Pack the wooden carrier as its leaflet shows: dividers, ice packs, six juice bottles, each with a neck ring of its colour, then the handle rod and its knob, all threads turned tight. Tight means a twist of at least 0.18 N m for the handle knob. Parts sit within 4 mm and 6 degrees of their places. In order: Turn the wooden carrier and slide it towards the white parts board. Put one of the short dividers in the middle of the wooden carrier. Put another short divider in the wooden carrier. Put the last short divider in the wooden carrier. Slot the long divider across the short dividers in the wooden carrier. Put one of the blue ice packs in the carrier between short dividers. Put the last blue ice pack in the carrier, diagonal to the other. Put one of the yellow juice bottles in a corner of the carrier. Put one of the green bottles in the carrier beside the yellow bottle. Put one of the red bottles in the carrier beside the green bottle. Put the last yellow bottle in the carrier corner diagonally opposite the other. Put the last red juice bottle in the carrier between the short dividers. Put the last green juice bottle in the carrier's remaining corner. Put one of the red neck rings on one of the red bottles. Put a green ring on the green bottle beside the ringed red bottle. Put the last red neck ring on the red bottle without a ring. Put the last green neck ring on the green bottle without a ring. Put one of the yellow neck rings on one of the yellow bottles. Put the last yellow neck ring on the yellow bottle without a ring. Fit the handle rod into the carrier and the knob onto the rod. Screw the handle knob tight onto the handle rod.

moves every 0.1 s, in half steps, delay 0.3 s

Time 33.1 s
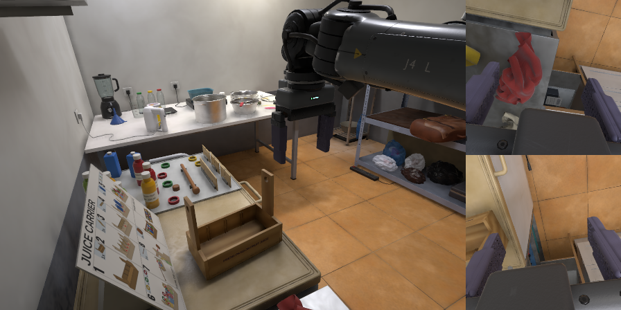C525 R548563460500600500592500539094e620509405 L531553365500600500592500539094e561510280

hold
B501499502
B502498507
B504496514
B506493520
B509491527
B511489534
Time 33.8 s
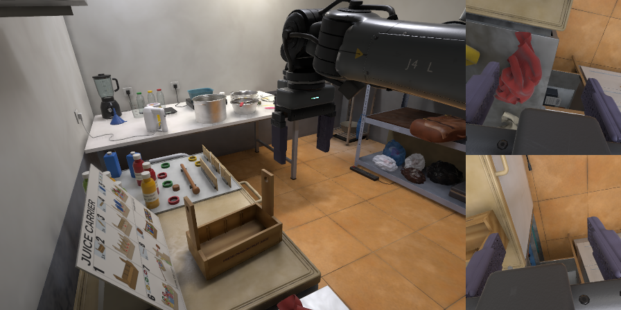C525 R547563460500600500591500541094e620509406 L531553364500600500592500540094e562510280

B513487540
B515485546
B517484551
B519483556
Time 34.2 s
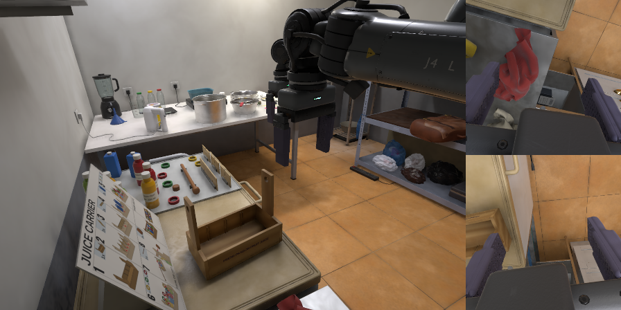C525 R539563459500600500587500549094e617509411 L531553363500600500587500549094e569510282

B520481561
B521479566
B523478570
B525478573
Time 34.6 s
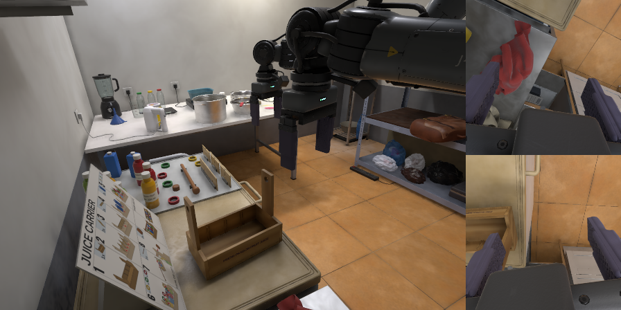C525 R523563457500600500578500562094e609509421 L532553360500600500578500562094e582510286

B525477576
B526476578
B527475580
B527475582
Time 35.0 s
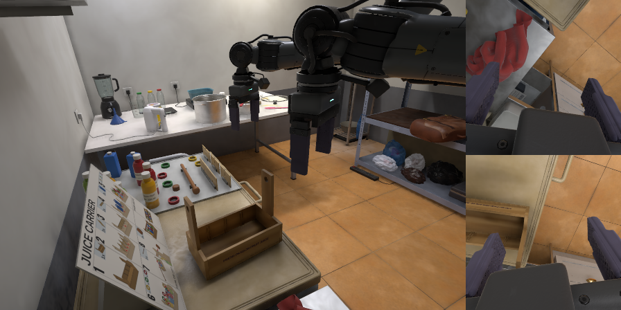C525 R505563449500600500563500578094e596509433 L534553357500600500563500578094e599510295

B528475583
B528475582
B527475582
B527475581
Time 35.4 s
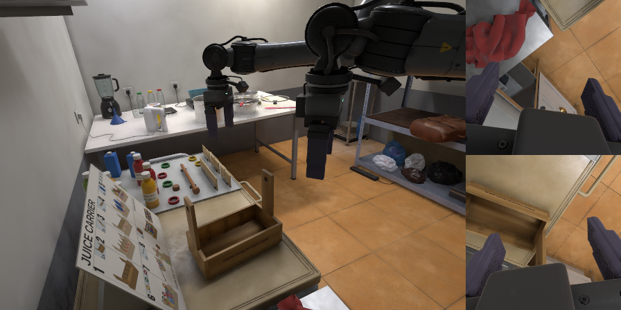C525 R486563436500600500541500591094e578509443 L537553354500600500541500591094e615510310

B527475580
B526476578
B525477575
B524478572
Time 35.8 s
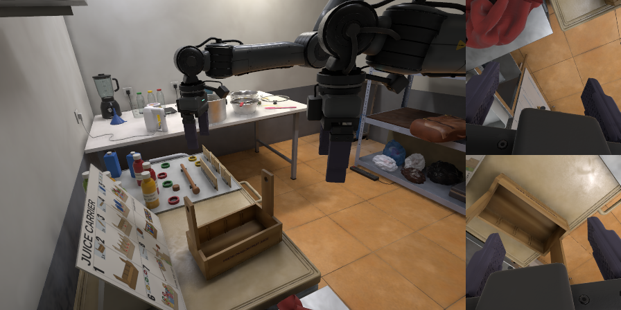C525 R470563418500600500517500599094e558509448 L541553351500600500517500599094e627510329

B522479568
B521480564
B520481560
B518483555
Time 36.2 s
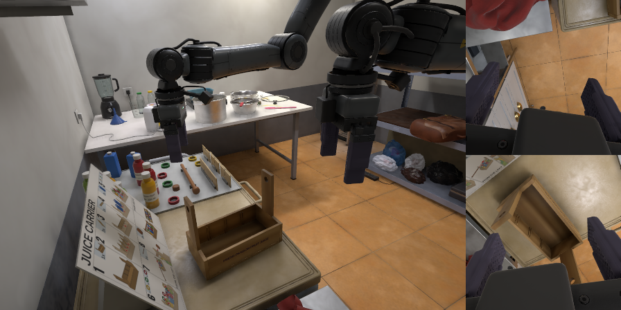C525 R461563398500600500494500600094e539509448 L545553350500600500494500600094e634510348

B516485549
B514486543
B512488538
B510490532
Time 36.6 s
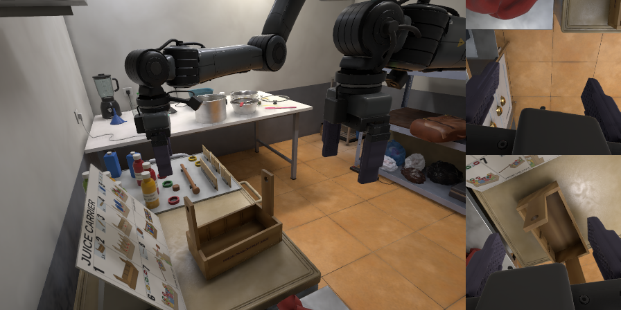C525 R456563382500600500476500597094e524509445 L547553350500600500476500597094e636510364

B508492525
B505494518
B503496511
hold
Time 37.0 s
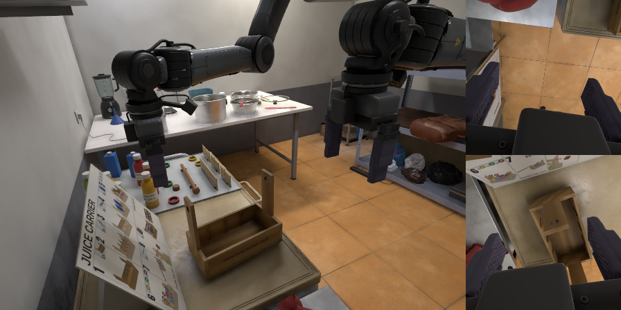C525 R455563372500600500465500594094e515509441 L550553350500600500466500594094e636510375

hold
hold
hold
hold
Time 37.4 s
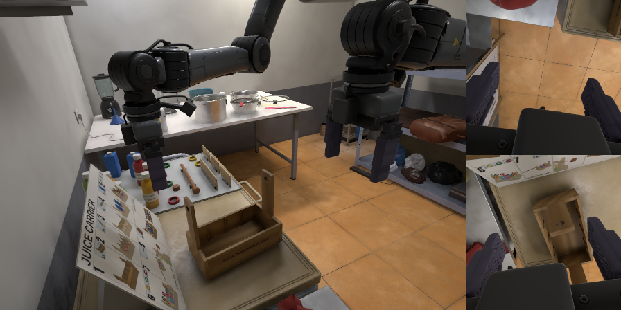C525 R455563369500600500463500593094e512509440 L550553350500600500463500593094e635510378

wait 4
R505500522500502500500
R511498547500504500500
R517500575500506500500e533536549
R522500591500508500500
R522500603500508500500
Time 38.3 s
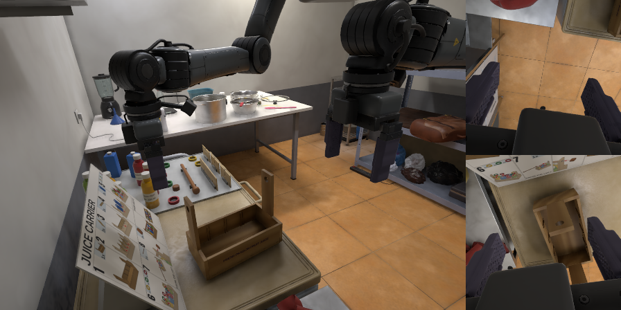C525 R456563371500600500463500593094e513510442 L550553350500600500463500593094e635510378

R526500606502508499500
R523498605502510499500
R523498605500510500500
R523498605500508500500
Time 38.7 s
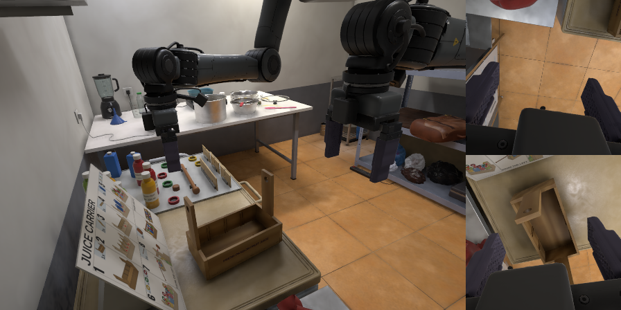C525 R460563390500600499468500595094e523518454 L550553350500600500463500593094e635510378

R525498604502508499500
R525498604501510497500
R524500602501510497500
R522500603502508499500
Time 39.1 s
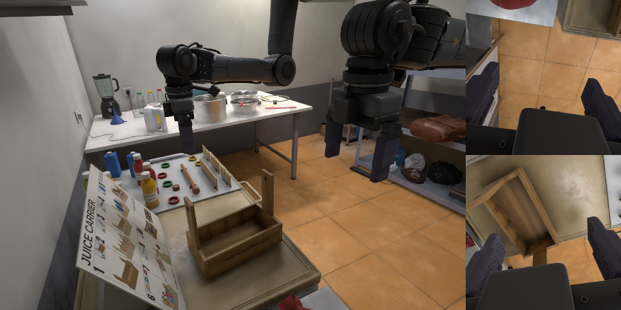C525 R466562413499600499475500597094e537524466 L550553350500600500463500593094e635510378

R522498603501508502500
R524498601500508500500e559494508
R522498592502508499500e549492499
R515498569502506499500
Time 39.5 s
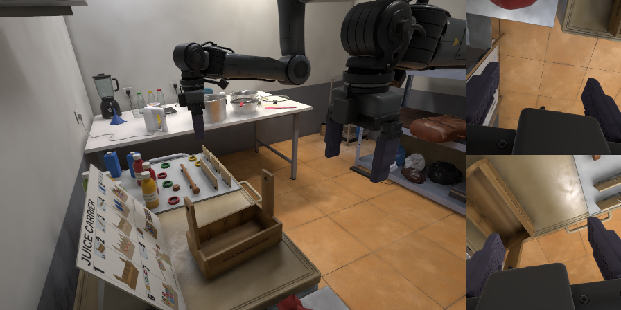C525 R471562436500600500482500598094e551525473 L550553350500600500463500593094e635510378

R511500547502504499500
R505500524
hold
hold
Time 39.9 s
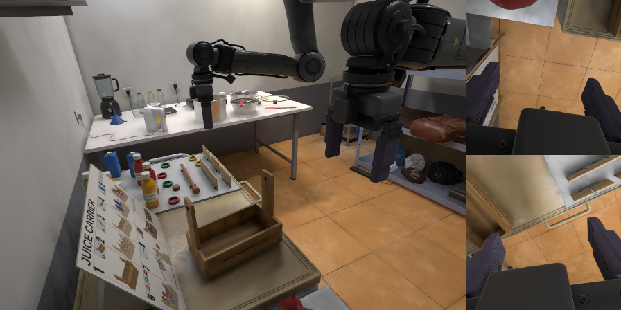C525 R476561456500600500487500599094e562523474 L550553350500600500463500593094e635510378

hold
R500514485500498500460
R504532466500496500460
R504548446500492500460
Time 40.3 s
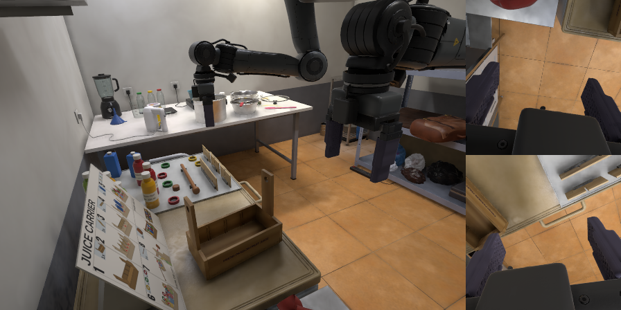C525 R477561459500600500488500599094e563523474 L550553350500600500463500593094e635510378

R503560434498486501500
R505566427498484501500
R506570424498482501500
R504570425498482501500
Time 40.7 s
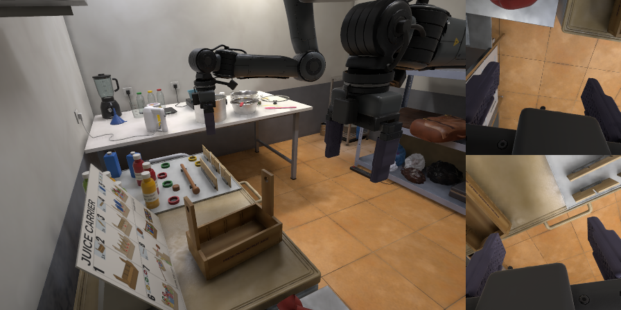C525 R477568452501600501485499599094e562523478 L550553350500600500463500593094e635510378

R503570423498482501460
R505570422498482501460
R504570425498484501500
R505574427498484501500
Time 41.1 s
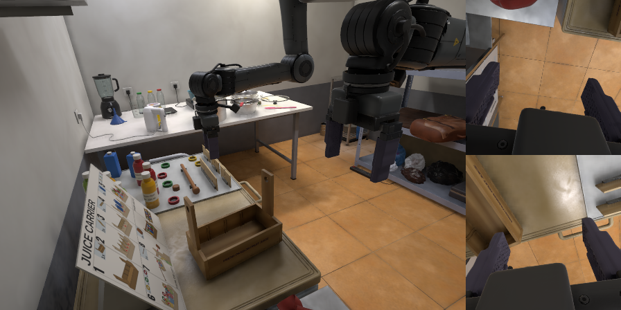C525 R478583436500600501472499596075e554524483 L550553350500600500463500593094e635510378

R504576429498482501500
R504576436498482501500
R503572445498486501500
R502558462498492501500
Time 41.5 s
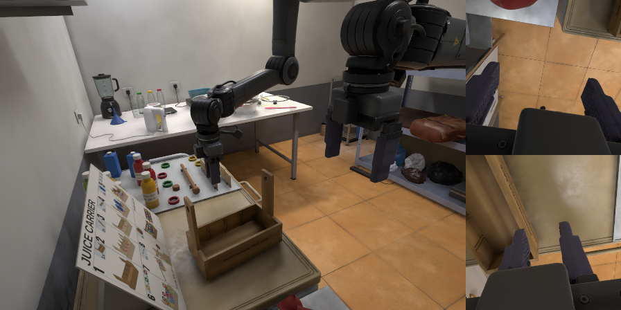C525 R479599420500600501460499592035e541525482 L550553350500600500463500593094e635510378

R500540478498496501500
R499520492
hold
hold
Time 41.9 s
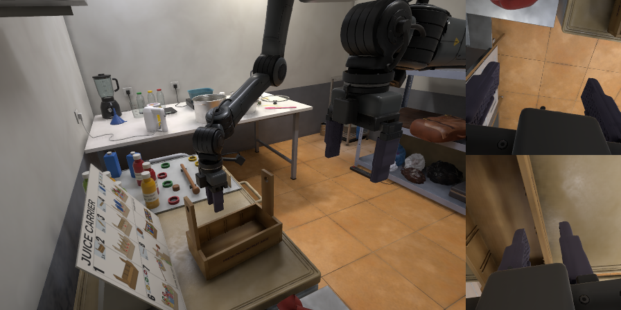C525 R480615408500600500451499587035e530524474 L550553350500600500463500593094e635510378

hold
R501516497
R500534496499500498500
R500544496
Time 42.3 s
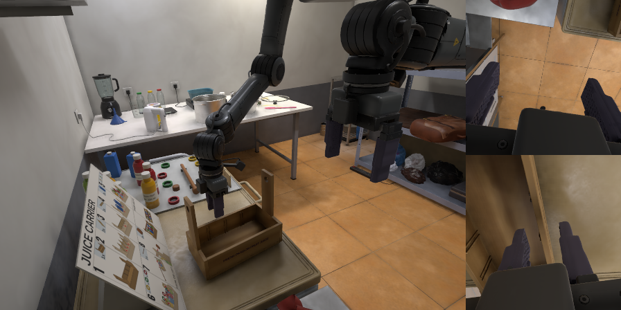C525 R480618407499600500450500587035e529523473 L550553350500600500463500593094e635510378

R501548497
R500542500
R500530500
R500516500
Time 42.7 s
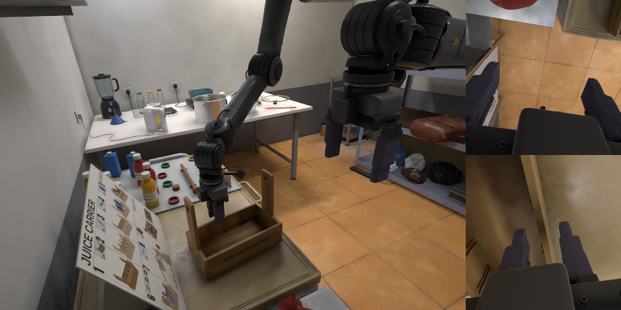C525 R480625407500600500450500587035e526523469 L550553350500600500463500593094e635510378

hold
hold
R501500502502500499464
hold
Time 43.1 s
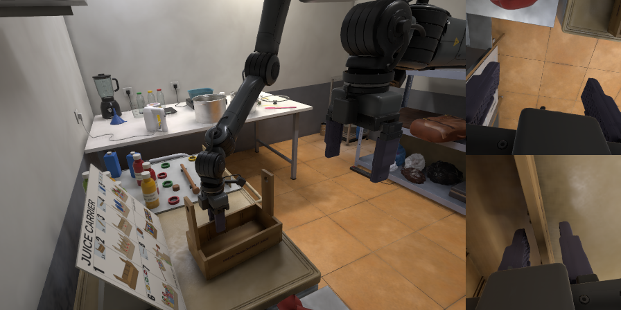C525 R480631407500600500450501587035e523521464 L550553350500600500463500593094e635510378

hold
hold
hold
hold
hold
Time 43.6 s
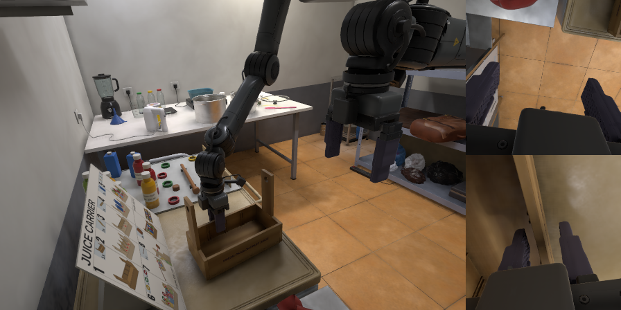C525 R480631407500600500450500587033e523521464 L550553350500600500463500593094e635510378

hold
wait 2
R498486501500498500500
R496474502500496500500
R489480509498488501500
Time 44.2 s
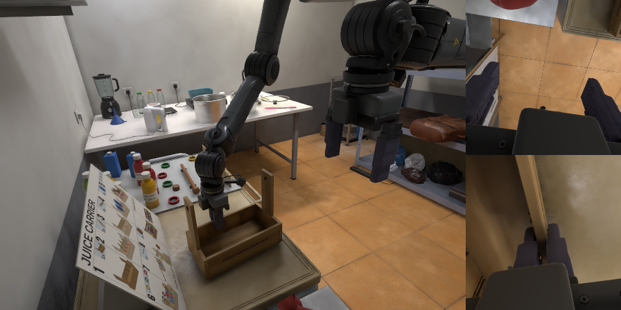C525 R480631407501600500450500587012e523521464 L550553350500600500463500593094e635510378

R478492515498480501500
R474496515499474498500
R472492511498472496500
R472492511497472499500
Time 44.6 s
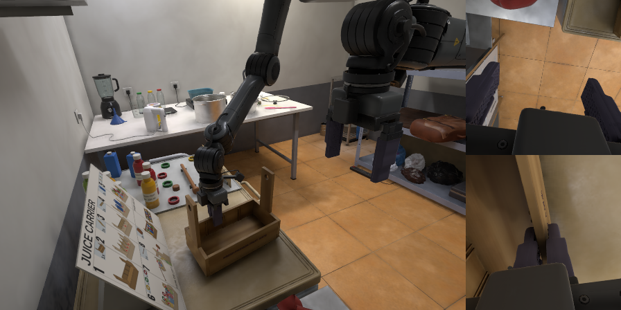C525 R479628408499600501444499583012e524522467 L550553350500600500463500593094e635510378

R477496512499470498500
R478498509499470498500
R478498505498472496500
R481498506498472496500
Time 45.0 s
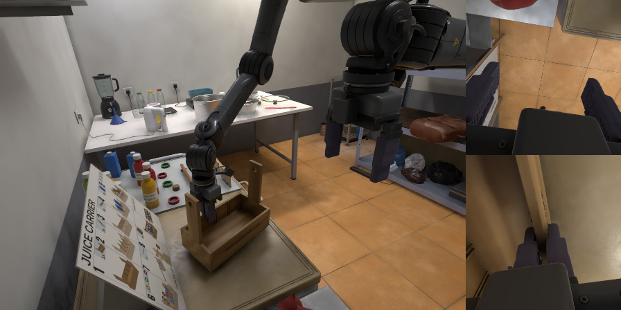C525 R473627411499600500427499569012e519521469 L550553350500600500463500593094e635510378

R484496504499470498500
R486496503499470498500
R487498501499470498500
R487496499501470497500
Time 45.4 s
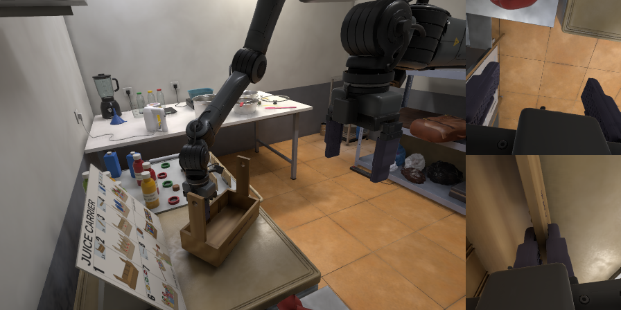C525 R468627413500600500413500550012e513519468 L550553350500600500463500593094e635510378

R491496499501472497500
R494496496499474498500
R497498499501472497500
R496498495501472497500
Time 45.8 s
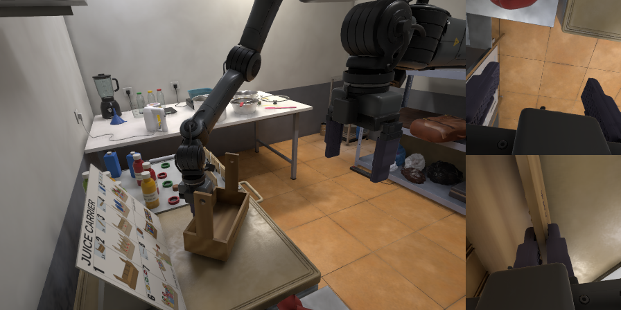C525 R465627413500600500404500528012e508516467 L550553350500600500463500593094e635510378

R497496493499472498500
R500496494499472498500
R502498495501472497500
R503496492501472497500
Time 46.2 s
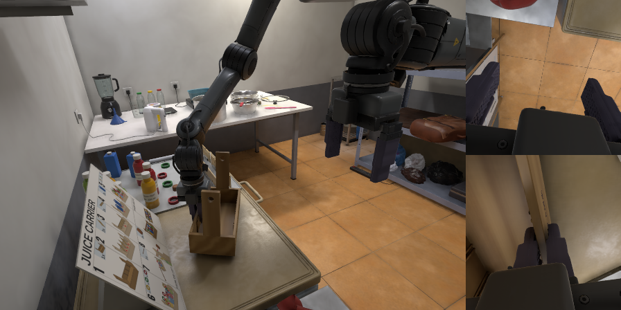C525 R464627412500600500400500506012e505515465 L550553350500600500463500593094e635510378

R504496490501470497500
R507498491502470499500
R509498490502472499500
R507498491501478497500
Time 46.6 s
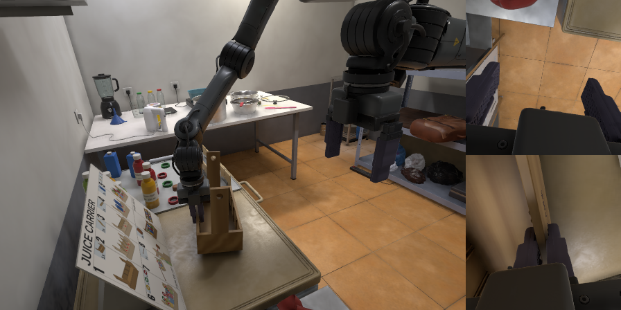C525 R465627410500600499401500484012e503513464 L550553350500600500463500593094e635510378

R506500493501484497500
R503504497502492499500
R502510499502496499500
R500512500
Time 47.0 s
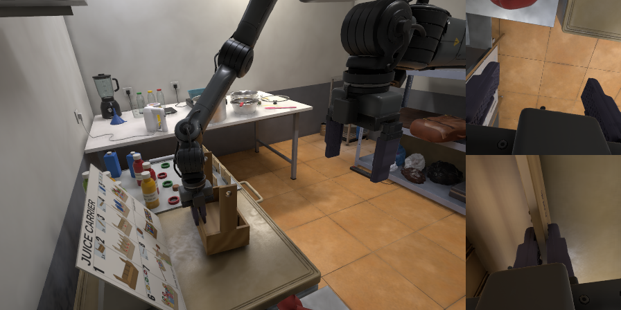C525 R466628408500600500407500464012e502512461 L550553350500600500463500593094e635510378

R500514500502500499500
hold
hold
hold
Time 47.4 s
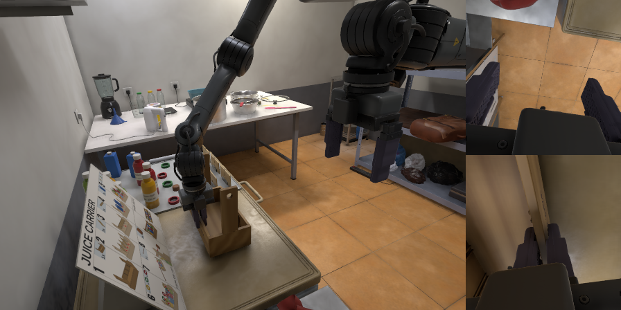C525 R467630408501600501408501461012e502510456 L550553350500600500463500593094e635510378

hold
R500498500501500497500
hold
R499496498
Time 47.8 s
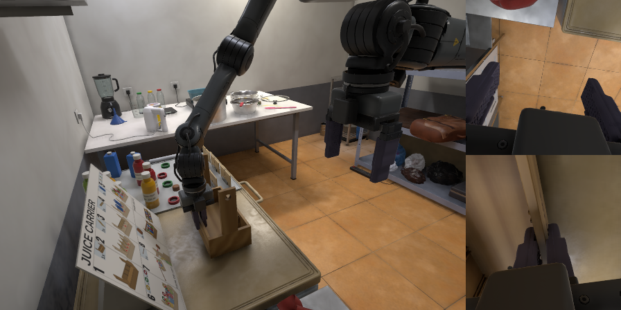C525 R467631408501600501408501461012e502509454 L550553350500600500463500593094e635510378

hold
hold
hold
hold
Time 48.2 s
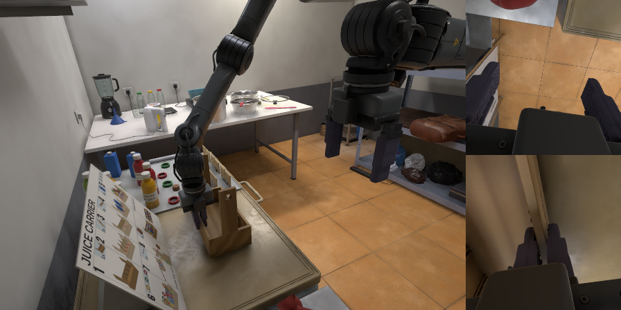C525 R467630408502600501408502461012e501509452 L550553350500600500463500593094e635510378

hold
hold
hold
R500500500500500500520
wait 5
R497494499499500503500
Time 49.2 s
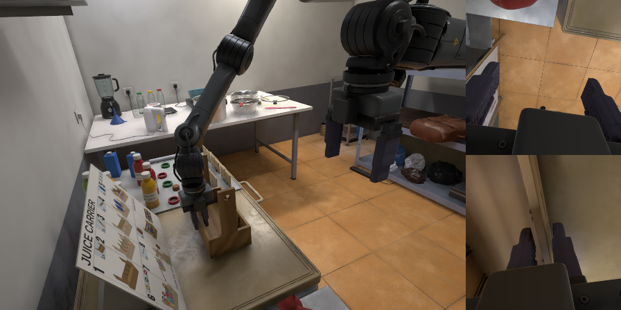C525 R467630408502600501408502461029e501509453 L550553350500600500463500593094e635510378

R500480500
R503460503499500503500
R503436503
R501422502
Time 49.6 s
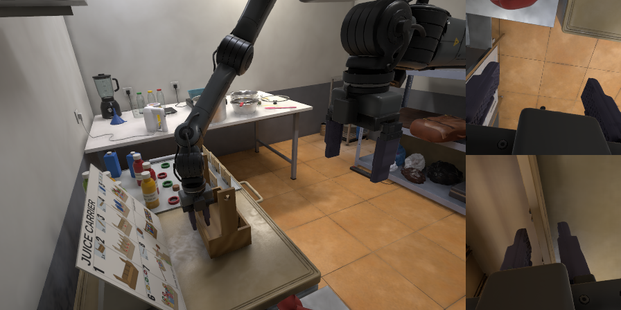C525 R467630408501600501408501462032e502510454 L550553350500600500463500593094e635510378

R498420501
R497432499
R498450501
R500468500
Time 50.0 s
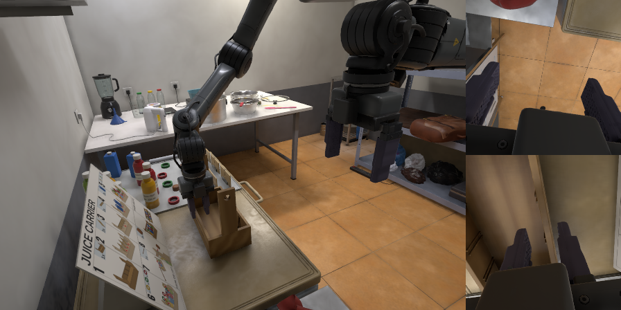C525 R467617408499600500408500461032e501513470 L550553350500600500463500593094e635510378

hold
hold
hold
hold
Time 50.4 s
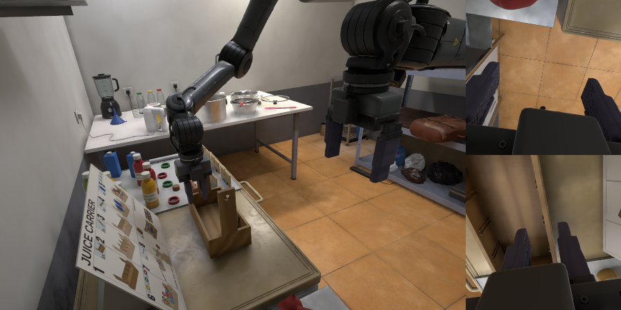C525 R467605408499600500408500461032e502514475 L550553350500600500463500593094e635510378

R497498497500502500500
R494494490496512502500
R485488480493528503500
R477484475489544505500
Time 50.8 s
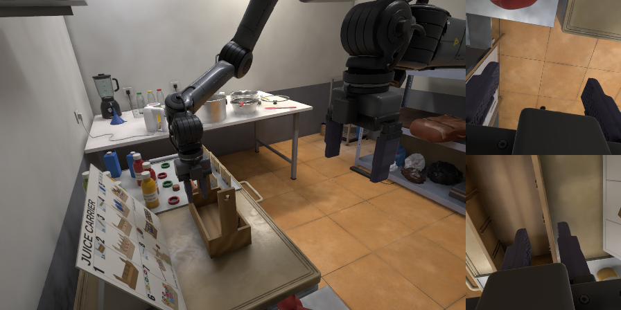C525 R467605408500600501408500462032e502514475 L550553350500600500463500593094e635510378

R465478473485558506500e529516501
R455474484484572504500e540520503
R446472500483586500500e543520504
R438472519483598500500e545518505
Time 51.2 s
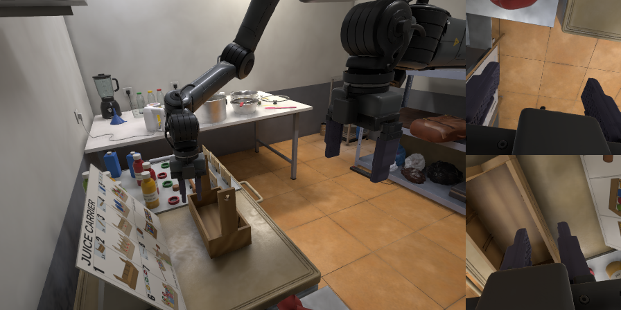C525 R463602403496600494401496487032e503515474 L550553350500600500463500593094e635510378

R437478547486608497500e549520508
R443484577486614493500e553520509
R450492606489620489500e558518509
R467500630493622488500e558514509
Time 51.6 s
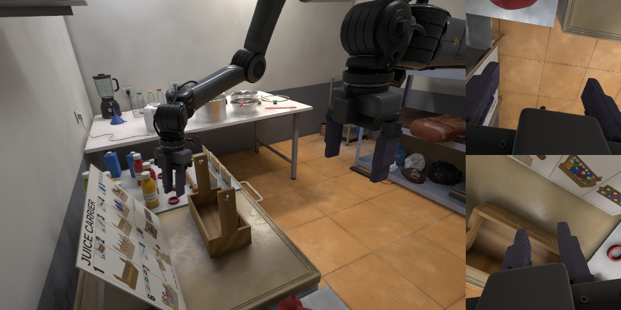C525 R450596405489599487416498554032e513519475 L550553350500600500463500593094e635510378

R488510645497618486500e558512511
R507514655498612486500
R523516653500606485500
R536514641502594484500
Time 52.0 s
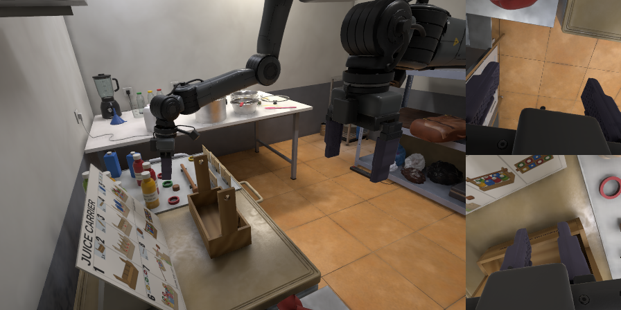C525 R441595430488599491492508599032e525523476 L550553350500600500463500593094e635510378

R541512622503580486500
R541510600504564490500
R535508574504548494500
R522504543503530497500
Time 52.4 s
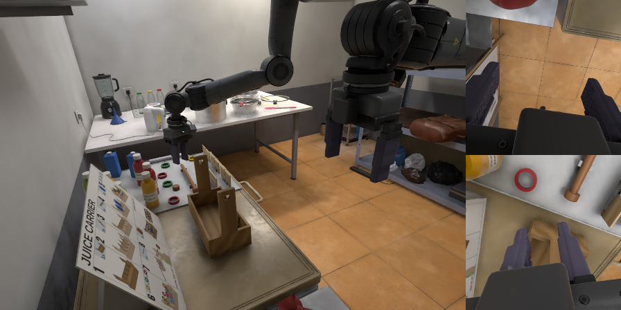C525 R447598463495600497564505577032e536525477 L550553350500600500463500593094e635510378

R509502518501512497500
hold
hold
R499486498
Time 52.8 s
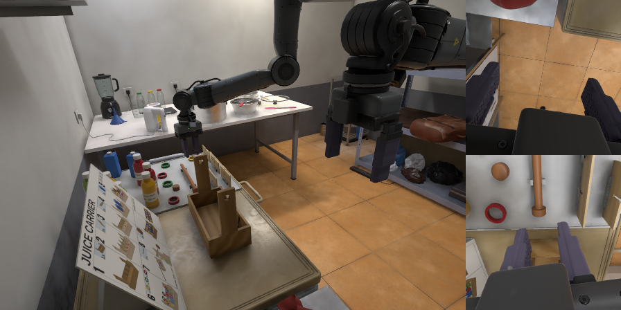C525 R454599476500600499585501553032e542525478 L550553350500600500463500593094e635510378

R499472498
R500464500
R500460500
R500464500
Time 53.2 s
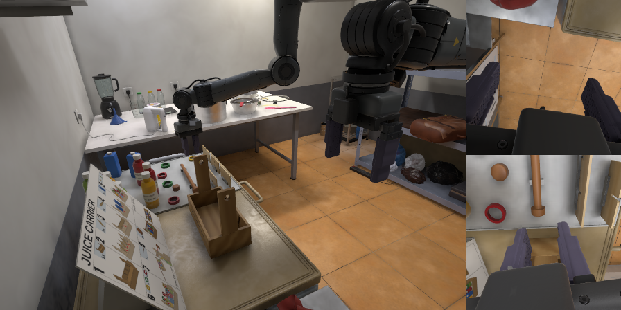C525 R454597476500600500585500553032e543525478 L550553350500600500463500593094e635510378

R500472500
R500486500
R500496500
hold
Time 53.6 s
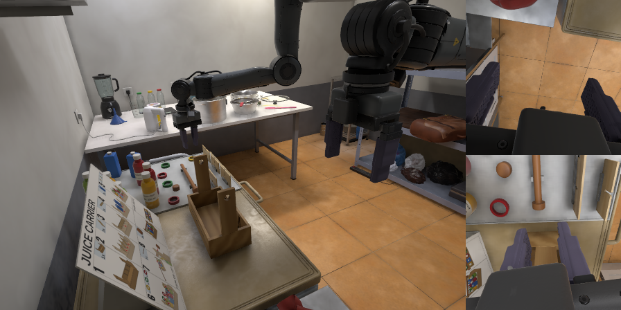C525 R454589477500600500585500553032e544525479 L550553350500600500463500593094e635510378

hold
B499500500
B490501502
B476502505
B463503507
B459503508
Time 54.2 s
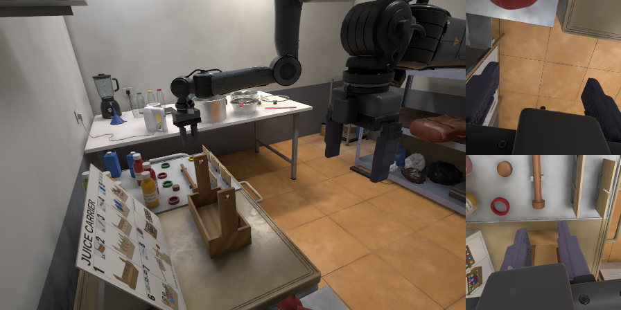C525 R454588477500600500585500553032e544525479 L550553350500600500463500593094e636510378

B466502507
B481501504
hold
hold
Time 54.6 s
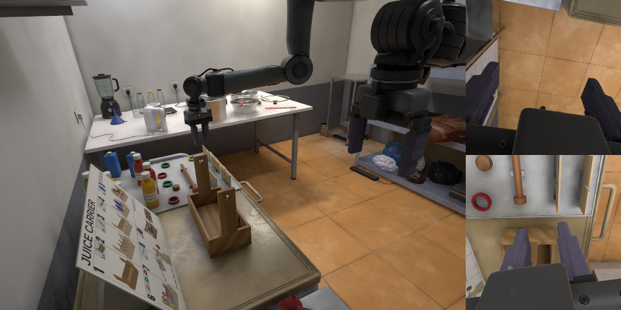C525 R467588479500600500584500554032e556525483 L565553354500600500462500592094e650510383

hold
hold
hold
hold
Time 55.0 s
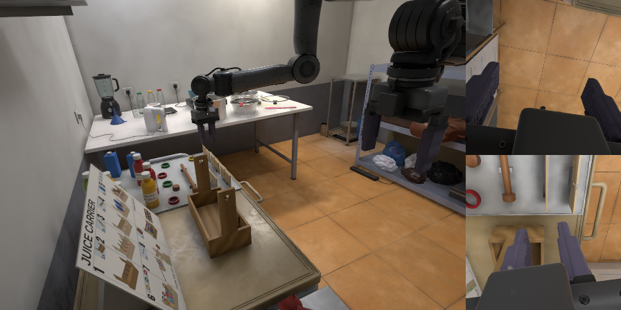C525 R470588479500600500584501555032e561525484 L570553355500600500461500592094e655510385

R500502500 L500502500
R500510500e500510500 L500510500e500510500
R500524500e500524500 L500524500e500524500
R500538500e500536500 L500538500e500536500
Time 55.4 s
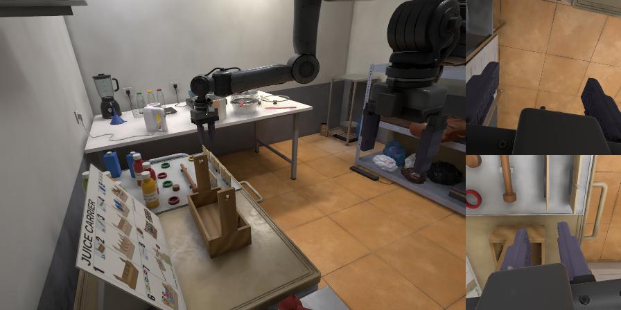C525 R470588479500600500584500555032e560525484 L570553355500600500461500592094e654510385

R500548500e500540500 L500548500e501540502
R500550500e499542498 L500550500e501540502
R500542500e499540498 L500544500e500540500
R499538498e500540500 L500538500e500540500
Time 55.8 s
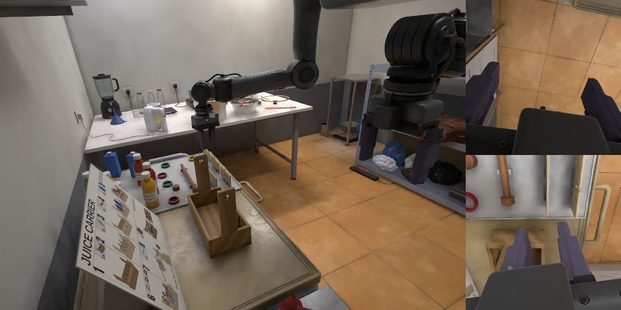C525 R470595479500600500584500555032e560530484 L570559355500600500461500592094e655515385

R500538500e501540502 L500538500e500540500
R501540502e501540502 L500540500e500540500
R500538500e500540500 L500538500e500540500
R500532500e500540500 L500530500e499540498
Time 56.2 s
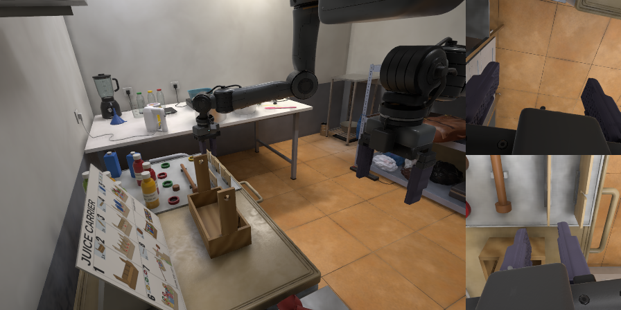C525 R470605479500600500584500555032e560539484 L570569355500600500461500592094e655524386

R500520500e502532499 L500518500e499534498
hold
R500500500
hold
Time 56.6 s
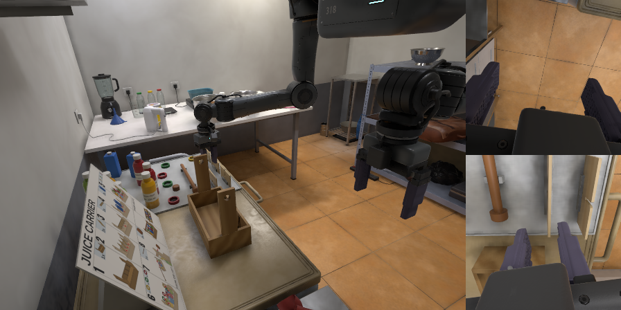C525 R470612479500600500583500555032e560548484 L570577355500600500461500592094e655533385

hold
hold
R500500522500502500497
R500498548500504500500
R500498575500508500500
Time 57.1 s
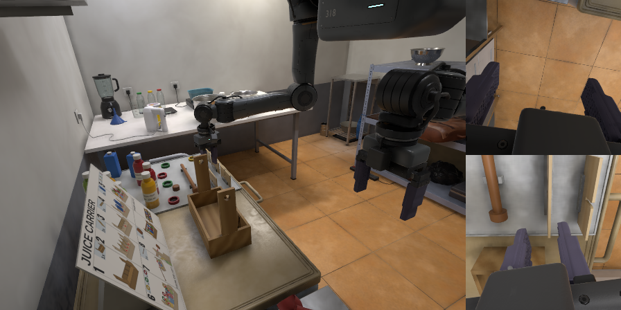C525 R470612479500600500584500555032e560549484 L570577355500600500461500592094e654535385

R501498592500512500500
R500500601502514499500
R499504604502512499500
R499516600500512500500
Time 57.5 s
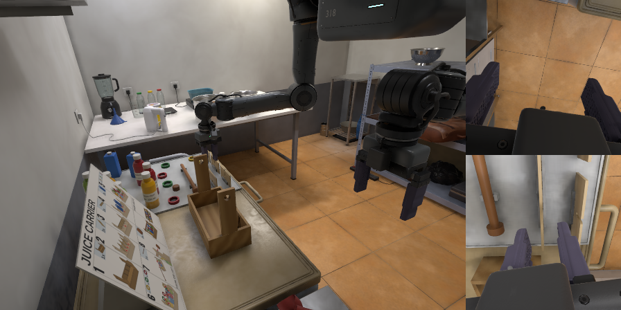C525 R470612489500600499585500552029e561549484 L570577355500600500461500592094e654535385

R500530586501512502500
R502536558503508501500
R501532534502504499500
R500518515
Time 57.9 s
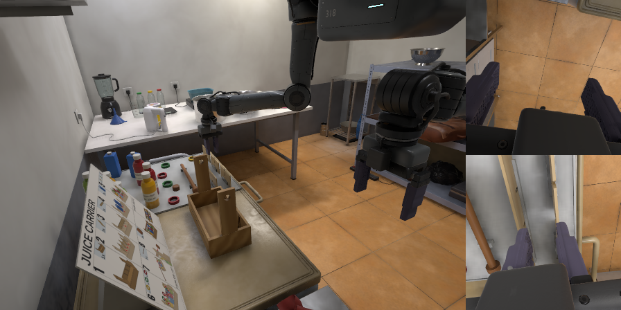C525 R471614511500600499590500543029e556549485 L570577355500600500461500592094e654535385

hold
hold
R502524499
R502544499
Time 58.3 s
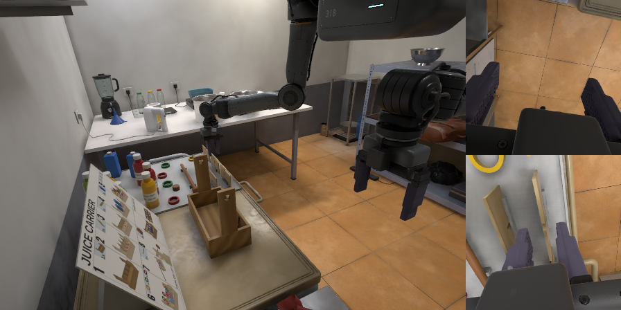C525 R471620520500600500592500540029e553549487 L570577355500600500461500592094e654535385

R502548499
R500542500
R500526500
hold
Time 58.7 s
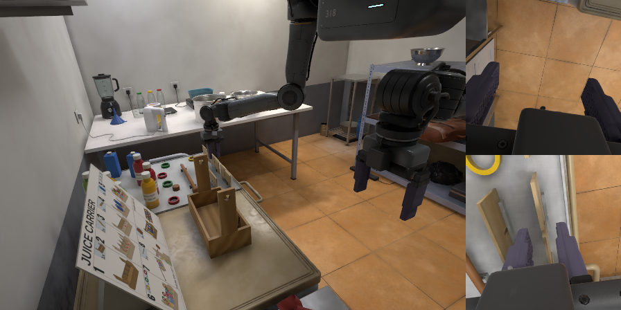C525 R471625520500600500592500540029e553549487 L570577355500600500461500592094e654535385

hold
R500498500500502500471
hold
hold
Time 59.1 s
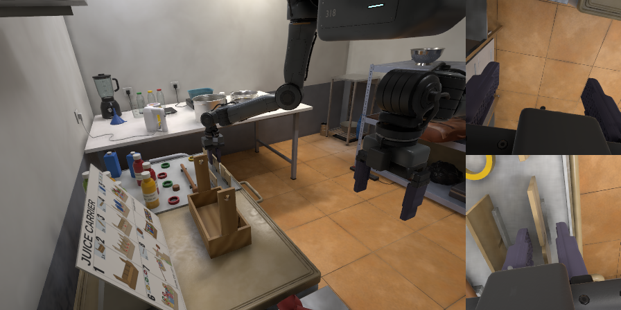C525 R471631520500600500592500540029e551549487 L570577355500600500461500592094e654535385

hold
hold
hold
hold
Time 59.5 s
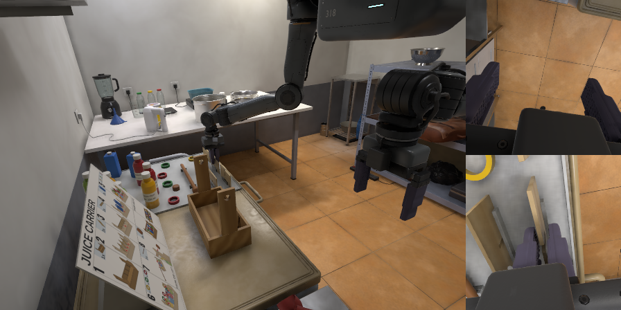C525 R471631520500600500592500539006e551549487 L570577355500600500461500592094e654535385

hold
R500484500
R502464499
R511452491500498500500
R526446479500492500500
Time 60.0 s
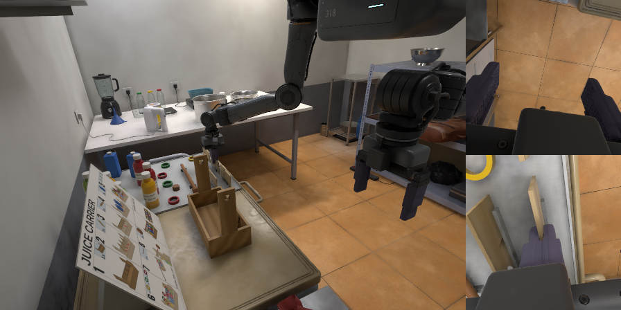C525 R471630520500600500592500539003e551549487 L570577355500600500461500592094e654535385

R542450455500482500500
R555458434499472498500
R558466420499466498500
R553472412500464500500
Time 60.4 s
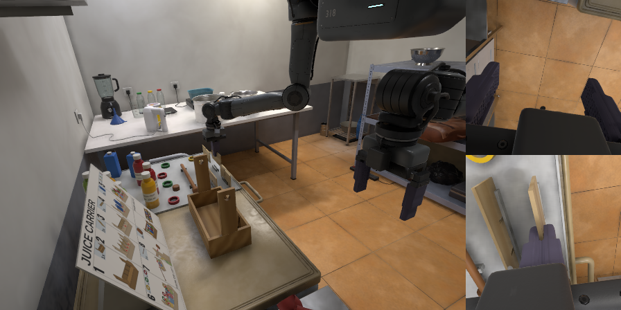C525 R475619517499600500590500543003e557549485 L570577355500600500461500592094e654535385

R543476405500464500500
R536480401499464498500
R528484398499464498500
R520486395498464501500
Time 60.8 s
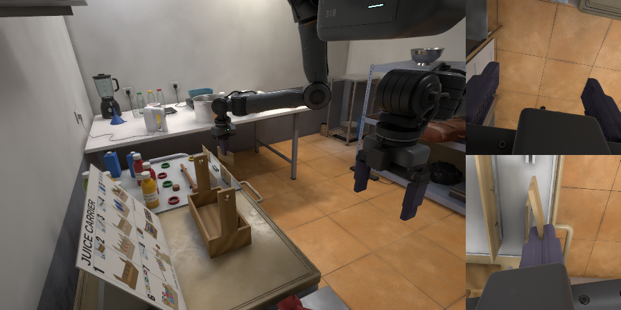C525 R487612499499600501577500564003e574548482 L570577355500600500461500592094e654535385

R513488393498464501500
R504490393499464498500
R495492392499464498500
R489494392498464501500
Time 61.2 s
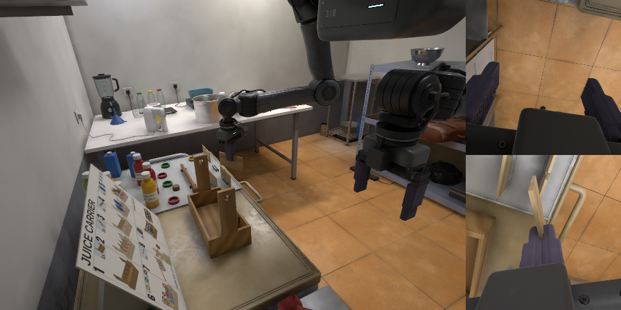C525 R492608476499600501556500583003e582546487 L570577355500600500461500592094e654535385

R482496393498464501500
R477498395499466498500
R469500398499466498500
R464506400500466500500
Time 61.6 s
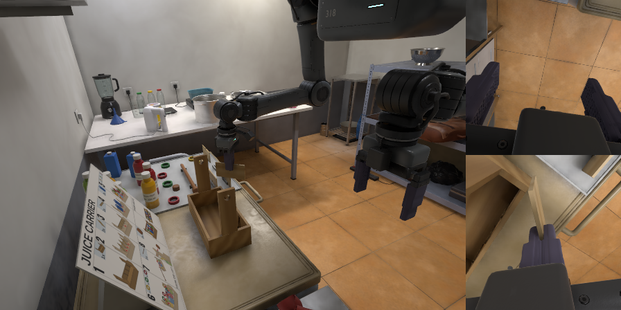C525 R491606452499600500532500595003e575548491 L570577355500600500461500592094e654535385

R462514407498470501500
R461522421498476501500
R472532447498486501500
R484538472500494500500
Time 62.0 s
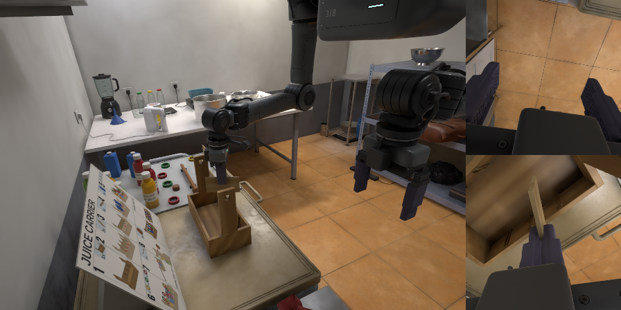C525 R484607430500600501506499600003e559549483 L570577355500600500461500592094e655535385

R496530491500496500500
R499516498498492501500
R499506503498490501500
R499502503500488500500
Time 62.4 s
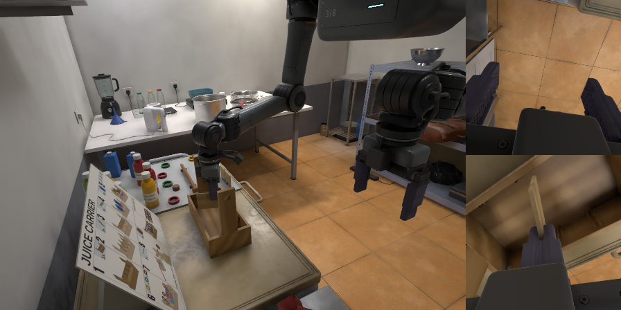C525 R479614420501600501497499600003e548548476 L570577355500600500461500592094e655535385

R500500500500482500500
R500500500500478500500
R500502500500472500500
R500502500500470500500
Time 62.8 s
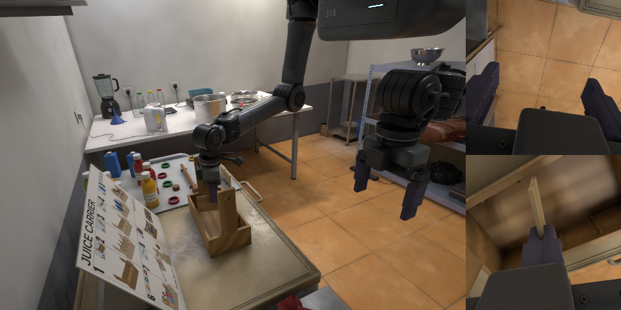C525 R478616420500600500488500599003e548548476 L570577355500600500461500592094e654535385

R500500500500474500500
R500500500500482500500
hold
R500500500500498500500
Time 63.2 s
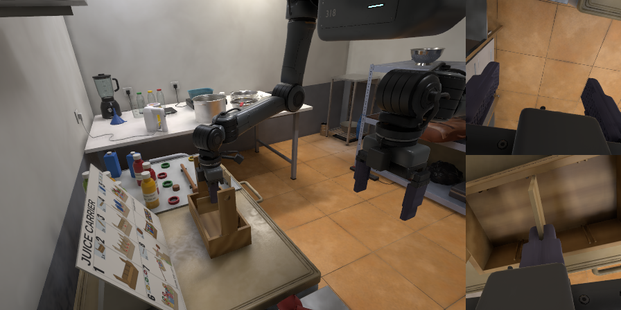C525 R478616420500600500467500594003e547548476 L570577355500600500461500592094e654535385

hold
hold
R501500497505500502500
R500500496515498505500
R501502497518498508500
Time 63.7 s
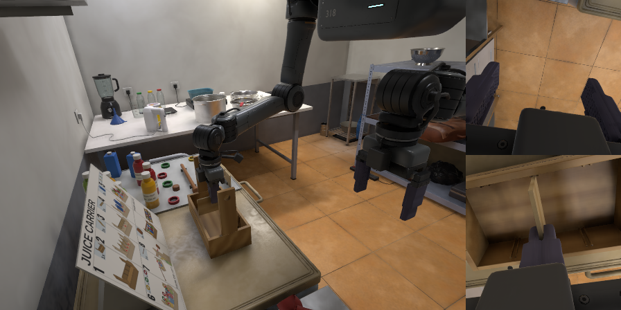C525 R478616420500600500462500592003e547548477 L570577355500600500461500592094e654535385

R500504500511500506500
R502506499
R502504495
R504504490
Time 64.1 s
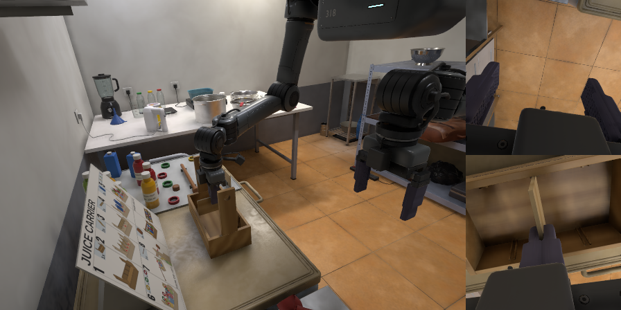C525 R478616419496600509461490592003e542547478 L570577355500600500461500592094e654535385

hold
R504504494
R501504497494500496500
R500504500490500496500
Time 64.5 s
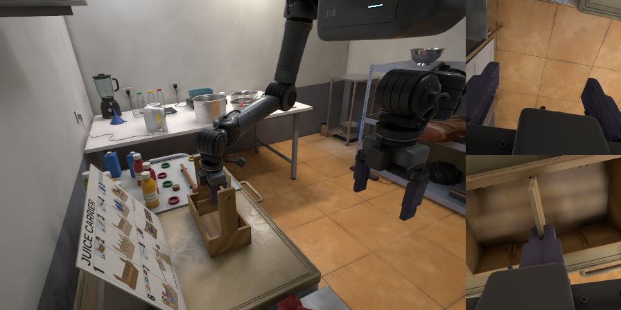C525 R479617419496599511461488591003e541547478 L570577355500600500461500592094e654535385

R501504502487500494500
R500504504487500494500
R500504504490500496500e509502496
R499502503495500498500
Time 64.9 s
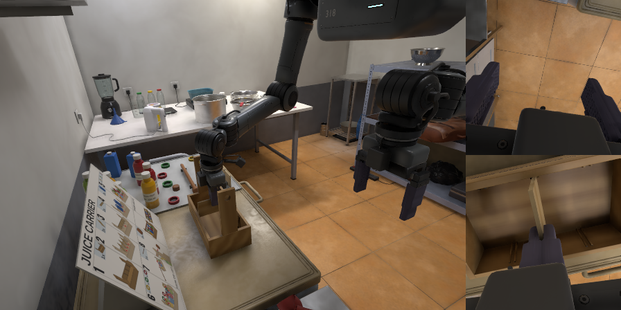C525 R479617419497600508461492592003e542547478 L570577355500600500461500592094e654535385

hold
hold
R498516501
R498532501
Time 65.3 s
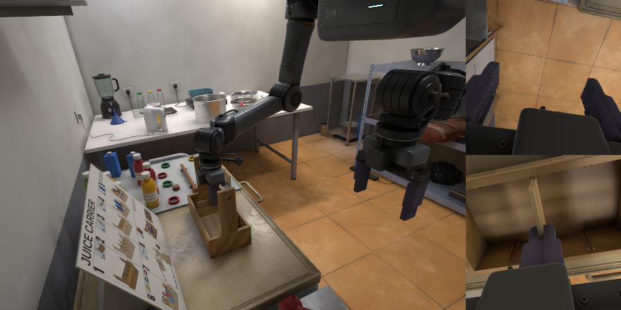C525 R478618420500600500461500592003e545548477 L570577355500600500461500592094e654535385

R500542500498500501500
R500544500497500499500
R500538500
R499524498
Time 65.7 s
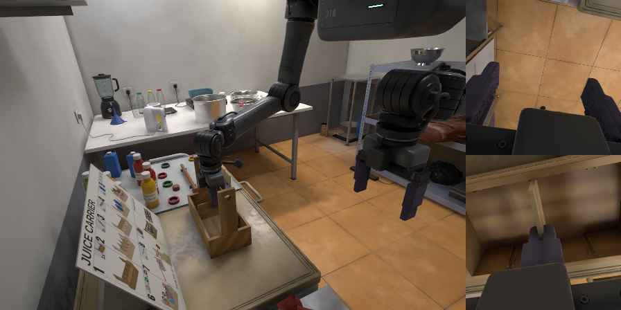C525 R478622420500600501461500592003e544548477 L570577355500600500461500592094e654535385

R500512500
hold
hold
R500500500500500500515
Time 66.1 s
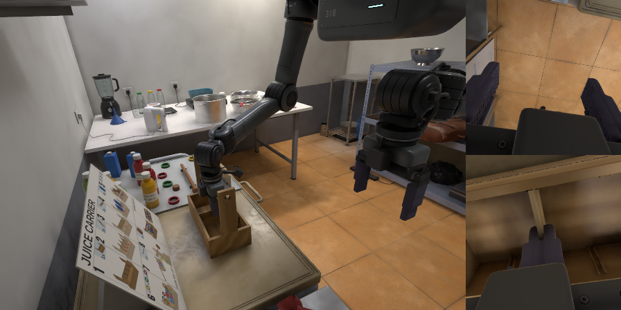C525 R478630419501600500461501592003e541547477 L570577355500600500461500592094e654535385

hold
hold
hold
R500500500
hold
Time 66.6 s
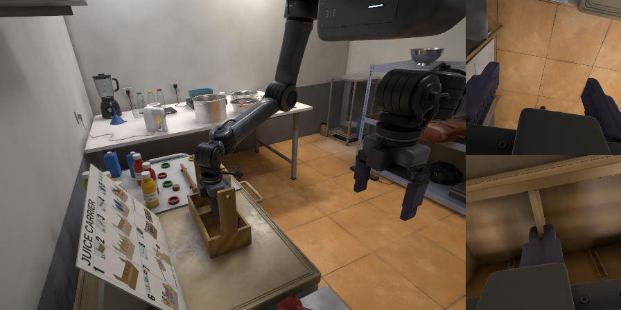C525 R478630420501600499461501592003e541547477 L570577355500600500461500592094e654535385

R500498500
R500482500
R501466502
R506456509500502500500
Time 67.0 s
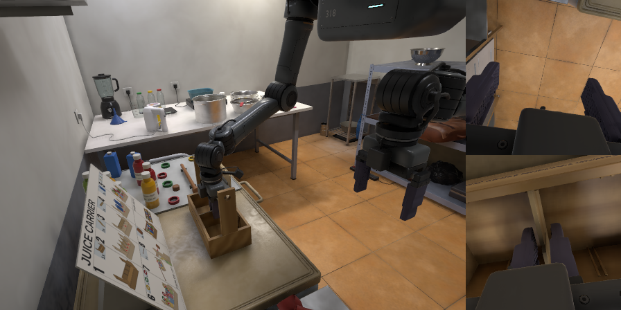C525 R478630420501600499461501592018e541547477 L570577355500600500461500592094e654535385

R509454518500508500512
R516462530502520499500
R520472539502530499500
R519480546500534500500
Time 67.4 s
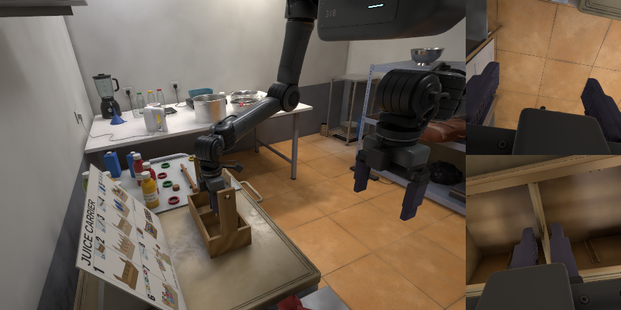C525 R479624420500600499462501592018e544548478 L570577355500600500461500592094e654535385

R518484551500536500500
R518486551500536500500
R517490552502536499500
R516492554502536499500
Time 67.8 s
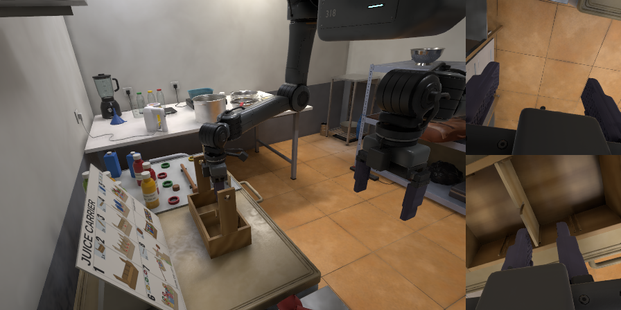C525 R482617428500600499481501598030e554549482 L570577355500600500461500592094e654535385

R514492555500536500500
R511494554500536500500
R509494555502536499500
R507494555502536499500
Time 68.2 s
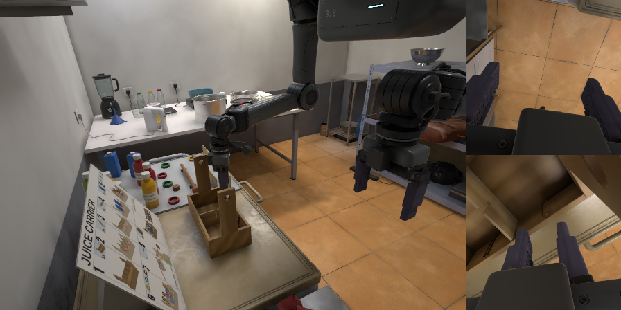C525 R486614440500600499509501600030e563549486 L570577355500600500461500592094e654535385

R505498556500536500500
R503500555500536500500
R500498554501536502500
R498500555503536501500
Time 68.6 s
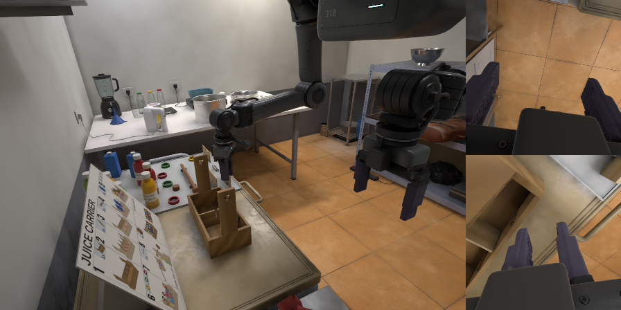C525 R488612452500600500536500593030e571549488 L570577355500600500461500592094e654535385

R497502557502536499500
R493504557500536500500
R492506555500536500500
R491508553500536500500
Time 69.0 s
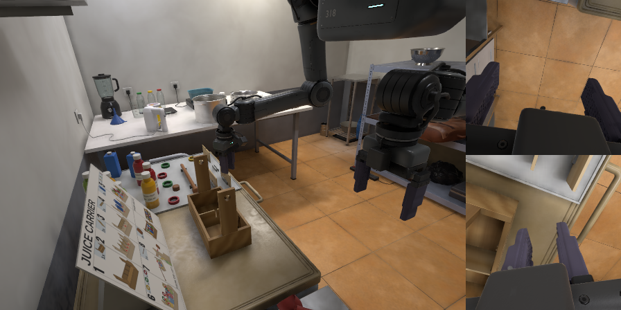C525 R489612465500600500561500579030e576548488 L570577355500600500461500592094e654535385

R490510554502536499500
R487512553502536499500
R485516549501532502500
R489524537501520502500
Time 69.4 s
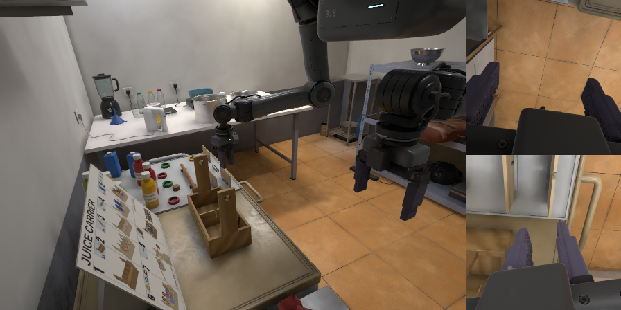C525 R487614477500600499580500559030e577548485 L570577355500600500461500592094e654535385

R493528525
R494518513
hold
hold
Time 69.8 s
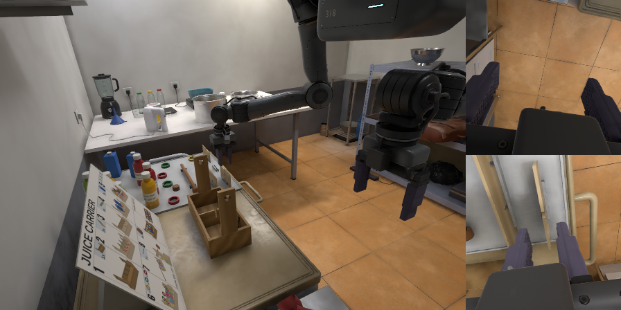C525 R485618487500600500592500540030e574548483 L570577355500600500461500592094e654535385

hold
R501522502
R503544501
R502550499
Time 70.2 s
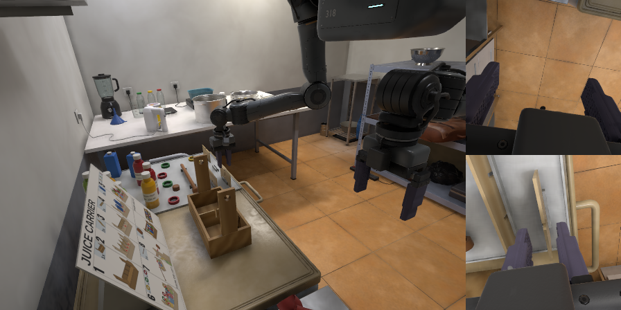C525 R484620489500600500592500540030e573548483 L570577355500600500461500592094e654535385

R500542500
R498524501
hold
hold
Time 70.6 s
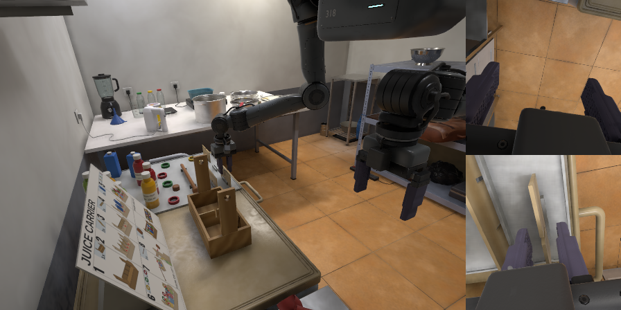C525 R484629489500600500592500540030e572549483 L570577355500600500461500592094e654535385

R500500500500502500470
hold
hold
hold
hold
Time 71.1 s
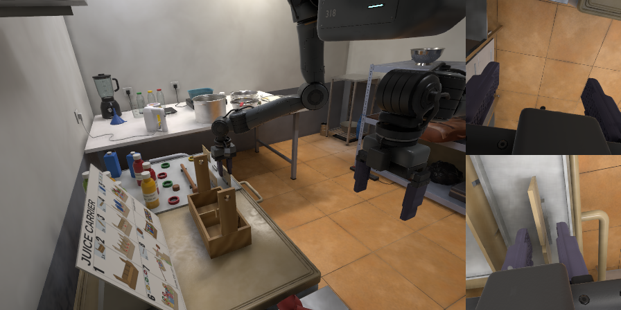C525 R484631489500600500592500539030e571549482 L570577355500600500461500592094e654535385

hold
hold
hold
R500482500
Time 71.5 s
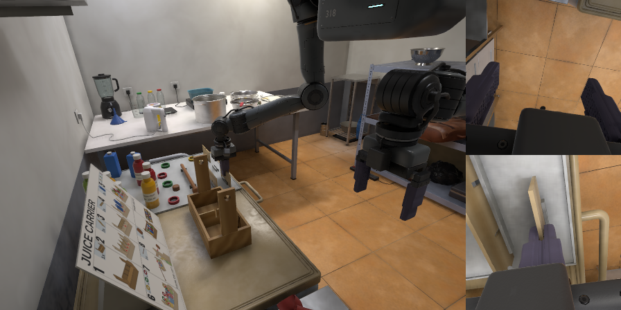C525 R484631489500600500592500539003e571549482 L570577355500600500461500592094e654535385

R502464499500498500500
R504454490499496498500
R505450476499492498500
R510452455500482500500
R515458440500470500500
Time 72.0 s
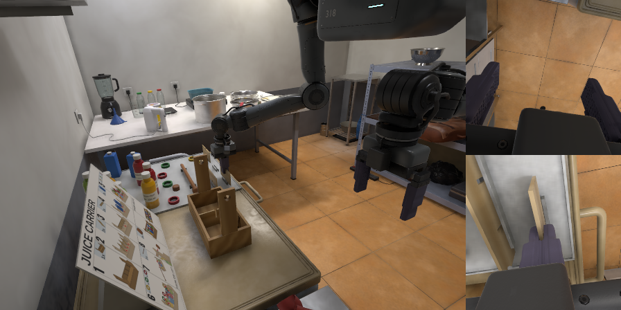C525 R484627489500600500592500539003e572549483 L570577355500600500461500592094e654535385

R516466429500466500500
R512472424500464500500
R510476423500464500500
R509478421499464498500
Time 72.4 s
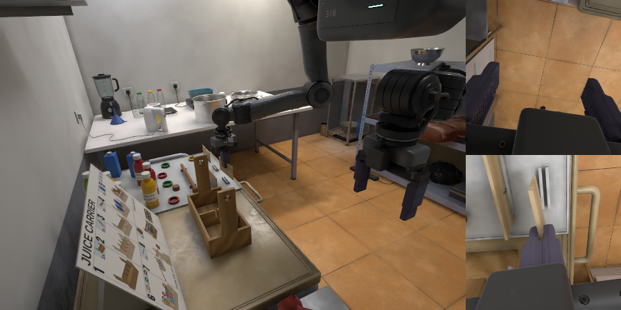C525 R487616480500600500586500552003e576548486 L570577355500600500461500592094e654535385

R506482418499466498500
R503484417498466501500
R502486419498464501500
R499490418500464500500
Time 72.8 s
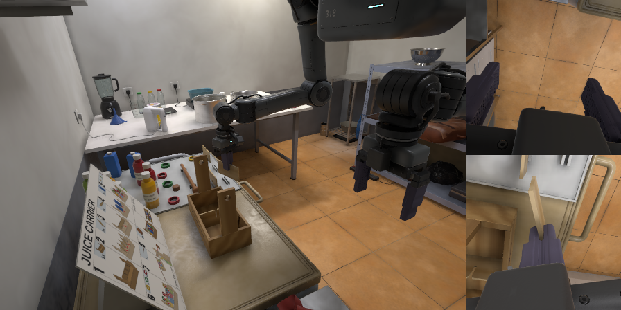C525 R489611463500600501568499573003e575548490 L570577355500600500461500592094e654535385

R495492418500464500500
R492494417499464498500
R492498417499466498500
R490500418498466501500
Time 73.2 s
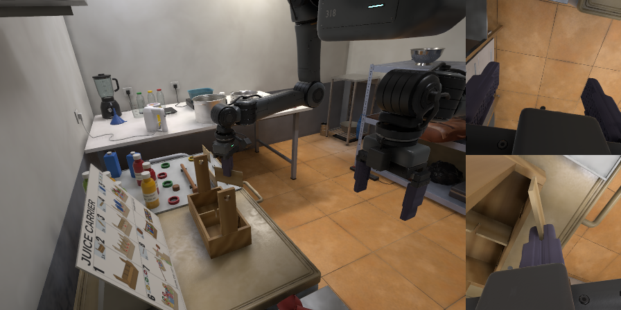C525 R489608445499600501546500589003e568549490 L570577355500600500461500592094e654535385

R487502419498464501500
R485508420500466500500
R483516427500472500500
R483524438498480501500
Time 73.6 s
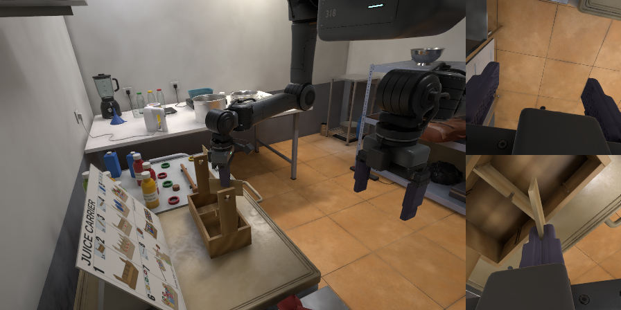C525 R487607426500600501520500598003e558549483 L570577355500600500461500592094e655535385

R489530461498490501500
R495534483500496500500
R500524494500492500500
R503510497498486501500
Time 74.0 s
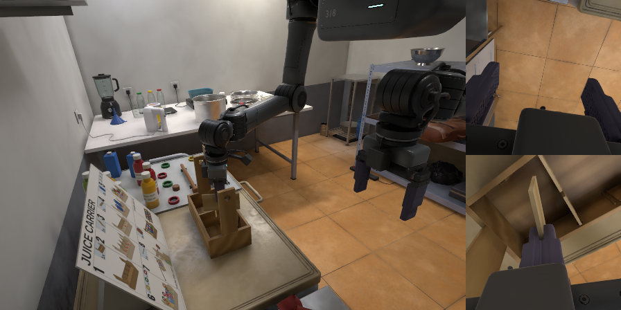C525 R484611410500600501499499600003e548548474 L570577355500600500461500592094e655535385

R503502497498478501500
R503500497500470500500
R502500495500468500500
R501500493499470498500
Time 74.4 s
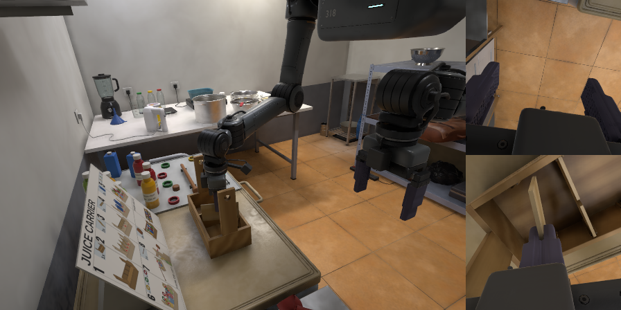C525 R483616407499600500491500600003e546547472 L570577355500600500461500592094e654535385

R502500495501476497500
R501500497500484500500
R499500498500492500500
R500500500
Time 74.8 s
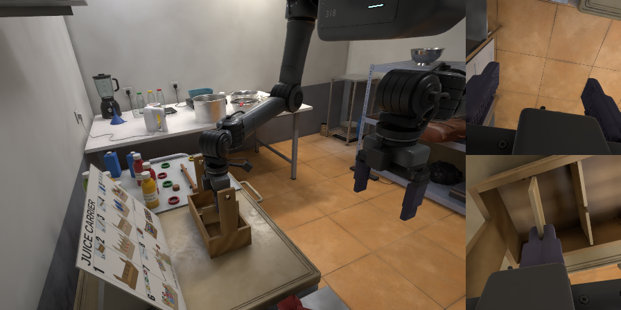C525 R484616406500600500469500595003e545547472 L570577355500600500461500592094e654535385

hold
hold
R500500500498500501500
R501502502490498497500e509502501
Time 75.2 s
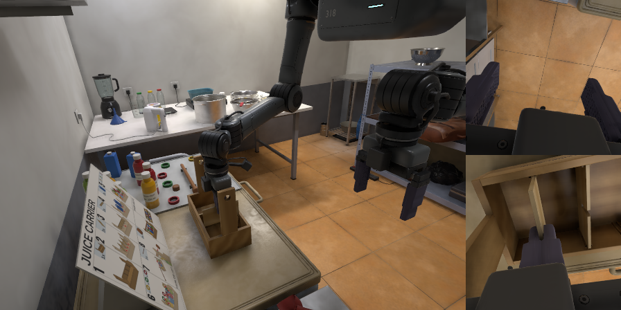C525 R484616406500600500462500592003e544547471 L570577355500600500461500592094e654535385

R500502504482498492500
R498504505484500493500
R499508503492500497500
R499506503
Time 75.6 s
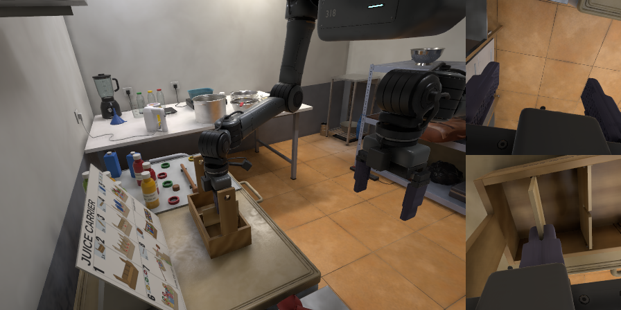C525 R484616406501600497461503592003e545547471 L570577355500600500461500592094e654535385

R496502506
R497504508
R497504508
R498502505505500502500
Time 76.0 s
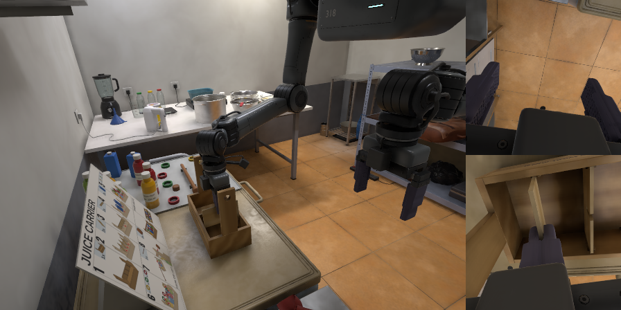C525 R484617407504599489461512591003e548547470 L570577355500600500461500592094e654535385

R499504503508500503500
R500504500510500504500
R502504499513500506500
R501504497513500506500
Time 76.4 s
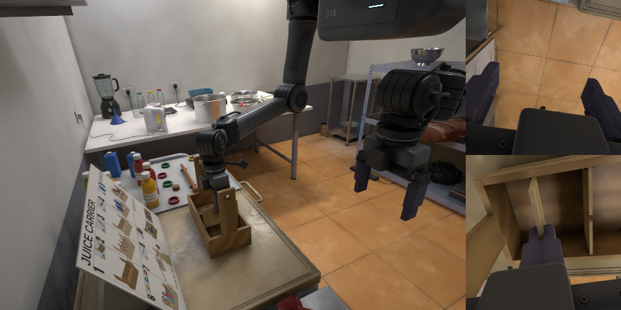C525 R484617407504599489461512591003e548547470 L570577355500600500461500592094e654535385

R501504497510500504500
hold
hold
R500516500
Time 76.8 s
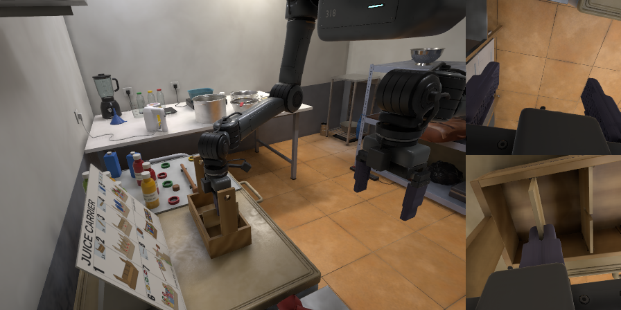C525 R484618406501600498461502592003e544547472 L570577355500600500461500592094e654535385

R500532500
R500542500
R500544500
R500536500
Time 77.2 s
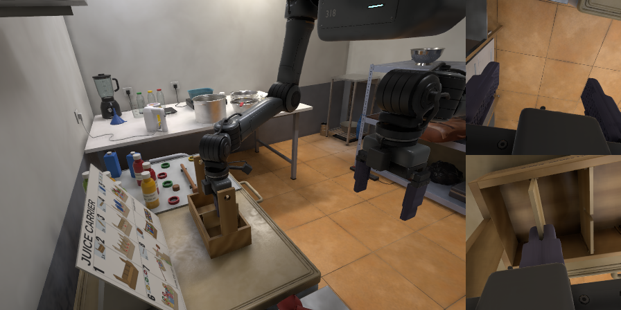C525 R484620406500600500461500592003e542547472 L570577355500600500461500592094e654535385

R500524500
R500512500
hold
hold
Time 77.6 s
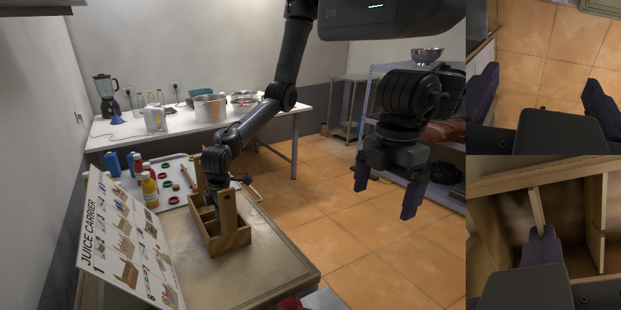C525 R484629406500600500461500592003e539546471 L570577355500600500461500592094e654535385

R500500500501500502515
hold
hold
hold
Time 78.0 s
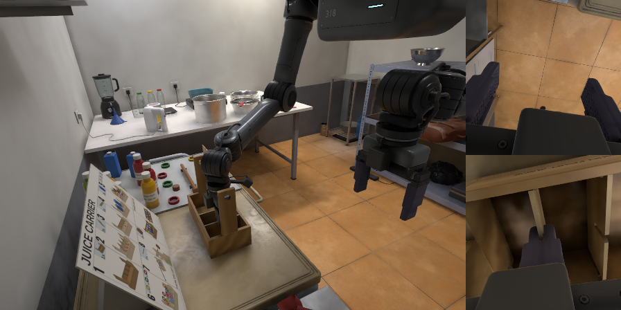C525 R484630406500600500461500592003e539546471 L570577355500600500461500592094e654535385

R500496500
R500482500
R501468502
R504456509
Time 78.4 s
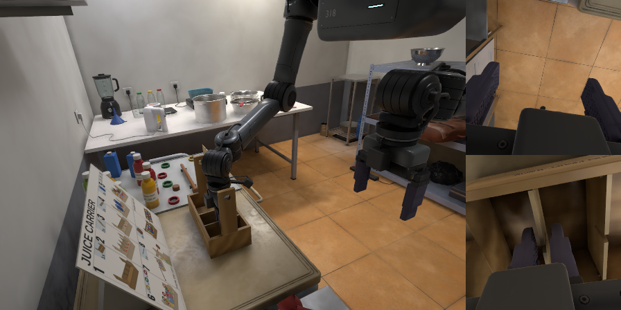C525 R484630406499600500461499592018e539546471 L570577355500600500461500592094e654535385

R505450522501502497512
R510456550501510497500
R514466576500520500500
R515478595500528500500
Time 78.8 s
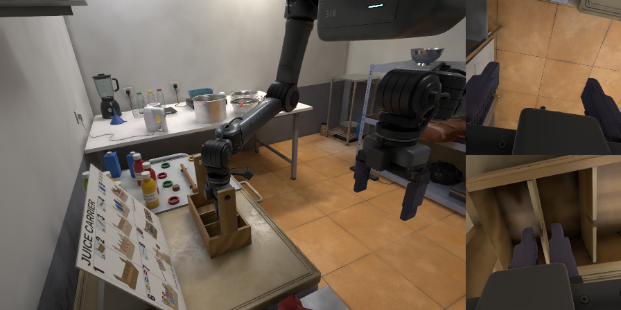C525 R484622407499600500461500592018e542547473 L570577355500600500461500592094e654535385

R511484601500532500500
R507488603500534500500
R505492604502534499500
R503494602502534499500
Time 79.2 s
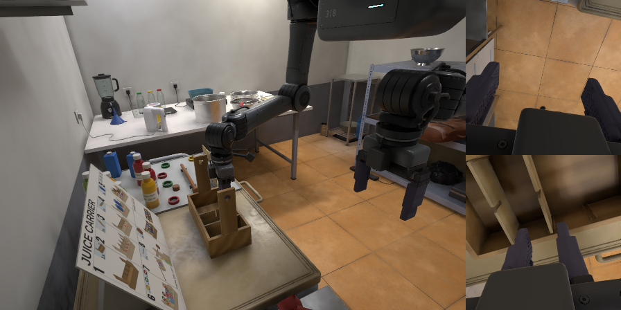C525 R487615425500600500477500597030e554549481 L570577355500600500461500592094e654535385

R498494602500534500500
R495496604500532500500
R492496603502532499500
R488496602502532499500
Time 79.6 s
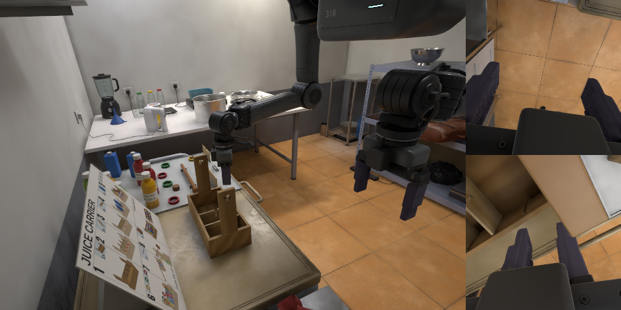C525 R488613448500600500503500600030e567549488 L570577355500600500461500592094e654535385

R486498603501534502500
R485498601501534502500
R482498600502532499500
R476498600502532499500
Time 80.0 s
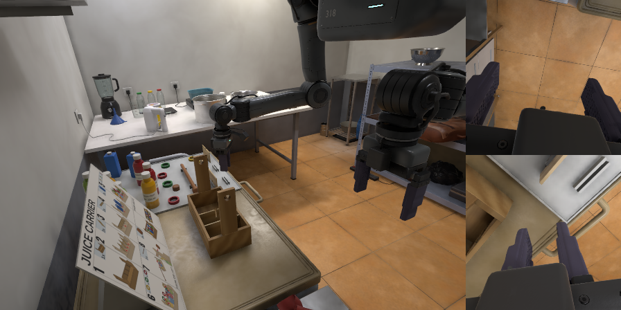C525 R486612471500600500528500596030e574548487 L570577355500600500461500592094e654535385

R474498601500532500500
R472500600500534500500
R468500597502534499500
R466500598503532501500
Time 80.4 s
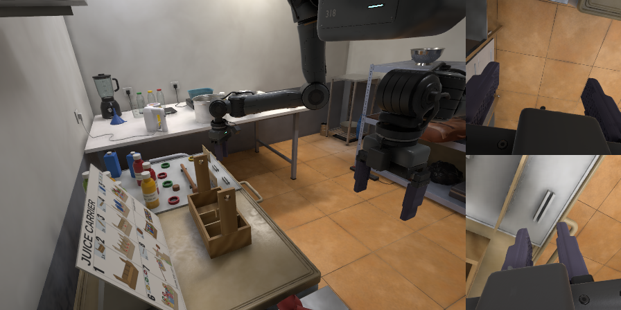C525 R482612493500600500551500586030e572549483 L570577355500600500461500592094e654535385

R464500599501532502500
R461502596500532500500
R459504595502534499500
R456506593502534499500
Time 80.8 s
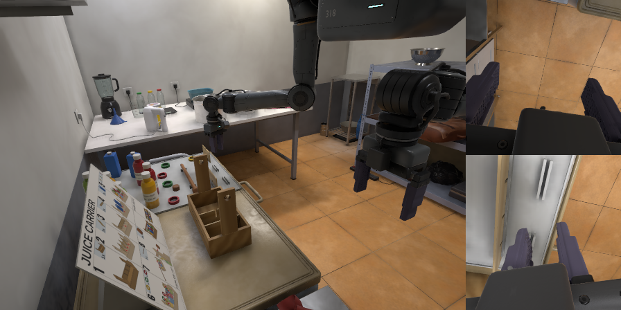C525 R475612515500600500571500570030e561549484 L570577355500600500461500592094e654535385

R455508592500532500500
R455514585501524502500
R457522576503518501500
R472528553e459478547
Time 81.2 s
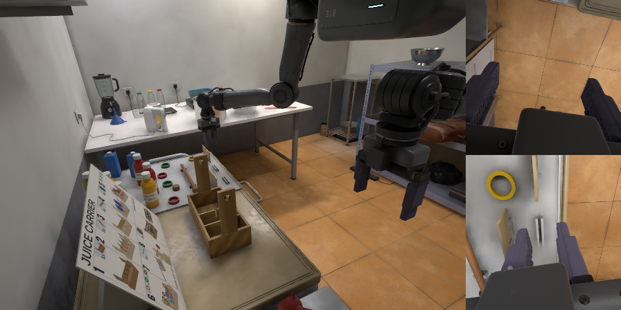C525 R466613536501600500587500549030e547548492 L570577355500600500461500592094e654535385

R483526528
R494518511
hold
hold
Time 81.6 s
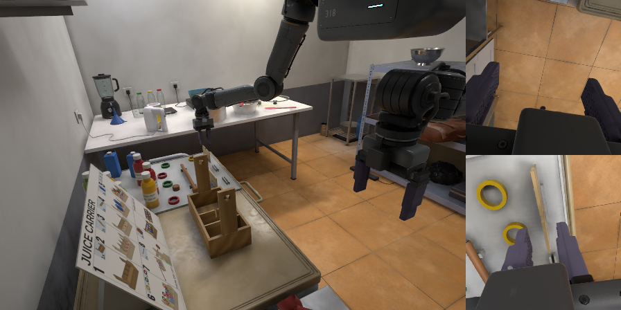C525 R458618551500600500592500539030e533543503 L570577355500600500461500592094e654535385

hold
R502524499
R502546499
R500550500498502501500
R498540501
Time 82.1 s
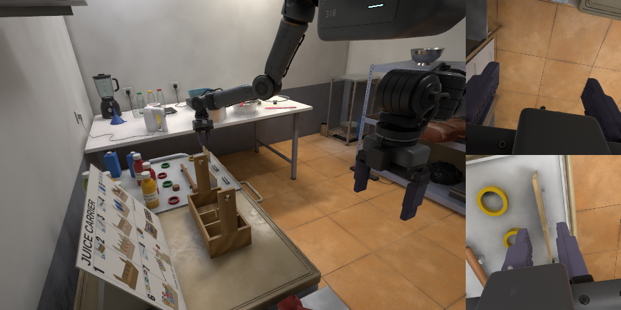C525 R457620551500600500592500540030e532542505 L570577355500600500461500592094e654535385

R500524500
hold
hold
R500498500500500500470
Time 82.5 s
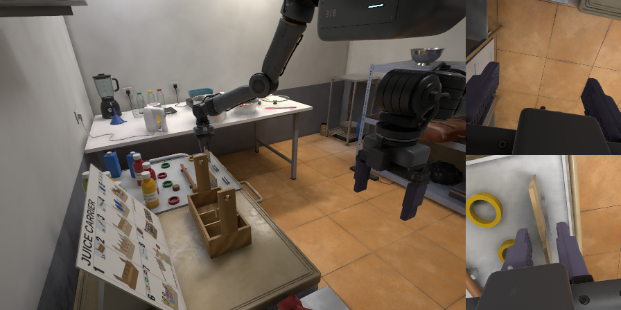C525 R458630551500600499592500539030e528540507 L570577355500600500461500592094e654535385

R500500500
hold
hold
hold
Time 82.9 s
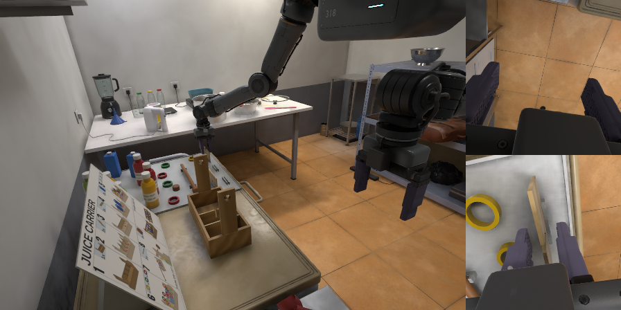C525 R458631551500600500592500539030e528540507 L570577355500600500461500592094e654535385

hold
hold
hold
hold
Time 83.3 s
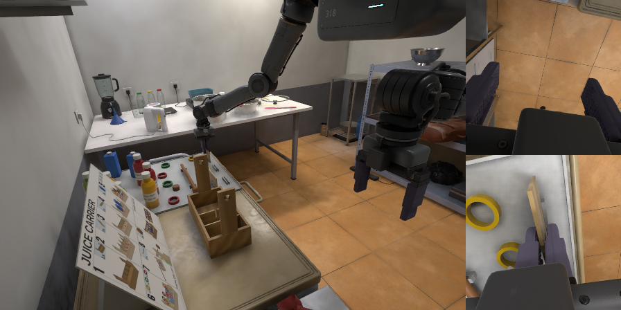C525 R458631551500600500592500539004e528540507 L570577355500600500461500592094e654535385

hold
R500482500
R501462497
R506452487500498500500
R514448471500496500500
R527450444500486500500
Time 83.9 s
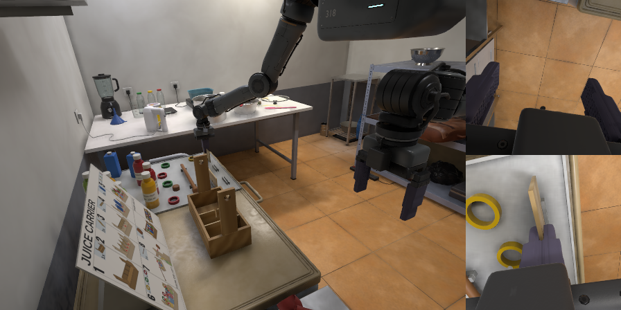C525 R458629551500600500592500539003e529540507 L570577355500600500461500592094e654535385

R539458420499476498500
R544468407499472498500
R545474404499470498500
R547478403499470498500
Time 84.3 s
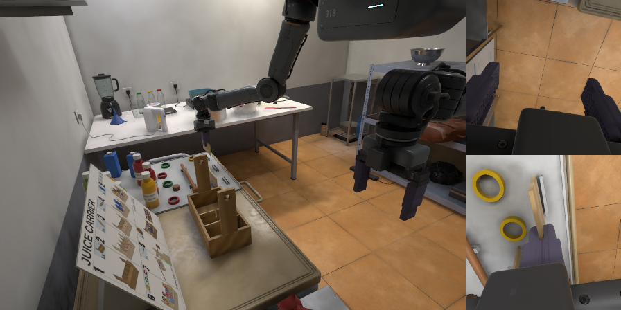C525 R461618545499600500590501544003e538545499 L570577355500600500461500592094e654535385

R546480401500470500500
R544484400500470500500
R543486398499470498500
R541486399497470499500
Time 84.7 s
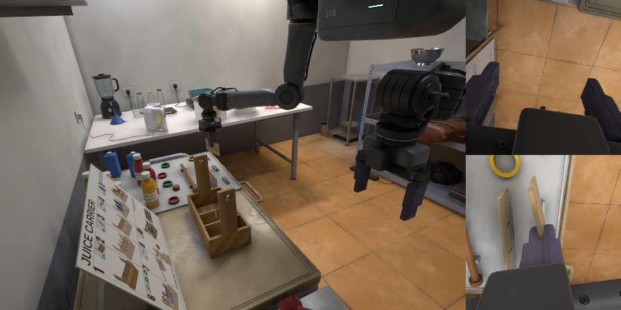C525 R471611524500600500578500562003e553549488 L570577355500600500461500592094e654535385

R540488397497472499500
R538490396500472500500
R534490398500470500500
R530492399499470498500
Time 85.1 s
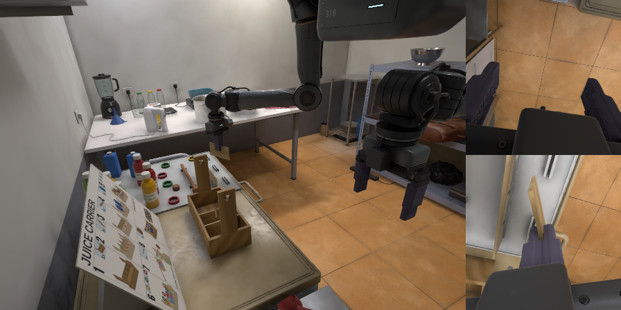C525 R480607502500600500562500578003e568549481 L570577355500600500461500592094e654535385

R526492394497470499500
R521494392498470501500
R515496393500472500500e485502510
R502498393500472500500e465506499
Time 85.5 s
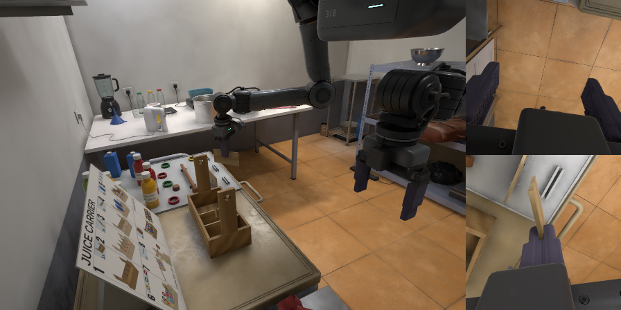C525 R488605479500600501543499590003e577548484 L570577355500600500461500592094e654535385

R489500392497470499500e451508490
R470506395497470499500e435510477
R452510407500472500500
R435520429500476500500
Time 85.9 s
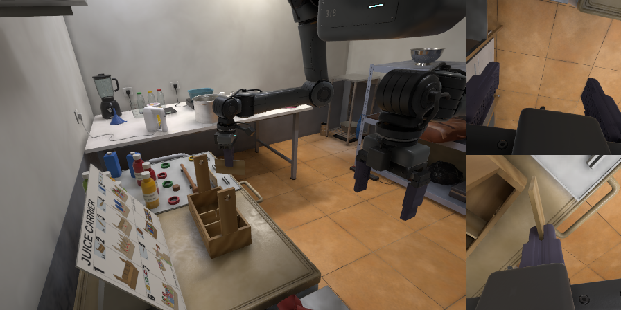C525 R491604455500600501522499598003e575548487 L570577355500600500461500592094e654535385

R430530451498482501500
R448540474
R471542492
R489532500500494500500
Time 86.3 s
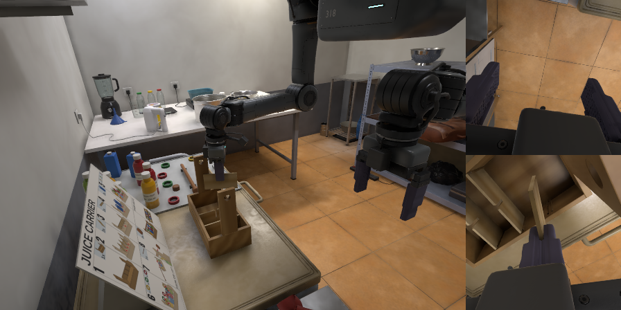C525 R481607435500600501501499600003e558549481 L570577355500600500461500592094e655535385

R496516502500488500500
R498506505500480500500
R497502510500472500500
R497500508500468500500
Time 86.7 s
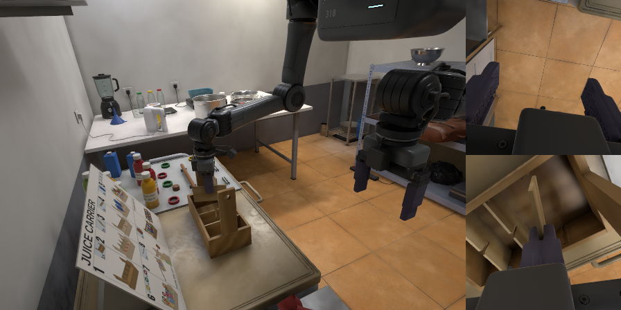C525 R473615432500600500495500600003e548548479 L570577355500600500461500592094e654535385

R496500506500468500500
R498500505500474500500
R500500504500482500500
R499500503500490500500
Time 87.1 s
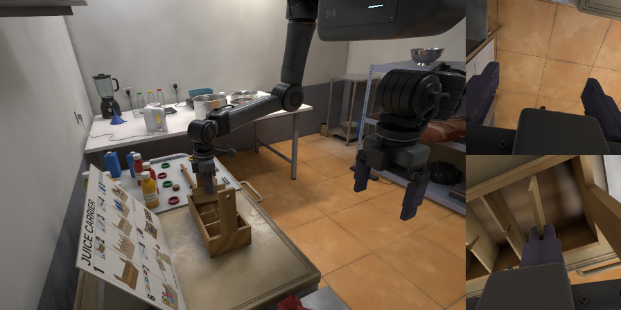C525 R473616433500600500476500597003e547548480 L570577355500600500461500592094e654535385

hold
hold
hold
R501500497
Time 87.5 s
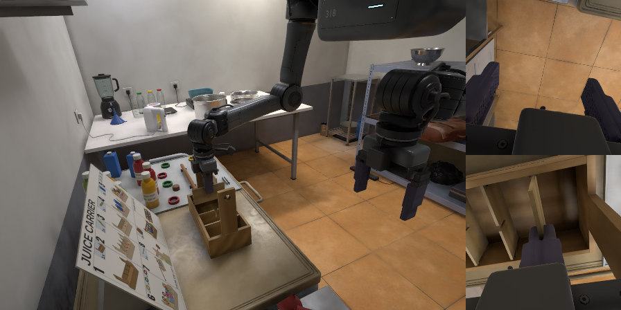C525 R473616434500600500462500592003e546548480 L570577355500600500461500592094e654535385

R500502496508500503500
R502502495514500507500
R501504497516500507500
R501506497510500504500
R501506497
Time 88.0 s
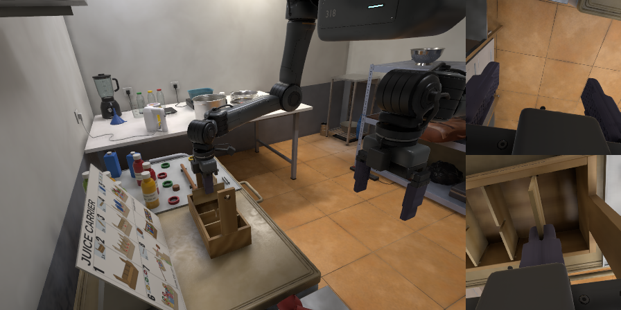C525 R473616433499600503461497592003e545548481 L570577355500600500461500592094e654535385

R502504495
R503504492
R505504491
R504502494497500499500
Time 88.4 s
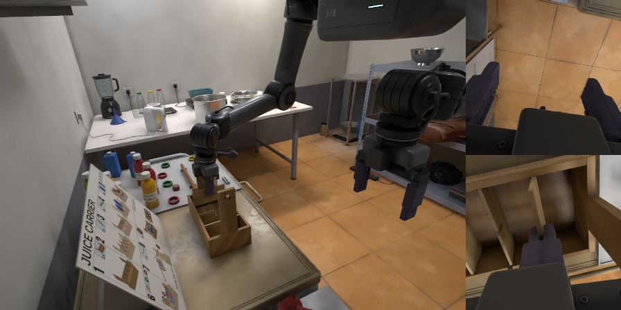C525 R473617433496599511462488592003e541547484 L570577355500600500461500592094e654535385

R502502495492500497500
R502504499490500496500
R500506500488500496500
R499506503487500494500
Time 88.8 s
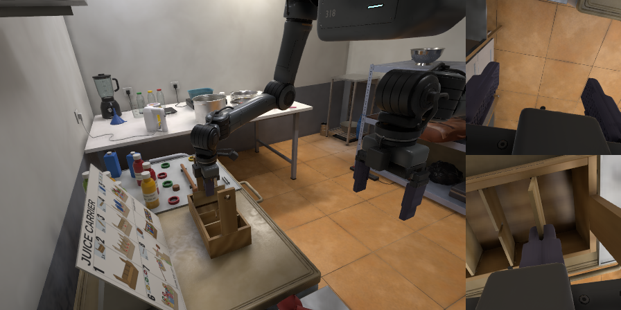C525 R473617432495599511462488592003e541547484 L570577355500600500461500592094e654535385

R499504503487500494500
R499502503
hold
R500500500
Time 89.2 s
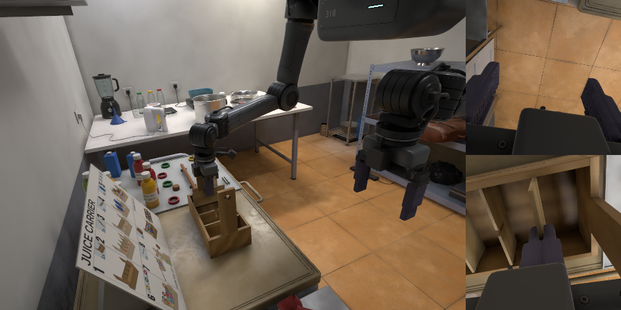C525 R473618433499600503461496592003e544548482 L570577355500600500461500592094e654535385

hold
hold
R500512500
R500528500498500501500
R500540500
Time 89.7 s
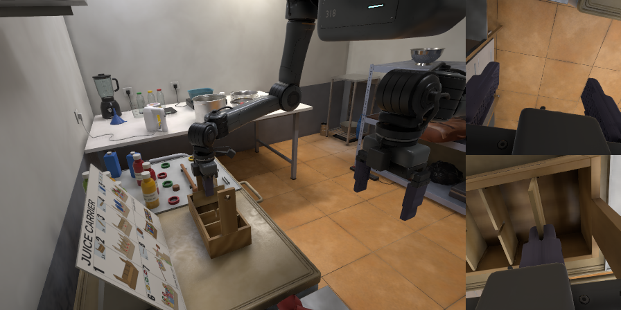C525 R472618433500600500461500592003e545548481 L570577355500600500461500592094e654535385

R500546500
R500538500
R500526500
R500514500
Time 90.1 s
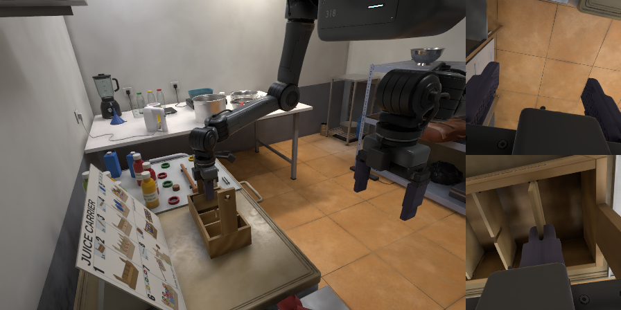C525 R473624433500600500461500592003e544548483 L570577355500600500461500592094e654535385

R500504500
hold
hold
R500500500499500498515
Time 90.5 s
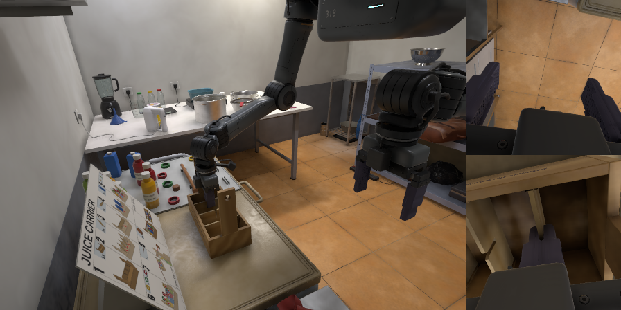C525 R472630433500600499461500592003e541547483 L570577355500600500461500592094e654535385

hold
R500500500
hold
hold
hold
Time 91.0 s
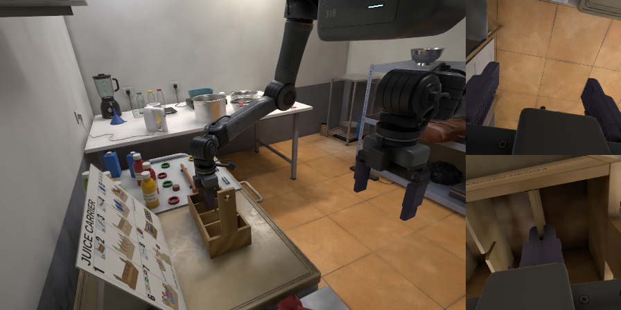C525 R472630433500600499461501592003e541547483 L570577355500600500461500592094e654535385

hold
hold
R500494500
R500478500
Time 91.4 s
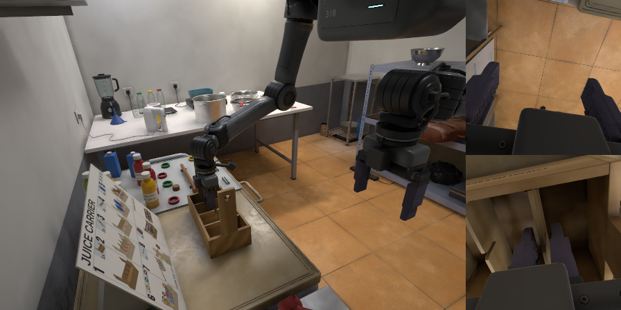C525 R472630433500600499461501592018e541547483 L570577355500600500461500592094e654535385

R503460497500502500500
R509442494500506500500
R517432493500514500512
R526432496500524500500
R532438504502532499500
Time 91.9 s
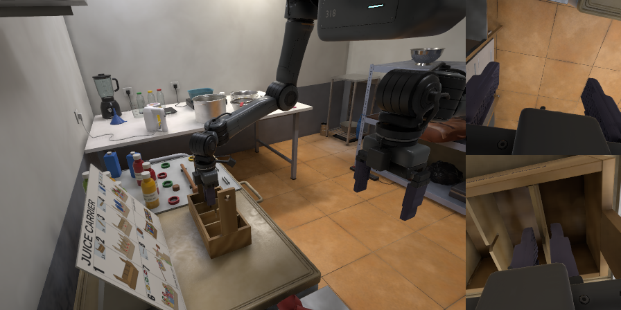C525 R473625433500600499462501592018e543548482 L570577355500600500461500592094e654535385

R531444522502536499500
R525450540500538500500
R516464556500538500500
R507478566502536499500
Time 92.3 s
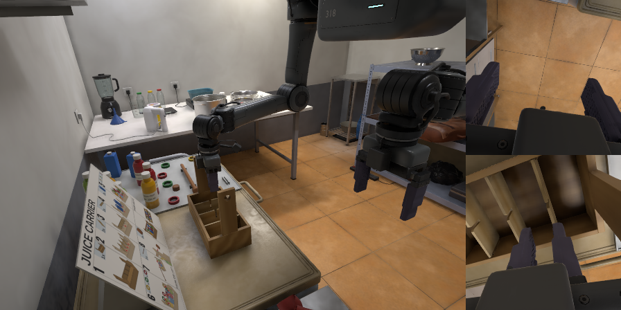C525 R478610433500600499478501598029e553549480 L570577355500600500461500592094e654535385

R501488571502536499500
R494494571500536500500
R491502573499536498500
R487506570502536499500
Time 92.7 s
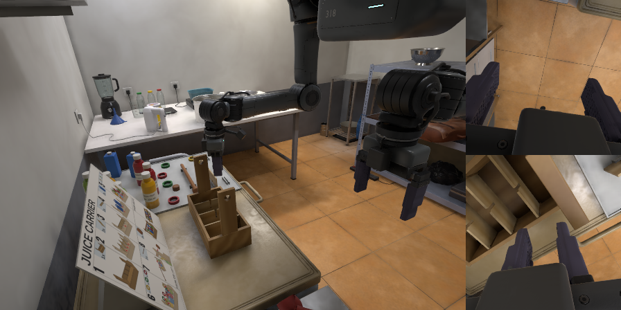C525 R482602444499600499506501600030e563549481 L570577355500600500461500592094e654535385

R486508571502536499500
R482510572500536500500
R480514568500536500500
R478516567502536499500
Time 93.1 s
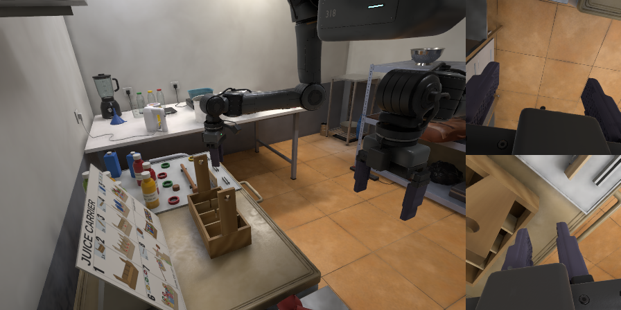C525 R480602460500600499534501594030e567549482 L570577355500600500461500592094e654535385

R476516568503536501500
R475518566501536502500
R474520564500536500500
R474522563500536500500
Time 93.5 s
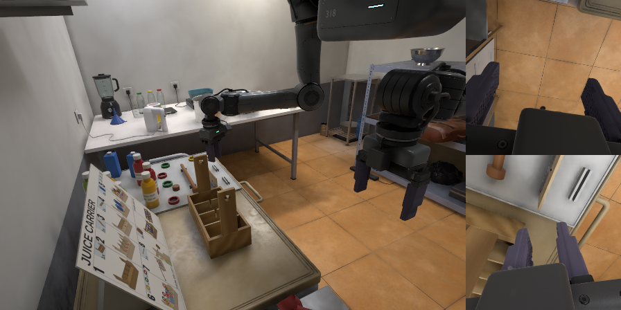C525 R476605476500600499559500581030e565549482 L570577355500600500461500592094e654535385

R471524561502536499500
R470528560502536499500
R468530558501532502500
R470532549501526502500
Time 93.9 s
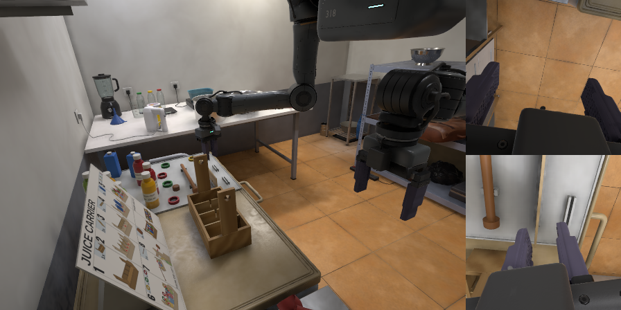C525 R470609490500600499579500562030e560549483 L570577355500600500461500592094e654535385

R479534534
R486528519
R493514509
hold
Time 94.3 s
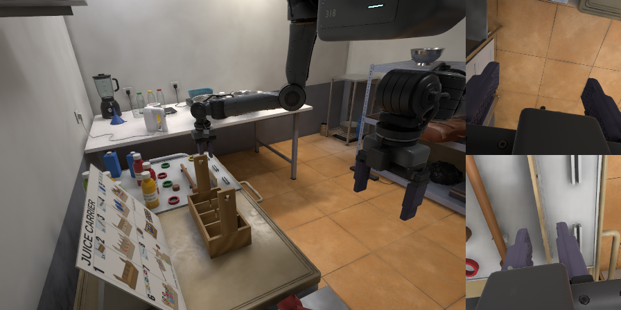C525 R463616503500600500591500540030e551549486 L570577355500600500461500592094e654535385

hold
R501500497
hold
hold
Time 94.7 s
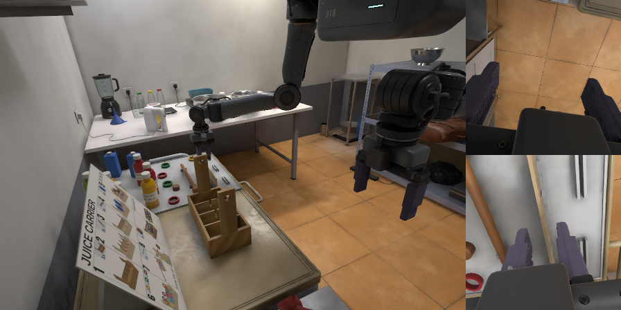C525 R461620505500600500592500540030e549549487 L570577355500600500461500592094e654535385

hold
hold
R500524500e495498509
R500546500500502500500
R500548500
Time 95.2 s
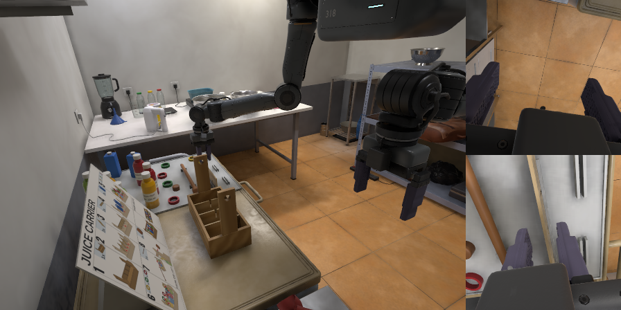C525 R461620505500600500592500540030e549549487 L570577355500600500461500592094e654535385

R499540498
R498522501
hold
R500500500
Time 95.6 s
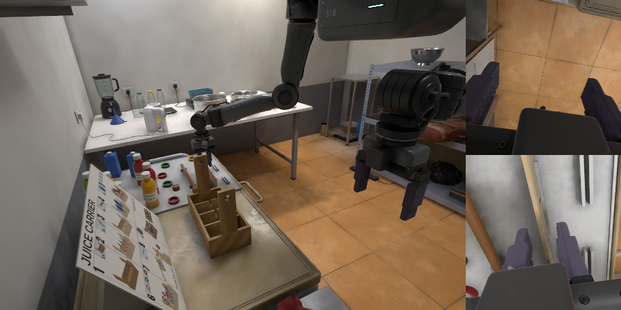C525 R462629505500600500592500539030e547548488 L570577355500600500461500592094e654535385

R502500499500500500470
hold
R500500500
hold
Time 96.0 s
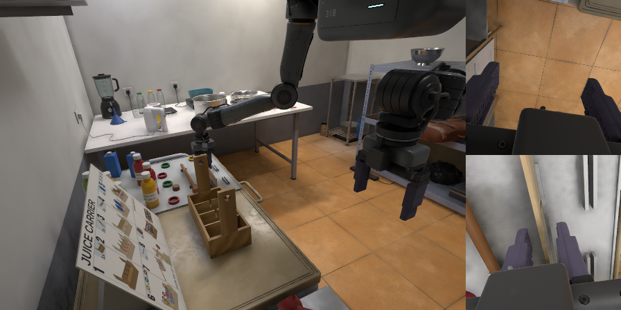C525 R461631505500600500592500539030e546548489 L570577355500600500461500592094e654535385

hold
hold
hold
hold
hold
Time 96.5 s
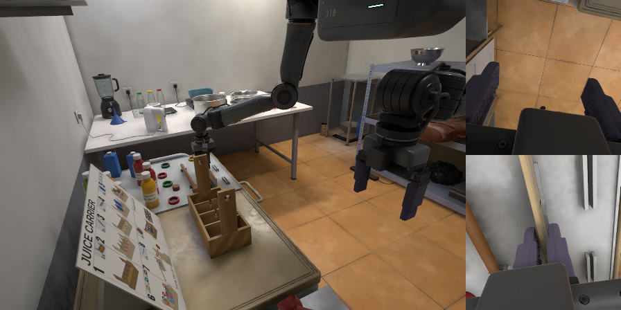C525 R462631505500600500592500539006e546548489 L570577355500600500461500592094e654535385

hold
hold
hold
R498500501
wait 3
R500484500
R497466499
R488456492
R474452483500500500500
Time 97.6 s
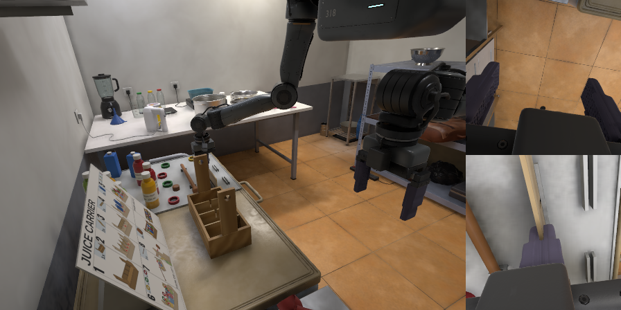C525 R461631505500600500592500539003e546548489 L570577355500600500461500592094e654535385

R453456465500496500500
R437460450500492500500
R432466435500492500500
R436468427500492500500
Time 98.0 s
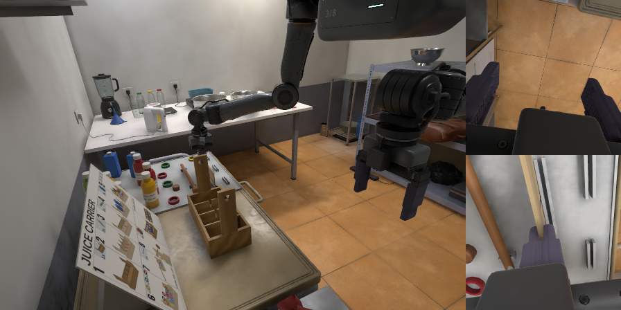C525 R459622503500600500592500539003e546548488 L570577355500600500461500592094e654535385

R445472419500490500500
R456474412498490501500
R473474407498492501500
R491476402500492500500
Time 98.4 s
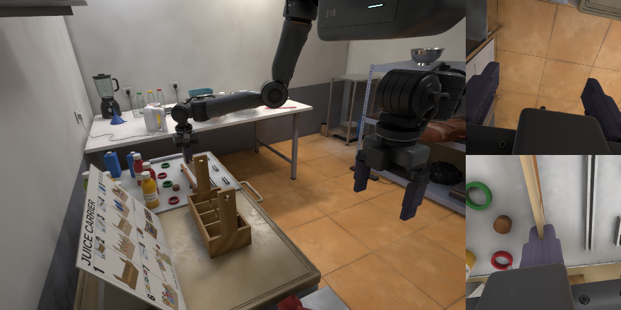C525 R445614490500600500590500545003e534545486 L570577355500600500461500592094e654535385

R510480401500492500500
R525482403500492500500
R541486410499492498500
R553490414499490498500
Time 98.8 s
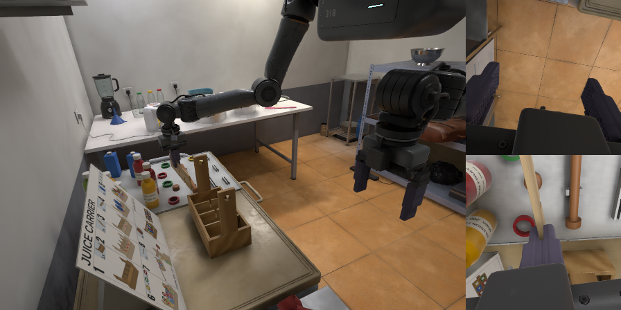C525 R438608469500600500586500551003e528543480 L570577355500600500461500592094e654535385

R563492421498490501500
R569496425498492501500
R573502429500492500500
R575508435499492498500
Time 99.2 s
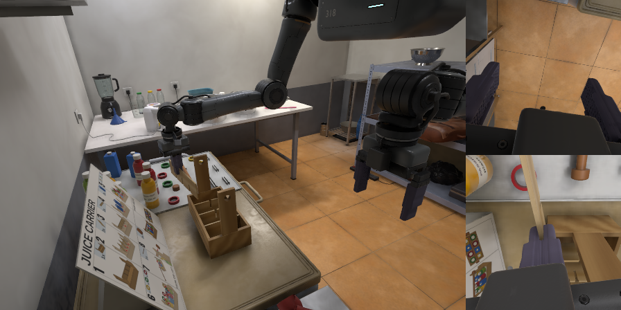C525 R446605449500600500583500556003e533544476 L570577355500600500461500592094e654535385

R575518441499492498500
R568526451500494500500
R547532468500496500500
R524532486
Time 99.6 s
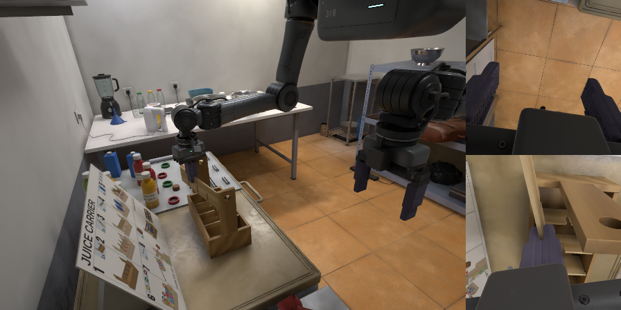C525 R462605433500600500579500562003e543547475 L570577355500600500461500592094e654535385

R509520494
hold
hold
hold
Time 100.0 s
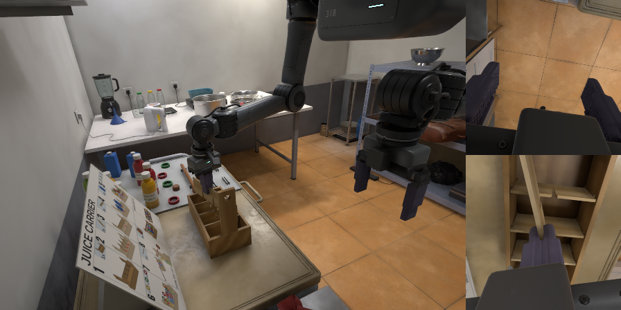C525 R473612425500600500577500564003e548548475 L570577355500600500461500592094e654535385

R501500502500508500500
R503502503500516500500
R505506502500524500500
R505508502500530500500
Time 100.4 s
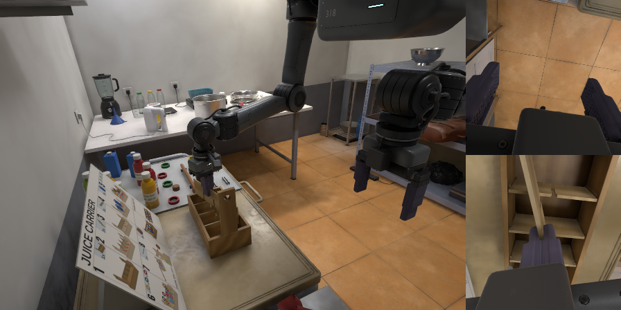C525 R473612425500600500577500563003e548548475 L570577355500600500461500592094e654535385

R506508504500530500500
R506512504500526500500
R505528502500514500500
R502542499e498500496
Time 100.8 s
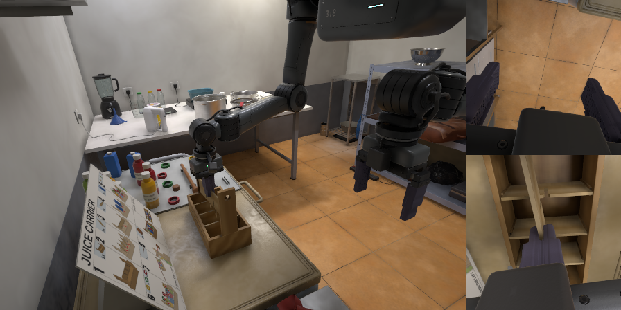C525 R474614426500600500588500547003e549548475 L570577355500600500461500592094e654535385

R499538498
R498530501500500500500
R500528500
R500530500
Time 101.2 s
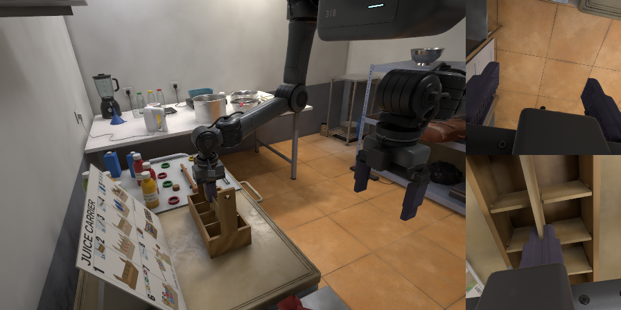C525 R475621426500600500592500539003e550548474 L570577355500600500461500592094e654535385

R500530500
R500528500
R500516500
hold
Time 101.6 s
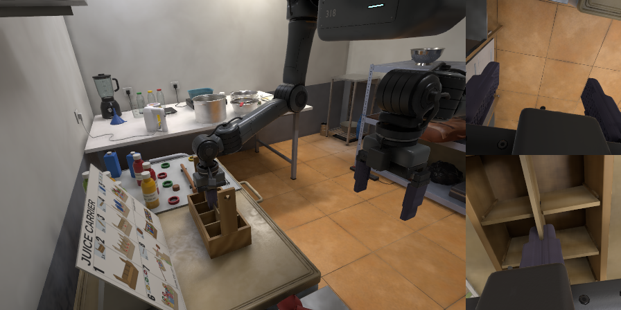C525 R475627426500600500592500539003e549548473 L570577355500600500461500592094e654535385

R500500500
hold
R500500500500500500515
hold
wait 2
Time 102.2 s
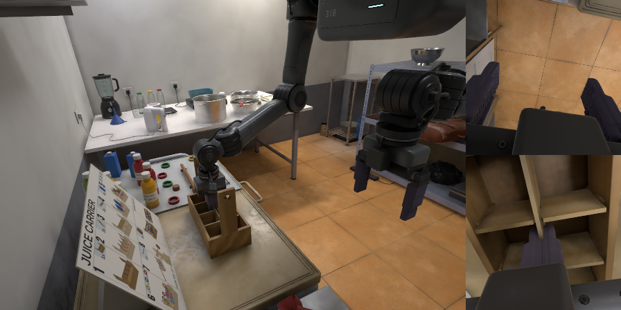C525 R475630426500600500592500539003e548548472 L570577355500600500461500592094e654535385

hold
hold
R500498500
R500488500
R500476500
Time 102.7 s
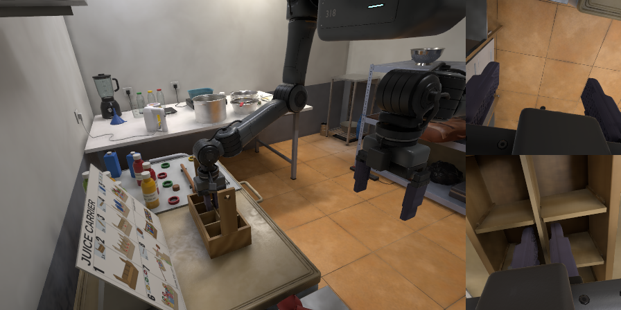C525 R475630426500600500592500539018e548548472 L570577355500600500461500592094e654535385

R500468500
R500464500
R500466500
R500474500
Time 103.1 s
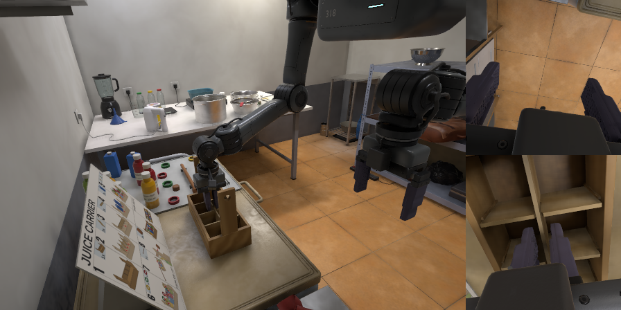C525 R475626426500600500592500539018e549548473 L570577355500600500461500592094e654535385

R500486500
hold
hold
R500500500
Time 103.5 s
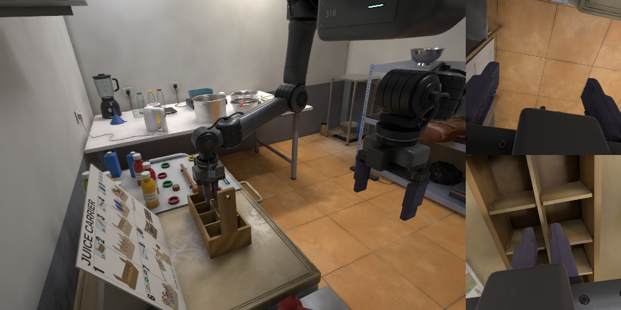C525 R475620426500600500592500539018e550548474 L570577355500600500461500592094e654535385

R500490500e500490500 L500492500e500490500
R500476500e500476500 L500476500e500474500
R500462500e500462500 L500460500e500462500
R500500500e499494498 L500500500e500494500
Re500518500 Le500518500
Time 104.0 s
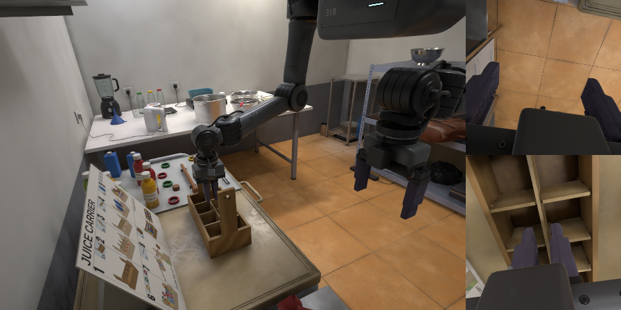C525 R475618426500600500592500539018e550547475 L570575355500600500461500592094e654534385

hold
hold
hold
hold
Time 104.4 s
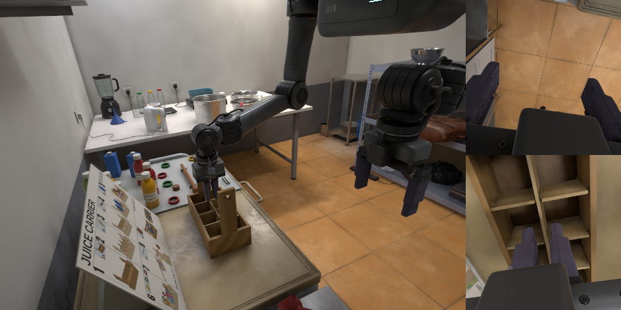C525 R475617426500600500592500539018e550546474 L570575355500600500461500592094e654532385

B499498503
B497493509
B495485518
B492478528
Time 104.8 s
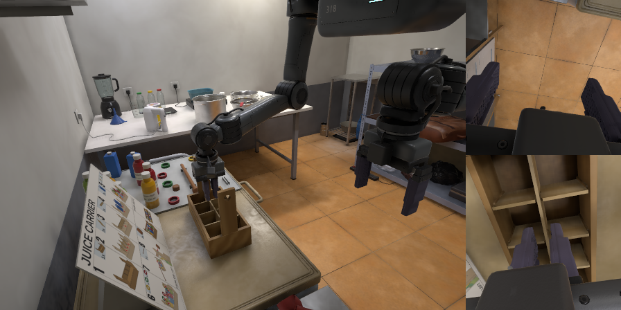C525 R475617426500600500592500539018e550546475 L570574355500600500461500592094e654532385

B490471537
B488464545
B487458553
B485453559
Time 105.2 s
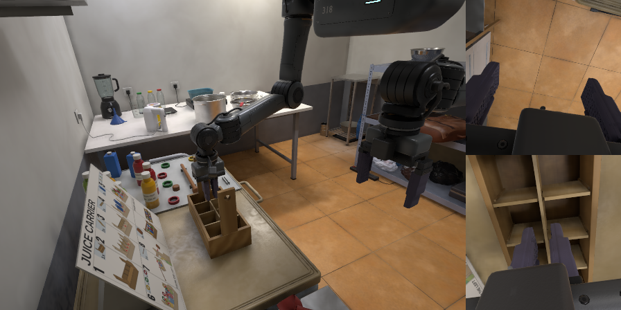C525 R475617426500600500589500545018e547546478 L574574362500600500455500589094e656532395

B484449565
B483445570
B482441574
B482439577
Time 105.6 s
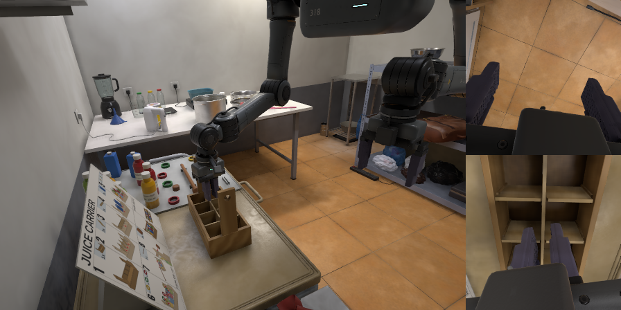C525 R475617426500600500580500559018e538546489 L584574379500600500440500580094e659532424

B482437579
B481437580
B481437579
B482438578
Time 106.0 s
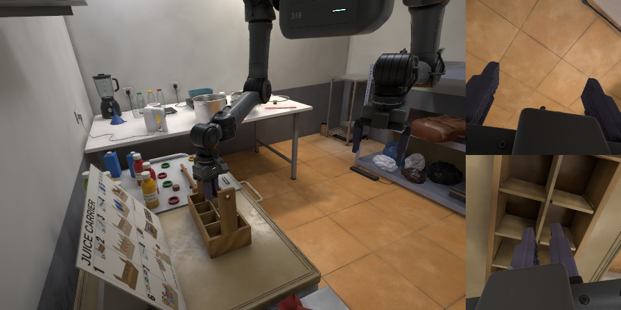C525 R476617427500600500565500576018e522546502 L592574406500600500423500564094e655532466

B482440575
B483444571
B484448567
B485452562
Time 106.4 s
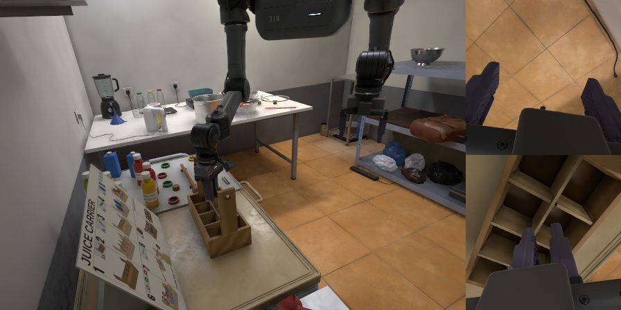C525 R475617427500600500544500590018e502546511 L593574435500600500410500544094e640532509

B486457555
B487462547
B489469539
B492476531
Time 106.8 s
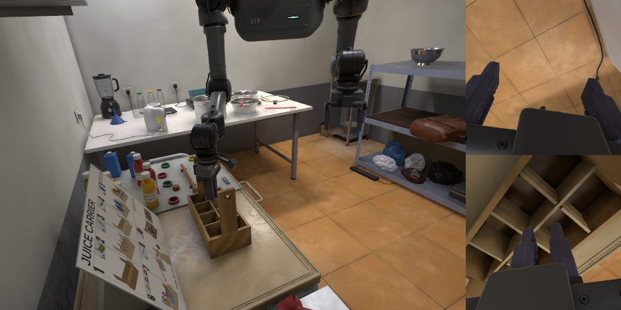C525 R475617427500600500525500597018e484546515 L589574459500600500403500525094e619532541

B494483522
B496490513
hold
hold
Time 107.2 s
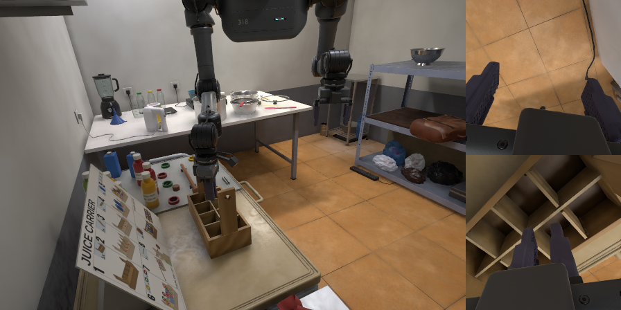C525 R475617427500600500514500599018e473546515 L585574471500600500401500514094e604532558

hold
hold
hold
hold
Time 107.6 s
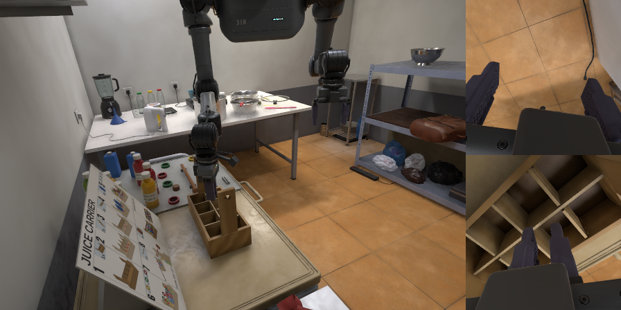C525 R476617426500600500513500599018e471546515 L585574473500600500401500512094e601532561

R480496499
R457490500500504500540
R434484503500514500540
R425482507500526500540
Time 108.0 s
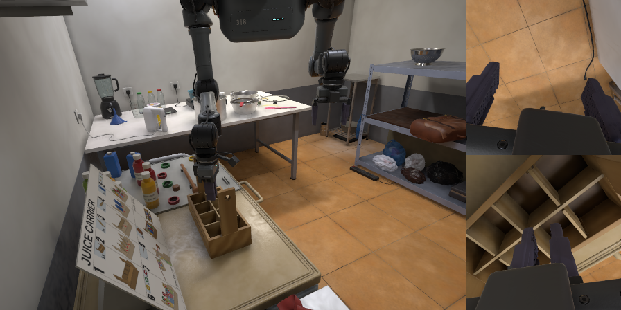C525 R475617427500600500513500599018e471546515 L585574473500600500401500512094e601532561

R421482513500532500540
R418480516500534500540
R418480522500536500534
R421480528501536502500
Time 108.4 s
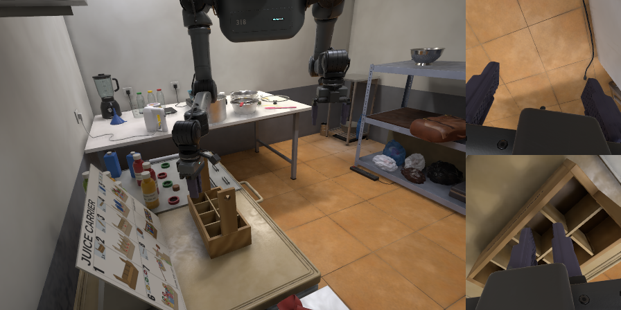C525 R460613428500600500526500596029e469546516 L584574473500600500401500512094e601532561

R423480533501536502500
R424482535500534500500
R427482538500534500500
R429484544500534500500
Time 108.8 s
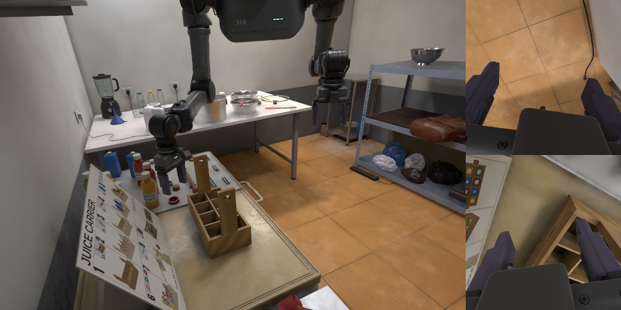C525 R442609433500600500552500586070e466546519 L584574473500600500401500512094e601532561

R430486550501536502500
R432484551503536501500
R436484554502534499500
R437486558500534500500
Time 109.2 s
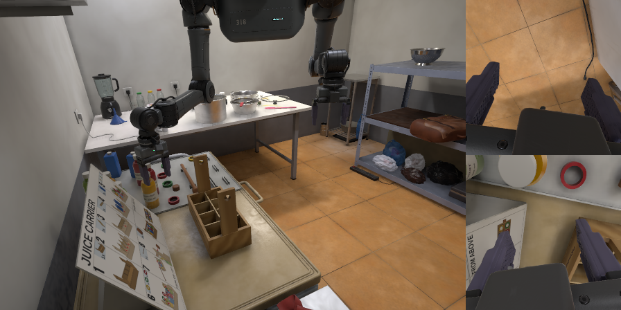C525 R426605443500600499573500569070e465547523 L584574473500600500401500512094e601532561

R442488560500536500500
R443490562501536502500
R444490564501534502500
R447490567500534500500
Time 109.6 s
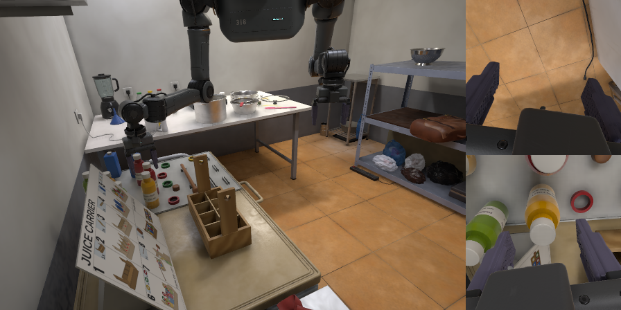C525 R412602455500600500588500547070e463547527 L584574473500600500401500512094e601532561

R451490570500534500500
R453492571502534499500
R454494573502536499500
R455494575501536502500e505500513
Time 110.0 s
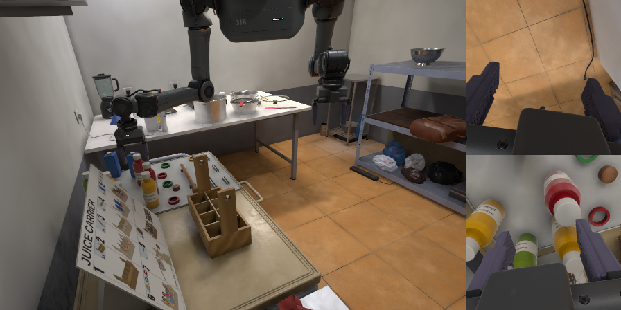C525 R400599470500600499598500521070e463547531 L584574473500600500401500512094e601532561

R459496575501534502500
R463500578502534499500
R463502578502536499500
R464504577500534500500
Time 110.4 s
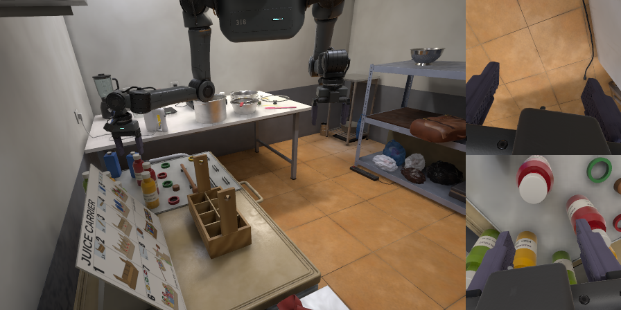C525 R390598486500600500600500494070e463547534 L584574473500600500401500512094e601532561

R469510577500528500500
R474518573501520502500
R481524553501510502500
R491526530
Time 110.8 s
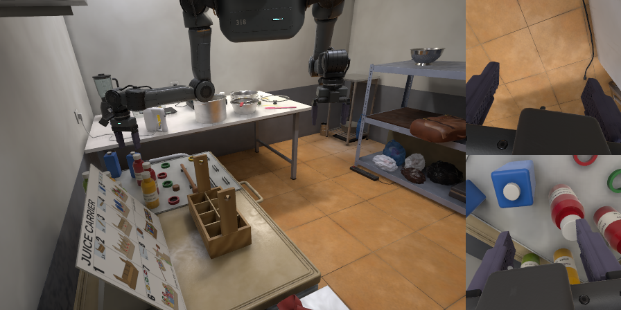C525 R382598503501600499595499468070e463547535 L584574473500600500401500512094e601532561

R496516512
hold
hold
hold
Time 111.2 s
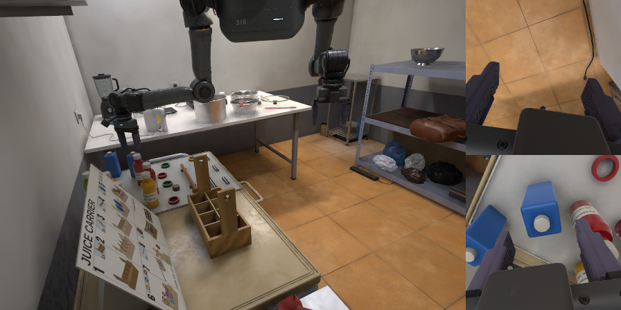C525 R379603514500600499592500462070e464547532 L584574473500600500401500512094e601532561

R500516500
R498532501
R500544500
R499550498
R500544500
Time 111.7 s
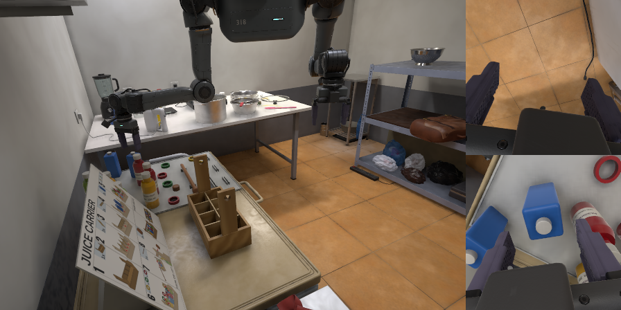C525 R378605514500600500593500462070e464547531 L584574473500600500401500512094e601532561

R500530500
R500516500
hold
hold
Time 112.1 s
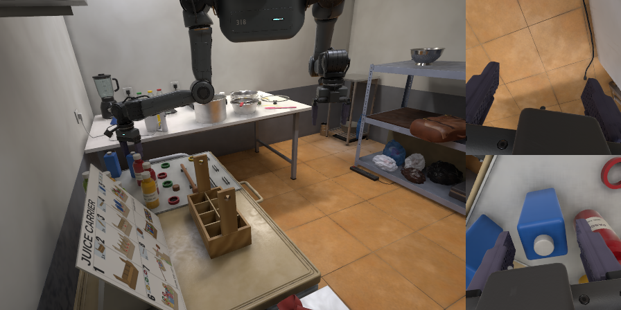C525 R378615514500600500593500462070e464547524 L584574473500600500401500512094e601532561

R500500500502502499460
R500500500502502499460
R500500500500500500460
hold
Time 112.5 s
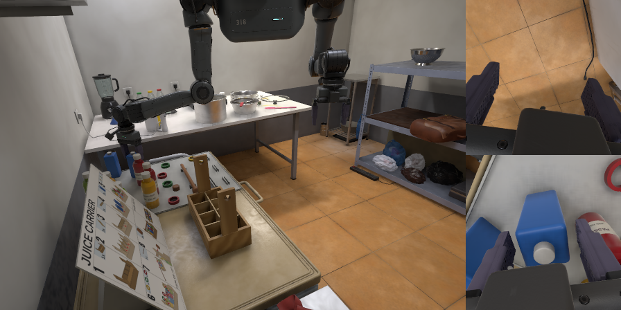C525 R378617514500600500593500462070e464547523 L584574473500600500401500512094e601532561

R500500500500500500460
R500498500500500500460
R500498500500500500490
R498500501500500500490
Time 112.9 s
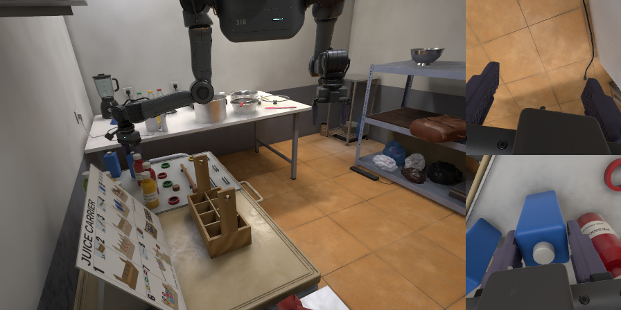C525 R378617514500600500592500462047e464547524 L584574473500600500401500512094e601532561

R498498501500500500490
hold
hold
hold
hold
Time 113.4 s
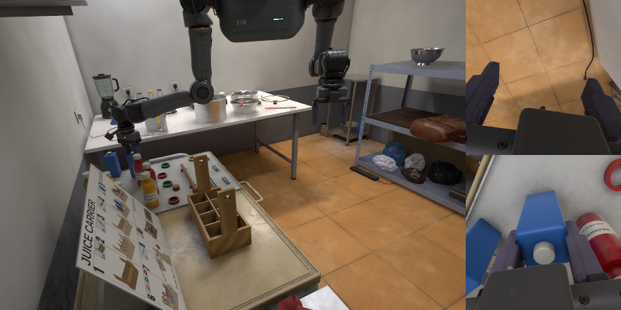C525 R378617514500600500592500462047e464547524 L584574473500600500401500512094e601532561

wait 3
R498498501
hold
hold
R500498500
hold
R500496500
R503480501
R508464503
R529452503500496500500
R555444502500494500500
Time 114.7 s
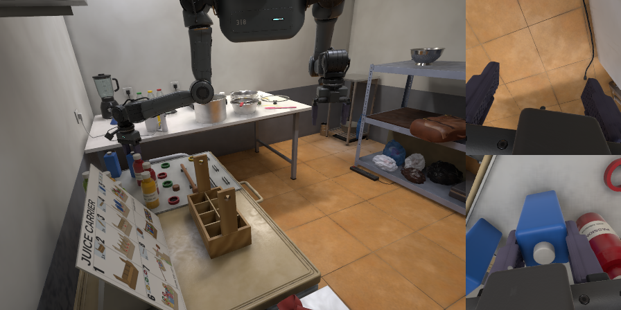C525 R378617514500600500592500462047e464547524 L584574473500600500401500512094e601532561

R577446493500490500500
R585452481500486500500
R586458463499484498500e553486561
R583464449499484498500
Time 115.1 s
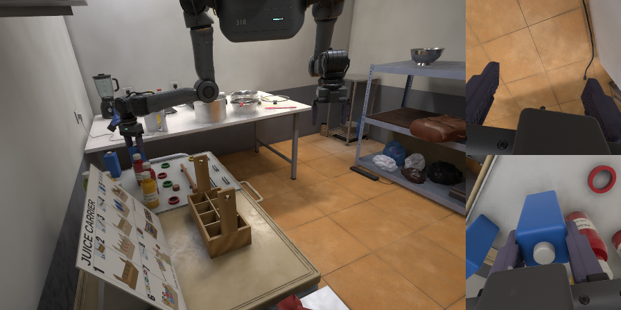C525 R385607514500600500593501464047e470547533 L584574473500600500401500512094e601532561

R576470437500484500500
R570474428499484498500
R565476420499484498500
R560480413500484500500
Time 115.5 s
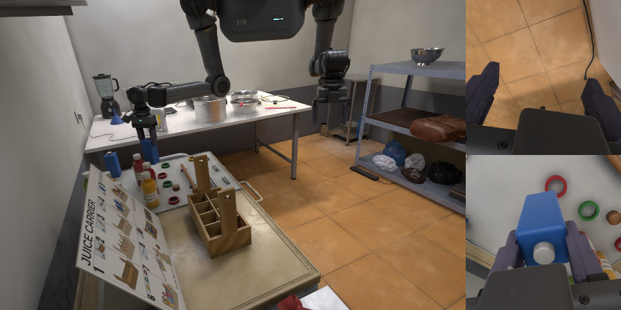C525 R404597507500600500597501475047e481544548 L585574473500600500401500512094e601532561

R557484412500484500500
R554484409499484498500
R550486406497482499500
R550488404498484501500
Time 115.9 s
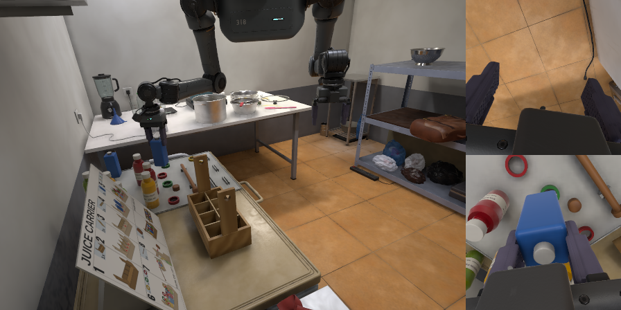C525 R418592490500600501599501487047e474542557 L584574473500600500401500512094e601532561

R550490406500484500500
R548490405500484500500
R550492406500484500500
R553492407500484500500
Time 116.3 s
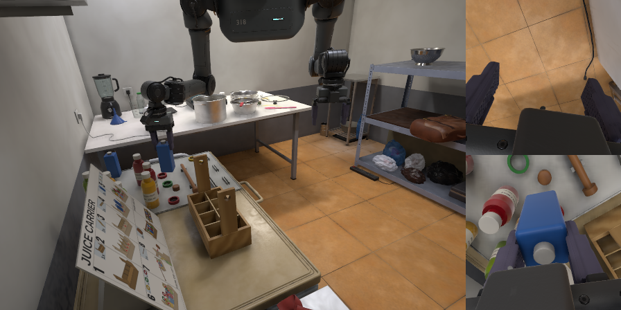C525 R431590470500600501600500499047e462544551 L584574473500600500401500512094e601532561

R556494410497484499500
R559494411497484499500
R566496417500484500500
R569498420500484500500
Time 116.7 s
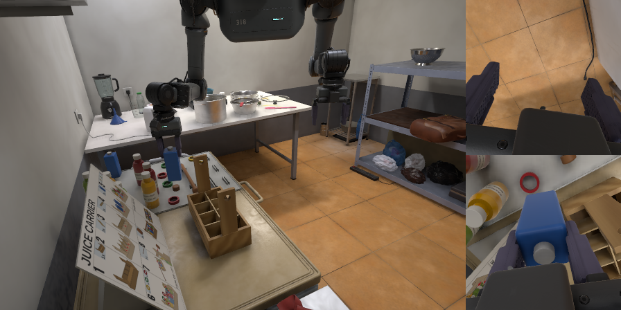C525 R442588450500600501599500512047e456546535 L584574473500600500401500512094e601532561

R574502427500484500500
R581504433499484498500
R587508443497484499500
R591512454498484501500
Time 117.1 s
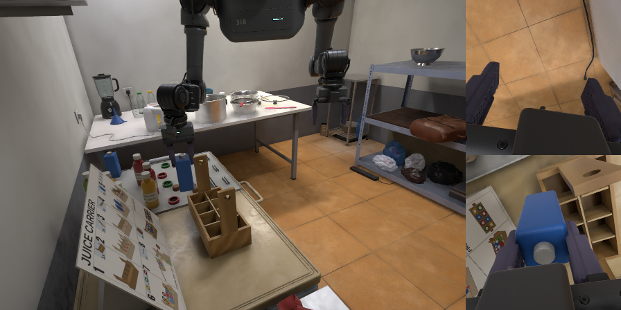C525 R456588431500600501597500524047e458546518 L584574473500600500401500512094e601532561

R589522470500488500500
R579530483499494498500
R553534493
R527532498500498500500
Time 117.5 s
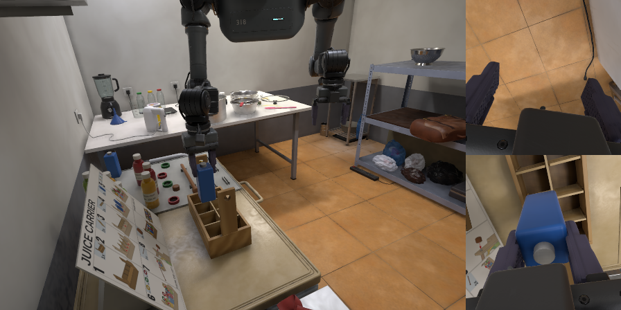C525 R475590418499600501593500536047e465543506 L584574473500600500401500512094e601532561

R508520499
hold
hold
hold
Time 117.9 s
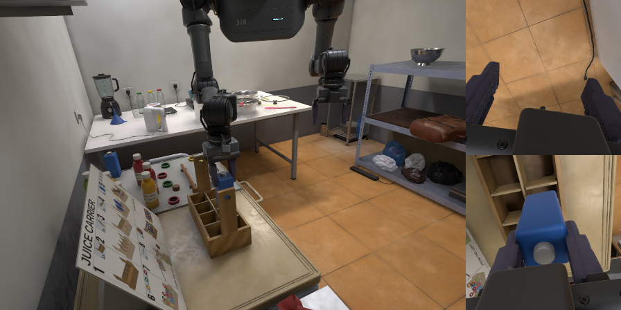C525 R488597416500600501592500539047e472542502 L585574473500600500401500512094e601532561

R500510500
R501524502
R501542502
R500554500
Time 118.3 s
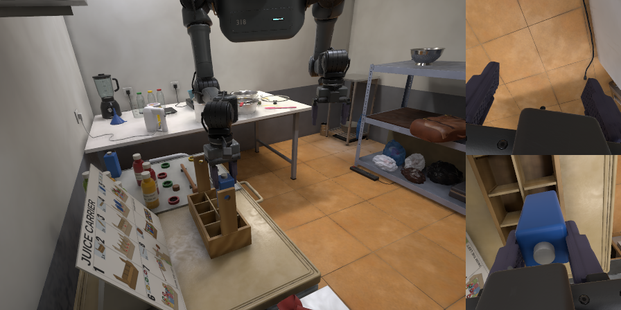C525 R488598416500600501592500539047e472542503 L584574473500600500401500512094e601532561

R500556500
R500550500
R500536500
R499522498
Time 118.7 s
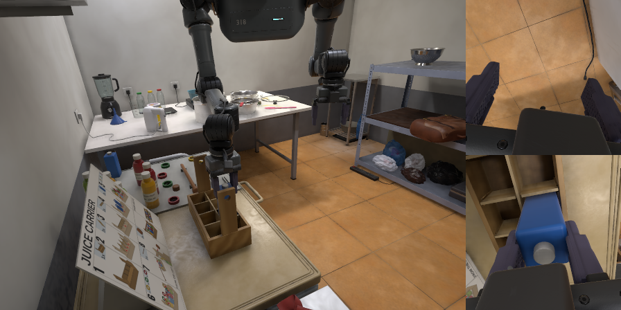C525 R488609416500600501592500539047e475542503 L584574473500600500401500512094e601532561

R499510498
hold
hold
hold
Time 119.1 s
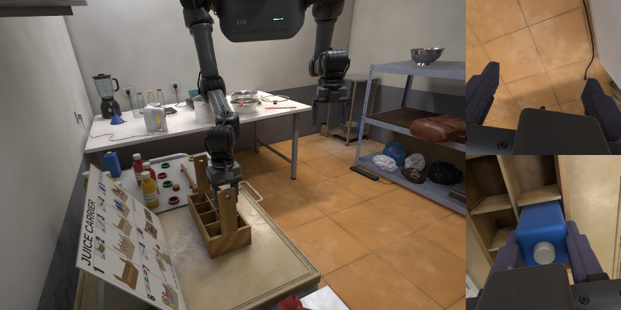C525 R488616416500600501592500539047e478542502 L584574473500600500401500512094e601532561

hold
hold
hold
R499500498500500500513
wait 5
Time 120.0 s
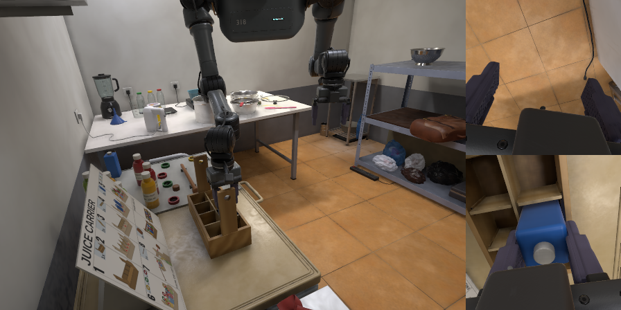C525 R488617416500600501592500539054e478541501 L584574473500600500401500512094e601532561

R501492502
R501474502
R500462500
R500458500
R500468500
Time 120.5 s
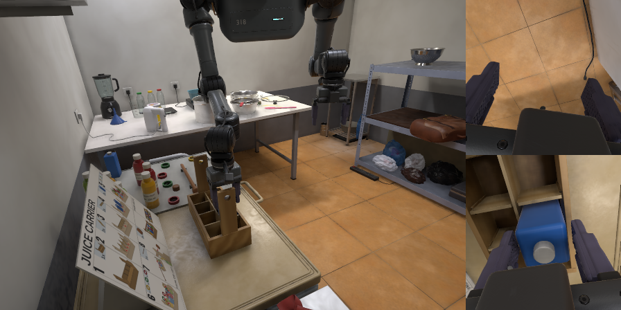C525 R488616416500600501592500539060e478542502 L584574473500600500401500512094e601532561

hold
R500498500
hold
hold
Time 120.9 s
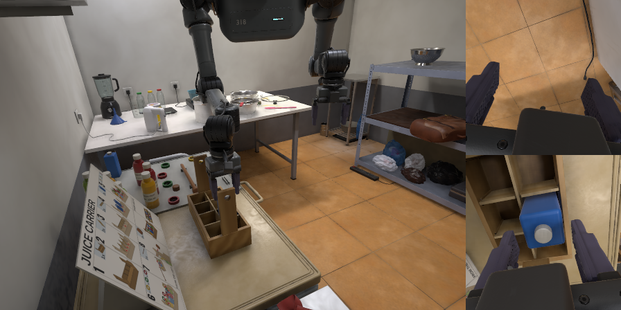C525 R488608416500600501592500539060e476542503 L584574473500600500401500512094e601532561

R500496500 L500496500
R500482500e495486504 L500482500e500484500
R500466500e495468504 L500466500e500466500
R500500500e502494499 L500500500e500492500
Re502518499 Le500520500
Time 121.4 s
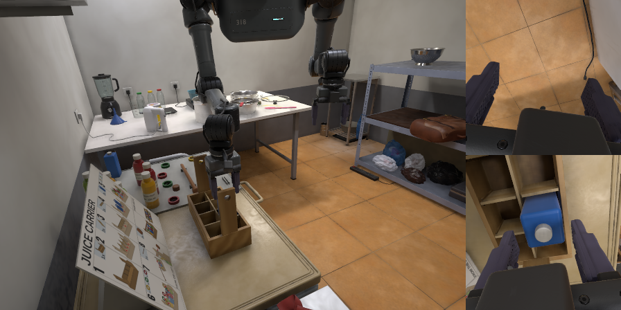C525 R488607416500600501592500539060e475542503 L584574473500600500401500512094e601532561

hold
hold
hold
hold
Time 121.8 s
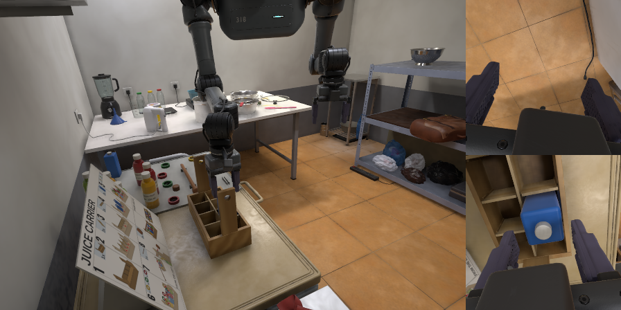C525 R488606416500600501592500539060e475541503 L585573473500600500401500512094e601531561

B501495500
B504484500
B507473500
B508471500
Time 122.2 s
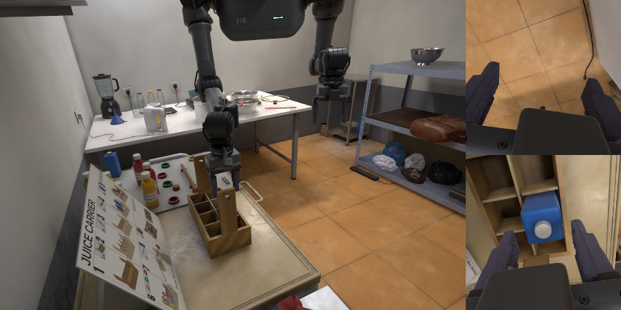C525 R488606416500600501592500539060e475541503 L584573473500600500401500512094e601531561

B506480500
hold
hold
hold
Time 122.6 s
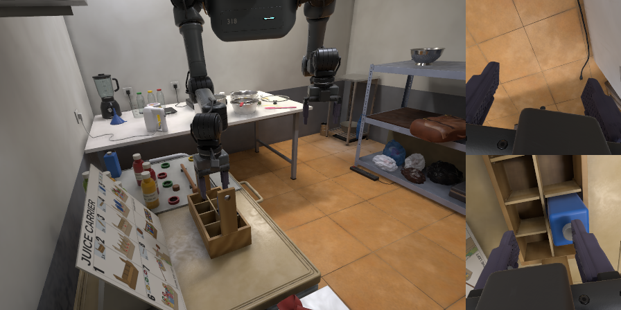C525 R477606414500600501592500539060e465541502 L574573472500600500401500512094e591531560

hold
hold
hold
hold
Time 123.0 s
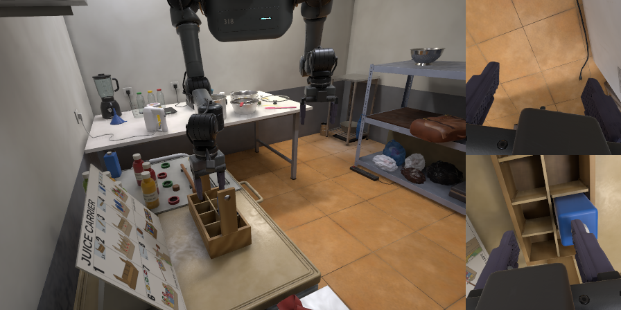C525 R477606414500600501592500539060e463541501 L573573471500600500401500512094e589531559

hold
R481496512
R459494527500500500510
R434492544500502500500
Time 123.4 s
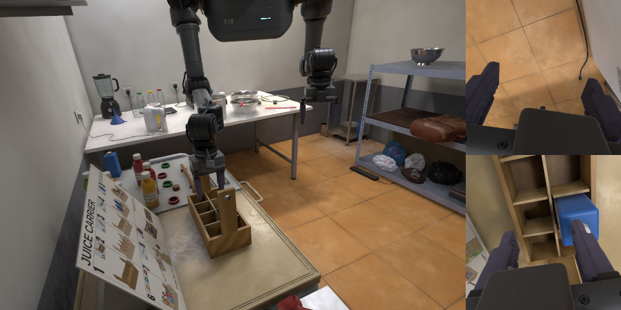C525 R477606414500600501592500539060e463541501 L573573471500600500401500512094e589531559

R420490554500504500500
R414490559500504500500
R411490562500506500500
R412492564
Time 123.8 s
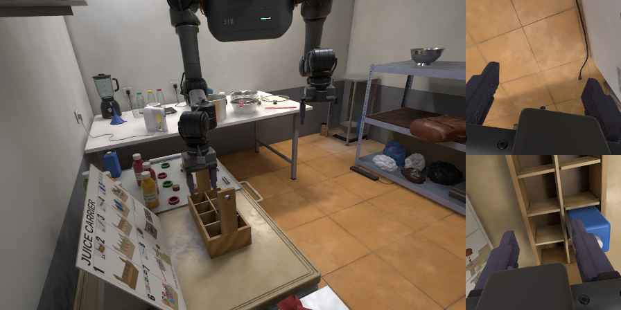C525 R468604420500600500592500538060e459543508 L573573471500600500401500512094e589531559

R414492565501504502500
R417492566501506502500
R415492567500506500500
R415492567502504499500
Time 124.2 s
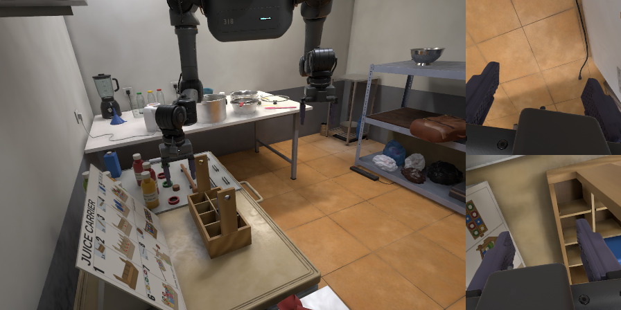C525 R449602433500600500594500535070e454545522 L573573471500600500401500512094e589531559

R416492569502504499500
R416492569500506500500
R418494568501506502500
R418494568501506502500e522498517
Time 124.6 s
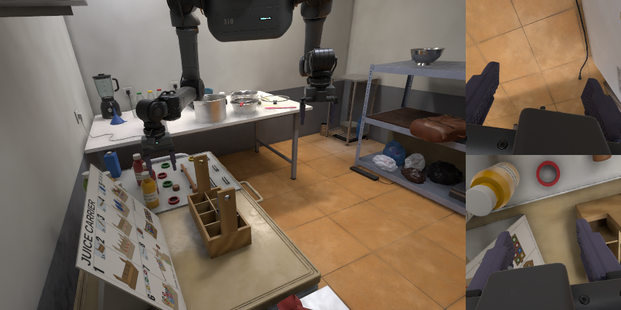C525 R430600448500600500595500532070e454545534 L573573471500600500401500512094e589531559

R418492570
R418494570500504500500
R418494568500506500500
R418494568501506502500
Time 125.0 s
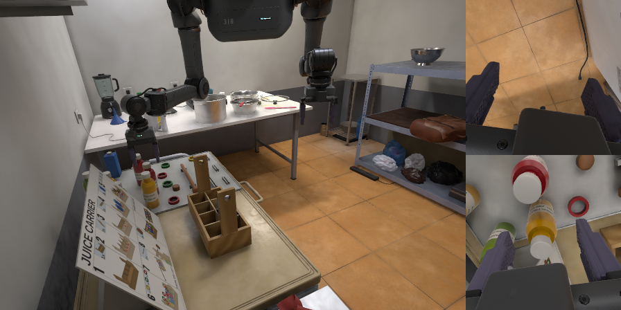C525 R411598464500600500596500527070e458545540 L573573471500600500401500512094e589531559

R418496570501504502500
R416496571501504502500
R416496571501506502500
R416498571500506500500
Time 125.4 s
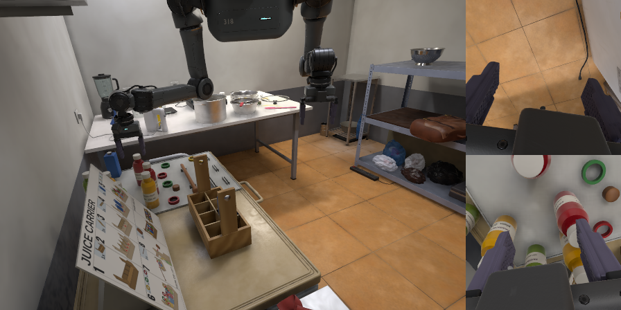C525 R393597480500600500597500524070e461545538 L573573471500600500401500512094e589531559

R418500570500506500500
R418504570
R418508570503504501500
R421514567503504501500
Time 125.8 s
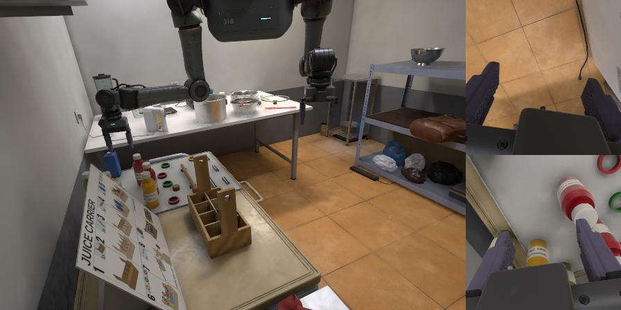C525 R375596496500600499598500520070e457546532 L573573471500600500401500512094e589531559

R428520562501504502500
R449528544
R471528525
R489518511
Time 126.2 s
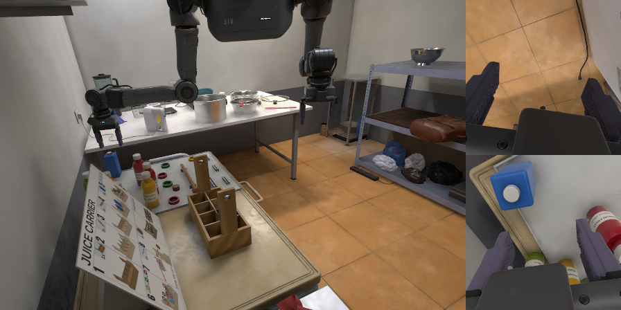C525 R357598511500600500599500517070e445545528 L573573471500600500401500512094e589531559

hold
hold
hold
R500516500
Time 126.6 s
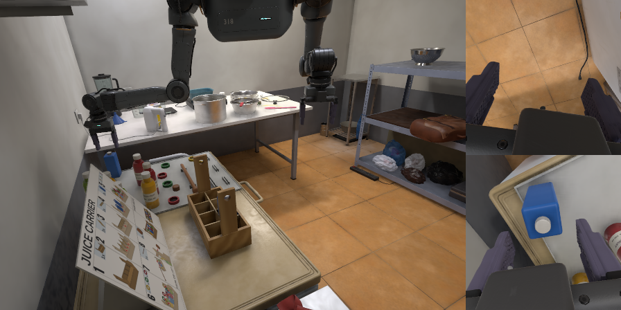C525 R349603518500600500599500516070e439544526 L573573471500600500401500512094e589531559

R500534500
R499544498
R499550498
R500544500
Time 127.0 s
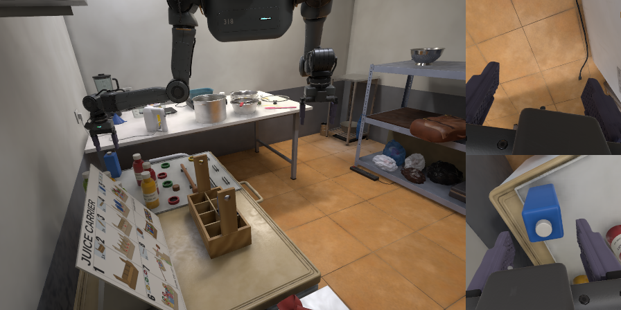C525 R349606518500600500599500516070e439544526 L573573471500600500401500512094e589531559

R500532500
R500516500
hold
hold
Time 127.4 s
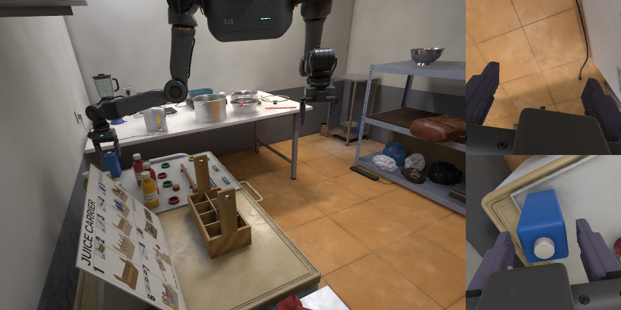C525 R349616518500600500599500516070e438544523 L573573471500600500401500512094e589531559

R500500500500500500460
R500500500500500500460
R500500500500500500460
hold
R500500500500500500460
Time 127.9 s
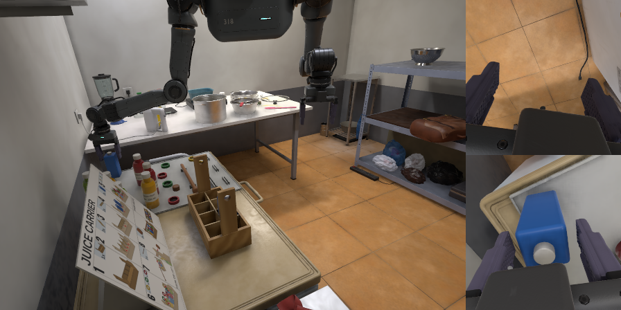C525 R349617518500600500599500516070e437543523 L573573471500600500401500512094e589531559

R500500500500500500490
R500500500500500500490
R500500500500500500490
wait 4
R502482499
R504462494
R513442480500498500500
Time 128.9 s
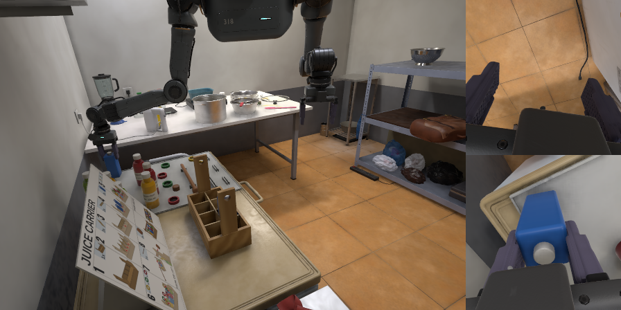C525 R349617518500600500599500516047e437544523 L573573471500600500401500512094e589531559

R526430463
R542428449500496500500
R552434438499496498500
R558440431499496498500
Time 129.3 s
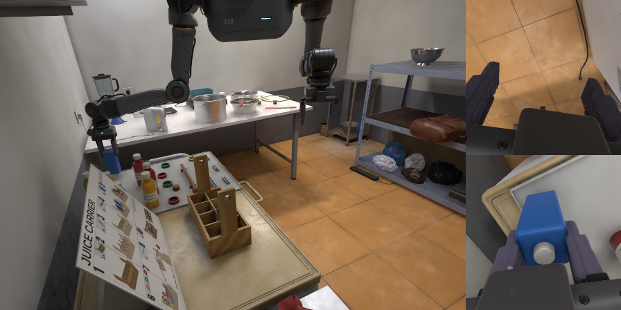C525 R351610516500600500599500516047e440544524 L573573471500600500401500512094e589531559

R560442430500496500500e529502518
R565448431500496500500
R568454429499494498500
R570458428499494498500
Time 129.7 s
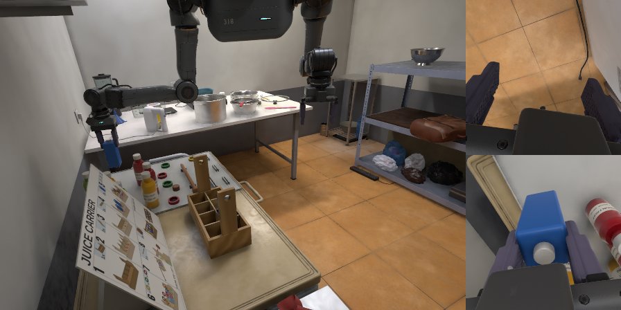C525 R362595503500600500598500519047e447545529 L573573471500600500401500512094e589531559

R573462429500496500500
R575468431500496500500
R579472429499496498500
R581476428499496498500
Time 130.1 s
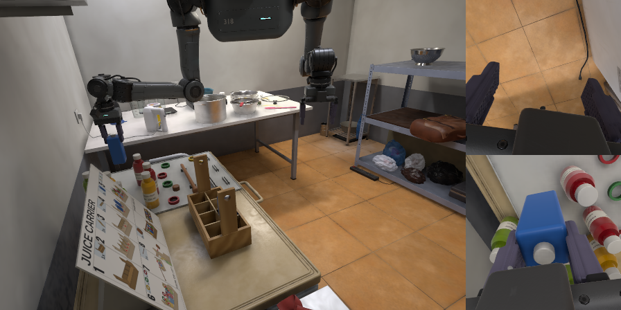C525 R376584487500600500597500523047e451545534 L573573471500600500401500512094e589531559

R582482430500494500500
R583488434500494500500
R586490435499496498500
R586496435499496498500
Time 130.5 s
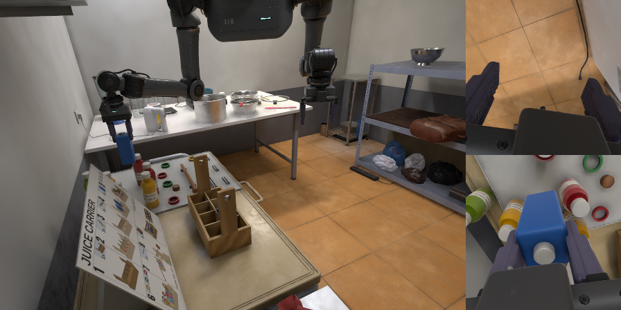C525 R394578472500600500596500526047e451545537 L573573471500600500401500512094e589531559

R588500436500494500500
R589506438
R587510439498496501500
R588514440499494498500e510502466
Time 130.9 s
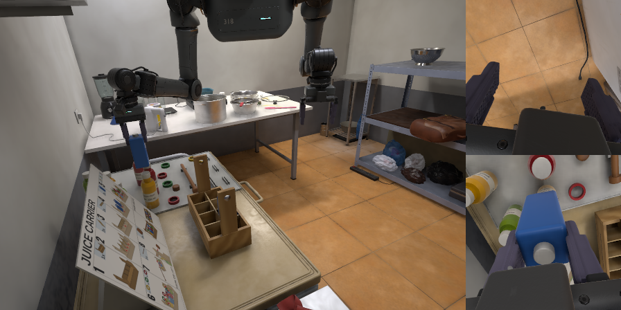C525 R412577457500600500595500530047e449545536 L573573471500600500401500512094e589531559

R591518442499494498500e512502461
R591522443e510502461
R589526449500496500500e512500461
R589532449500494500500
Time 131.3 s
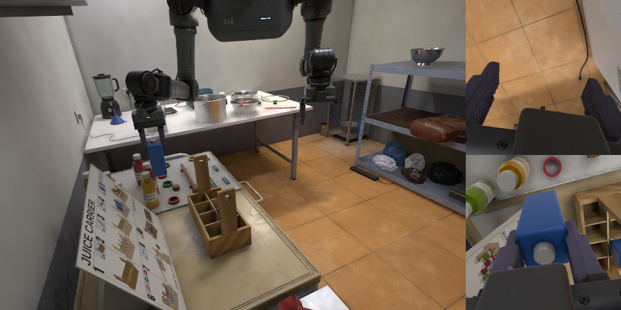C525 R432579444500600501594500534047e448545530 L573573471500600500401500512094e589531559

R587538449
R581546454498496501500
R571548462
R550546475
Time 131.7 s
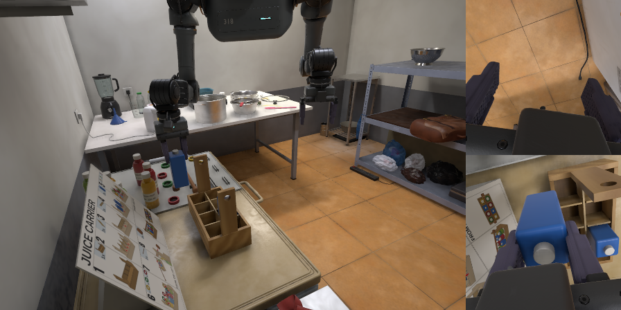C525 R452585432500600501593500537047e450545521 L573573471500600500401500512094e589531559

R525538488499500498500
R509520494
hold
hold
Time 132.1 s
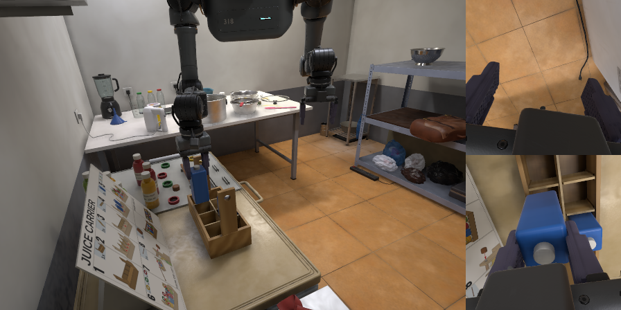C525 R467596424499600500592501539047e455544513 L573573471500600500401500512094e589531559

hold
R500512500
R500526500
R500542500
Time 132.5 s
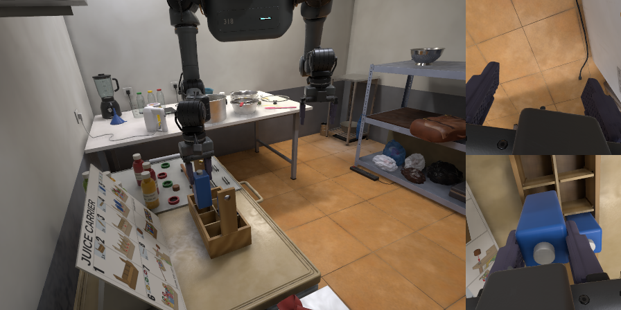C525 R468598423500600500592500539047e457544513 L573573471500600500401500512094e589531559

R498554501
R498556501
R500550500
R502534499
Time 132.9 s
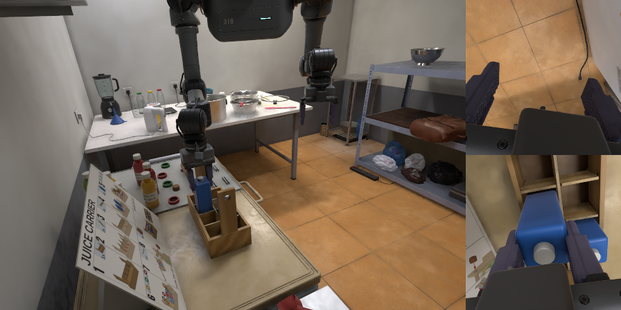C525 R468606423500600500592500539047e458544513 L573573471500600500401500512094e589531559

R500520500
R497508499
R500502500
hold
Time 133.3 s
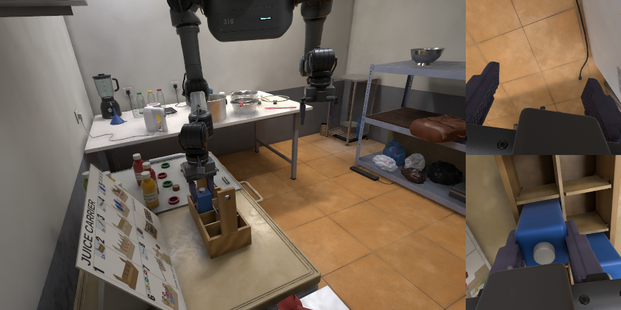C525 R468616424500600500592500539047e461544512 L573573471500600500401500512094e589531559

hold
R500500500500500500512
hold
hold
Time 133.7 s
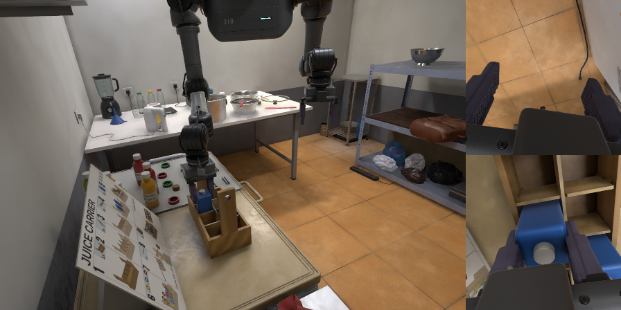C525 R468617424500600500592500539047e461544512 L573573471500600500401500512094e589531559

hold
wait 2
R498498501
R500482500
R500466500
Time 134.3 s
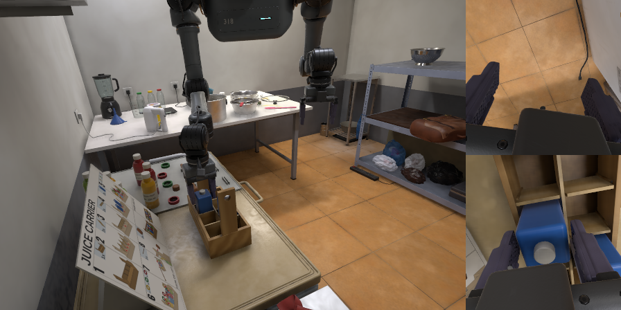C525 R468616423500600500592500539059e461544511 L573573471500600500401500512094e589531559

R500460500
R498462501
R500476500
hold
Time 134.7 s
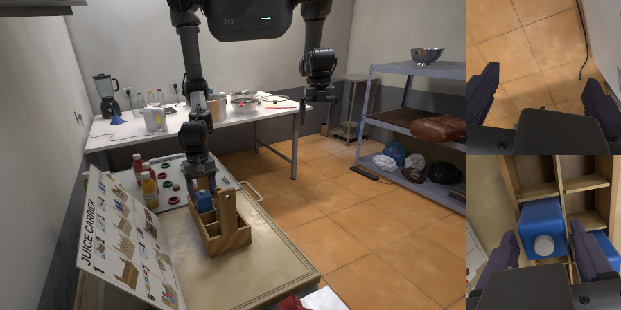C525 R468612423500600500592500539059e460544512 L573573471500600500401500512094e589531559

hold
hold
R500498500
R500490500e496490502 L500490500e500490500
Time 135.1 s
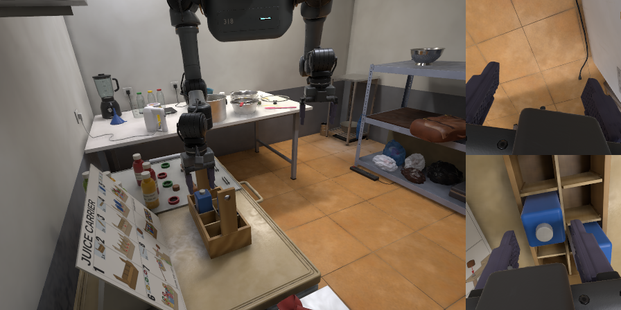C525 R468607424500600500592500539059e459544513 L573573471500600500401500512094e589531559

R500474500e496474502 L500474500e500474500
R500500500e500498500 L500500500e500498500
Re502514499 Le500514500
hold
hold
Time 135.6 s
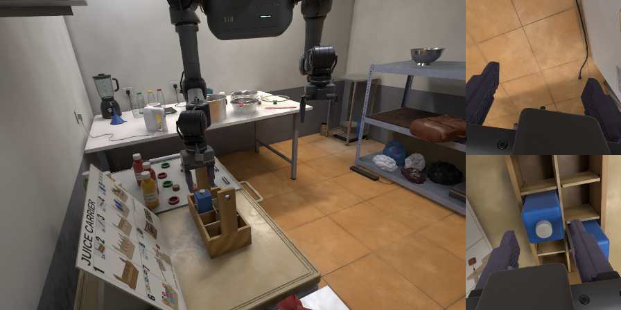C525 R468604424500600500592500539059e458542513 L573570471500600500401500512094e589528559

hold
hold
hold
hold
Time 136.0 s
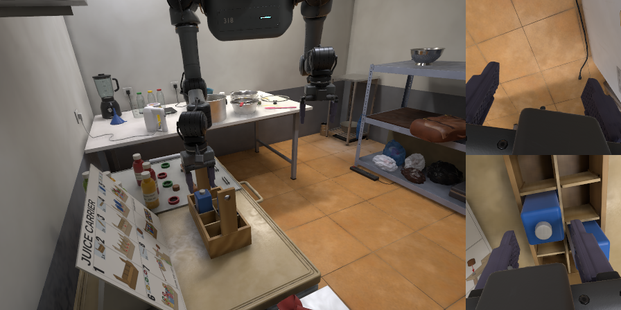C525 R468606424500600500592500539059e459544513 L573572471500600500401500512094e589530559

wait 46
L501502493500492500500
L502504484500484500500
L502508478500476500500
L501510471500470500500
L504510468500468500500
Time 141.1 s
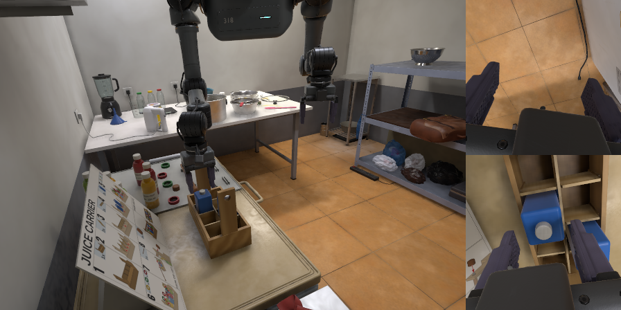C525 R469606424500600500592500539059e459543513 L573572471500600500400500510094e589531559

L504510466500466500500
L504510466500464500500
L504510466500464500500
L504512466500466500500
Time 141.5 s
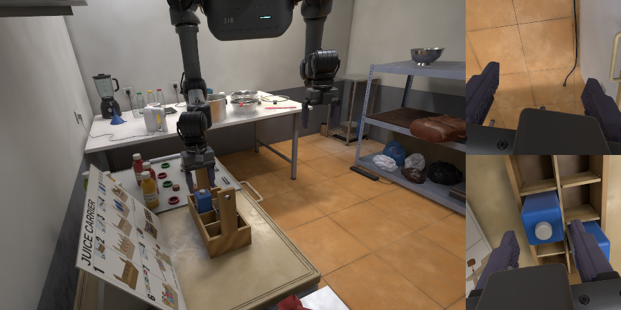C525 R468606424500600500592500539059e459544513 L574574465500600500401500489094e589534553

L504512466500466500500
L504510468500466500500
L504510468500466500500
L504510466500464500500
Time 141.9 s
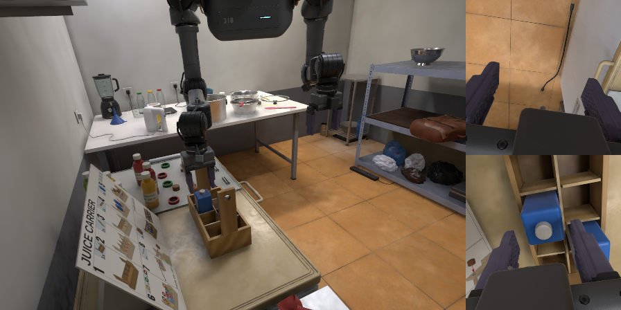C525 R469606424500600500592500539059e459543513 L574576457500600500407500462094e588538545

L504510466500464500500
L502510469499468498500
L503510471499470498500
L504508477498476501500
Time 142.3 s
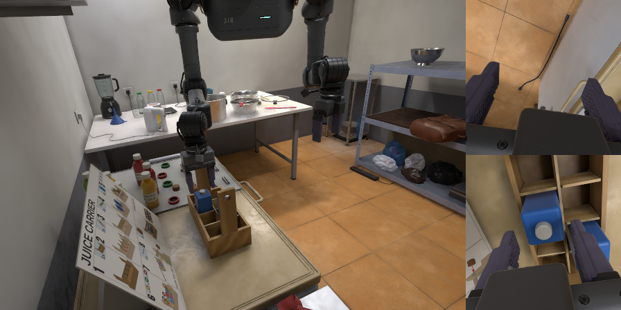C525 R468606424500600500592500539059e459544513 L575579450500600501421500438094e588541537

L502504484498484501500
L500502494500492500500
hold
L500500500
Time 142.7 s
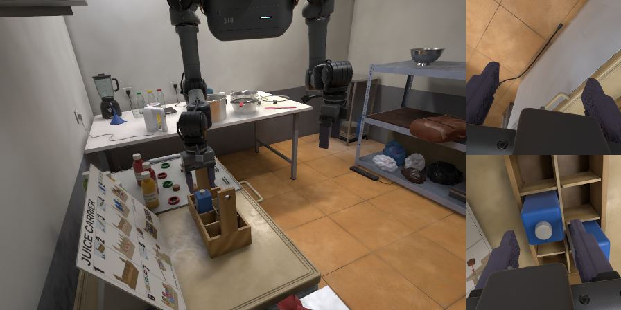C525 R469606424500600500592500539059e459544513 L576581444500600500437500422094e589542531

hold
L500498500
R500490500e500490500 L500490500e498490501
R500474500e500474500 L500474500e498474501
R500458500e500462500 L500460500e500462500
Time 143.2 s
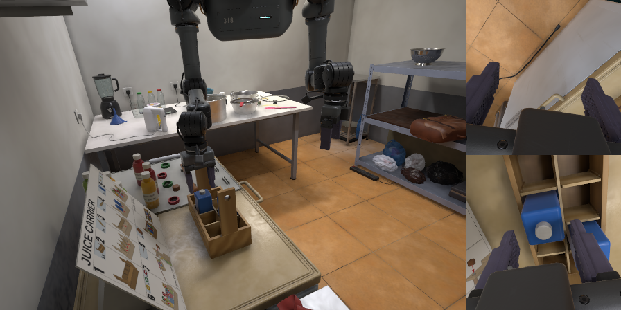C525 R468606424500600500592500539059e459543513 L576581443500600500440500420094e589542530

R500450500e498460501 L500452500e502460499
R500452500e498460501 L500452500e503460497
R498458501e500460500 L500456500e501460497
R500468500e502460499 L500468500e498460501
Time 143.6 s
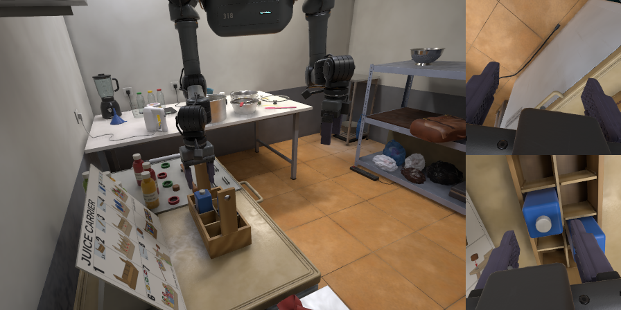C525 R469601424500600500592500539059e459539513 L576575443500600500440500420094e589538530

R500484500e504470498 L500484500e495470504
Re502488499 Le497486503
hold
hold
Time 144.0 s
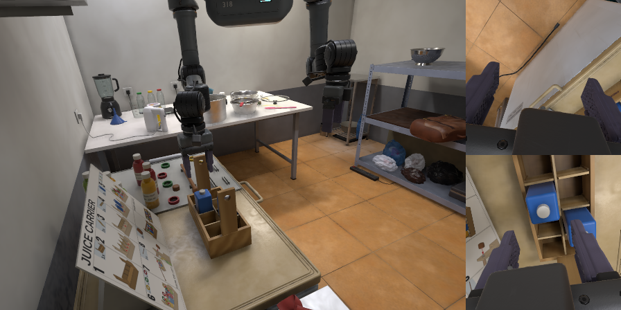C525 R469591424500600500592500539059e458530513 L576566443500600500440500420094e589529530

hold
R484500509500496500494
R464500519500492500500
R445500529500482500500
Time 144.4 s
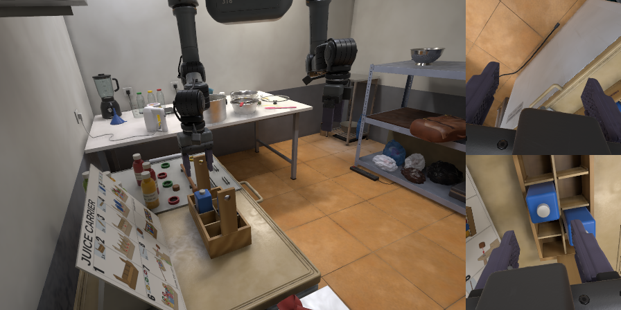C525 R468591424500600500592500539059e459528513 L576566443500600500440500420094e589527530

R434500533500474500500
R427500538500468500500
R425500539500466500500
R425500539500466500500
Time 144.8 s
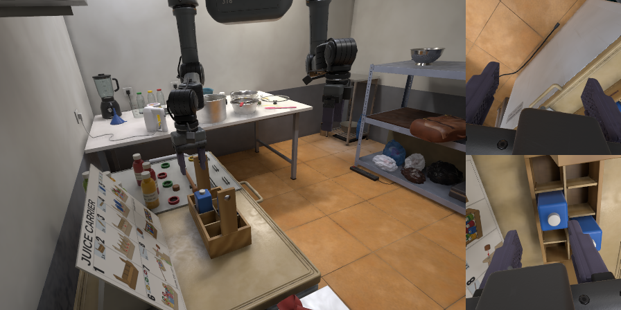C525 R461591427500600500589500546053e457529517 L576566443500600500440500420094e589527530

R425500539500468500500
R423500540500468500500
R423502540501466502500
R425508539501466502500
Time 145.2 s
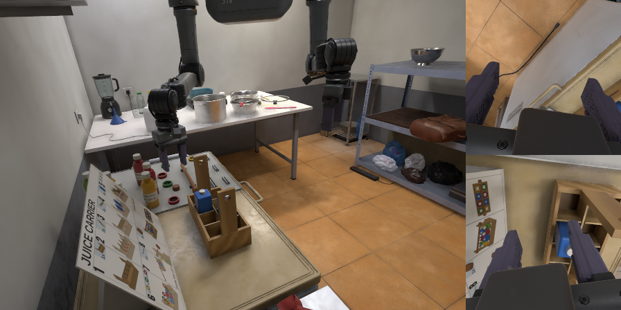C525 R445591436500600500575500567053e456529526 L576566443500600500440500420094e589527530

R424512537500468500500
R431520537500470500500
R439526531500472500500
R457528522500482500500
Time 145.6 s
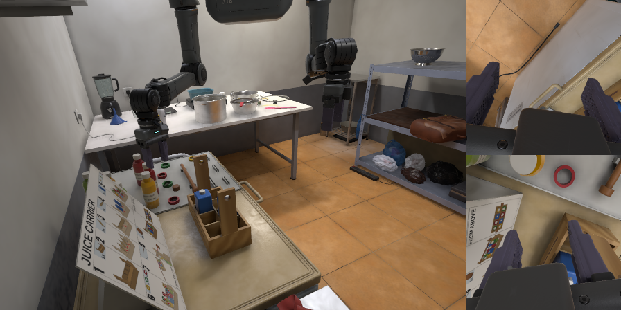C525 R428591445500600500555500584053e457529530 L576566443500600500440500420094e589527530

R477526512
R490516506
R496506502501500502500
R500500500
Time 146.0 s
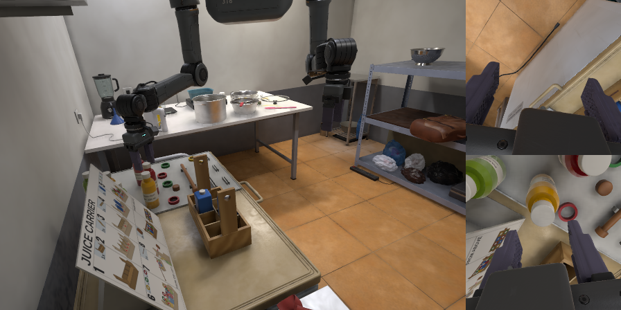C525 R415597451501600500538500593053e458529530 L576566443500600500440500420094e589527530

hold
R500502500
R502520499
R502536499
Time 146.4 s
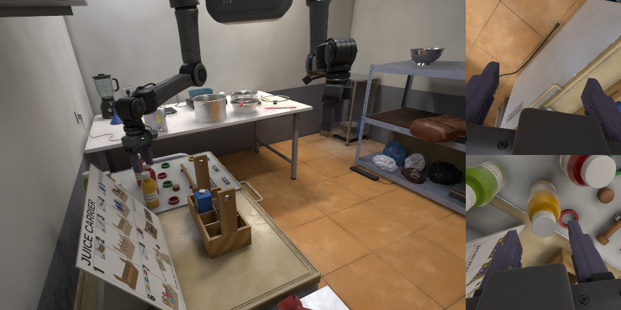C525 R414599452500600500537500593053e456529531 L576566443500600500440500420094e589527530

R500540500e484500498
R500534500e484500498
R500518500e490500497
R502506499
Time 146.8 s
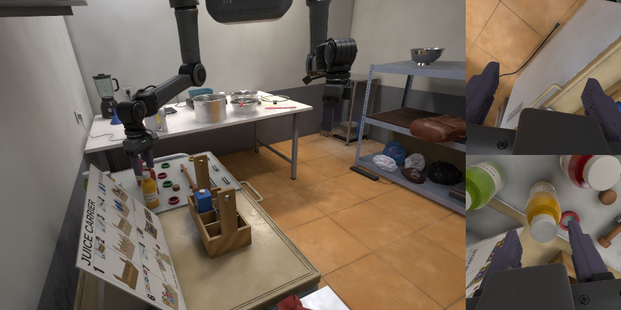C525 R414603452500600500537500593053e455529530 L576566443500600500440500420094e589527530

hold
R498500501500500500460
R498500501500500500460
R500500500500500500460
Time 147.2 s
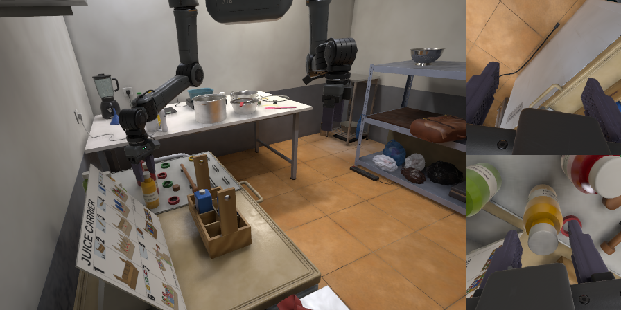C525 R414608452500600500537500593053e453529530 L576566443500600500440500420094e589527530

hold
R500500500500500500460
R500500500500500500466
hold
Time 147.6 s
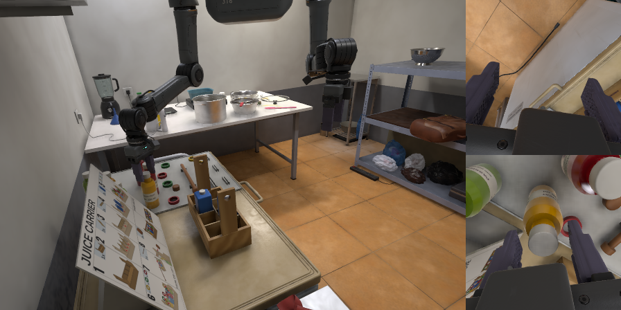C525 R414608452500600500537500593048e453529530 L576566443500600500440500420094e589527530

hold
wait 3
R502482499
R507462495
R518448486500490500500
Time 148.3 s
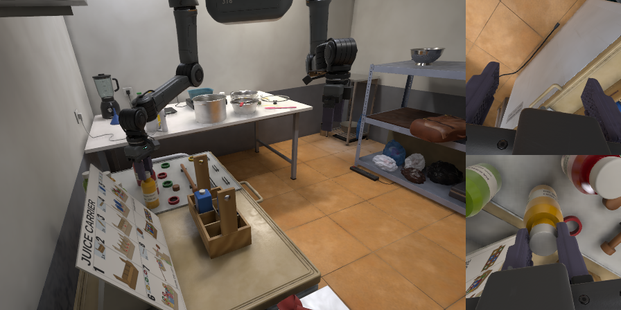C525 R414608452500600500537500593030e453529530 L576566443500600500440500420094e589527530

R534442478500478500500
R544442471500470500500
R547446468500466500500
R551450466500464500500
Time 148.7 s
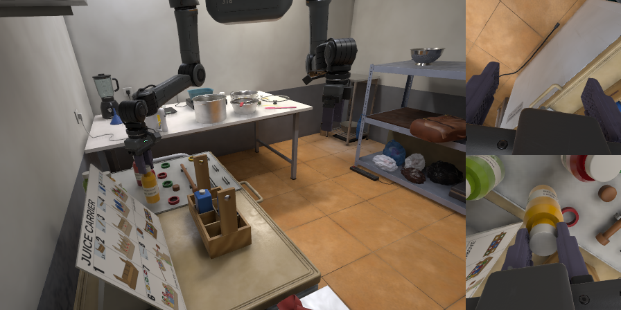C525 R417599450500600500532500595030e455529530 L576566443500600500440500420094e589527530

R555454465500464500500
R556458462500464500500
R558460461499464498500
R560462461499464498500
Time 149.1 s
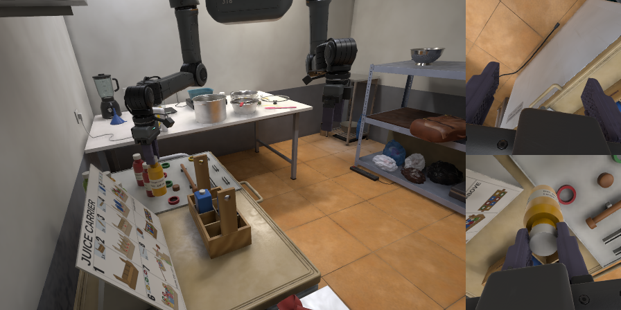C525 R428588443499600500506500600030e457529529 L576566443500600500440500420094e589527530

R560464463500462500500
R560468461500462500500
R561472460500464500500
R565474458500464500500
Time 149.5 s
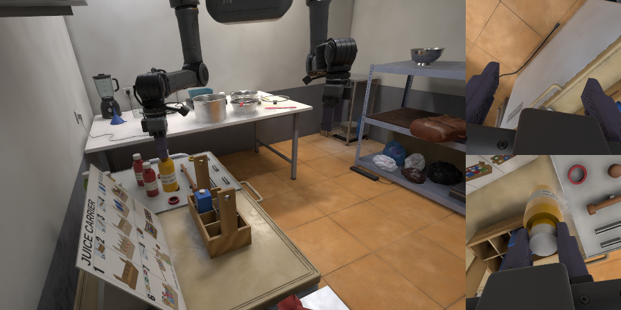C525 R441579435500600500478500598030e460529523 L576566443500600500440500420094e589527530

R565476458500464500500
R565482458500464500500
R565486458500464500500
R568488460499464498500
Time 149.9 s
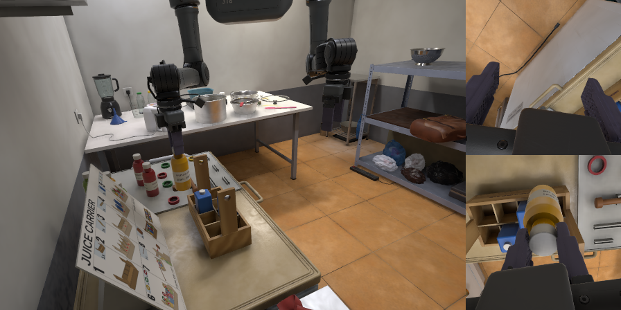C525 R455573426499600500451500587030e462528515 L576566443500600500440500420094e589527530

R567492458499464498500
R567496458500464500500
R567500458500464500500
R568506460500464500500
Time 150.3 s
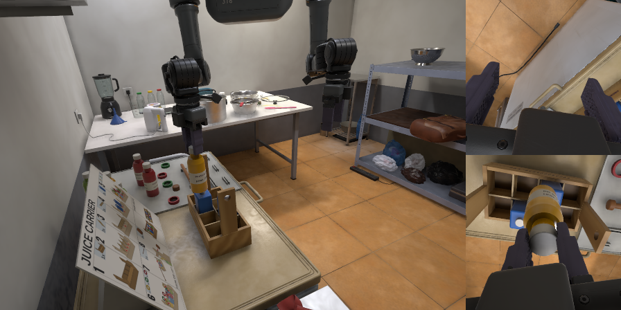C525 R470571417500600500429500570030e464526506 L576566443500600500440500420094e589527530

R566514460500464500500
R560522463499472498500
R552534468499484498500e499474449
R531550481500492500500e489480461
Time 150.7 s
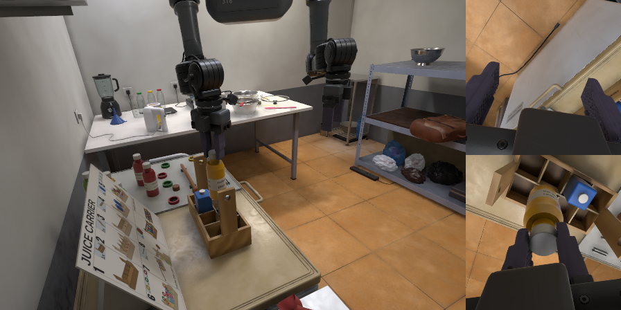C525 R485572408499600500412499548030e466522495 L576566443500600500440500420094e589527530

R511558491
R500556500
R498544501
R498524501
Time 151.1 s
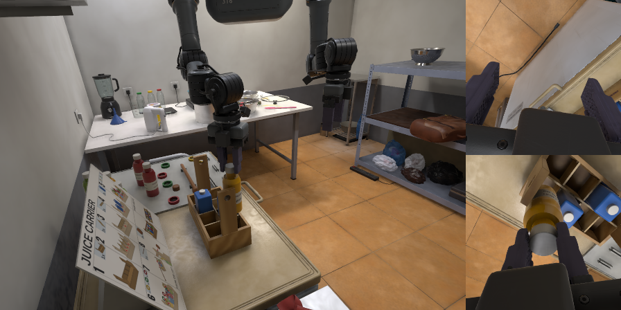C525 R494581402499600500407499537030e465517484 L576565442500600500440500420094e589527530

hold
hold
hold
R499510498
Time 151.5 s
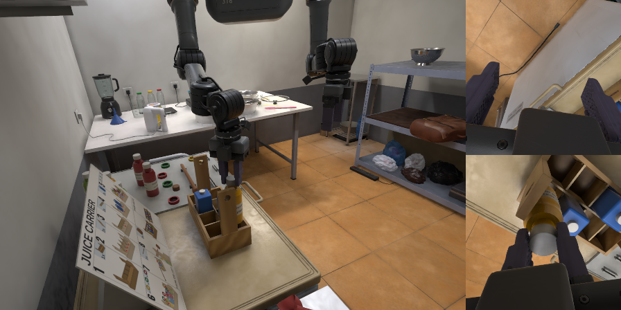C525 R494589402500600500407500537030e463516482 L576566443500600500440500420094e589527530

R501524497
R501540497
R500554500
R500558500
R500550500
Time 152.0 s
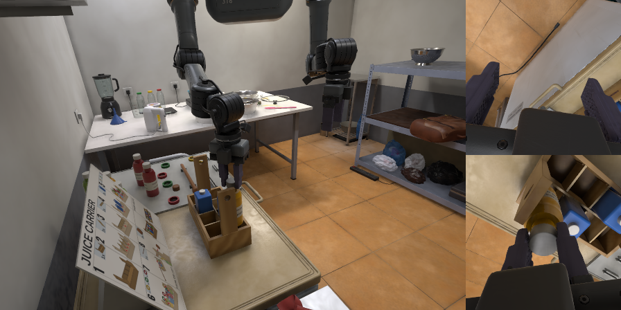C525 R494592402500600500407500538030e463515481 L576566443500600500440500420094e589527530

R501536497
R500522500
R500508500
R500502500
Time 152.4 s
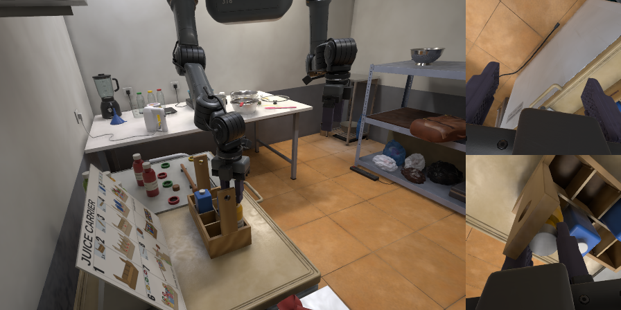C525 R494604402500600500407500538030e464512477 L576566443500600500440500420094e589527530

hold
hold
R500500500500500500514
hold
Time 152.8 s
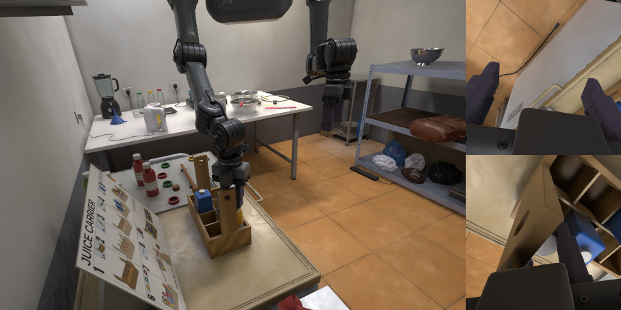C525 R494607402500600500407500538030e465511475 L576566443500600500440500420094e589527530

hold
hold
hold
hold
R500492500
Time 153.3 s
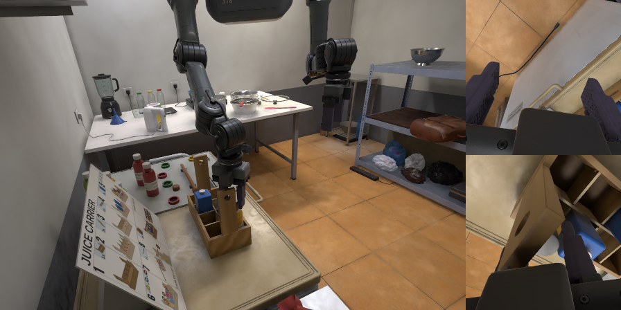C525 R494607402500600500407500538044e465510475 L576566443500600500440500420094e589527530

R500476500
R494462507
R481454516500502500500
R457456528500504500510
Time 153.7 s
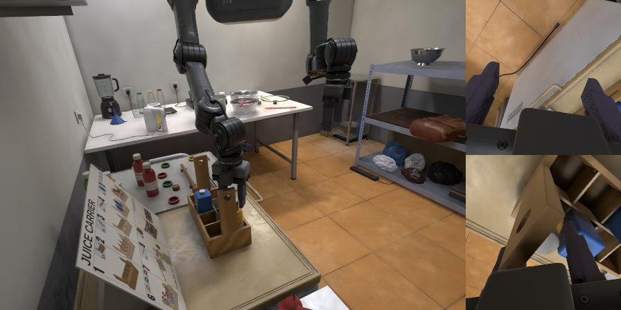C525 R494606402500600500407500538044e465511475 L576566443500600500440500420094e589527530

R433462536502506499500
R412472538502506499500
R404478535500508500500e469524551
R401484534500508500500
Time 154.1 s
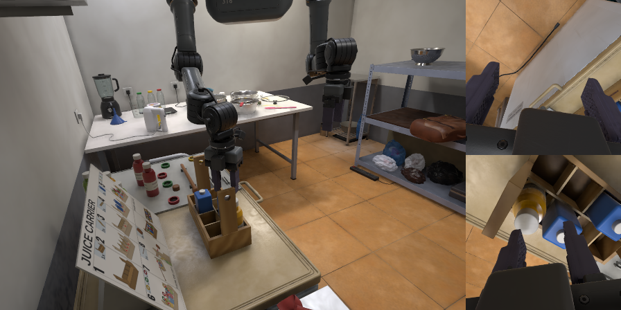C525 R488596406500600500408500539044e460518485 L576566443500600500440500420094e589527530

R400490530501508502500
R402494529501508502500
R402494529500508500500
R402496529502506499500
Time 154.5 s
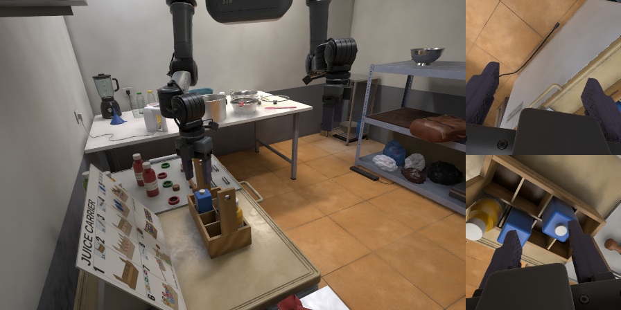C525 R467591414500600500410500545054e454524497 L576566443500600500440500420094e589527530

R402498529502506499500
R403498527500508500500
R402502529501508502500
R401504527501508502500
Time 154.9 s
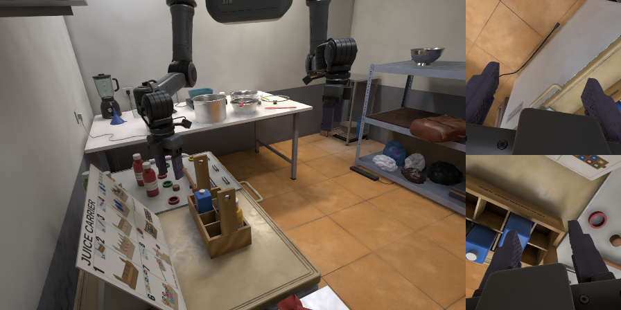C525 R445590420501600500413500549054e450526504 L576566443500600500440500420094e589527530

R402504529500508500500
R404506530500508500500
R405510532501508502500e455494505
R407516531501506502500
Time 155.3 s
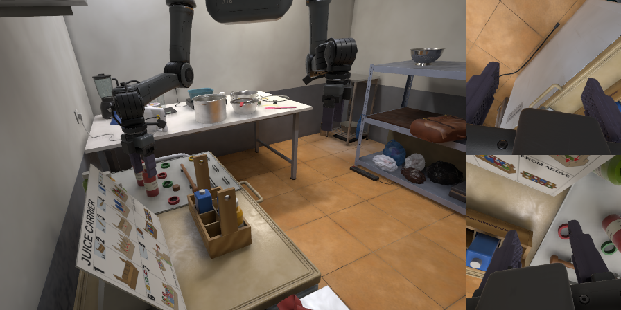C525 R423591426500600500416500555054e446526507 L576566443500600500440500420094e589527530

R411522530500506500500
R433526525
R457528517
R480524510
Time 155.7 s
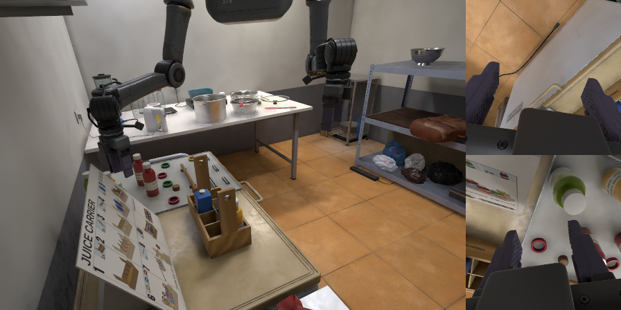C525 R402594433500600500419500559054e437525509 L576566443500600500440500420094e589527530

R493512505
hold
hold
hold
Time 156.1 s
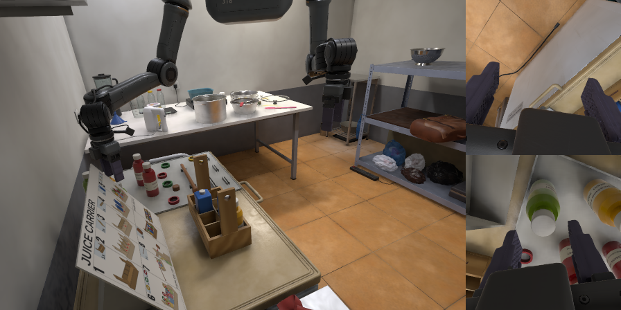C525 R394599437500600500420500560054e430523510 L576566443500600500440500420094e589527530

hold
R502500499
hold
R502500499
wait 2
R500518500
R500538500
R498540501
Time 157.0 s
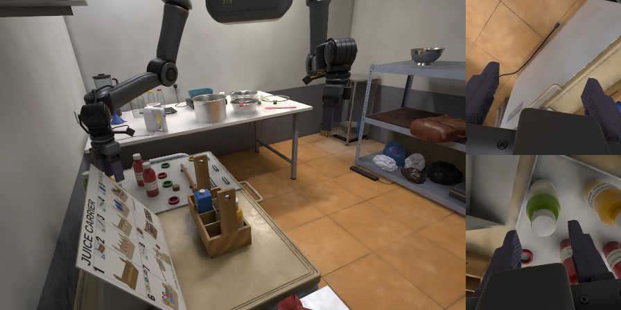C525 R394599437500600500420500560054e429523511 L576566443500600500440500420094e589527530

R498534501
R500520500498502501500
hold
hold
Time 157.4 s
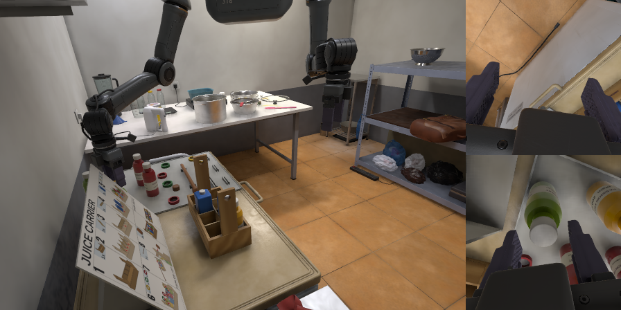C525 R394605437500600500420500560054e427522511 L576566443500600500440500420094e589527530

R499500498500500500460
R500500500500500500460
R500498500500500500460
R500500500
R500500500500500500460
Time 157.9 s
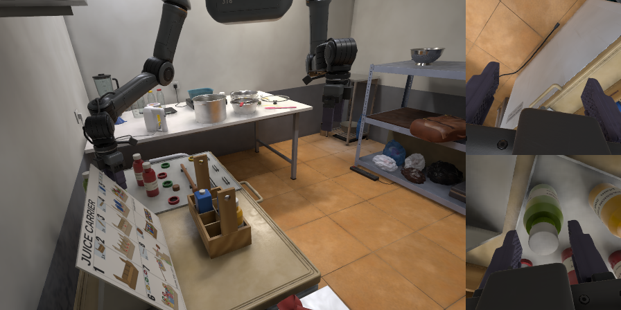C525 R394608437500600500420500561054e426522511 L576566443500600500440500420094e589527530

R500500500500500500470
hold
hold
hold
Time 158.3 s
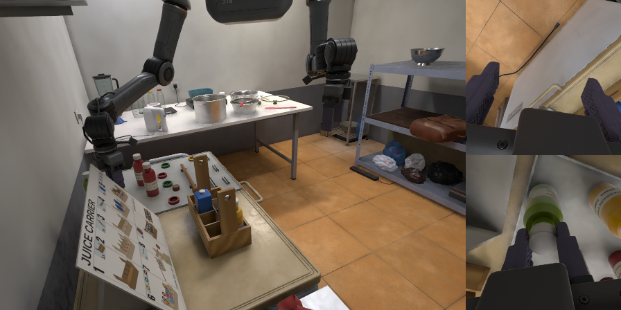C525 R394608437500600500420500561030e426522511 L576566443500600500440500420094e589527530

hold
R502482499
R507462501
R525448507500510500500
R546442513500520500500
R568446513500528500500
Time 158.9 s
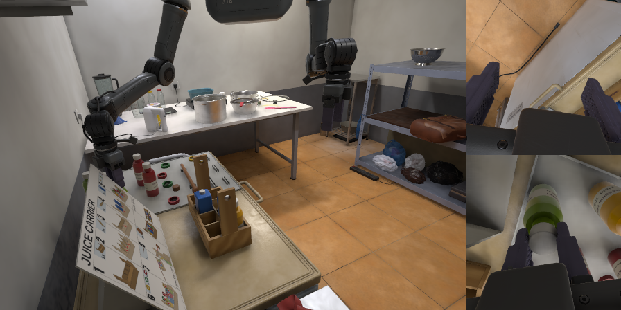C525 R394605437500600500420500560030e427522511 L576566443500600500440500420094e589527530

R577450510500534500500
R584456498500536500500
R586462484500538500500
R585468470500538500500
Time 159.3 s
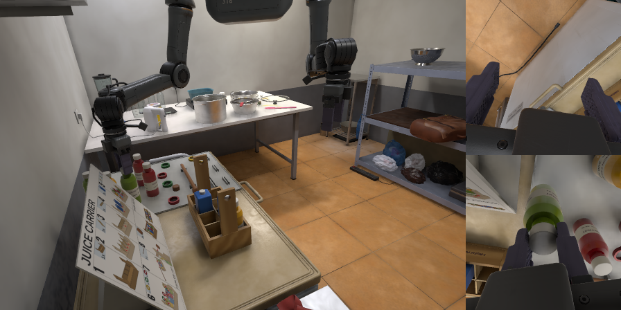C525 R406593439500600499431500573030e440527515 L576566443500600500440500420094e589527530

R583472460500536500500
R579478451499536498500
R579482444499536498500
R575486441500536500500
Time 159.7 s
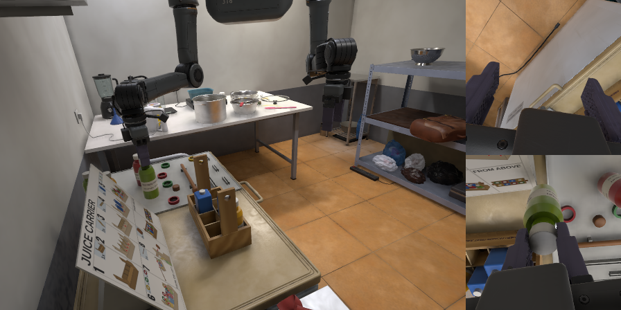C525 R424585435499600500455500589030e454529517 L576566443500600500440500420094e589527530

R572490438500536500500
R571494436500536500500
R573496436498536501500
R575496439498536501500
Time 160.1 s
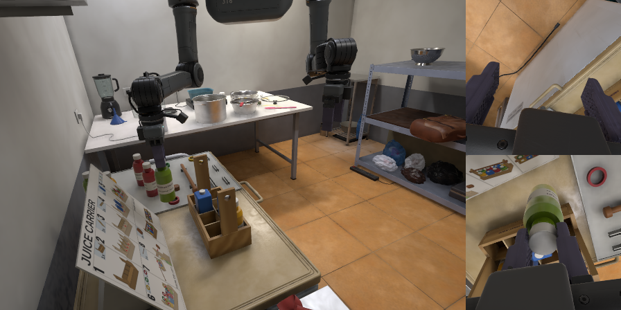C525 R441582423500600500482500598030e456528511 L576566443500600500440500420094e589527530

R575498441499536498500
R578502442499536498500
R580506446498536501500
R577514456498530501500
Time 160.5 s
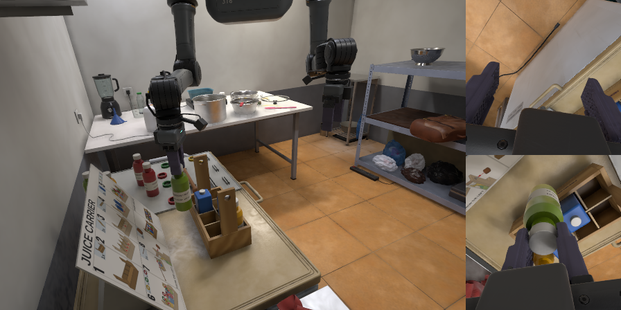C525 R458582409500600500510500600030e456525500 L576566443500600500440500420094e589527530

R570520465500524500500
R549526478500514500500
R526528489e504488479
R508520499
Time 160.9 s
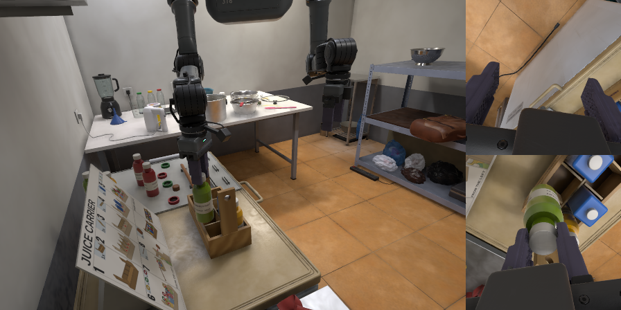C525 R475585398500600500535500594030e461520488 L576566443500600500440500420094e589527530

hold
hold
R501510497
R501526497
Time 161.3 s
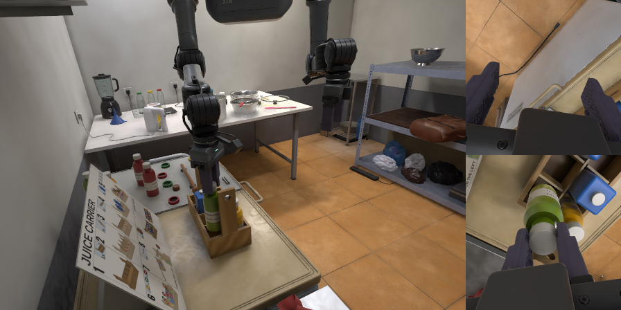C525 R480590396499600500538500592030e463516483 L576566443500600500440500420094e589527530

R502540499
R502552499
R500556500
R499548498
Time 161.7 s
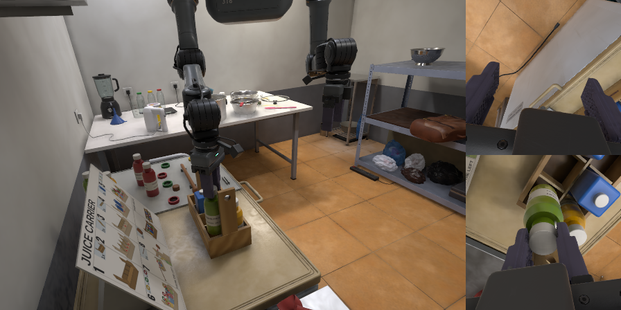C525 R480594396500600500538500592030e463516482 L576566443500600500440500420094e589527530

R500536500
R500522500501500502500
hold
R500500500
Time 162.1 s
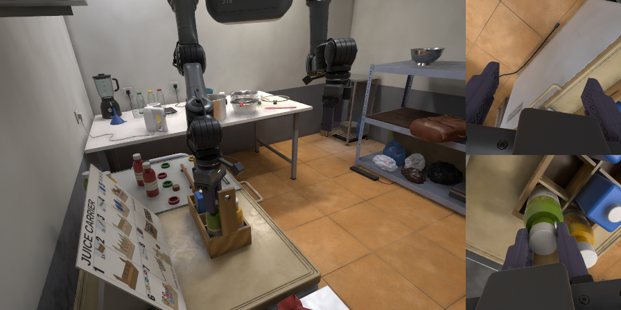C525 R480605396500600500538500592030e464512476 L576566443500600500440500420094e589527530

hold
hold
hold
hold
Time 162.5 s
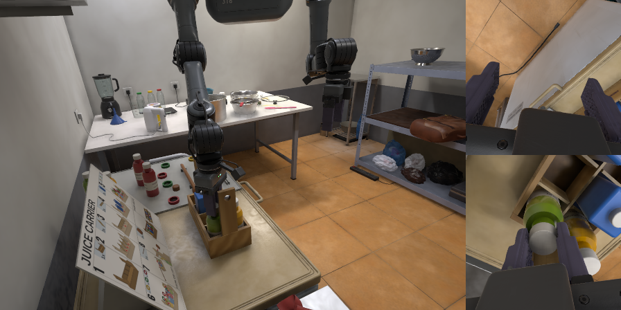C525 R480607396499600500538500592030e465510474 L576566443500600500440500420094e589527530

R499500498
hold
hold
hold
R500502500500500500514
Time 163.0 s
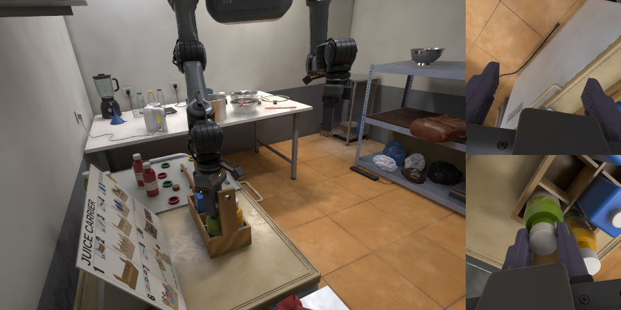C525 R480607396499600501538500592030e465510474 L576566443500600500440500420094e589527530

hold
hold
hold
hold
hold
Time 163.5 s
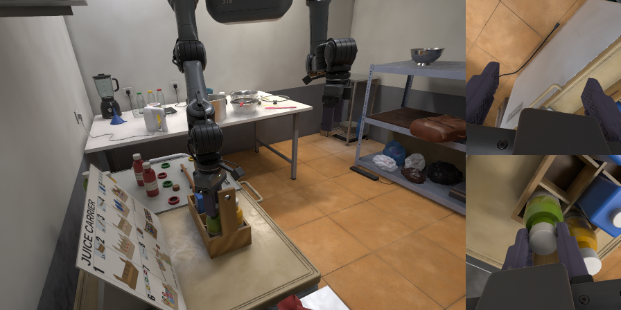C525 R480607396499600501538500592030e465509473 L576566443500600500440500420094e589527530

R500496500
R500484500
R496470502
R487458512
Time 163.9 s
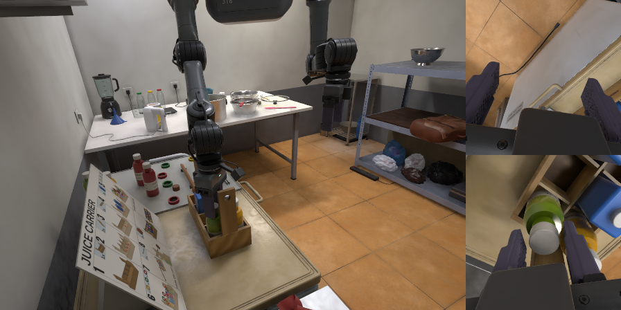C525 R480607396499600500538500592044e465509473 L576566443500600500440500420094e589527530

R474454526500504500510
R457460548500512500500
R441468563500520500500
R432476571500524500500
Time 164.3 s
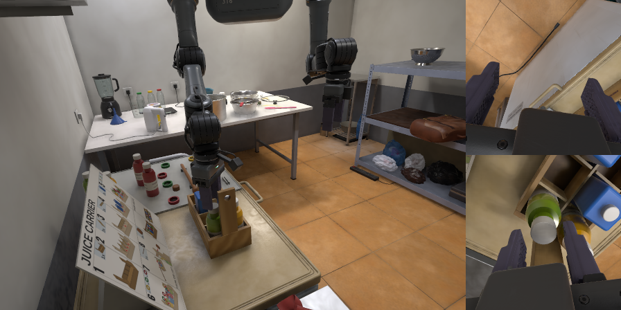C525 R479600397499600500538500592044e463514479 L576565442500600500440500420094e589527530

R430480572500524500500
R431486574502522499500
R429490574502522499500
R427492575500522500500
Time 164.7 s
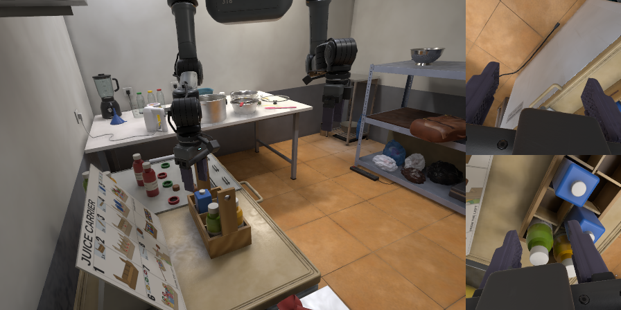C525 R466593411499600499552501586054e458524498 L576566443500600500440500420094e589527530

R429494574501524502500
R431496574501524502500
R431498574500522500500
R429502574502522499500
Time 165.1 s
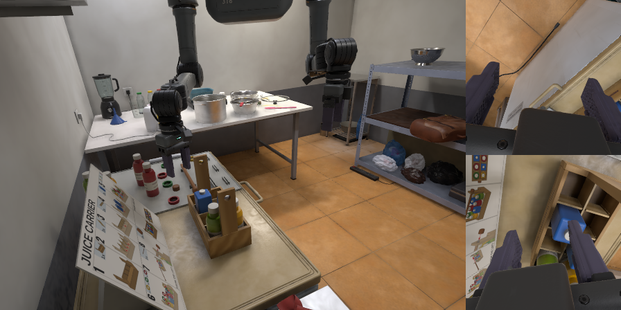C525 R450590427500600499566500576054e456529516 L576566443500600500440500420094e589527530

R431502574502522499500
R432504573500522500500
R431508574500524500500
R431510574500524500500
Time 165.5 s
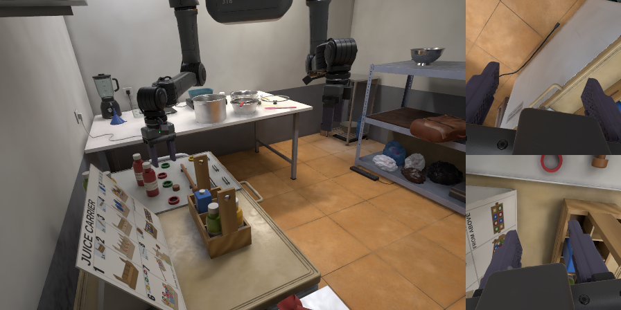C525 R435590444500600500578500563054e457529530 L576566443500600500440500420094e589527530

R431514569501522502500
R436522567501518502500
R442526560500516500500
R461530542
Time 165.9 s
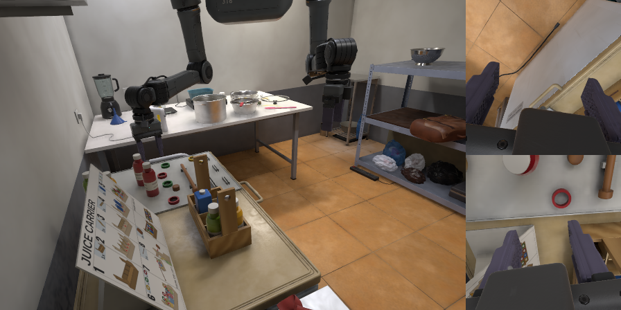C525 R419592460501600499588500548054e463528539 L576566443500600500440500420094e589527530

R479528522
R490518508
hold
hold
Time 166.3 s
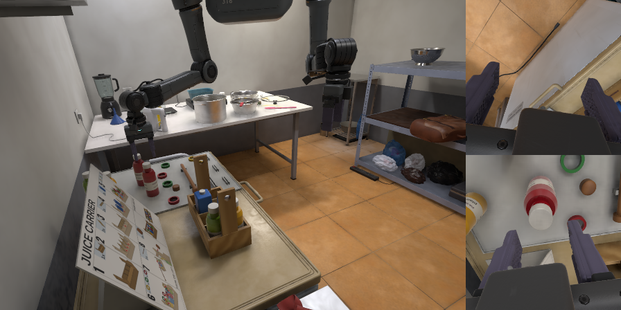C525 R409598472501600499592500540054e467528539 L576566443500600500440500420094e589527530

hold
R500518500
R500536500501502502500
R500540500
R500534500
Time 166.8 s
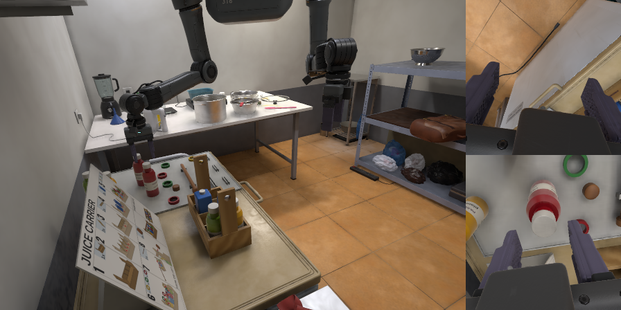C525 R408599472500600500592500540054e467528539 L576566443500600500440500420094e589527530

R500520500
hold
hold
R502498499500500500460
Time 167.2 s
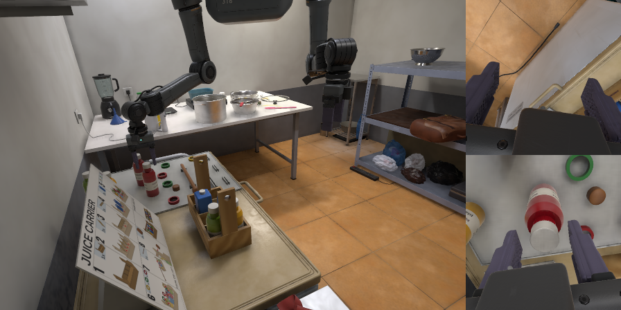C525 R408607472500600500592500539054e466528538 L576566443500600500440500420094e589527530

R502500499500500500460
R500500500500500500460
hold
R500500500500500500460
R500500500
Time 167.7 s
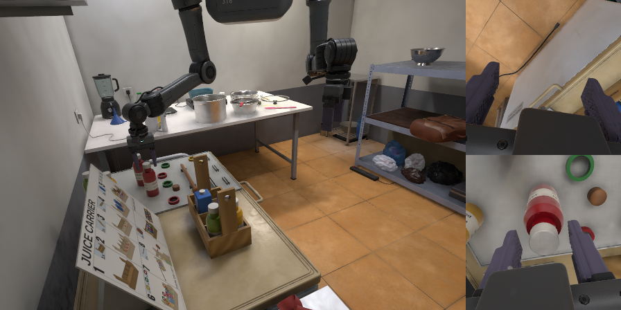C525 R408608472500600500592500539054e466528538 L576566443500600500440500420094e589527530

hold
hold
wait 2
R502482499
R505464496499498498500
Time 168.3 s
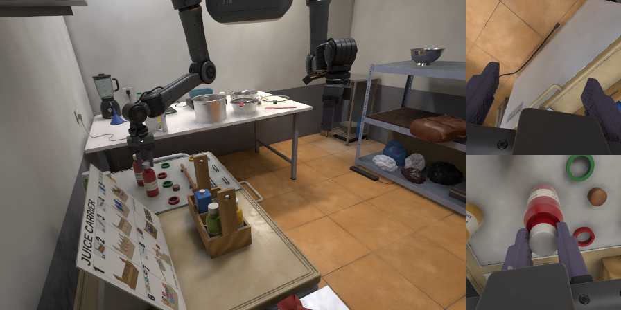C525 R408608472499600500592501539030e466528538 L576566443500600500440500420094e589527530

R518450480500490500500
R537442463500482500500
R553442450500474500500
R562446440500470500500
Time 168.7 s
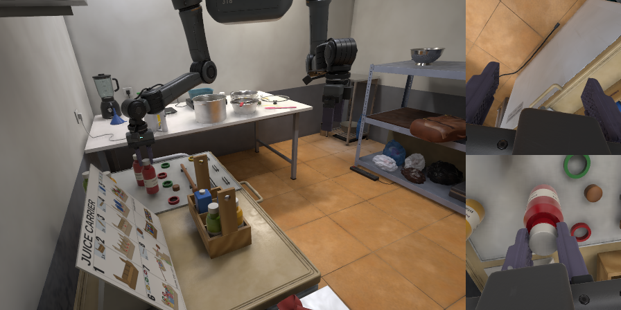C525 R409603471500600500592500540030e467528538 L576566443500600500440500420094e589527530

R567452436500468500500
R569454435500466500500
R568456434500466500500
R567456432499466498500
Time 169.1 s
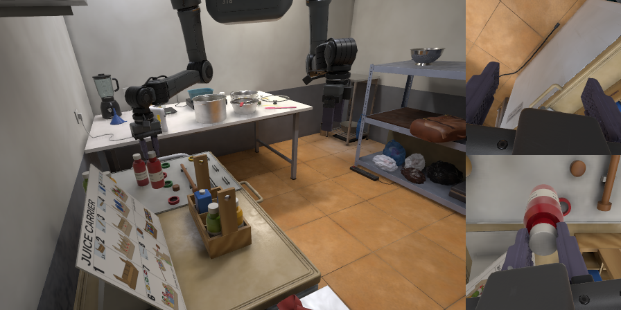C525 R421590460499600500581500558030e463528541 L576566443500600500440500420094e589527530

R570458433499466498500
R572462432500466500500
R572466432500466500500
R571468430499466498500e511498437
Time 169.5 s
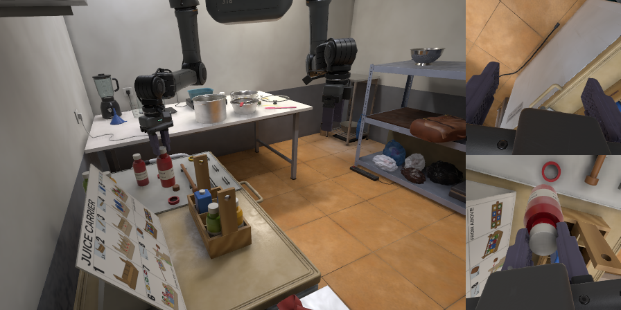C525 R437581445500600500563500577030e457529535 L576566443500600500440500420094e589527530

R573472429499466498500e516496433
R575478429498466501500e515492431
R575488431498466501500
R574502431499468498500
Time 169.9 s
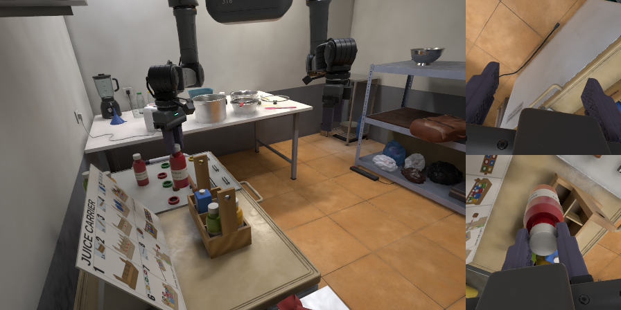C525 R453574430500600500541500591030e456529522 L576566443500600500440500420094e589527530

R564520439499476498500
R550536452500486500500
R529552475500494500500
R511560491
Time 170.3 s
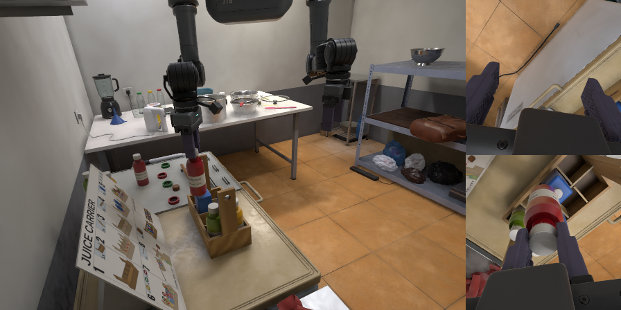C525 R469573415500600500517500599030e459527506 L576566443500600500440500420094e589527530

R500556500
R498542501
R498522501
hold
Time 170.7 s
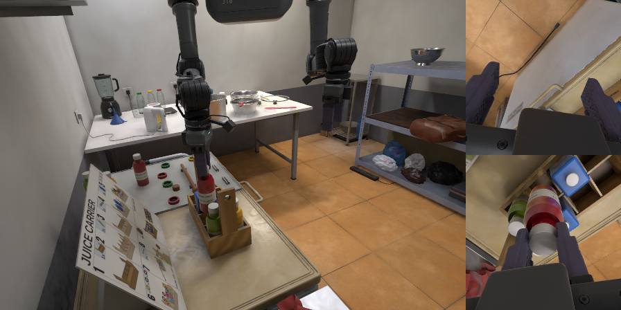C525 R474585410500600500513500599030e460524499 L576566443500600500440500420094e589527530

hold
hold
hold
R502512499
R501526497
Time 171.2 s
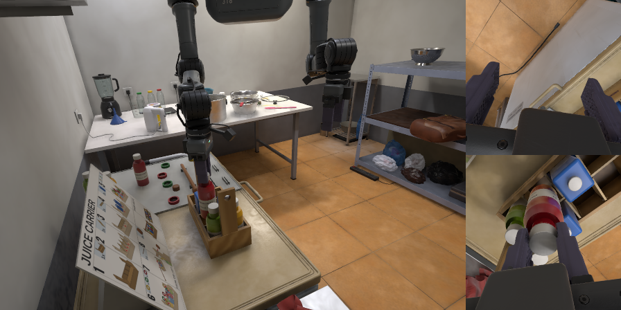C525 R474589410500600500513500599030e460524499 L576566443500600500440500420094e589527530

R501542497
R500552500498498501500
R500554500
R498550501500500500500
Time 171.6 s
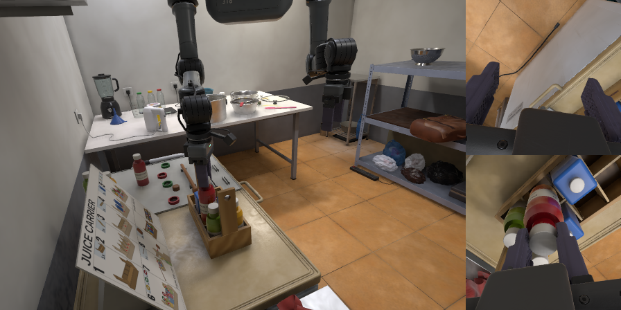C525 R474594410500600500513500599030e460524498 L576566443500600500440500420094e589527530

R499536498
R500522500
hold
R500500500
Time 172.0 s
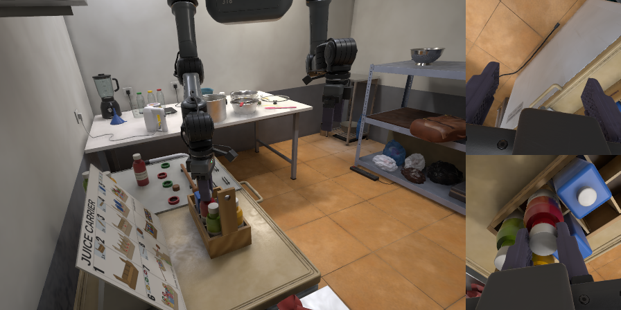C525 R474605410499600500512500599030e460523495 L576566443500600500440500420094e589527530

hold
hold
R500500500500500500514
hold
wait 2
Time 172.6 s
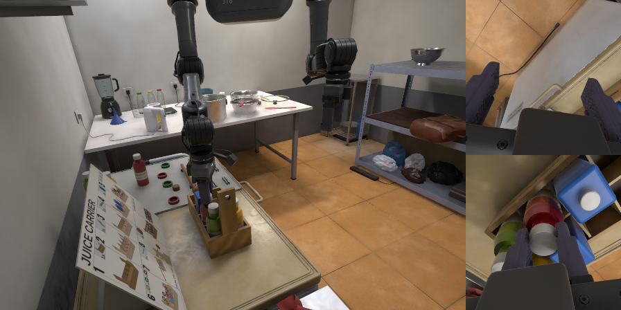C525 R474607410500600499512501599030e460523494 L576566443500600500440500420094e589527530

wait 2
R500498500
R500484500
R498466501
R483456507500504500500
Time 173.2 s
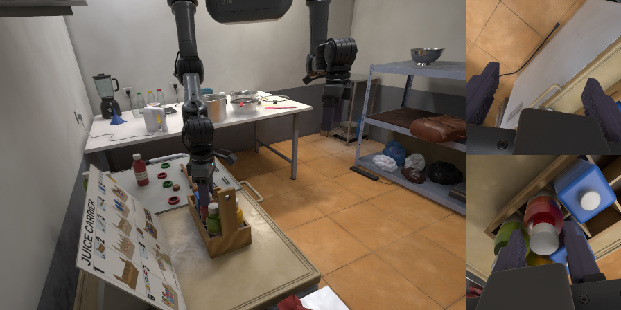C525 R474607410500600499512501599044e460523494 L576566443500600500440500420094e589527530

R464454517500508500510
R437460530500516500500
R417468540502526499500
R408476544502530499500
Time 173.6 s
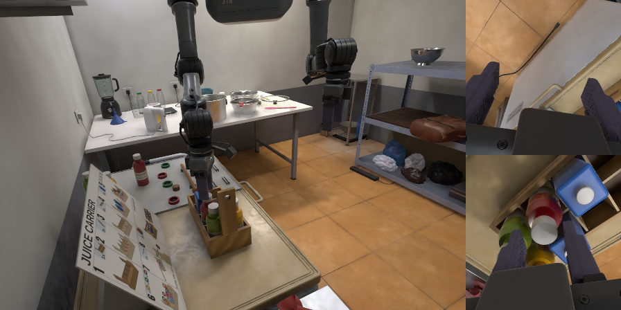C525 R473601410500600499514501599044e459524497 L576565443500600500440500420094e589527530

R406482545501530502500
R406486545501530502500
R405488543500530500500
R405492543500530500500
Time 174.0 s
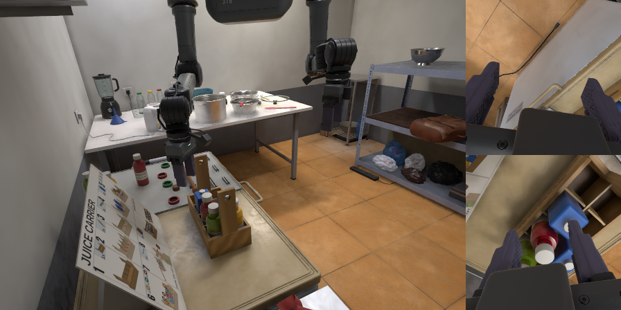C525 R456593418500600499530501595054e456527508 L576566443500600500440500420094e589527530

R406494545500530500500
R406496545500530500500
R406498545503530501500
R405498543503530501500
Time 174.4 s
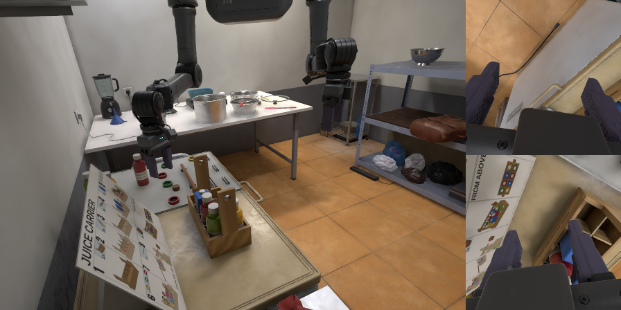C525 R435590428500600499551501586054e454529517 L576566443500600500440500420094e589527530

R403500544500530500500
R406504545500530500500
R406506545501530502500
R405508543501530502500
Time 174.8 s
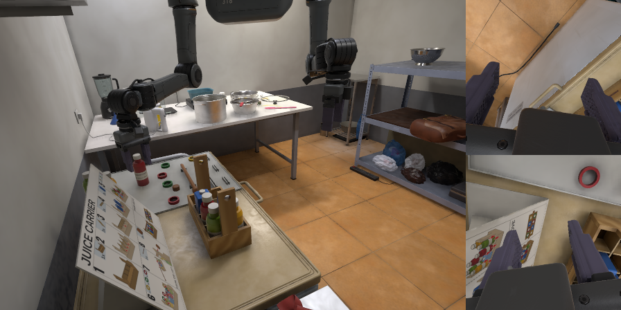C525 R414590438500600500570500572054e453529520 L576566443500600500440500420094e589527530

R405514543500530500500
R411520541500526500500
R422526536501522502500e466494490
R444530527501512502500e471496497
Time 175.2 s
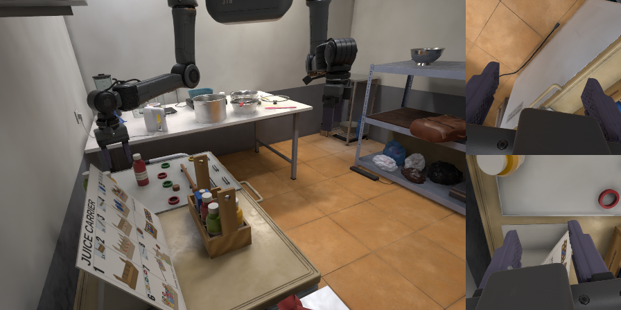C525 R393591448500600500585500553054e449529519 L576566443500600500440500420094e589527530

R468528517
R489518505
R498506501
hold
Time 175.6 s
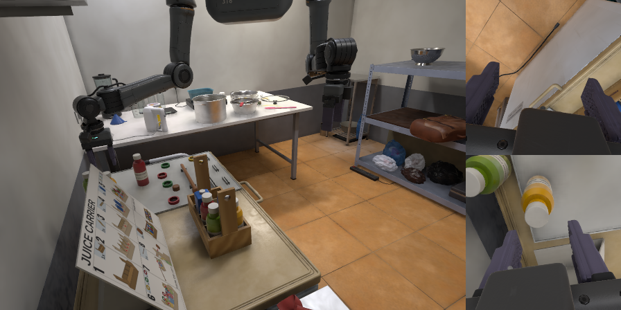C525 R376597456500600500592500539054e443528516 L576566443500600500440500420094e589527530

hold
R500520500
R499538498
R500540500
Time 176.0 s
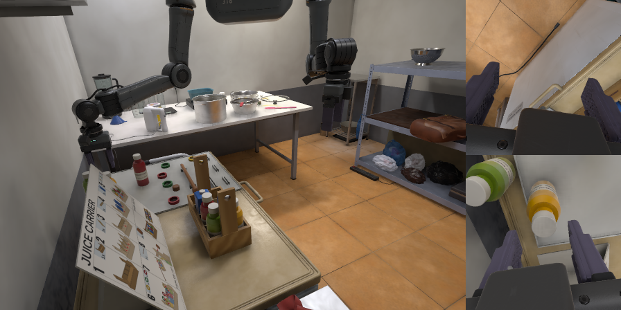C525 R375599457500600500592500539054e442527515 L576566443500600500440500420094e589527530

R500534500
R500520500
hold
hold
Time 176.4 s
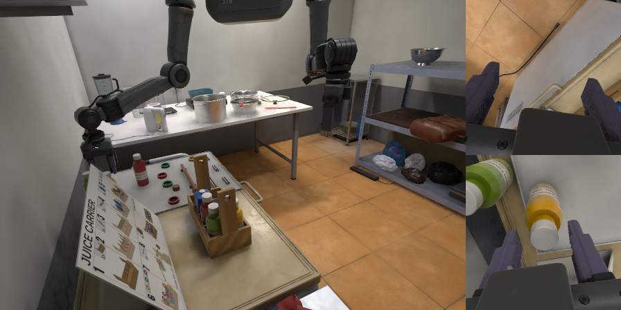C525 R375606457500600500592500539054e441527514 L576566443500600500440500420094e589527530

R500500500500500500460
R500500500500500500460
R500500500500500500460
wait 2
R500500500500500500460
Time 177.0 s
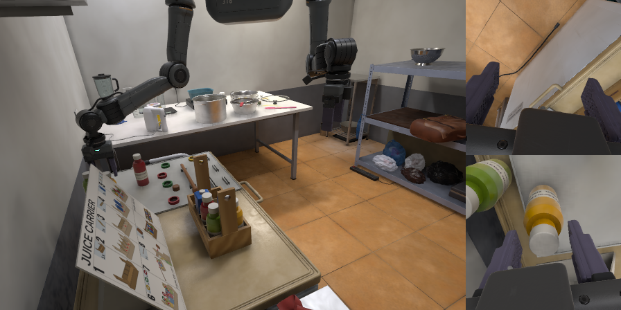C525 R375608457500600500592500539054e440527514 L576566443500600500440500420094e589527530

hold
hold
hold
hold
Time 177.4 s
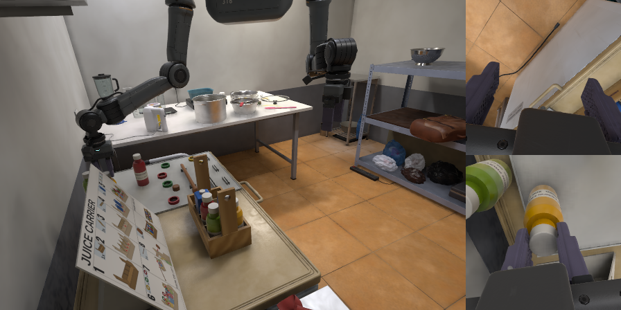C525 R375608457500600500592500539030e440527514 L576566443500600500440500420094e589527530

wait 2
R502482499
R507464497
R527450493
R549444489
R571444484
R582446480
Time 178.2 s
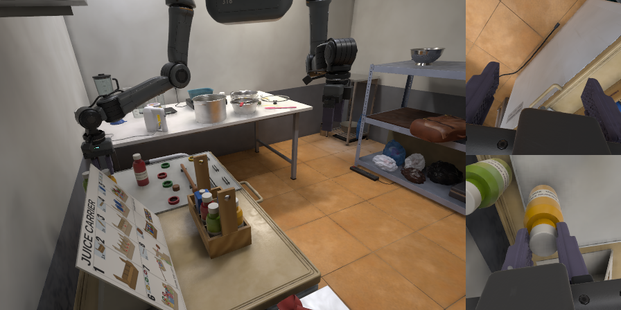C525 R376604456500600500592500539030e442527515 L576566443500600500440500420094e589527530

R587452475
R589456475
R591458474
R593460473
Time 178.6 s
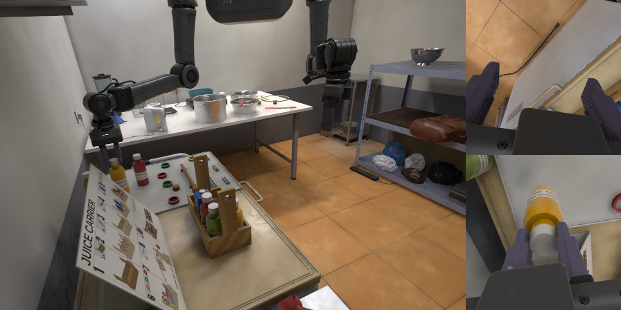C525 R390592453500600500592500539030e450529521 L576566443500600500440500420094e589527530

R593464473
R593466473e507500512
R595468472
R597472473
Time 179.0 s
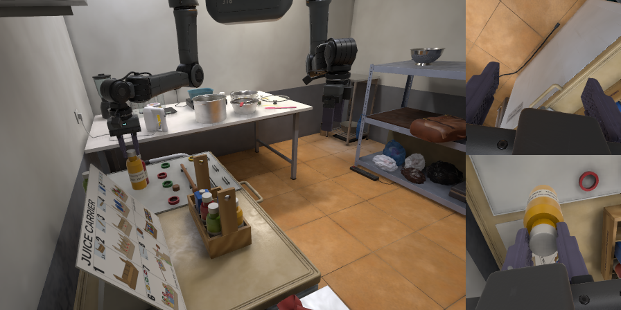C525 R410582447500600500592500539030e454530527 L576566443500600500440500420094e589527530

R596476476
R598482480
R601490483
R598500486
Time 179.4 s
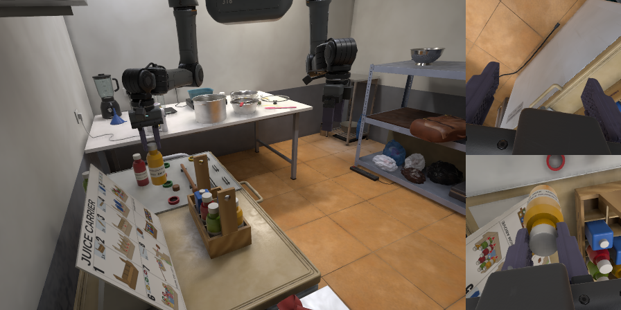C525 R432576441500600500592500539030e454529529 L576566443500600500440500420094e589527530

R583516492
R564530498
R535546501
R511558500
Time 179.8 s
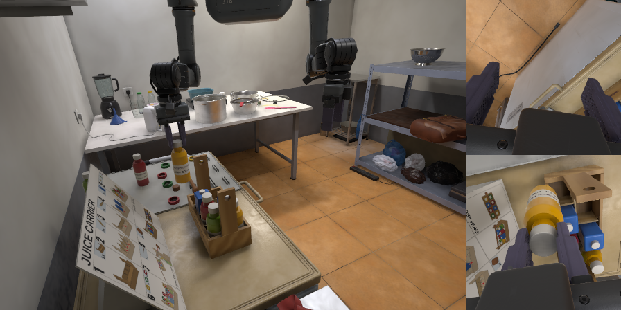C525 R454574438500600500592500539030e452529527 L576566443500600500440500420094e589527530

R500554500500502500500
R500540500
R500522500
hold
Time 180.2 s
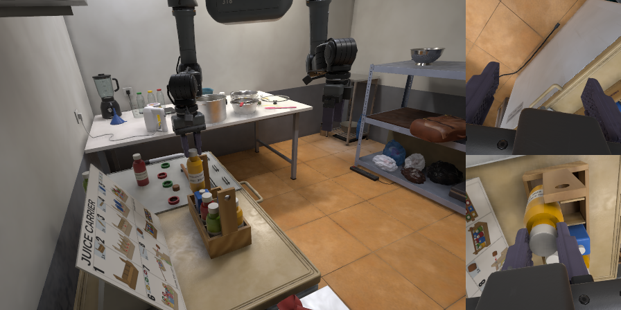C525 R463584437500600500592500539030e454529527 L576566443500600500440500420094e589527530

hold
hold
hold
R500510500
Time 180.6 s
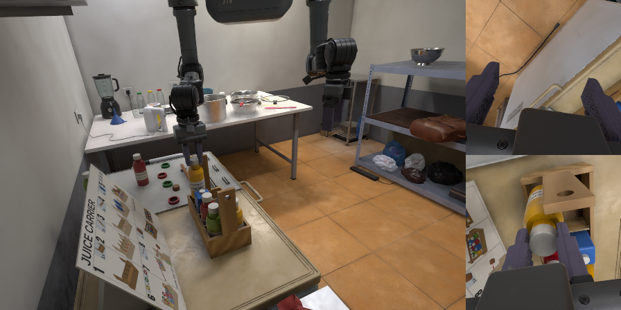C525 R463589437500600500592500539030e455530527 L576566443500600500440500420094e589527530

R500524500
R500542500502500499500
R499554498
R500554500
R500548500
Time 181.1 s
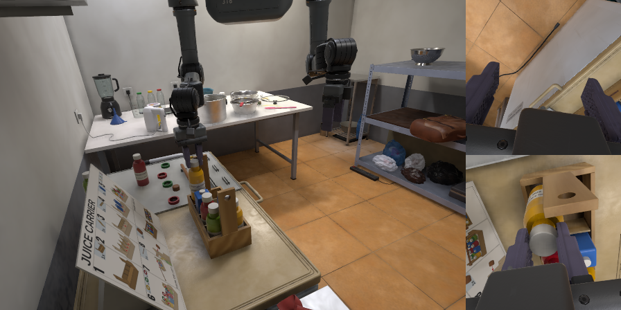C525 R463592437500600500592500539030e456530527 L576566443500600500440500420094e589527530

R500536500
R500522500
R500510500
hold
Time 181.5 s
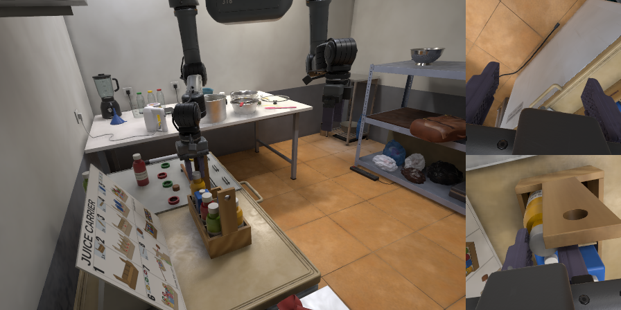C525 R463604437500600501592500539030e459529525 L576566443500600500440500420094e589527530

hold
R500500500500500500514
hold
hold
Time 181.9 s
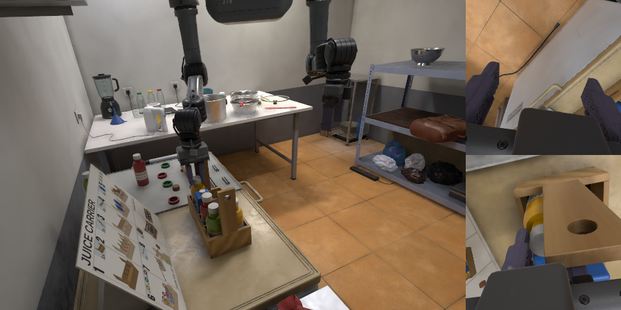C525 R463607437500600501592500539030e460529524 L576566443500600500440500420094e589527530

hold
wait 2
R500492500
R500476500
R500456500
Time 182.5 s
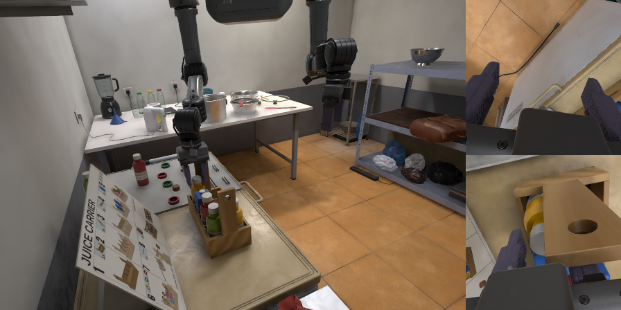C525 R463607437500600501592500539044e460529524 L576566443500600500440500420094e589527530

R500438500
R498424501
R500414500
R500422500
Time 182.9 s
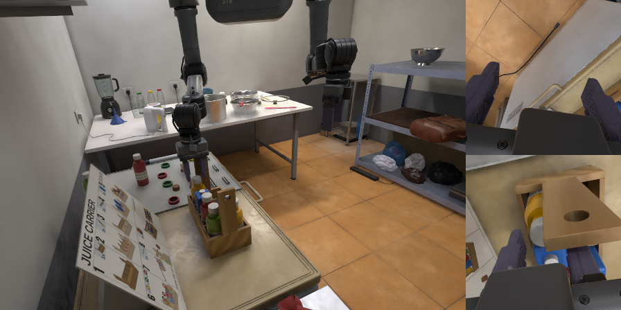C525 R463602437500600501592500539044e459529525 L576566443500600500440500420094e589527530

R499440498
R499464498
hold
hold
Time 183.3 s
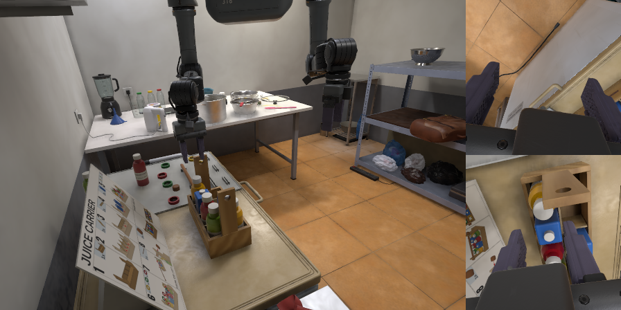C525 R463585437500600500592500539044e454529527 L576566443500600500440500420094e589527530

hold
hold
B498504505
B493513519
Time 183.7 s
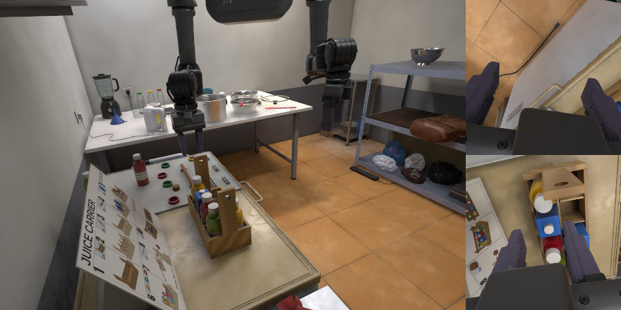C525 R463580437500600501592500539044e453529526 L576566443500600500440500420094e589527530

B487525537
B482534549
B482535550
R499500503 B485529541
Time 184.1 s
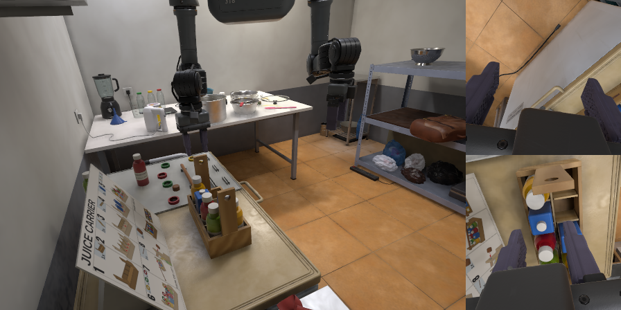C525 R469580436500600501591500542044e455529525 L582566446500600500443500418094e591527533

B492516523
hold
hold
hold
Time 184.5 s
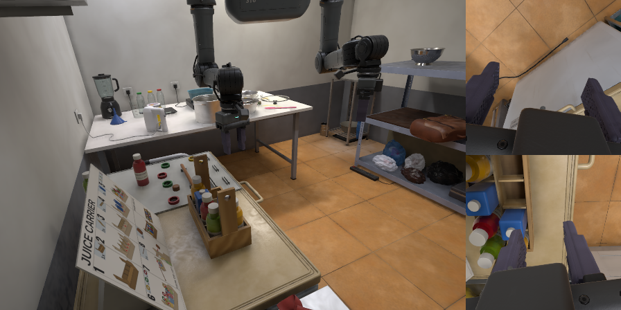C525 R499580437500600501584500554044e471529522 L609565462500600500455500411094e605527549

hold
hold
hold
R480500510
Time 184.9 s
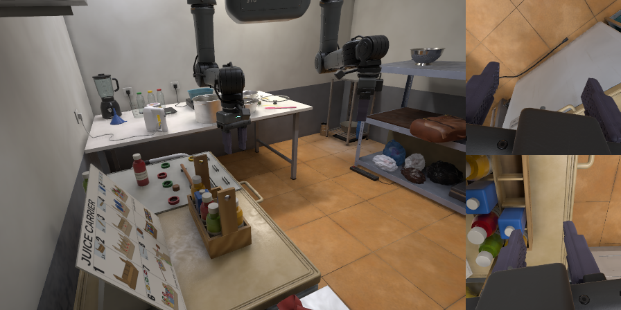C525 R498580437500600501584500554044e472529522 L608566462500600500455500411094e606527550

R460502523500504500510
R438504534500516500500
R425504539500528500500
R419504544500534500500
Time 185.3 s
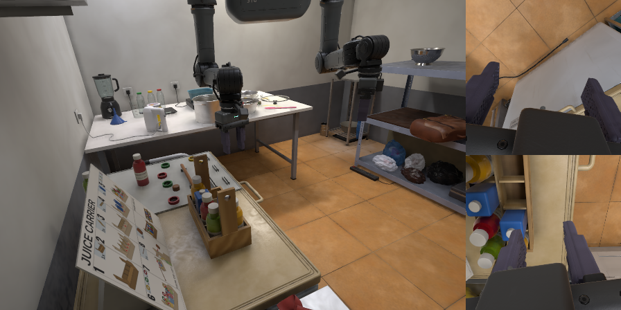C525 R495580438500600501584500554044e472529524 L609565462500600500455500411094e606527550

R417504545500536500500
R417504545501536502500
R417504545501536502500
R417506545500536500500
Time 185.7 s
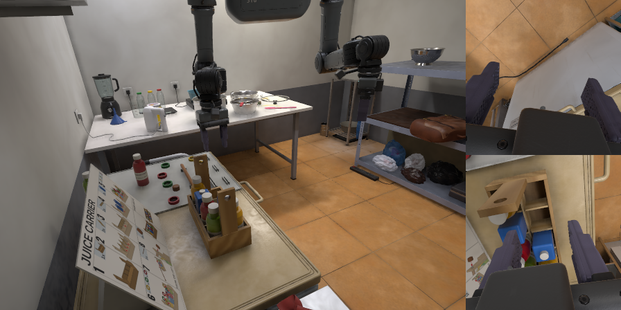C525 R478581447501600501594499535054e470529534 L609566462500600500455500411094e606527550

R417506545500536500500
R417506545501536502500
R415506545501534502500
R415508545501534502500
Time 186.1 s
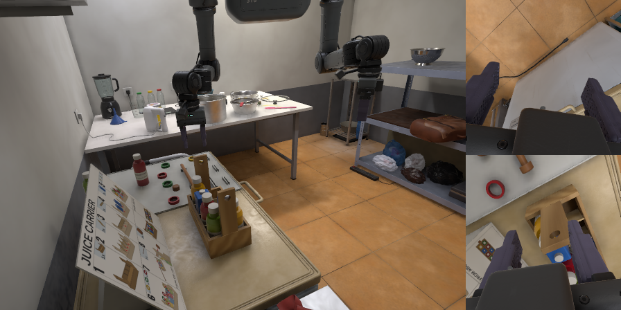C525 R460582458501600501600499507054e473527544 L609566462500600500455500411094e606527550

R417510545501536502500
R417510545501536502500
R417508545500536500500
R416508543500536500500
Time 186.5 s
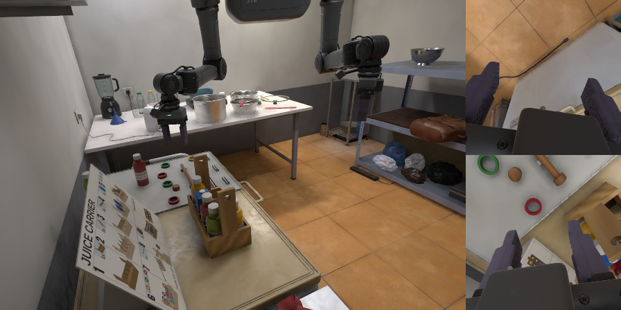C525 R441583468501600501598500480054e479527547 L609566462500600500455500411094e606527550

R416508543501536502500
R416510543501534502500
R417514545501534502500
R418520542501536502500
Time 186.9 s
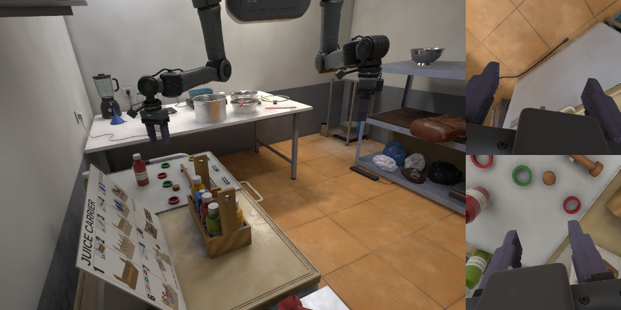C525 R422585478501600500589499454054e483528541 L609566462500600500455500411094e606527550

R418526542501536502500
R423532540501530502500
R433536536501524502500
R453538523500514500500e482500462
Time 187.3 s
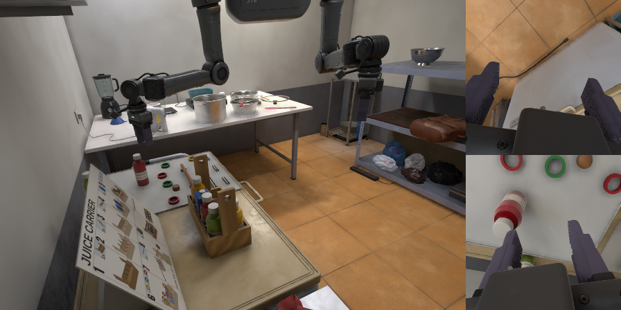C525 R404589488501600500573500431054e480529532 L609566462500600500455500411094e606527550

R473532513e492498475
R490520506e497500486
hold
hold
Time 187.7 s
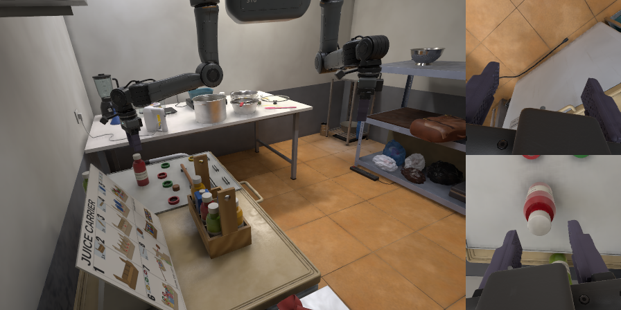C525 R391597495501600500561499421054e474529521 L608566462500600500455500411094e606527550

hold
hold
hold
R497500499
R498498501
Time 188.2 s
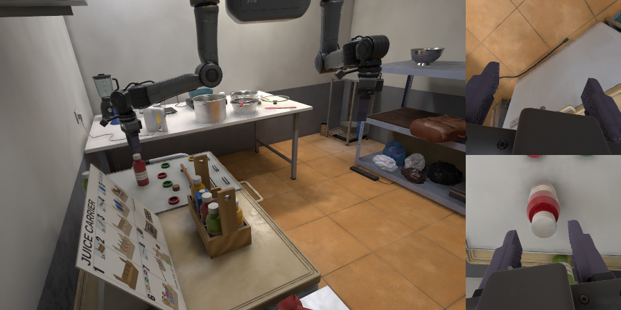C525 R391599495500600500562500421054e474529519 L609566462500600500455500411094e606527550

hold
R500500500
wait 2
R499518498
R499538498
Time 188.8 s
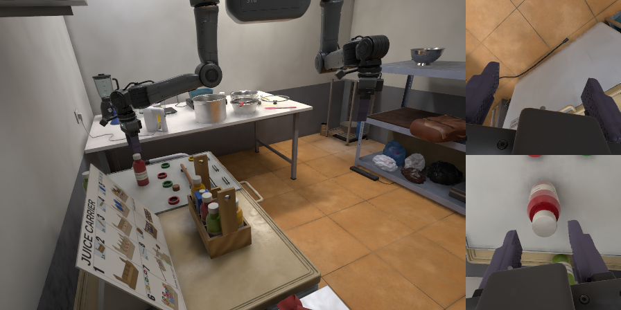C525 R390599495500600500562500421054e473529519 L609566462500600500455500411094e606527550

R500542500
R500534500499500503500
R498520501
hold
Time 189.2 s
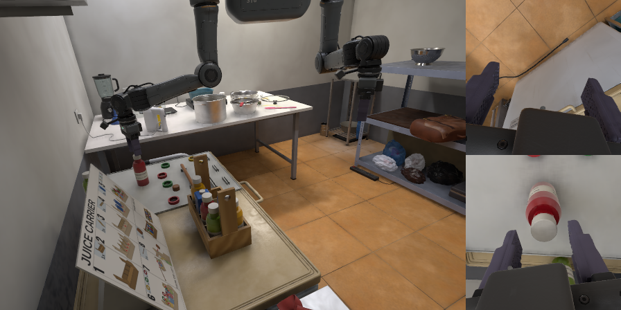C525 R390603495501600500562500421054e473529517 L609566462500600500455500411094e606527550

R500500500
R500500500500500500460
R500500500500500500460
R500500500500500500460
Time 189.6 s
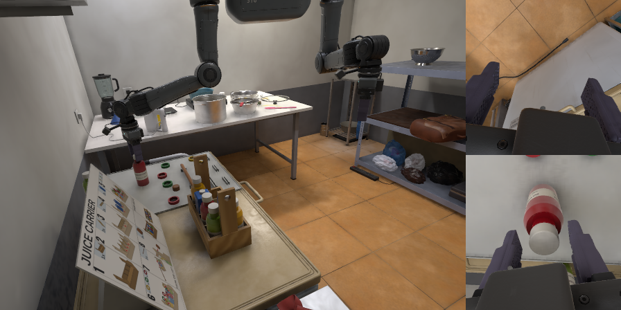C525 R390608495500600500562500421054e473529514 L609566462500600500455500411094e606527550

hold
R500500500500500500462
hold
hold
hold
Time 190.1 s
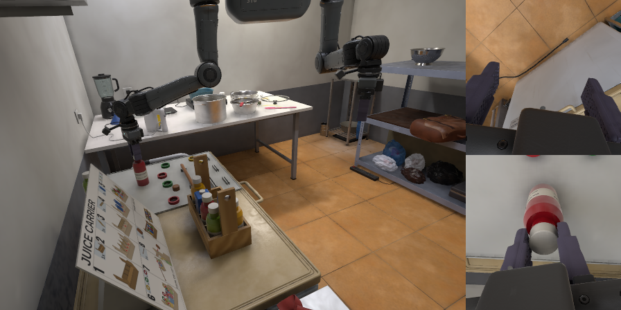C525 R390608495500600500562500421030e473529514 L609566462500600500455500411094e606527550

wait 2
R502482499
R509462494
R528454478500494500500
R549452461500486500500
R570458450502480499500
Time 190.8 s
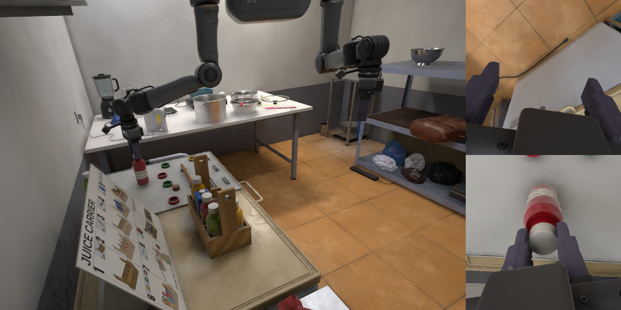C525 R391605495500600500562500421030e474529515 L609566462500600500455500411094e606527550

R581466445502476499500
R588472445499474498500
R592476445499474498500
R594478449500472500500
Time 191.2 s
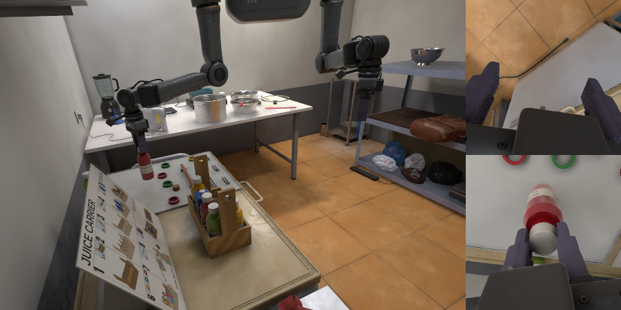C525 R403595486499600501571501429030e479530524 L609566462500600500455500411094e606527550

R596480455500472500500
R597484458499472498500e503492544
R600484459499472498500
R602484465499474498500
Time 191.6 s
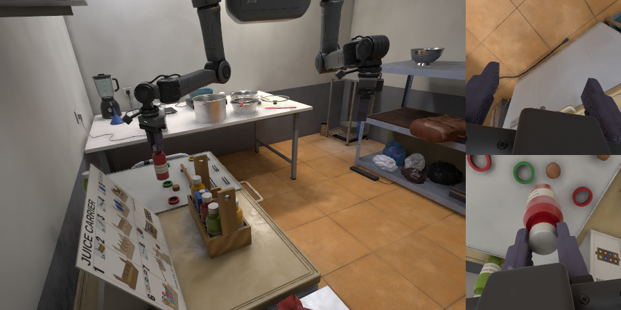C525 R424590474499600500584501445030e482529536 L609566462500600500455500411094e606527550

R603486471500474500500
R604486475498472501500
R604486479499472498500
R604486479499472498500
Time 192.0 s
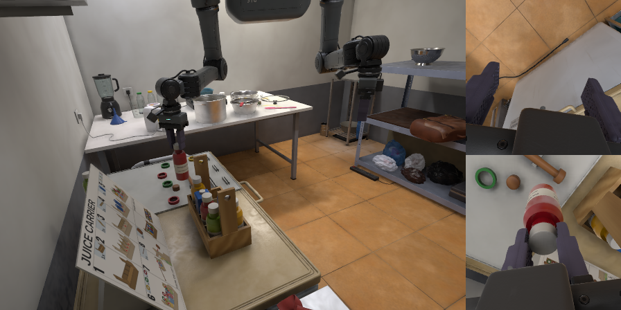C525 R446587466500600500593500464030e480527545 L609566462500600500455500411094e606527550

R602486474500474500500
R586488461500474500500
R563488442500476500500
R539492415500476500500
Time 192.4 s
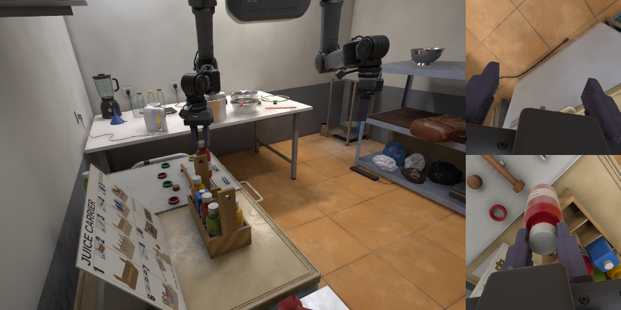C525 R470584462500600500599500484030e470526549 L609566462500600500455500411094e606527550

R516498396498474501500
R505508394497478499500
R499518408500484500500
R497528439500492500500
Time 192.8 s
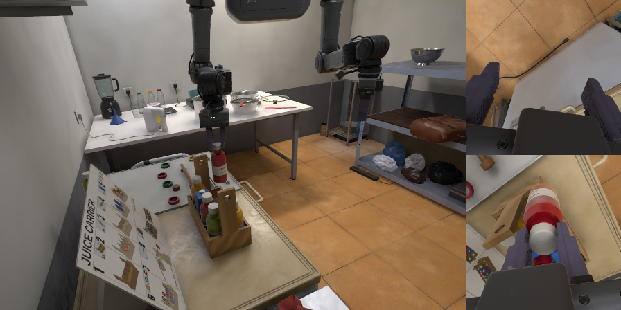C525 R482583447500600500600500503030e465528535 L609566462500600500455500411094e606527550

R495530465
R498520490
hold
hold
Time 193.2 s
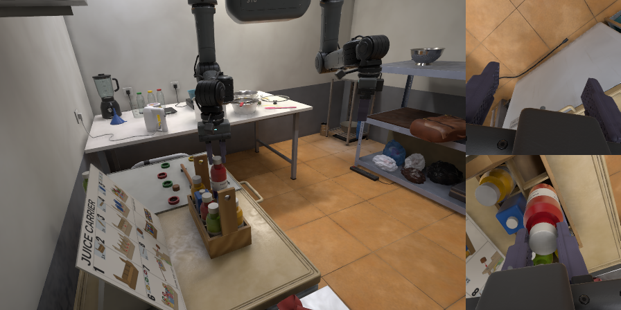C525 R482588430500600500599500513030e474529518 L609565462500600500455500411094e606527550

hold
hold
hold
R499512498
R499526498
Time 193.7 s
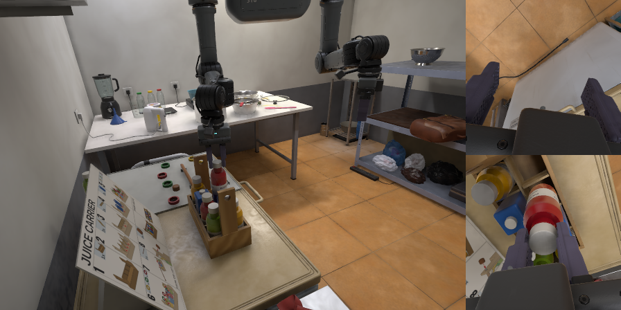C525 R482589429500600500599500513030e476529517 L609566462500600500455500411094e606527550

R502542499
R500554500500498500500
R500556500
R500548500
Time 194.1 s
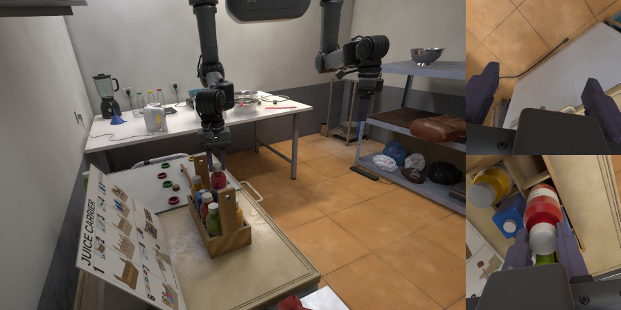C525 R482593429500600500599500513030e477529517 L609566462500600500455500411094e606527550

R499534498
R500520500
R500508500
hold
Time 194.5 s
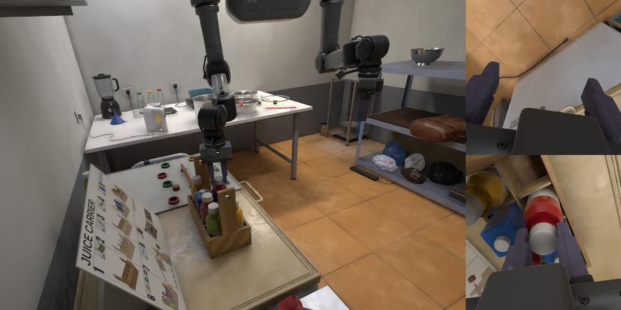C525 R482605429500600500599500514030e484529515 L609566462500600500455500411094e606527550

hold
R500500500500500500514
hold
hold
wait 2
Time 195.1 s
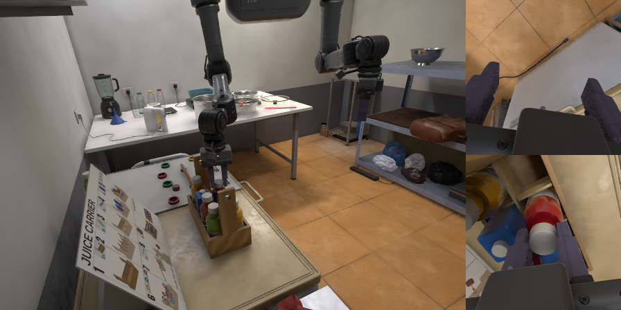C525 R482607429500600500599500514030e485528514 L609566462500600500455500411094e606527550

hold
R500498500
R500488500
R500474500
R498462501
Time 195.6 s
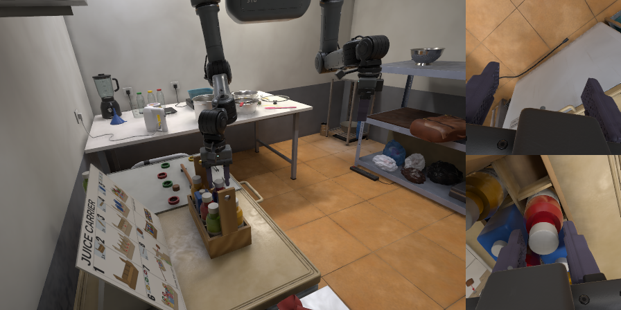C525 R482607429500600500599500514044e485528514 L609566462500600500455500411094e606527550

R500454500
R500458500
R500468500
R500484500
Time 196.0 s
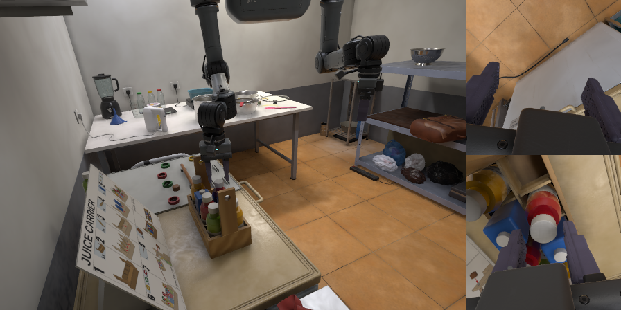C525 R482601429500600500599500514044e483529516 L609566462500600500455500411094e606527550

hold
hold
R500500500
B501499498
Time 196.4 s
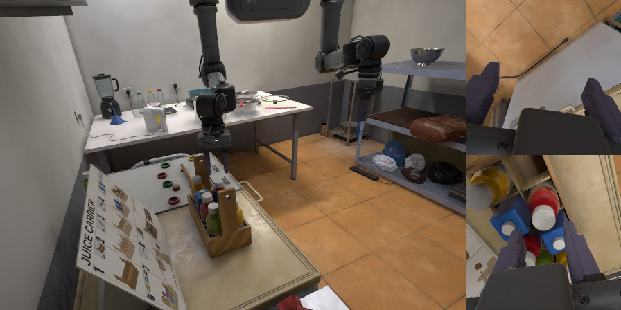C525 R482595429500600500599500514044e479529516 L609566462500600500455500411094e606527550

B504491489
B509479472
B514467456
B517463450
B515467455
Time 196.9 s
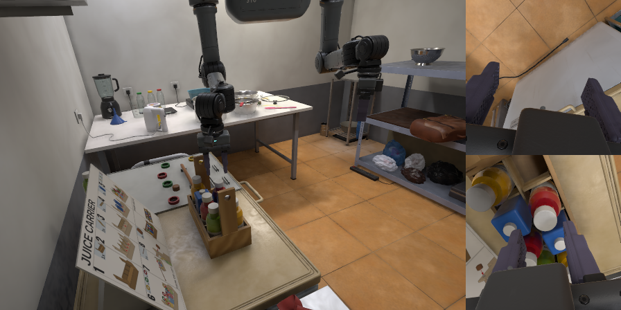C525 R480595429500600500599500513044e478529516 L607565461500600500454500411094e605527549

B510478470
hold
hold
hold
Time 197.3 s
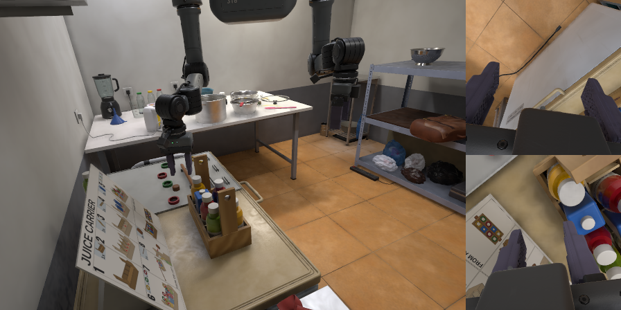C525 R449595430500600500600500499044e461529518 L580566444500600500442500418094e591527532

hold
hold
hold
R481500508
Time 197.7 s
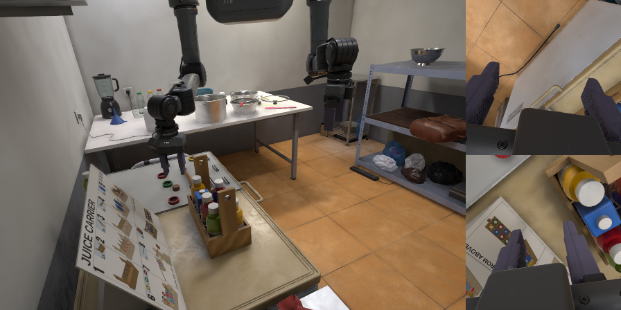C525 R447595432500600500600500497044e459529518 L577565443500600500441500420094e589527530

R456498514500500500510
R429496522500498500500
R414496528500494500500
R404496530500494500500
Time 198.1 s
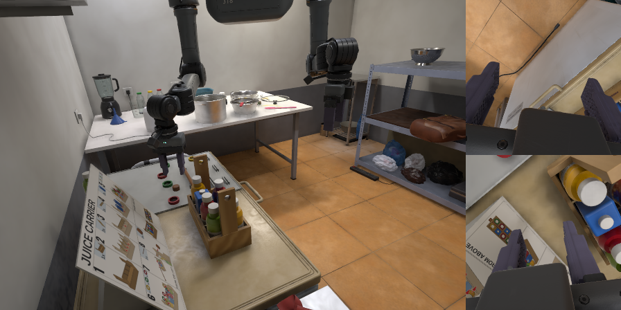C525 R445595432500600500600500497044e458529518 L577565443500600500441500420094e589527530

R402498531500494500500
R401498532500494500500
R401498532501494502500
R401496532501496502500
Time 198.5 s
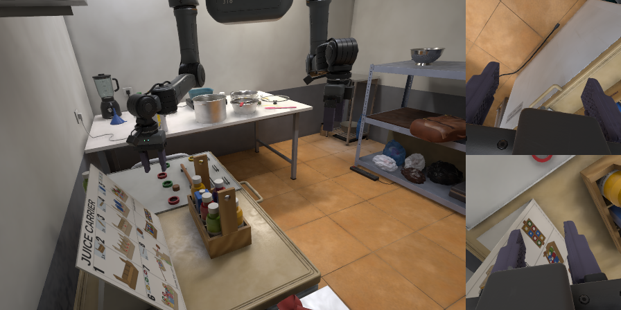C525 R427594438500600500600500500052e456529521 L577566443500600500441500420094e589527530

R401494532500496500500
R402494531500494500500
R402494531500494500500
R402498531501494502500
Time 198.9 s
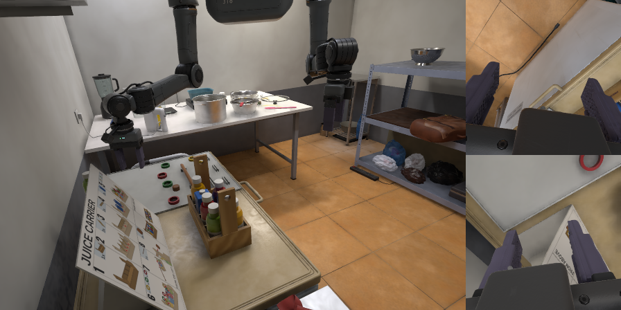C525 R405594445500600500600500504054e453529519 L577566443500600500441500420094e589527530

R401500532501494502500
R402504531500494500500
R402508531498496501500
R408516529499496503500
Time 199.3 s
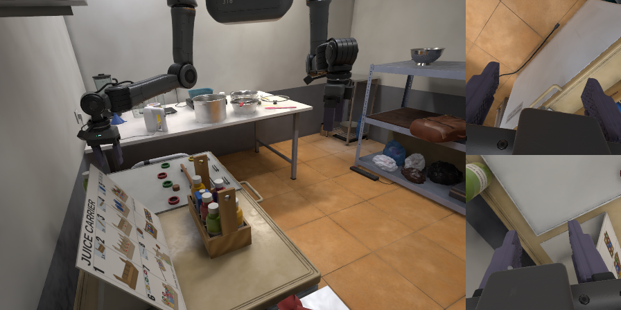C525 R383593452500600500600500509054e447528515 L577566443500600500441500420094e589527530

R418526527501496502500e443482487
R443530519
R468528513
R489518505
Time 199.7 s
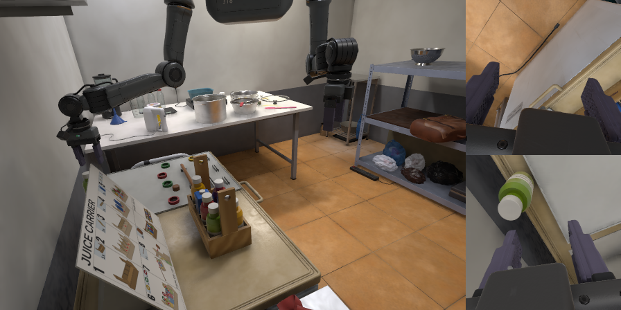C525 R362595459500600500599500513054e436525509 L577566443500600500441500420094e589527530

hold
hold
hold
hold
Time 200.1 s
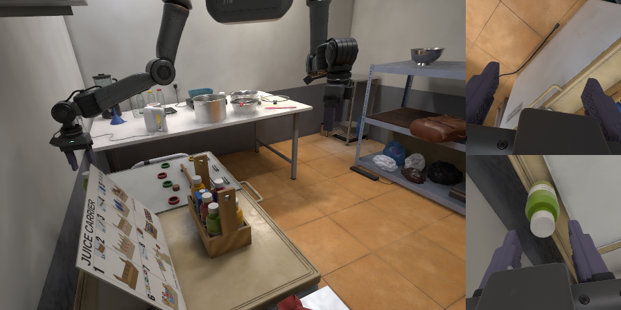C525 R353601462500600500599500514054e428522507 L577566443500600500441500420094e589527530

hold
R502500499
hold
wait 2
R500518500
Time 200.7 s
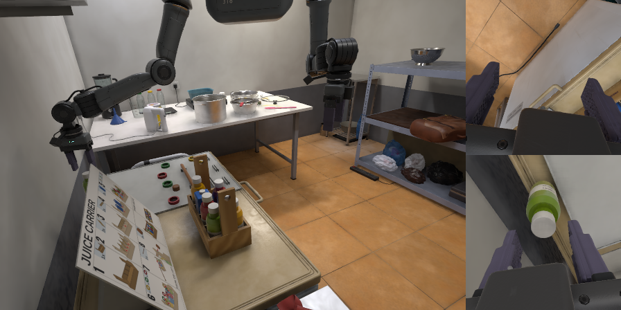C525 R353600462500600500599500514054e429522507 L577566443500600500441500420094e589527530

R497538499
R497540499
R499532498
R502520499
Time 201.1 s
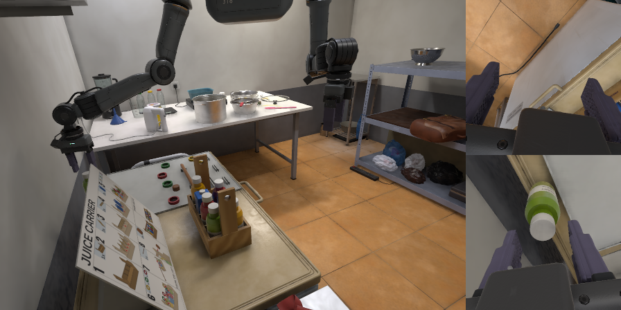C525 R354603462500600500599500514054e428522507 L577566443500600500441500420094e589527530

R500508500
hold
R500498500500498500460
R500500500500498500460
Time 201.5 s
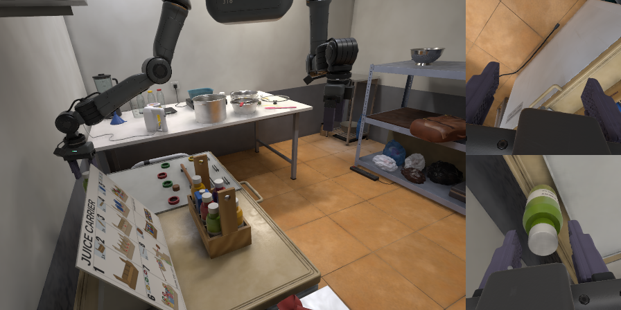C525 R353609462500600500599500514054e426521505 L577566443500600500441500420094e589527530

R500500500500500500460
hold
R500500500500500500460
R501502502500500500465
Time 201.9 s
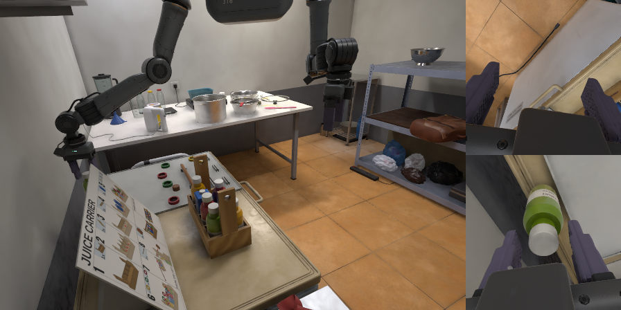C525 R353609462500600500599500515054e426521505 L577566443500600500441500420094e589527530

hold
hold
hold
hold
hold
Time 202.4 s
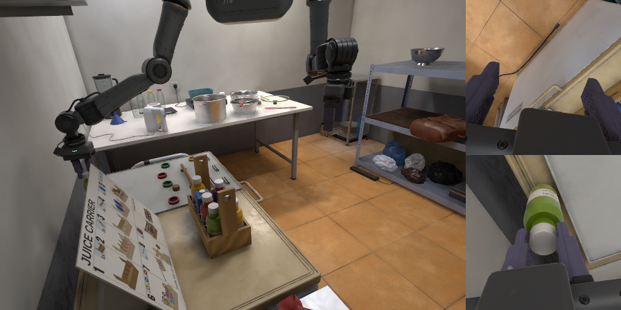C525 R353609462500600500599500515030e426521505 L577566443500600500441500420094e589527530

hold
R502484499
R508466499
R526452494500496500500
R549444489500490500500
R571446484500484500500
R582450480500480500500
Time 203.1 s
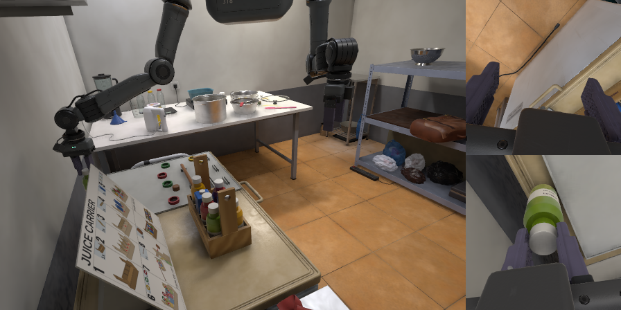C525 R355604462500600500599500515030e428522506 L577566443500600500441500420094e589527530

R590454477499476498500
R591458474499476498500
R590462472500476500500
R591462469500476500500
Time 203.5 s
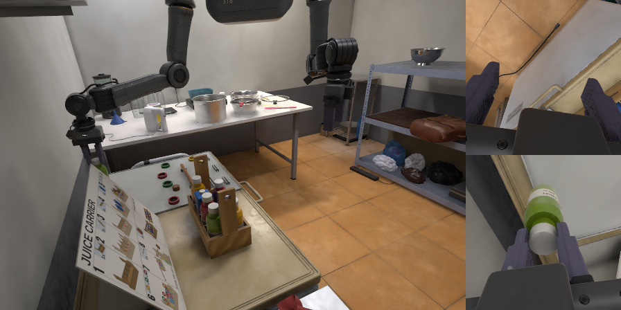C525 R371593458499600500596501528030e440527513 L577566443500600500441500420094e589527530

R591464469500478500500
R593466469502478499500
R593468469502476499500
R591468469499476498500e520502513
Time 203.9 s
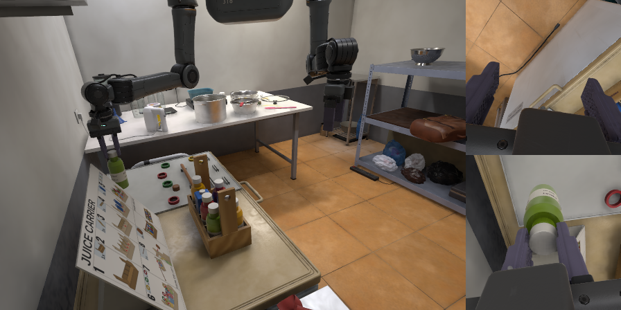C525 R391584452499600499590501545030e449529520 L577566443500600500441500420094e589527530

R591468469499476498500e519502510
R594470471500476500500e511500506
R594472471500476500500e506500504
R596472470500476500500
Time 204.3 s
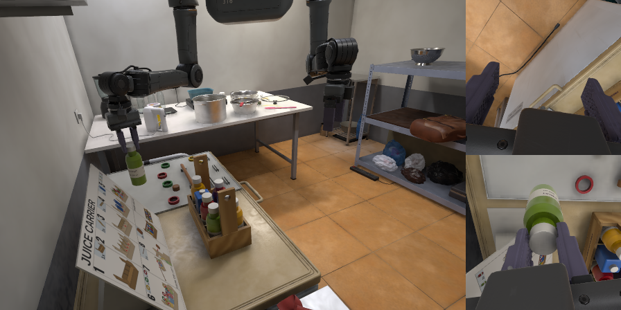C525 R412577445500600500580500560030e453529525 L577566443500600500441500420094e589527530

R597474473500476500500
R596476476499476498500
R598478480499476498500
R599480484500476500500
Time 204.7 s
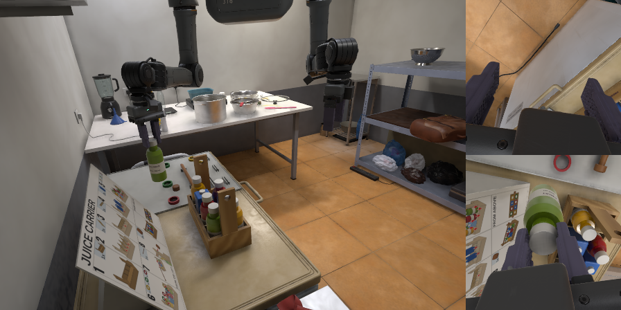C525 R433571439499600500568500573030e454530526 L577566443500600500441500420094e589527530

R599488494500478500500
R598496503500478500500
R592508519500478500500
R577524531499480498500
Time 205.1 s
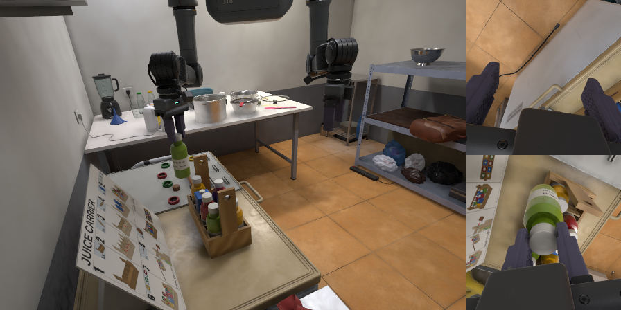C525 R455566435500600500553500585030e455529524 L577566443500600500441500420094e589527530

R554546536499486498500
R531562535500492500500
R513568521
R503566507
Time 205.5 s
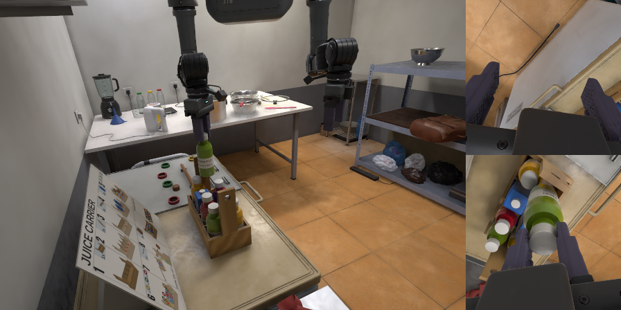C525 R474570440500600499540501592030e455530527 L577566443500600500441500420094e589527530

R500556500
R499542498
R497520499
R498504501
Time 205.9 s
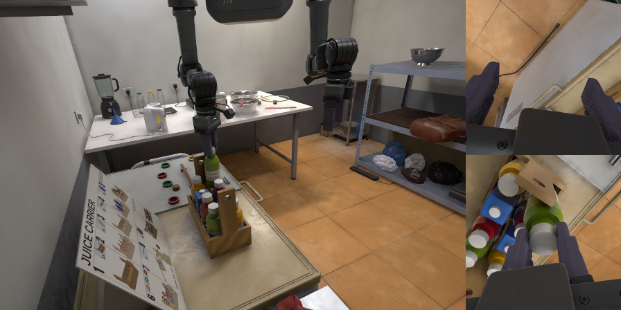C525 R477585444500600500537500593030e454529532 L577566443500600500441500420094e589527530

R500498500
hold
hold
hold
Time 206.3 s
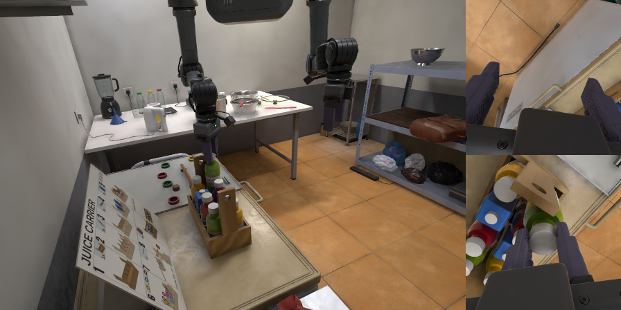C525 R476589444500600499537501593030e455529532 L577566443500600500441500420094e589527530

R499510498
R501526497
R501542497
R500552500
R498556501
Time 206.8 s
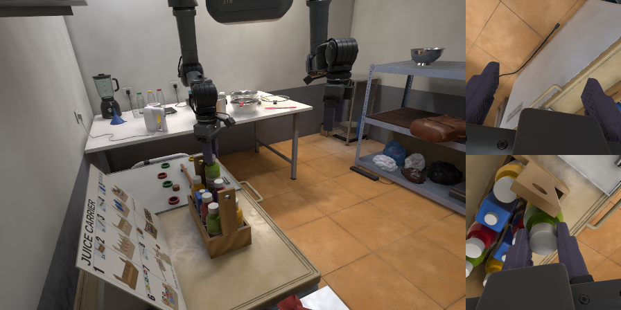C525 R476591443500600500538500593030e455529531 L577566443500600500441500420094e589527530

R500550500
R500536500
R500522500
hold
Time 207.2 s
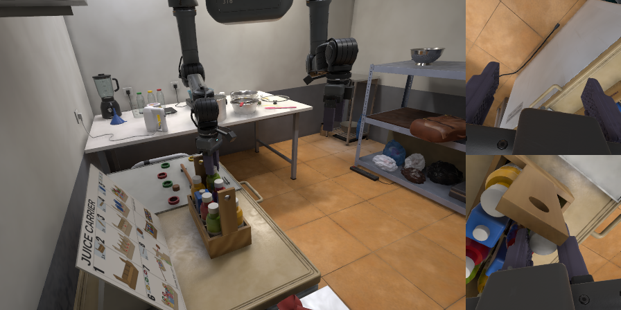C525 R476603443500600500538500593030e456529530 L577566443500600500441500420094e589527530

R500500500e491500495
R500500500e491500495
hold
R500500500500500500514
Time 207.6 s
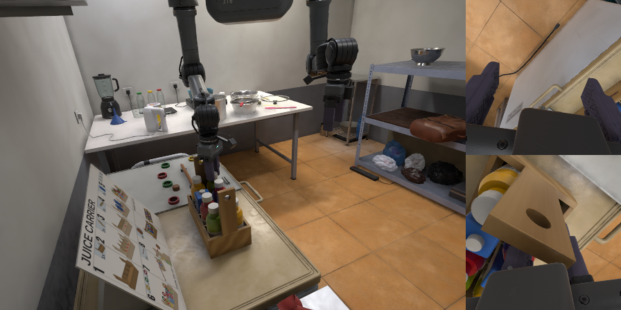C525 R477607443500600499538501593030e457530529 L577566443500600500441500420094e589527530

hold
hold
hold
hold
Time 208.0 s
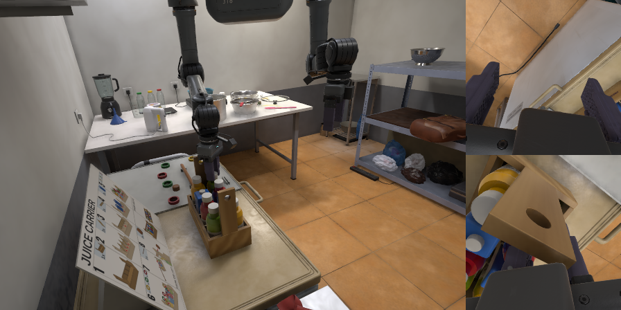C525 R477607443500600500538501593030e455529528 L577566443500600500441500420094e589527530

hold
R500498500
R500486500
R500470500
R500454500
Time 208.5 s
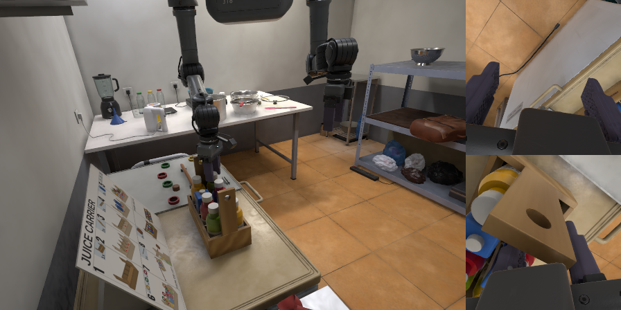C525 R476607443500600500538500593044e455529528 L577566443500600500441500420094e589527530

R500440500
R500430500
R500428500
R500442500
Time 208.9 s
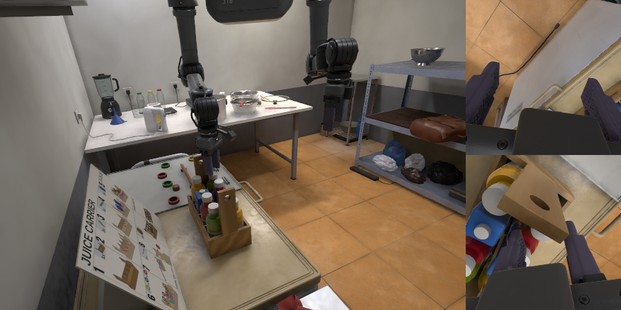C525 R477599443500600499537501593044e455529530 L577566443500600500441500420094e589527530

R500460500
R500480500
R500494500
hold
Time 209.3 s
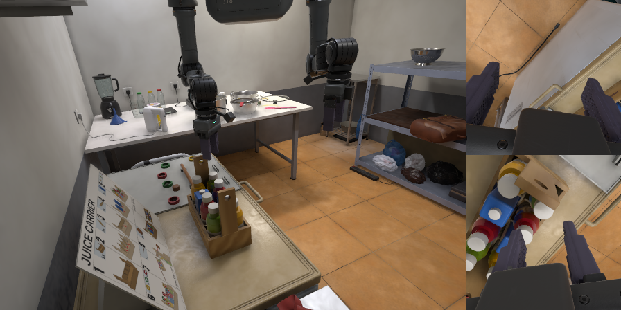C525 R476585443500600499537501593044e455529531 L577566443500600500441500420094e589527530

hold
B500503498
B502512491
B505524482
B508536473
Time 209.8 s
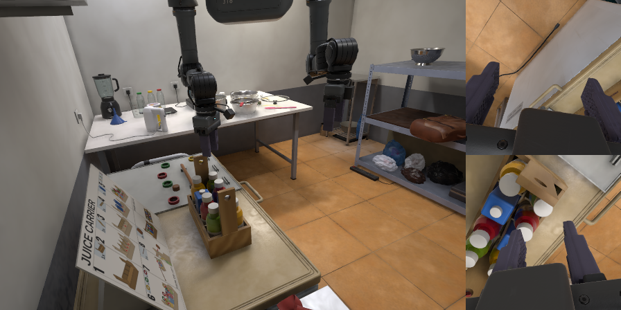C525 R476584443500600500538500593044e455529531 L577566443500600500441500420094e589527530

B511545465
B513553459
B514558455
B515560453
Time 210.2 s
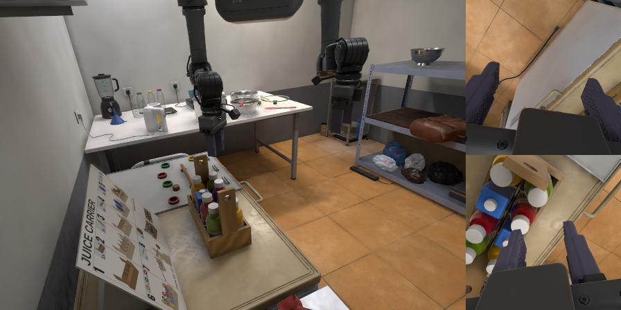C525 R483584442500600500543500590044e464529532 L582566435500600500435500424094e598527524

B515559454
B514556456
B512551460
B510543466
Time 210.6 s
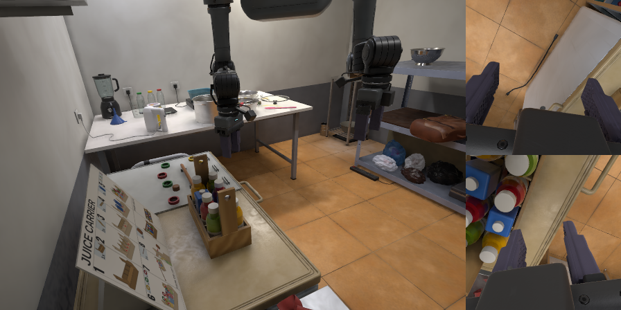C525 R496584438500600500556500583044e489529529 L594566417500600500425500433094e620527503

B508533474
B505522483
B502510492
hold
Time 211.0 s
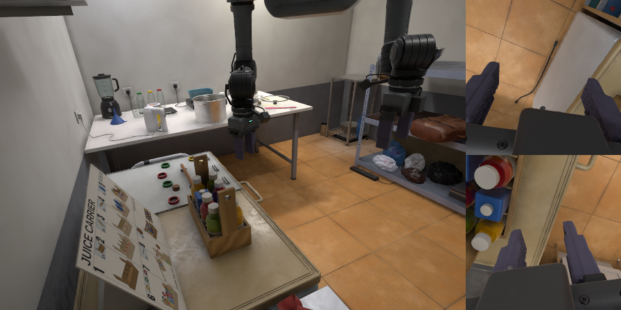C525 R506584433500600500565500576044e511529524 L601565401500600500418500442094e638527482

hold
hold
hold
hold
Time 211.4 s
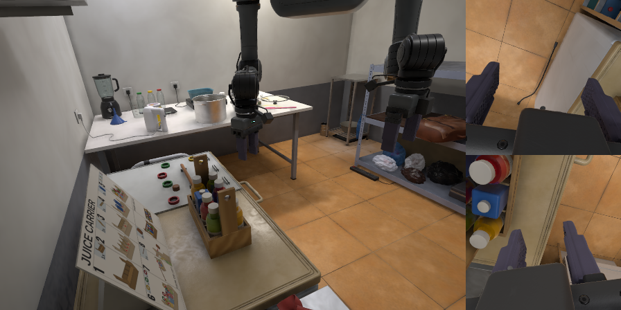C525 R507584433500600500567500575044e517529523 L601566398500600500417500444094e642527476

hold
R500502500 L500502500
R500514500e500514500 L500514500e500514500
R500530500e500532500 L500530500e500532500
R500542500e500542500 L500542500e500542500
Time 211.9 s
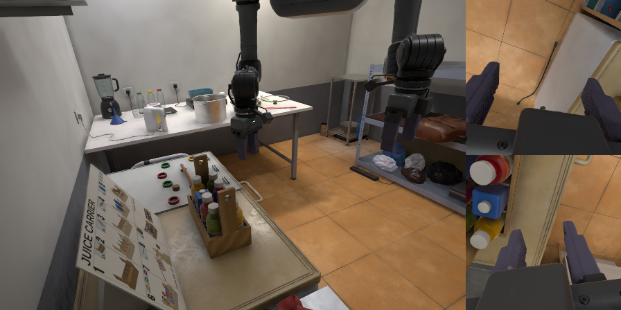C525 R507584432500600500566500575044e516529523 L601566398500600500417500444094e642527477

R500550500e500542500 L500550500e499542503
R500550500e500540500 L500550500e499540503
R500544500e500540500 L500544500e499540503
R500538500e500540500 L500538500e500540500
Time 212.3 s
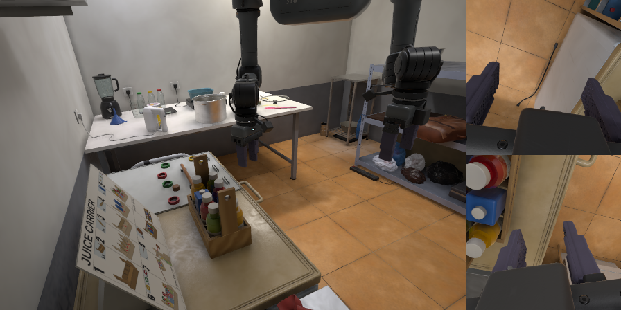C525 R507591432500600500567500575044e516535523 L601573398500600500417500444094e642533477

R500534500e500540500 L500536500e502540499
R500526500e500540500 L500528500e503540497
R500514500e500524500 Le503524497
hold
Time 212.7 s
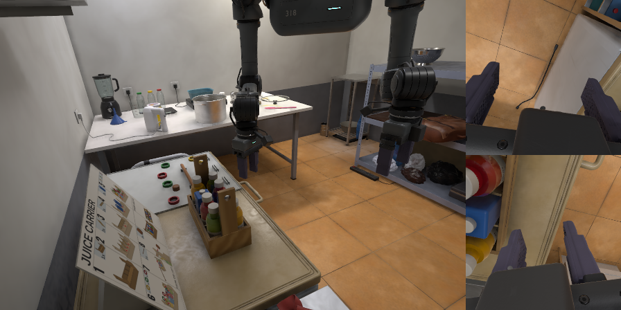C525 R507601432500600500567500575044e516544523 L601583398500600500417500444094e642542477

hold
hold
R500500500
R497498499
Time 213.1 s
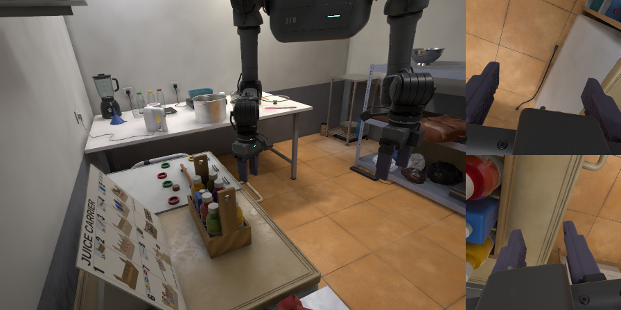C525 R507603432500600500566501575044e516549523 L601585398500600500417500444094e642547477

R482494492
R462490485500502500516
R437488478497506499500
R420486474497510497500
R410486470497512497500
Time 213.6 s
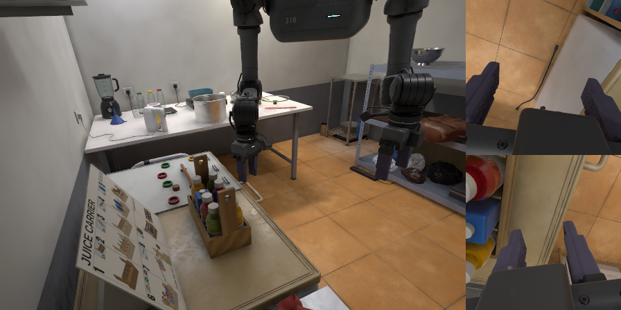C525 R506603432500600500567500575044e516549522 L601585398500600500417500444094e642547477

R407488469497512497500
R404494472497514499500
R404500476497514499500
R402508482495512498500
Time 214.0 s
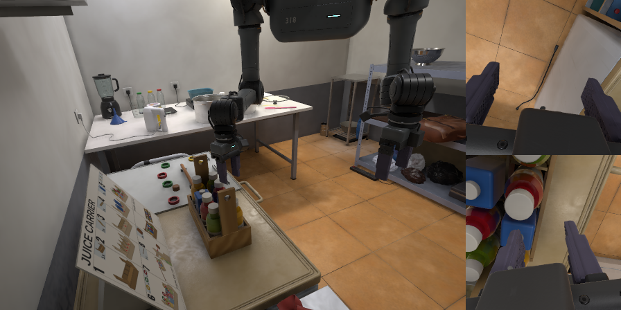C525 R489600426502600498571501570054e517549513 L601585398500600500417500444094e642547477

R403516490495512498500
R408526507497514499500
R413534525496514500500
R425542543496512500500
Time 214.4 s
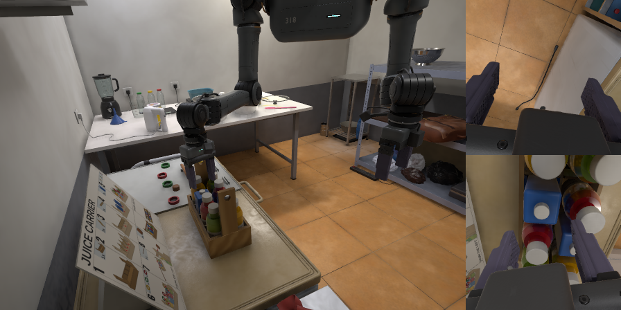C525 R468600421504600495578501562060e512548502 L601585398500600500417500444094e642547477

R437546558497512497500
R448548569497514497500
R455548575496514500500
R463550580497512499500
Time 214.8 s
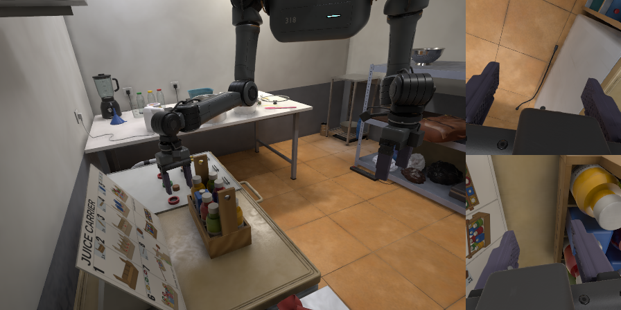C525 R449607426505600491584501554060e507546497 L601585398500600500417500444094e642547477

R468550580497512499500
R472552574497512499500e499504520
R479552565497510499500e493504516
R485544543e491502510
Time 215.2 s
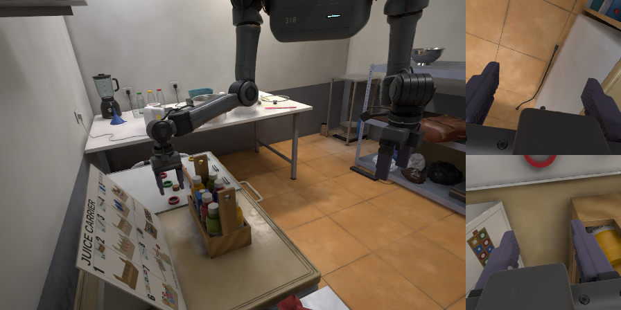C525 R438618442506599488589500546060e508547500 L601585398500600500417500444094e642547477

R494536522e489500505
R499520507500500500500e493500503
hold
hold
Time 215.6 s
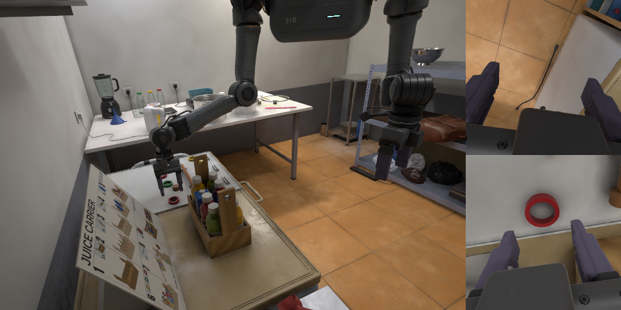C525 R434629456506599486592500540060e507548503 L601586398500600500417500444094e642547477

L500500500
R500502500
R500514500
R500528500
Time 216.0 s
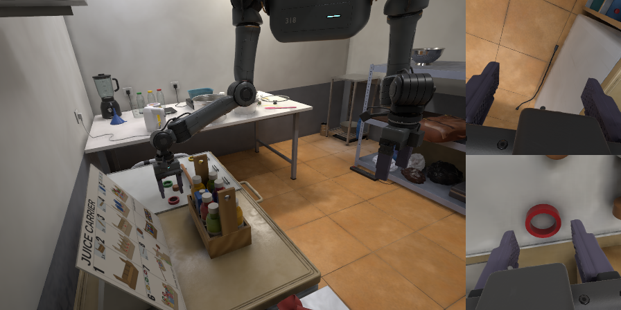C525 R433632457506599486592500540060e506548503 L601585398500600500417500444094e642547477

R500532500
R498528501
R498516501
hold
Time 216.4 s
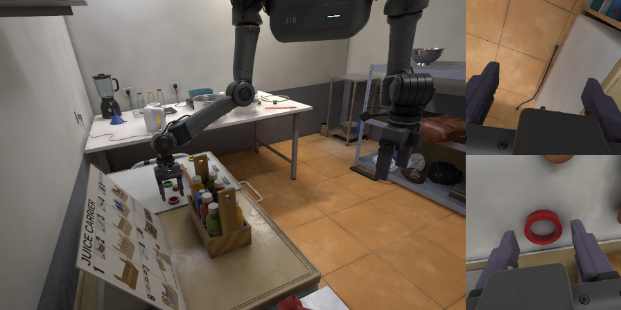C525 R434636457506599486592500540060e505547503 L601585398500600500417500444094e642547477

hold
R502500499500500500460
R500500500500500500460
R500500500500502500460
hold
R500500500500500500500
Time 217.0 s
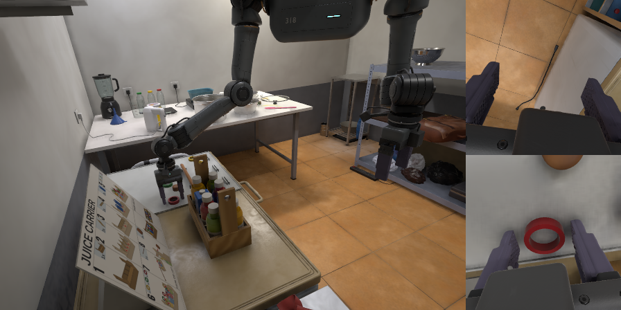C525 R433639457506599486592500540060e503547502 L601585398500600500417500444094e642547477

R500500500500500500460
R500500500500500500490
R500500500500500500490
R500500500500500500490
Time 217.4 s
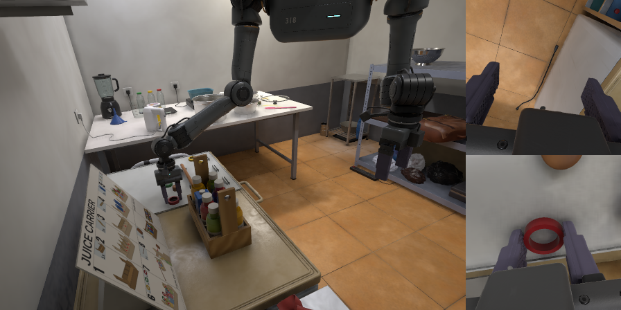C525 R433639457506599486592500539043e503547502 L601585398500600500417500444094e642547477

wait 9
R499482498
R501462493500498500500
R507446475500492500500
R515434457500486500500
R524428443500482500500
R528430437502480499500
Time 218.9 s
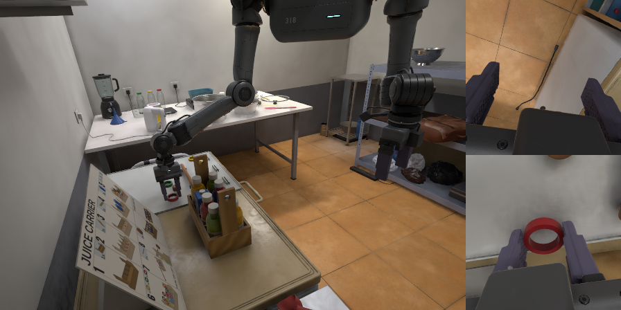C525 R433633455506599486592500540043e505547502 L601586398500600500417500444094e642547477

R534434434501478497500
R540436434499478498500
R547440436500480500500
R552444436500480500500
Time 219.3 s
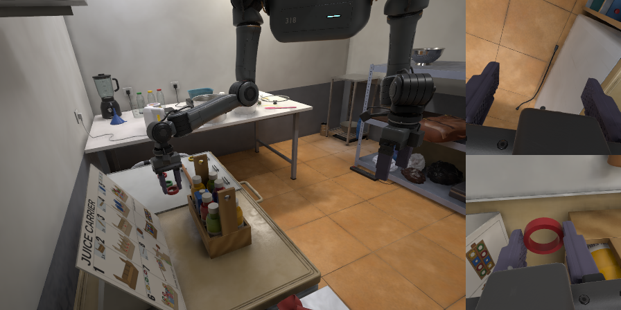C525 R439617443508599487585500553043e508547500 L601586398500600500417500444094e642547477

R556446436499478498500
R563452438499480498500
R571462441500480500500
R575474446500480500500
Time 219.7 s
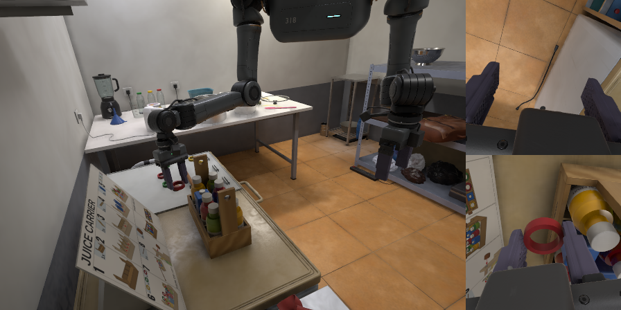C525 R450604428510599489575500566043e510546497 L601586398500600500417500444094e642547477

R575490450500482500500
R566504456500486500500
R546518470499492498500
R524524484
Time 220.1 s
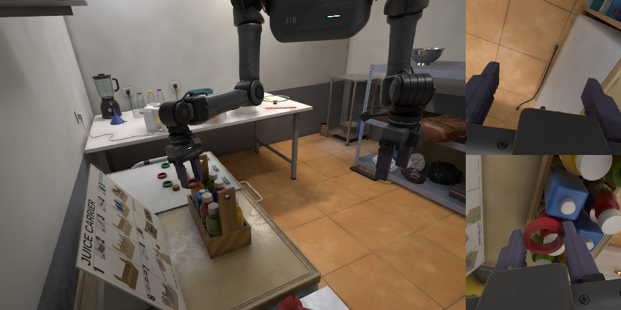C525 R465597415511599490564500576043e513546493 L601585398500600500417500444094e642547477

R509518494
hold
hold
hold
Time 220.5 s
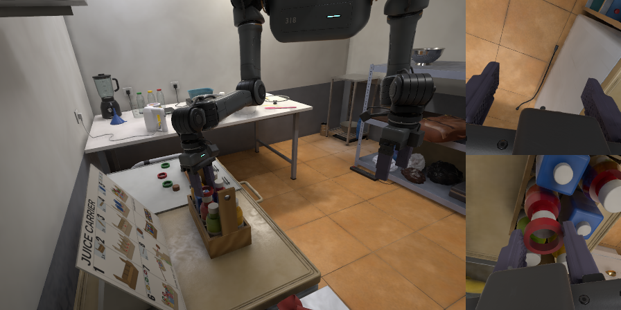C525 R474601410512599491560500580043e515545492 L601585398500600500417500444094e642547477

R500502500
R499506503
R499508503
R499508503
R500508500
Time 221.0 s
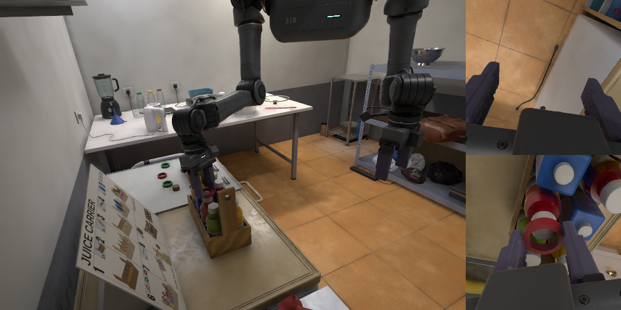C525 R474601410512599490560500580043e515545492 L601585398500600500417500444094e642547477

R500510500
R500508500
hold
hold
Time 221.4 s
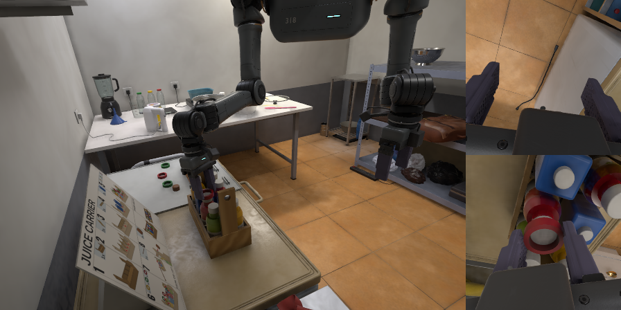C525 R474603410512599491560500580043e515545492 L601585398500600500417500444094e642547477

hold
R500516500
R500530500
R500530500
R499522498
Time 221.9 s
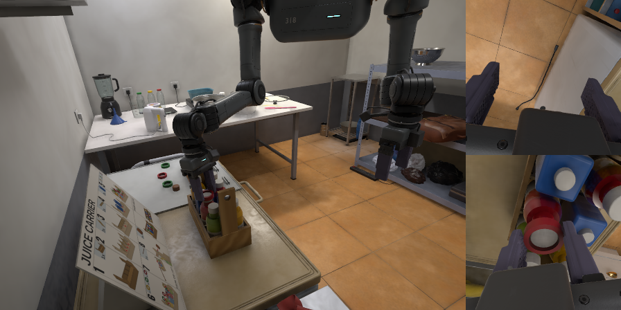C525 R474604410512599490560500580043e515545492 L601585398500600500417500444094e642547477

R499512498
hold
hold
R501500502500500500510
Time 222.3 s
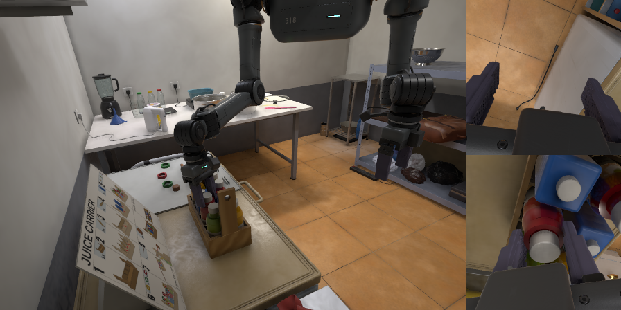C525 R474610410512599491560500580043e514545492 L601585398500600500417500444094e642547477

R501500502500500500508
hold
hold
R499498498
R498482501
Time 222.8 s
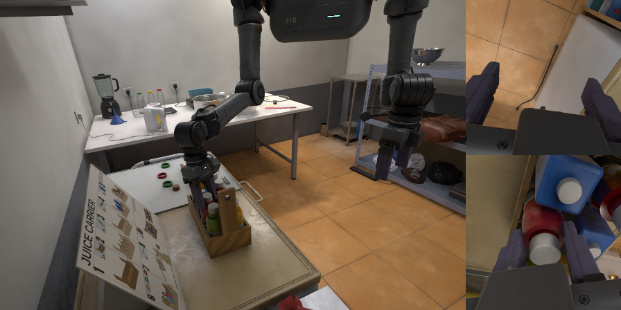C525 R474610410512599490560500580051e514545492 L601586398500600500417500444094e642547477

R493466505500500500509
R476458521500506500500
R453458539502512499500
R437468558502518499500
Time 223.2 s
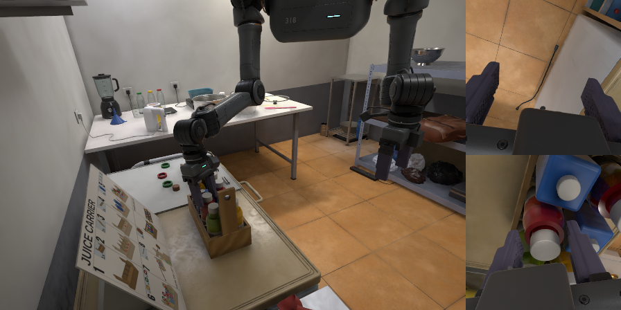C525 R473607410512599490560500580051e514545492 L601585398500600500417500444094e642547477

R428478568500522500500
R429492576500524500500
R431504580501524502500
R435514580501524502500
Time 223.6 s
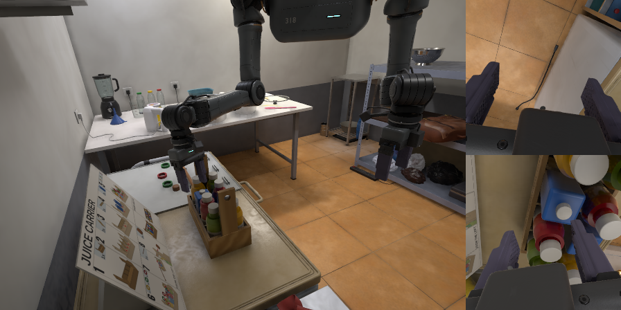C525 R462599420511599489569500573060e514546495 L601585398500600500417500444094e642547477

R439520583500524500500
R441528584500524500500
R446532585502524499500
R448536584502524499500
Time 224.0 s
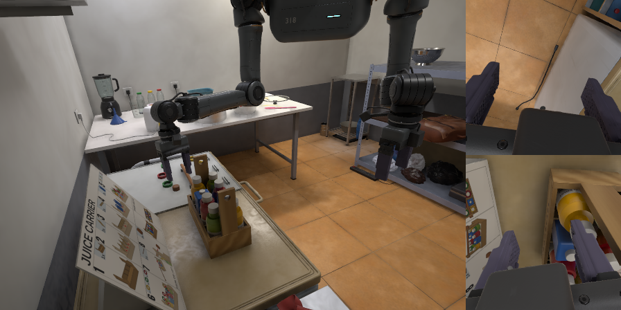C525 R448601438509599487581500559060e514547500 L601585398500600500417500444094e642547477

R450540583501524502500
R454544583501524502500
R457546585501524502500
R456548583500524500500e479500513
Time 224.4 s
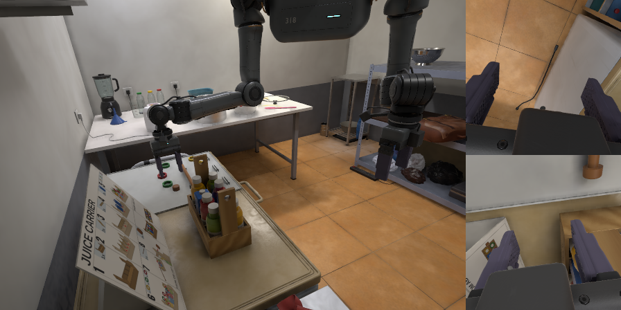C525 R436608457507599486590499543060e514548502 L601585398500600500417500444094e642547477

R458550582500524500500
R461552579501522502500
R467554567501520502500
R478548548
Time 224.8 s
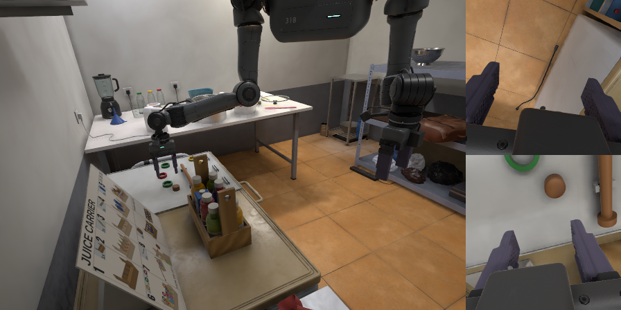C525 R426619475504599485597500525060e511548504 L601585398500600500417500444094e642547477

R487536527
R496520510500500500500
hold
hold
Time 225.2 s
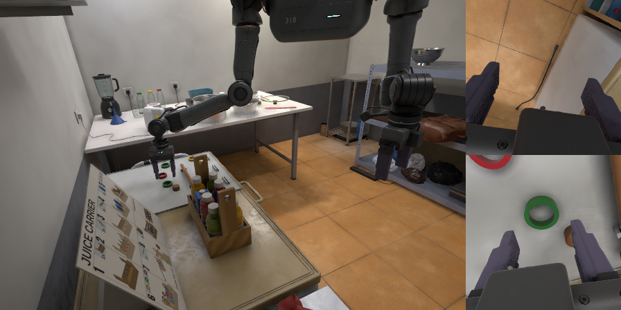C525 R420630488502599485599500514060e505548506 L601586398500600500417500444094e642547477

hold
R500516500
R500530500
R500532500
R500528500
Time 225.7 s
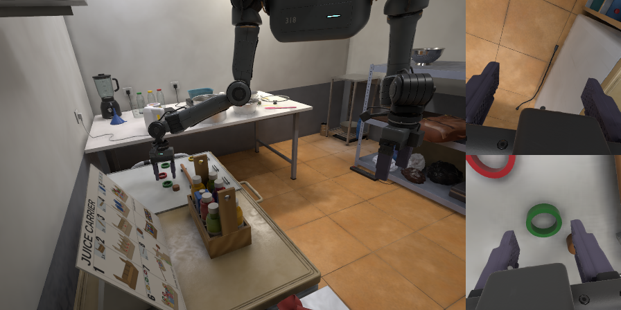C525 R419631489502599484599500514060e503548507 L601585398500600500417500444094e642547477

R500516500
hold
hold
R502500499500500500460
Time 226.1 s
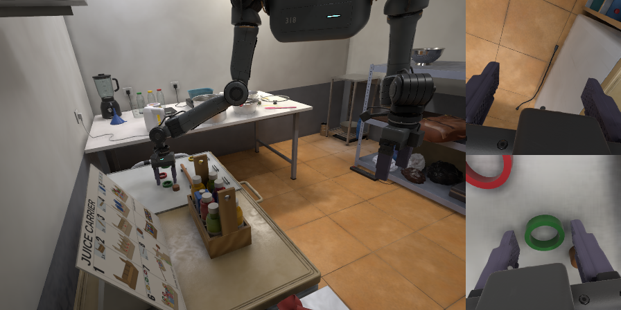C525 R419638489502599485599500514060e500547507 L601585398500600500417500444094e642547477

R502502499500500500460
R500500500500500500460
hold
R500500500500500500460
R500500500500500500490
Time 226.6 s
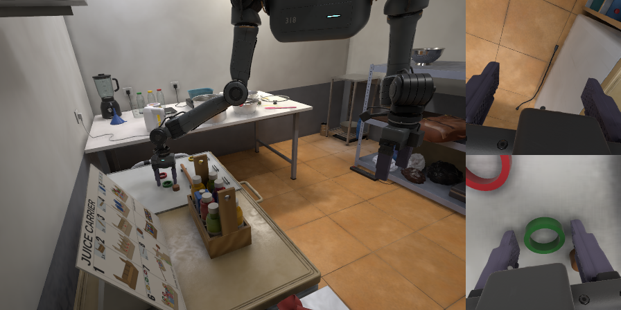C525 R420639489502599484599500514060e500547507 L601585398500600500417500444094e642547477

R500500500500500500490
R500500500500500500490
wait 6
R503482497
R506460489
R517444467500490500500
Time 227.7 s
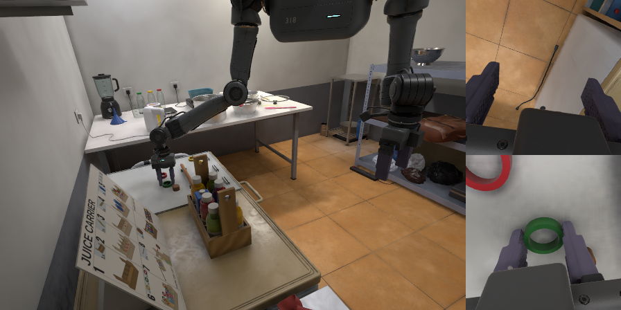C525 R419639489502599484599500514041e500547507 L601585398500600500417500444094e642547477

R529436445500480500500
R538436428500476500500
R544442422501472497500
R544444417501470497500
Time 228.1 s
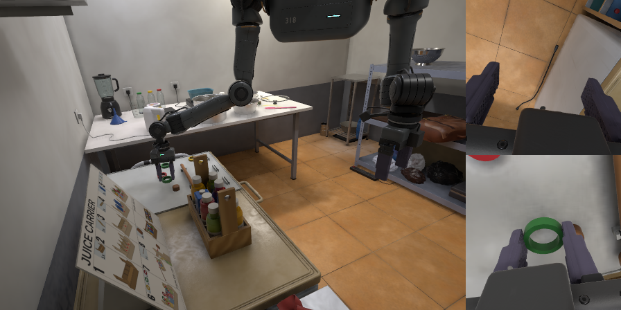C525 R422629484502599485598501519041e505548506 L601586398500600500417500444094e642547477

R544446417500472500500
R548450416500472500500
R552454414499472498500
R550456415499470498500
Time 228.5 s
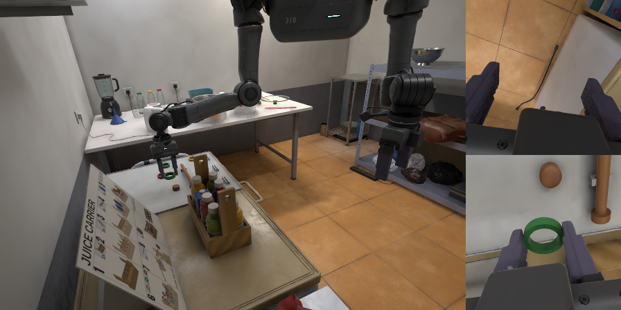C525 R431616466506599486592500540041e512548504 L601586398500600500417500444094e642547477

R552458414499470498500
R554462415500472500500
R556464415498472501500
R556468415499472498500
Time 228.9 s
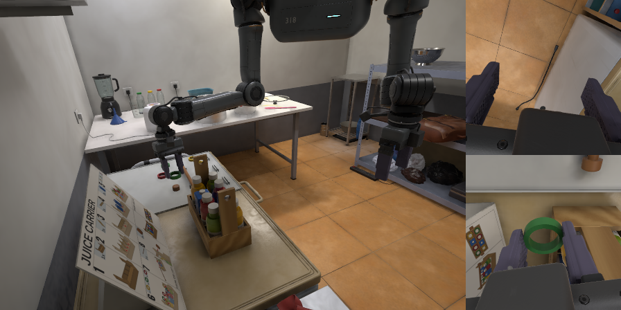C525 R442606447509599488581500559041e515548502 L601585398500600500417500444094e642547477

R557472412499472498500
R560476413500470500500
R563482416500470500500
R565490415499472498500
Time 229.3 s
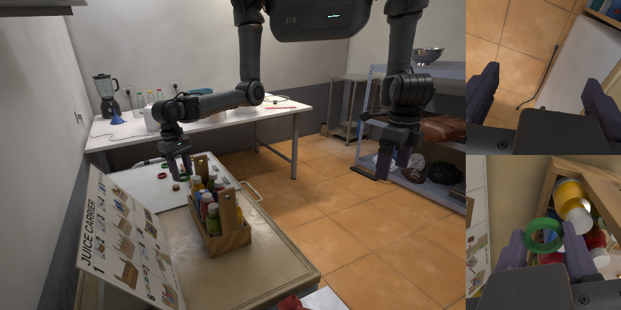C525 R455598428512599490566500575041e514547498 L601586398500600500417500444094e642547477

R565496415499474498500
R563506421498476501500
R558518431498482501500
R541528453499490498500
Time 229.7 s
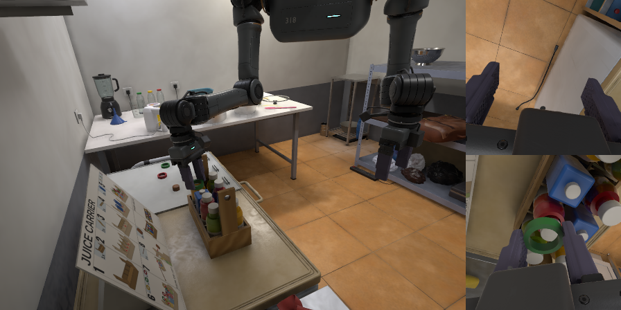C525 R469595409514599493548499588041e512544489 L601586398500600500417500444094e642547477

R521532476
R507520491
hold
R500500500
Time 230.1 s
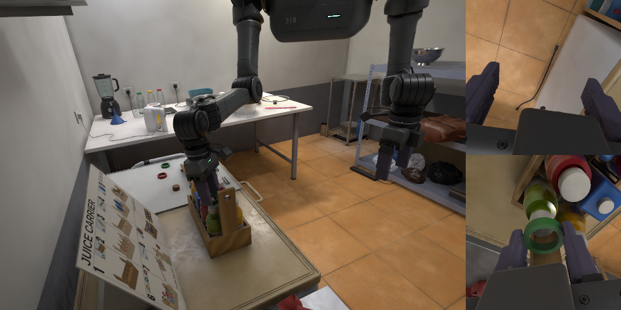C525 R480599396515599495537500593041e511541481 L601585398500600500417500444094e642547477

hold
hold
R497504503501500502500
R497506503
R499508503
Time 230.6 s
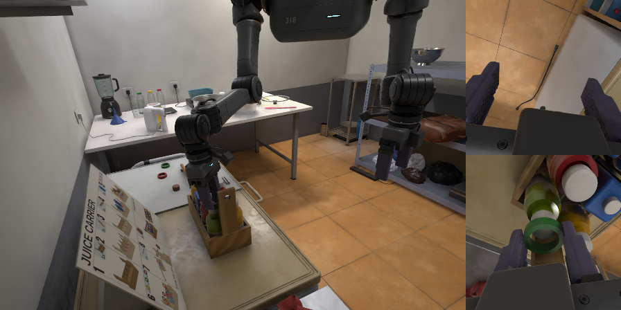C525 R480601396515599494538500593041e511540480 L601585398500600500417500444094e642547477

R500508500
R500508500
R499508498
R500506500
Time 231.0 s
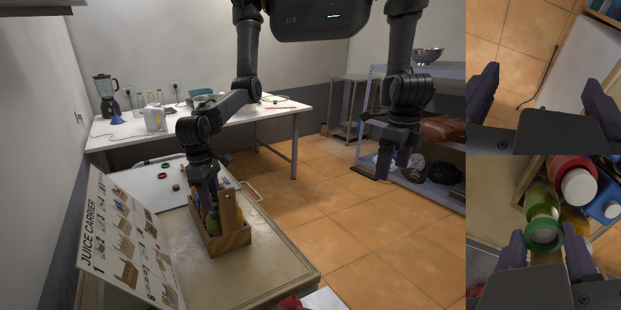C525 R480602396514599495538500593041e510541481 L601585398500600500417500444094e642547477

hold
hold
R500516500
R500530500
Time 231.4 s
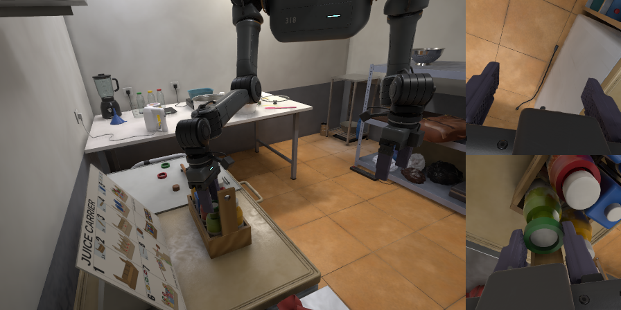C525 R480604396514599495538500593041e510541481 L601585398500600500417500444094e642547477

R500530500
R500522500
R499512498
hold
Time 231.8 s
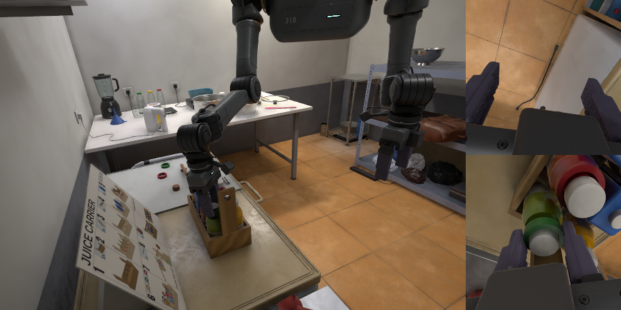C525 R480608396514599495537500593041e510540481 L601585398500600500417500444094e642547477

hold
hold
R501502502500500500510
hold
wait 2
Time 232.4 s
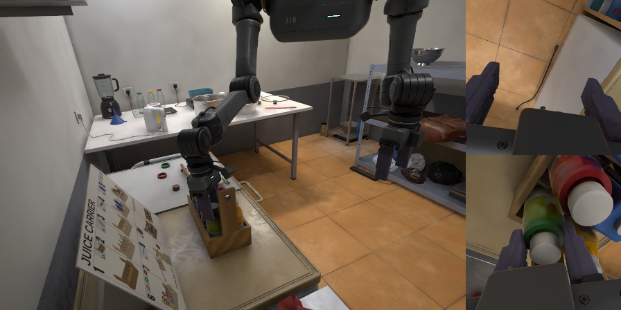C525 R480610396514599494538500593041e509540480 L601585398500600500417500444094e642547477

R498490501
R498472501
R492456507501500502508
R481446523499496503500
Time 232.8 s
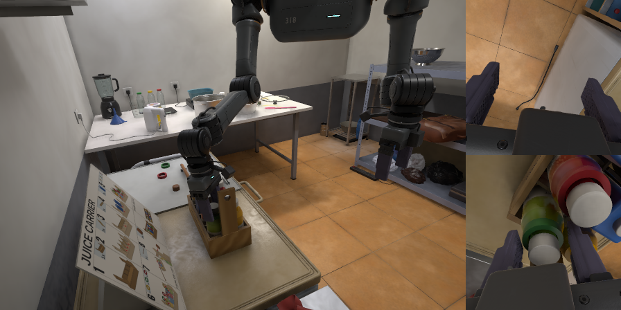C525 R480610396514599494537500593051e509540480 L601586398500600500417500444094e642547477

R464452545500490504500
R445468568501486508500
R435486580500484511500
R433498585500482511500
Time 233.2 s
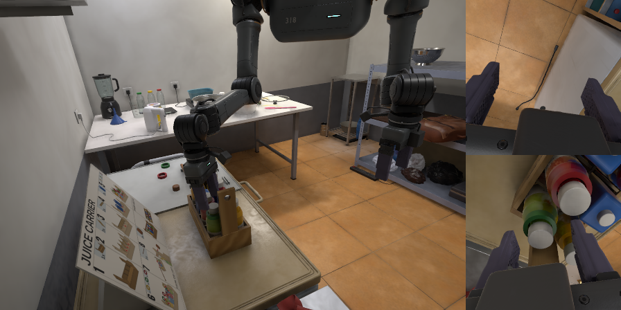C525 R477600400512599494535501594059e510542483 L601585398500600500417500444094e642547477

R434506587502480510500
R434510587502482510500
R436514587500482511500
R437518588500482511500
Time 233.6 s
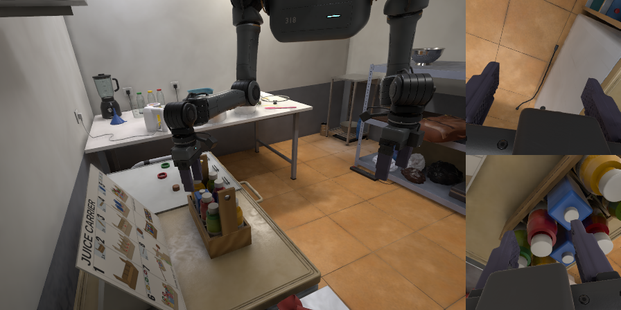C525 R463597417505600495523504597059e510546494 L601585398500600500417500444094e642547477

R438520588500482511500
R439520589501482513500
R441520589501482513500
R444522590500482511500
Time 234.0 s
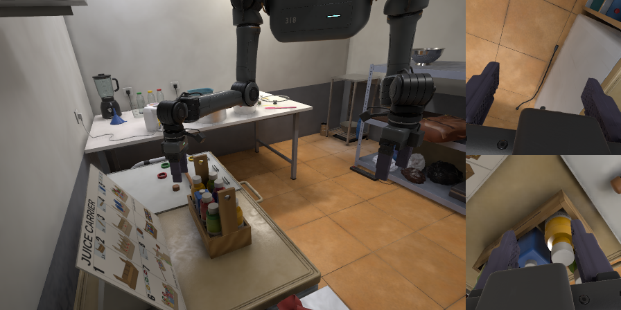C525 R449601437498600496508505600059e509548505 L601585398500600500417500444094e642547477

R446524589500482511500
R446526589500482511500e490498545
R446528589500482511500e485496547
R446530591500482511500e488496550
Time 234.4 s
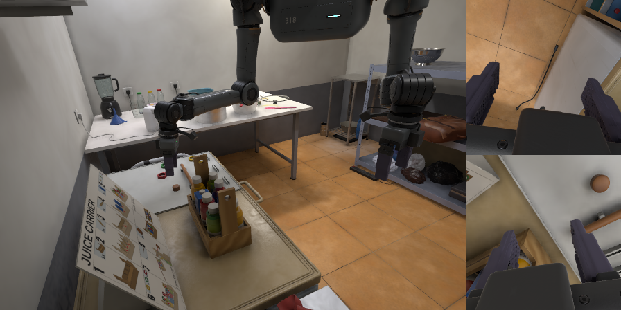C525 R436605457490599495494505600059e510549516 L601585398500600500417500444094e642547477

R450532589500482511500
R452534589500482511500
R454536588500482511500
R454540590501484513500
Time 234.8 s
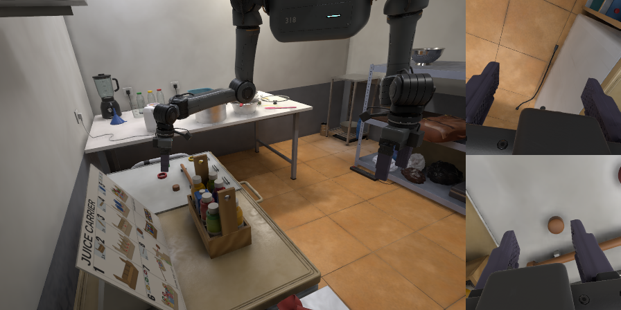C525 R424612477483598493479504598059e508548526 L601586398500600500417500444094e642547477

R459546586500484511500
R463550580499486509500
R472548563500492506500
R483542539
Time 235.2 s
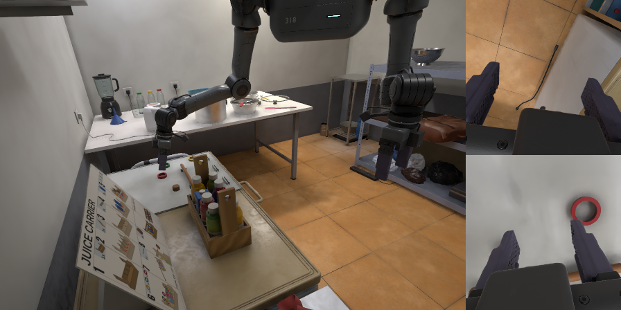C525 R414621497475596490466501594059e504546539 L601585398500600500417500444094e642547477

R492528518
R498512505
hold
R503500501500500500500
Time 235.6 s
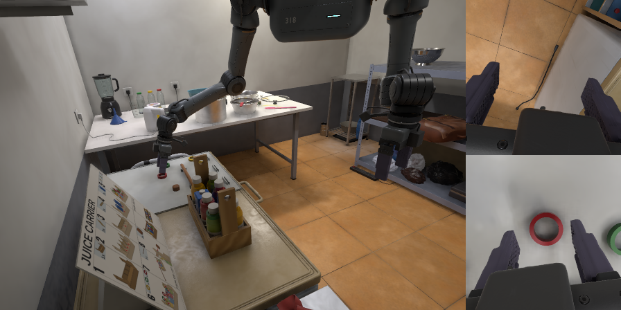C525 R408631509473596489461500592059e498543545 L601585398500600500417500444094e642547477

hold
R500508500
R499522498
R499532498
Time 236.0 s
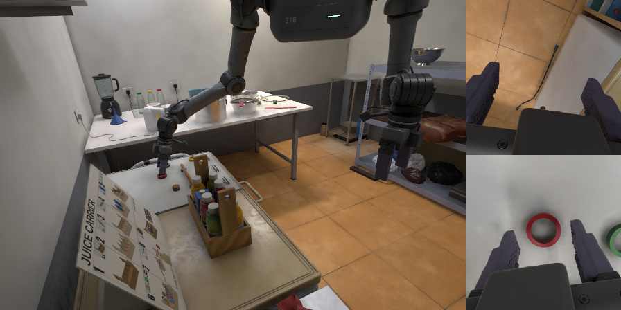C525 R409631509473596489461500592059e498543546 L601585398500600500417500444094e642547477

R499530498
R500520500
R500510500
hold
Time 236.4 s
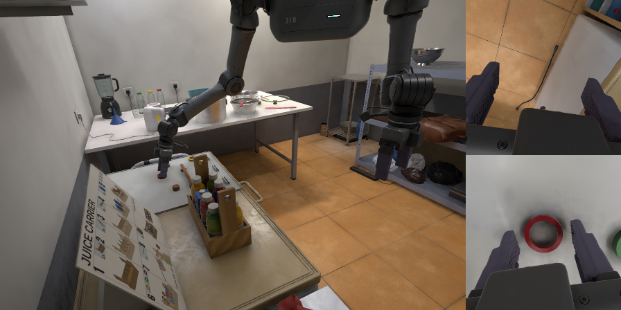C525 R408637509473596489461500592059e497543544 L601585398500600500417500444094e642547477

hold
R500498500500500500460
R500500500500500500460
R500500500500500500460
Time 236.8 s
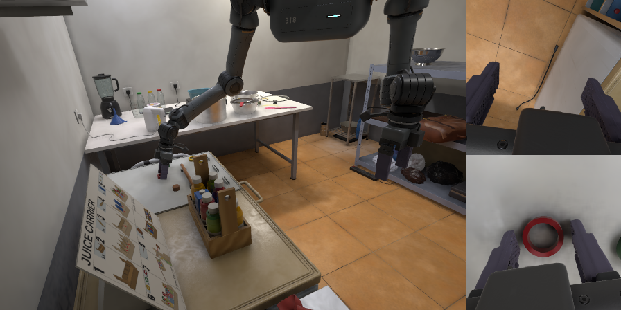C525 R408639509473596489461500592059e495543544 L601585398500600500417500444094e642547477

hold
hold
R500500500500500500460
R500500500500500500490
R500500500500500500490
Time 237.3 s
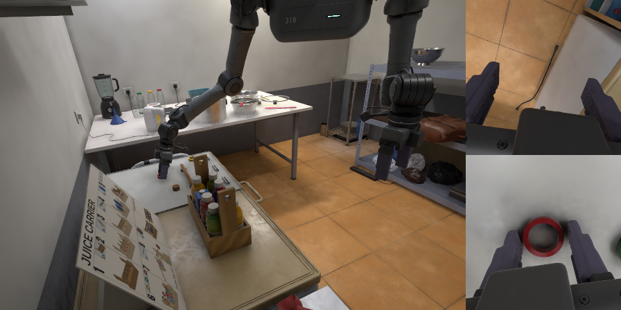C525 R408638509473596489461500592045e495543544 L601585398500600500417500444094e642547477

R500500500500500500490
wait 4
R503480497
R510460492
R523444476500508500500
R537434459499516498500
R549432446499522498500
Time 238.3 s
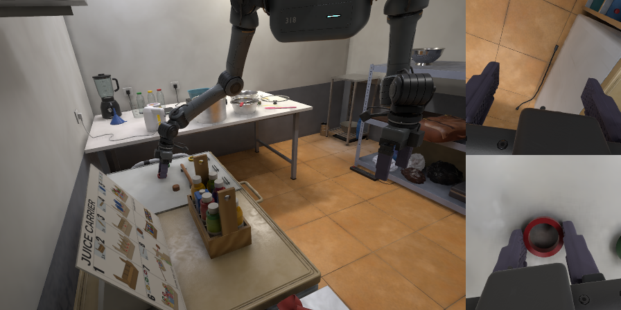C525 R409637508473596489461500592042e496543544 L601585398500600500417500444094e642547477

R553434440500526500500
R557436438500526500500
R557438438500526500500
R558438435500528500500
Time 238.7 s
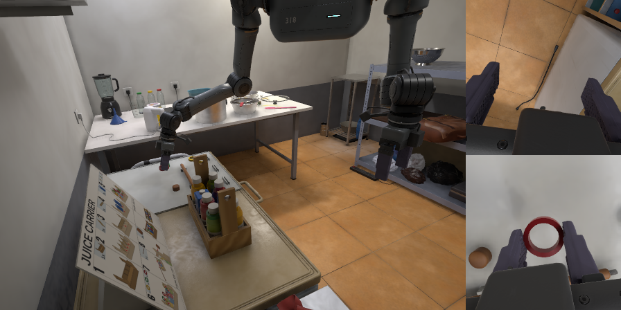C525 R416623501472596491471500596042e507545544 L601586398500600500417500444094e642547477

R557438434500528500500
R557440434500526500500
R558442435500526500500
R560442435500526500500
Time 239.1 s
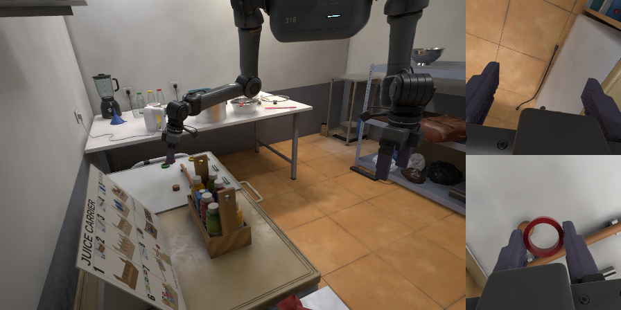C525 R429608487470596497491500600042e516546542 L601586398500600500417500444094e642547477

R560444435501526497500
R561448432501526497500e449502471
R564452429500526500500
R565458426500526500500
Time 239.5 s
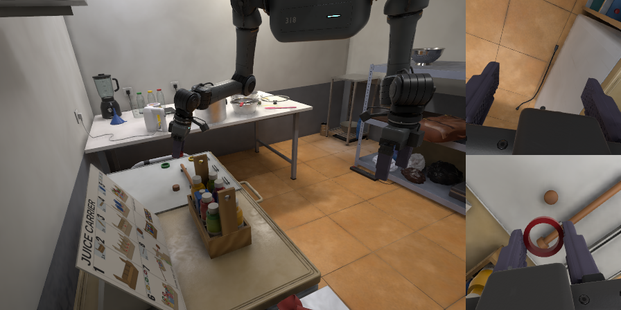C525 R442595472470595503512500599042e508544546 L601586398500600500417500444094e642547477

R567468425499526498500
R568482423499526498500
R570500422500526500500
R569522426500526500500
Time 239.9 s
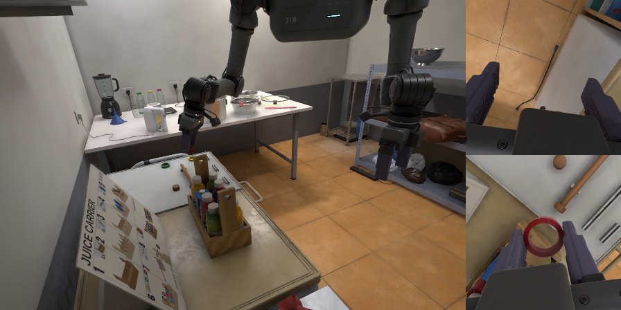C525 R456584457472595510531500595042e496544538 L601586398500600500417500444094e642547477

R567540432499526498500
R558558442499522498500
R546566453500516500500
R529560471
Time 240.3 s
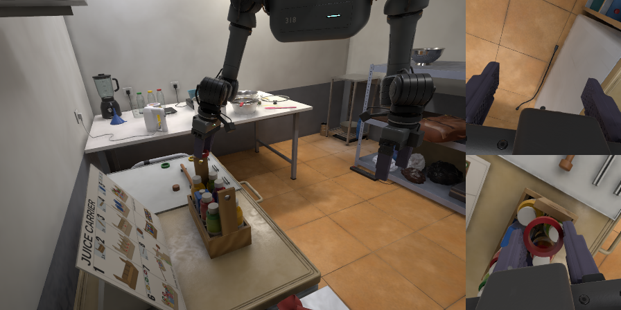C525 R471584440474595515550500587042e491545521 L601585398500600500417500444094e642547477

R514544486
R505524496497500499500
hold
hold
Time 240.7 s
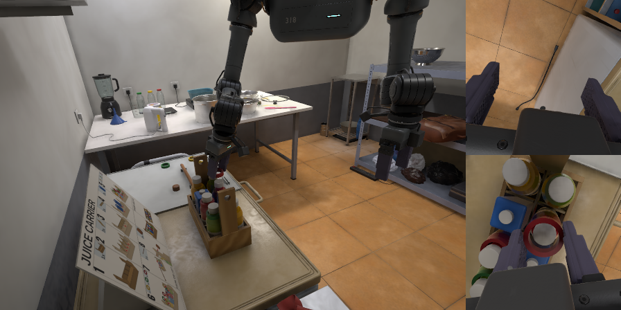C525 R482597430476595519560499580042e494546510 L601585398500600500417500444094e642547477

hold
R498502501
R498506501
R500508500
R500508500
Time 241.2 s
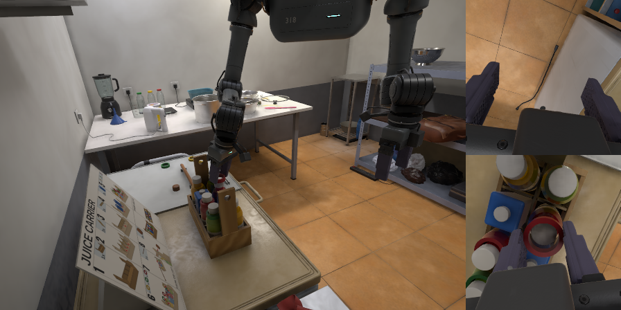C525 R482600429477596518561500580042e495546510 L601585398500600500417500444094e642547477

R500508500
R500508500
R500508500
hold
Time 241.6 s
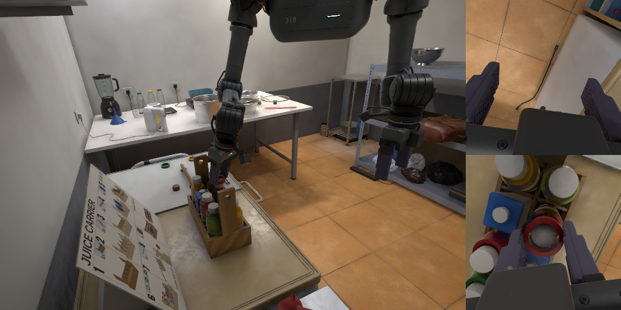C525 R482602429477596518560500580042e495546510 L601585398500600500417500444094e642547477

hold
hold
R500514500
R500530500
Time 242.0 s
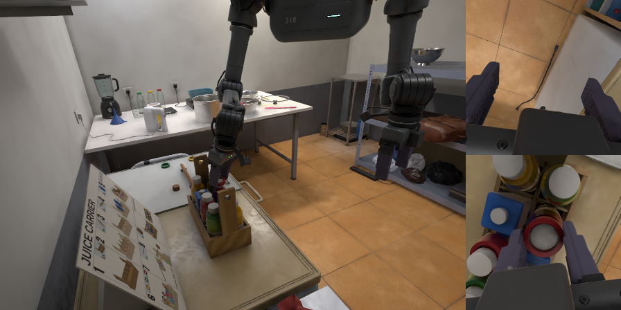C525 R482604430477596518560500580042e495546510 L601585398500600500417500444094e642547477

R501530502
R500522500
R500512500
hold
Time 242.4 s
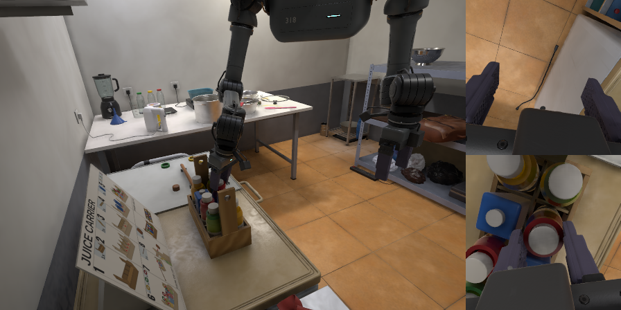C525 R482608430477596518560499580042e495546510 L601585398500600500417500444094e642547477

hold
R500500500500500500510
R500500500502500499508
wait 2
R500498500
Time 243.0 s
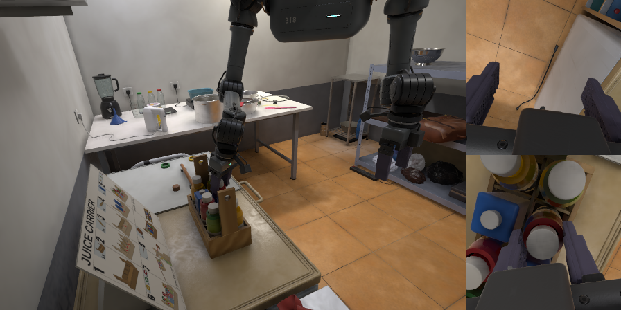C525 R482610430477596518560500580042e496546509 L601585398500600500417500444094e642547477

R498484501
R497464503498500501509
R487446516500502500500
R478432531500506500500
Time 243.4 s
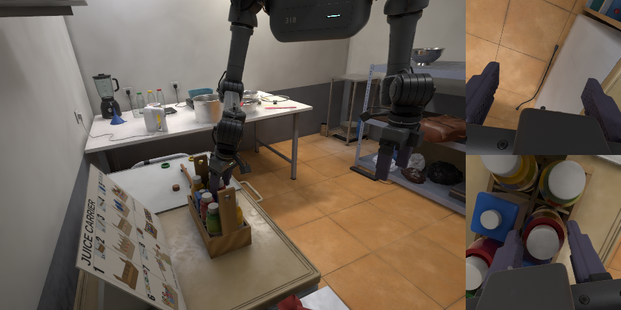C525 R482610430477595519560499580050e496546509 L601585398500600500417500444094e642547477

R466426544500512500500e490500539
R459430558501516502500e491500542
R452440567503516501500e490496549
R446452574502518499500e491494553
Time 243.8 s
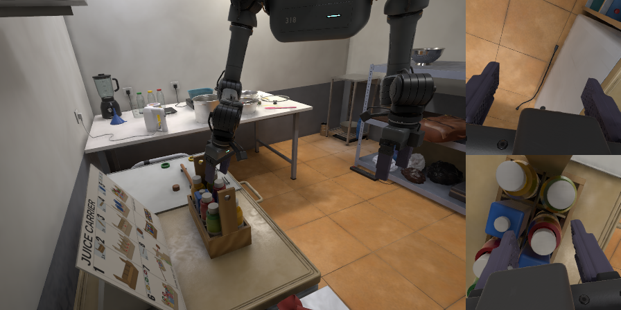C525 R479598433477596518562500578059e494546513 L601585398500600500417500444094e642547477

R440472581500518500500
R439490583500516500500
R441508584503516501500
R441520582501518502500
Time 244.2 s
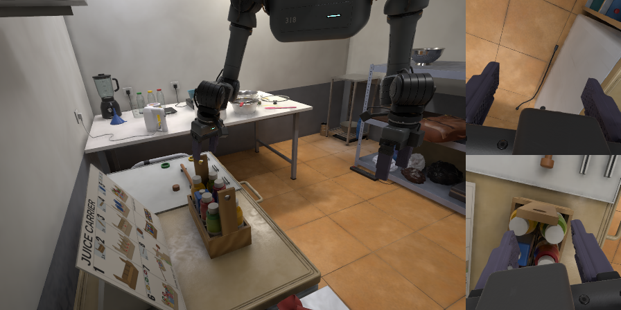C525 R469585447480596521571499570059e492545524 L601585398500600500417500444094e642547477

R441530582500518500500
R442536582500516500500
R445540578501516502500
R445542576501518502500
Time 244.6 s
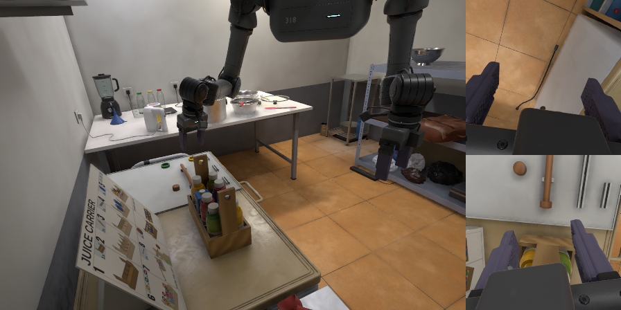C525 R456585466483596524580500560059e494544538 L601585398500600500417500444094e642547477

R445544576500518500500
R445544576500516500500
R447546576501516502500
R446546574501516502500
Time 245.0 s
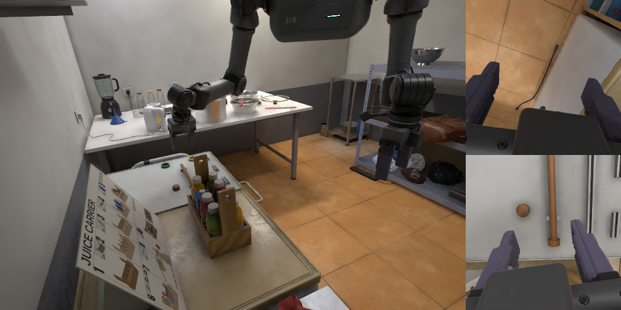C525 R443594484486596526587500549059e500543544 L601585398500600500417500444094e642547477

R444546575501516502500
R444546575501516502500
R443546573500516500500
R445546572500516500500
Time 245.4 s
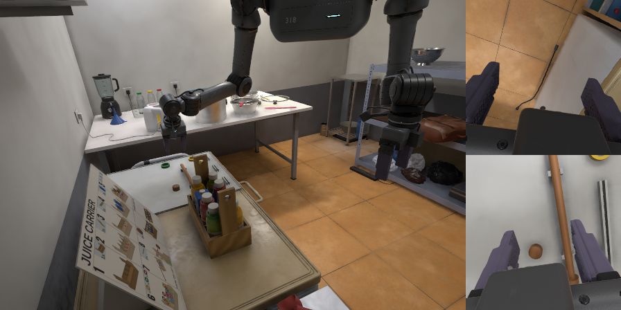C525 R431604501490596527593500537059e505545543 L601585398500600500417500444094e642547477

R445548572499518503500
R446550569499516503500
R448552564500512500500
R453552556500510500500
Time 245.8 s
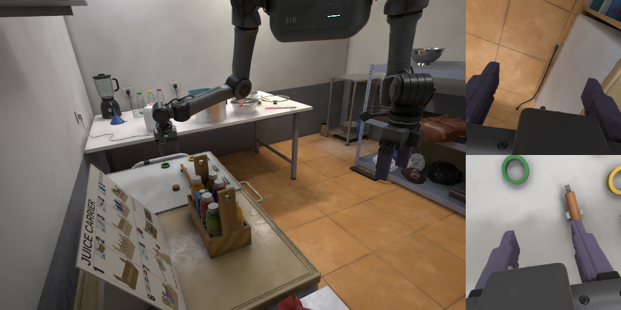C525 R419614518493596529597499525059e504546537 L601585398500600500417500444094e642547477

R468548537e461492490
R483538518
R494522507
R497506499
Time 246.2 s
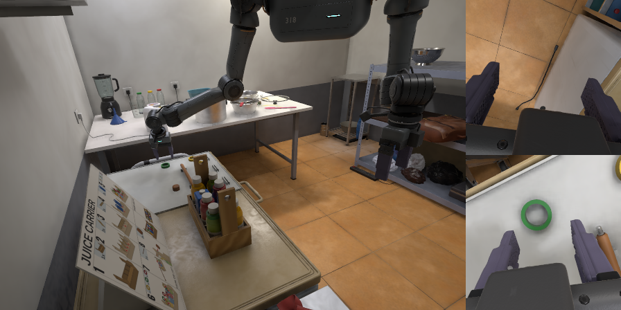C525 R408626533496596529599499514059e494545531 L601585398500600500417500444094e642547477

hold
hold
R502516499
R502530499
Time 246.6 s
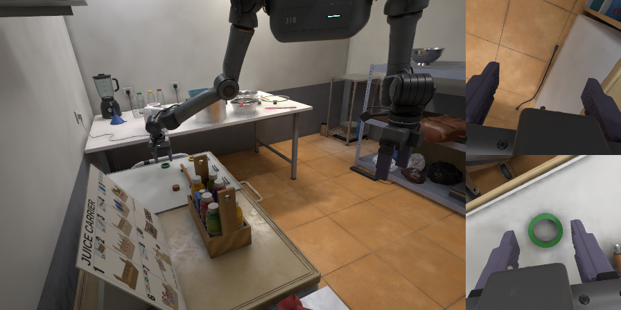C525 R406631535496596529599500514059e491544531 L601585398500600500417500444094e642547477

R500532500
R500526500
R499514498
R500504500501500502500
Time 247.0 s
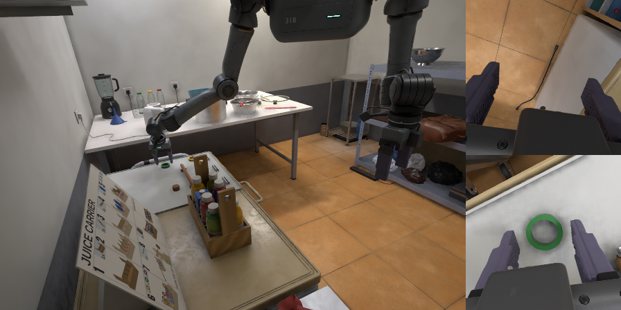C525 R406635535496596529599500514059e489544530 L601585398500600500417500444094e642547477

hold
R500500500500500500460
R500500500500500500460
R500500500500500500460
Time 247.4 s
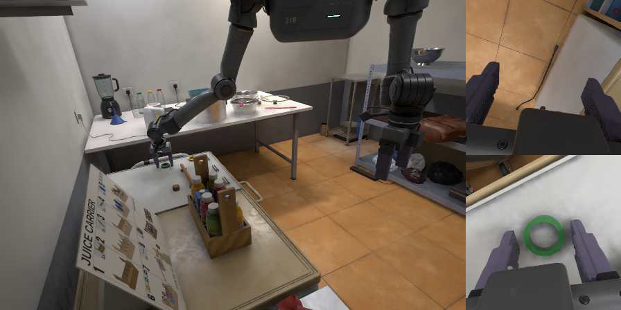C525 R406638535496596529599500514059e488544528 L601585398500600500417500444094e642547477

hold
R500500500500500500460
R498500501500500500490
R498500501500500500490
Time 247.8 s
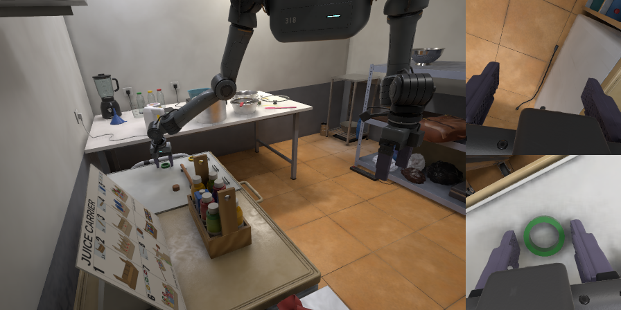C525 R406638535495596529599500514052e488544528 L601585398500600500417500444094e642547477

R500500500500500500490
hold
hold
hold
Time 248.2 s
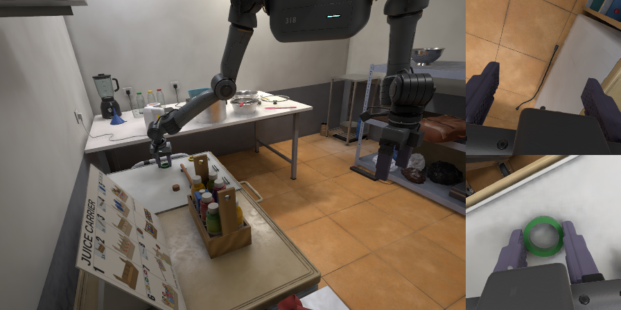C525 R406638535496596529599500514042e488544528 L601585398500600500417500444094e642547477

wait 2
R503480497
R509460490
R526446474500494500500
R545438456500488500500
R560438445499486498500
R565442441501484497500
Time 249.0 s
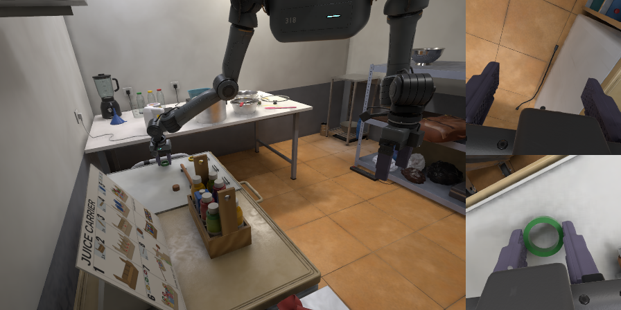C525 R407634534495596529599501514042e491545530 L601585398500600500417500444094e642547477

R566444439502482499500
R569448437500482500500
R573452436499482498500
R573452436499480498500
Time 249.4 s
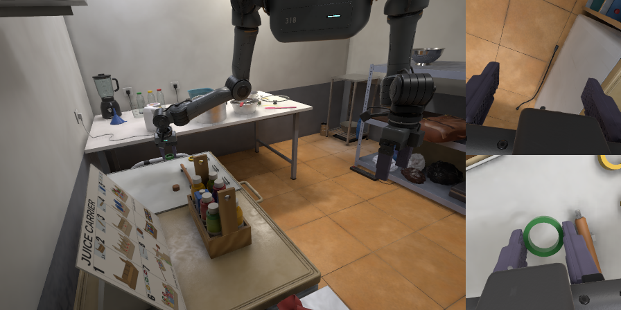C525 R418620523492596528597501525042e505547537 L601585398500600500417500444094e642547477

R571452435500482500500
R571454435500482500500e496484538
R570456433501482497500
R574458431501482497500
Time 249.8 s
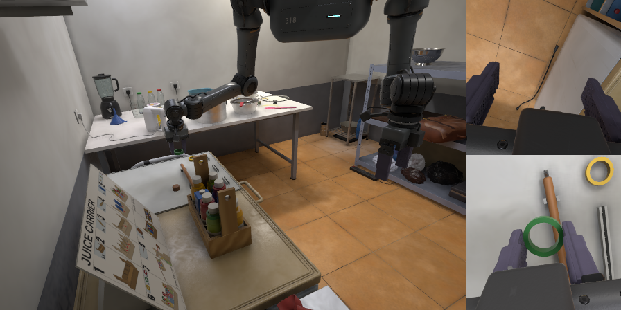C525 R434609509488596527592501538042e512544547 L601585398500600500417500444094e642547477

R573460429499482498500
R573462429499480498500
R572464428500482500500
R569464425500482500500
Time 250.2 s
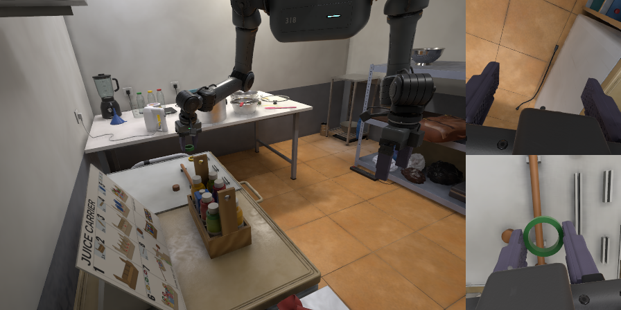C525 R449599494484595526586500551042e508541555 L601585398500600500417500444094e642547477

R565468422499482498500
R566472417499482498500
R564480413500482500500
R554488411500482500500
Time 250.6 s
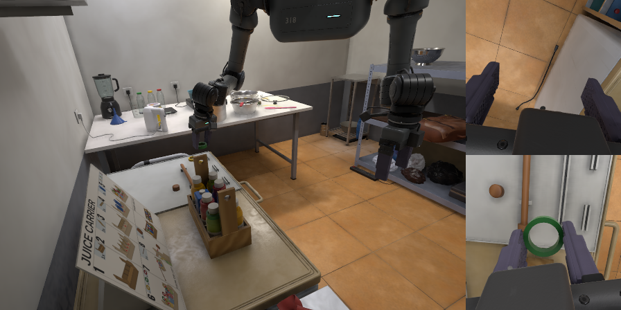C525 R465591478481595523578501563042e498540553 L601586398500600500417500444094e642547477

R537504410499482498500
R519522414499484498500
R494544431500486500500
R476558451500490500500
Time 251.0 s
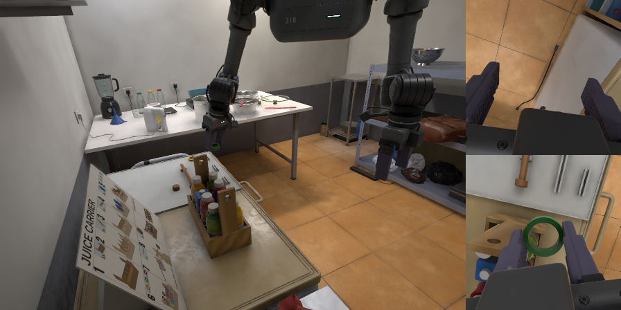C525 R479586460478595520569501573042e492543538 L601586398500600500417500444094e642547477

R477556475
R485544491
R493526499
hold
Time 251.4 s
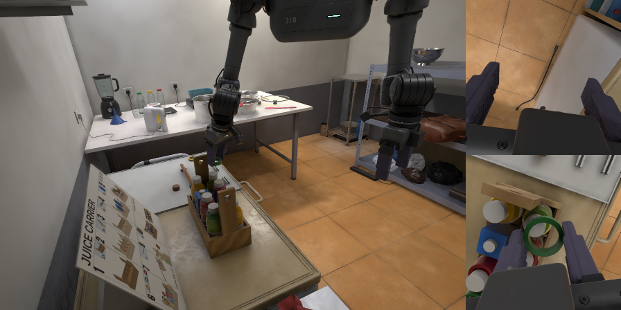C525 R478595444476595519561500579042e492546525 L601585398500600500417500444094e642547477

hold
hold
R498502501
R498504501
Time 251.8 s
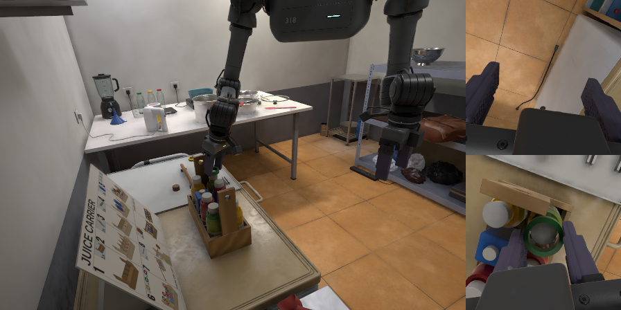C525 R477601443476595518560500580042e493546524 L601585398500600500417500444094e642547477

R498508501
R500508500
R500508500
R500508500
R500506500
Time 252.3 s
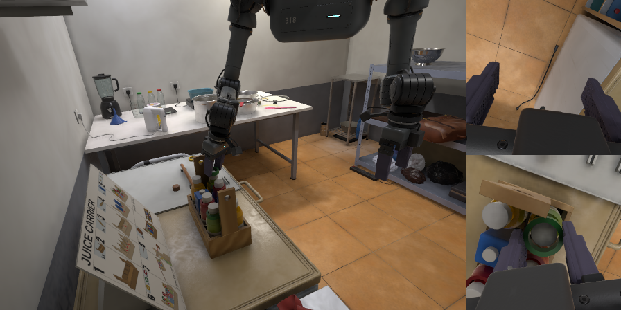C525 R476602443476595518561500580042e493546524 L601585398500600500417500444094e642547477

hold
hold
R500500500
hold
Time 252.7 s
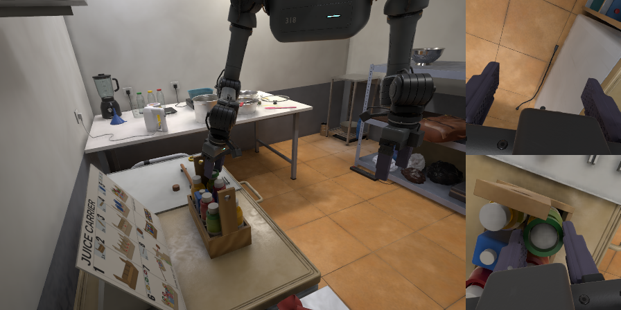C525 R476603443476595518560500580042e493546524 L601585398500600500417500444094e642547477

R500510500
R500524500
R500530500
R500526500
R500518500
hold
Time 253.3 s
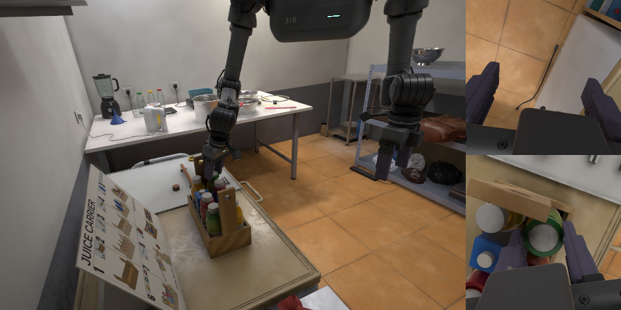C525 R476606443476595518561500580042e494546523 L601585398500600500417500444094e642547477

hold
hold
R500500500498500501510
R500500500498500501509
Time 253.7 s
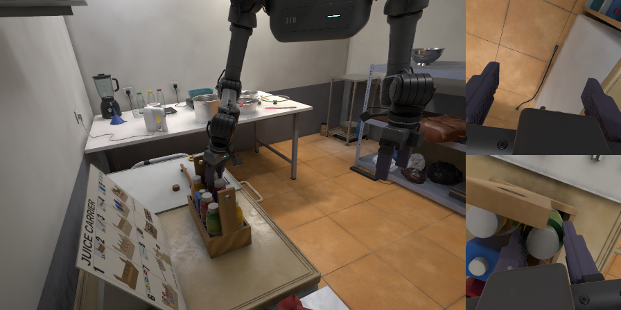C525 R476610443476595518560500580042e494546523 L601585398500600500417500444094e642547477

hold
hold
R500492500
R500474500
R500454500
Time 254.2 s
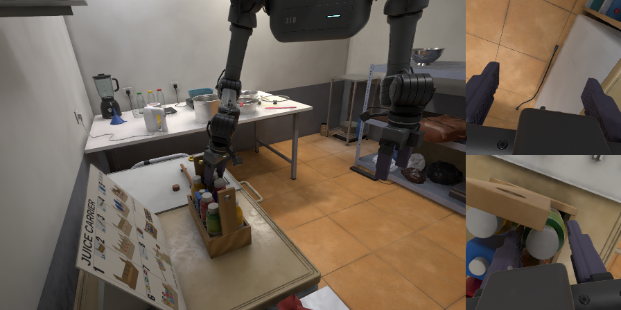C525 R476610443476596517560501580052e494546523 L601586398500600500417500444094e642547477

R500436500
R500432500e500500500
R498444501502500499500e501500497
R501464502
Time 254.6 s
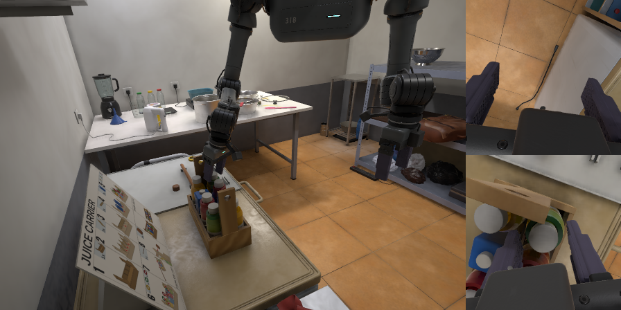C525 R476604443476596517560501580051e493546524 L601585398500600500417500444094e642547477

R500484500
hold
hold
R500500500 L500498500
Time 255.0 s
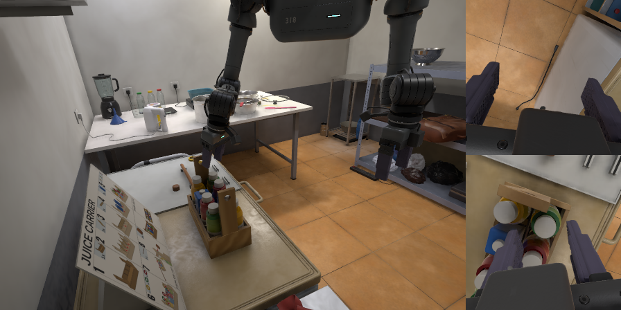C525 R476592443476596517560501580051e493546524 L601585398500600500417500444094e642547477

R500490500e500490500 L500490500e500490500
R500474500e500474500 L500474500e500474500
R499462498e500462500 L500462500e500462500
R499460498e500460500 L500460500e500458500
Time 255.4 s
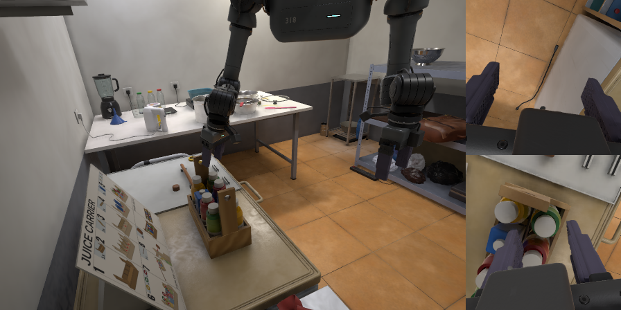C525 R476592443476596518560500580051e493546524 L601585398500600500417500444094e642547477

R500466500e501464502 L500466500e498464501
R501482502e501478502 L500482500e498478501
hold
R500500500
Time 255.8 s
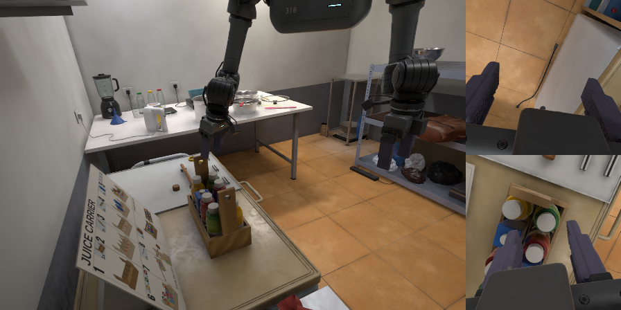C525 R476583443476596518560500580051e493539524 L601577398500600500417500444094e642540477

hold
hold
hold
B501505493
B504518477
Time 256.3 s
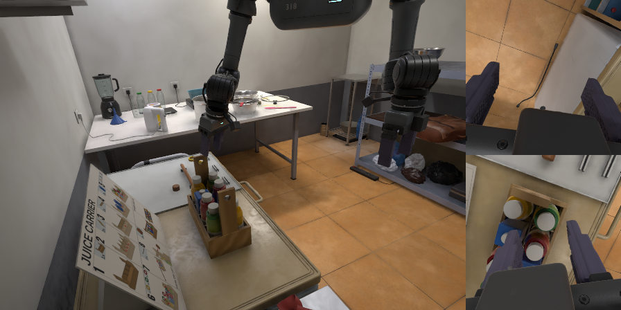C525 R476582443476596518560500580051e493536524 L601576398500600500417500444094e642537477

B507532460
B509540449
B509540449
B507533458
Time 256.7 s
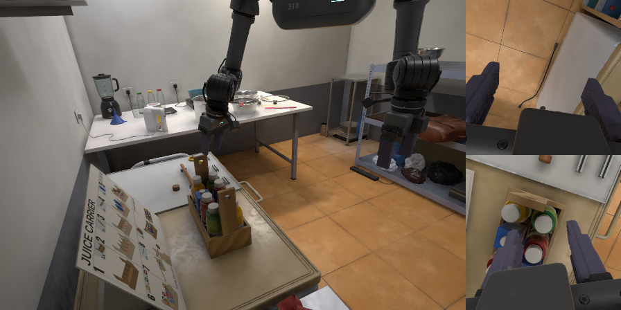C525 R477582445477595519564500577051e496536524 L600576395500600500414500448094e644537473

B504519476
hold
hold
hold
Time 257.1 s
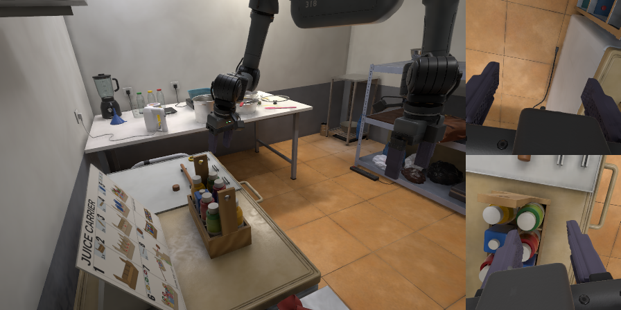C525 R484582448480596521574500567051e514536525 L598575381500600500408500461094e652537452

hold
hold
hold
R495504519
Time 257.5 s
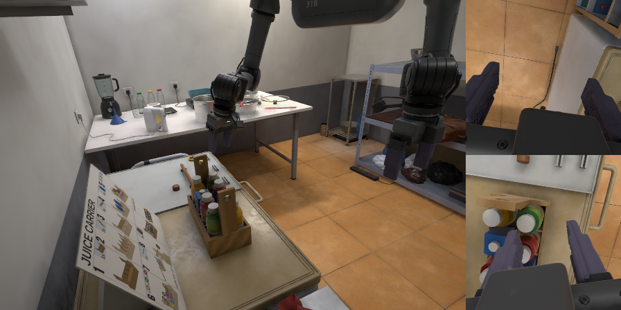C525 R483582449480596522574500567051e515536525 L598576381500600500408500461094e653537450

R489510541500496500509
R483520565500486500500
R476526579500478500500
R473530587500472500500
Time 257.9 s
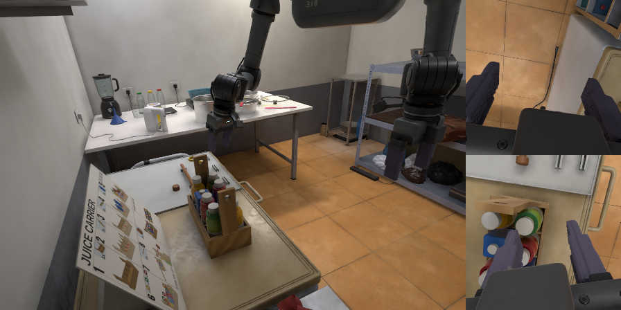C525 R483583451480596522574500567051e515536526 L598575381500600500408500461094e653537450

R471534587500470500500
R470540586500472500500
R467542583500472500500
R465542583500470500500
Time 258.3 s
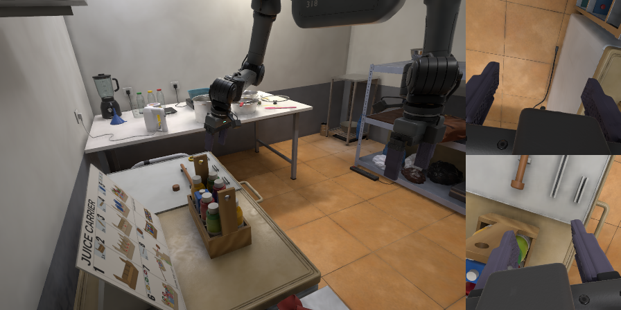C525 R477589469477596518561500579060e521533542 L598576381500600500408500461094e653537450

R464542582501470502500
R462540582501472502500
R460538583500472500500e541490516
R464540582500472500500e526490517
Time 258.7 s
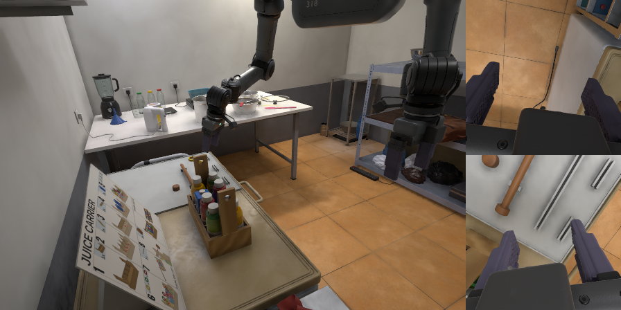C525 R470598488474596512542500591060e533530554 L598576381500600500408500461094e653537450

R464542582500472500500e510488520
R464544582500472500500
R465546579500470500500
R467550578500470500500
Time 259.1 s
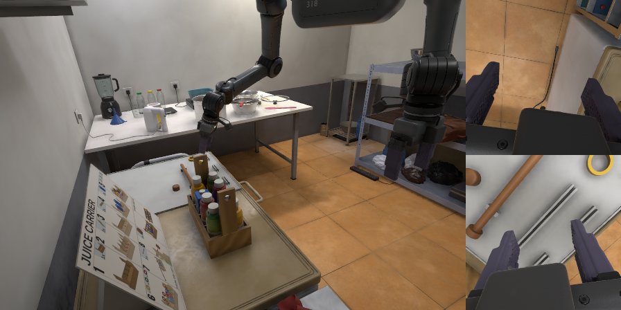C525 R462607506471596506521500598060e542527558 L598576381500600500408500461094e653537450

R468554576500472500500
R471558568500476500500
R474558558500480500500
R483548539
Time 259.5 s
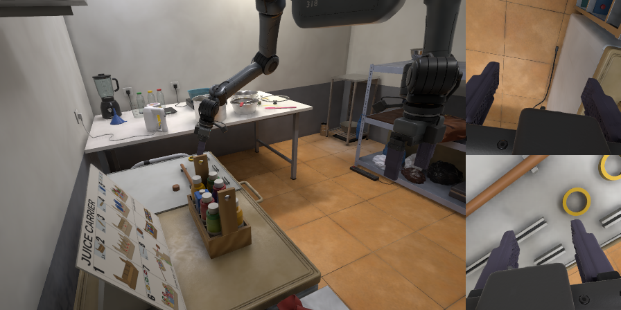C525 R454618524471596500498500600060e539524563 L598576381500600500408500461094e653537450

R491536521
R499520507500500500500
hold
hold
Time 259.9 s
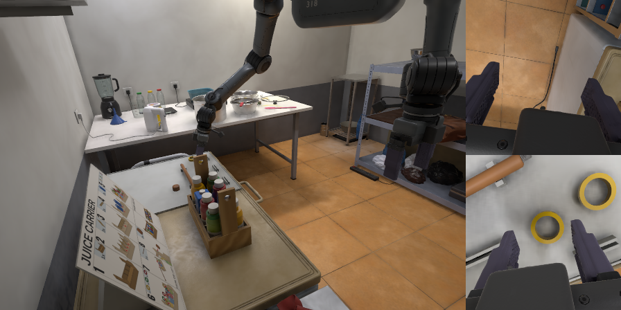C525 R449630535471596496486500599060e530523565 L598576381500600500408500461094e653537450

R501500502
R500504500
R500516500
R500528500
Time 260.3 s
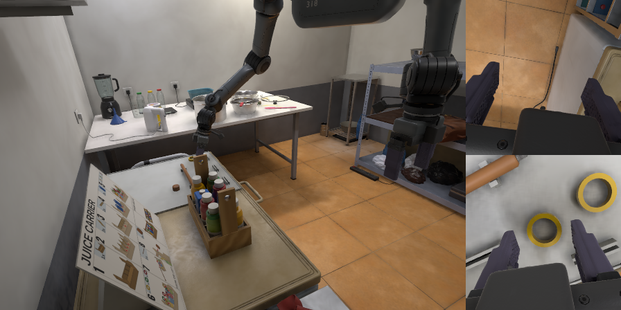C525 R449631535471596496486500599060e529523564 L598576381500600500408500461094e653537450

R499530498
R499528498
R500516500
hold
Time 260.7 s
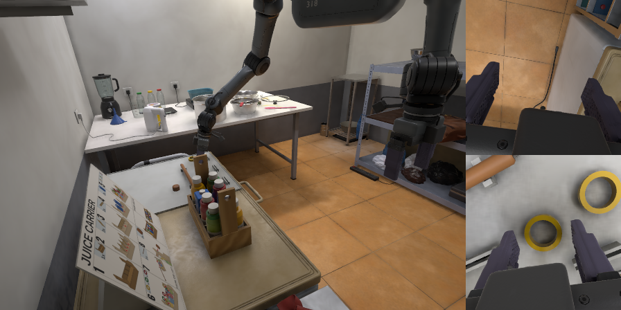C525 R449636535471596496486500599060e528524562 L598576381500600500408500461094e653537450

hold
R500500500500500500460
R500500500500500500460
R500500500500500500460
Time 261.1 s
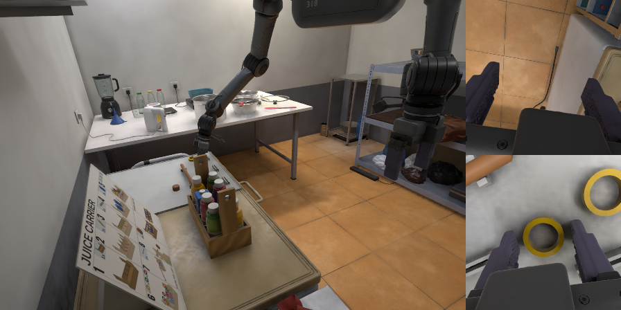C525 R449638535471596496486500599060e527525560 L598576381500600500408500461094e653537450

hold
R500500500500500500460
R500500500500500500460
R500500500500500500490
R500500500500500500490
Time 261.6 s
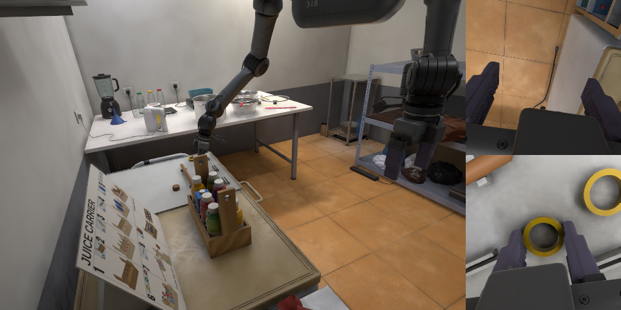C525 R449639535471596496486500599043e527525560 L598576381500600500408500461094e653537450

R500500500500500500490
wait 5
R501482497
R507462491500498500500
R516450470500494500500
R526444448500488500500e524484527
R535444432500482500500
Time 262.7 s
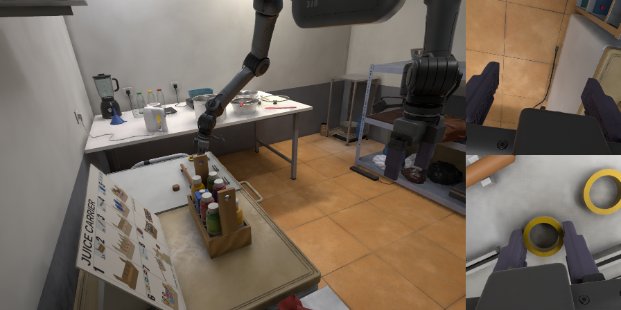C525 R450636534471596496486500599042e528525561 L598576381500600500408500461094e653537450

R538446424500478500500
R542452416500478500500
R540456413500478500500
R539460411500478500500
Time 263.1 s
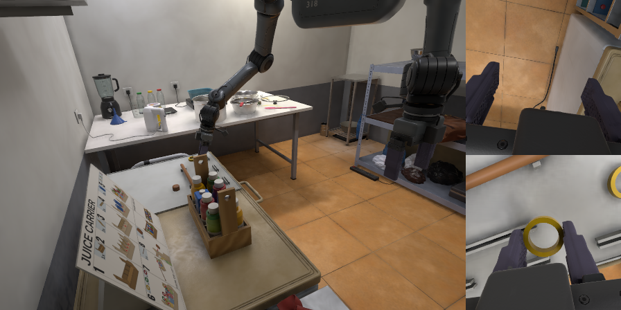C525 R456623522471596493476500597042e533522566 L598576381500600500408500461094e653537450

R537462411500476500500
R537464410499476498500
R536466408497478499500
R536468408498478501500
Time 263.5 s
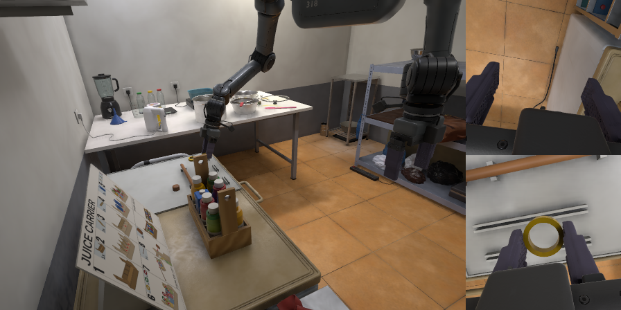C525 R465614503473596489459499591042e535521567 L598576381500600500408500461094e653537450

R536470408500478500500e478518472
R533472407500478500500e476522462
R533474405500478500500e479524454
R534476404499476498500e482526445
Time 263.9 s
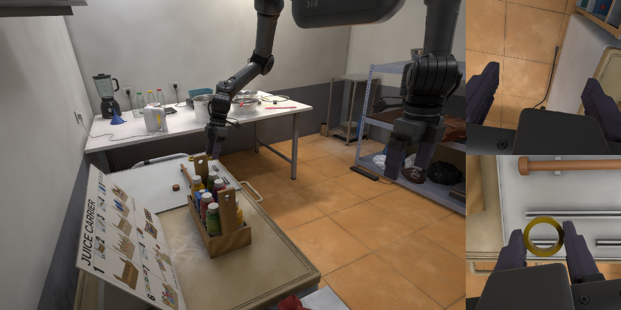C525 R473606483475596484444500583042e533524563 L598576381500600500408500461094e653537450

R532478403499476498500e482528440
R527480403500478500500e482528434
R527482403500478500500
R529484402500478500500
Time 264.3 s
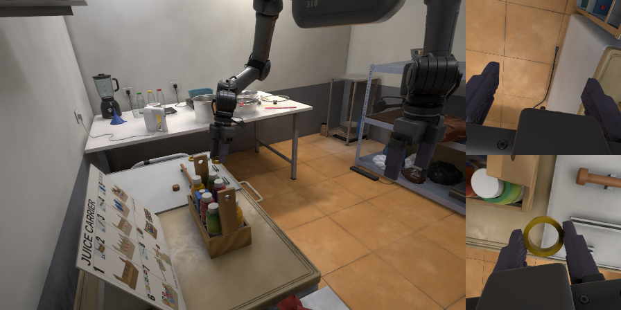C525 R480600462479596480430500572042e528530553 L598576381500600500408500461094e653537450

R527484401500478500500
R524488400500478500500
R524490400499478498500
R522494400499478498500
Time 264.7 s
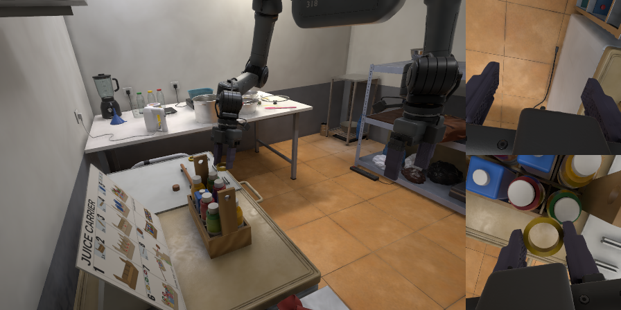C525 R486597440483596477419500559042e524535538 L598576381500600500408500461094e653537450

R522498400500478500500
R517506409500484500500
R513516421500490500500
R509526449
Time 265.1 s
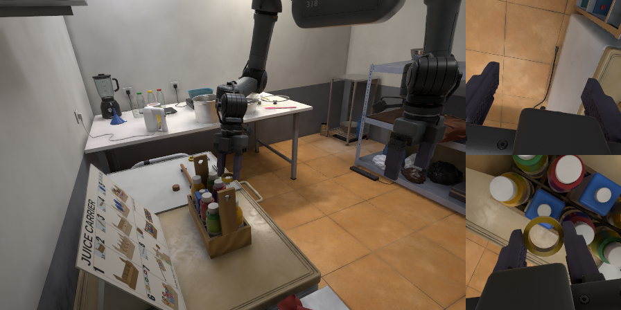C525 R491595417487596474410500544042e520538519 L598576381500600500408500461094e653537450

R503528475
R500520494
hold
R500500500
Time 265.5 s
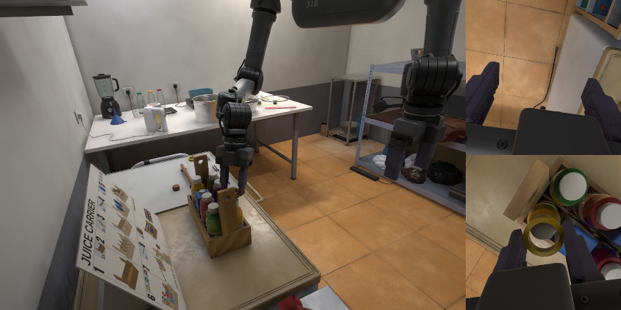C525 R494599402489596474407500538042e515536504 L598575381500600500408500461094e653537450

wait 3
R500502500
R500506500
R500508500498498501500
R500508500
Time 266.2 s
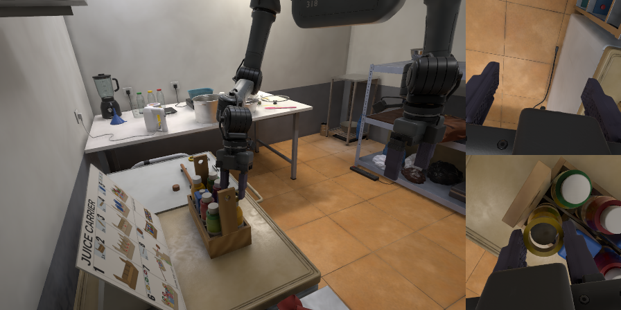C525 R494601402489596473408500538042e514535503 L598576381500600500408500461094e653537450

R500508500500500500500
R501508497
R501506497
R500504500
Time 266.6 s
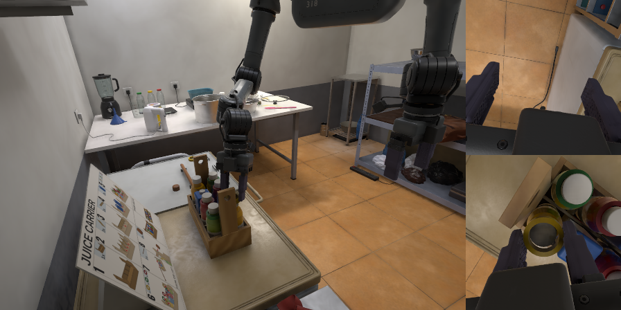C525 R494603402489596473407500537042e513535503 L598576381500600500408500461094e653537450

hold
hold
hold
R500514500
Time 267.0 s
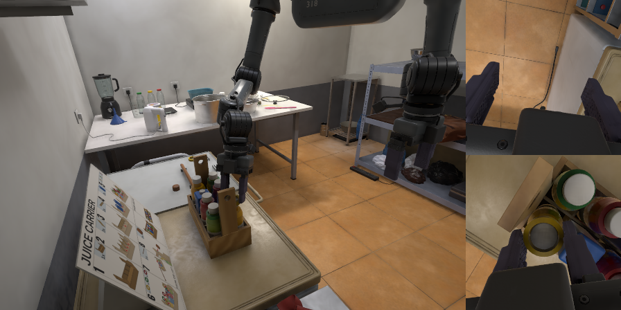C525 R494604402489596473407500538042e513535503 L598576381500600500408500461094e653537450

R500530500
R500530500
R498522501
R500512500
hold
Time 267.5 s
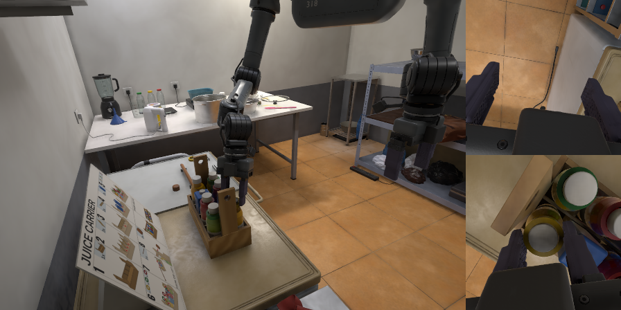C525 R494607402489596473407500537042e512535502 L598576381500600500408500461094e653537450

hold
hold
hold
hold
hold
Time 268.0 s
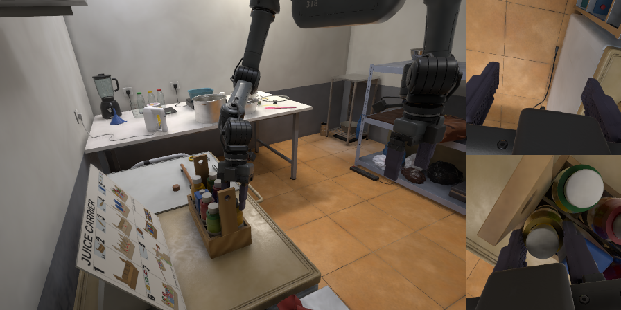C525 R494610402489596473407500538042e512535502 L598576381500600500408500461094e653537450

R502502499
hold
hold
R501502502500500500510
R501502502500500500508
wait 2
R499496498
R500480500
R500466506
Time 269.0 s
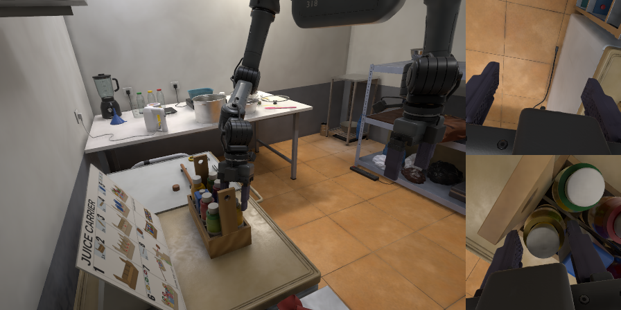C525 R494610402489596473407500537052e512535502 L598576381500600500408500461094e653537450

R499458530500504500500
R497458557500508500509
R493468583500516500500
R486478598500524500500e518504588
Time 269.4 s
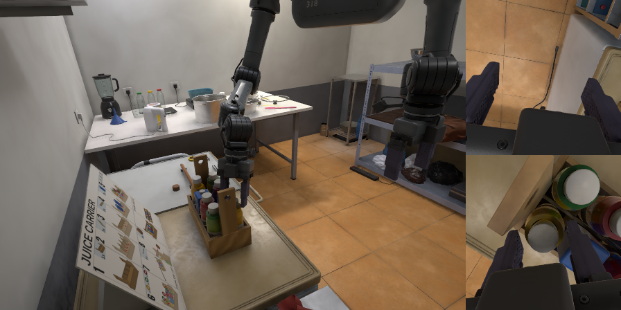C525 R494606402489596473407500537050e513535504 L598576381500600500408500461094e653537450

R480488605500526500500
R476496605500526500500
R471502605502528499500
R469506603502528499500
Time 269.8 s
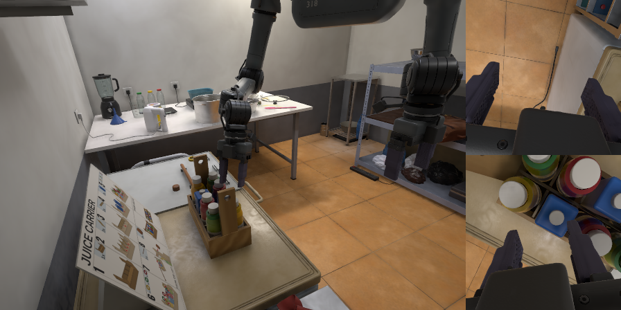C525 R493599419486595474412500548059e517537520 L598576381500600500408500461094e653537450

R466510602500526500500
R463512601500526500500
R461514600501526502500
R459516596501526502500
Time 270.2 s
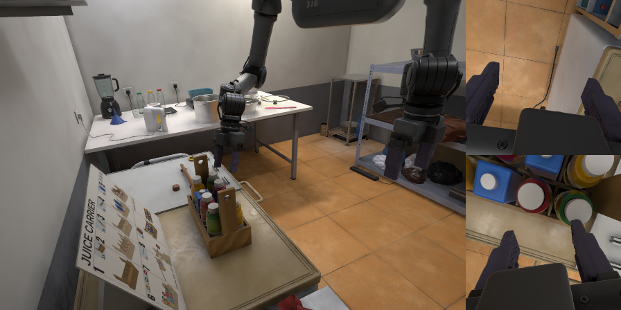C525 R487599442481596478424500565059e523535539 L598576381500600500408500461094e653537450

R457518597500526500500e518476551
R457518597500526500500e520478544
R457520597500526500500e520480537
R457522595500526500500e520482528
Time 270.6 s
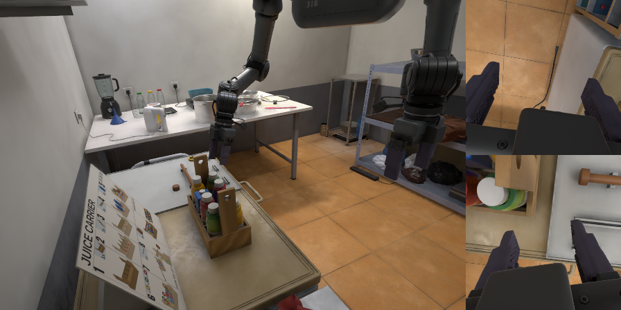C525 R478602464477596482439500579059e528530553 L598576381500600500408500461094e653537450

R454522594500526500500e518484523
R454522594500528500500e514488518
R455524596502528499500
R454526594503526501500
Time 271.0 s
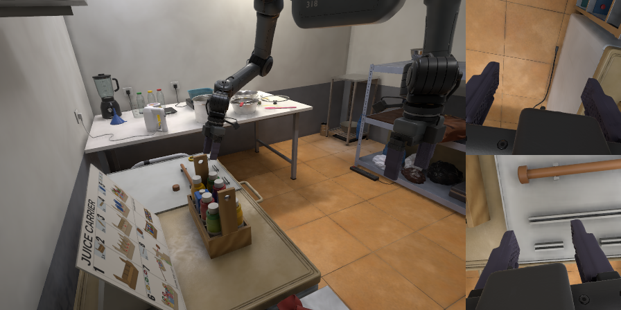C525 R469606486474596487456500590059e532525562 L598576381500600500408500461094e653537450

R453526592501526502500
R454526594500526500500
R456528593500526500500
R455530592500526500500
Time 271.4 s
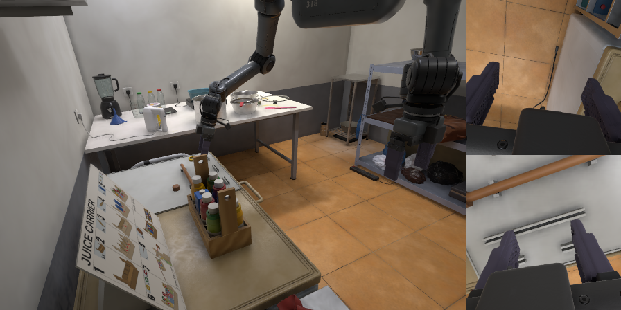C525 R459611507472596493475500597059e535523565 L598576381500600500408500461094e653537450

R455532592500526500500
R457536591501526502500
R461540585501520502500e466498496
R468542576500514500500
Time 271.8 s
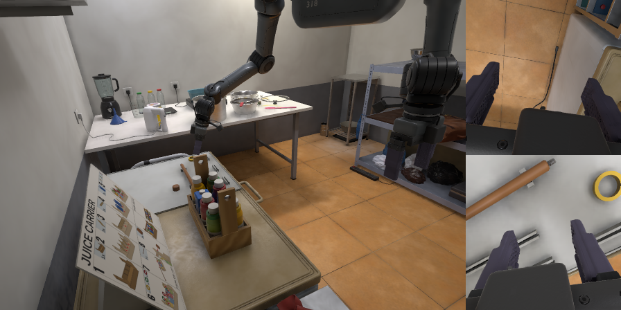C525 R449618528471596498495500600059e533523565 L598576381500600500408500461094e653537450

R476540553502508499500
R490534528
R497520510
R500506504
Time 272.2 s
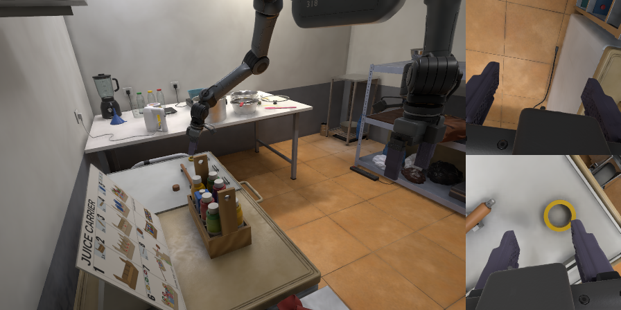C525 R440627547471596503511501599059e526523563 L598576381500600500408500461094e653537450

hold
hold
hold
hold
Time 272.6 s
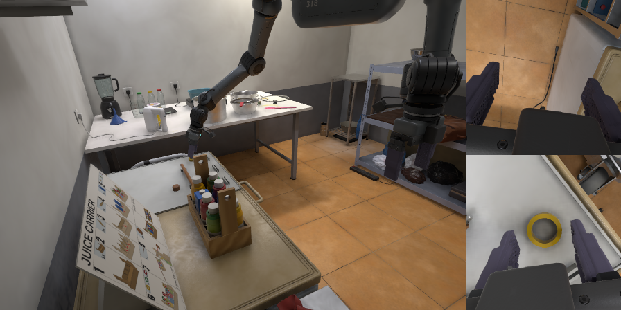C525 R438632551471596504512500599059e523524561 L598576381500600500408500461094e653537450

R500516500
R500530500
R501532497
R502528499
R501516502
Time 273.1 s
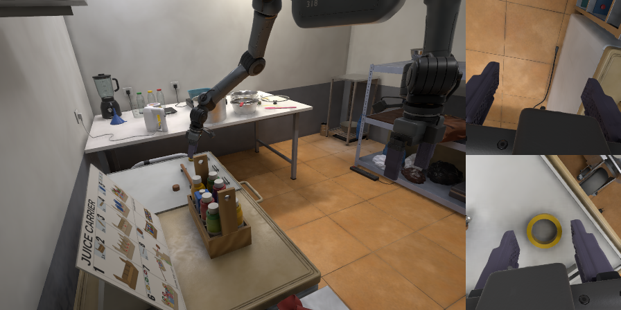C525 R438633551471596504512500599059e522524561 L598576381500600500408500461094e653537450

hold
hold
R500500500500500500460
R500500500500500500460
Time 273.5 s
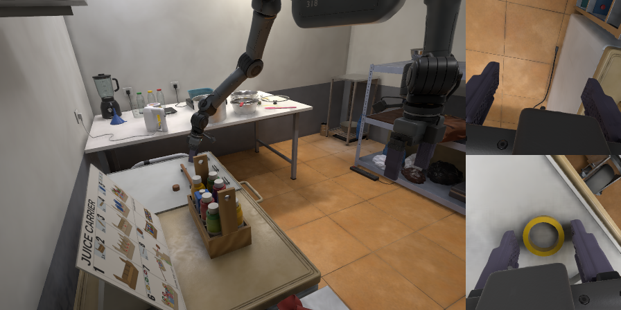C525 R439639551471596504512500599059e520526557 L598576381500600500408500461094e653537450

R499500498500500500460
hold
R500500500
R501500502500500500460
R500500500500500500490
R500500500500500500490
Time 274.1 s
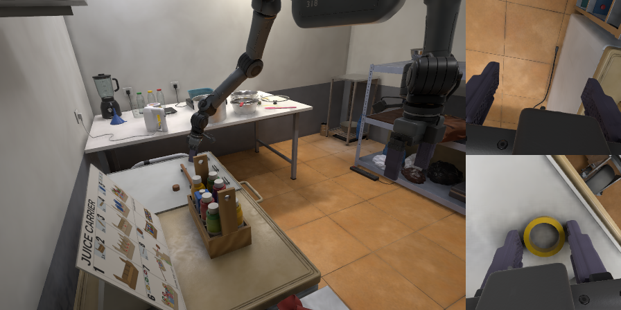C525 R438639550471596504512500599044e519526557 L598576381500600500408500461094e653537450

R500500500500500500490
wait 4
R500482494
R500462485
R501450461500508500500
R500444437500516500500
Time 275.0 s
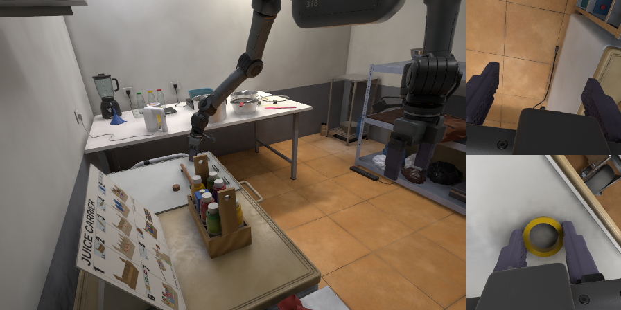C525 R438638550471596504512500599042e520526557 L598576381500600500408500461094e653537450

R499444418500520500500
R501448411500524500500
R501452407500524500500
R499456403500524500500
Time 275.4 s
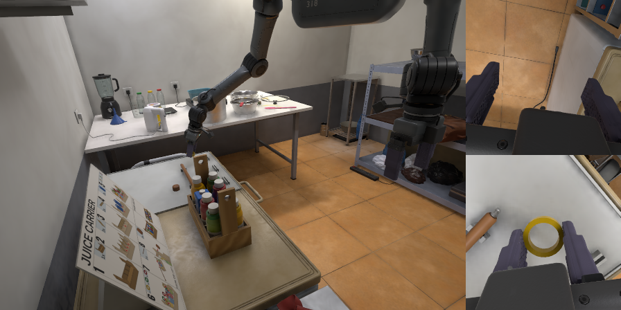C525 R439627540471596506520500598042e525526559 L598576381500600500408500461094e653537450

R499458403500526500500
R501460402500526500500
R501464402500524500500
R501464402500524500500
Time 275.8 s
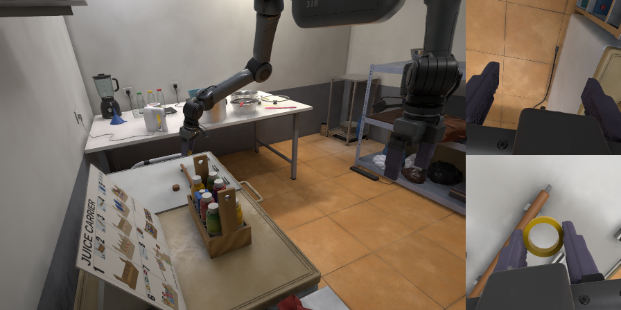C525 R439616519473596511538500593042e529531551 L598576381500600500408500461094e653537450

R503466402500524500500
R505468401500524500500
R505468401500524500500
R507470400500526500500
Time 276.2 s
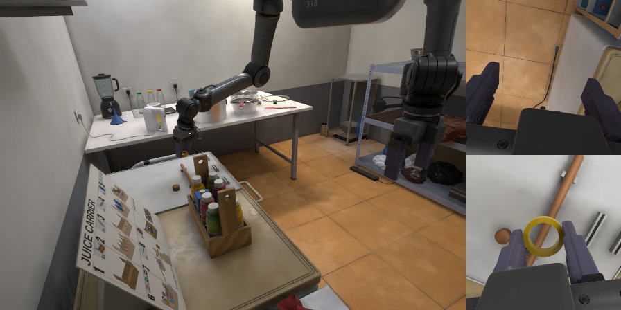C525 R439608498475596516555500583042e525534541 L598576381500600500408500461094e653537450

R509472399499526498500
R511474399499524498500
R515474399500524500500
R520476399500524500500
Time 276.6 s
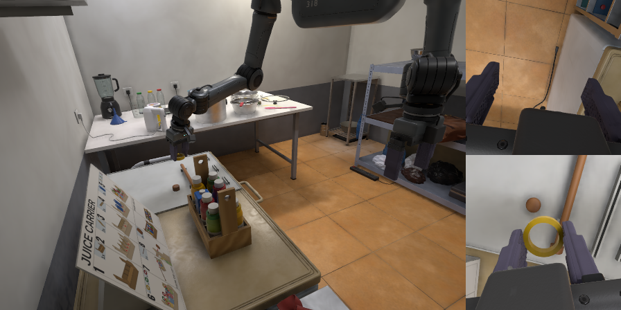C525 R440601475479596521570500571042e516535529 L598576381500600500408500461094e653537450

R526480399500524500500
R534484402500524500500
R543490415500522500500
R555498432499520498500
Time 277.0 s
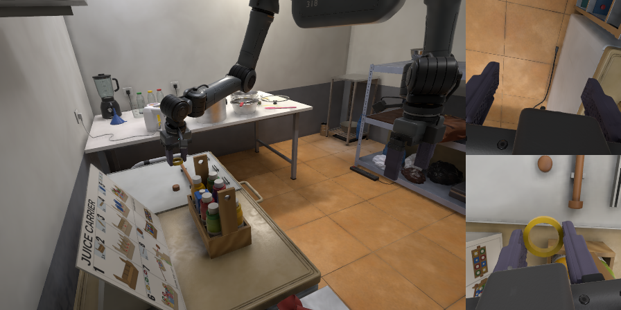C525 R444595453484596524582500557042e508534514 L598576381500600500408500461094e653537450

R564512465499516498500
R562524494500510500500
R543532511
R523532510
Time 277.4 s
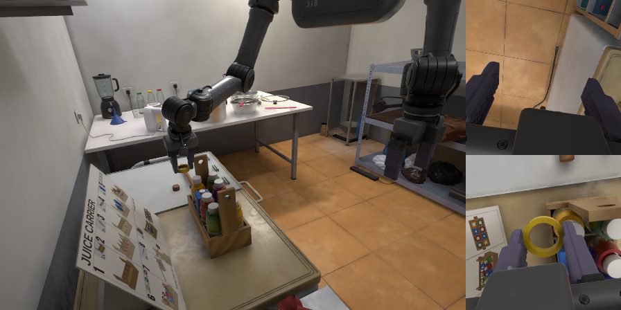C525 R454594436488596527591499542042e506532499 L598576381500600500408500461094e653537450

R509520507
hold
hold
R499500498500502500500
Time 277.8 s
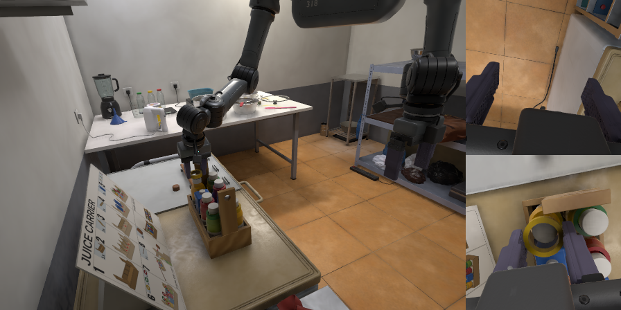C525 R463600437489596527592499539042e510534501 L598576381500600500408500461094e653537450

hold
R500500500
hold
hold
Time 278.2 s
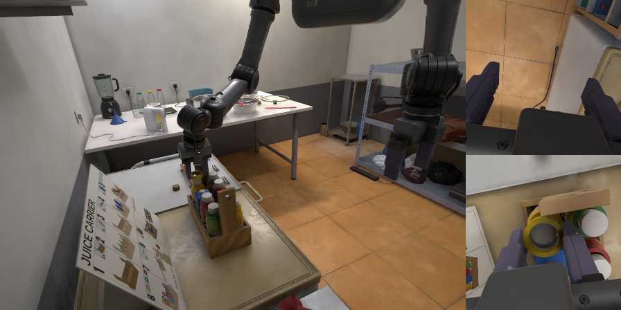C525 R463601437489596527592500539042e510534501 L598576381500600500408500461094e653537450

hold
R498500501
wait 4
R500504500
R498508501
R500510500
R500510500
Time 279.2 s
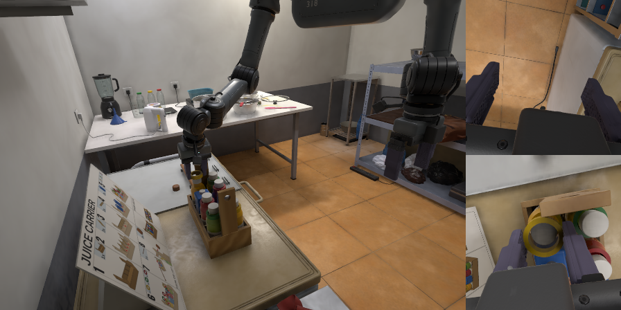C525 R463601437489596527592500539042e510534501 L598576381500600500408500461094e653537450

R500510500
hold
R500502500
hold
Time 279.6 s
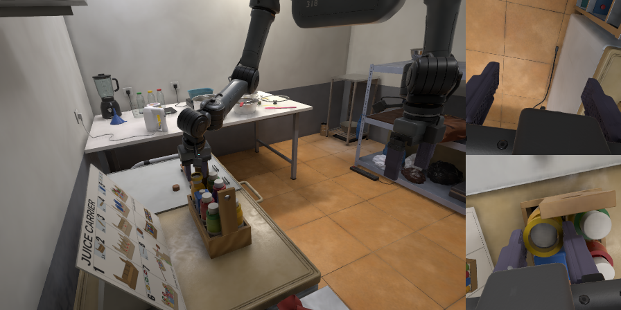C525 R463603437489596527592499539042e510534500 L598576381500600500408500461094e653537450

hold
hold
R500516500
R500530500
R500530500
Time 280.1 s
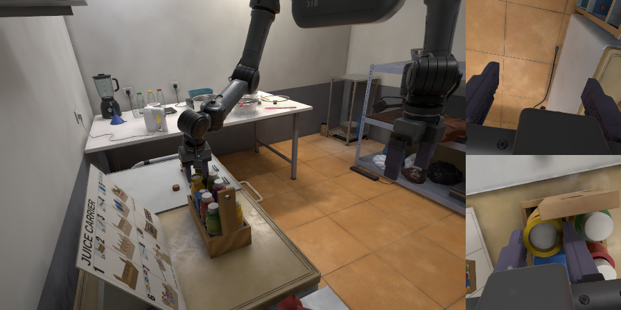C525 R463604437489596527592500539042e511534500 L598576381500600500408500461094e653537450

R500522500
R500512500
hold
hold
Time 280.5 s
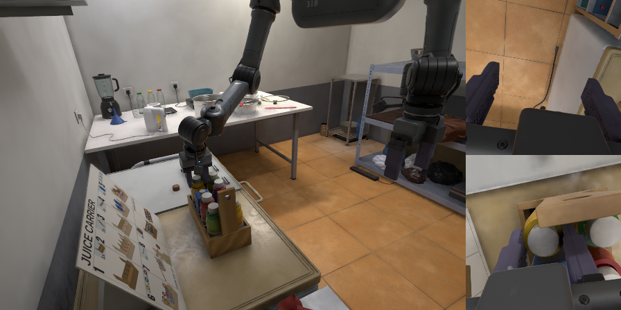C525 R463609437489596527592499539042e511534498 L598576381500600500408500461094e653537450

R500500500500500500510
R500500500500500500509
hold
R500500500
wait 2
R500498500
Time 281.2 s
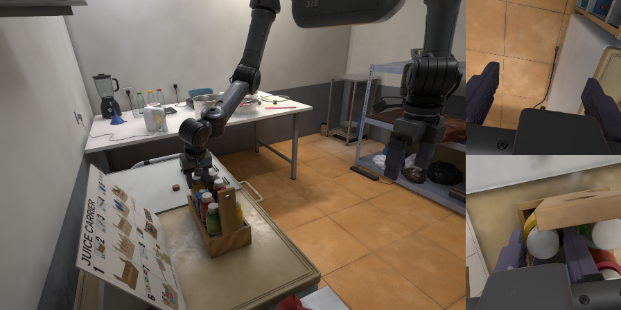C525 R463610438489596527592500539044e512534498 L598576381500600500408500461094e653537450

R500482500
R497464499500498500493
R484456492499488498500
R469458487498480494500
R451470496495474493500
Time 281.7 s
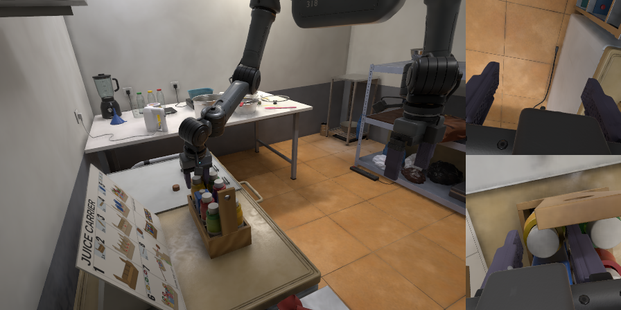C525 R463608437489596527592500539051e511534499 L598576381500600500408500461094e653537450

R444486510495470493500
R444502531494468491500
R447512545493466492500
R454518557493464492500
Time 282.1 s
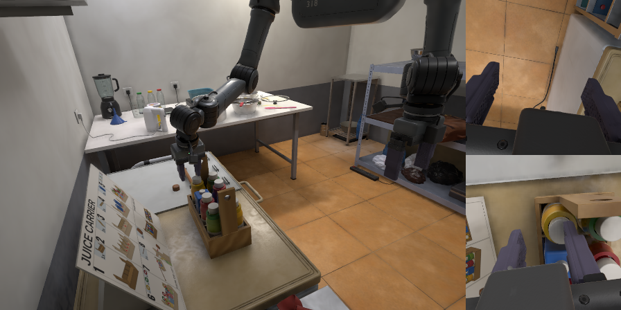C525 R456600436489597523586498551044e509533499 L598575381500600500408500461094e653537450

R460520561494464491500e505508535
R467524563494464491500e505506533
R470524564493464492500
R474528564493464492500
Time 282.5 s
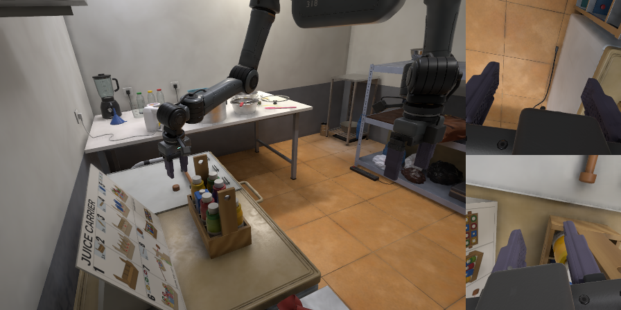C525 R444602445489598516569496572044e509534504 L598576381500600500408500461094e653537450

R474530564494464491500
R475532562494466491500
R477536561493466492500
R482540557493466492500
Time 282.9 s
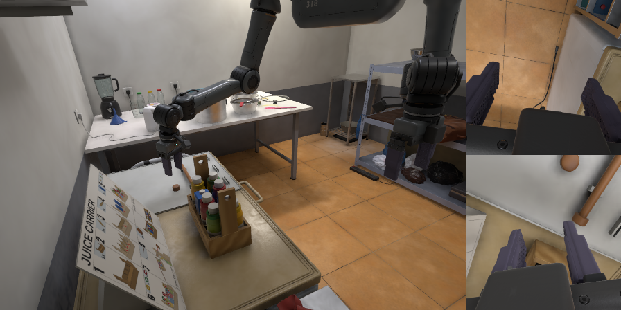C525 R438607459492599508546496589044e511535510 L598576381500600500408500461094e653537450

R484542552494468491500
R487540538496480495500
R492536523
R497522510500498500500
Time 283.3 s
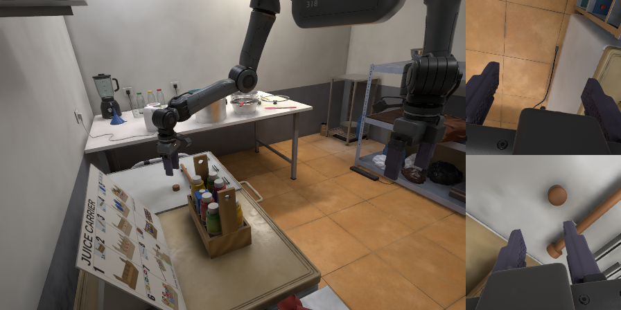C525 R433616473498600502521499598044e508534514 L598576381500600500408500461094e653537450

R499506503
hold
hold
R502520499
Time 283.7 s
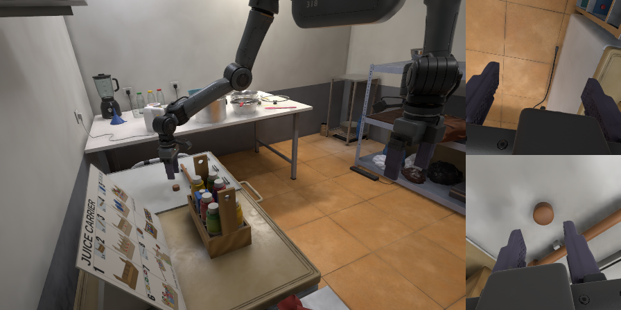C525 R431623479500600500511500599044e503533515 L598576381500600500408500461094e653537450

R502542499500502500500
R500554500
R498556501
R500550500
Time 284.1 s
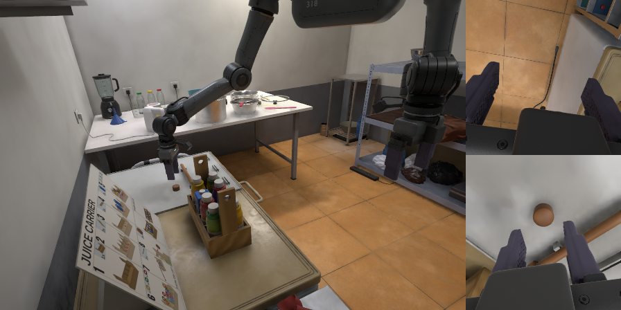C525 R431625479500600500511500599044e503532515 L598576381500600500408500461094e653537450

R500538500
R500520500
R500506500
hold
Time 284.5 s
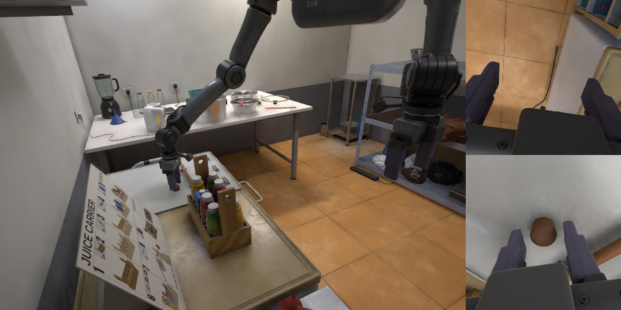C525 R431637479500600500512500599044e496529510 L598576381500600500408500461094e653537450

R500500500500500500460
R499500498500500500460
R499500498500500500460
R500500500500500500463
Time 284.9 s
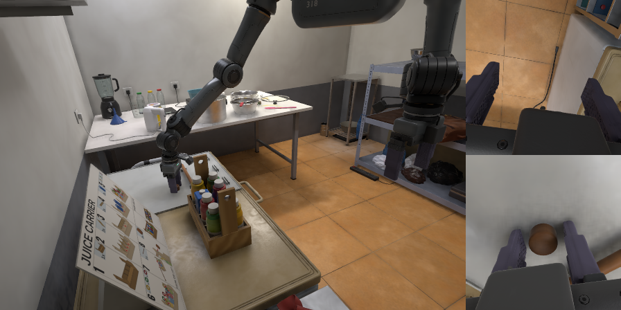C525 R431639479500600500512500599044e494528508 L598576381500600500408500461094e653537450

hold
hold
hold
hold
hold
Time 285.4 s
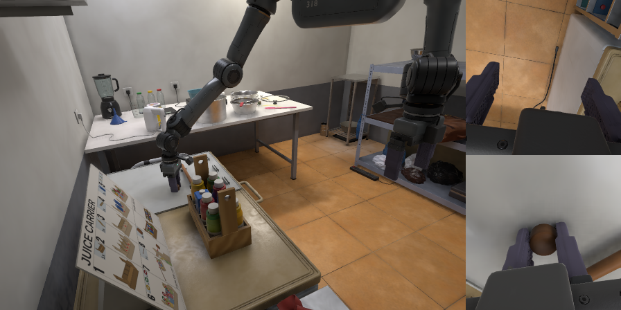C525 R431639479500600500512500599028e494528508 L598576381500600500408500461094e653537450

hold
R500484500
R499466498
R501452502
R500438500
R500422500
R500410500
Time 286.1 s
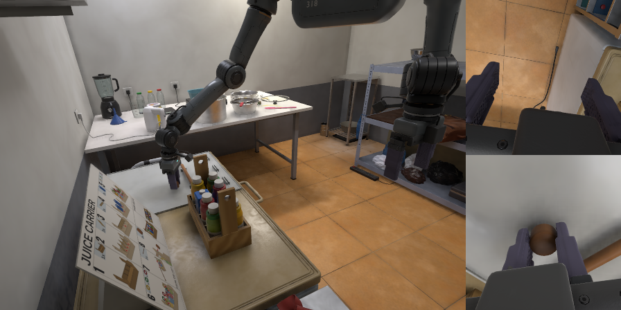C525 R431634479500600500512500599028e497529511 L598576381500600500408500461094e653537450

R500410500
R500418500
R501438502
R501458502
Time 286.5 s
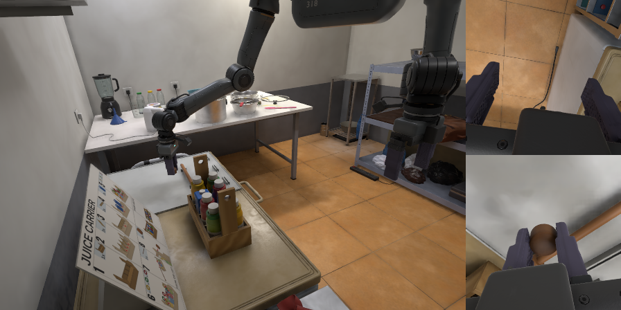C525 R431616479499600499512501599028e506533516 L598576381500600500408500461094e653537450

R500480500
hold
hold
hold
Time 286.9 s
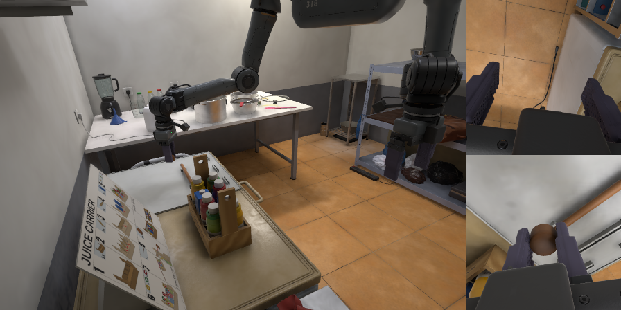C525 R431604479500600500512500599028e511535512 L598576381500600500408500461094e653537450

hold
hold
R499498498
hold
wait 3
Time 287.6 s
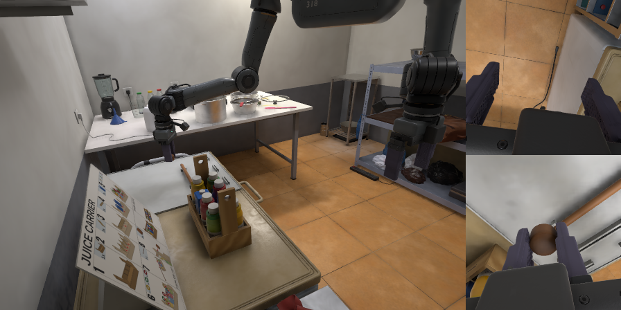C525 R431604479500600500512500599028e510535512 L598576381500600500408500461094e653537450

R499500498502498499500
R497498497502494499500
R492496497501488497500
R492496497503484497500
R489494494505480496500
R486492493507474495500
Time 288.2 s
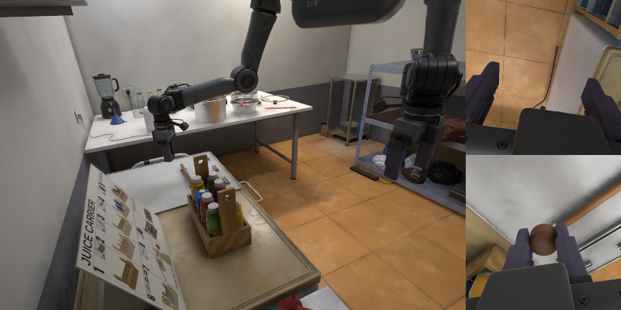C525 R431603478500600501509499600028e510535512 L598576381500600500408500461094e653537450

R481490490509468496500
R482488488511462495500e469484489
R481488486513454495500e469484489
R481488484516448496500e464482491
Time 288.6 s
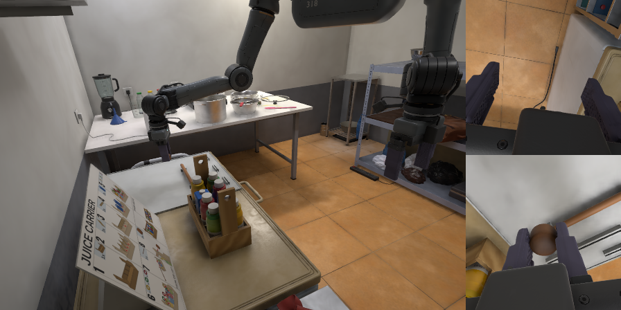C525 R428602477503600505491495599028e504533510 L598576381500600500408500461094e653537450

R479488485516444498500e465480493
R480488482516444498500e470482495
R484490481520442501500e476486499
R486492482520440502500e483490505
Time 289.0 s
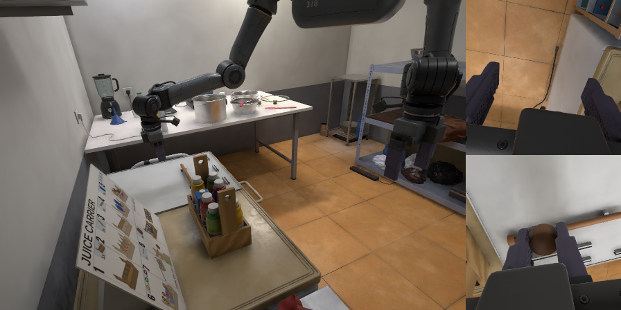C525 R423599474502598517455485588028e496529508 L598576381500600500408500461094e653537450

R486492482519440505500e487492512
R487492479518440508500e490494519
R492496480518438512500e492496529
R493498473516438513500e492496533
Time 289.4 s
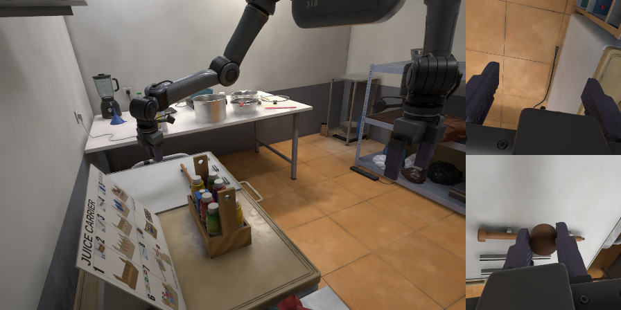C525 R420597470491595530422474557028e491526508 L598576381500600500408500461094e653537450

R495496461514440514500e489494526
R499494449512442514500e485490521
R503494445511442517500e483486522
R509496442509440518500e482484525
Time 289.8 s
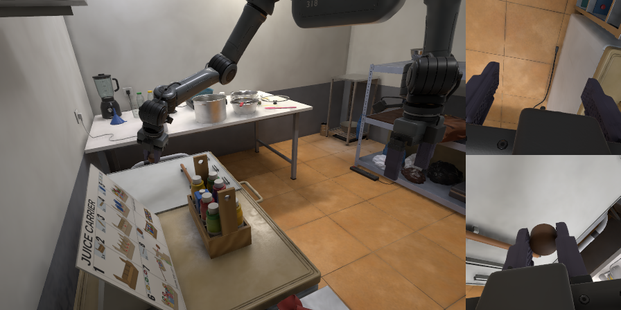C525 R418596464467588533408462511028e489524513 L598576381500600500408500461094e653537450

R515498442505440517500e481484527
R522498443504438520500e482484531
R529498445502436521500e487486531
R534498445499436520500e497494529
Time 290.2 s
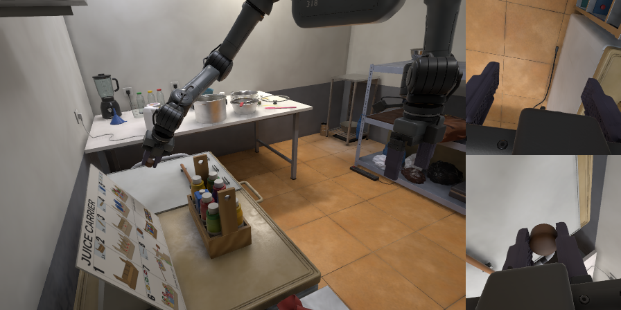C525 R419595451444580520419451467028e485521518 L598576381500600500408500461094e653537450

R528490446497438519500e509504529
R523480445496440517500e521514530
R523474445494442517500e532520532
R528472446490440519500e540520535
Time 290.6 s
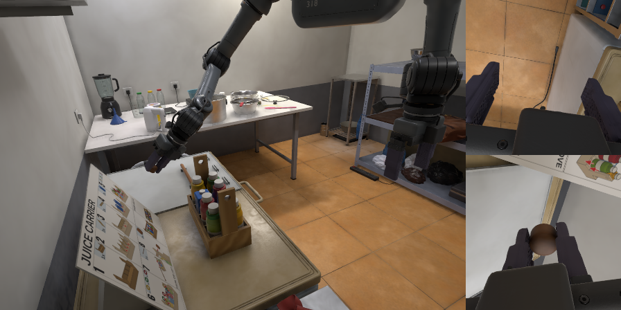C525 R425595439430571489452442435028e483519524 L598576381500600500408500461094e653537450

R531472449488440518500e537516537
R537472453487440516500e525508535
R542470455486442512500e511498532
R546470460485444510500e498490527
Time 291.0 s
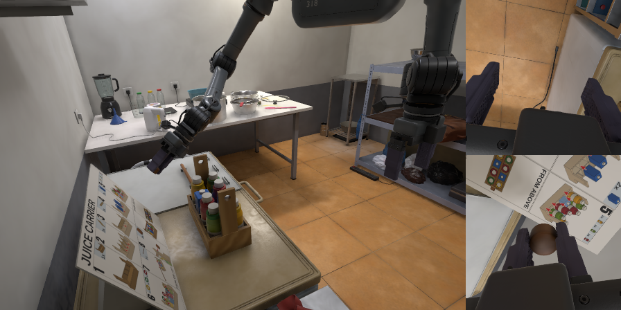C525 R431589427434560454493435425028e489522531 L598575381500600500408500461094e653537450

R548472465486446508500e489486522
R551472473487450505500e483482518
R551472477486454503500e479480513
R550476484486458502500e478480509
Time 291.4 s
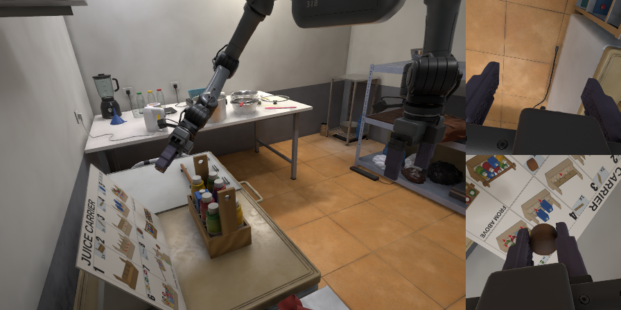C525 R441582417455548424531429437028e492523538 L598576381500600500408500461094e653537450

R549478489487460501500e478482505
R546478492489464500500
R543480495489470500500
R541482501491472499500
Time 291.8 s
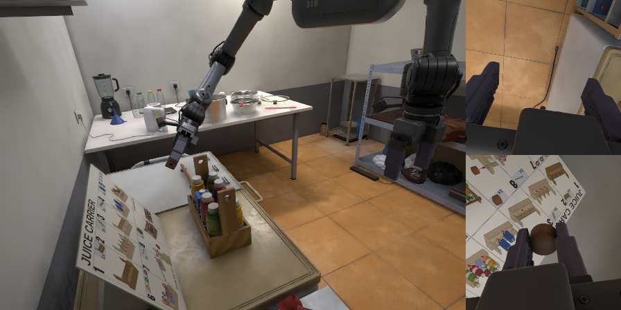C525 R452577413482538409551425459028e488519541 L598576381500600500408500461094e653537450

R538484502493476499500
R529486501493482499500
R525490503496486500500
R519492503496490500500
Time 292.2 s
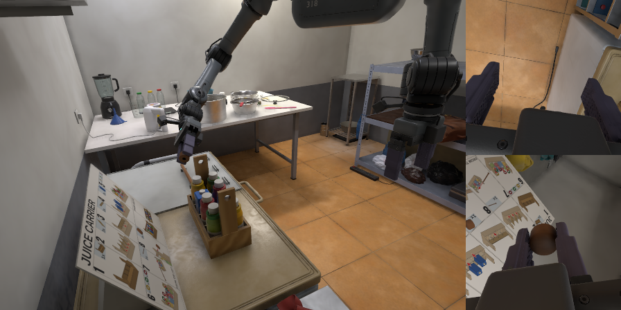C525 R462572412503531405559422477028e484515542 L598576381500600500408500461094e653537450

R509496501497494499500
hold
R500500500
hold
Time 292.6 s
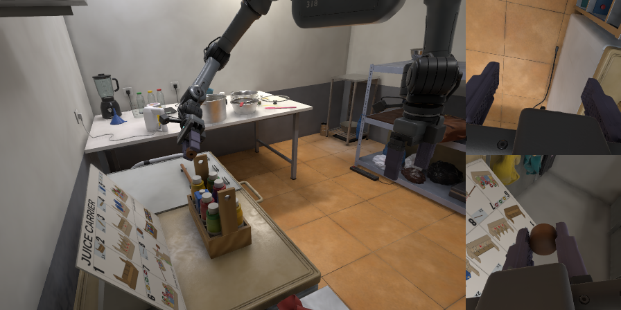C525 R467570413513527405560421486028e483514542 L598576381500600500408500461094e653537450

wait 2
R505500502499496503500
R523500510494488511500
R548500522489476522500
R573502535482466531500
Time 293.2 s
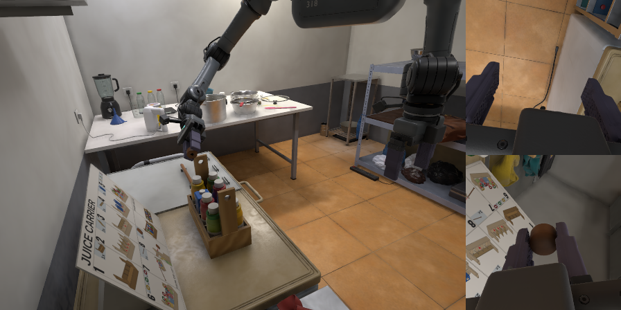C525 R467570413514527405560421486028e482514542 L598576381500600500408500461094e653537450

R588502551474460537500e486476519
R599500568468456539500e484472519
R598496581464456538500e485470521
R591494586462460533500e487472520
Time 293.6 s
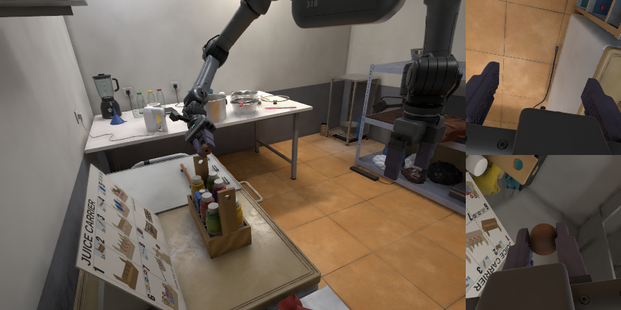C525 R479570418528521406575434508028e481511544 L598576381500600500408500461094e653537450

R578492585461466527500
R560490573467474520500
R541490553477482513500
R523494530488490507500
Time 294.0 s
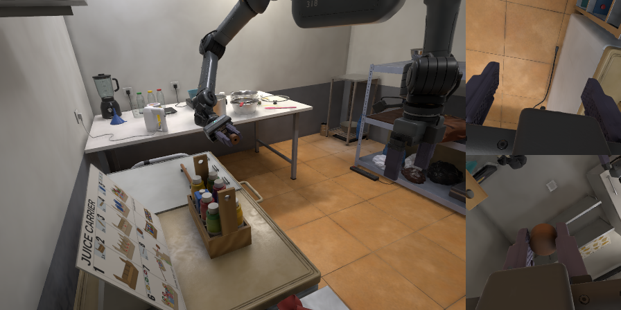C525 R500569436552508415581464546028e478505549 L598576381500600500408500461094e653537450

R506498510494496502500
hold
hold
hold
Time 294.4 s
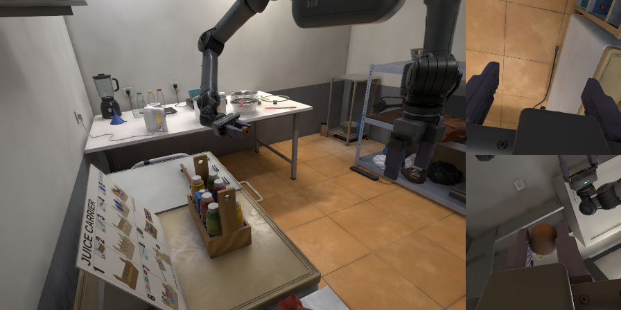C525 R508568446561500421577479560028e477501552 L598576381500600500408500461094e653537450

R500500500 B501499499
B505496493
B511491482
B518486469
B524480458
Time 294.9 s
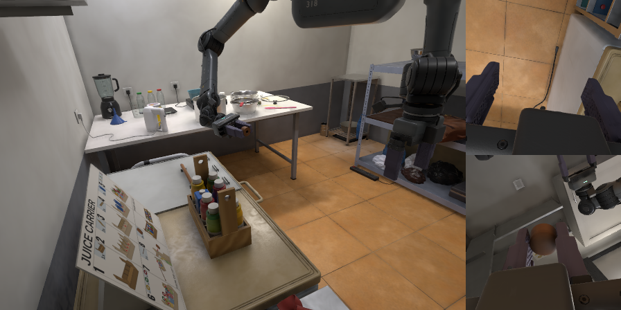C525 R507568446561500421577479560028e477502552 L597576381500600500408500461094e653537450

B529475449
B534471441
B538467434
B540464429
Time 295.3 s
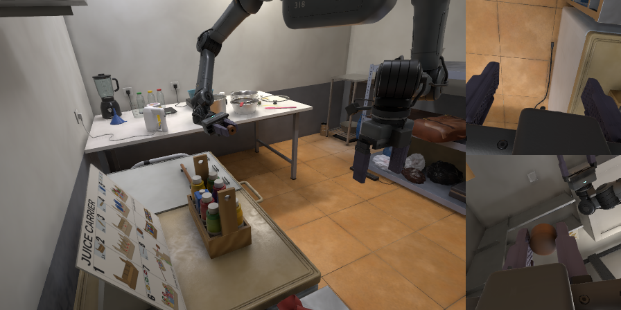C525 R493568453552500415583479551028e474501559 L575576378500600500404500471094e640537443

B542463426
B543462424
B543462424
B541463426
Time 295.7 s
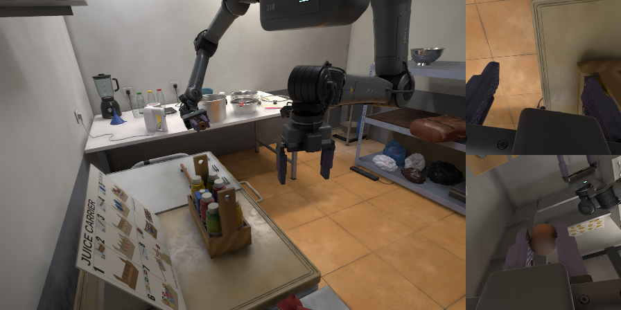C525 R466568471534500406592479533028e469501578 L531576380500600500400500492094e609537431

B539465430
B537468435
B533472442
B528476450
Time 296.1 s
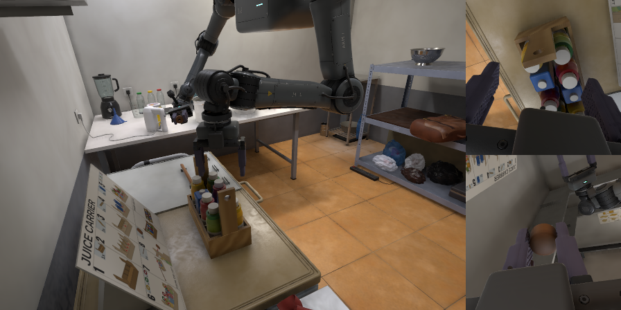C525 R441567496511500401597479511028e469501600 L483576394500600500401500515094e571537424

B522481460
B516486472
B510492483
hold
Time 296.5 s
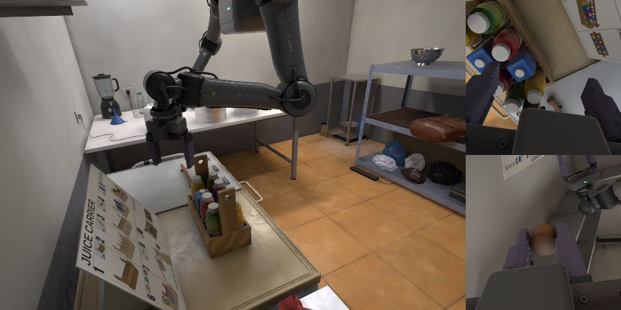C525 R427567519494500400598479494028e473501617 L451576410500600500405500531094e541537425

hold
hold
hold
hold
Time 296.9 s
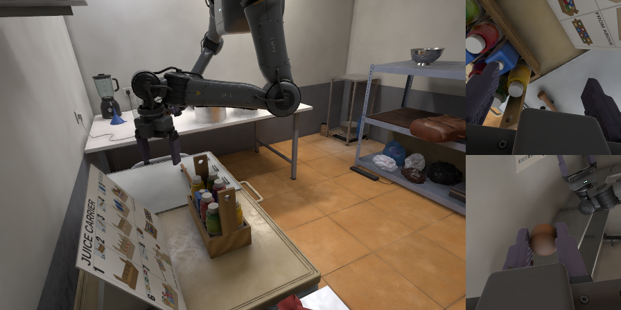C525 R424568525490500401597479490028e475501622 L444576415500600500407500535094e531537427

hold
L501502502
L502508514500496500500
L502514527500490500460
L502516532500480500460
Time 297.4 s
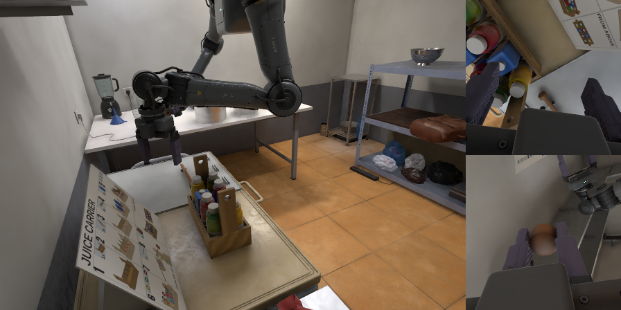C525 R424568524490500401597479490028e475502622 L444576415500600500406500535094e532537427

L500518532500472500460
L500520532500468500500
L503520533500466500500
L503522533500464500469
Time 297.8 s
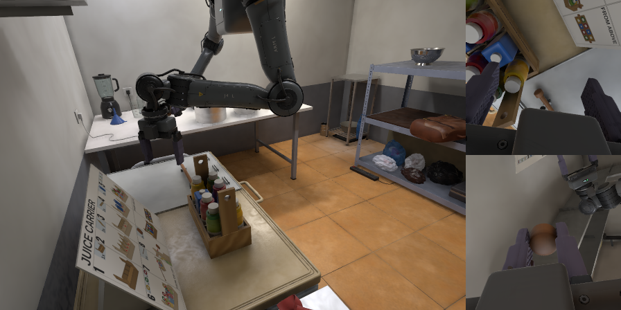C525 R424568525490500401597479490028e474501622 L444578420500600500404500527094e533537426

L501522534500464500500
L500522532500466500500
L502520532500466500500
L503520533501464502500
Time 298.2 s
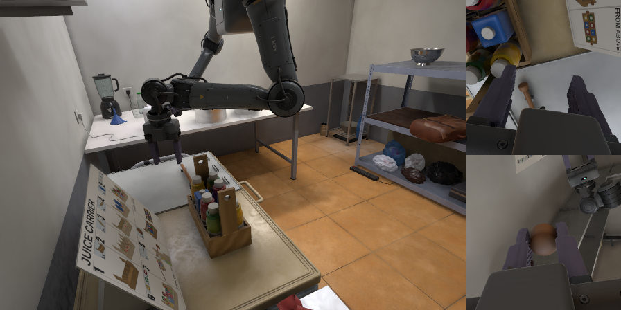C525 R424568524490500401597479490028e474501622 L445583427500600500400500501052e534536423

L501520534501464502500
L504520535500466500500
L504520535500466500500
L505522535500466500500
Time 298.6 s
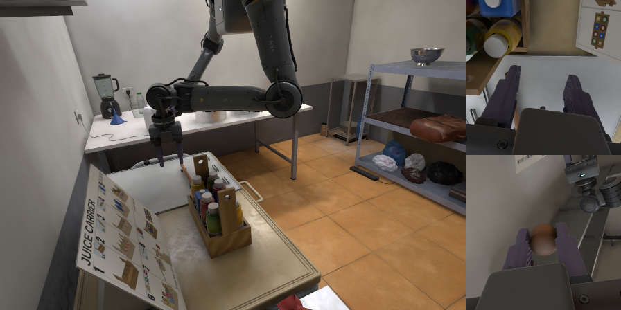C525 R424568524490500401597479490028e474501622 L445588435500600500403500474050e533536421

L506524536500468500500
L512538551500486500500
L520554565502508499500
L526568569502518499500
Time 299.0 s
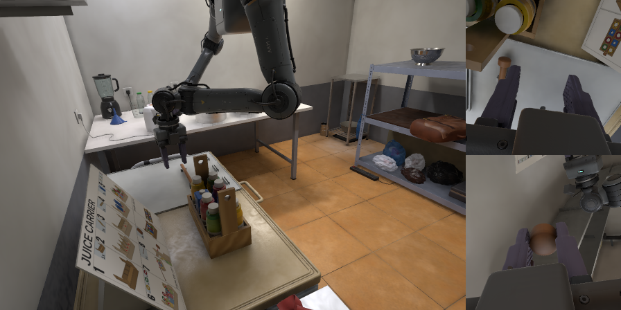C525 R424568524490500401597479490028e474501622 L446592442500600500414500449050e531536420

L526574565500520500500
L524576553501520502500
L522574543501518502500
L518560529500512500500
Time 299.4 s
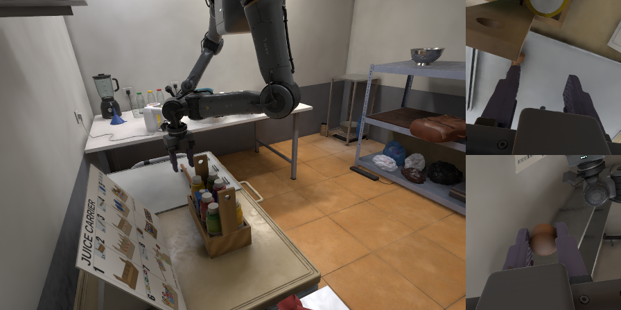C525 R424568525490500401597479490028e474502622 L450604455501600500414501449050e531537425

L510540515
L503520503
hold
L499500498
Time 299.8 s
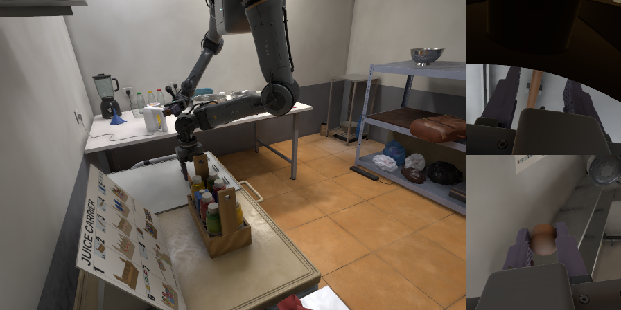C525 R424568525490500401597479490028e474501622 L455620465500600500408500460050e532537434

hold
L500502500
L499520498e498500505
L498538496e494500513
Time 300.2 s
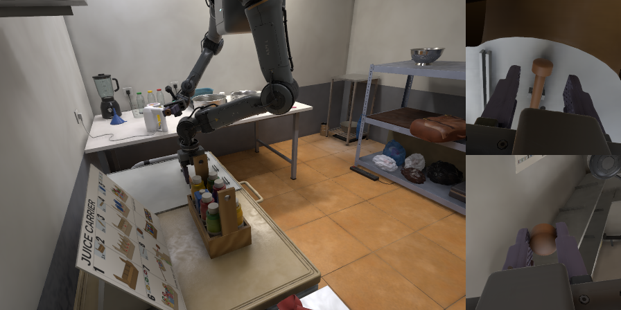C525 R424568524490500401597479490028e474501622 L455622466500600500408500461050e533537436

L497552499e489502522
L498556501
L500550500
L500540500501500502500
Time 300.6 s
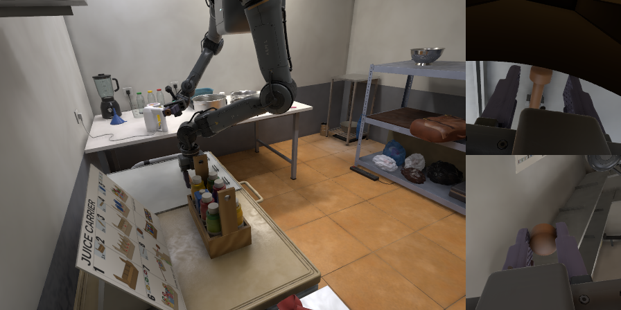C525 R424568524490500401597479490028e474501622 L455628465500600500408500461050e532537437

L500522500
hold
hold
L502500499500500500460
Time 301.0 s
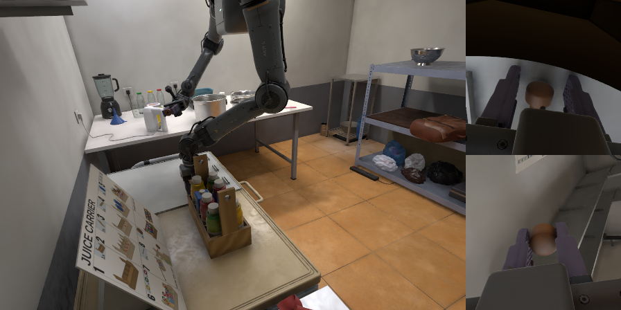C525 R424568524490500401597479490028e475502622 L455638465500600500408500461050e528537442

L502500499500500500460
L500500500500500500460
hold
hold
L500500500500500500460
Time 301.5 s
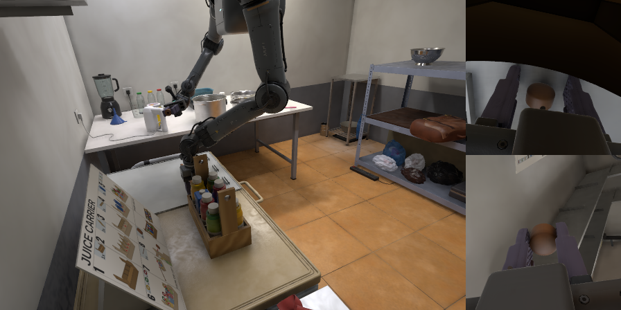C525 R424568525490500401597479490028e474502622 L455639465500600500408500461050e528537442

L500500500500500500471
hold
hold
hold
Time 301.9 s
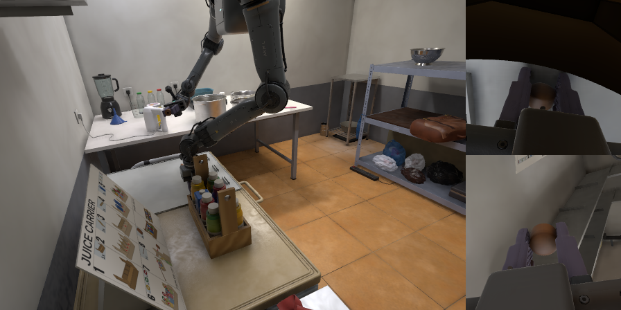C525 R424568524490500401597479490028e474502622 L455639465500600500408500461028e528537442

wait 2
L500482500
L497464497
L489448489
L476436479500504500500
L463432461500508500500
L452432446500510500500
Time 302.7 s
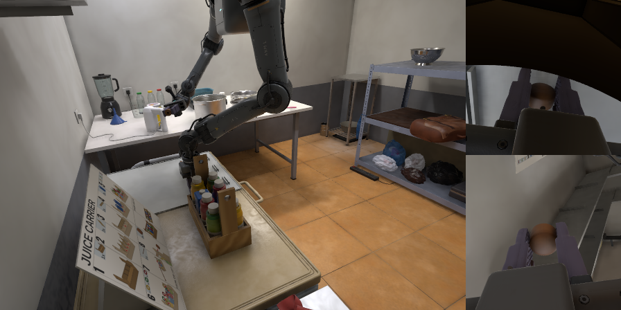C525 R424568525490500401597479490028e474502622 L454633465500600500408500461028e530537441

L448434435500512500500
L449438432500514500500
L455440427499514498500
L458442424499514498500
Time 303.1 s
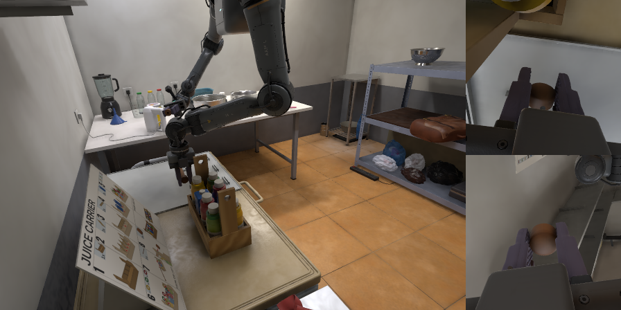C525 R424568524490500401597479490028e475502622 L446618455499600500406499467028e530538435

L459444421500512500500
L461444421500512500500
L465444419500512500500
L468446416500512500500
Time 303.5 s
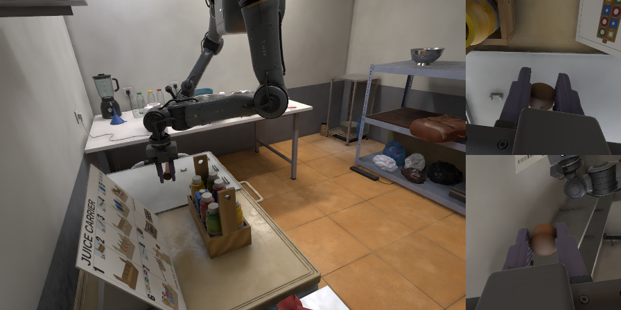C525 R424568524490500401597479490028e475502622 L436605439500600500403500477028e525539431

L469448413500514500500
L469448413500514500500
L469448413500512500500e452500498
L471450413500512500500
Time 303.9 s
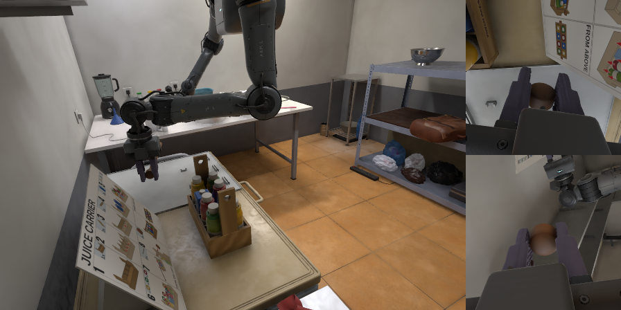C525 R424568525490500401597479490028e475502622 L428592420500600500401500487028e519539431

L473452412500512500500
L470452411500514500500
L468454410500514500500
L464456411500512500500
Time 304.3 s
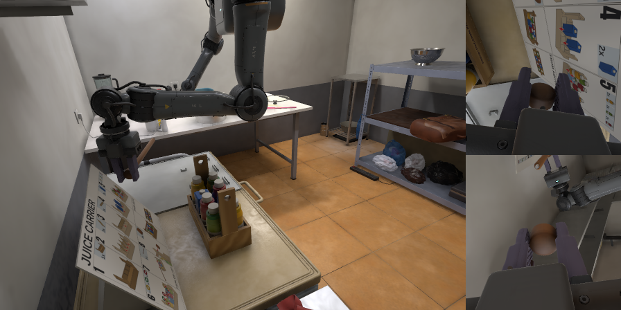C525 R424568525490500401597479490028e475501622 L422581401500600500400500497028e508539430

L464460416500510500500
L463462424500508500500
L470470441
L477482460498502501500
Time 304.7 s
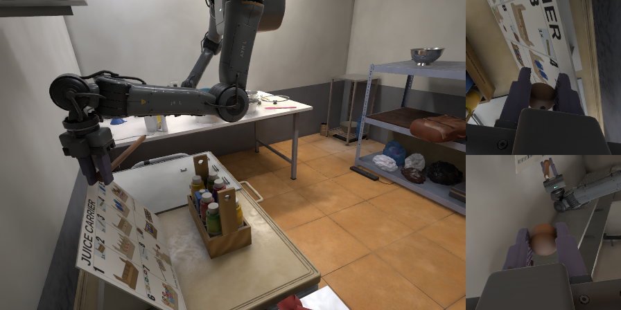C525 R424568524490500401597479490028e475501622 L414571381500600501400500507028e494537423

L490492480
hold
hold
hold
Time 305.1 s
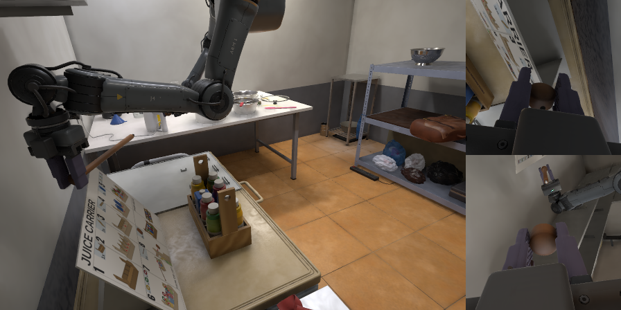C525 R424568524490500401597479490028e474501622 L408566369500600500401500511028e484533415

B499501501
B496504508
B491509521
B484515537
B477521550
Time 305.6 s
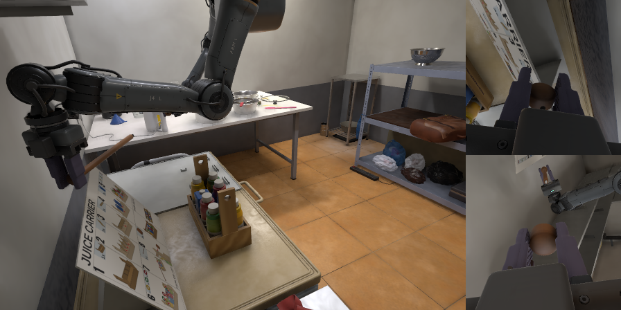C525 R424568524490500401597479490028e475501622 L408565369499600500401499511028e484533415

L503500497502500499500 B472525559
B469527566
B468528570
B468529570
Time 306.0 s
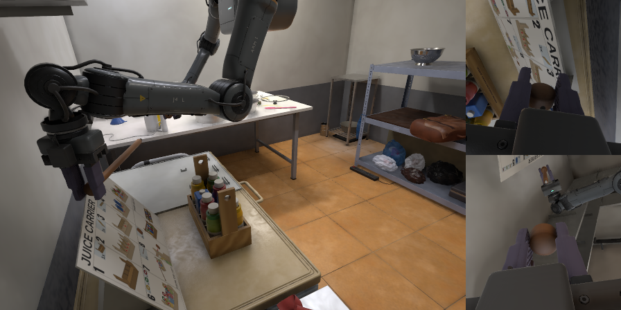C525 R429567510500500400598479500028e469502612 L429565354499600500400499500028e500533407

B469527566
B473524559
B478520548
B484515535
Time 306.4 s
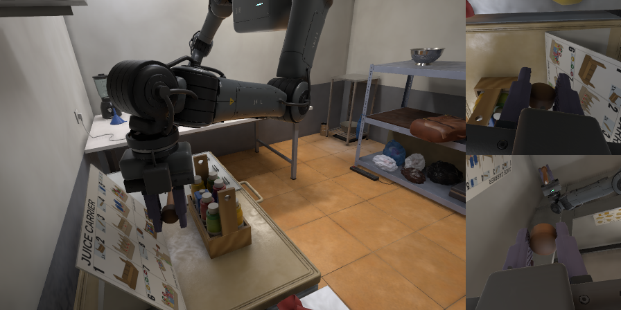C525 R444568483521500402596479521028e462502591 L477566330499600500402500479028e534532397

B491509521
B497503508
hold
hold
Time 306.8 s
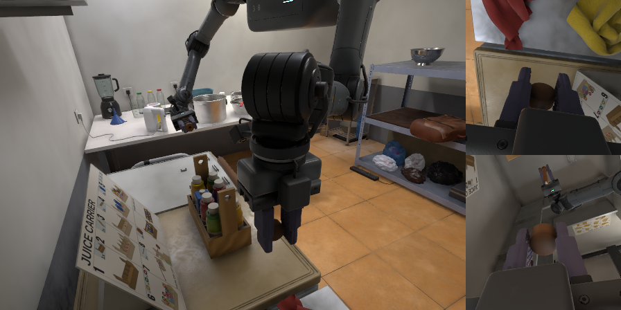C525 R459568465536500407591479535028e459502576 L514565320499600500406499465028e560532395

hold
hold
hold
hold
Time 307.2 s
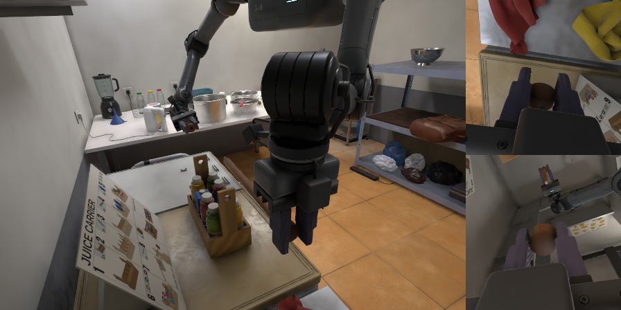C525 R459568464537500407591479536028e459501574 L517566320500600500407500463028e563532395

L506516493
L510538487
L514560481500498500500
L516574481
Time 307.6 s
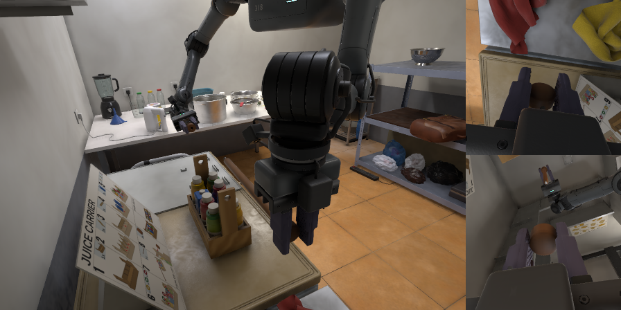C525 R459568464537500407591479536028e459501574 L517566319500600500407500463028e563532395

L516584485500498500500
L511588495500498500500
L502578514
L493562531
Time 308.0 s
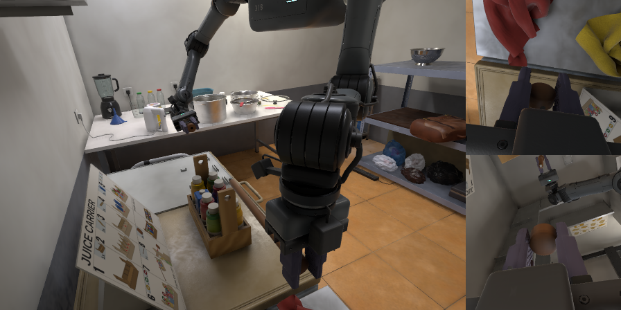C525 R460568464537500407591479536028e459501574 L521580315500600501407500462028e564533394

L488538535
L488514529
L492502516501498502500
hold
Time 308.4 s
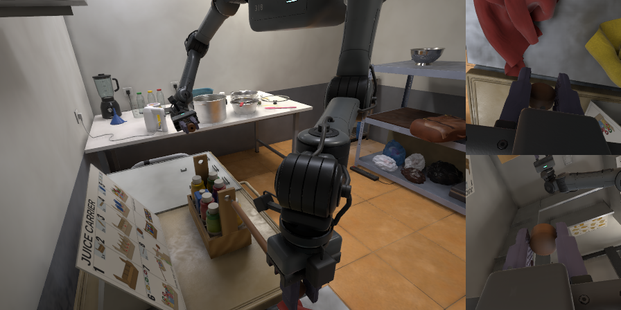C525 R460568464537500407591479536028e459501574 L520596319500600500408500462028e565534397

hold
hold
L498498501
L498500505
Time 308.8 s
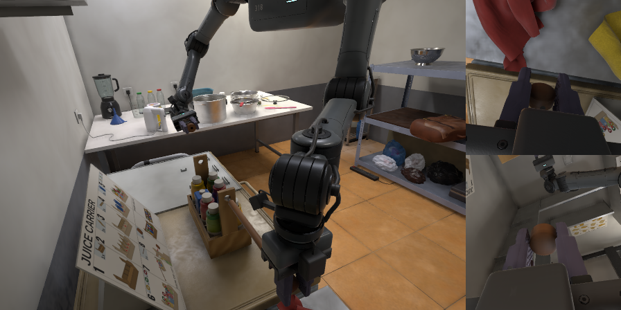C525 R460568464537500407591479536028e459501574 L519597322499600500408500461028e565535400

L497500510
L496500512
L496500510
L495500509
L495498509
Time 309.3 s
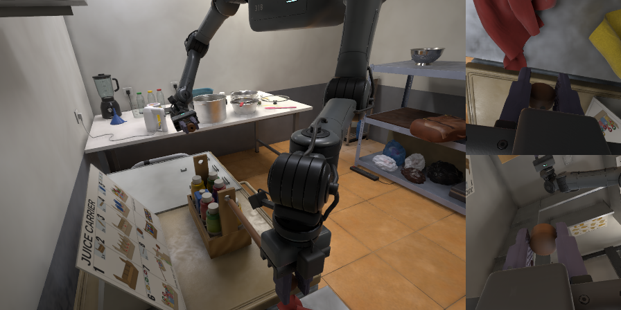C525 R459568464537500407591479536028e459502574 L519597323499600500408500461028e566535401

L496498510
L496500510
L496500510
L496500510499500498500
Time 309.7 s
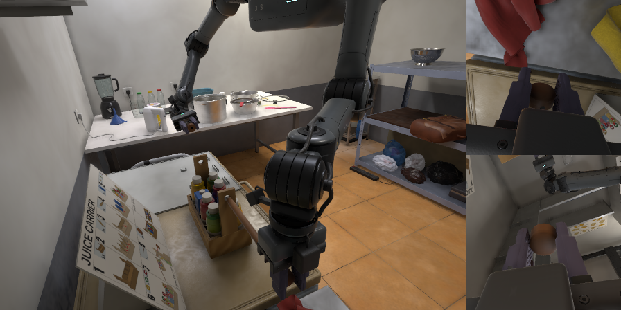C525 R460568464537500407591479536028e459501574 L518597325499600500408500461028e566535402

L496500510
L499500507
hold
hold
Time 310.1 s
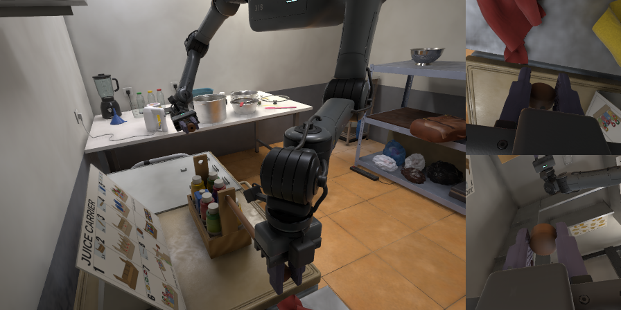C525 R459568464537500407591479536028e459501574 L517597328500600500408500461028e567536403

hold
L491500521
L482500542
L474500563
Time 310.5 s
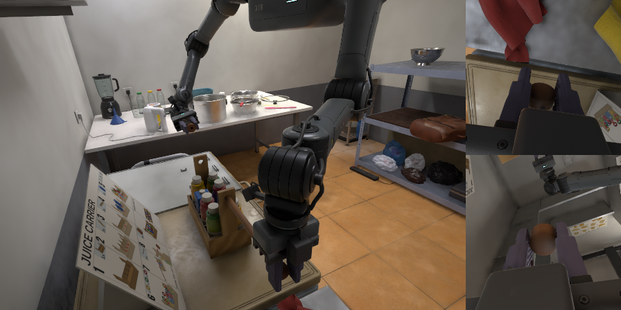C525 R459568464537500407591479536028e459501574 L517597329500600500408500461028e567536404

L470500570
L468500576
L467500578
L467500578
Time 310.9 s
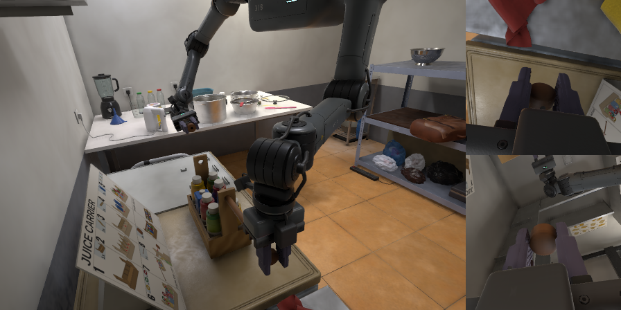C525 R460568464537500407591479536028e459502574 L512597339500600500408500461028e569537408

L467500578
L467500578
L466500576
L468500576
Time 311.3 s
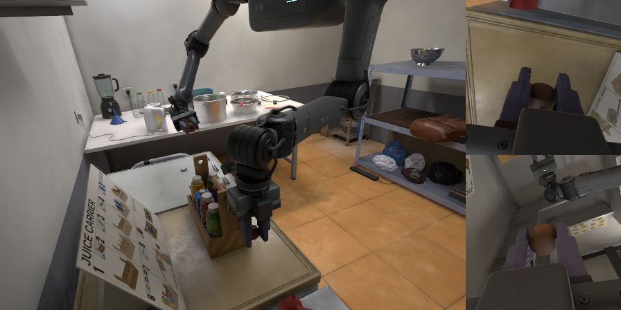C525 R459568464537500407591479536028e459501574 L505597356500600500408500461028e572539415

L469500573
L474500558
L482500540
L491500521
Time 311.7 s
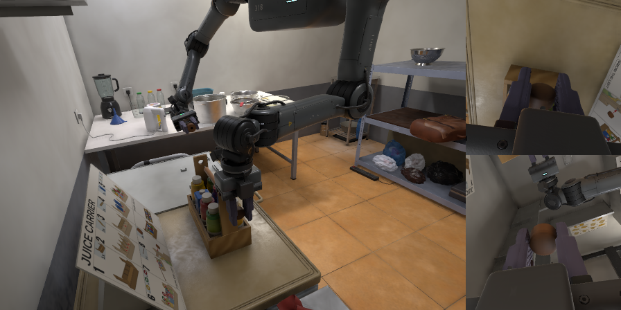C525 R459568464537500407591479536028e459502574 L498597373500600500408500461028e575539419

hold
hold
hold
L499500503
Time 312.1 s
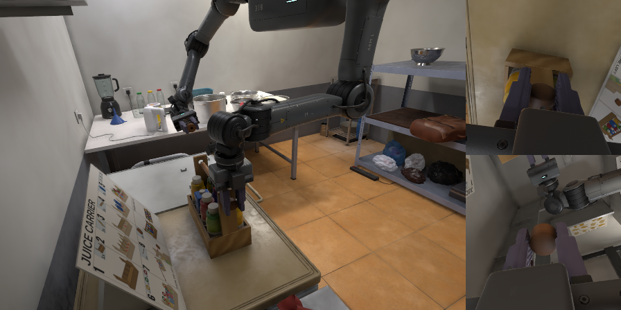C525 R459568464537500407591479536028e459502574 L495597381500600500408500461028e576539420

L498500505
L497500508
L496500510
L496500510
L497500510
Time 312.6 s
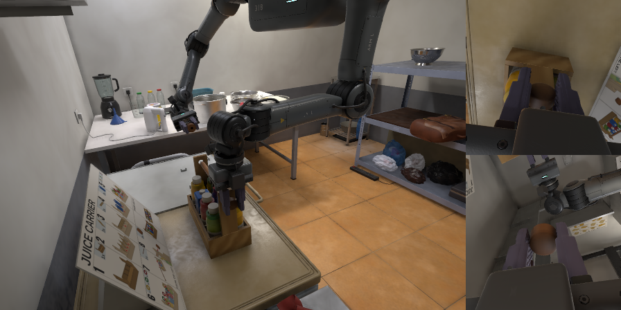C525 R460568464537500407591479536028e459501574 L494597382500600500408500461028e576539420

L497500510
L496498510
L496498510
L495500509
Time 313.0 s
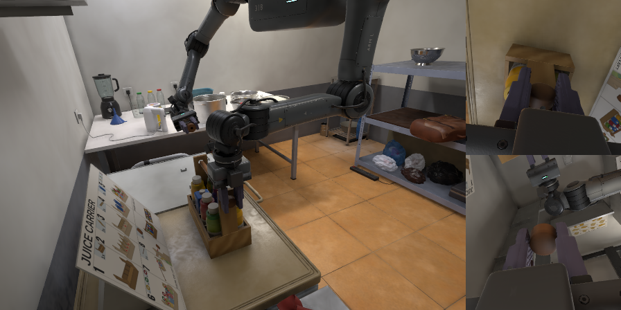C525 R459568464537500407591479536028e459501574 L493597384500600500408500461028e576539420

L498500505
L500500504
hold
hold
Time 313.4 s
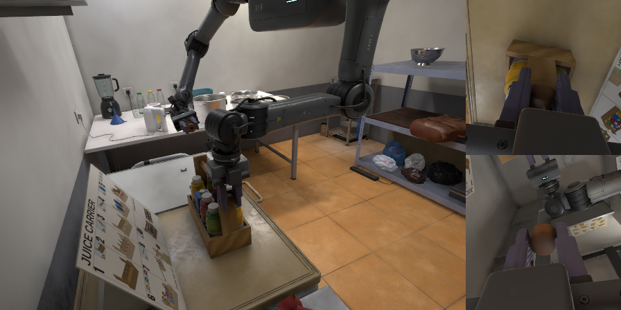C525 R459568464537500407591479536028e459501574 L493597386500600500408500461028e576539420

hold
hold
hold
L499500503
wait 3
R498522505
R497548508
R499574507500498500500
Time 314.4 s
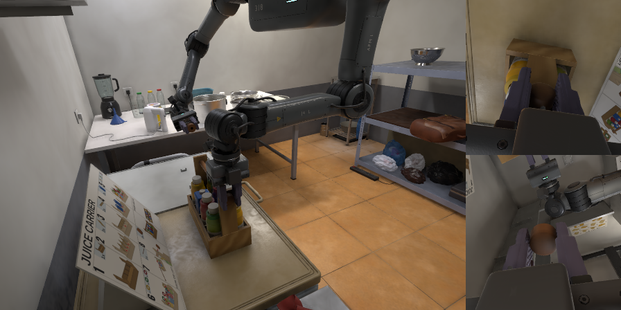C525 R460568464537500407591479536028e459501574 L492597386500600500408500461028e576539420

R501590502
R507588484500498500500
R512574467
R515544462
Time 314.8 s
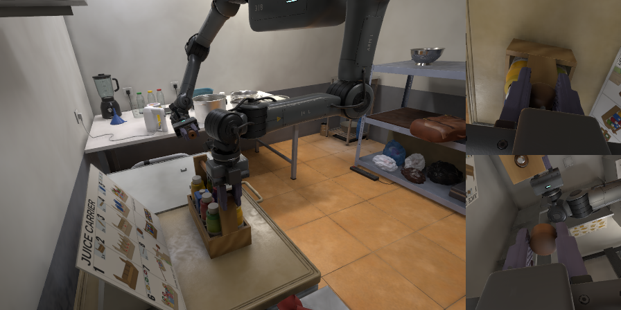C525 R459577465538500407591479537028e460507569 L492597386500600500408500461028e576539420

R514518466503500501500
R508506482
R502500495
hold
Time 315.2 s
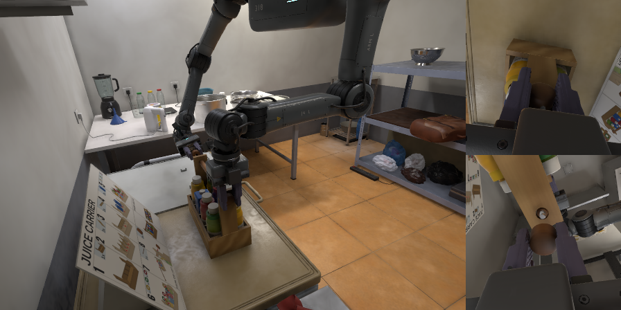C525 R461593459539499408590479538028e461518556 L492597386500600500408500461028e576539420

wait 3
R499500503
R500500504
hold
hold
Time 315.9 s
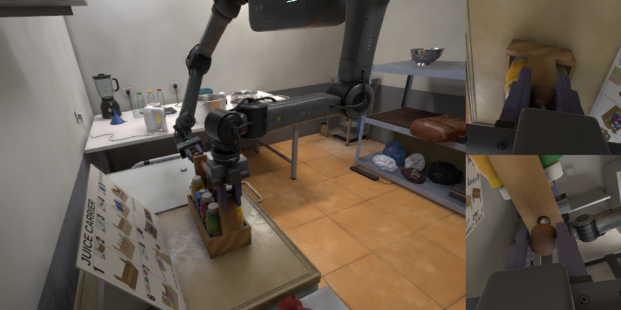C525 R463593457539500408590479538028e461519555 L492597386500600500408500461028e576539420

hold
R503500492
R507500484
R508500482
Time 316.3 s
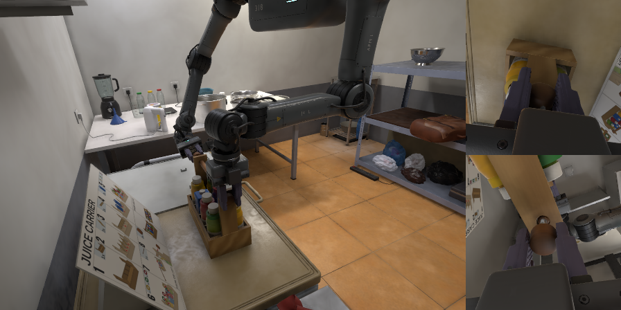C525 R463593457539500408590479538028e461518555 L492597386500600500408500461028e576539420

R507500484
R504500490
hold
hold
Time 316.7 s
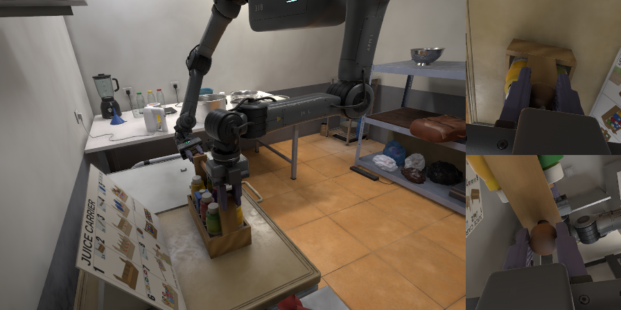C525 R464594454539500408590479538028e462519554 L492597386500600500408500461028e576539420

R499500503
hold
R501500497
R502500495
R503500492497500499500
R503500492
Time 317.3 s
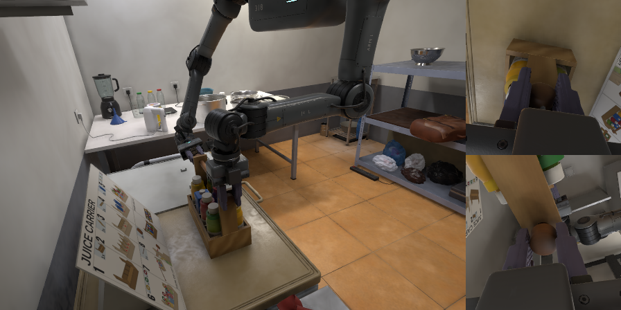C525 R464594453539500408590479538028e462520553 L492597386500600500408500461028e576539420

R503500492500500500500
R503500492
hold
hold
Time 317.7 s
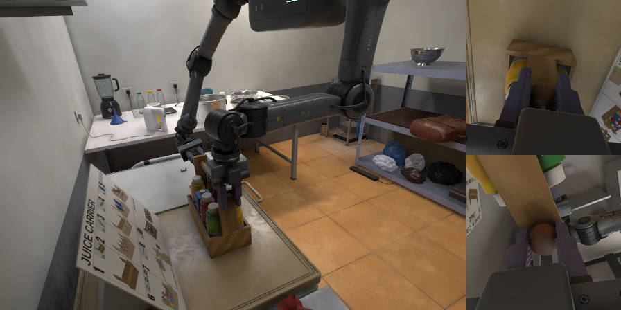C525 R465594451538499408590479538028e462520552 L492597386500600500408500461028e576539420

hold
R500500500518500458500
R500500500536500418500
R500500500541500405500
R500500500541500404500
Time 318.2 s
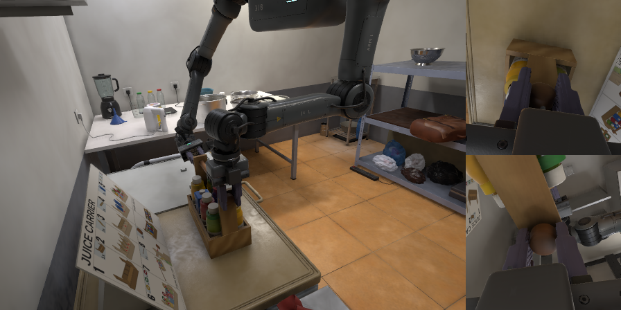C525 R465594451539499408590479538028e462521551 L492597386500600500408500461028e576539420

R500500500539500404500
R500500500541500404500
R500500500541500404500
R500500500539500404500e517516482
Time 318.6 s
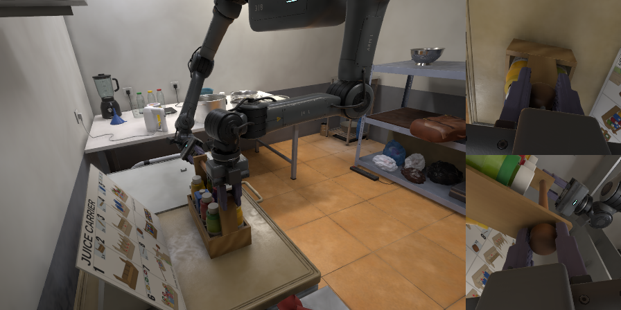C525 R465594451539500408554419523028e465522551 L492597386500600500408500461028e576539420

R500500500539500404500
R500500500539500404500
R500500500541500404500
R500500500541500404500
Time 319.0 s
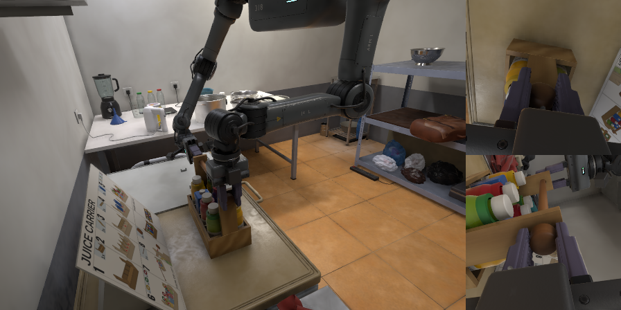C525 R465594451539500408483402493028e468525549 L492597386500600500408500461028e576539420

R500500500539500404500
R500500500539500404500
R500500500541500404500
R500500500541500404500
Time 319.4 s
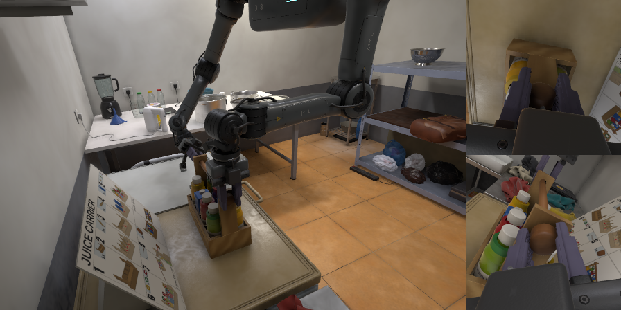C525 R465594451539500408423445468028e471528546 L492597386500600500408500461028e576539420

R500500500541500404500e505508485
R500500500541500404500e500502496
R500500500541500404500e499500498
R500500500537500411500e499500498
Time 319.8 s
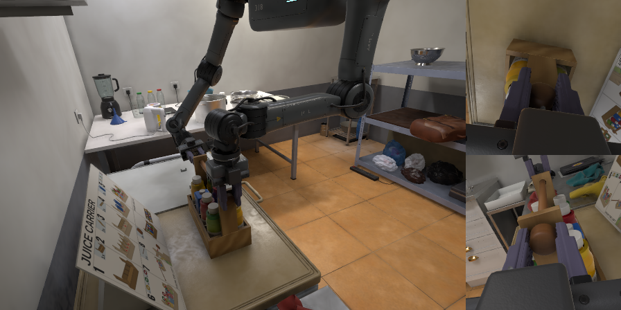C525 R465594451539500408410521462028e473530541 L492597386500600500408500461028e576539420

R500500500523500445500
R500500500508500482500
hold
hold
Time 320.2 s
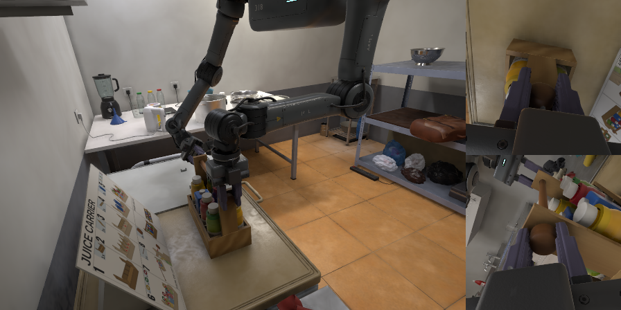C525 R465594450539500408450584479028e473530540 L492597386500600500408500461028e576539420

hold
hold
R501500497
hold
hold
R501500497500500500510
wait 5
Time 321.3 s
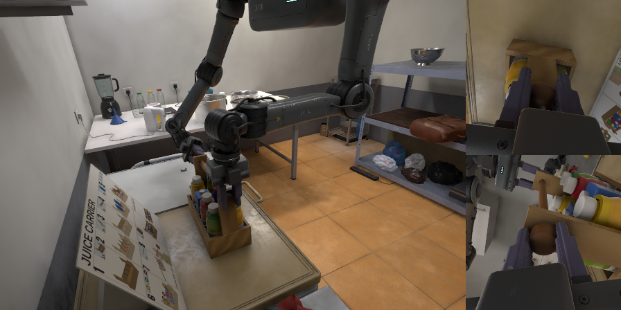C525 R465594450539500408457588482028e473530540 L492597386500600500408500461028e576539420

R499500503491500521500
R499500503476500557500
R499500503465500583500
R501502502461500591500
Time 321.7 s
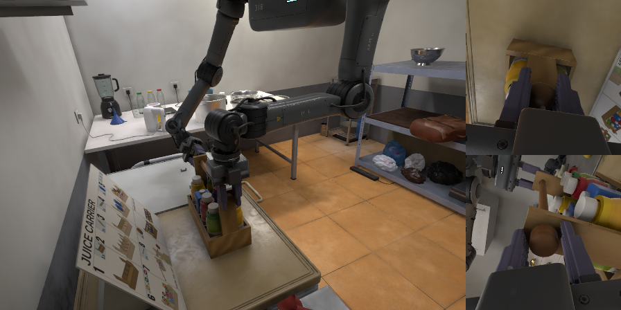C525 R466594450539500408457588482038e473530540 L492597386500600500408500461028e576539420

R499500503461502591500
R498500501461502591500
R501500502461500589500
R500500500461500591500
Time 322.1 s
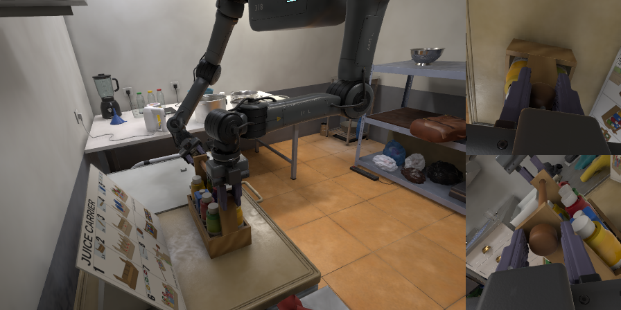C525 R466594450539500408418546465038e472529543 L492597386500600500408500461028e576539420

R498500501463502590500
R499500503463502589500
R499502503461500591500
R501500502461500591500
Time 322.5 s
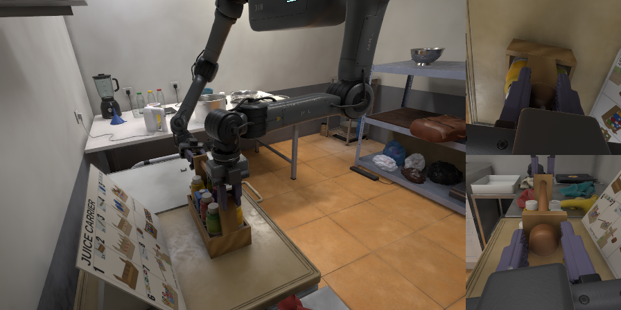C525 R466594450539499408412471463038e469526547 L492597386500600500408500461028e576539420

R500500500461502591500
R501500502463502589500
R499500503463500589500
R498500501461500591500
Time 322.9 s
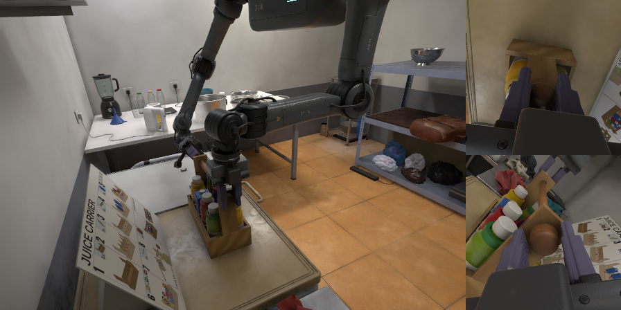C525 R466594450539499408454413481038e466523550 L492597386500600500408500461028e576539420

R500500500461502591500
R501500502461502591500
R499500503461500591500
R498500501461500589500
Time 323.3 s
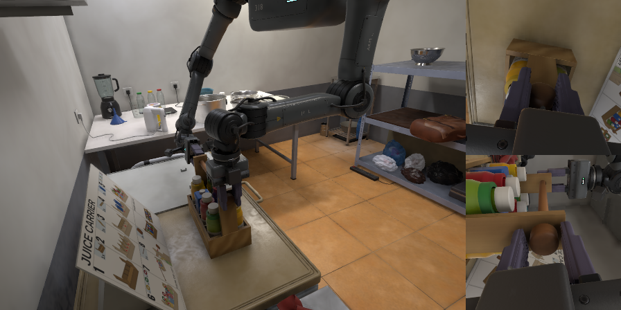C525 R466594450539500408521403510038e463521551 L492597386500600500408500461028e576539420

R498500501461500589461
R500500500461500591500
R500500500470502570500
R501500502487502531500
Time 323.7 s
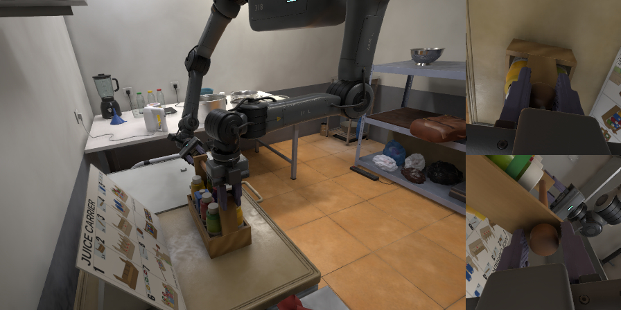C525 R465594450539499408577446533038e460520550 L492597386500600500408500461028e576539420

hold
hold
hold
hold
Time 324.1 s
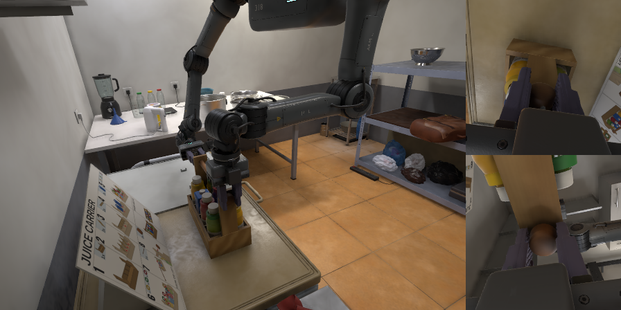C525 R466594450538499408592497538029e458519549 L492597386500600500408500461028e576539420

hold
R500502500517498461500
R500502500533498422500
R501502502539500409500
R501502502540500408500
R501502502540498408500
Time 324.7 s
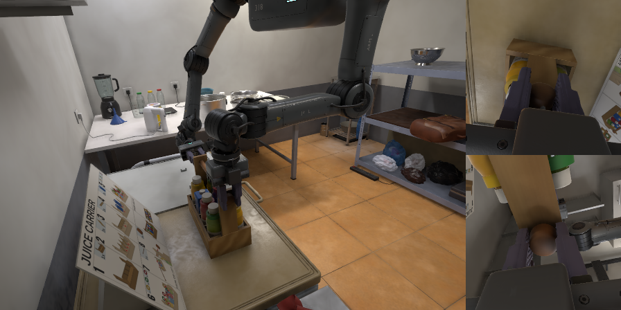C525 R466594450539499408591484538029e459519549 L492597386500600500408500461028e576539420

R501502502539498409500
R501500502539500409500
R501500502540500406500
R500500500539498409500
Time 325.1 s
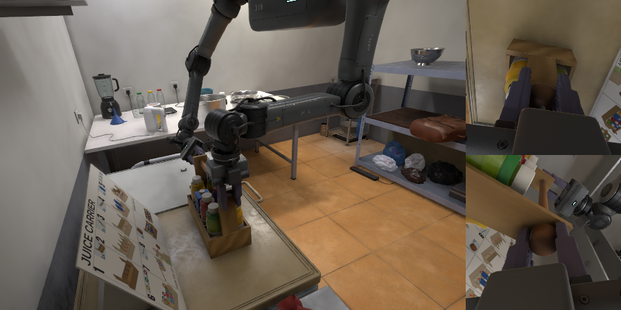C525 R465594450539500408556420524029e461520551 L492597386500600500408500461028e576539420

R500500500539498409500
R501500502539500409500
R501500502539500409500
R500500500539500409500
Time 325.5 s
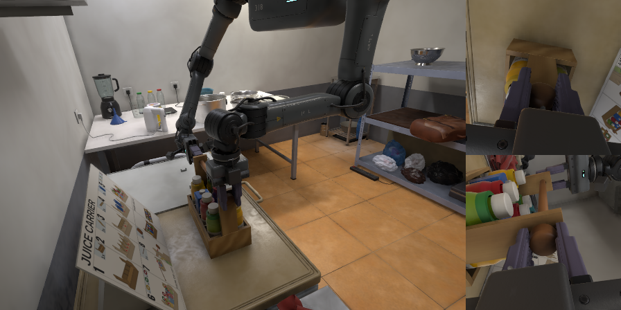C525 R466594450539500408489401496029e464522551 L492597386500600500408500461028e576539420

R500500500539500409500
R500500500537500410500e517518482
R500500500537500410500
R500500500539500409500
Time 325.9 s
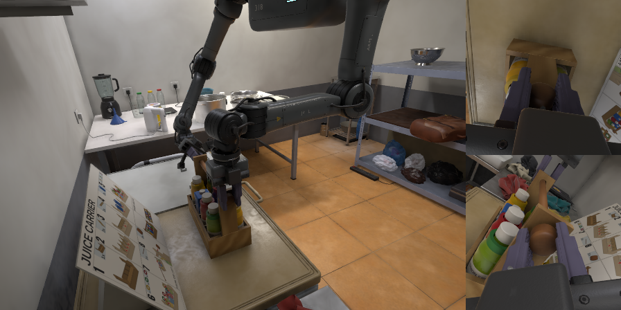C525 R466594450539500408429436470029e467524550 L492597386500600500408500461028e576539420

R498500501539500409500
R498500501539500409500
R498500501539500409500
R500500500537500410500
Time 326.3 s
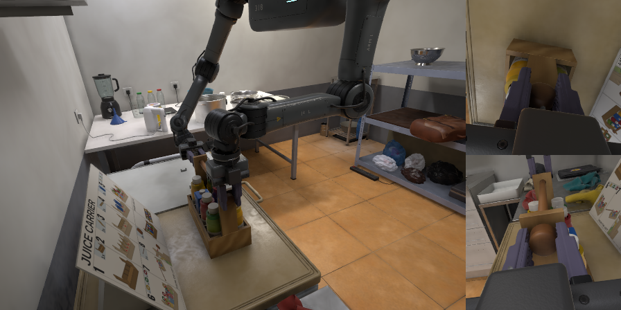C525 R466594450539500408408507461029e470527547 L492597386500600500408500461028e576539420

R500500500535500417500
R500500500522500448500
hold
hold
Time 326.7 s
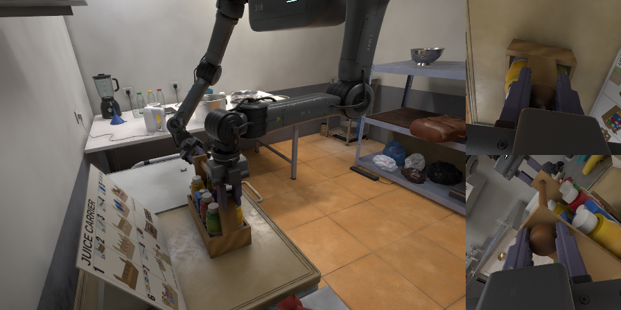C525 R466594450539499408438574474029e473530542 L492597386500600500408500461028e576539420

hold
R500500500500500500510
R500500500500500500509
hold
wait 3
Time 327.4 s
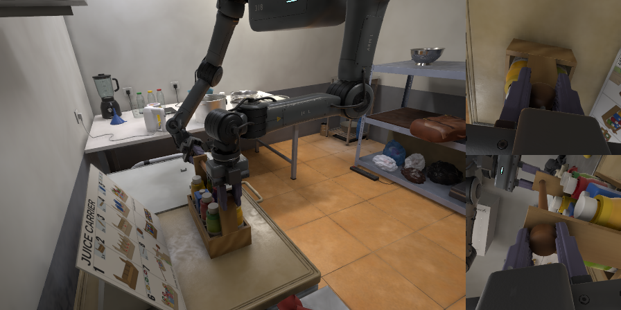C525 R466594450539500408457588482029e473530541 L492597386500600500408500461028e576539420

R499500503491500521500
R499500503476500557500
R499500503465500583500
R498500501461500591500
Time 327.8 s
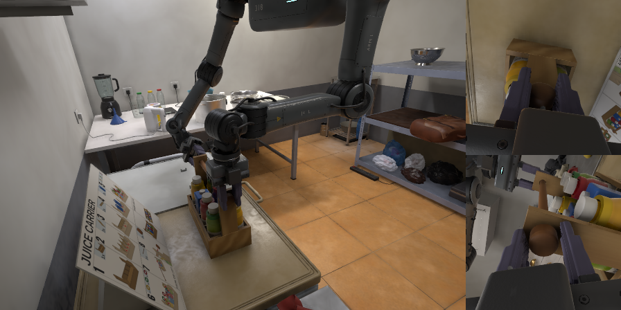C525 R466594450539500408457588482038e473530541 L492597386500600500408500461028e576539420

R500500500461500591500
R501500502461502591500
R499500503461502591500
R499500503461500591500
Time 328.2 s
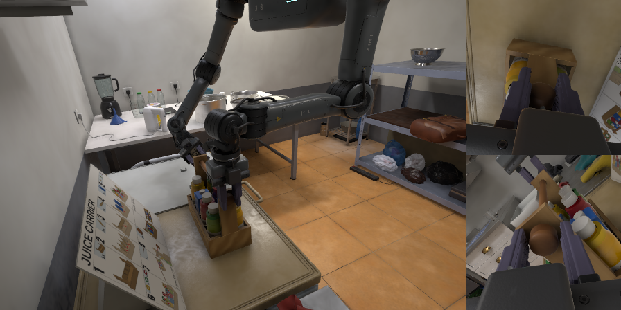C525 R466594450539499408418546465038e471528544 L492597386500600500408500461028e576539420

R498500501461500591500
R500500500463502589500
R501500502463502589500
R501500502461500591500
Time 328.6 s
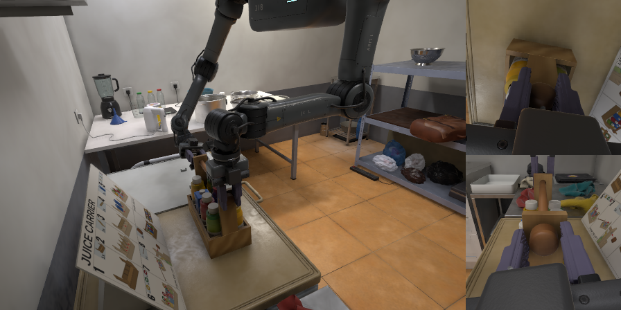C525 R466594450539499408412471463038e469526548 L492597386500600500408500461028e576539420

R498500501461500591500
R498500501461502591500
R499500503461502591500
R501500502463500589500
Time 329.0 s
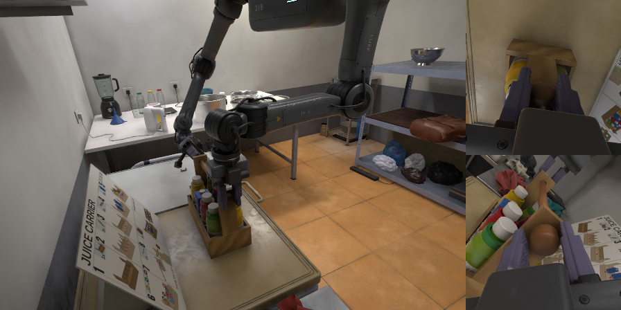C525 R466594450539499408454413481038e466523550 L492597386500600500408500461028e576539420

R500500500461500589500
R498500501461502591500
R501502502461502591500
R501500502461500589500
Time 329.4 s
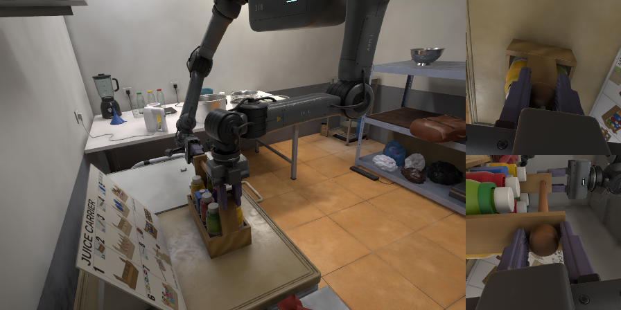C525 R466594450539500408521403509038e462521551 L492597386500600500408500461028e576539420

R500500500461500589462
R498500501461502591500
R501500502472500570500
R498500501487500531500
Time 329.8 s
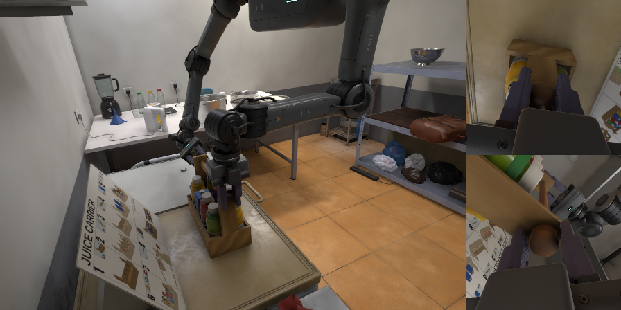C525 R466594450539499408577446533038e460520550 L492597386500600500408500461028e576539420

R498500501
R500500500500500500500
hold
hold
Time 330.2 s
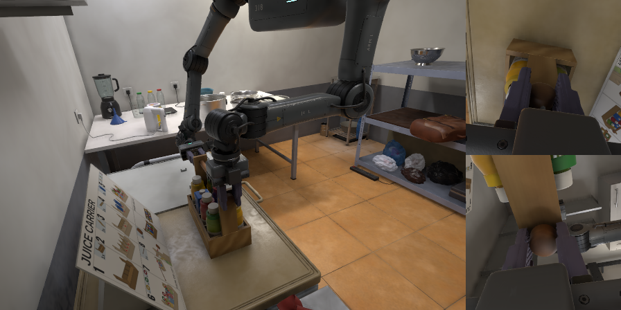C525 R466594450539500408592496539029e458519548 L492597386500600500408500461028e576539420

hold
R500500500517500461500
R500500500533500422500
R501500502539500411500
R501500502539500409500
R500500500539500409500
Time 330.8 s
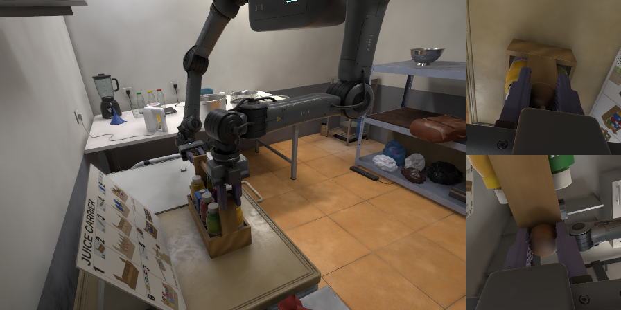C525 R466594450539499408591483539029e458519549 L492597386500600500408500461028e576539420

R500500500539500409500
R500500500539500409500
R500500500539500409500e518512501
R500500500539500409500
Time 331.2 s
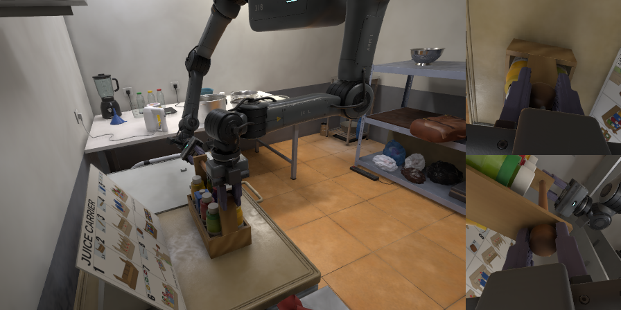C525 R466594450539500408555420524029e461520551 L492597386500600500408500461028e576539420

R500500500539500409500
R500500500539500409500
R500500500537500410500
R500500500537500410500
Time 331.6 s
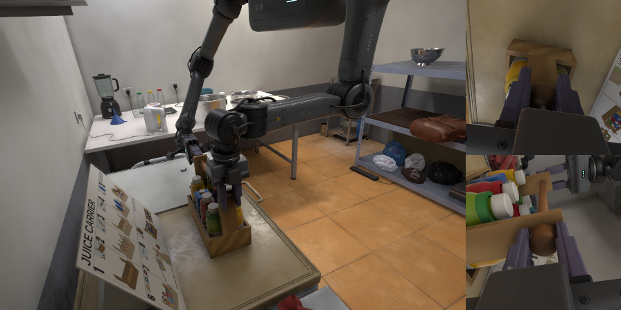C525 R466594450539500408489401496029e464522551 L492597386500600500408500461028e576539420

R500500500539500409500
R500500500539500409500
R500502500537500410500
R500502500537500410500
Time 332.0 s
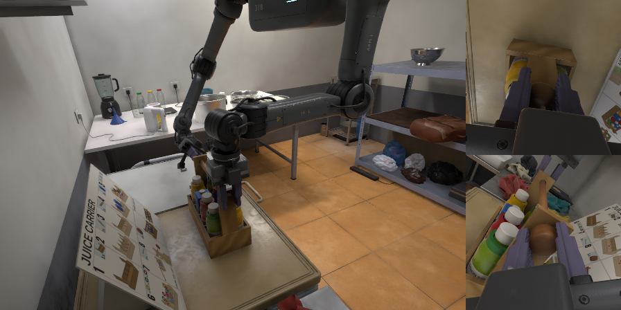C525 R466594450539500408429436470029e467524550 L492597386500600500408500461028e576539420

R500502500539500409500
R500502500539500409500
R500502500539498409500
R500502500539498411500
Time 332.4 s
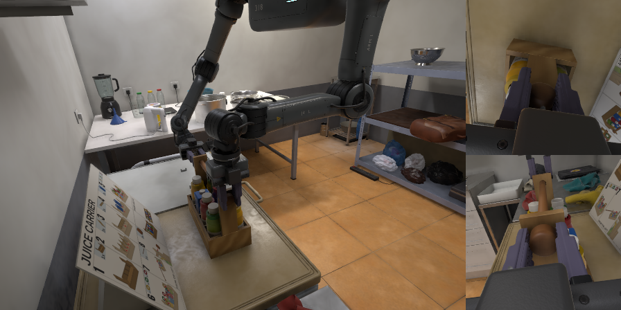C525 R466594450539499408408507462029e470527547 L492597386500600500408500461028e576539420

R500500500535500417500e510512472
R500500500522500448500
hold
hold
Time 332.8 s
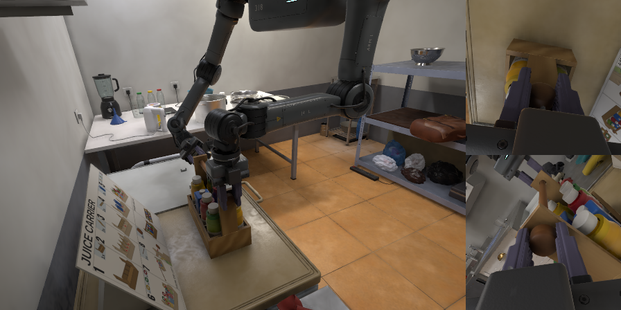C525 R466594450539500408438574474029e473529543 L492597386500600500408500461028e576539420

R500500500500500500500
hold
R500500500500500500510
R500500500500500500509
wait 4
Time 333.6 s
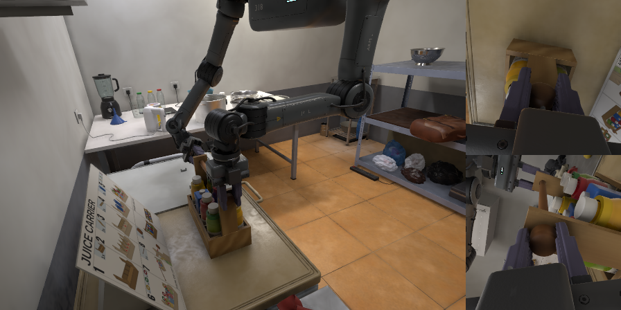C525 R466594450538500408457588482028e474530540 L492597386500600500408500461028e576539420

R499500503497500508500
R499500503483500539500
R498500501469500573500
R500500500463500589500
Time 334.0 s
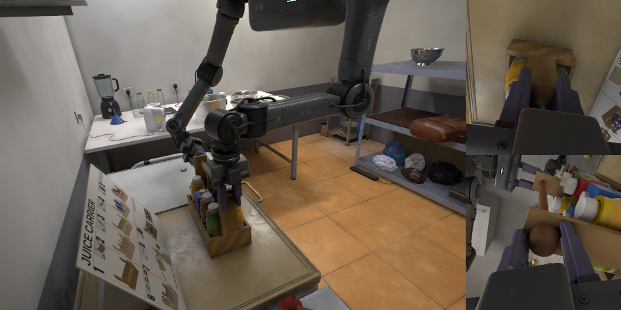C525 R466594450538500408457588482037e474530540 L492597386500600500408500461028e576539420

R499500503461500591500
R499500503461500591500
R498500501461502591500
R500500500461502591500
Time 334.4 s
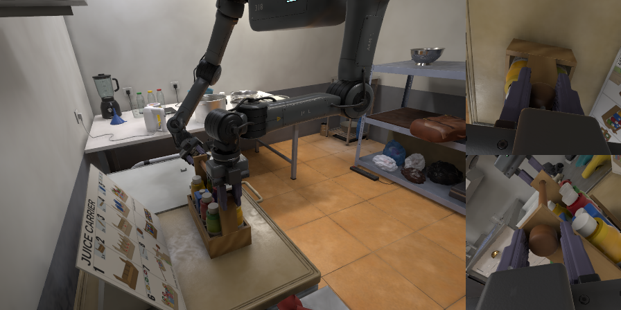C525 R466594450539499408423554467038e472529543 L492597386500600500408500461028e576539420

R501502502463500590500
R499500503463500590500
R499500503461502589500
R501500502461502589500
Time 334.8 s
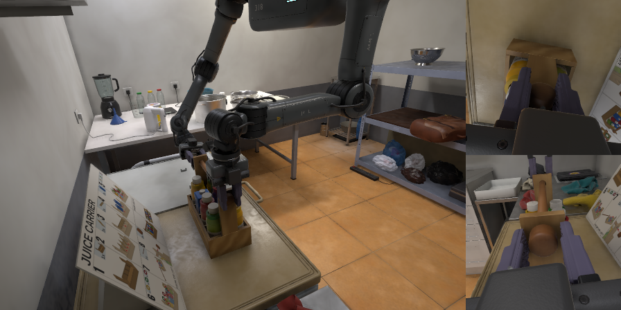C525 R466594450539499408410481462038e469526547 L492597386500600500408500461028e576539420

R500500500461500591500
R498500501461500591500
R498500501461502589500
R501500502463502589500
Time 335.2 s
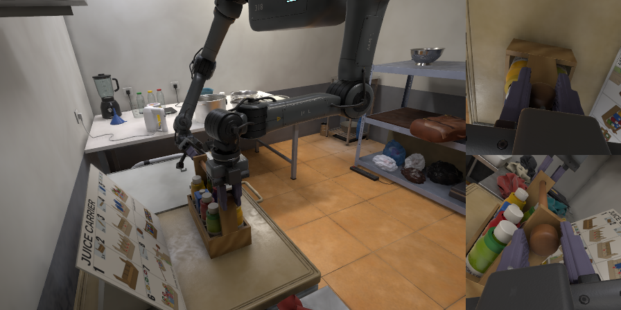C525 R466594450539499408446419478038e466524550 L492597386500600500408500461028e576539420

R501500502463502590500
R498500501461500591500
R498500501461500591500
R500500500461500589500
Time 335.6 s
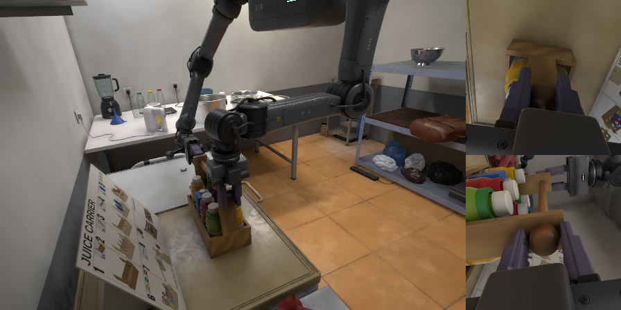C525 R466594450539499408512401506038e463521551 L492597386500600500408500461028e576539420

R501500502461500589462
R500500500461502591500
R501502502465502583500
R501500502477500550500
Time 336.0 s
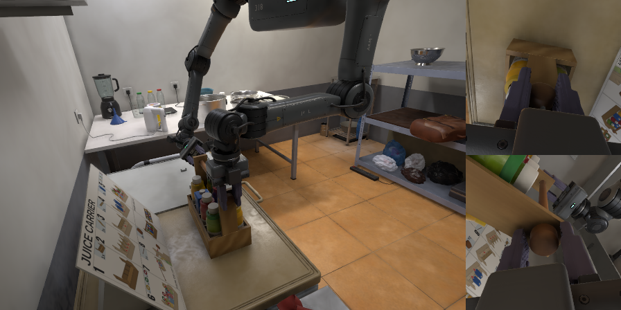C525 R466594450539500408572438531038e460520550 L492597386500600500408500461028e576539420

R500500500492500518500
hold
hold
hold
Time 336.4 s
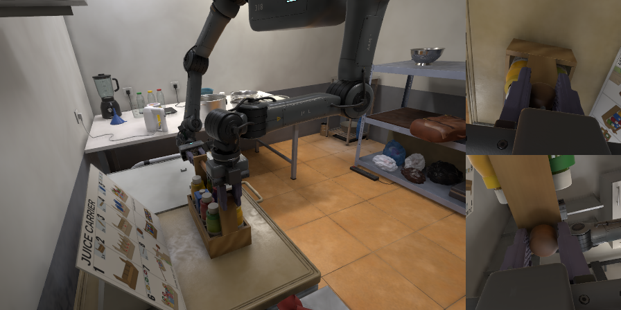C525 R466594450539499408592495539029e458519548 L492597386500600500408500461028e576539420

hold
R500500500517500461500
R500500500533500422500
R500500500539500409500
R500500500539500409500
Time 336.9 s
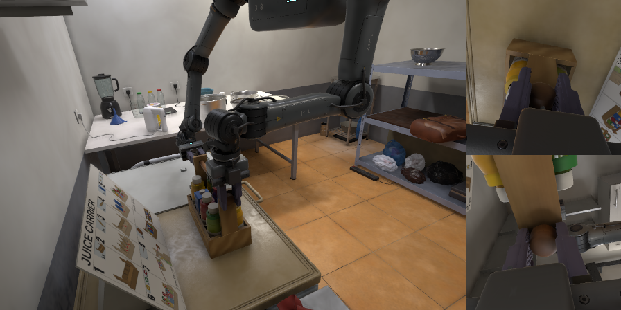C525 R466594450539499408592493539029e458519548 L492597386500600500408500461028e576539420

R500500500539500409500
R500500500539500409500
R500500500539500409500
R500500500539500409500
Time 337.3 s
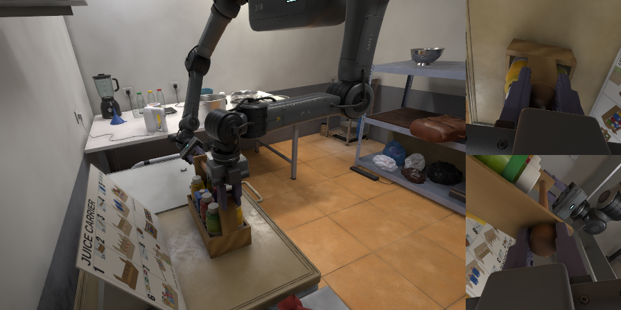C525 R466594450539500408562427527029e460520550 L492597386500600500408500461028e576539420

R500500500539500409500e519514499
R500500500539500409500
R500500500539500409500
R500500500539500409500
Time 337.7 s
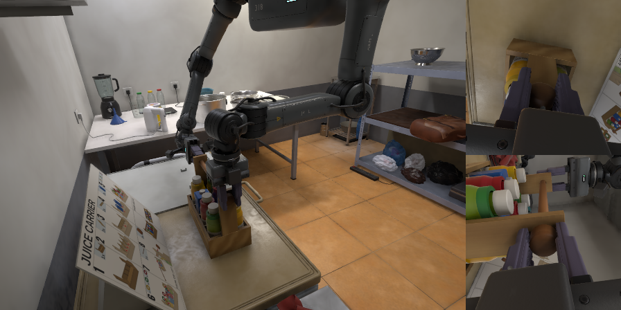C525 R466594450539500408498400499029e463521551 L492597386500600500408500461028e576539420

R500502500537500410500
R500502500537500410500
R500502500539500409500
R500502500539500409500
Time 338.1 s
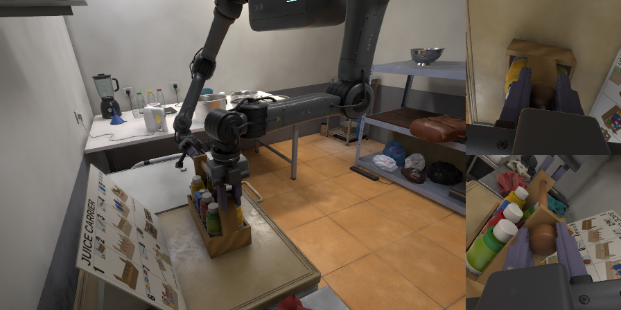C525 R466594450539500408435429473029e467524550 L492597386500600500408500461028e576539420

R500502500539500409500
R500502500539500409500
R500502500539500409500
R500502500539500409500
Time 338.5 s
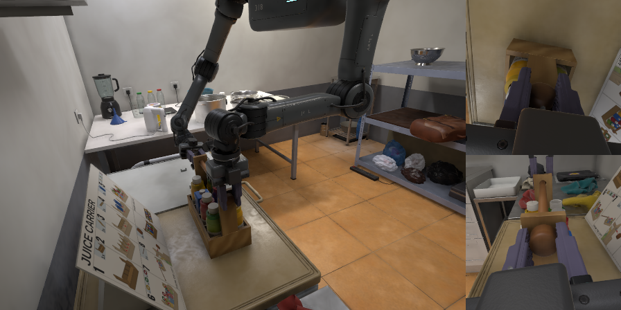C525 R466593450539499408408497461029e469526547 L492597386500600500408500461028e576539420

R500502500539500409500
R500502500535500417500
R501502502522500448500
hold
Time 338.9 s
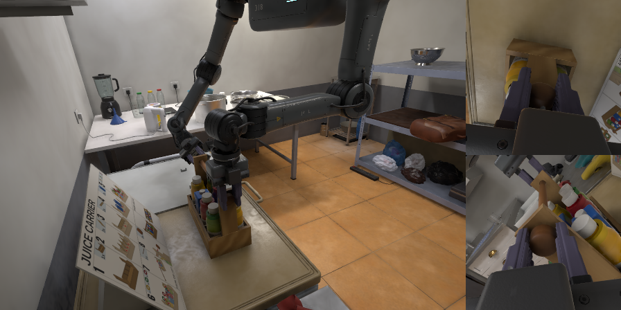C525 R466593450539500408432567471029e472529543 L492597386500600500408500461028e576539420

hold
hold
R501500502500500500510
R501500502500500500509
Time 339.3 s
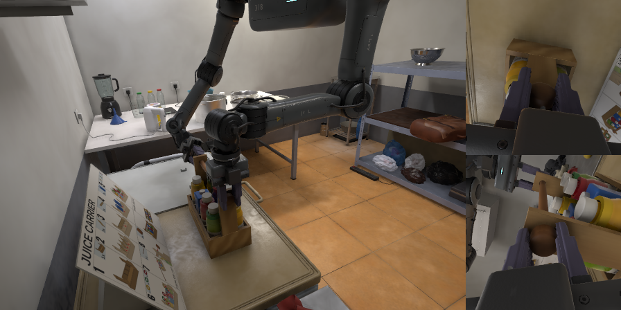C525 R466594450538500408457589482029e474530541 L492597386500600500408500461028e576539420

hold
hold
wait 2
R497500499490500523500
R498500501475500560500
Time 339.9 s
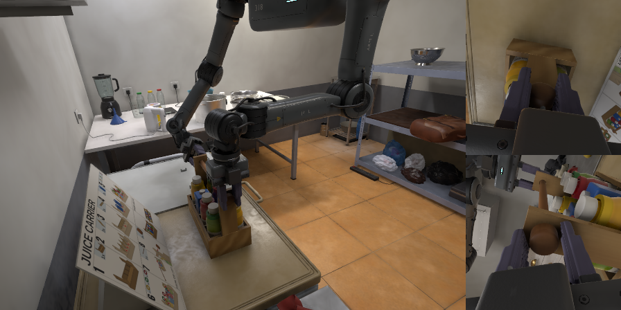C525 R466594450538500408458589482038e474530541 L492597386500600500408500461028e576539420

R500500500465500583500
R499502503463500590500
R498500501461500591500
R498500501461500591500
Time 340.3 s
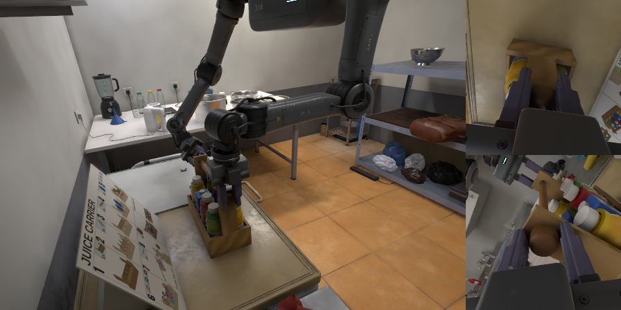C525 R466594450539499408434569472038e473530542 L492597386500600500408500461028e576539420

R500500500461502591500
R501500502461502591500
R501502502463500590500
R498500501461500589500
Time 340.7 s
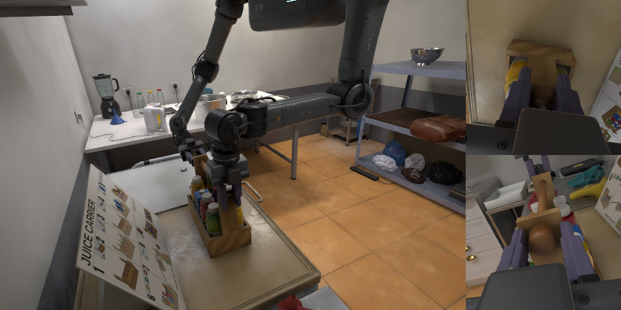C525 R466594449539499408408500461038e470527546 L492597386500600500408500461028e576539420

R499500503461502589500
R501500502461502591500
R501500502463500590500
R498500501463500590500
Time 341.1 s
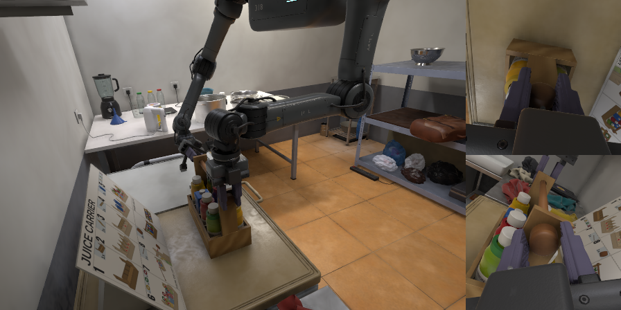C525 R466594449539499408433431472038e467524549 L492597386500600500408500461028e576539420

R498500501461502591500
R500500500461502589500
R501500502461500589500
R499500503461500591500
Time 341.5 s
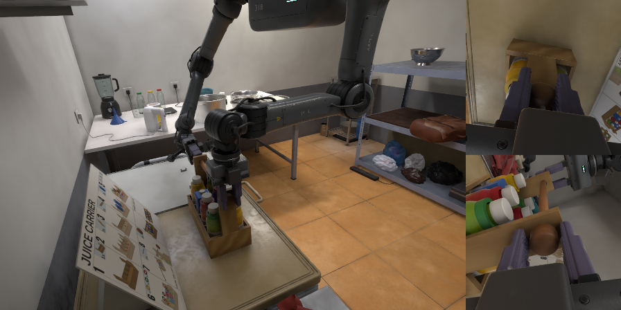C525 R466594450539500408496400498038e464522551 L492597386500600500408500461028e576539420

R498500501461500591500
R500500500461500591500
R500500500461502589462
R501500502461502589500
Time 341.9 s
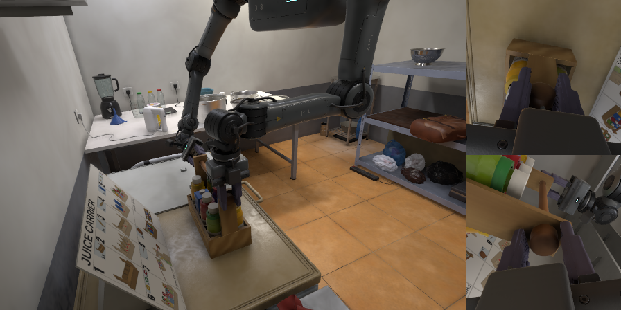C525 R466594450539500408560424526038e461520550 L492597386500600500408500461028e576539420

R501500502470500570500
R498500501487500531500
hold
R500500500500500500500
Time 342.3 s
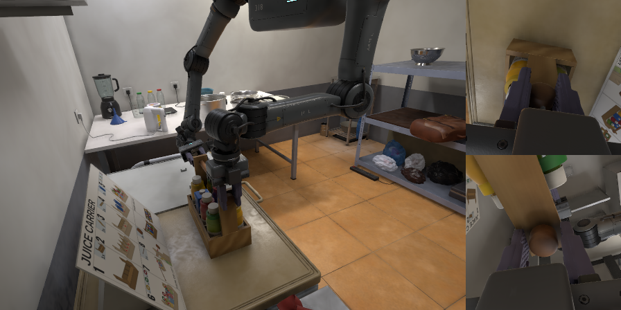C525 R466594450539499408592488538038e459519549 L492597386500600500408500461028e576539420

hold
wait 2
R500500500517500461500
R500500500533500422500
R500500500539500409500
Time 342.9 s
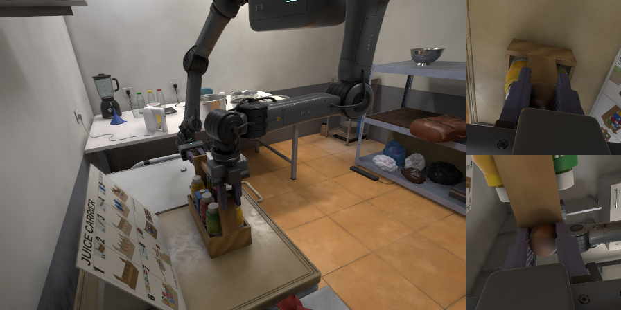C525 R466594450539499408592497539029e458519548 L492597386500600500408500461028e576539420

R502500499539500409500e518508512
R502500499539500409500
R502500499539500409500
R500500500539500409500
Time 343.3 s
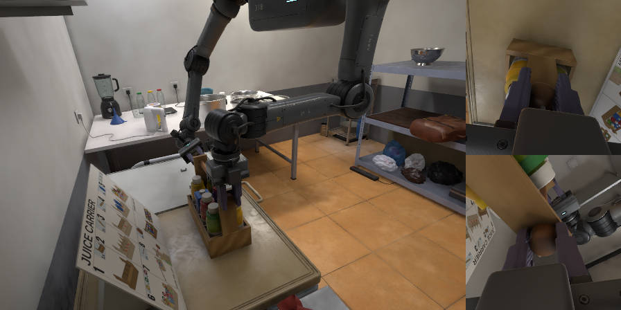C525 R466594450539500408579448533029e460519550 L492597386500600500408500461028e576539420

R500500500537500410500
R500500500537500410500
R500500500539500409500
R500500500539500409500
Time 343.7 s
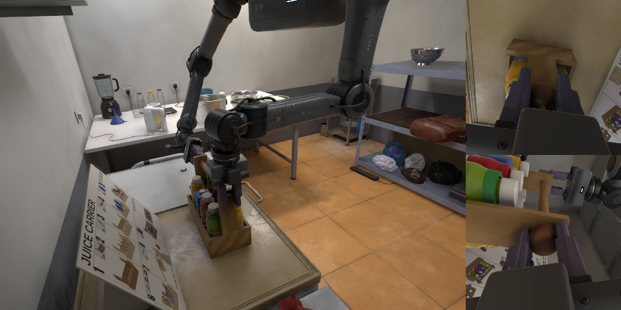C525 R466594450539500408524403510029e463521551 L492597386500600500408500461028e576539420

R500500500537500410500
R500500500537500410500
R500500500539500409500
R500500500539500409500
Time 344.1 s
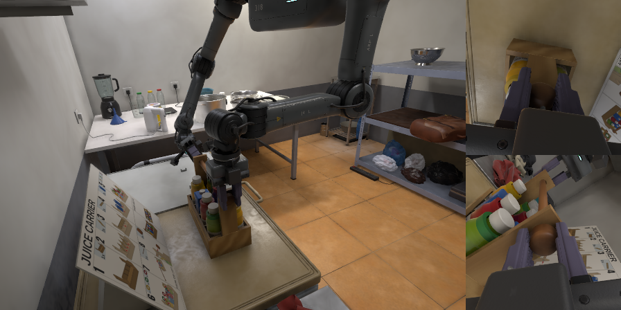C525 R466594450539500408456412481029e466523551 L492597386500600500408500461028e576539420

R500500500537500410500
R500500500537500410500
R500500500539500409500
R500500500539500409500
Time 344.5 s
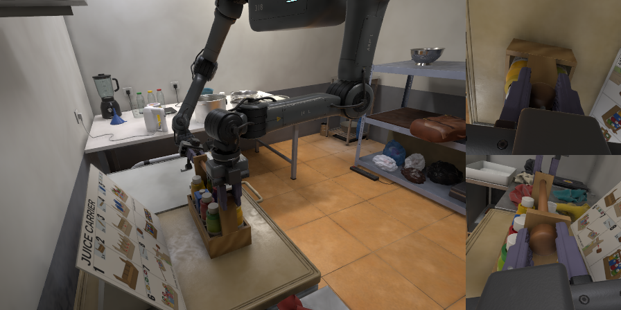C525 R466594450539500408412469463029e469526549 L492597386500600500408500461028e576539420

R500500500539500409500
R500500500539500409500
R500502500535500417500
R500500500522500448500
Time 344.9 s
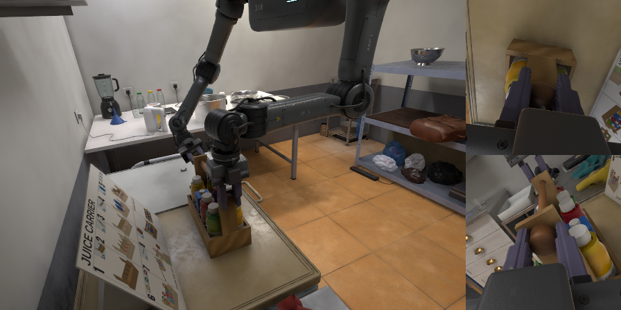C525 R466594450539500408417543465029e471528545 L492597386500600500408500461028e576539420

hold
hold
hold
R500500500500500500510
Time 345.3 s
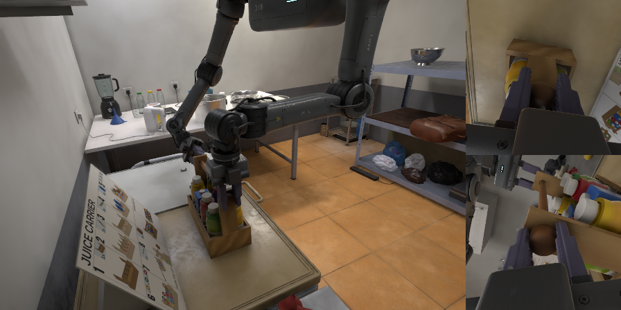C525 R466594450539500408456588481029e473530541 L492597386500600500408500461028e576539420

R500500500500500500509
hold
hold
hold
hold
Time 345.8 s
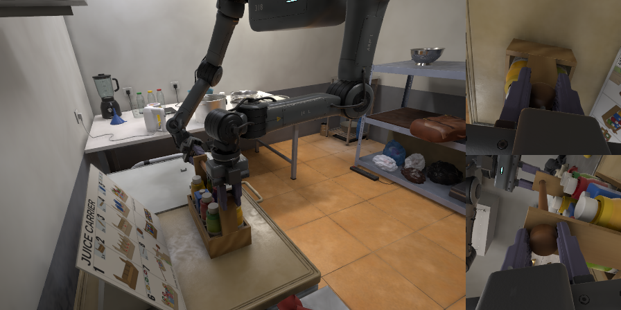C525 R466594449539500408457588482038e473530541 L492597386500600500408500461028e576539420

R500500500491500521500
R498500501474500558500
R498500501465500583500e493494514
R498500501463502590500
R501500502461502591500
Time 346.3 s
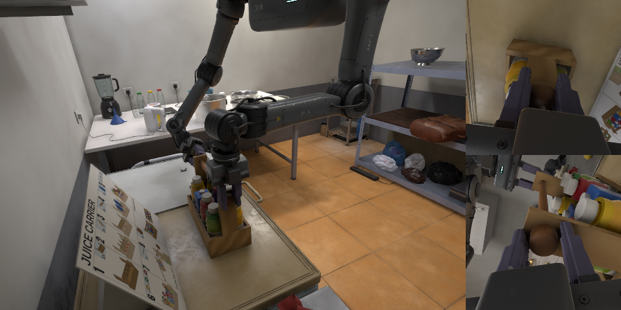C525 R466594449539500408451585479037e473530541 L492597386500600500408500461028e576539420

R499500503461500591500
R500500500461500591500
R500500500461500591500
R501500502461500591500
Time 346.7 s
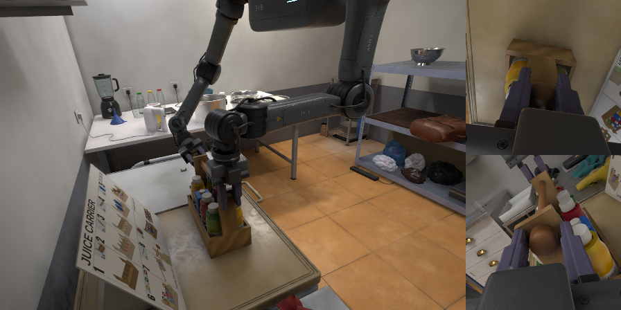C525 R466594449538500408412528463038e471528545 L492597386500600500408500461028e576539420

R499500503461502589500
R499502503463502589500
R500500500463502590500
R498500501461502591500
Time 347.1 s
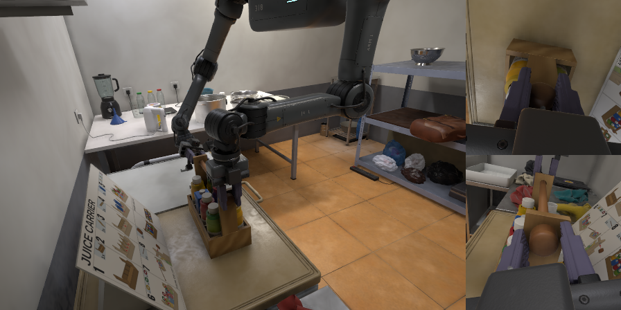C525 R466594449539499408418454465038e468525548 L492597386500600500408500461028e576539420

R500500500461500591500
R501500502461500591500
R498500501461500591500
R500500500461502589500
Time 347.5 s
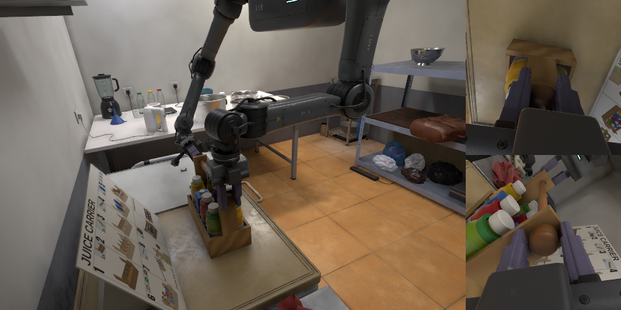C525 R466594449539499408469406488038e465523551 L492597386500600500408500461028e576539420

R498500501461502589500
R501500502463500590500
R499500503463500590500
R499500503461500589462
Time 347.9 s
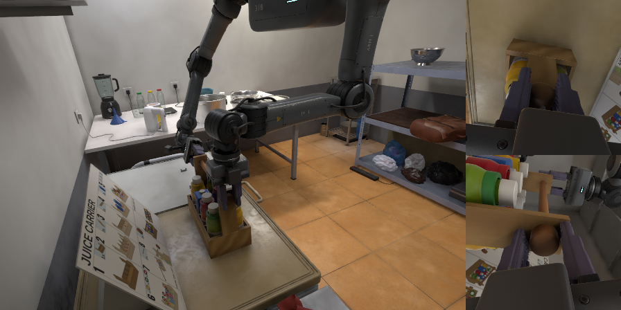C525 R466594449539499408538409517038e462521551 L492597386500600500408500461028e576539420

R500500500461500589500
R500500500470502570500
R500500500486502534500
hold
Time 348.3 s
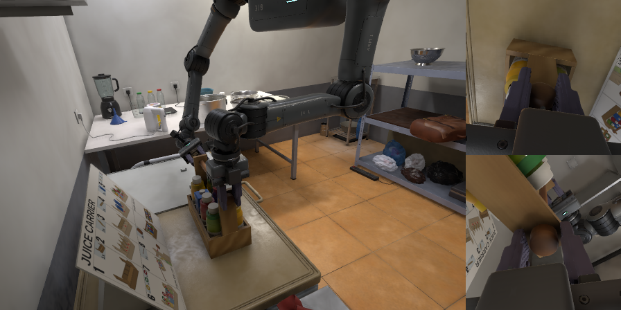C525 R466594450539500408585463536038e459519549 L492597386500600500408500461028e576539420

hold
hold
hold
R500500500517500461500
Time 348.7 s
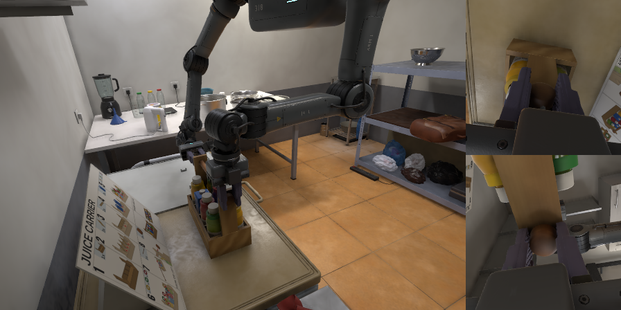C525 R466594449538500408592497538029e458519548 L492597386500600500408500461028e576539420

R500500500533498422500
R500500500539498409500
R500500500539500409500
R501500502539500409500
R500500500539500409500
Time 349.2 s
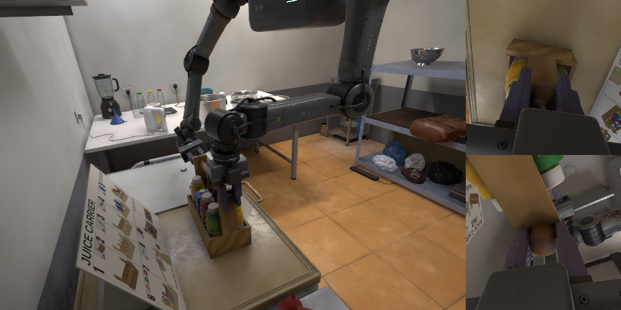C525 R466594449539500408587466536029e459519549 L492597386500600500408500461028e576539420

R500500500539500409500
R500500500537500410500
R500500500537500410500
R500500500539500409500e522514495
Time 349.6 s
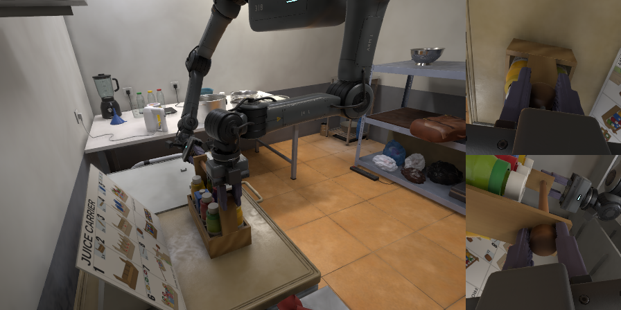C525 R466594449539500408541410517029e462520551 L492597386500600500408500461028e576539420

R500500500539500409500
R500500500539500409500
R500500500539500409500
R500500500537500410500
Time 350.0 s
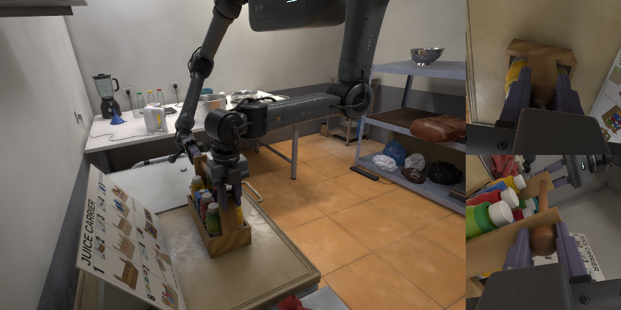C525 R466594449539500408472405488029e465523551 L492597386500600500408500461028e576539420

R500500500537500410500
R500500500539500409500
R500502500539500409500
R500502500539500409500
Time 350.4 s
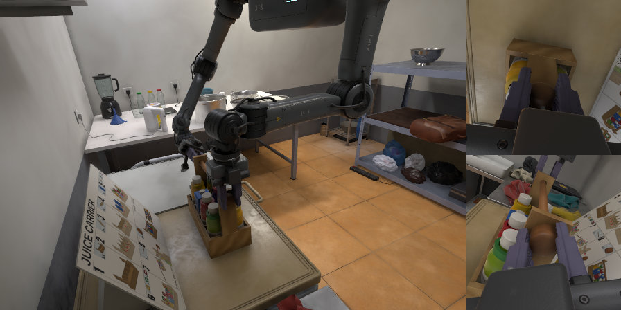C525 R466594449539500408419452466029e468525549 L492597386500600500408500461028e576539420

R500500500539500409500
R500502500539500409500
R500502500539500411500
R500500500535500417500
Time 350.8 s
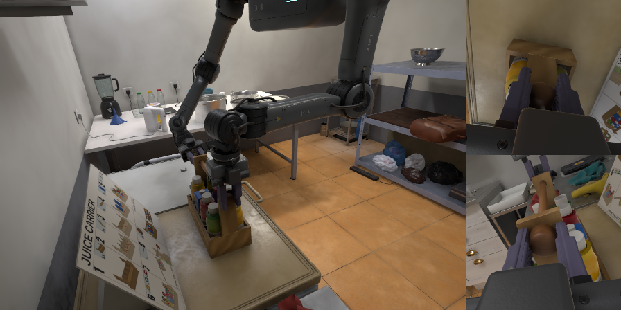C525 R466594449539499408411526462029e471528545 L492597386500600500408500461028e576539420

R500500500522500448500
hold
R501502502501500497500
hold
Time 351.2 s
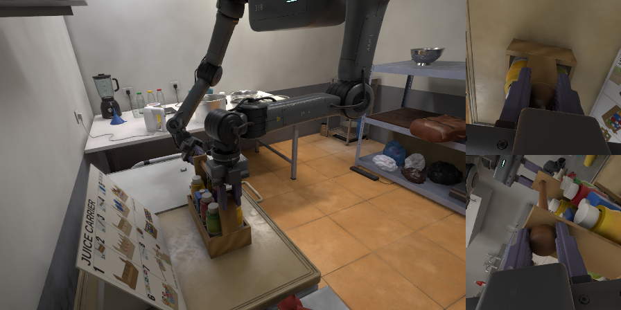C525 R466594449539500408450584479029e473530541 L492597386500600500408500461028e576539420

R501500502500500500510
R501500502500500500509
hold
hold
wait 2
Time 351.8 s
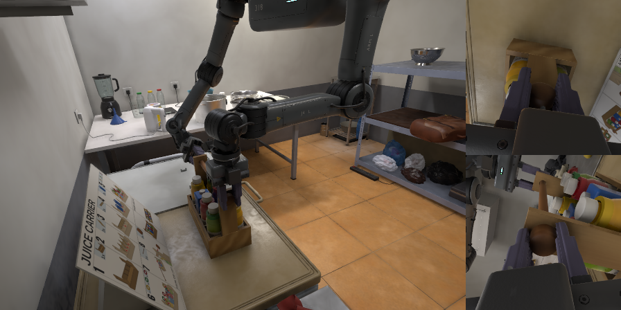C525 R466594449539500408457588482029e474531540 L492597386500600500408500461028e576539420

R498500501497500508500
R498500501482500542500
R498500501467500578500
R500500500459500596500
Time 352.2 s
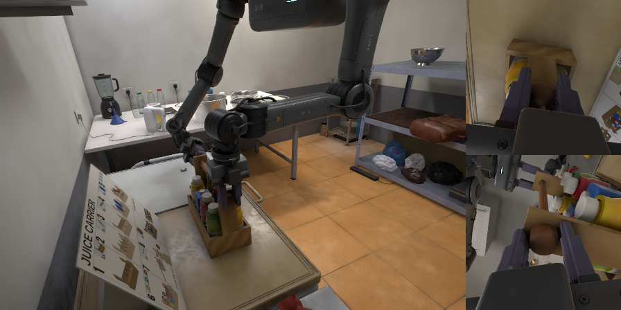C525 R466594449539500408457589482038e474531540 L492597386500600500408500461028e576539420

R500500500458500599500
R498500501459502596500
R498500501457502597500
R501500502458500599500
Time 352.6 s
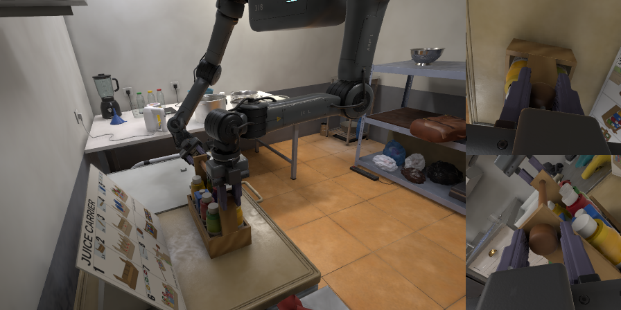C525 R466594449539499408421551466037e472529543 L492597386500600500408500461028e576539420

R500500500460500598500
R500500500459502596500
R500500500457502597500
R500500500458502599500
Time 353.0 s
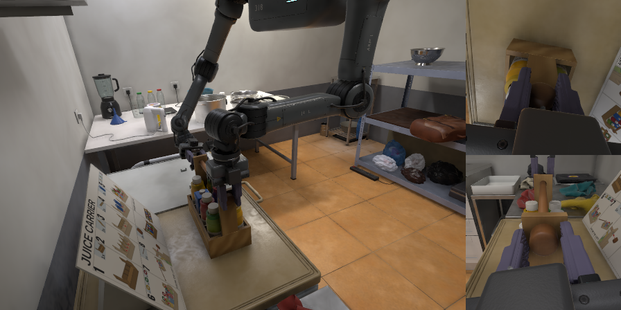C525 R466594449539499408412472463038e469526548 L492597386500600500408500461028e576539420

R498500501460502598500
R498500501459500596500
R498502501459500596500
R500500500457502597500
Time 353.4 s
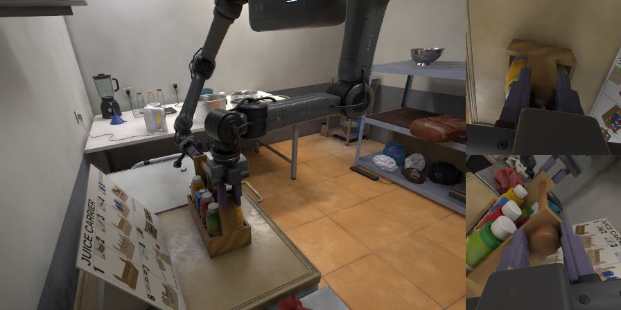C525 R466594449539499408459411483038e466523550 L492597386500600500408500461028e576539420

R501500502457502597462
R498500501459500596500
R500500500463500590500
R500500500475500555500
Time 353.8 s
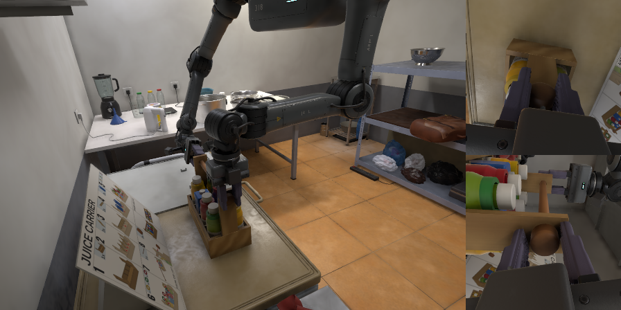C525 R466594449539499408531406514037e462521551 L492597386500600500408500461028e576539420

R501500502492500518500
hold
hold
hold
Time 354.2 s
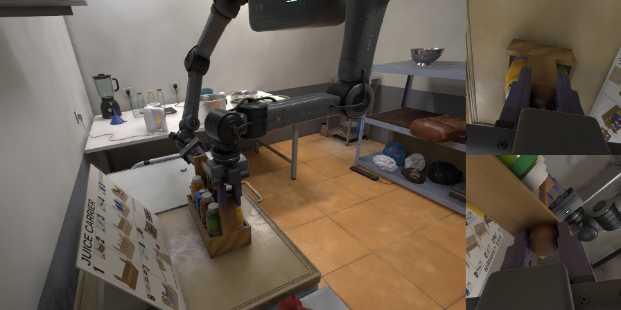C525 R466594449539499408578448534029e460520549 L492597386500600500408500461028e576539420

hold
R500502500517500461500
R500502500532500420500
R501502502540500406500
R501502502541500405500
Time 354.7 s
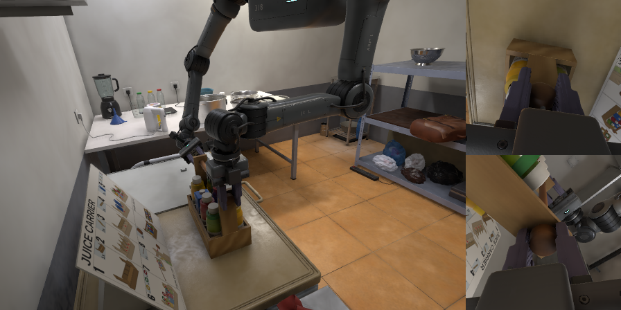C525 R466594449539500408577445533029e460519550 L492597386500600500408500461028e576539420

R501502502541500404500
R498500501539500409500
R498502501530498430500
R500502500520498453500
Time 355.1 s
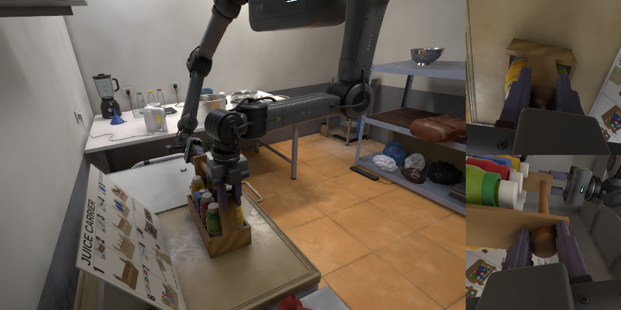C525 R466594449538499408522403510029e462521551 L492597386500600500408500460028e576539420

R498502501516500465500
R500502500514500466500
R501502502514500466500e511510495
R500502500517500463500
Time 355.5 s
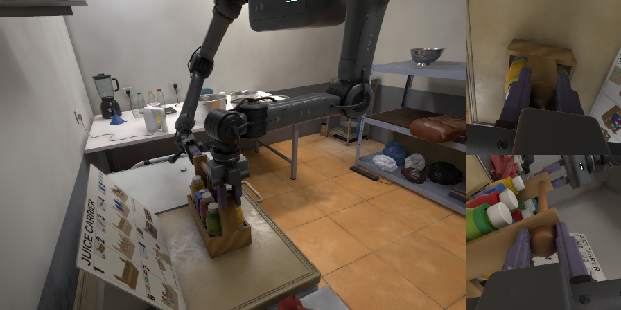C525 R466593449539499408476403491029e464522551 L492597386500600500408500460028e576539420

R501504502527500439500
R501500502494500513500
hold
hold
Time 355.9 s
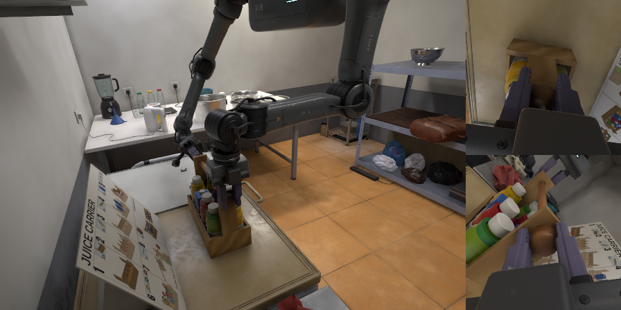C525 R466593449539499408451415480029e466524550 L492597386500600500408500461028e576539420

hold
hold
R501500502515500464500
R501500502530500425500
R500500500537498411500
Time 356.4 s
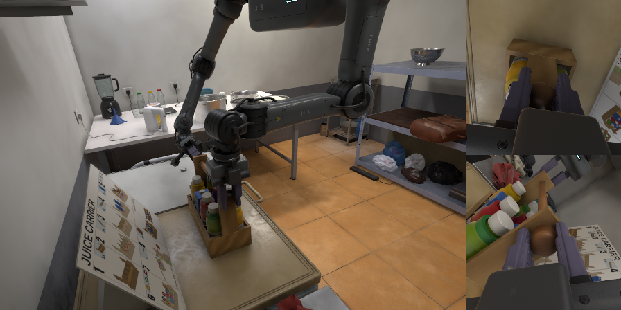C525 R466593449539499408460410484028e466523550 L492597386500600500408500461028e576539420

R500500500536498414500
R501500502528500435500
R500500500494500513500
hold
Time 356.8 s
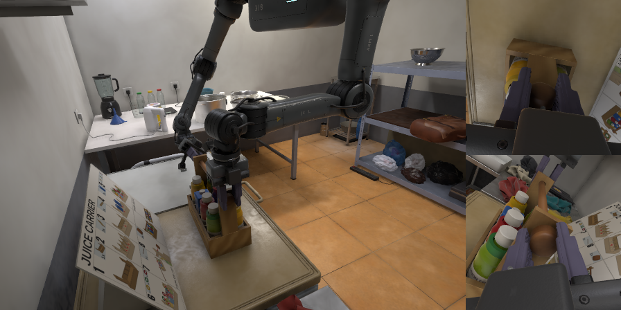C525 R466593449539499408427439469029e467525549 L492597386500600500408500461028e576539420

hold
hold
hold
R500500500499500503521 L500500500500500500522
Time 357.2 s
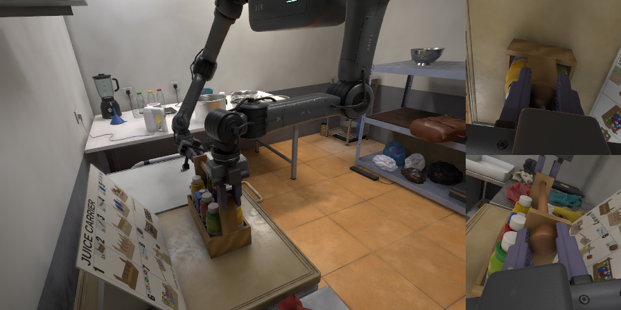C525 R466593449539499408421449467029e468525549 L492597386500600500408500461028e576539420

hold
hold
hold
L500500500
hold
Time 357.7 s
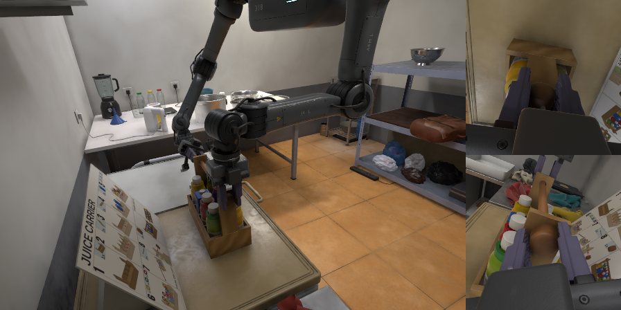C525 R466593449539500408422448467040e468525549 L492597386500600500408500461037e576539420

R499500503 L500498500
R493500516 L500482500
R488500529 L500464500
R483496539 L500452500
R481492544 L500444500
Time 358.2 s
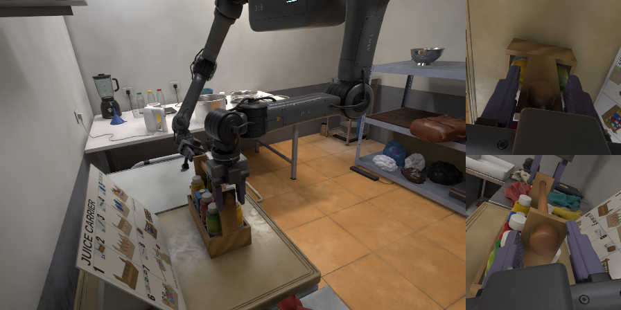C525 R466593450539499408422447467049e468525549 L492596386500600500408500461050e576539420

R478486552 L500430500
R477480555 L500422500
R479480545 L498436501
R487486531 L500458500
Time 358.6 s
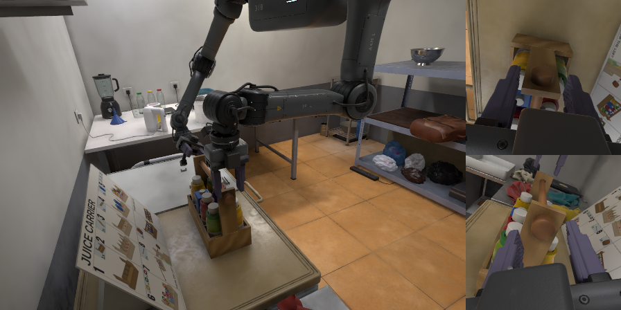C525 R462592459539500408422447467049e466522553 L493584386500600500408500461050e577539418

R493494516 L499478498
hold
L500500500
hold
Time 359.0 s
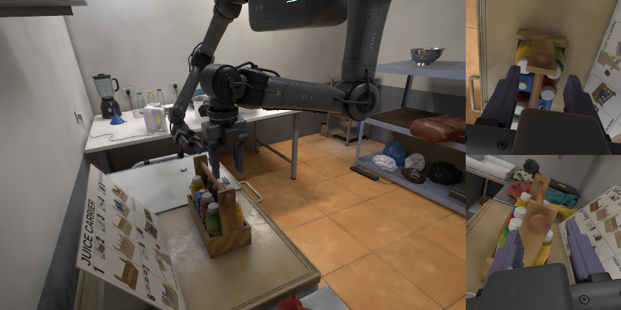C525 R458589468539500408422447467049e465518560 L492572386500600500408500461050e576539413

hold
hold
hold
hold
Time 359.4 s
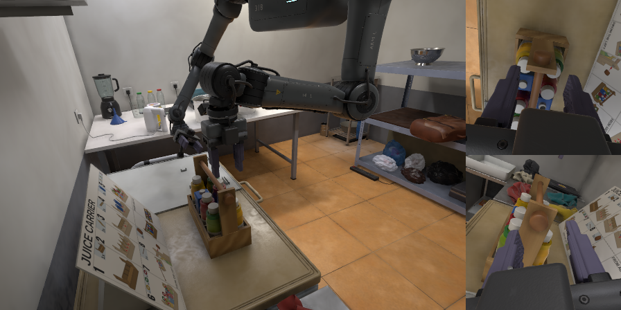C525 R458588468539500408422447467049e464518560 L492572386500600500408500461050e575539413

hold
hold
hold
hold
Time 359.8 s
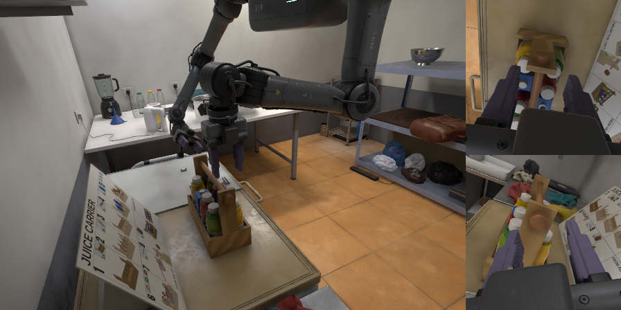C525 R458588468539500408422447467049e464518560 L492572386500600500408500461050e575539413

done
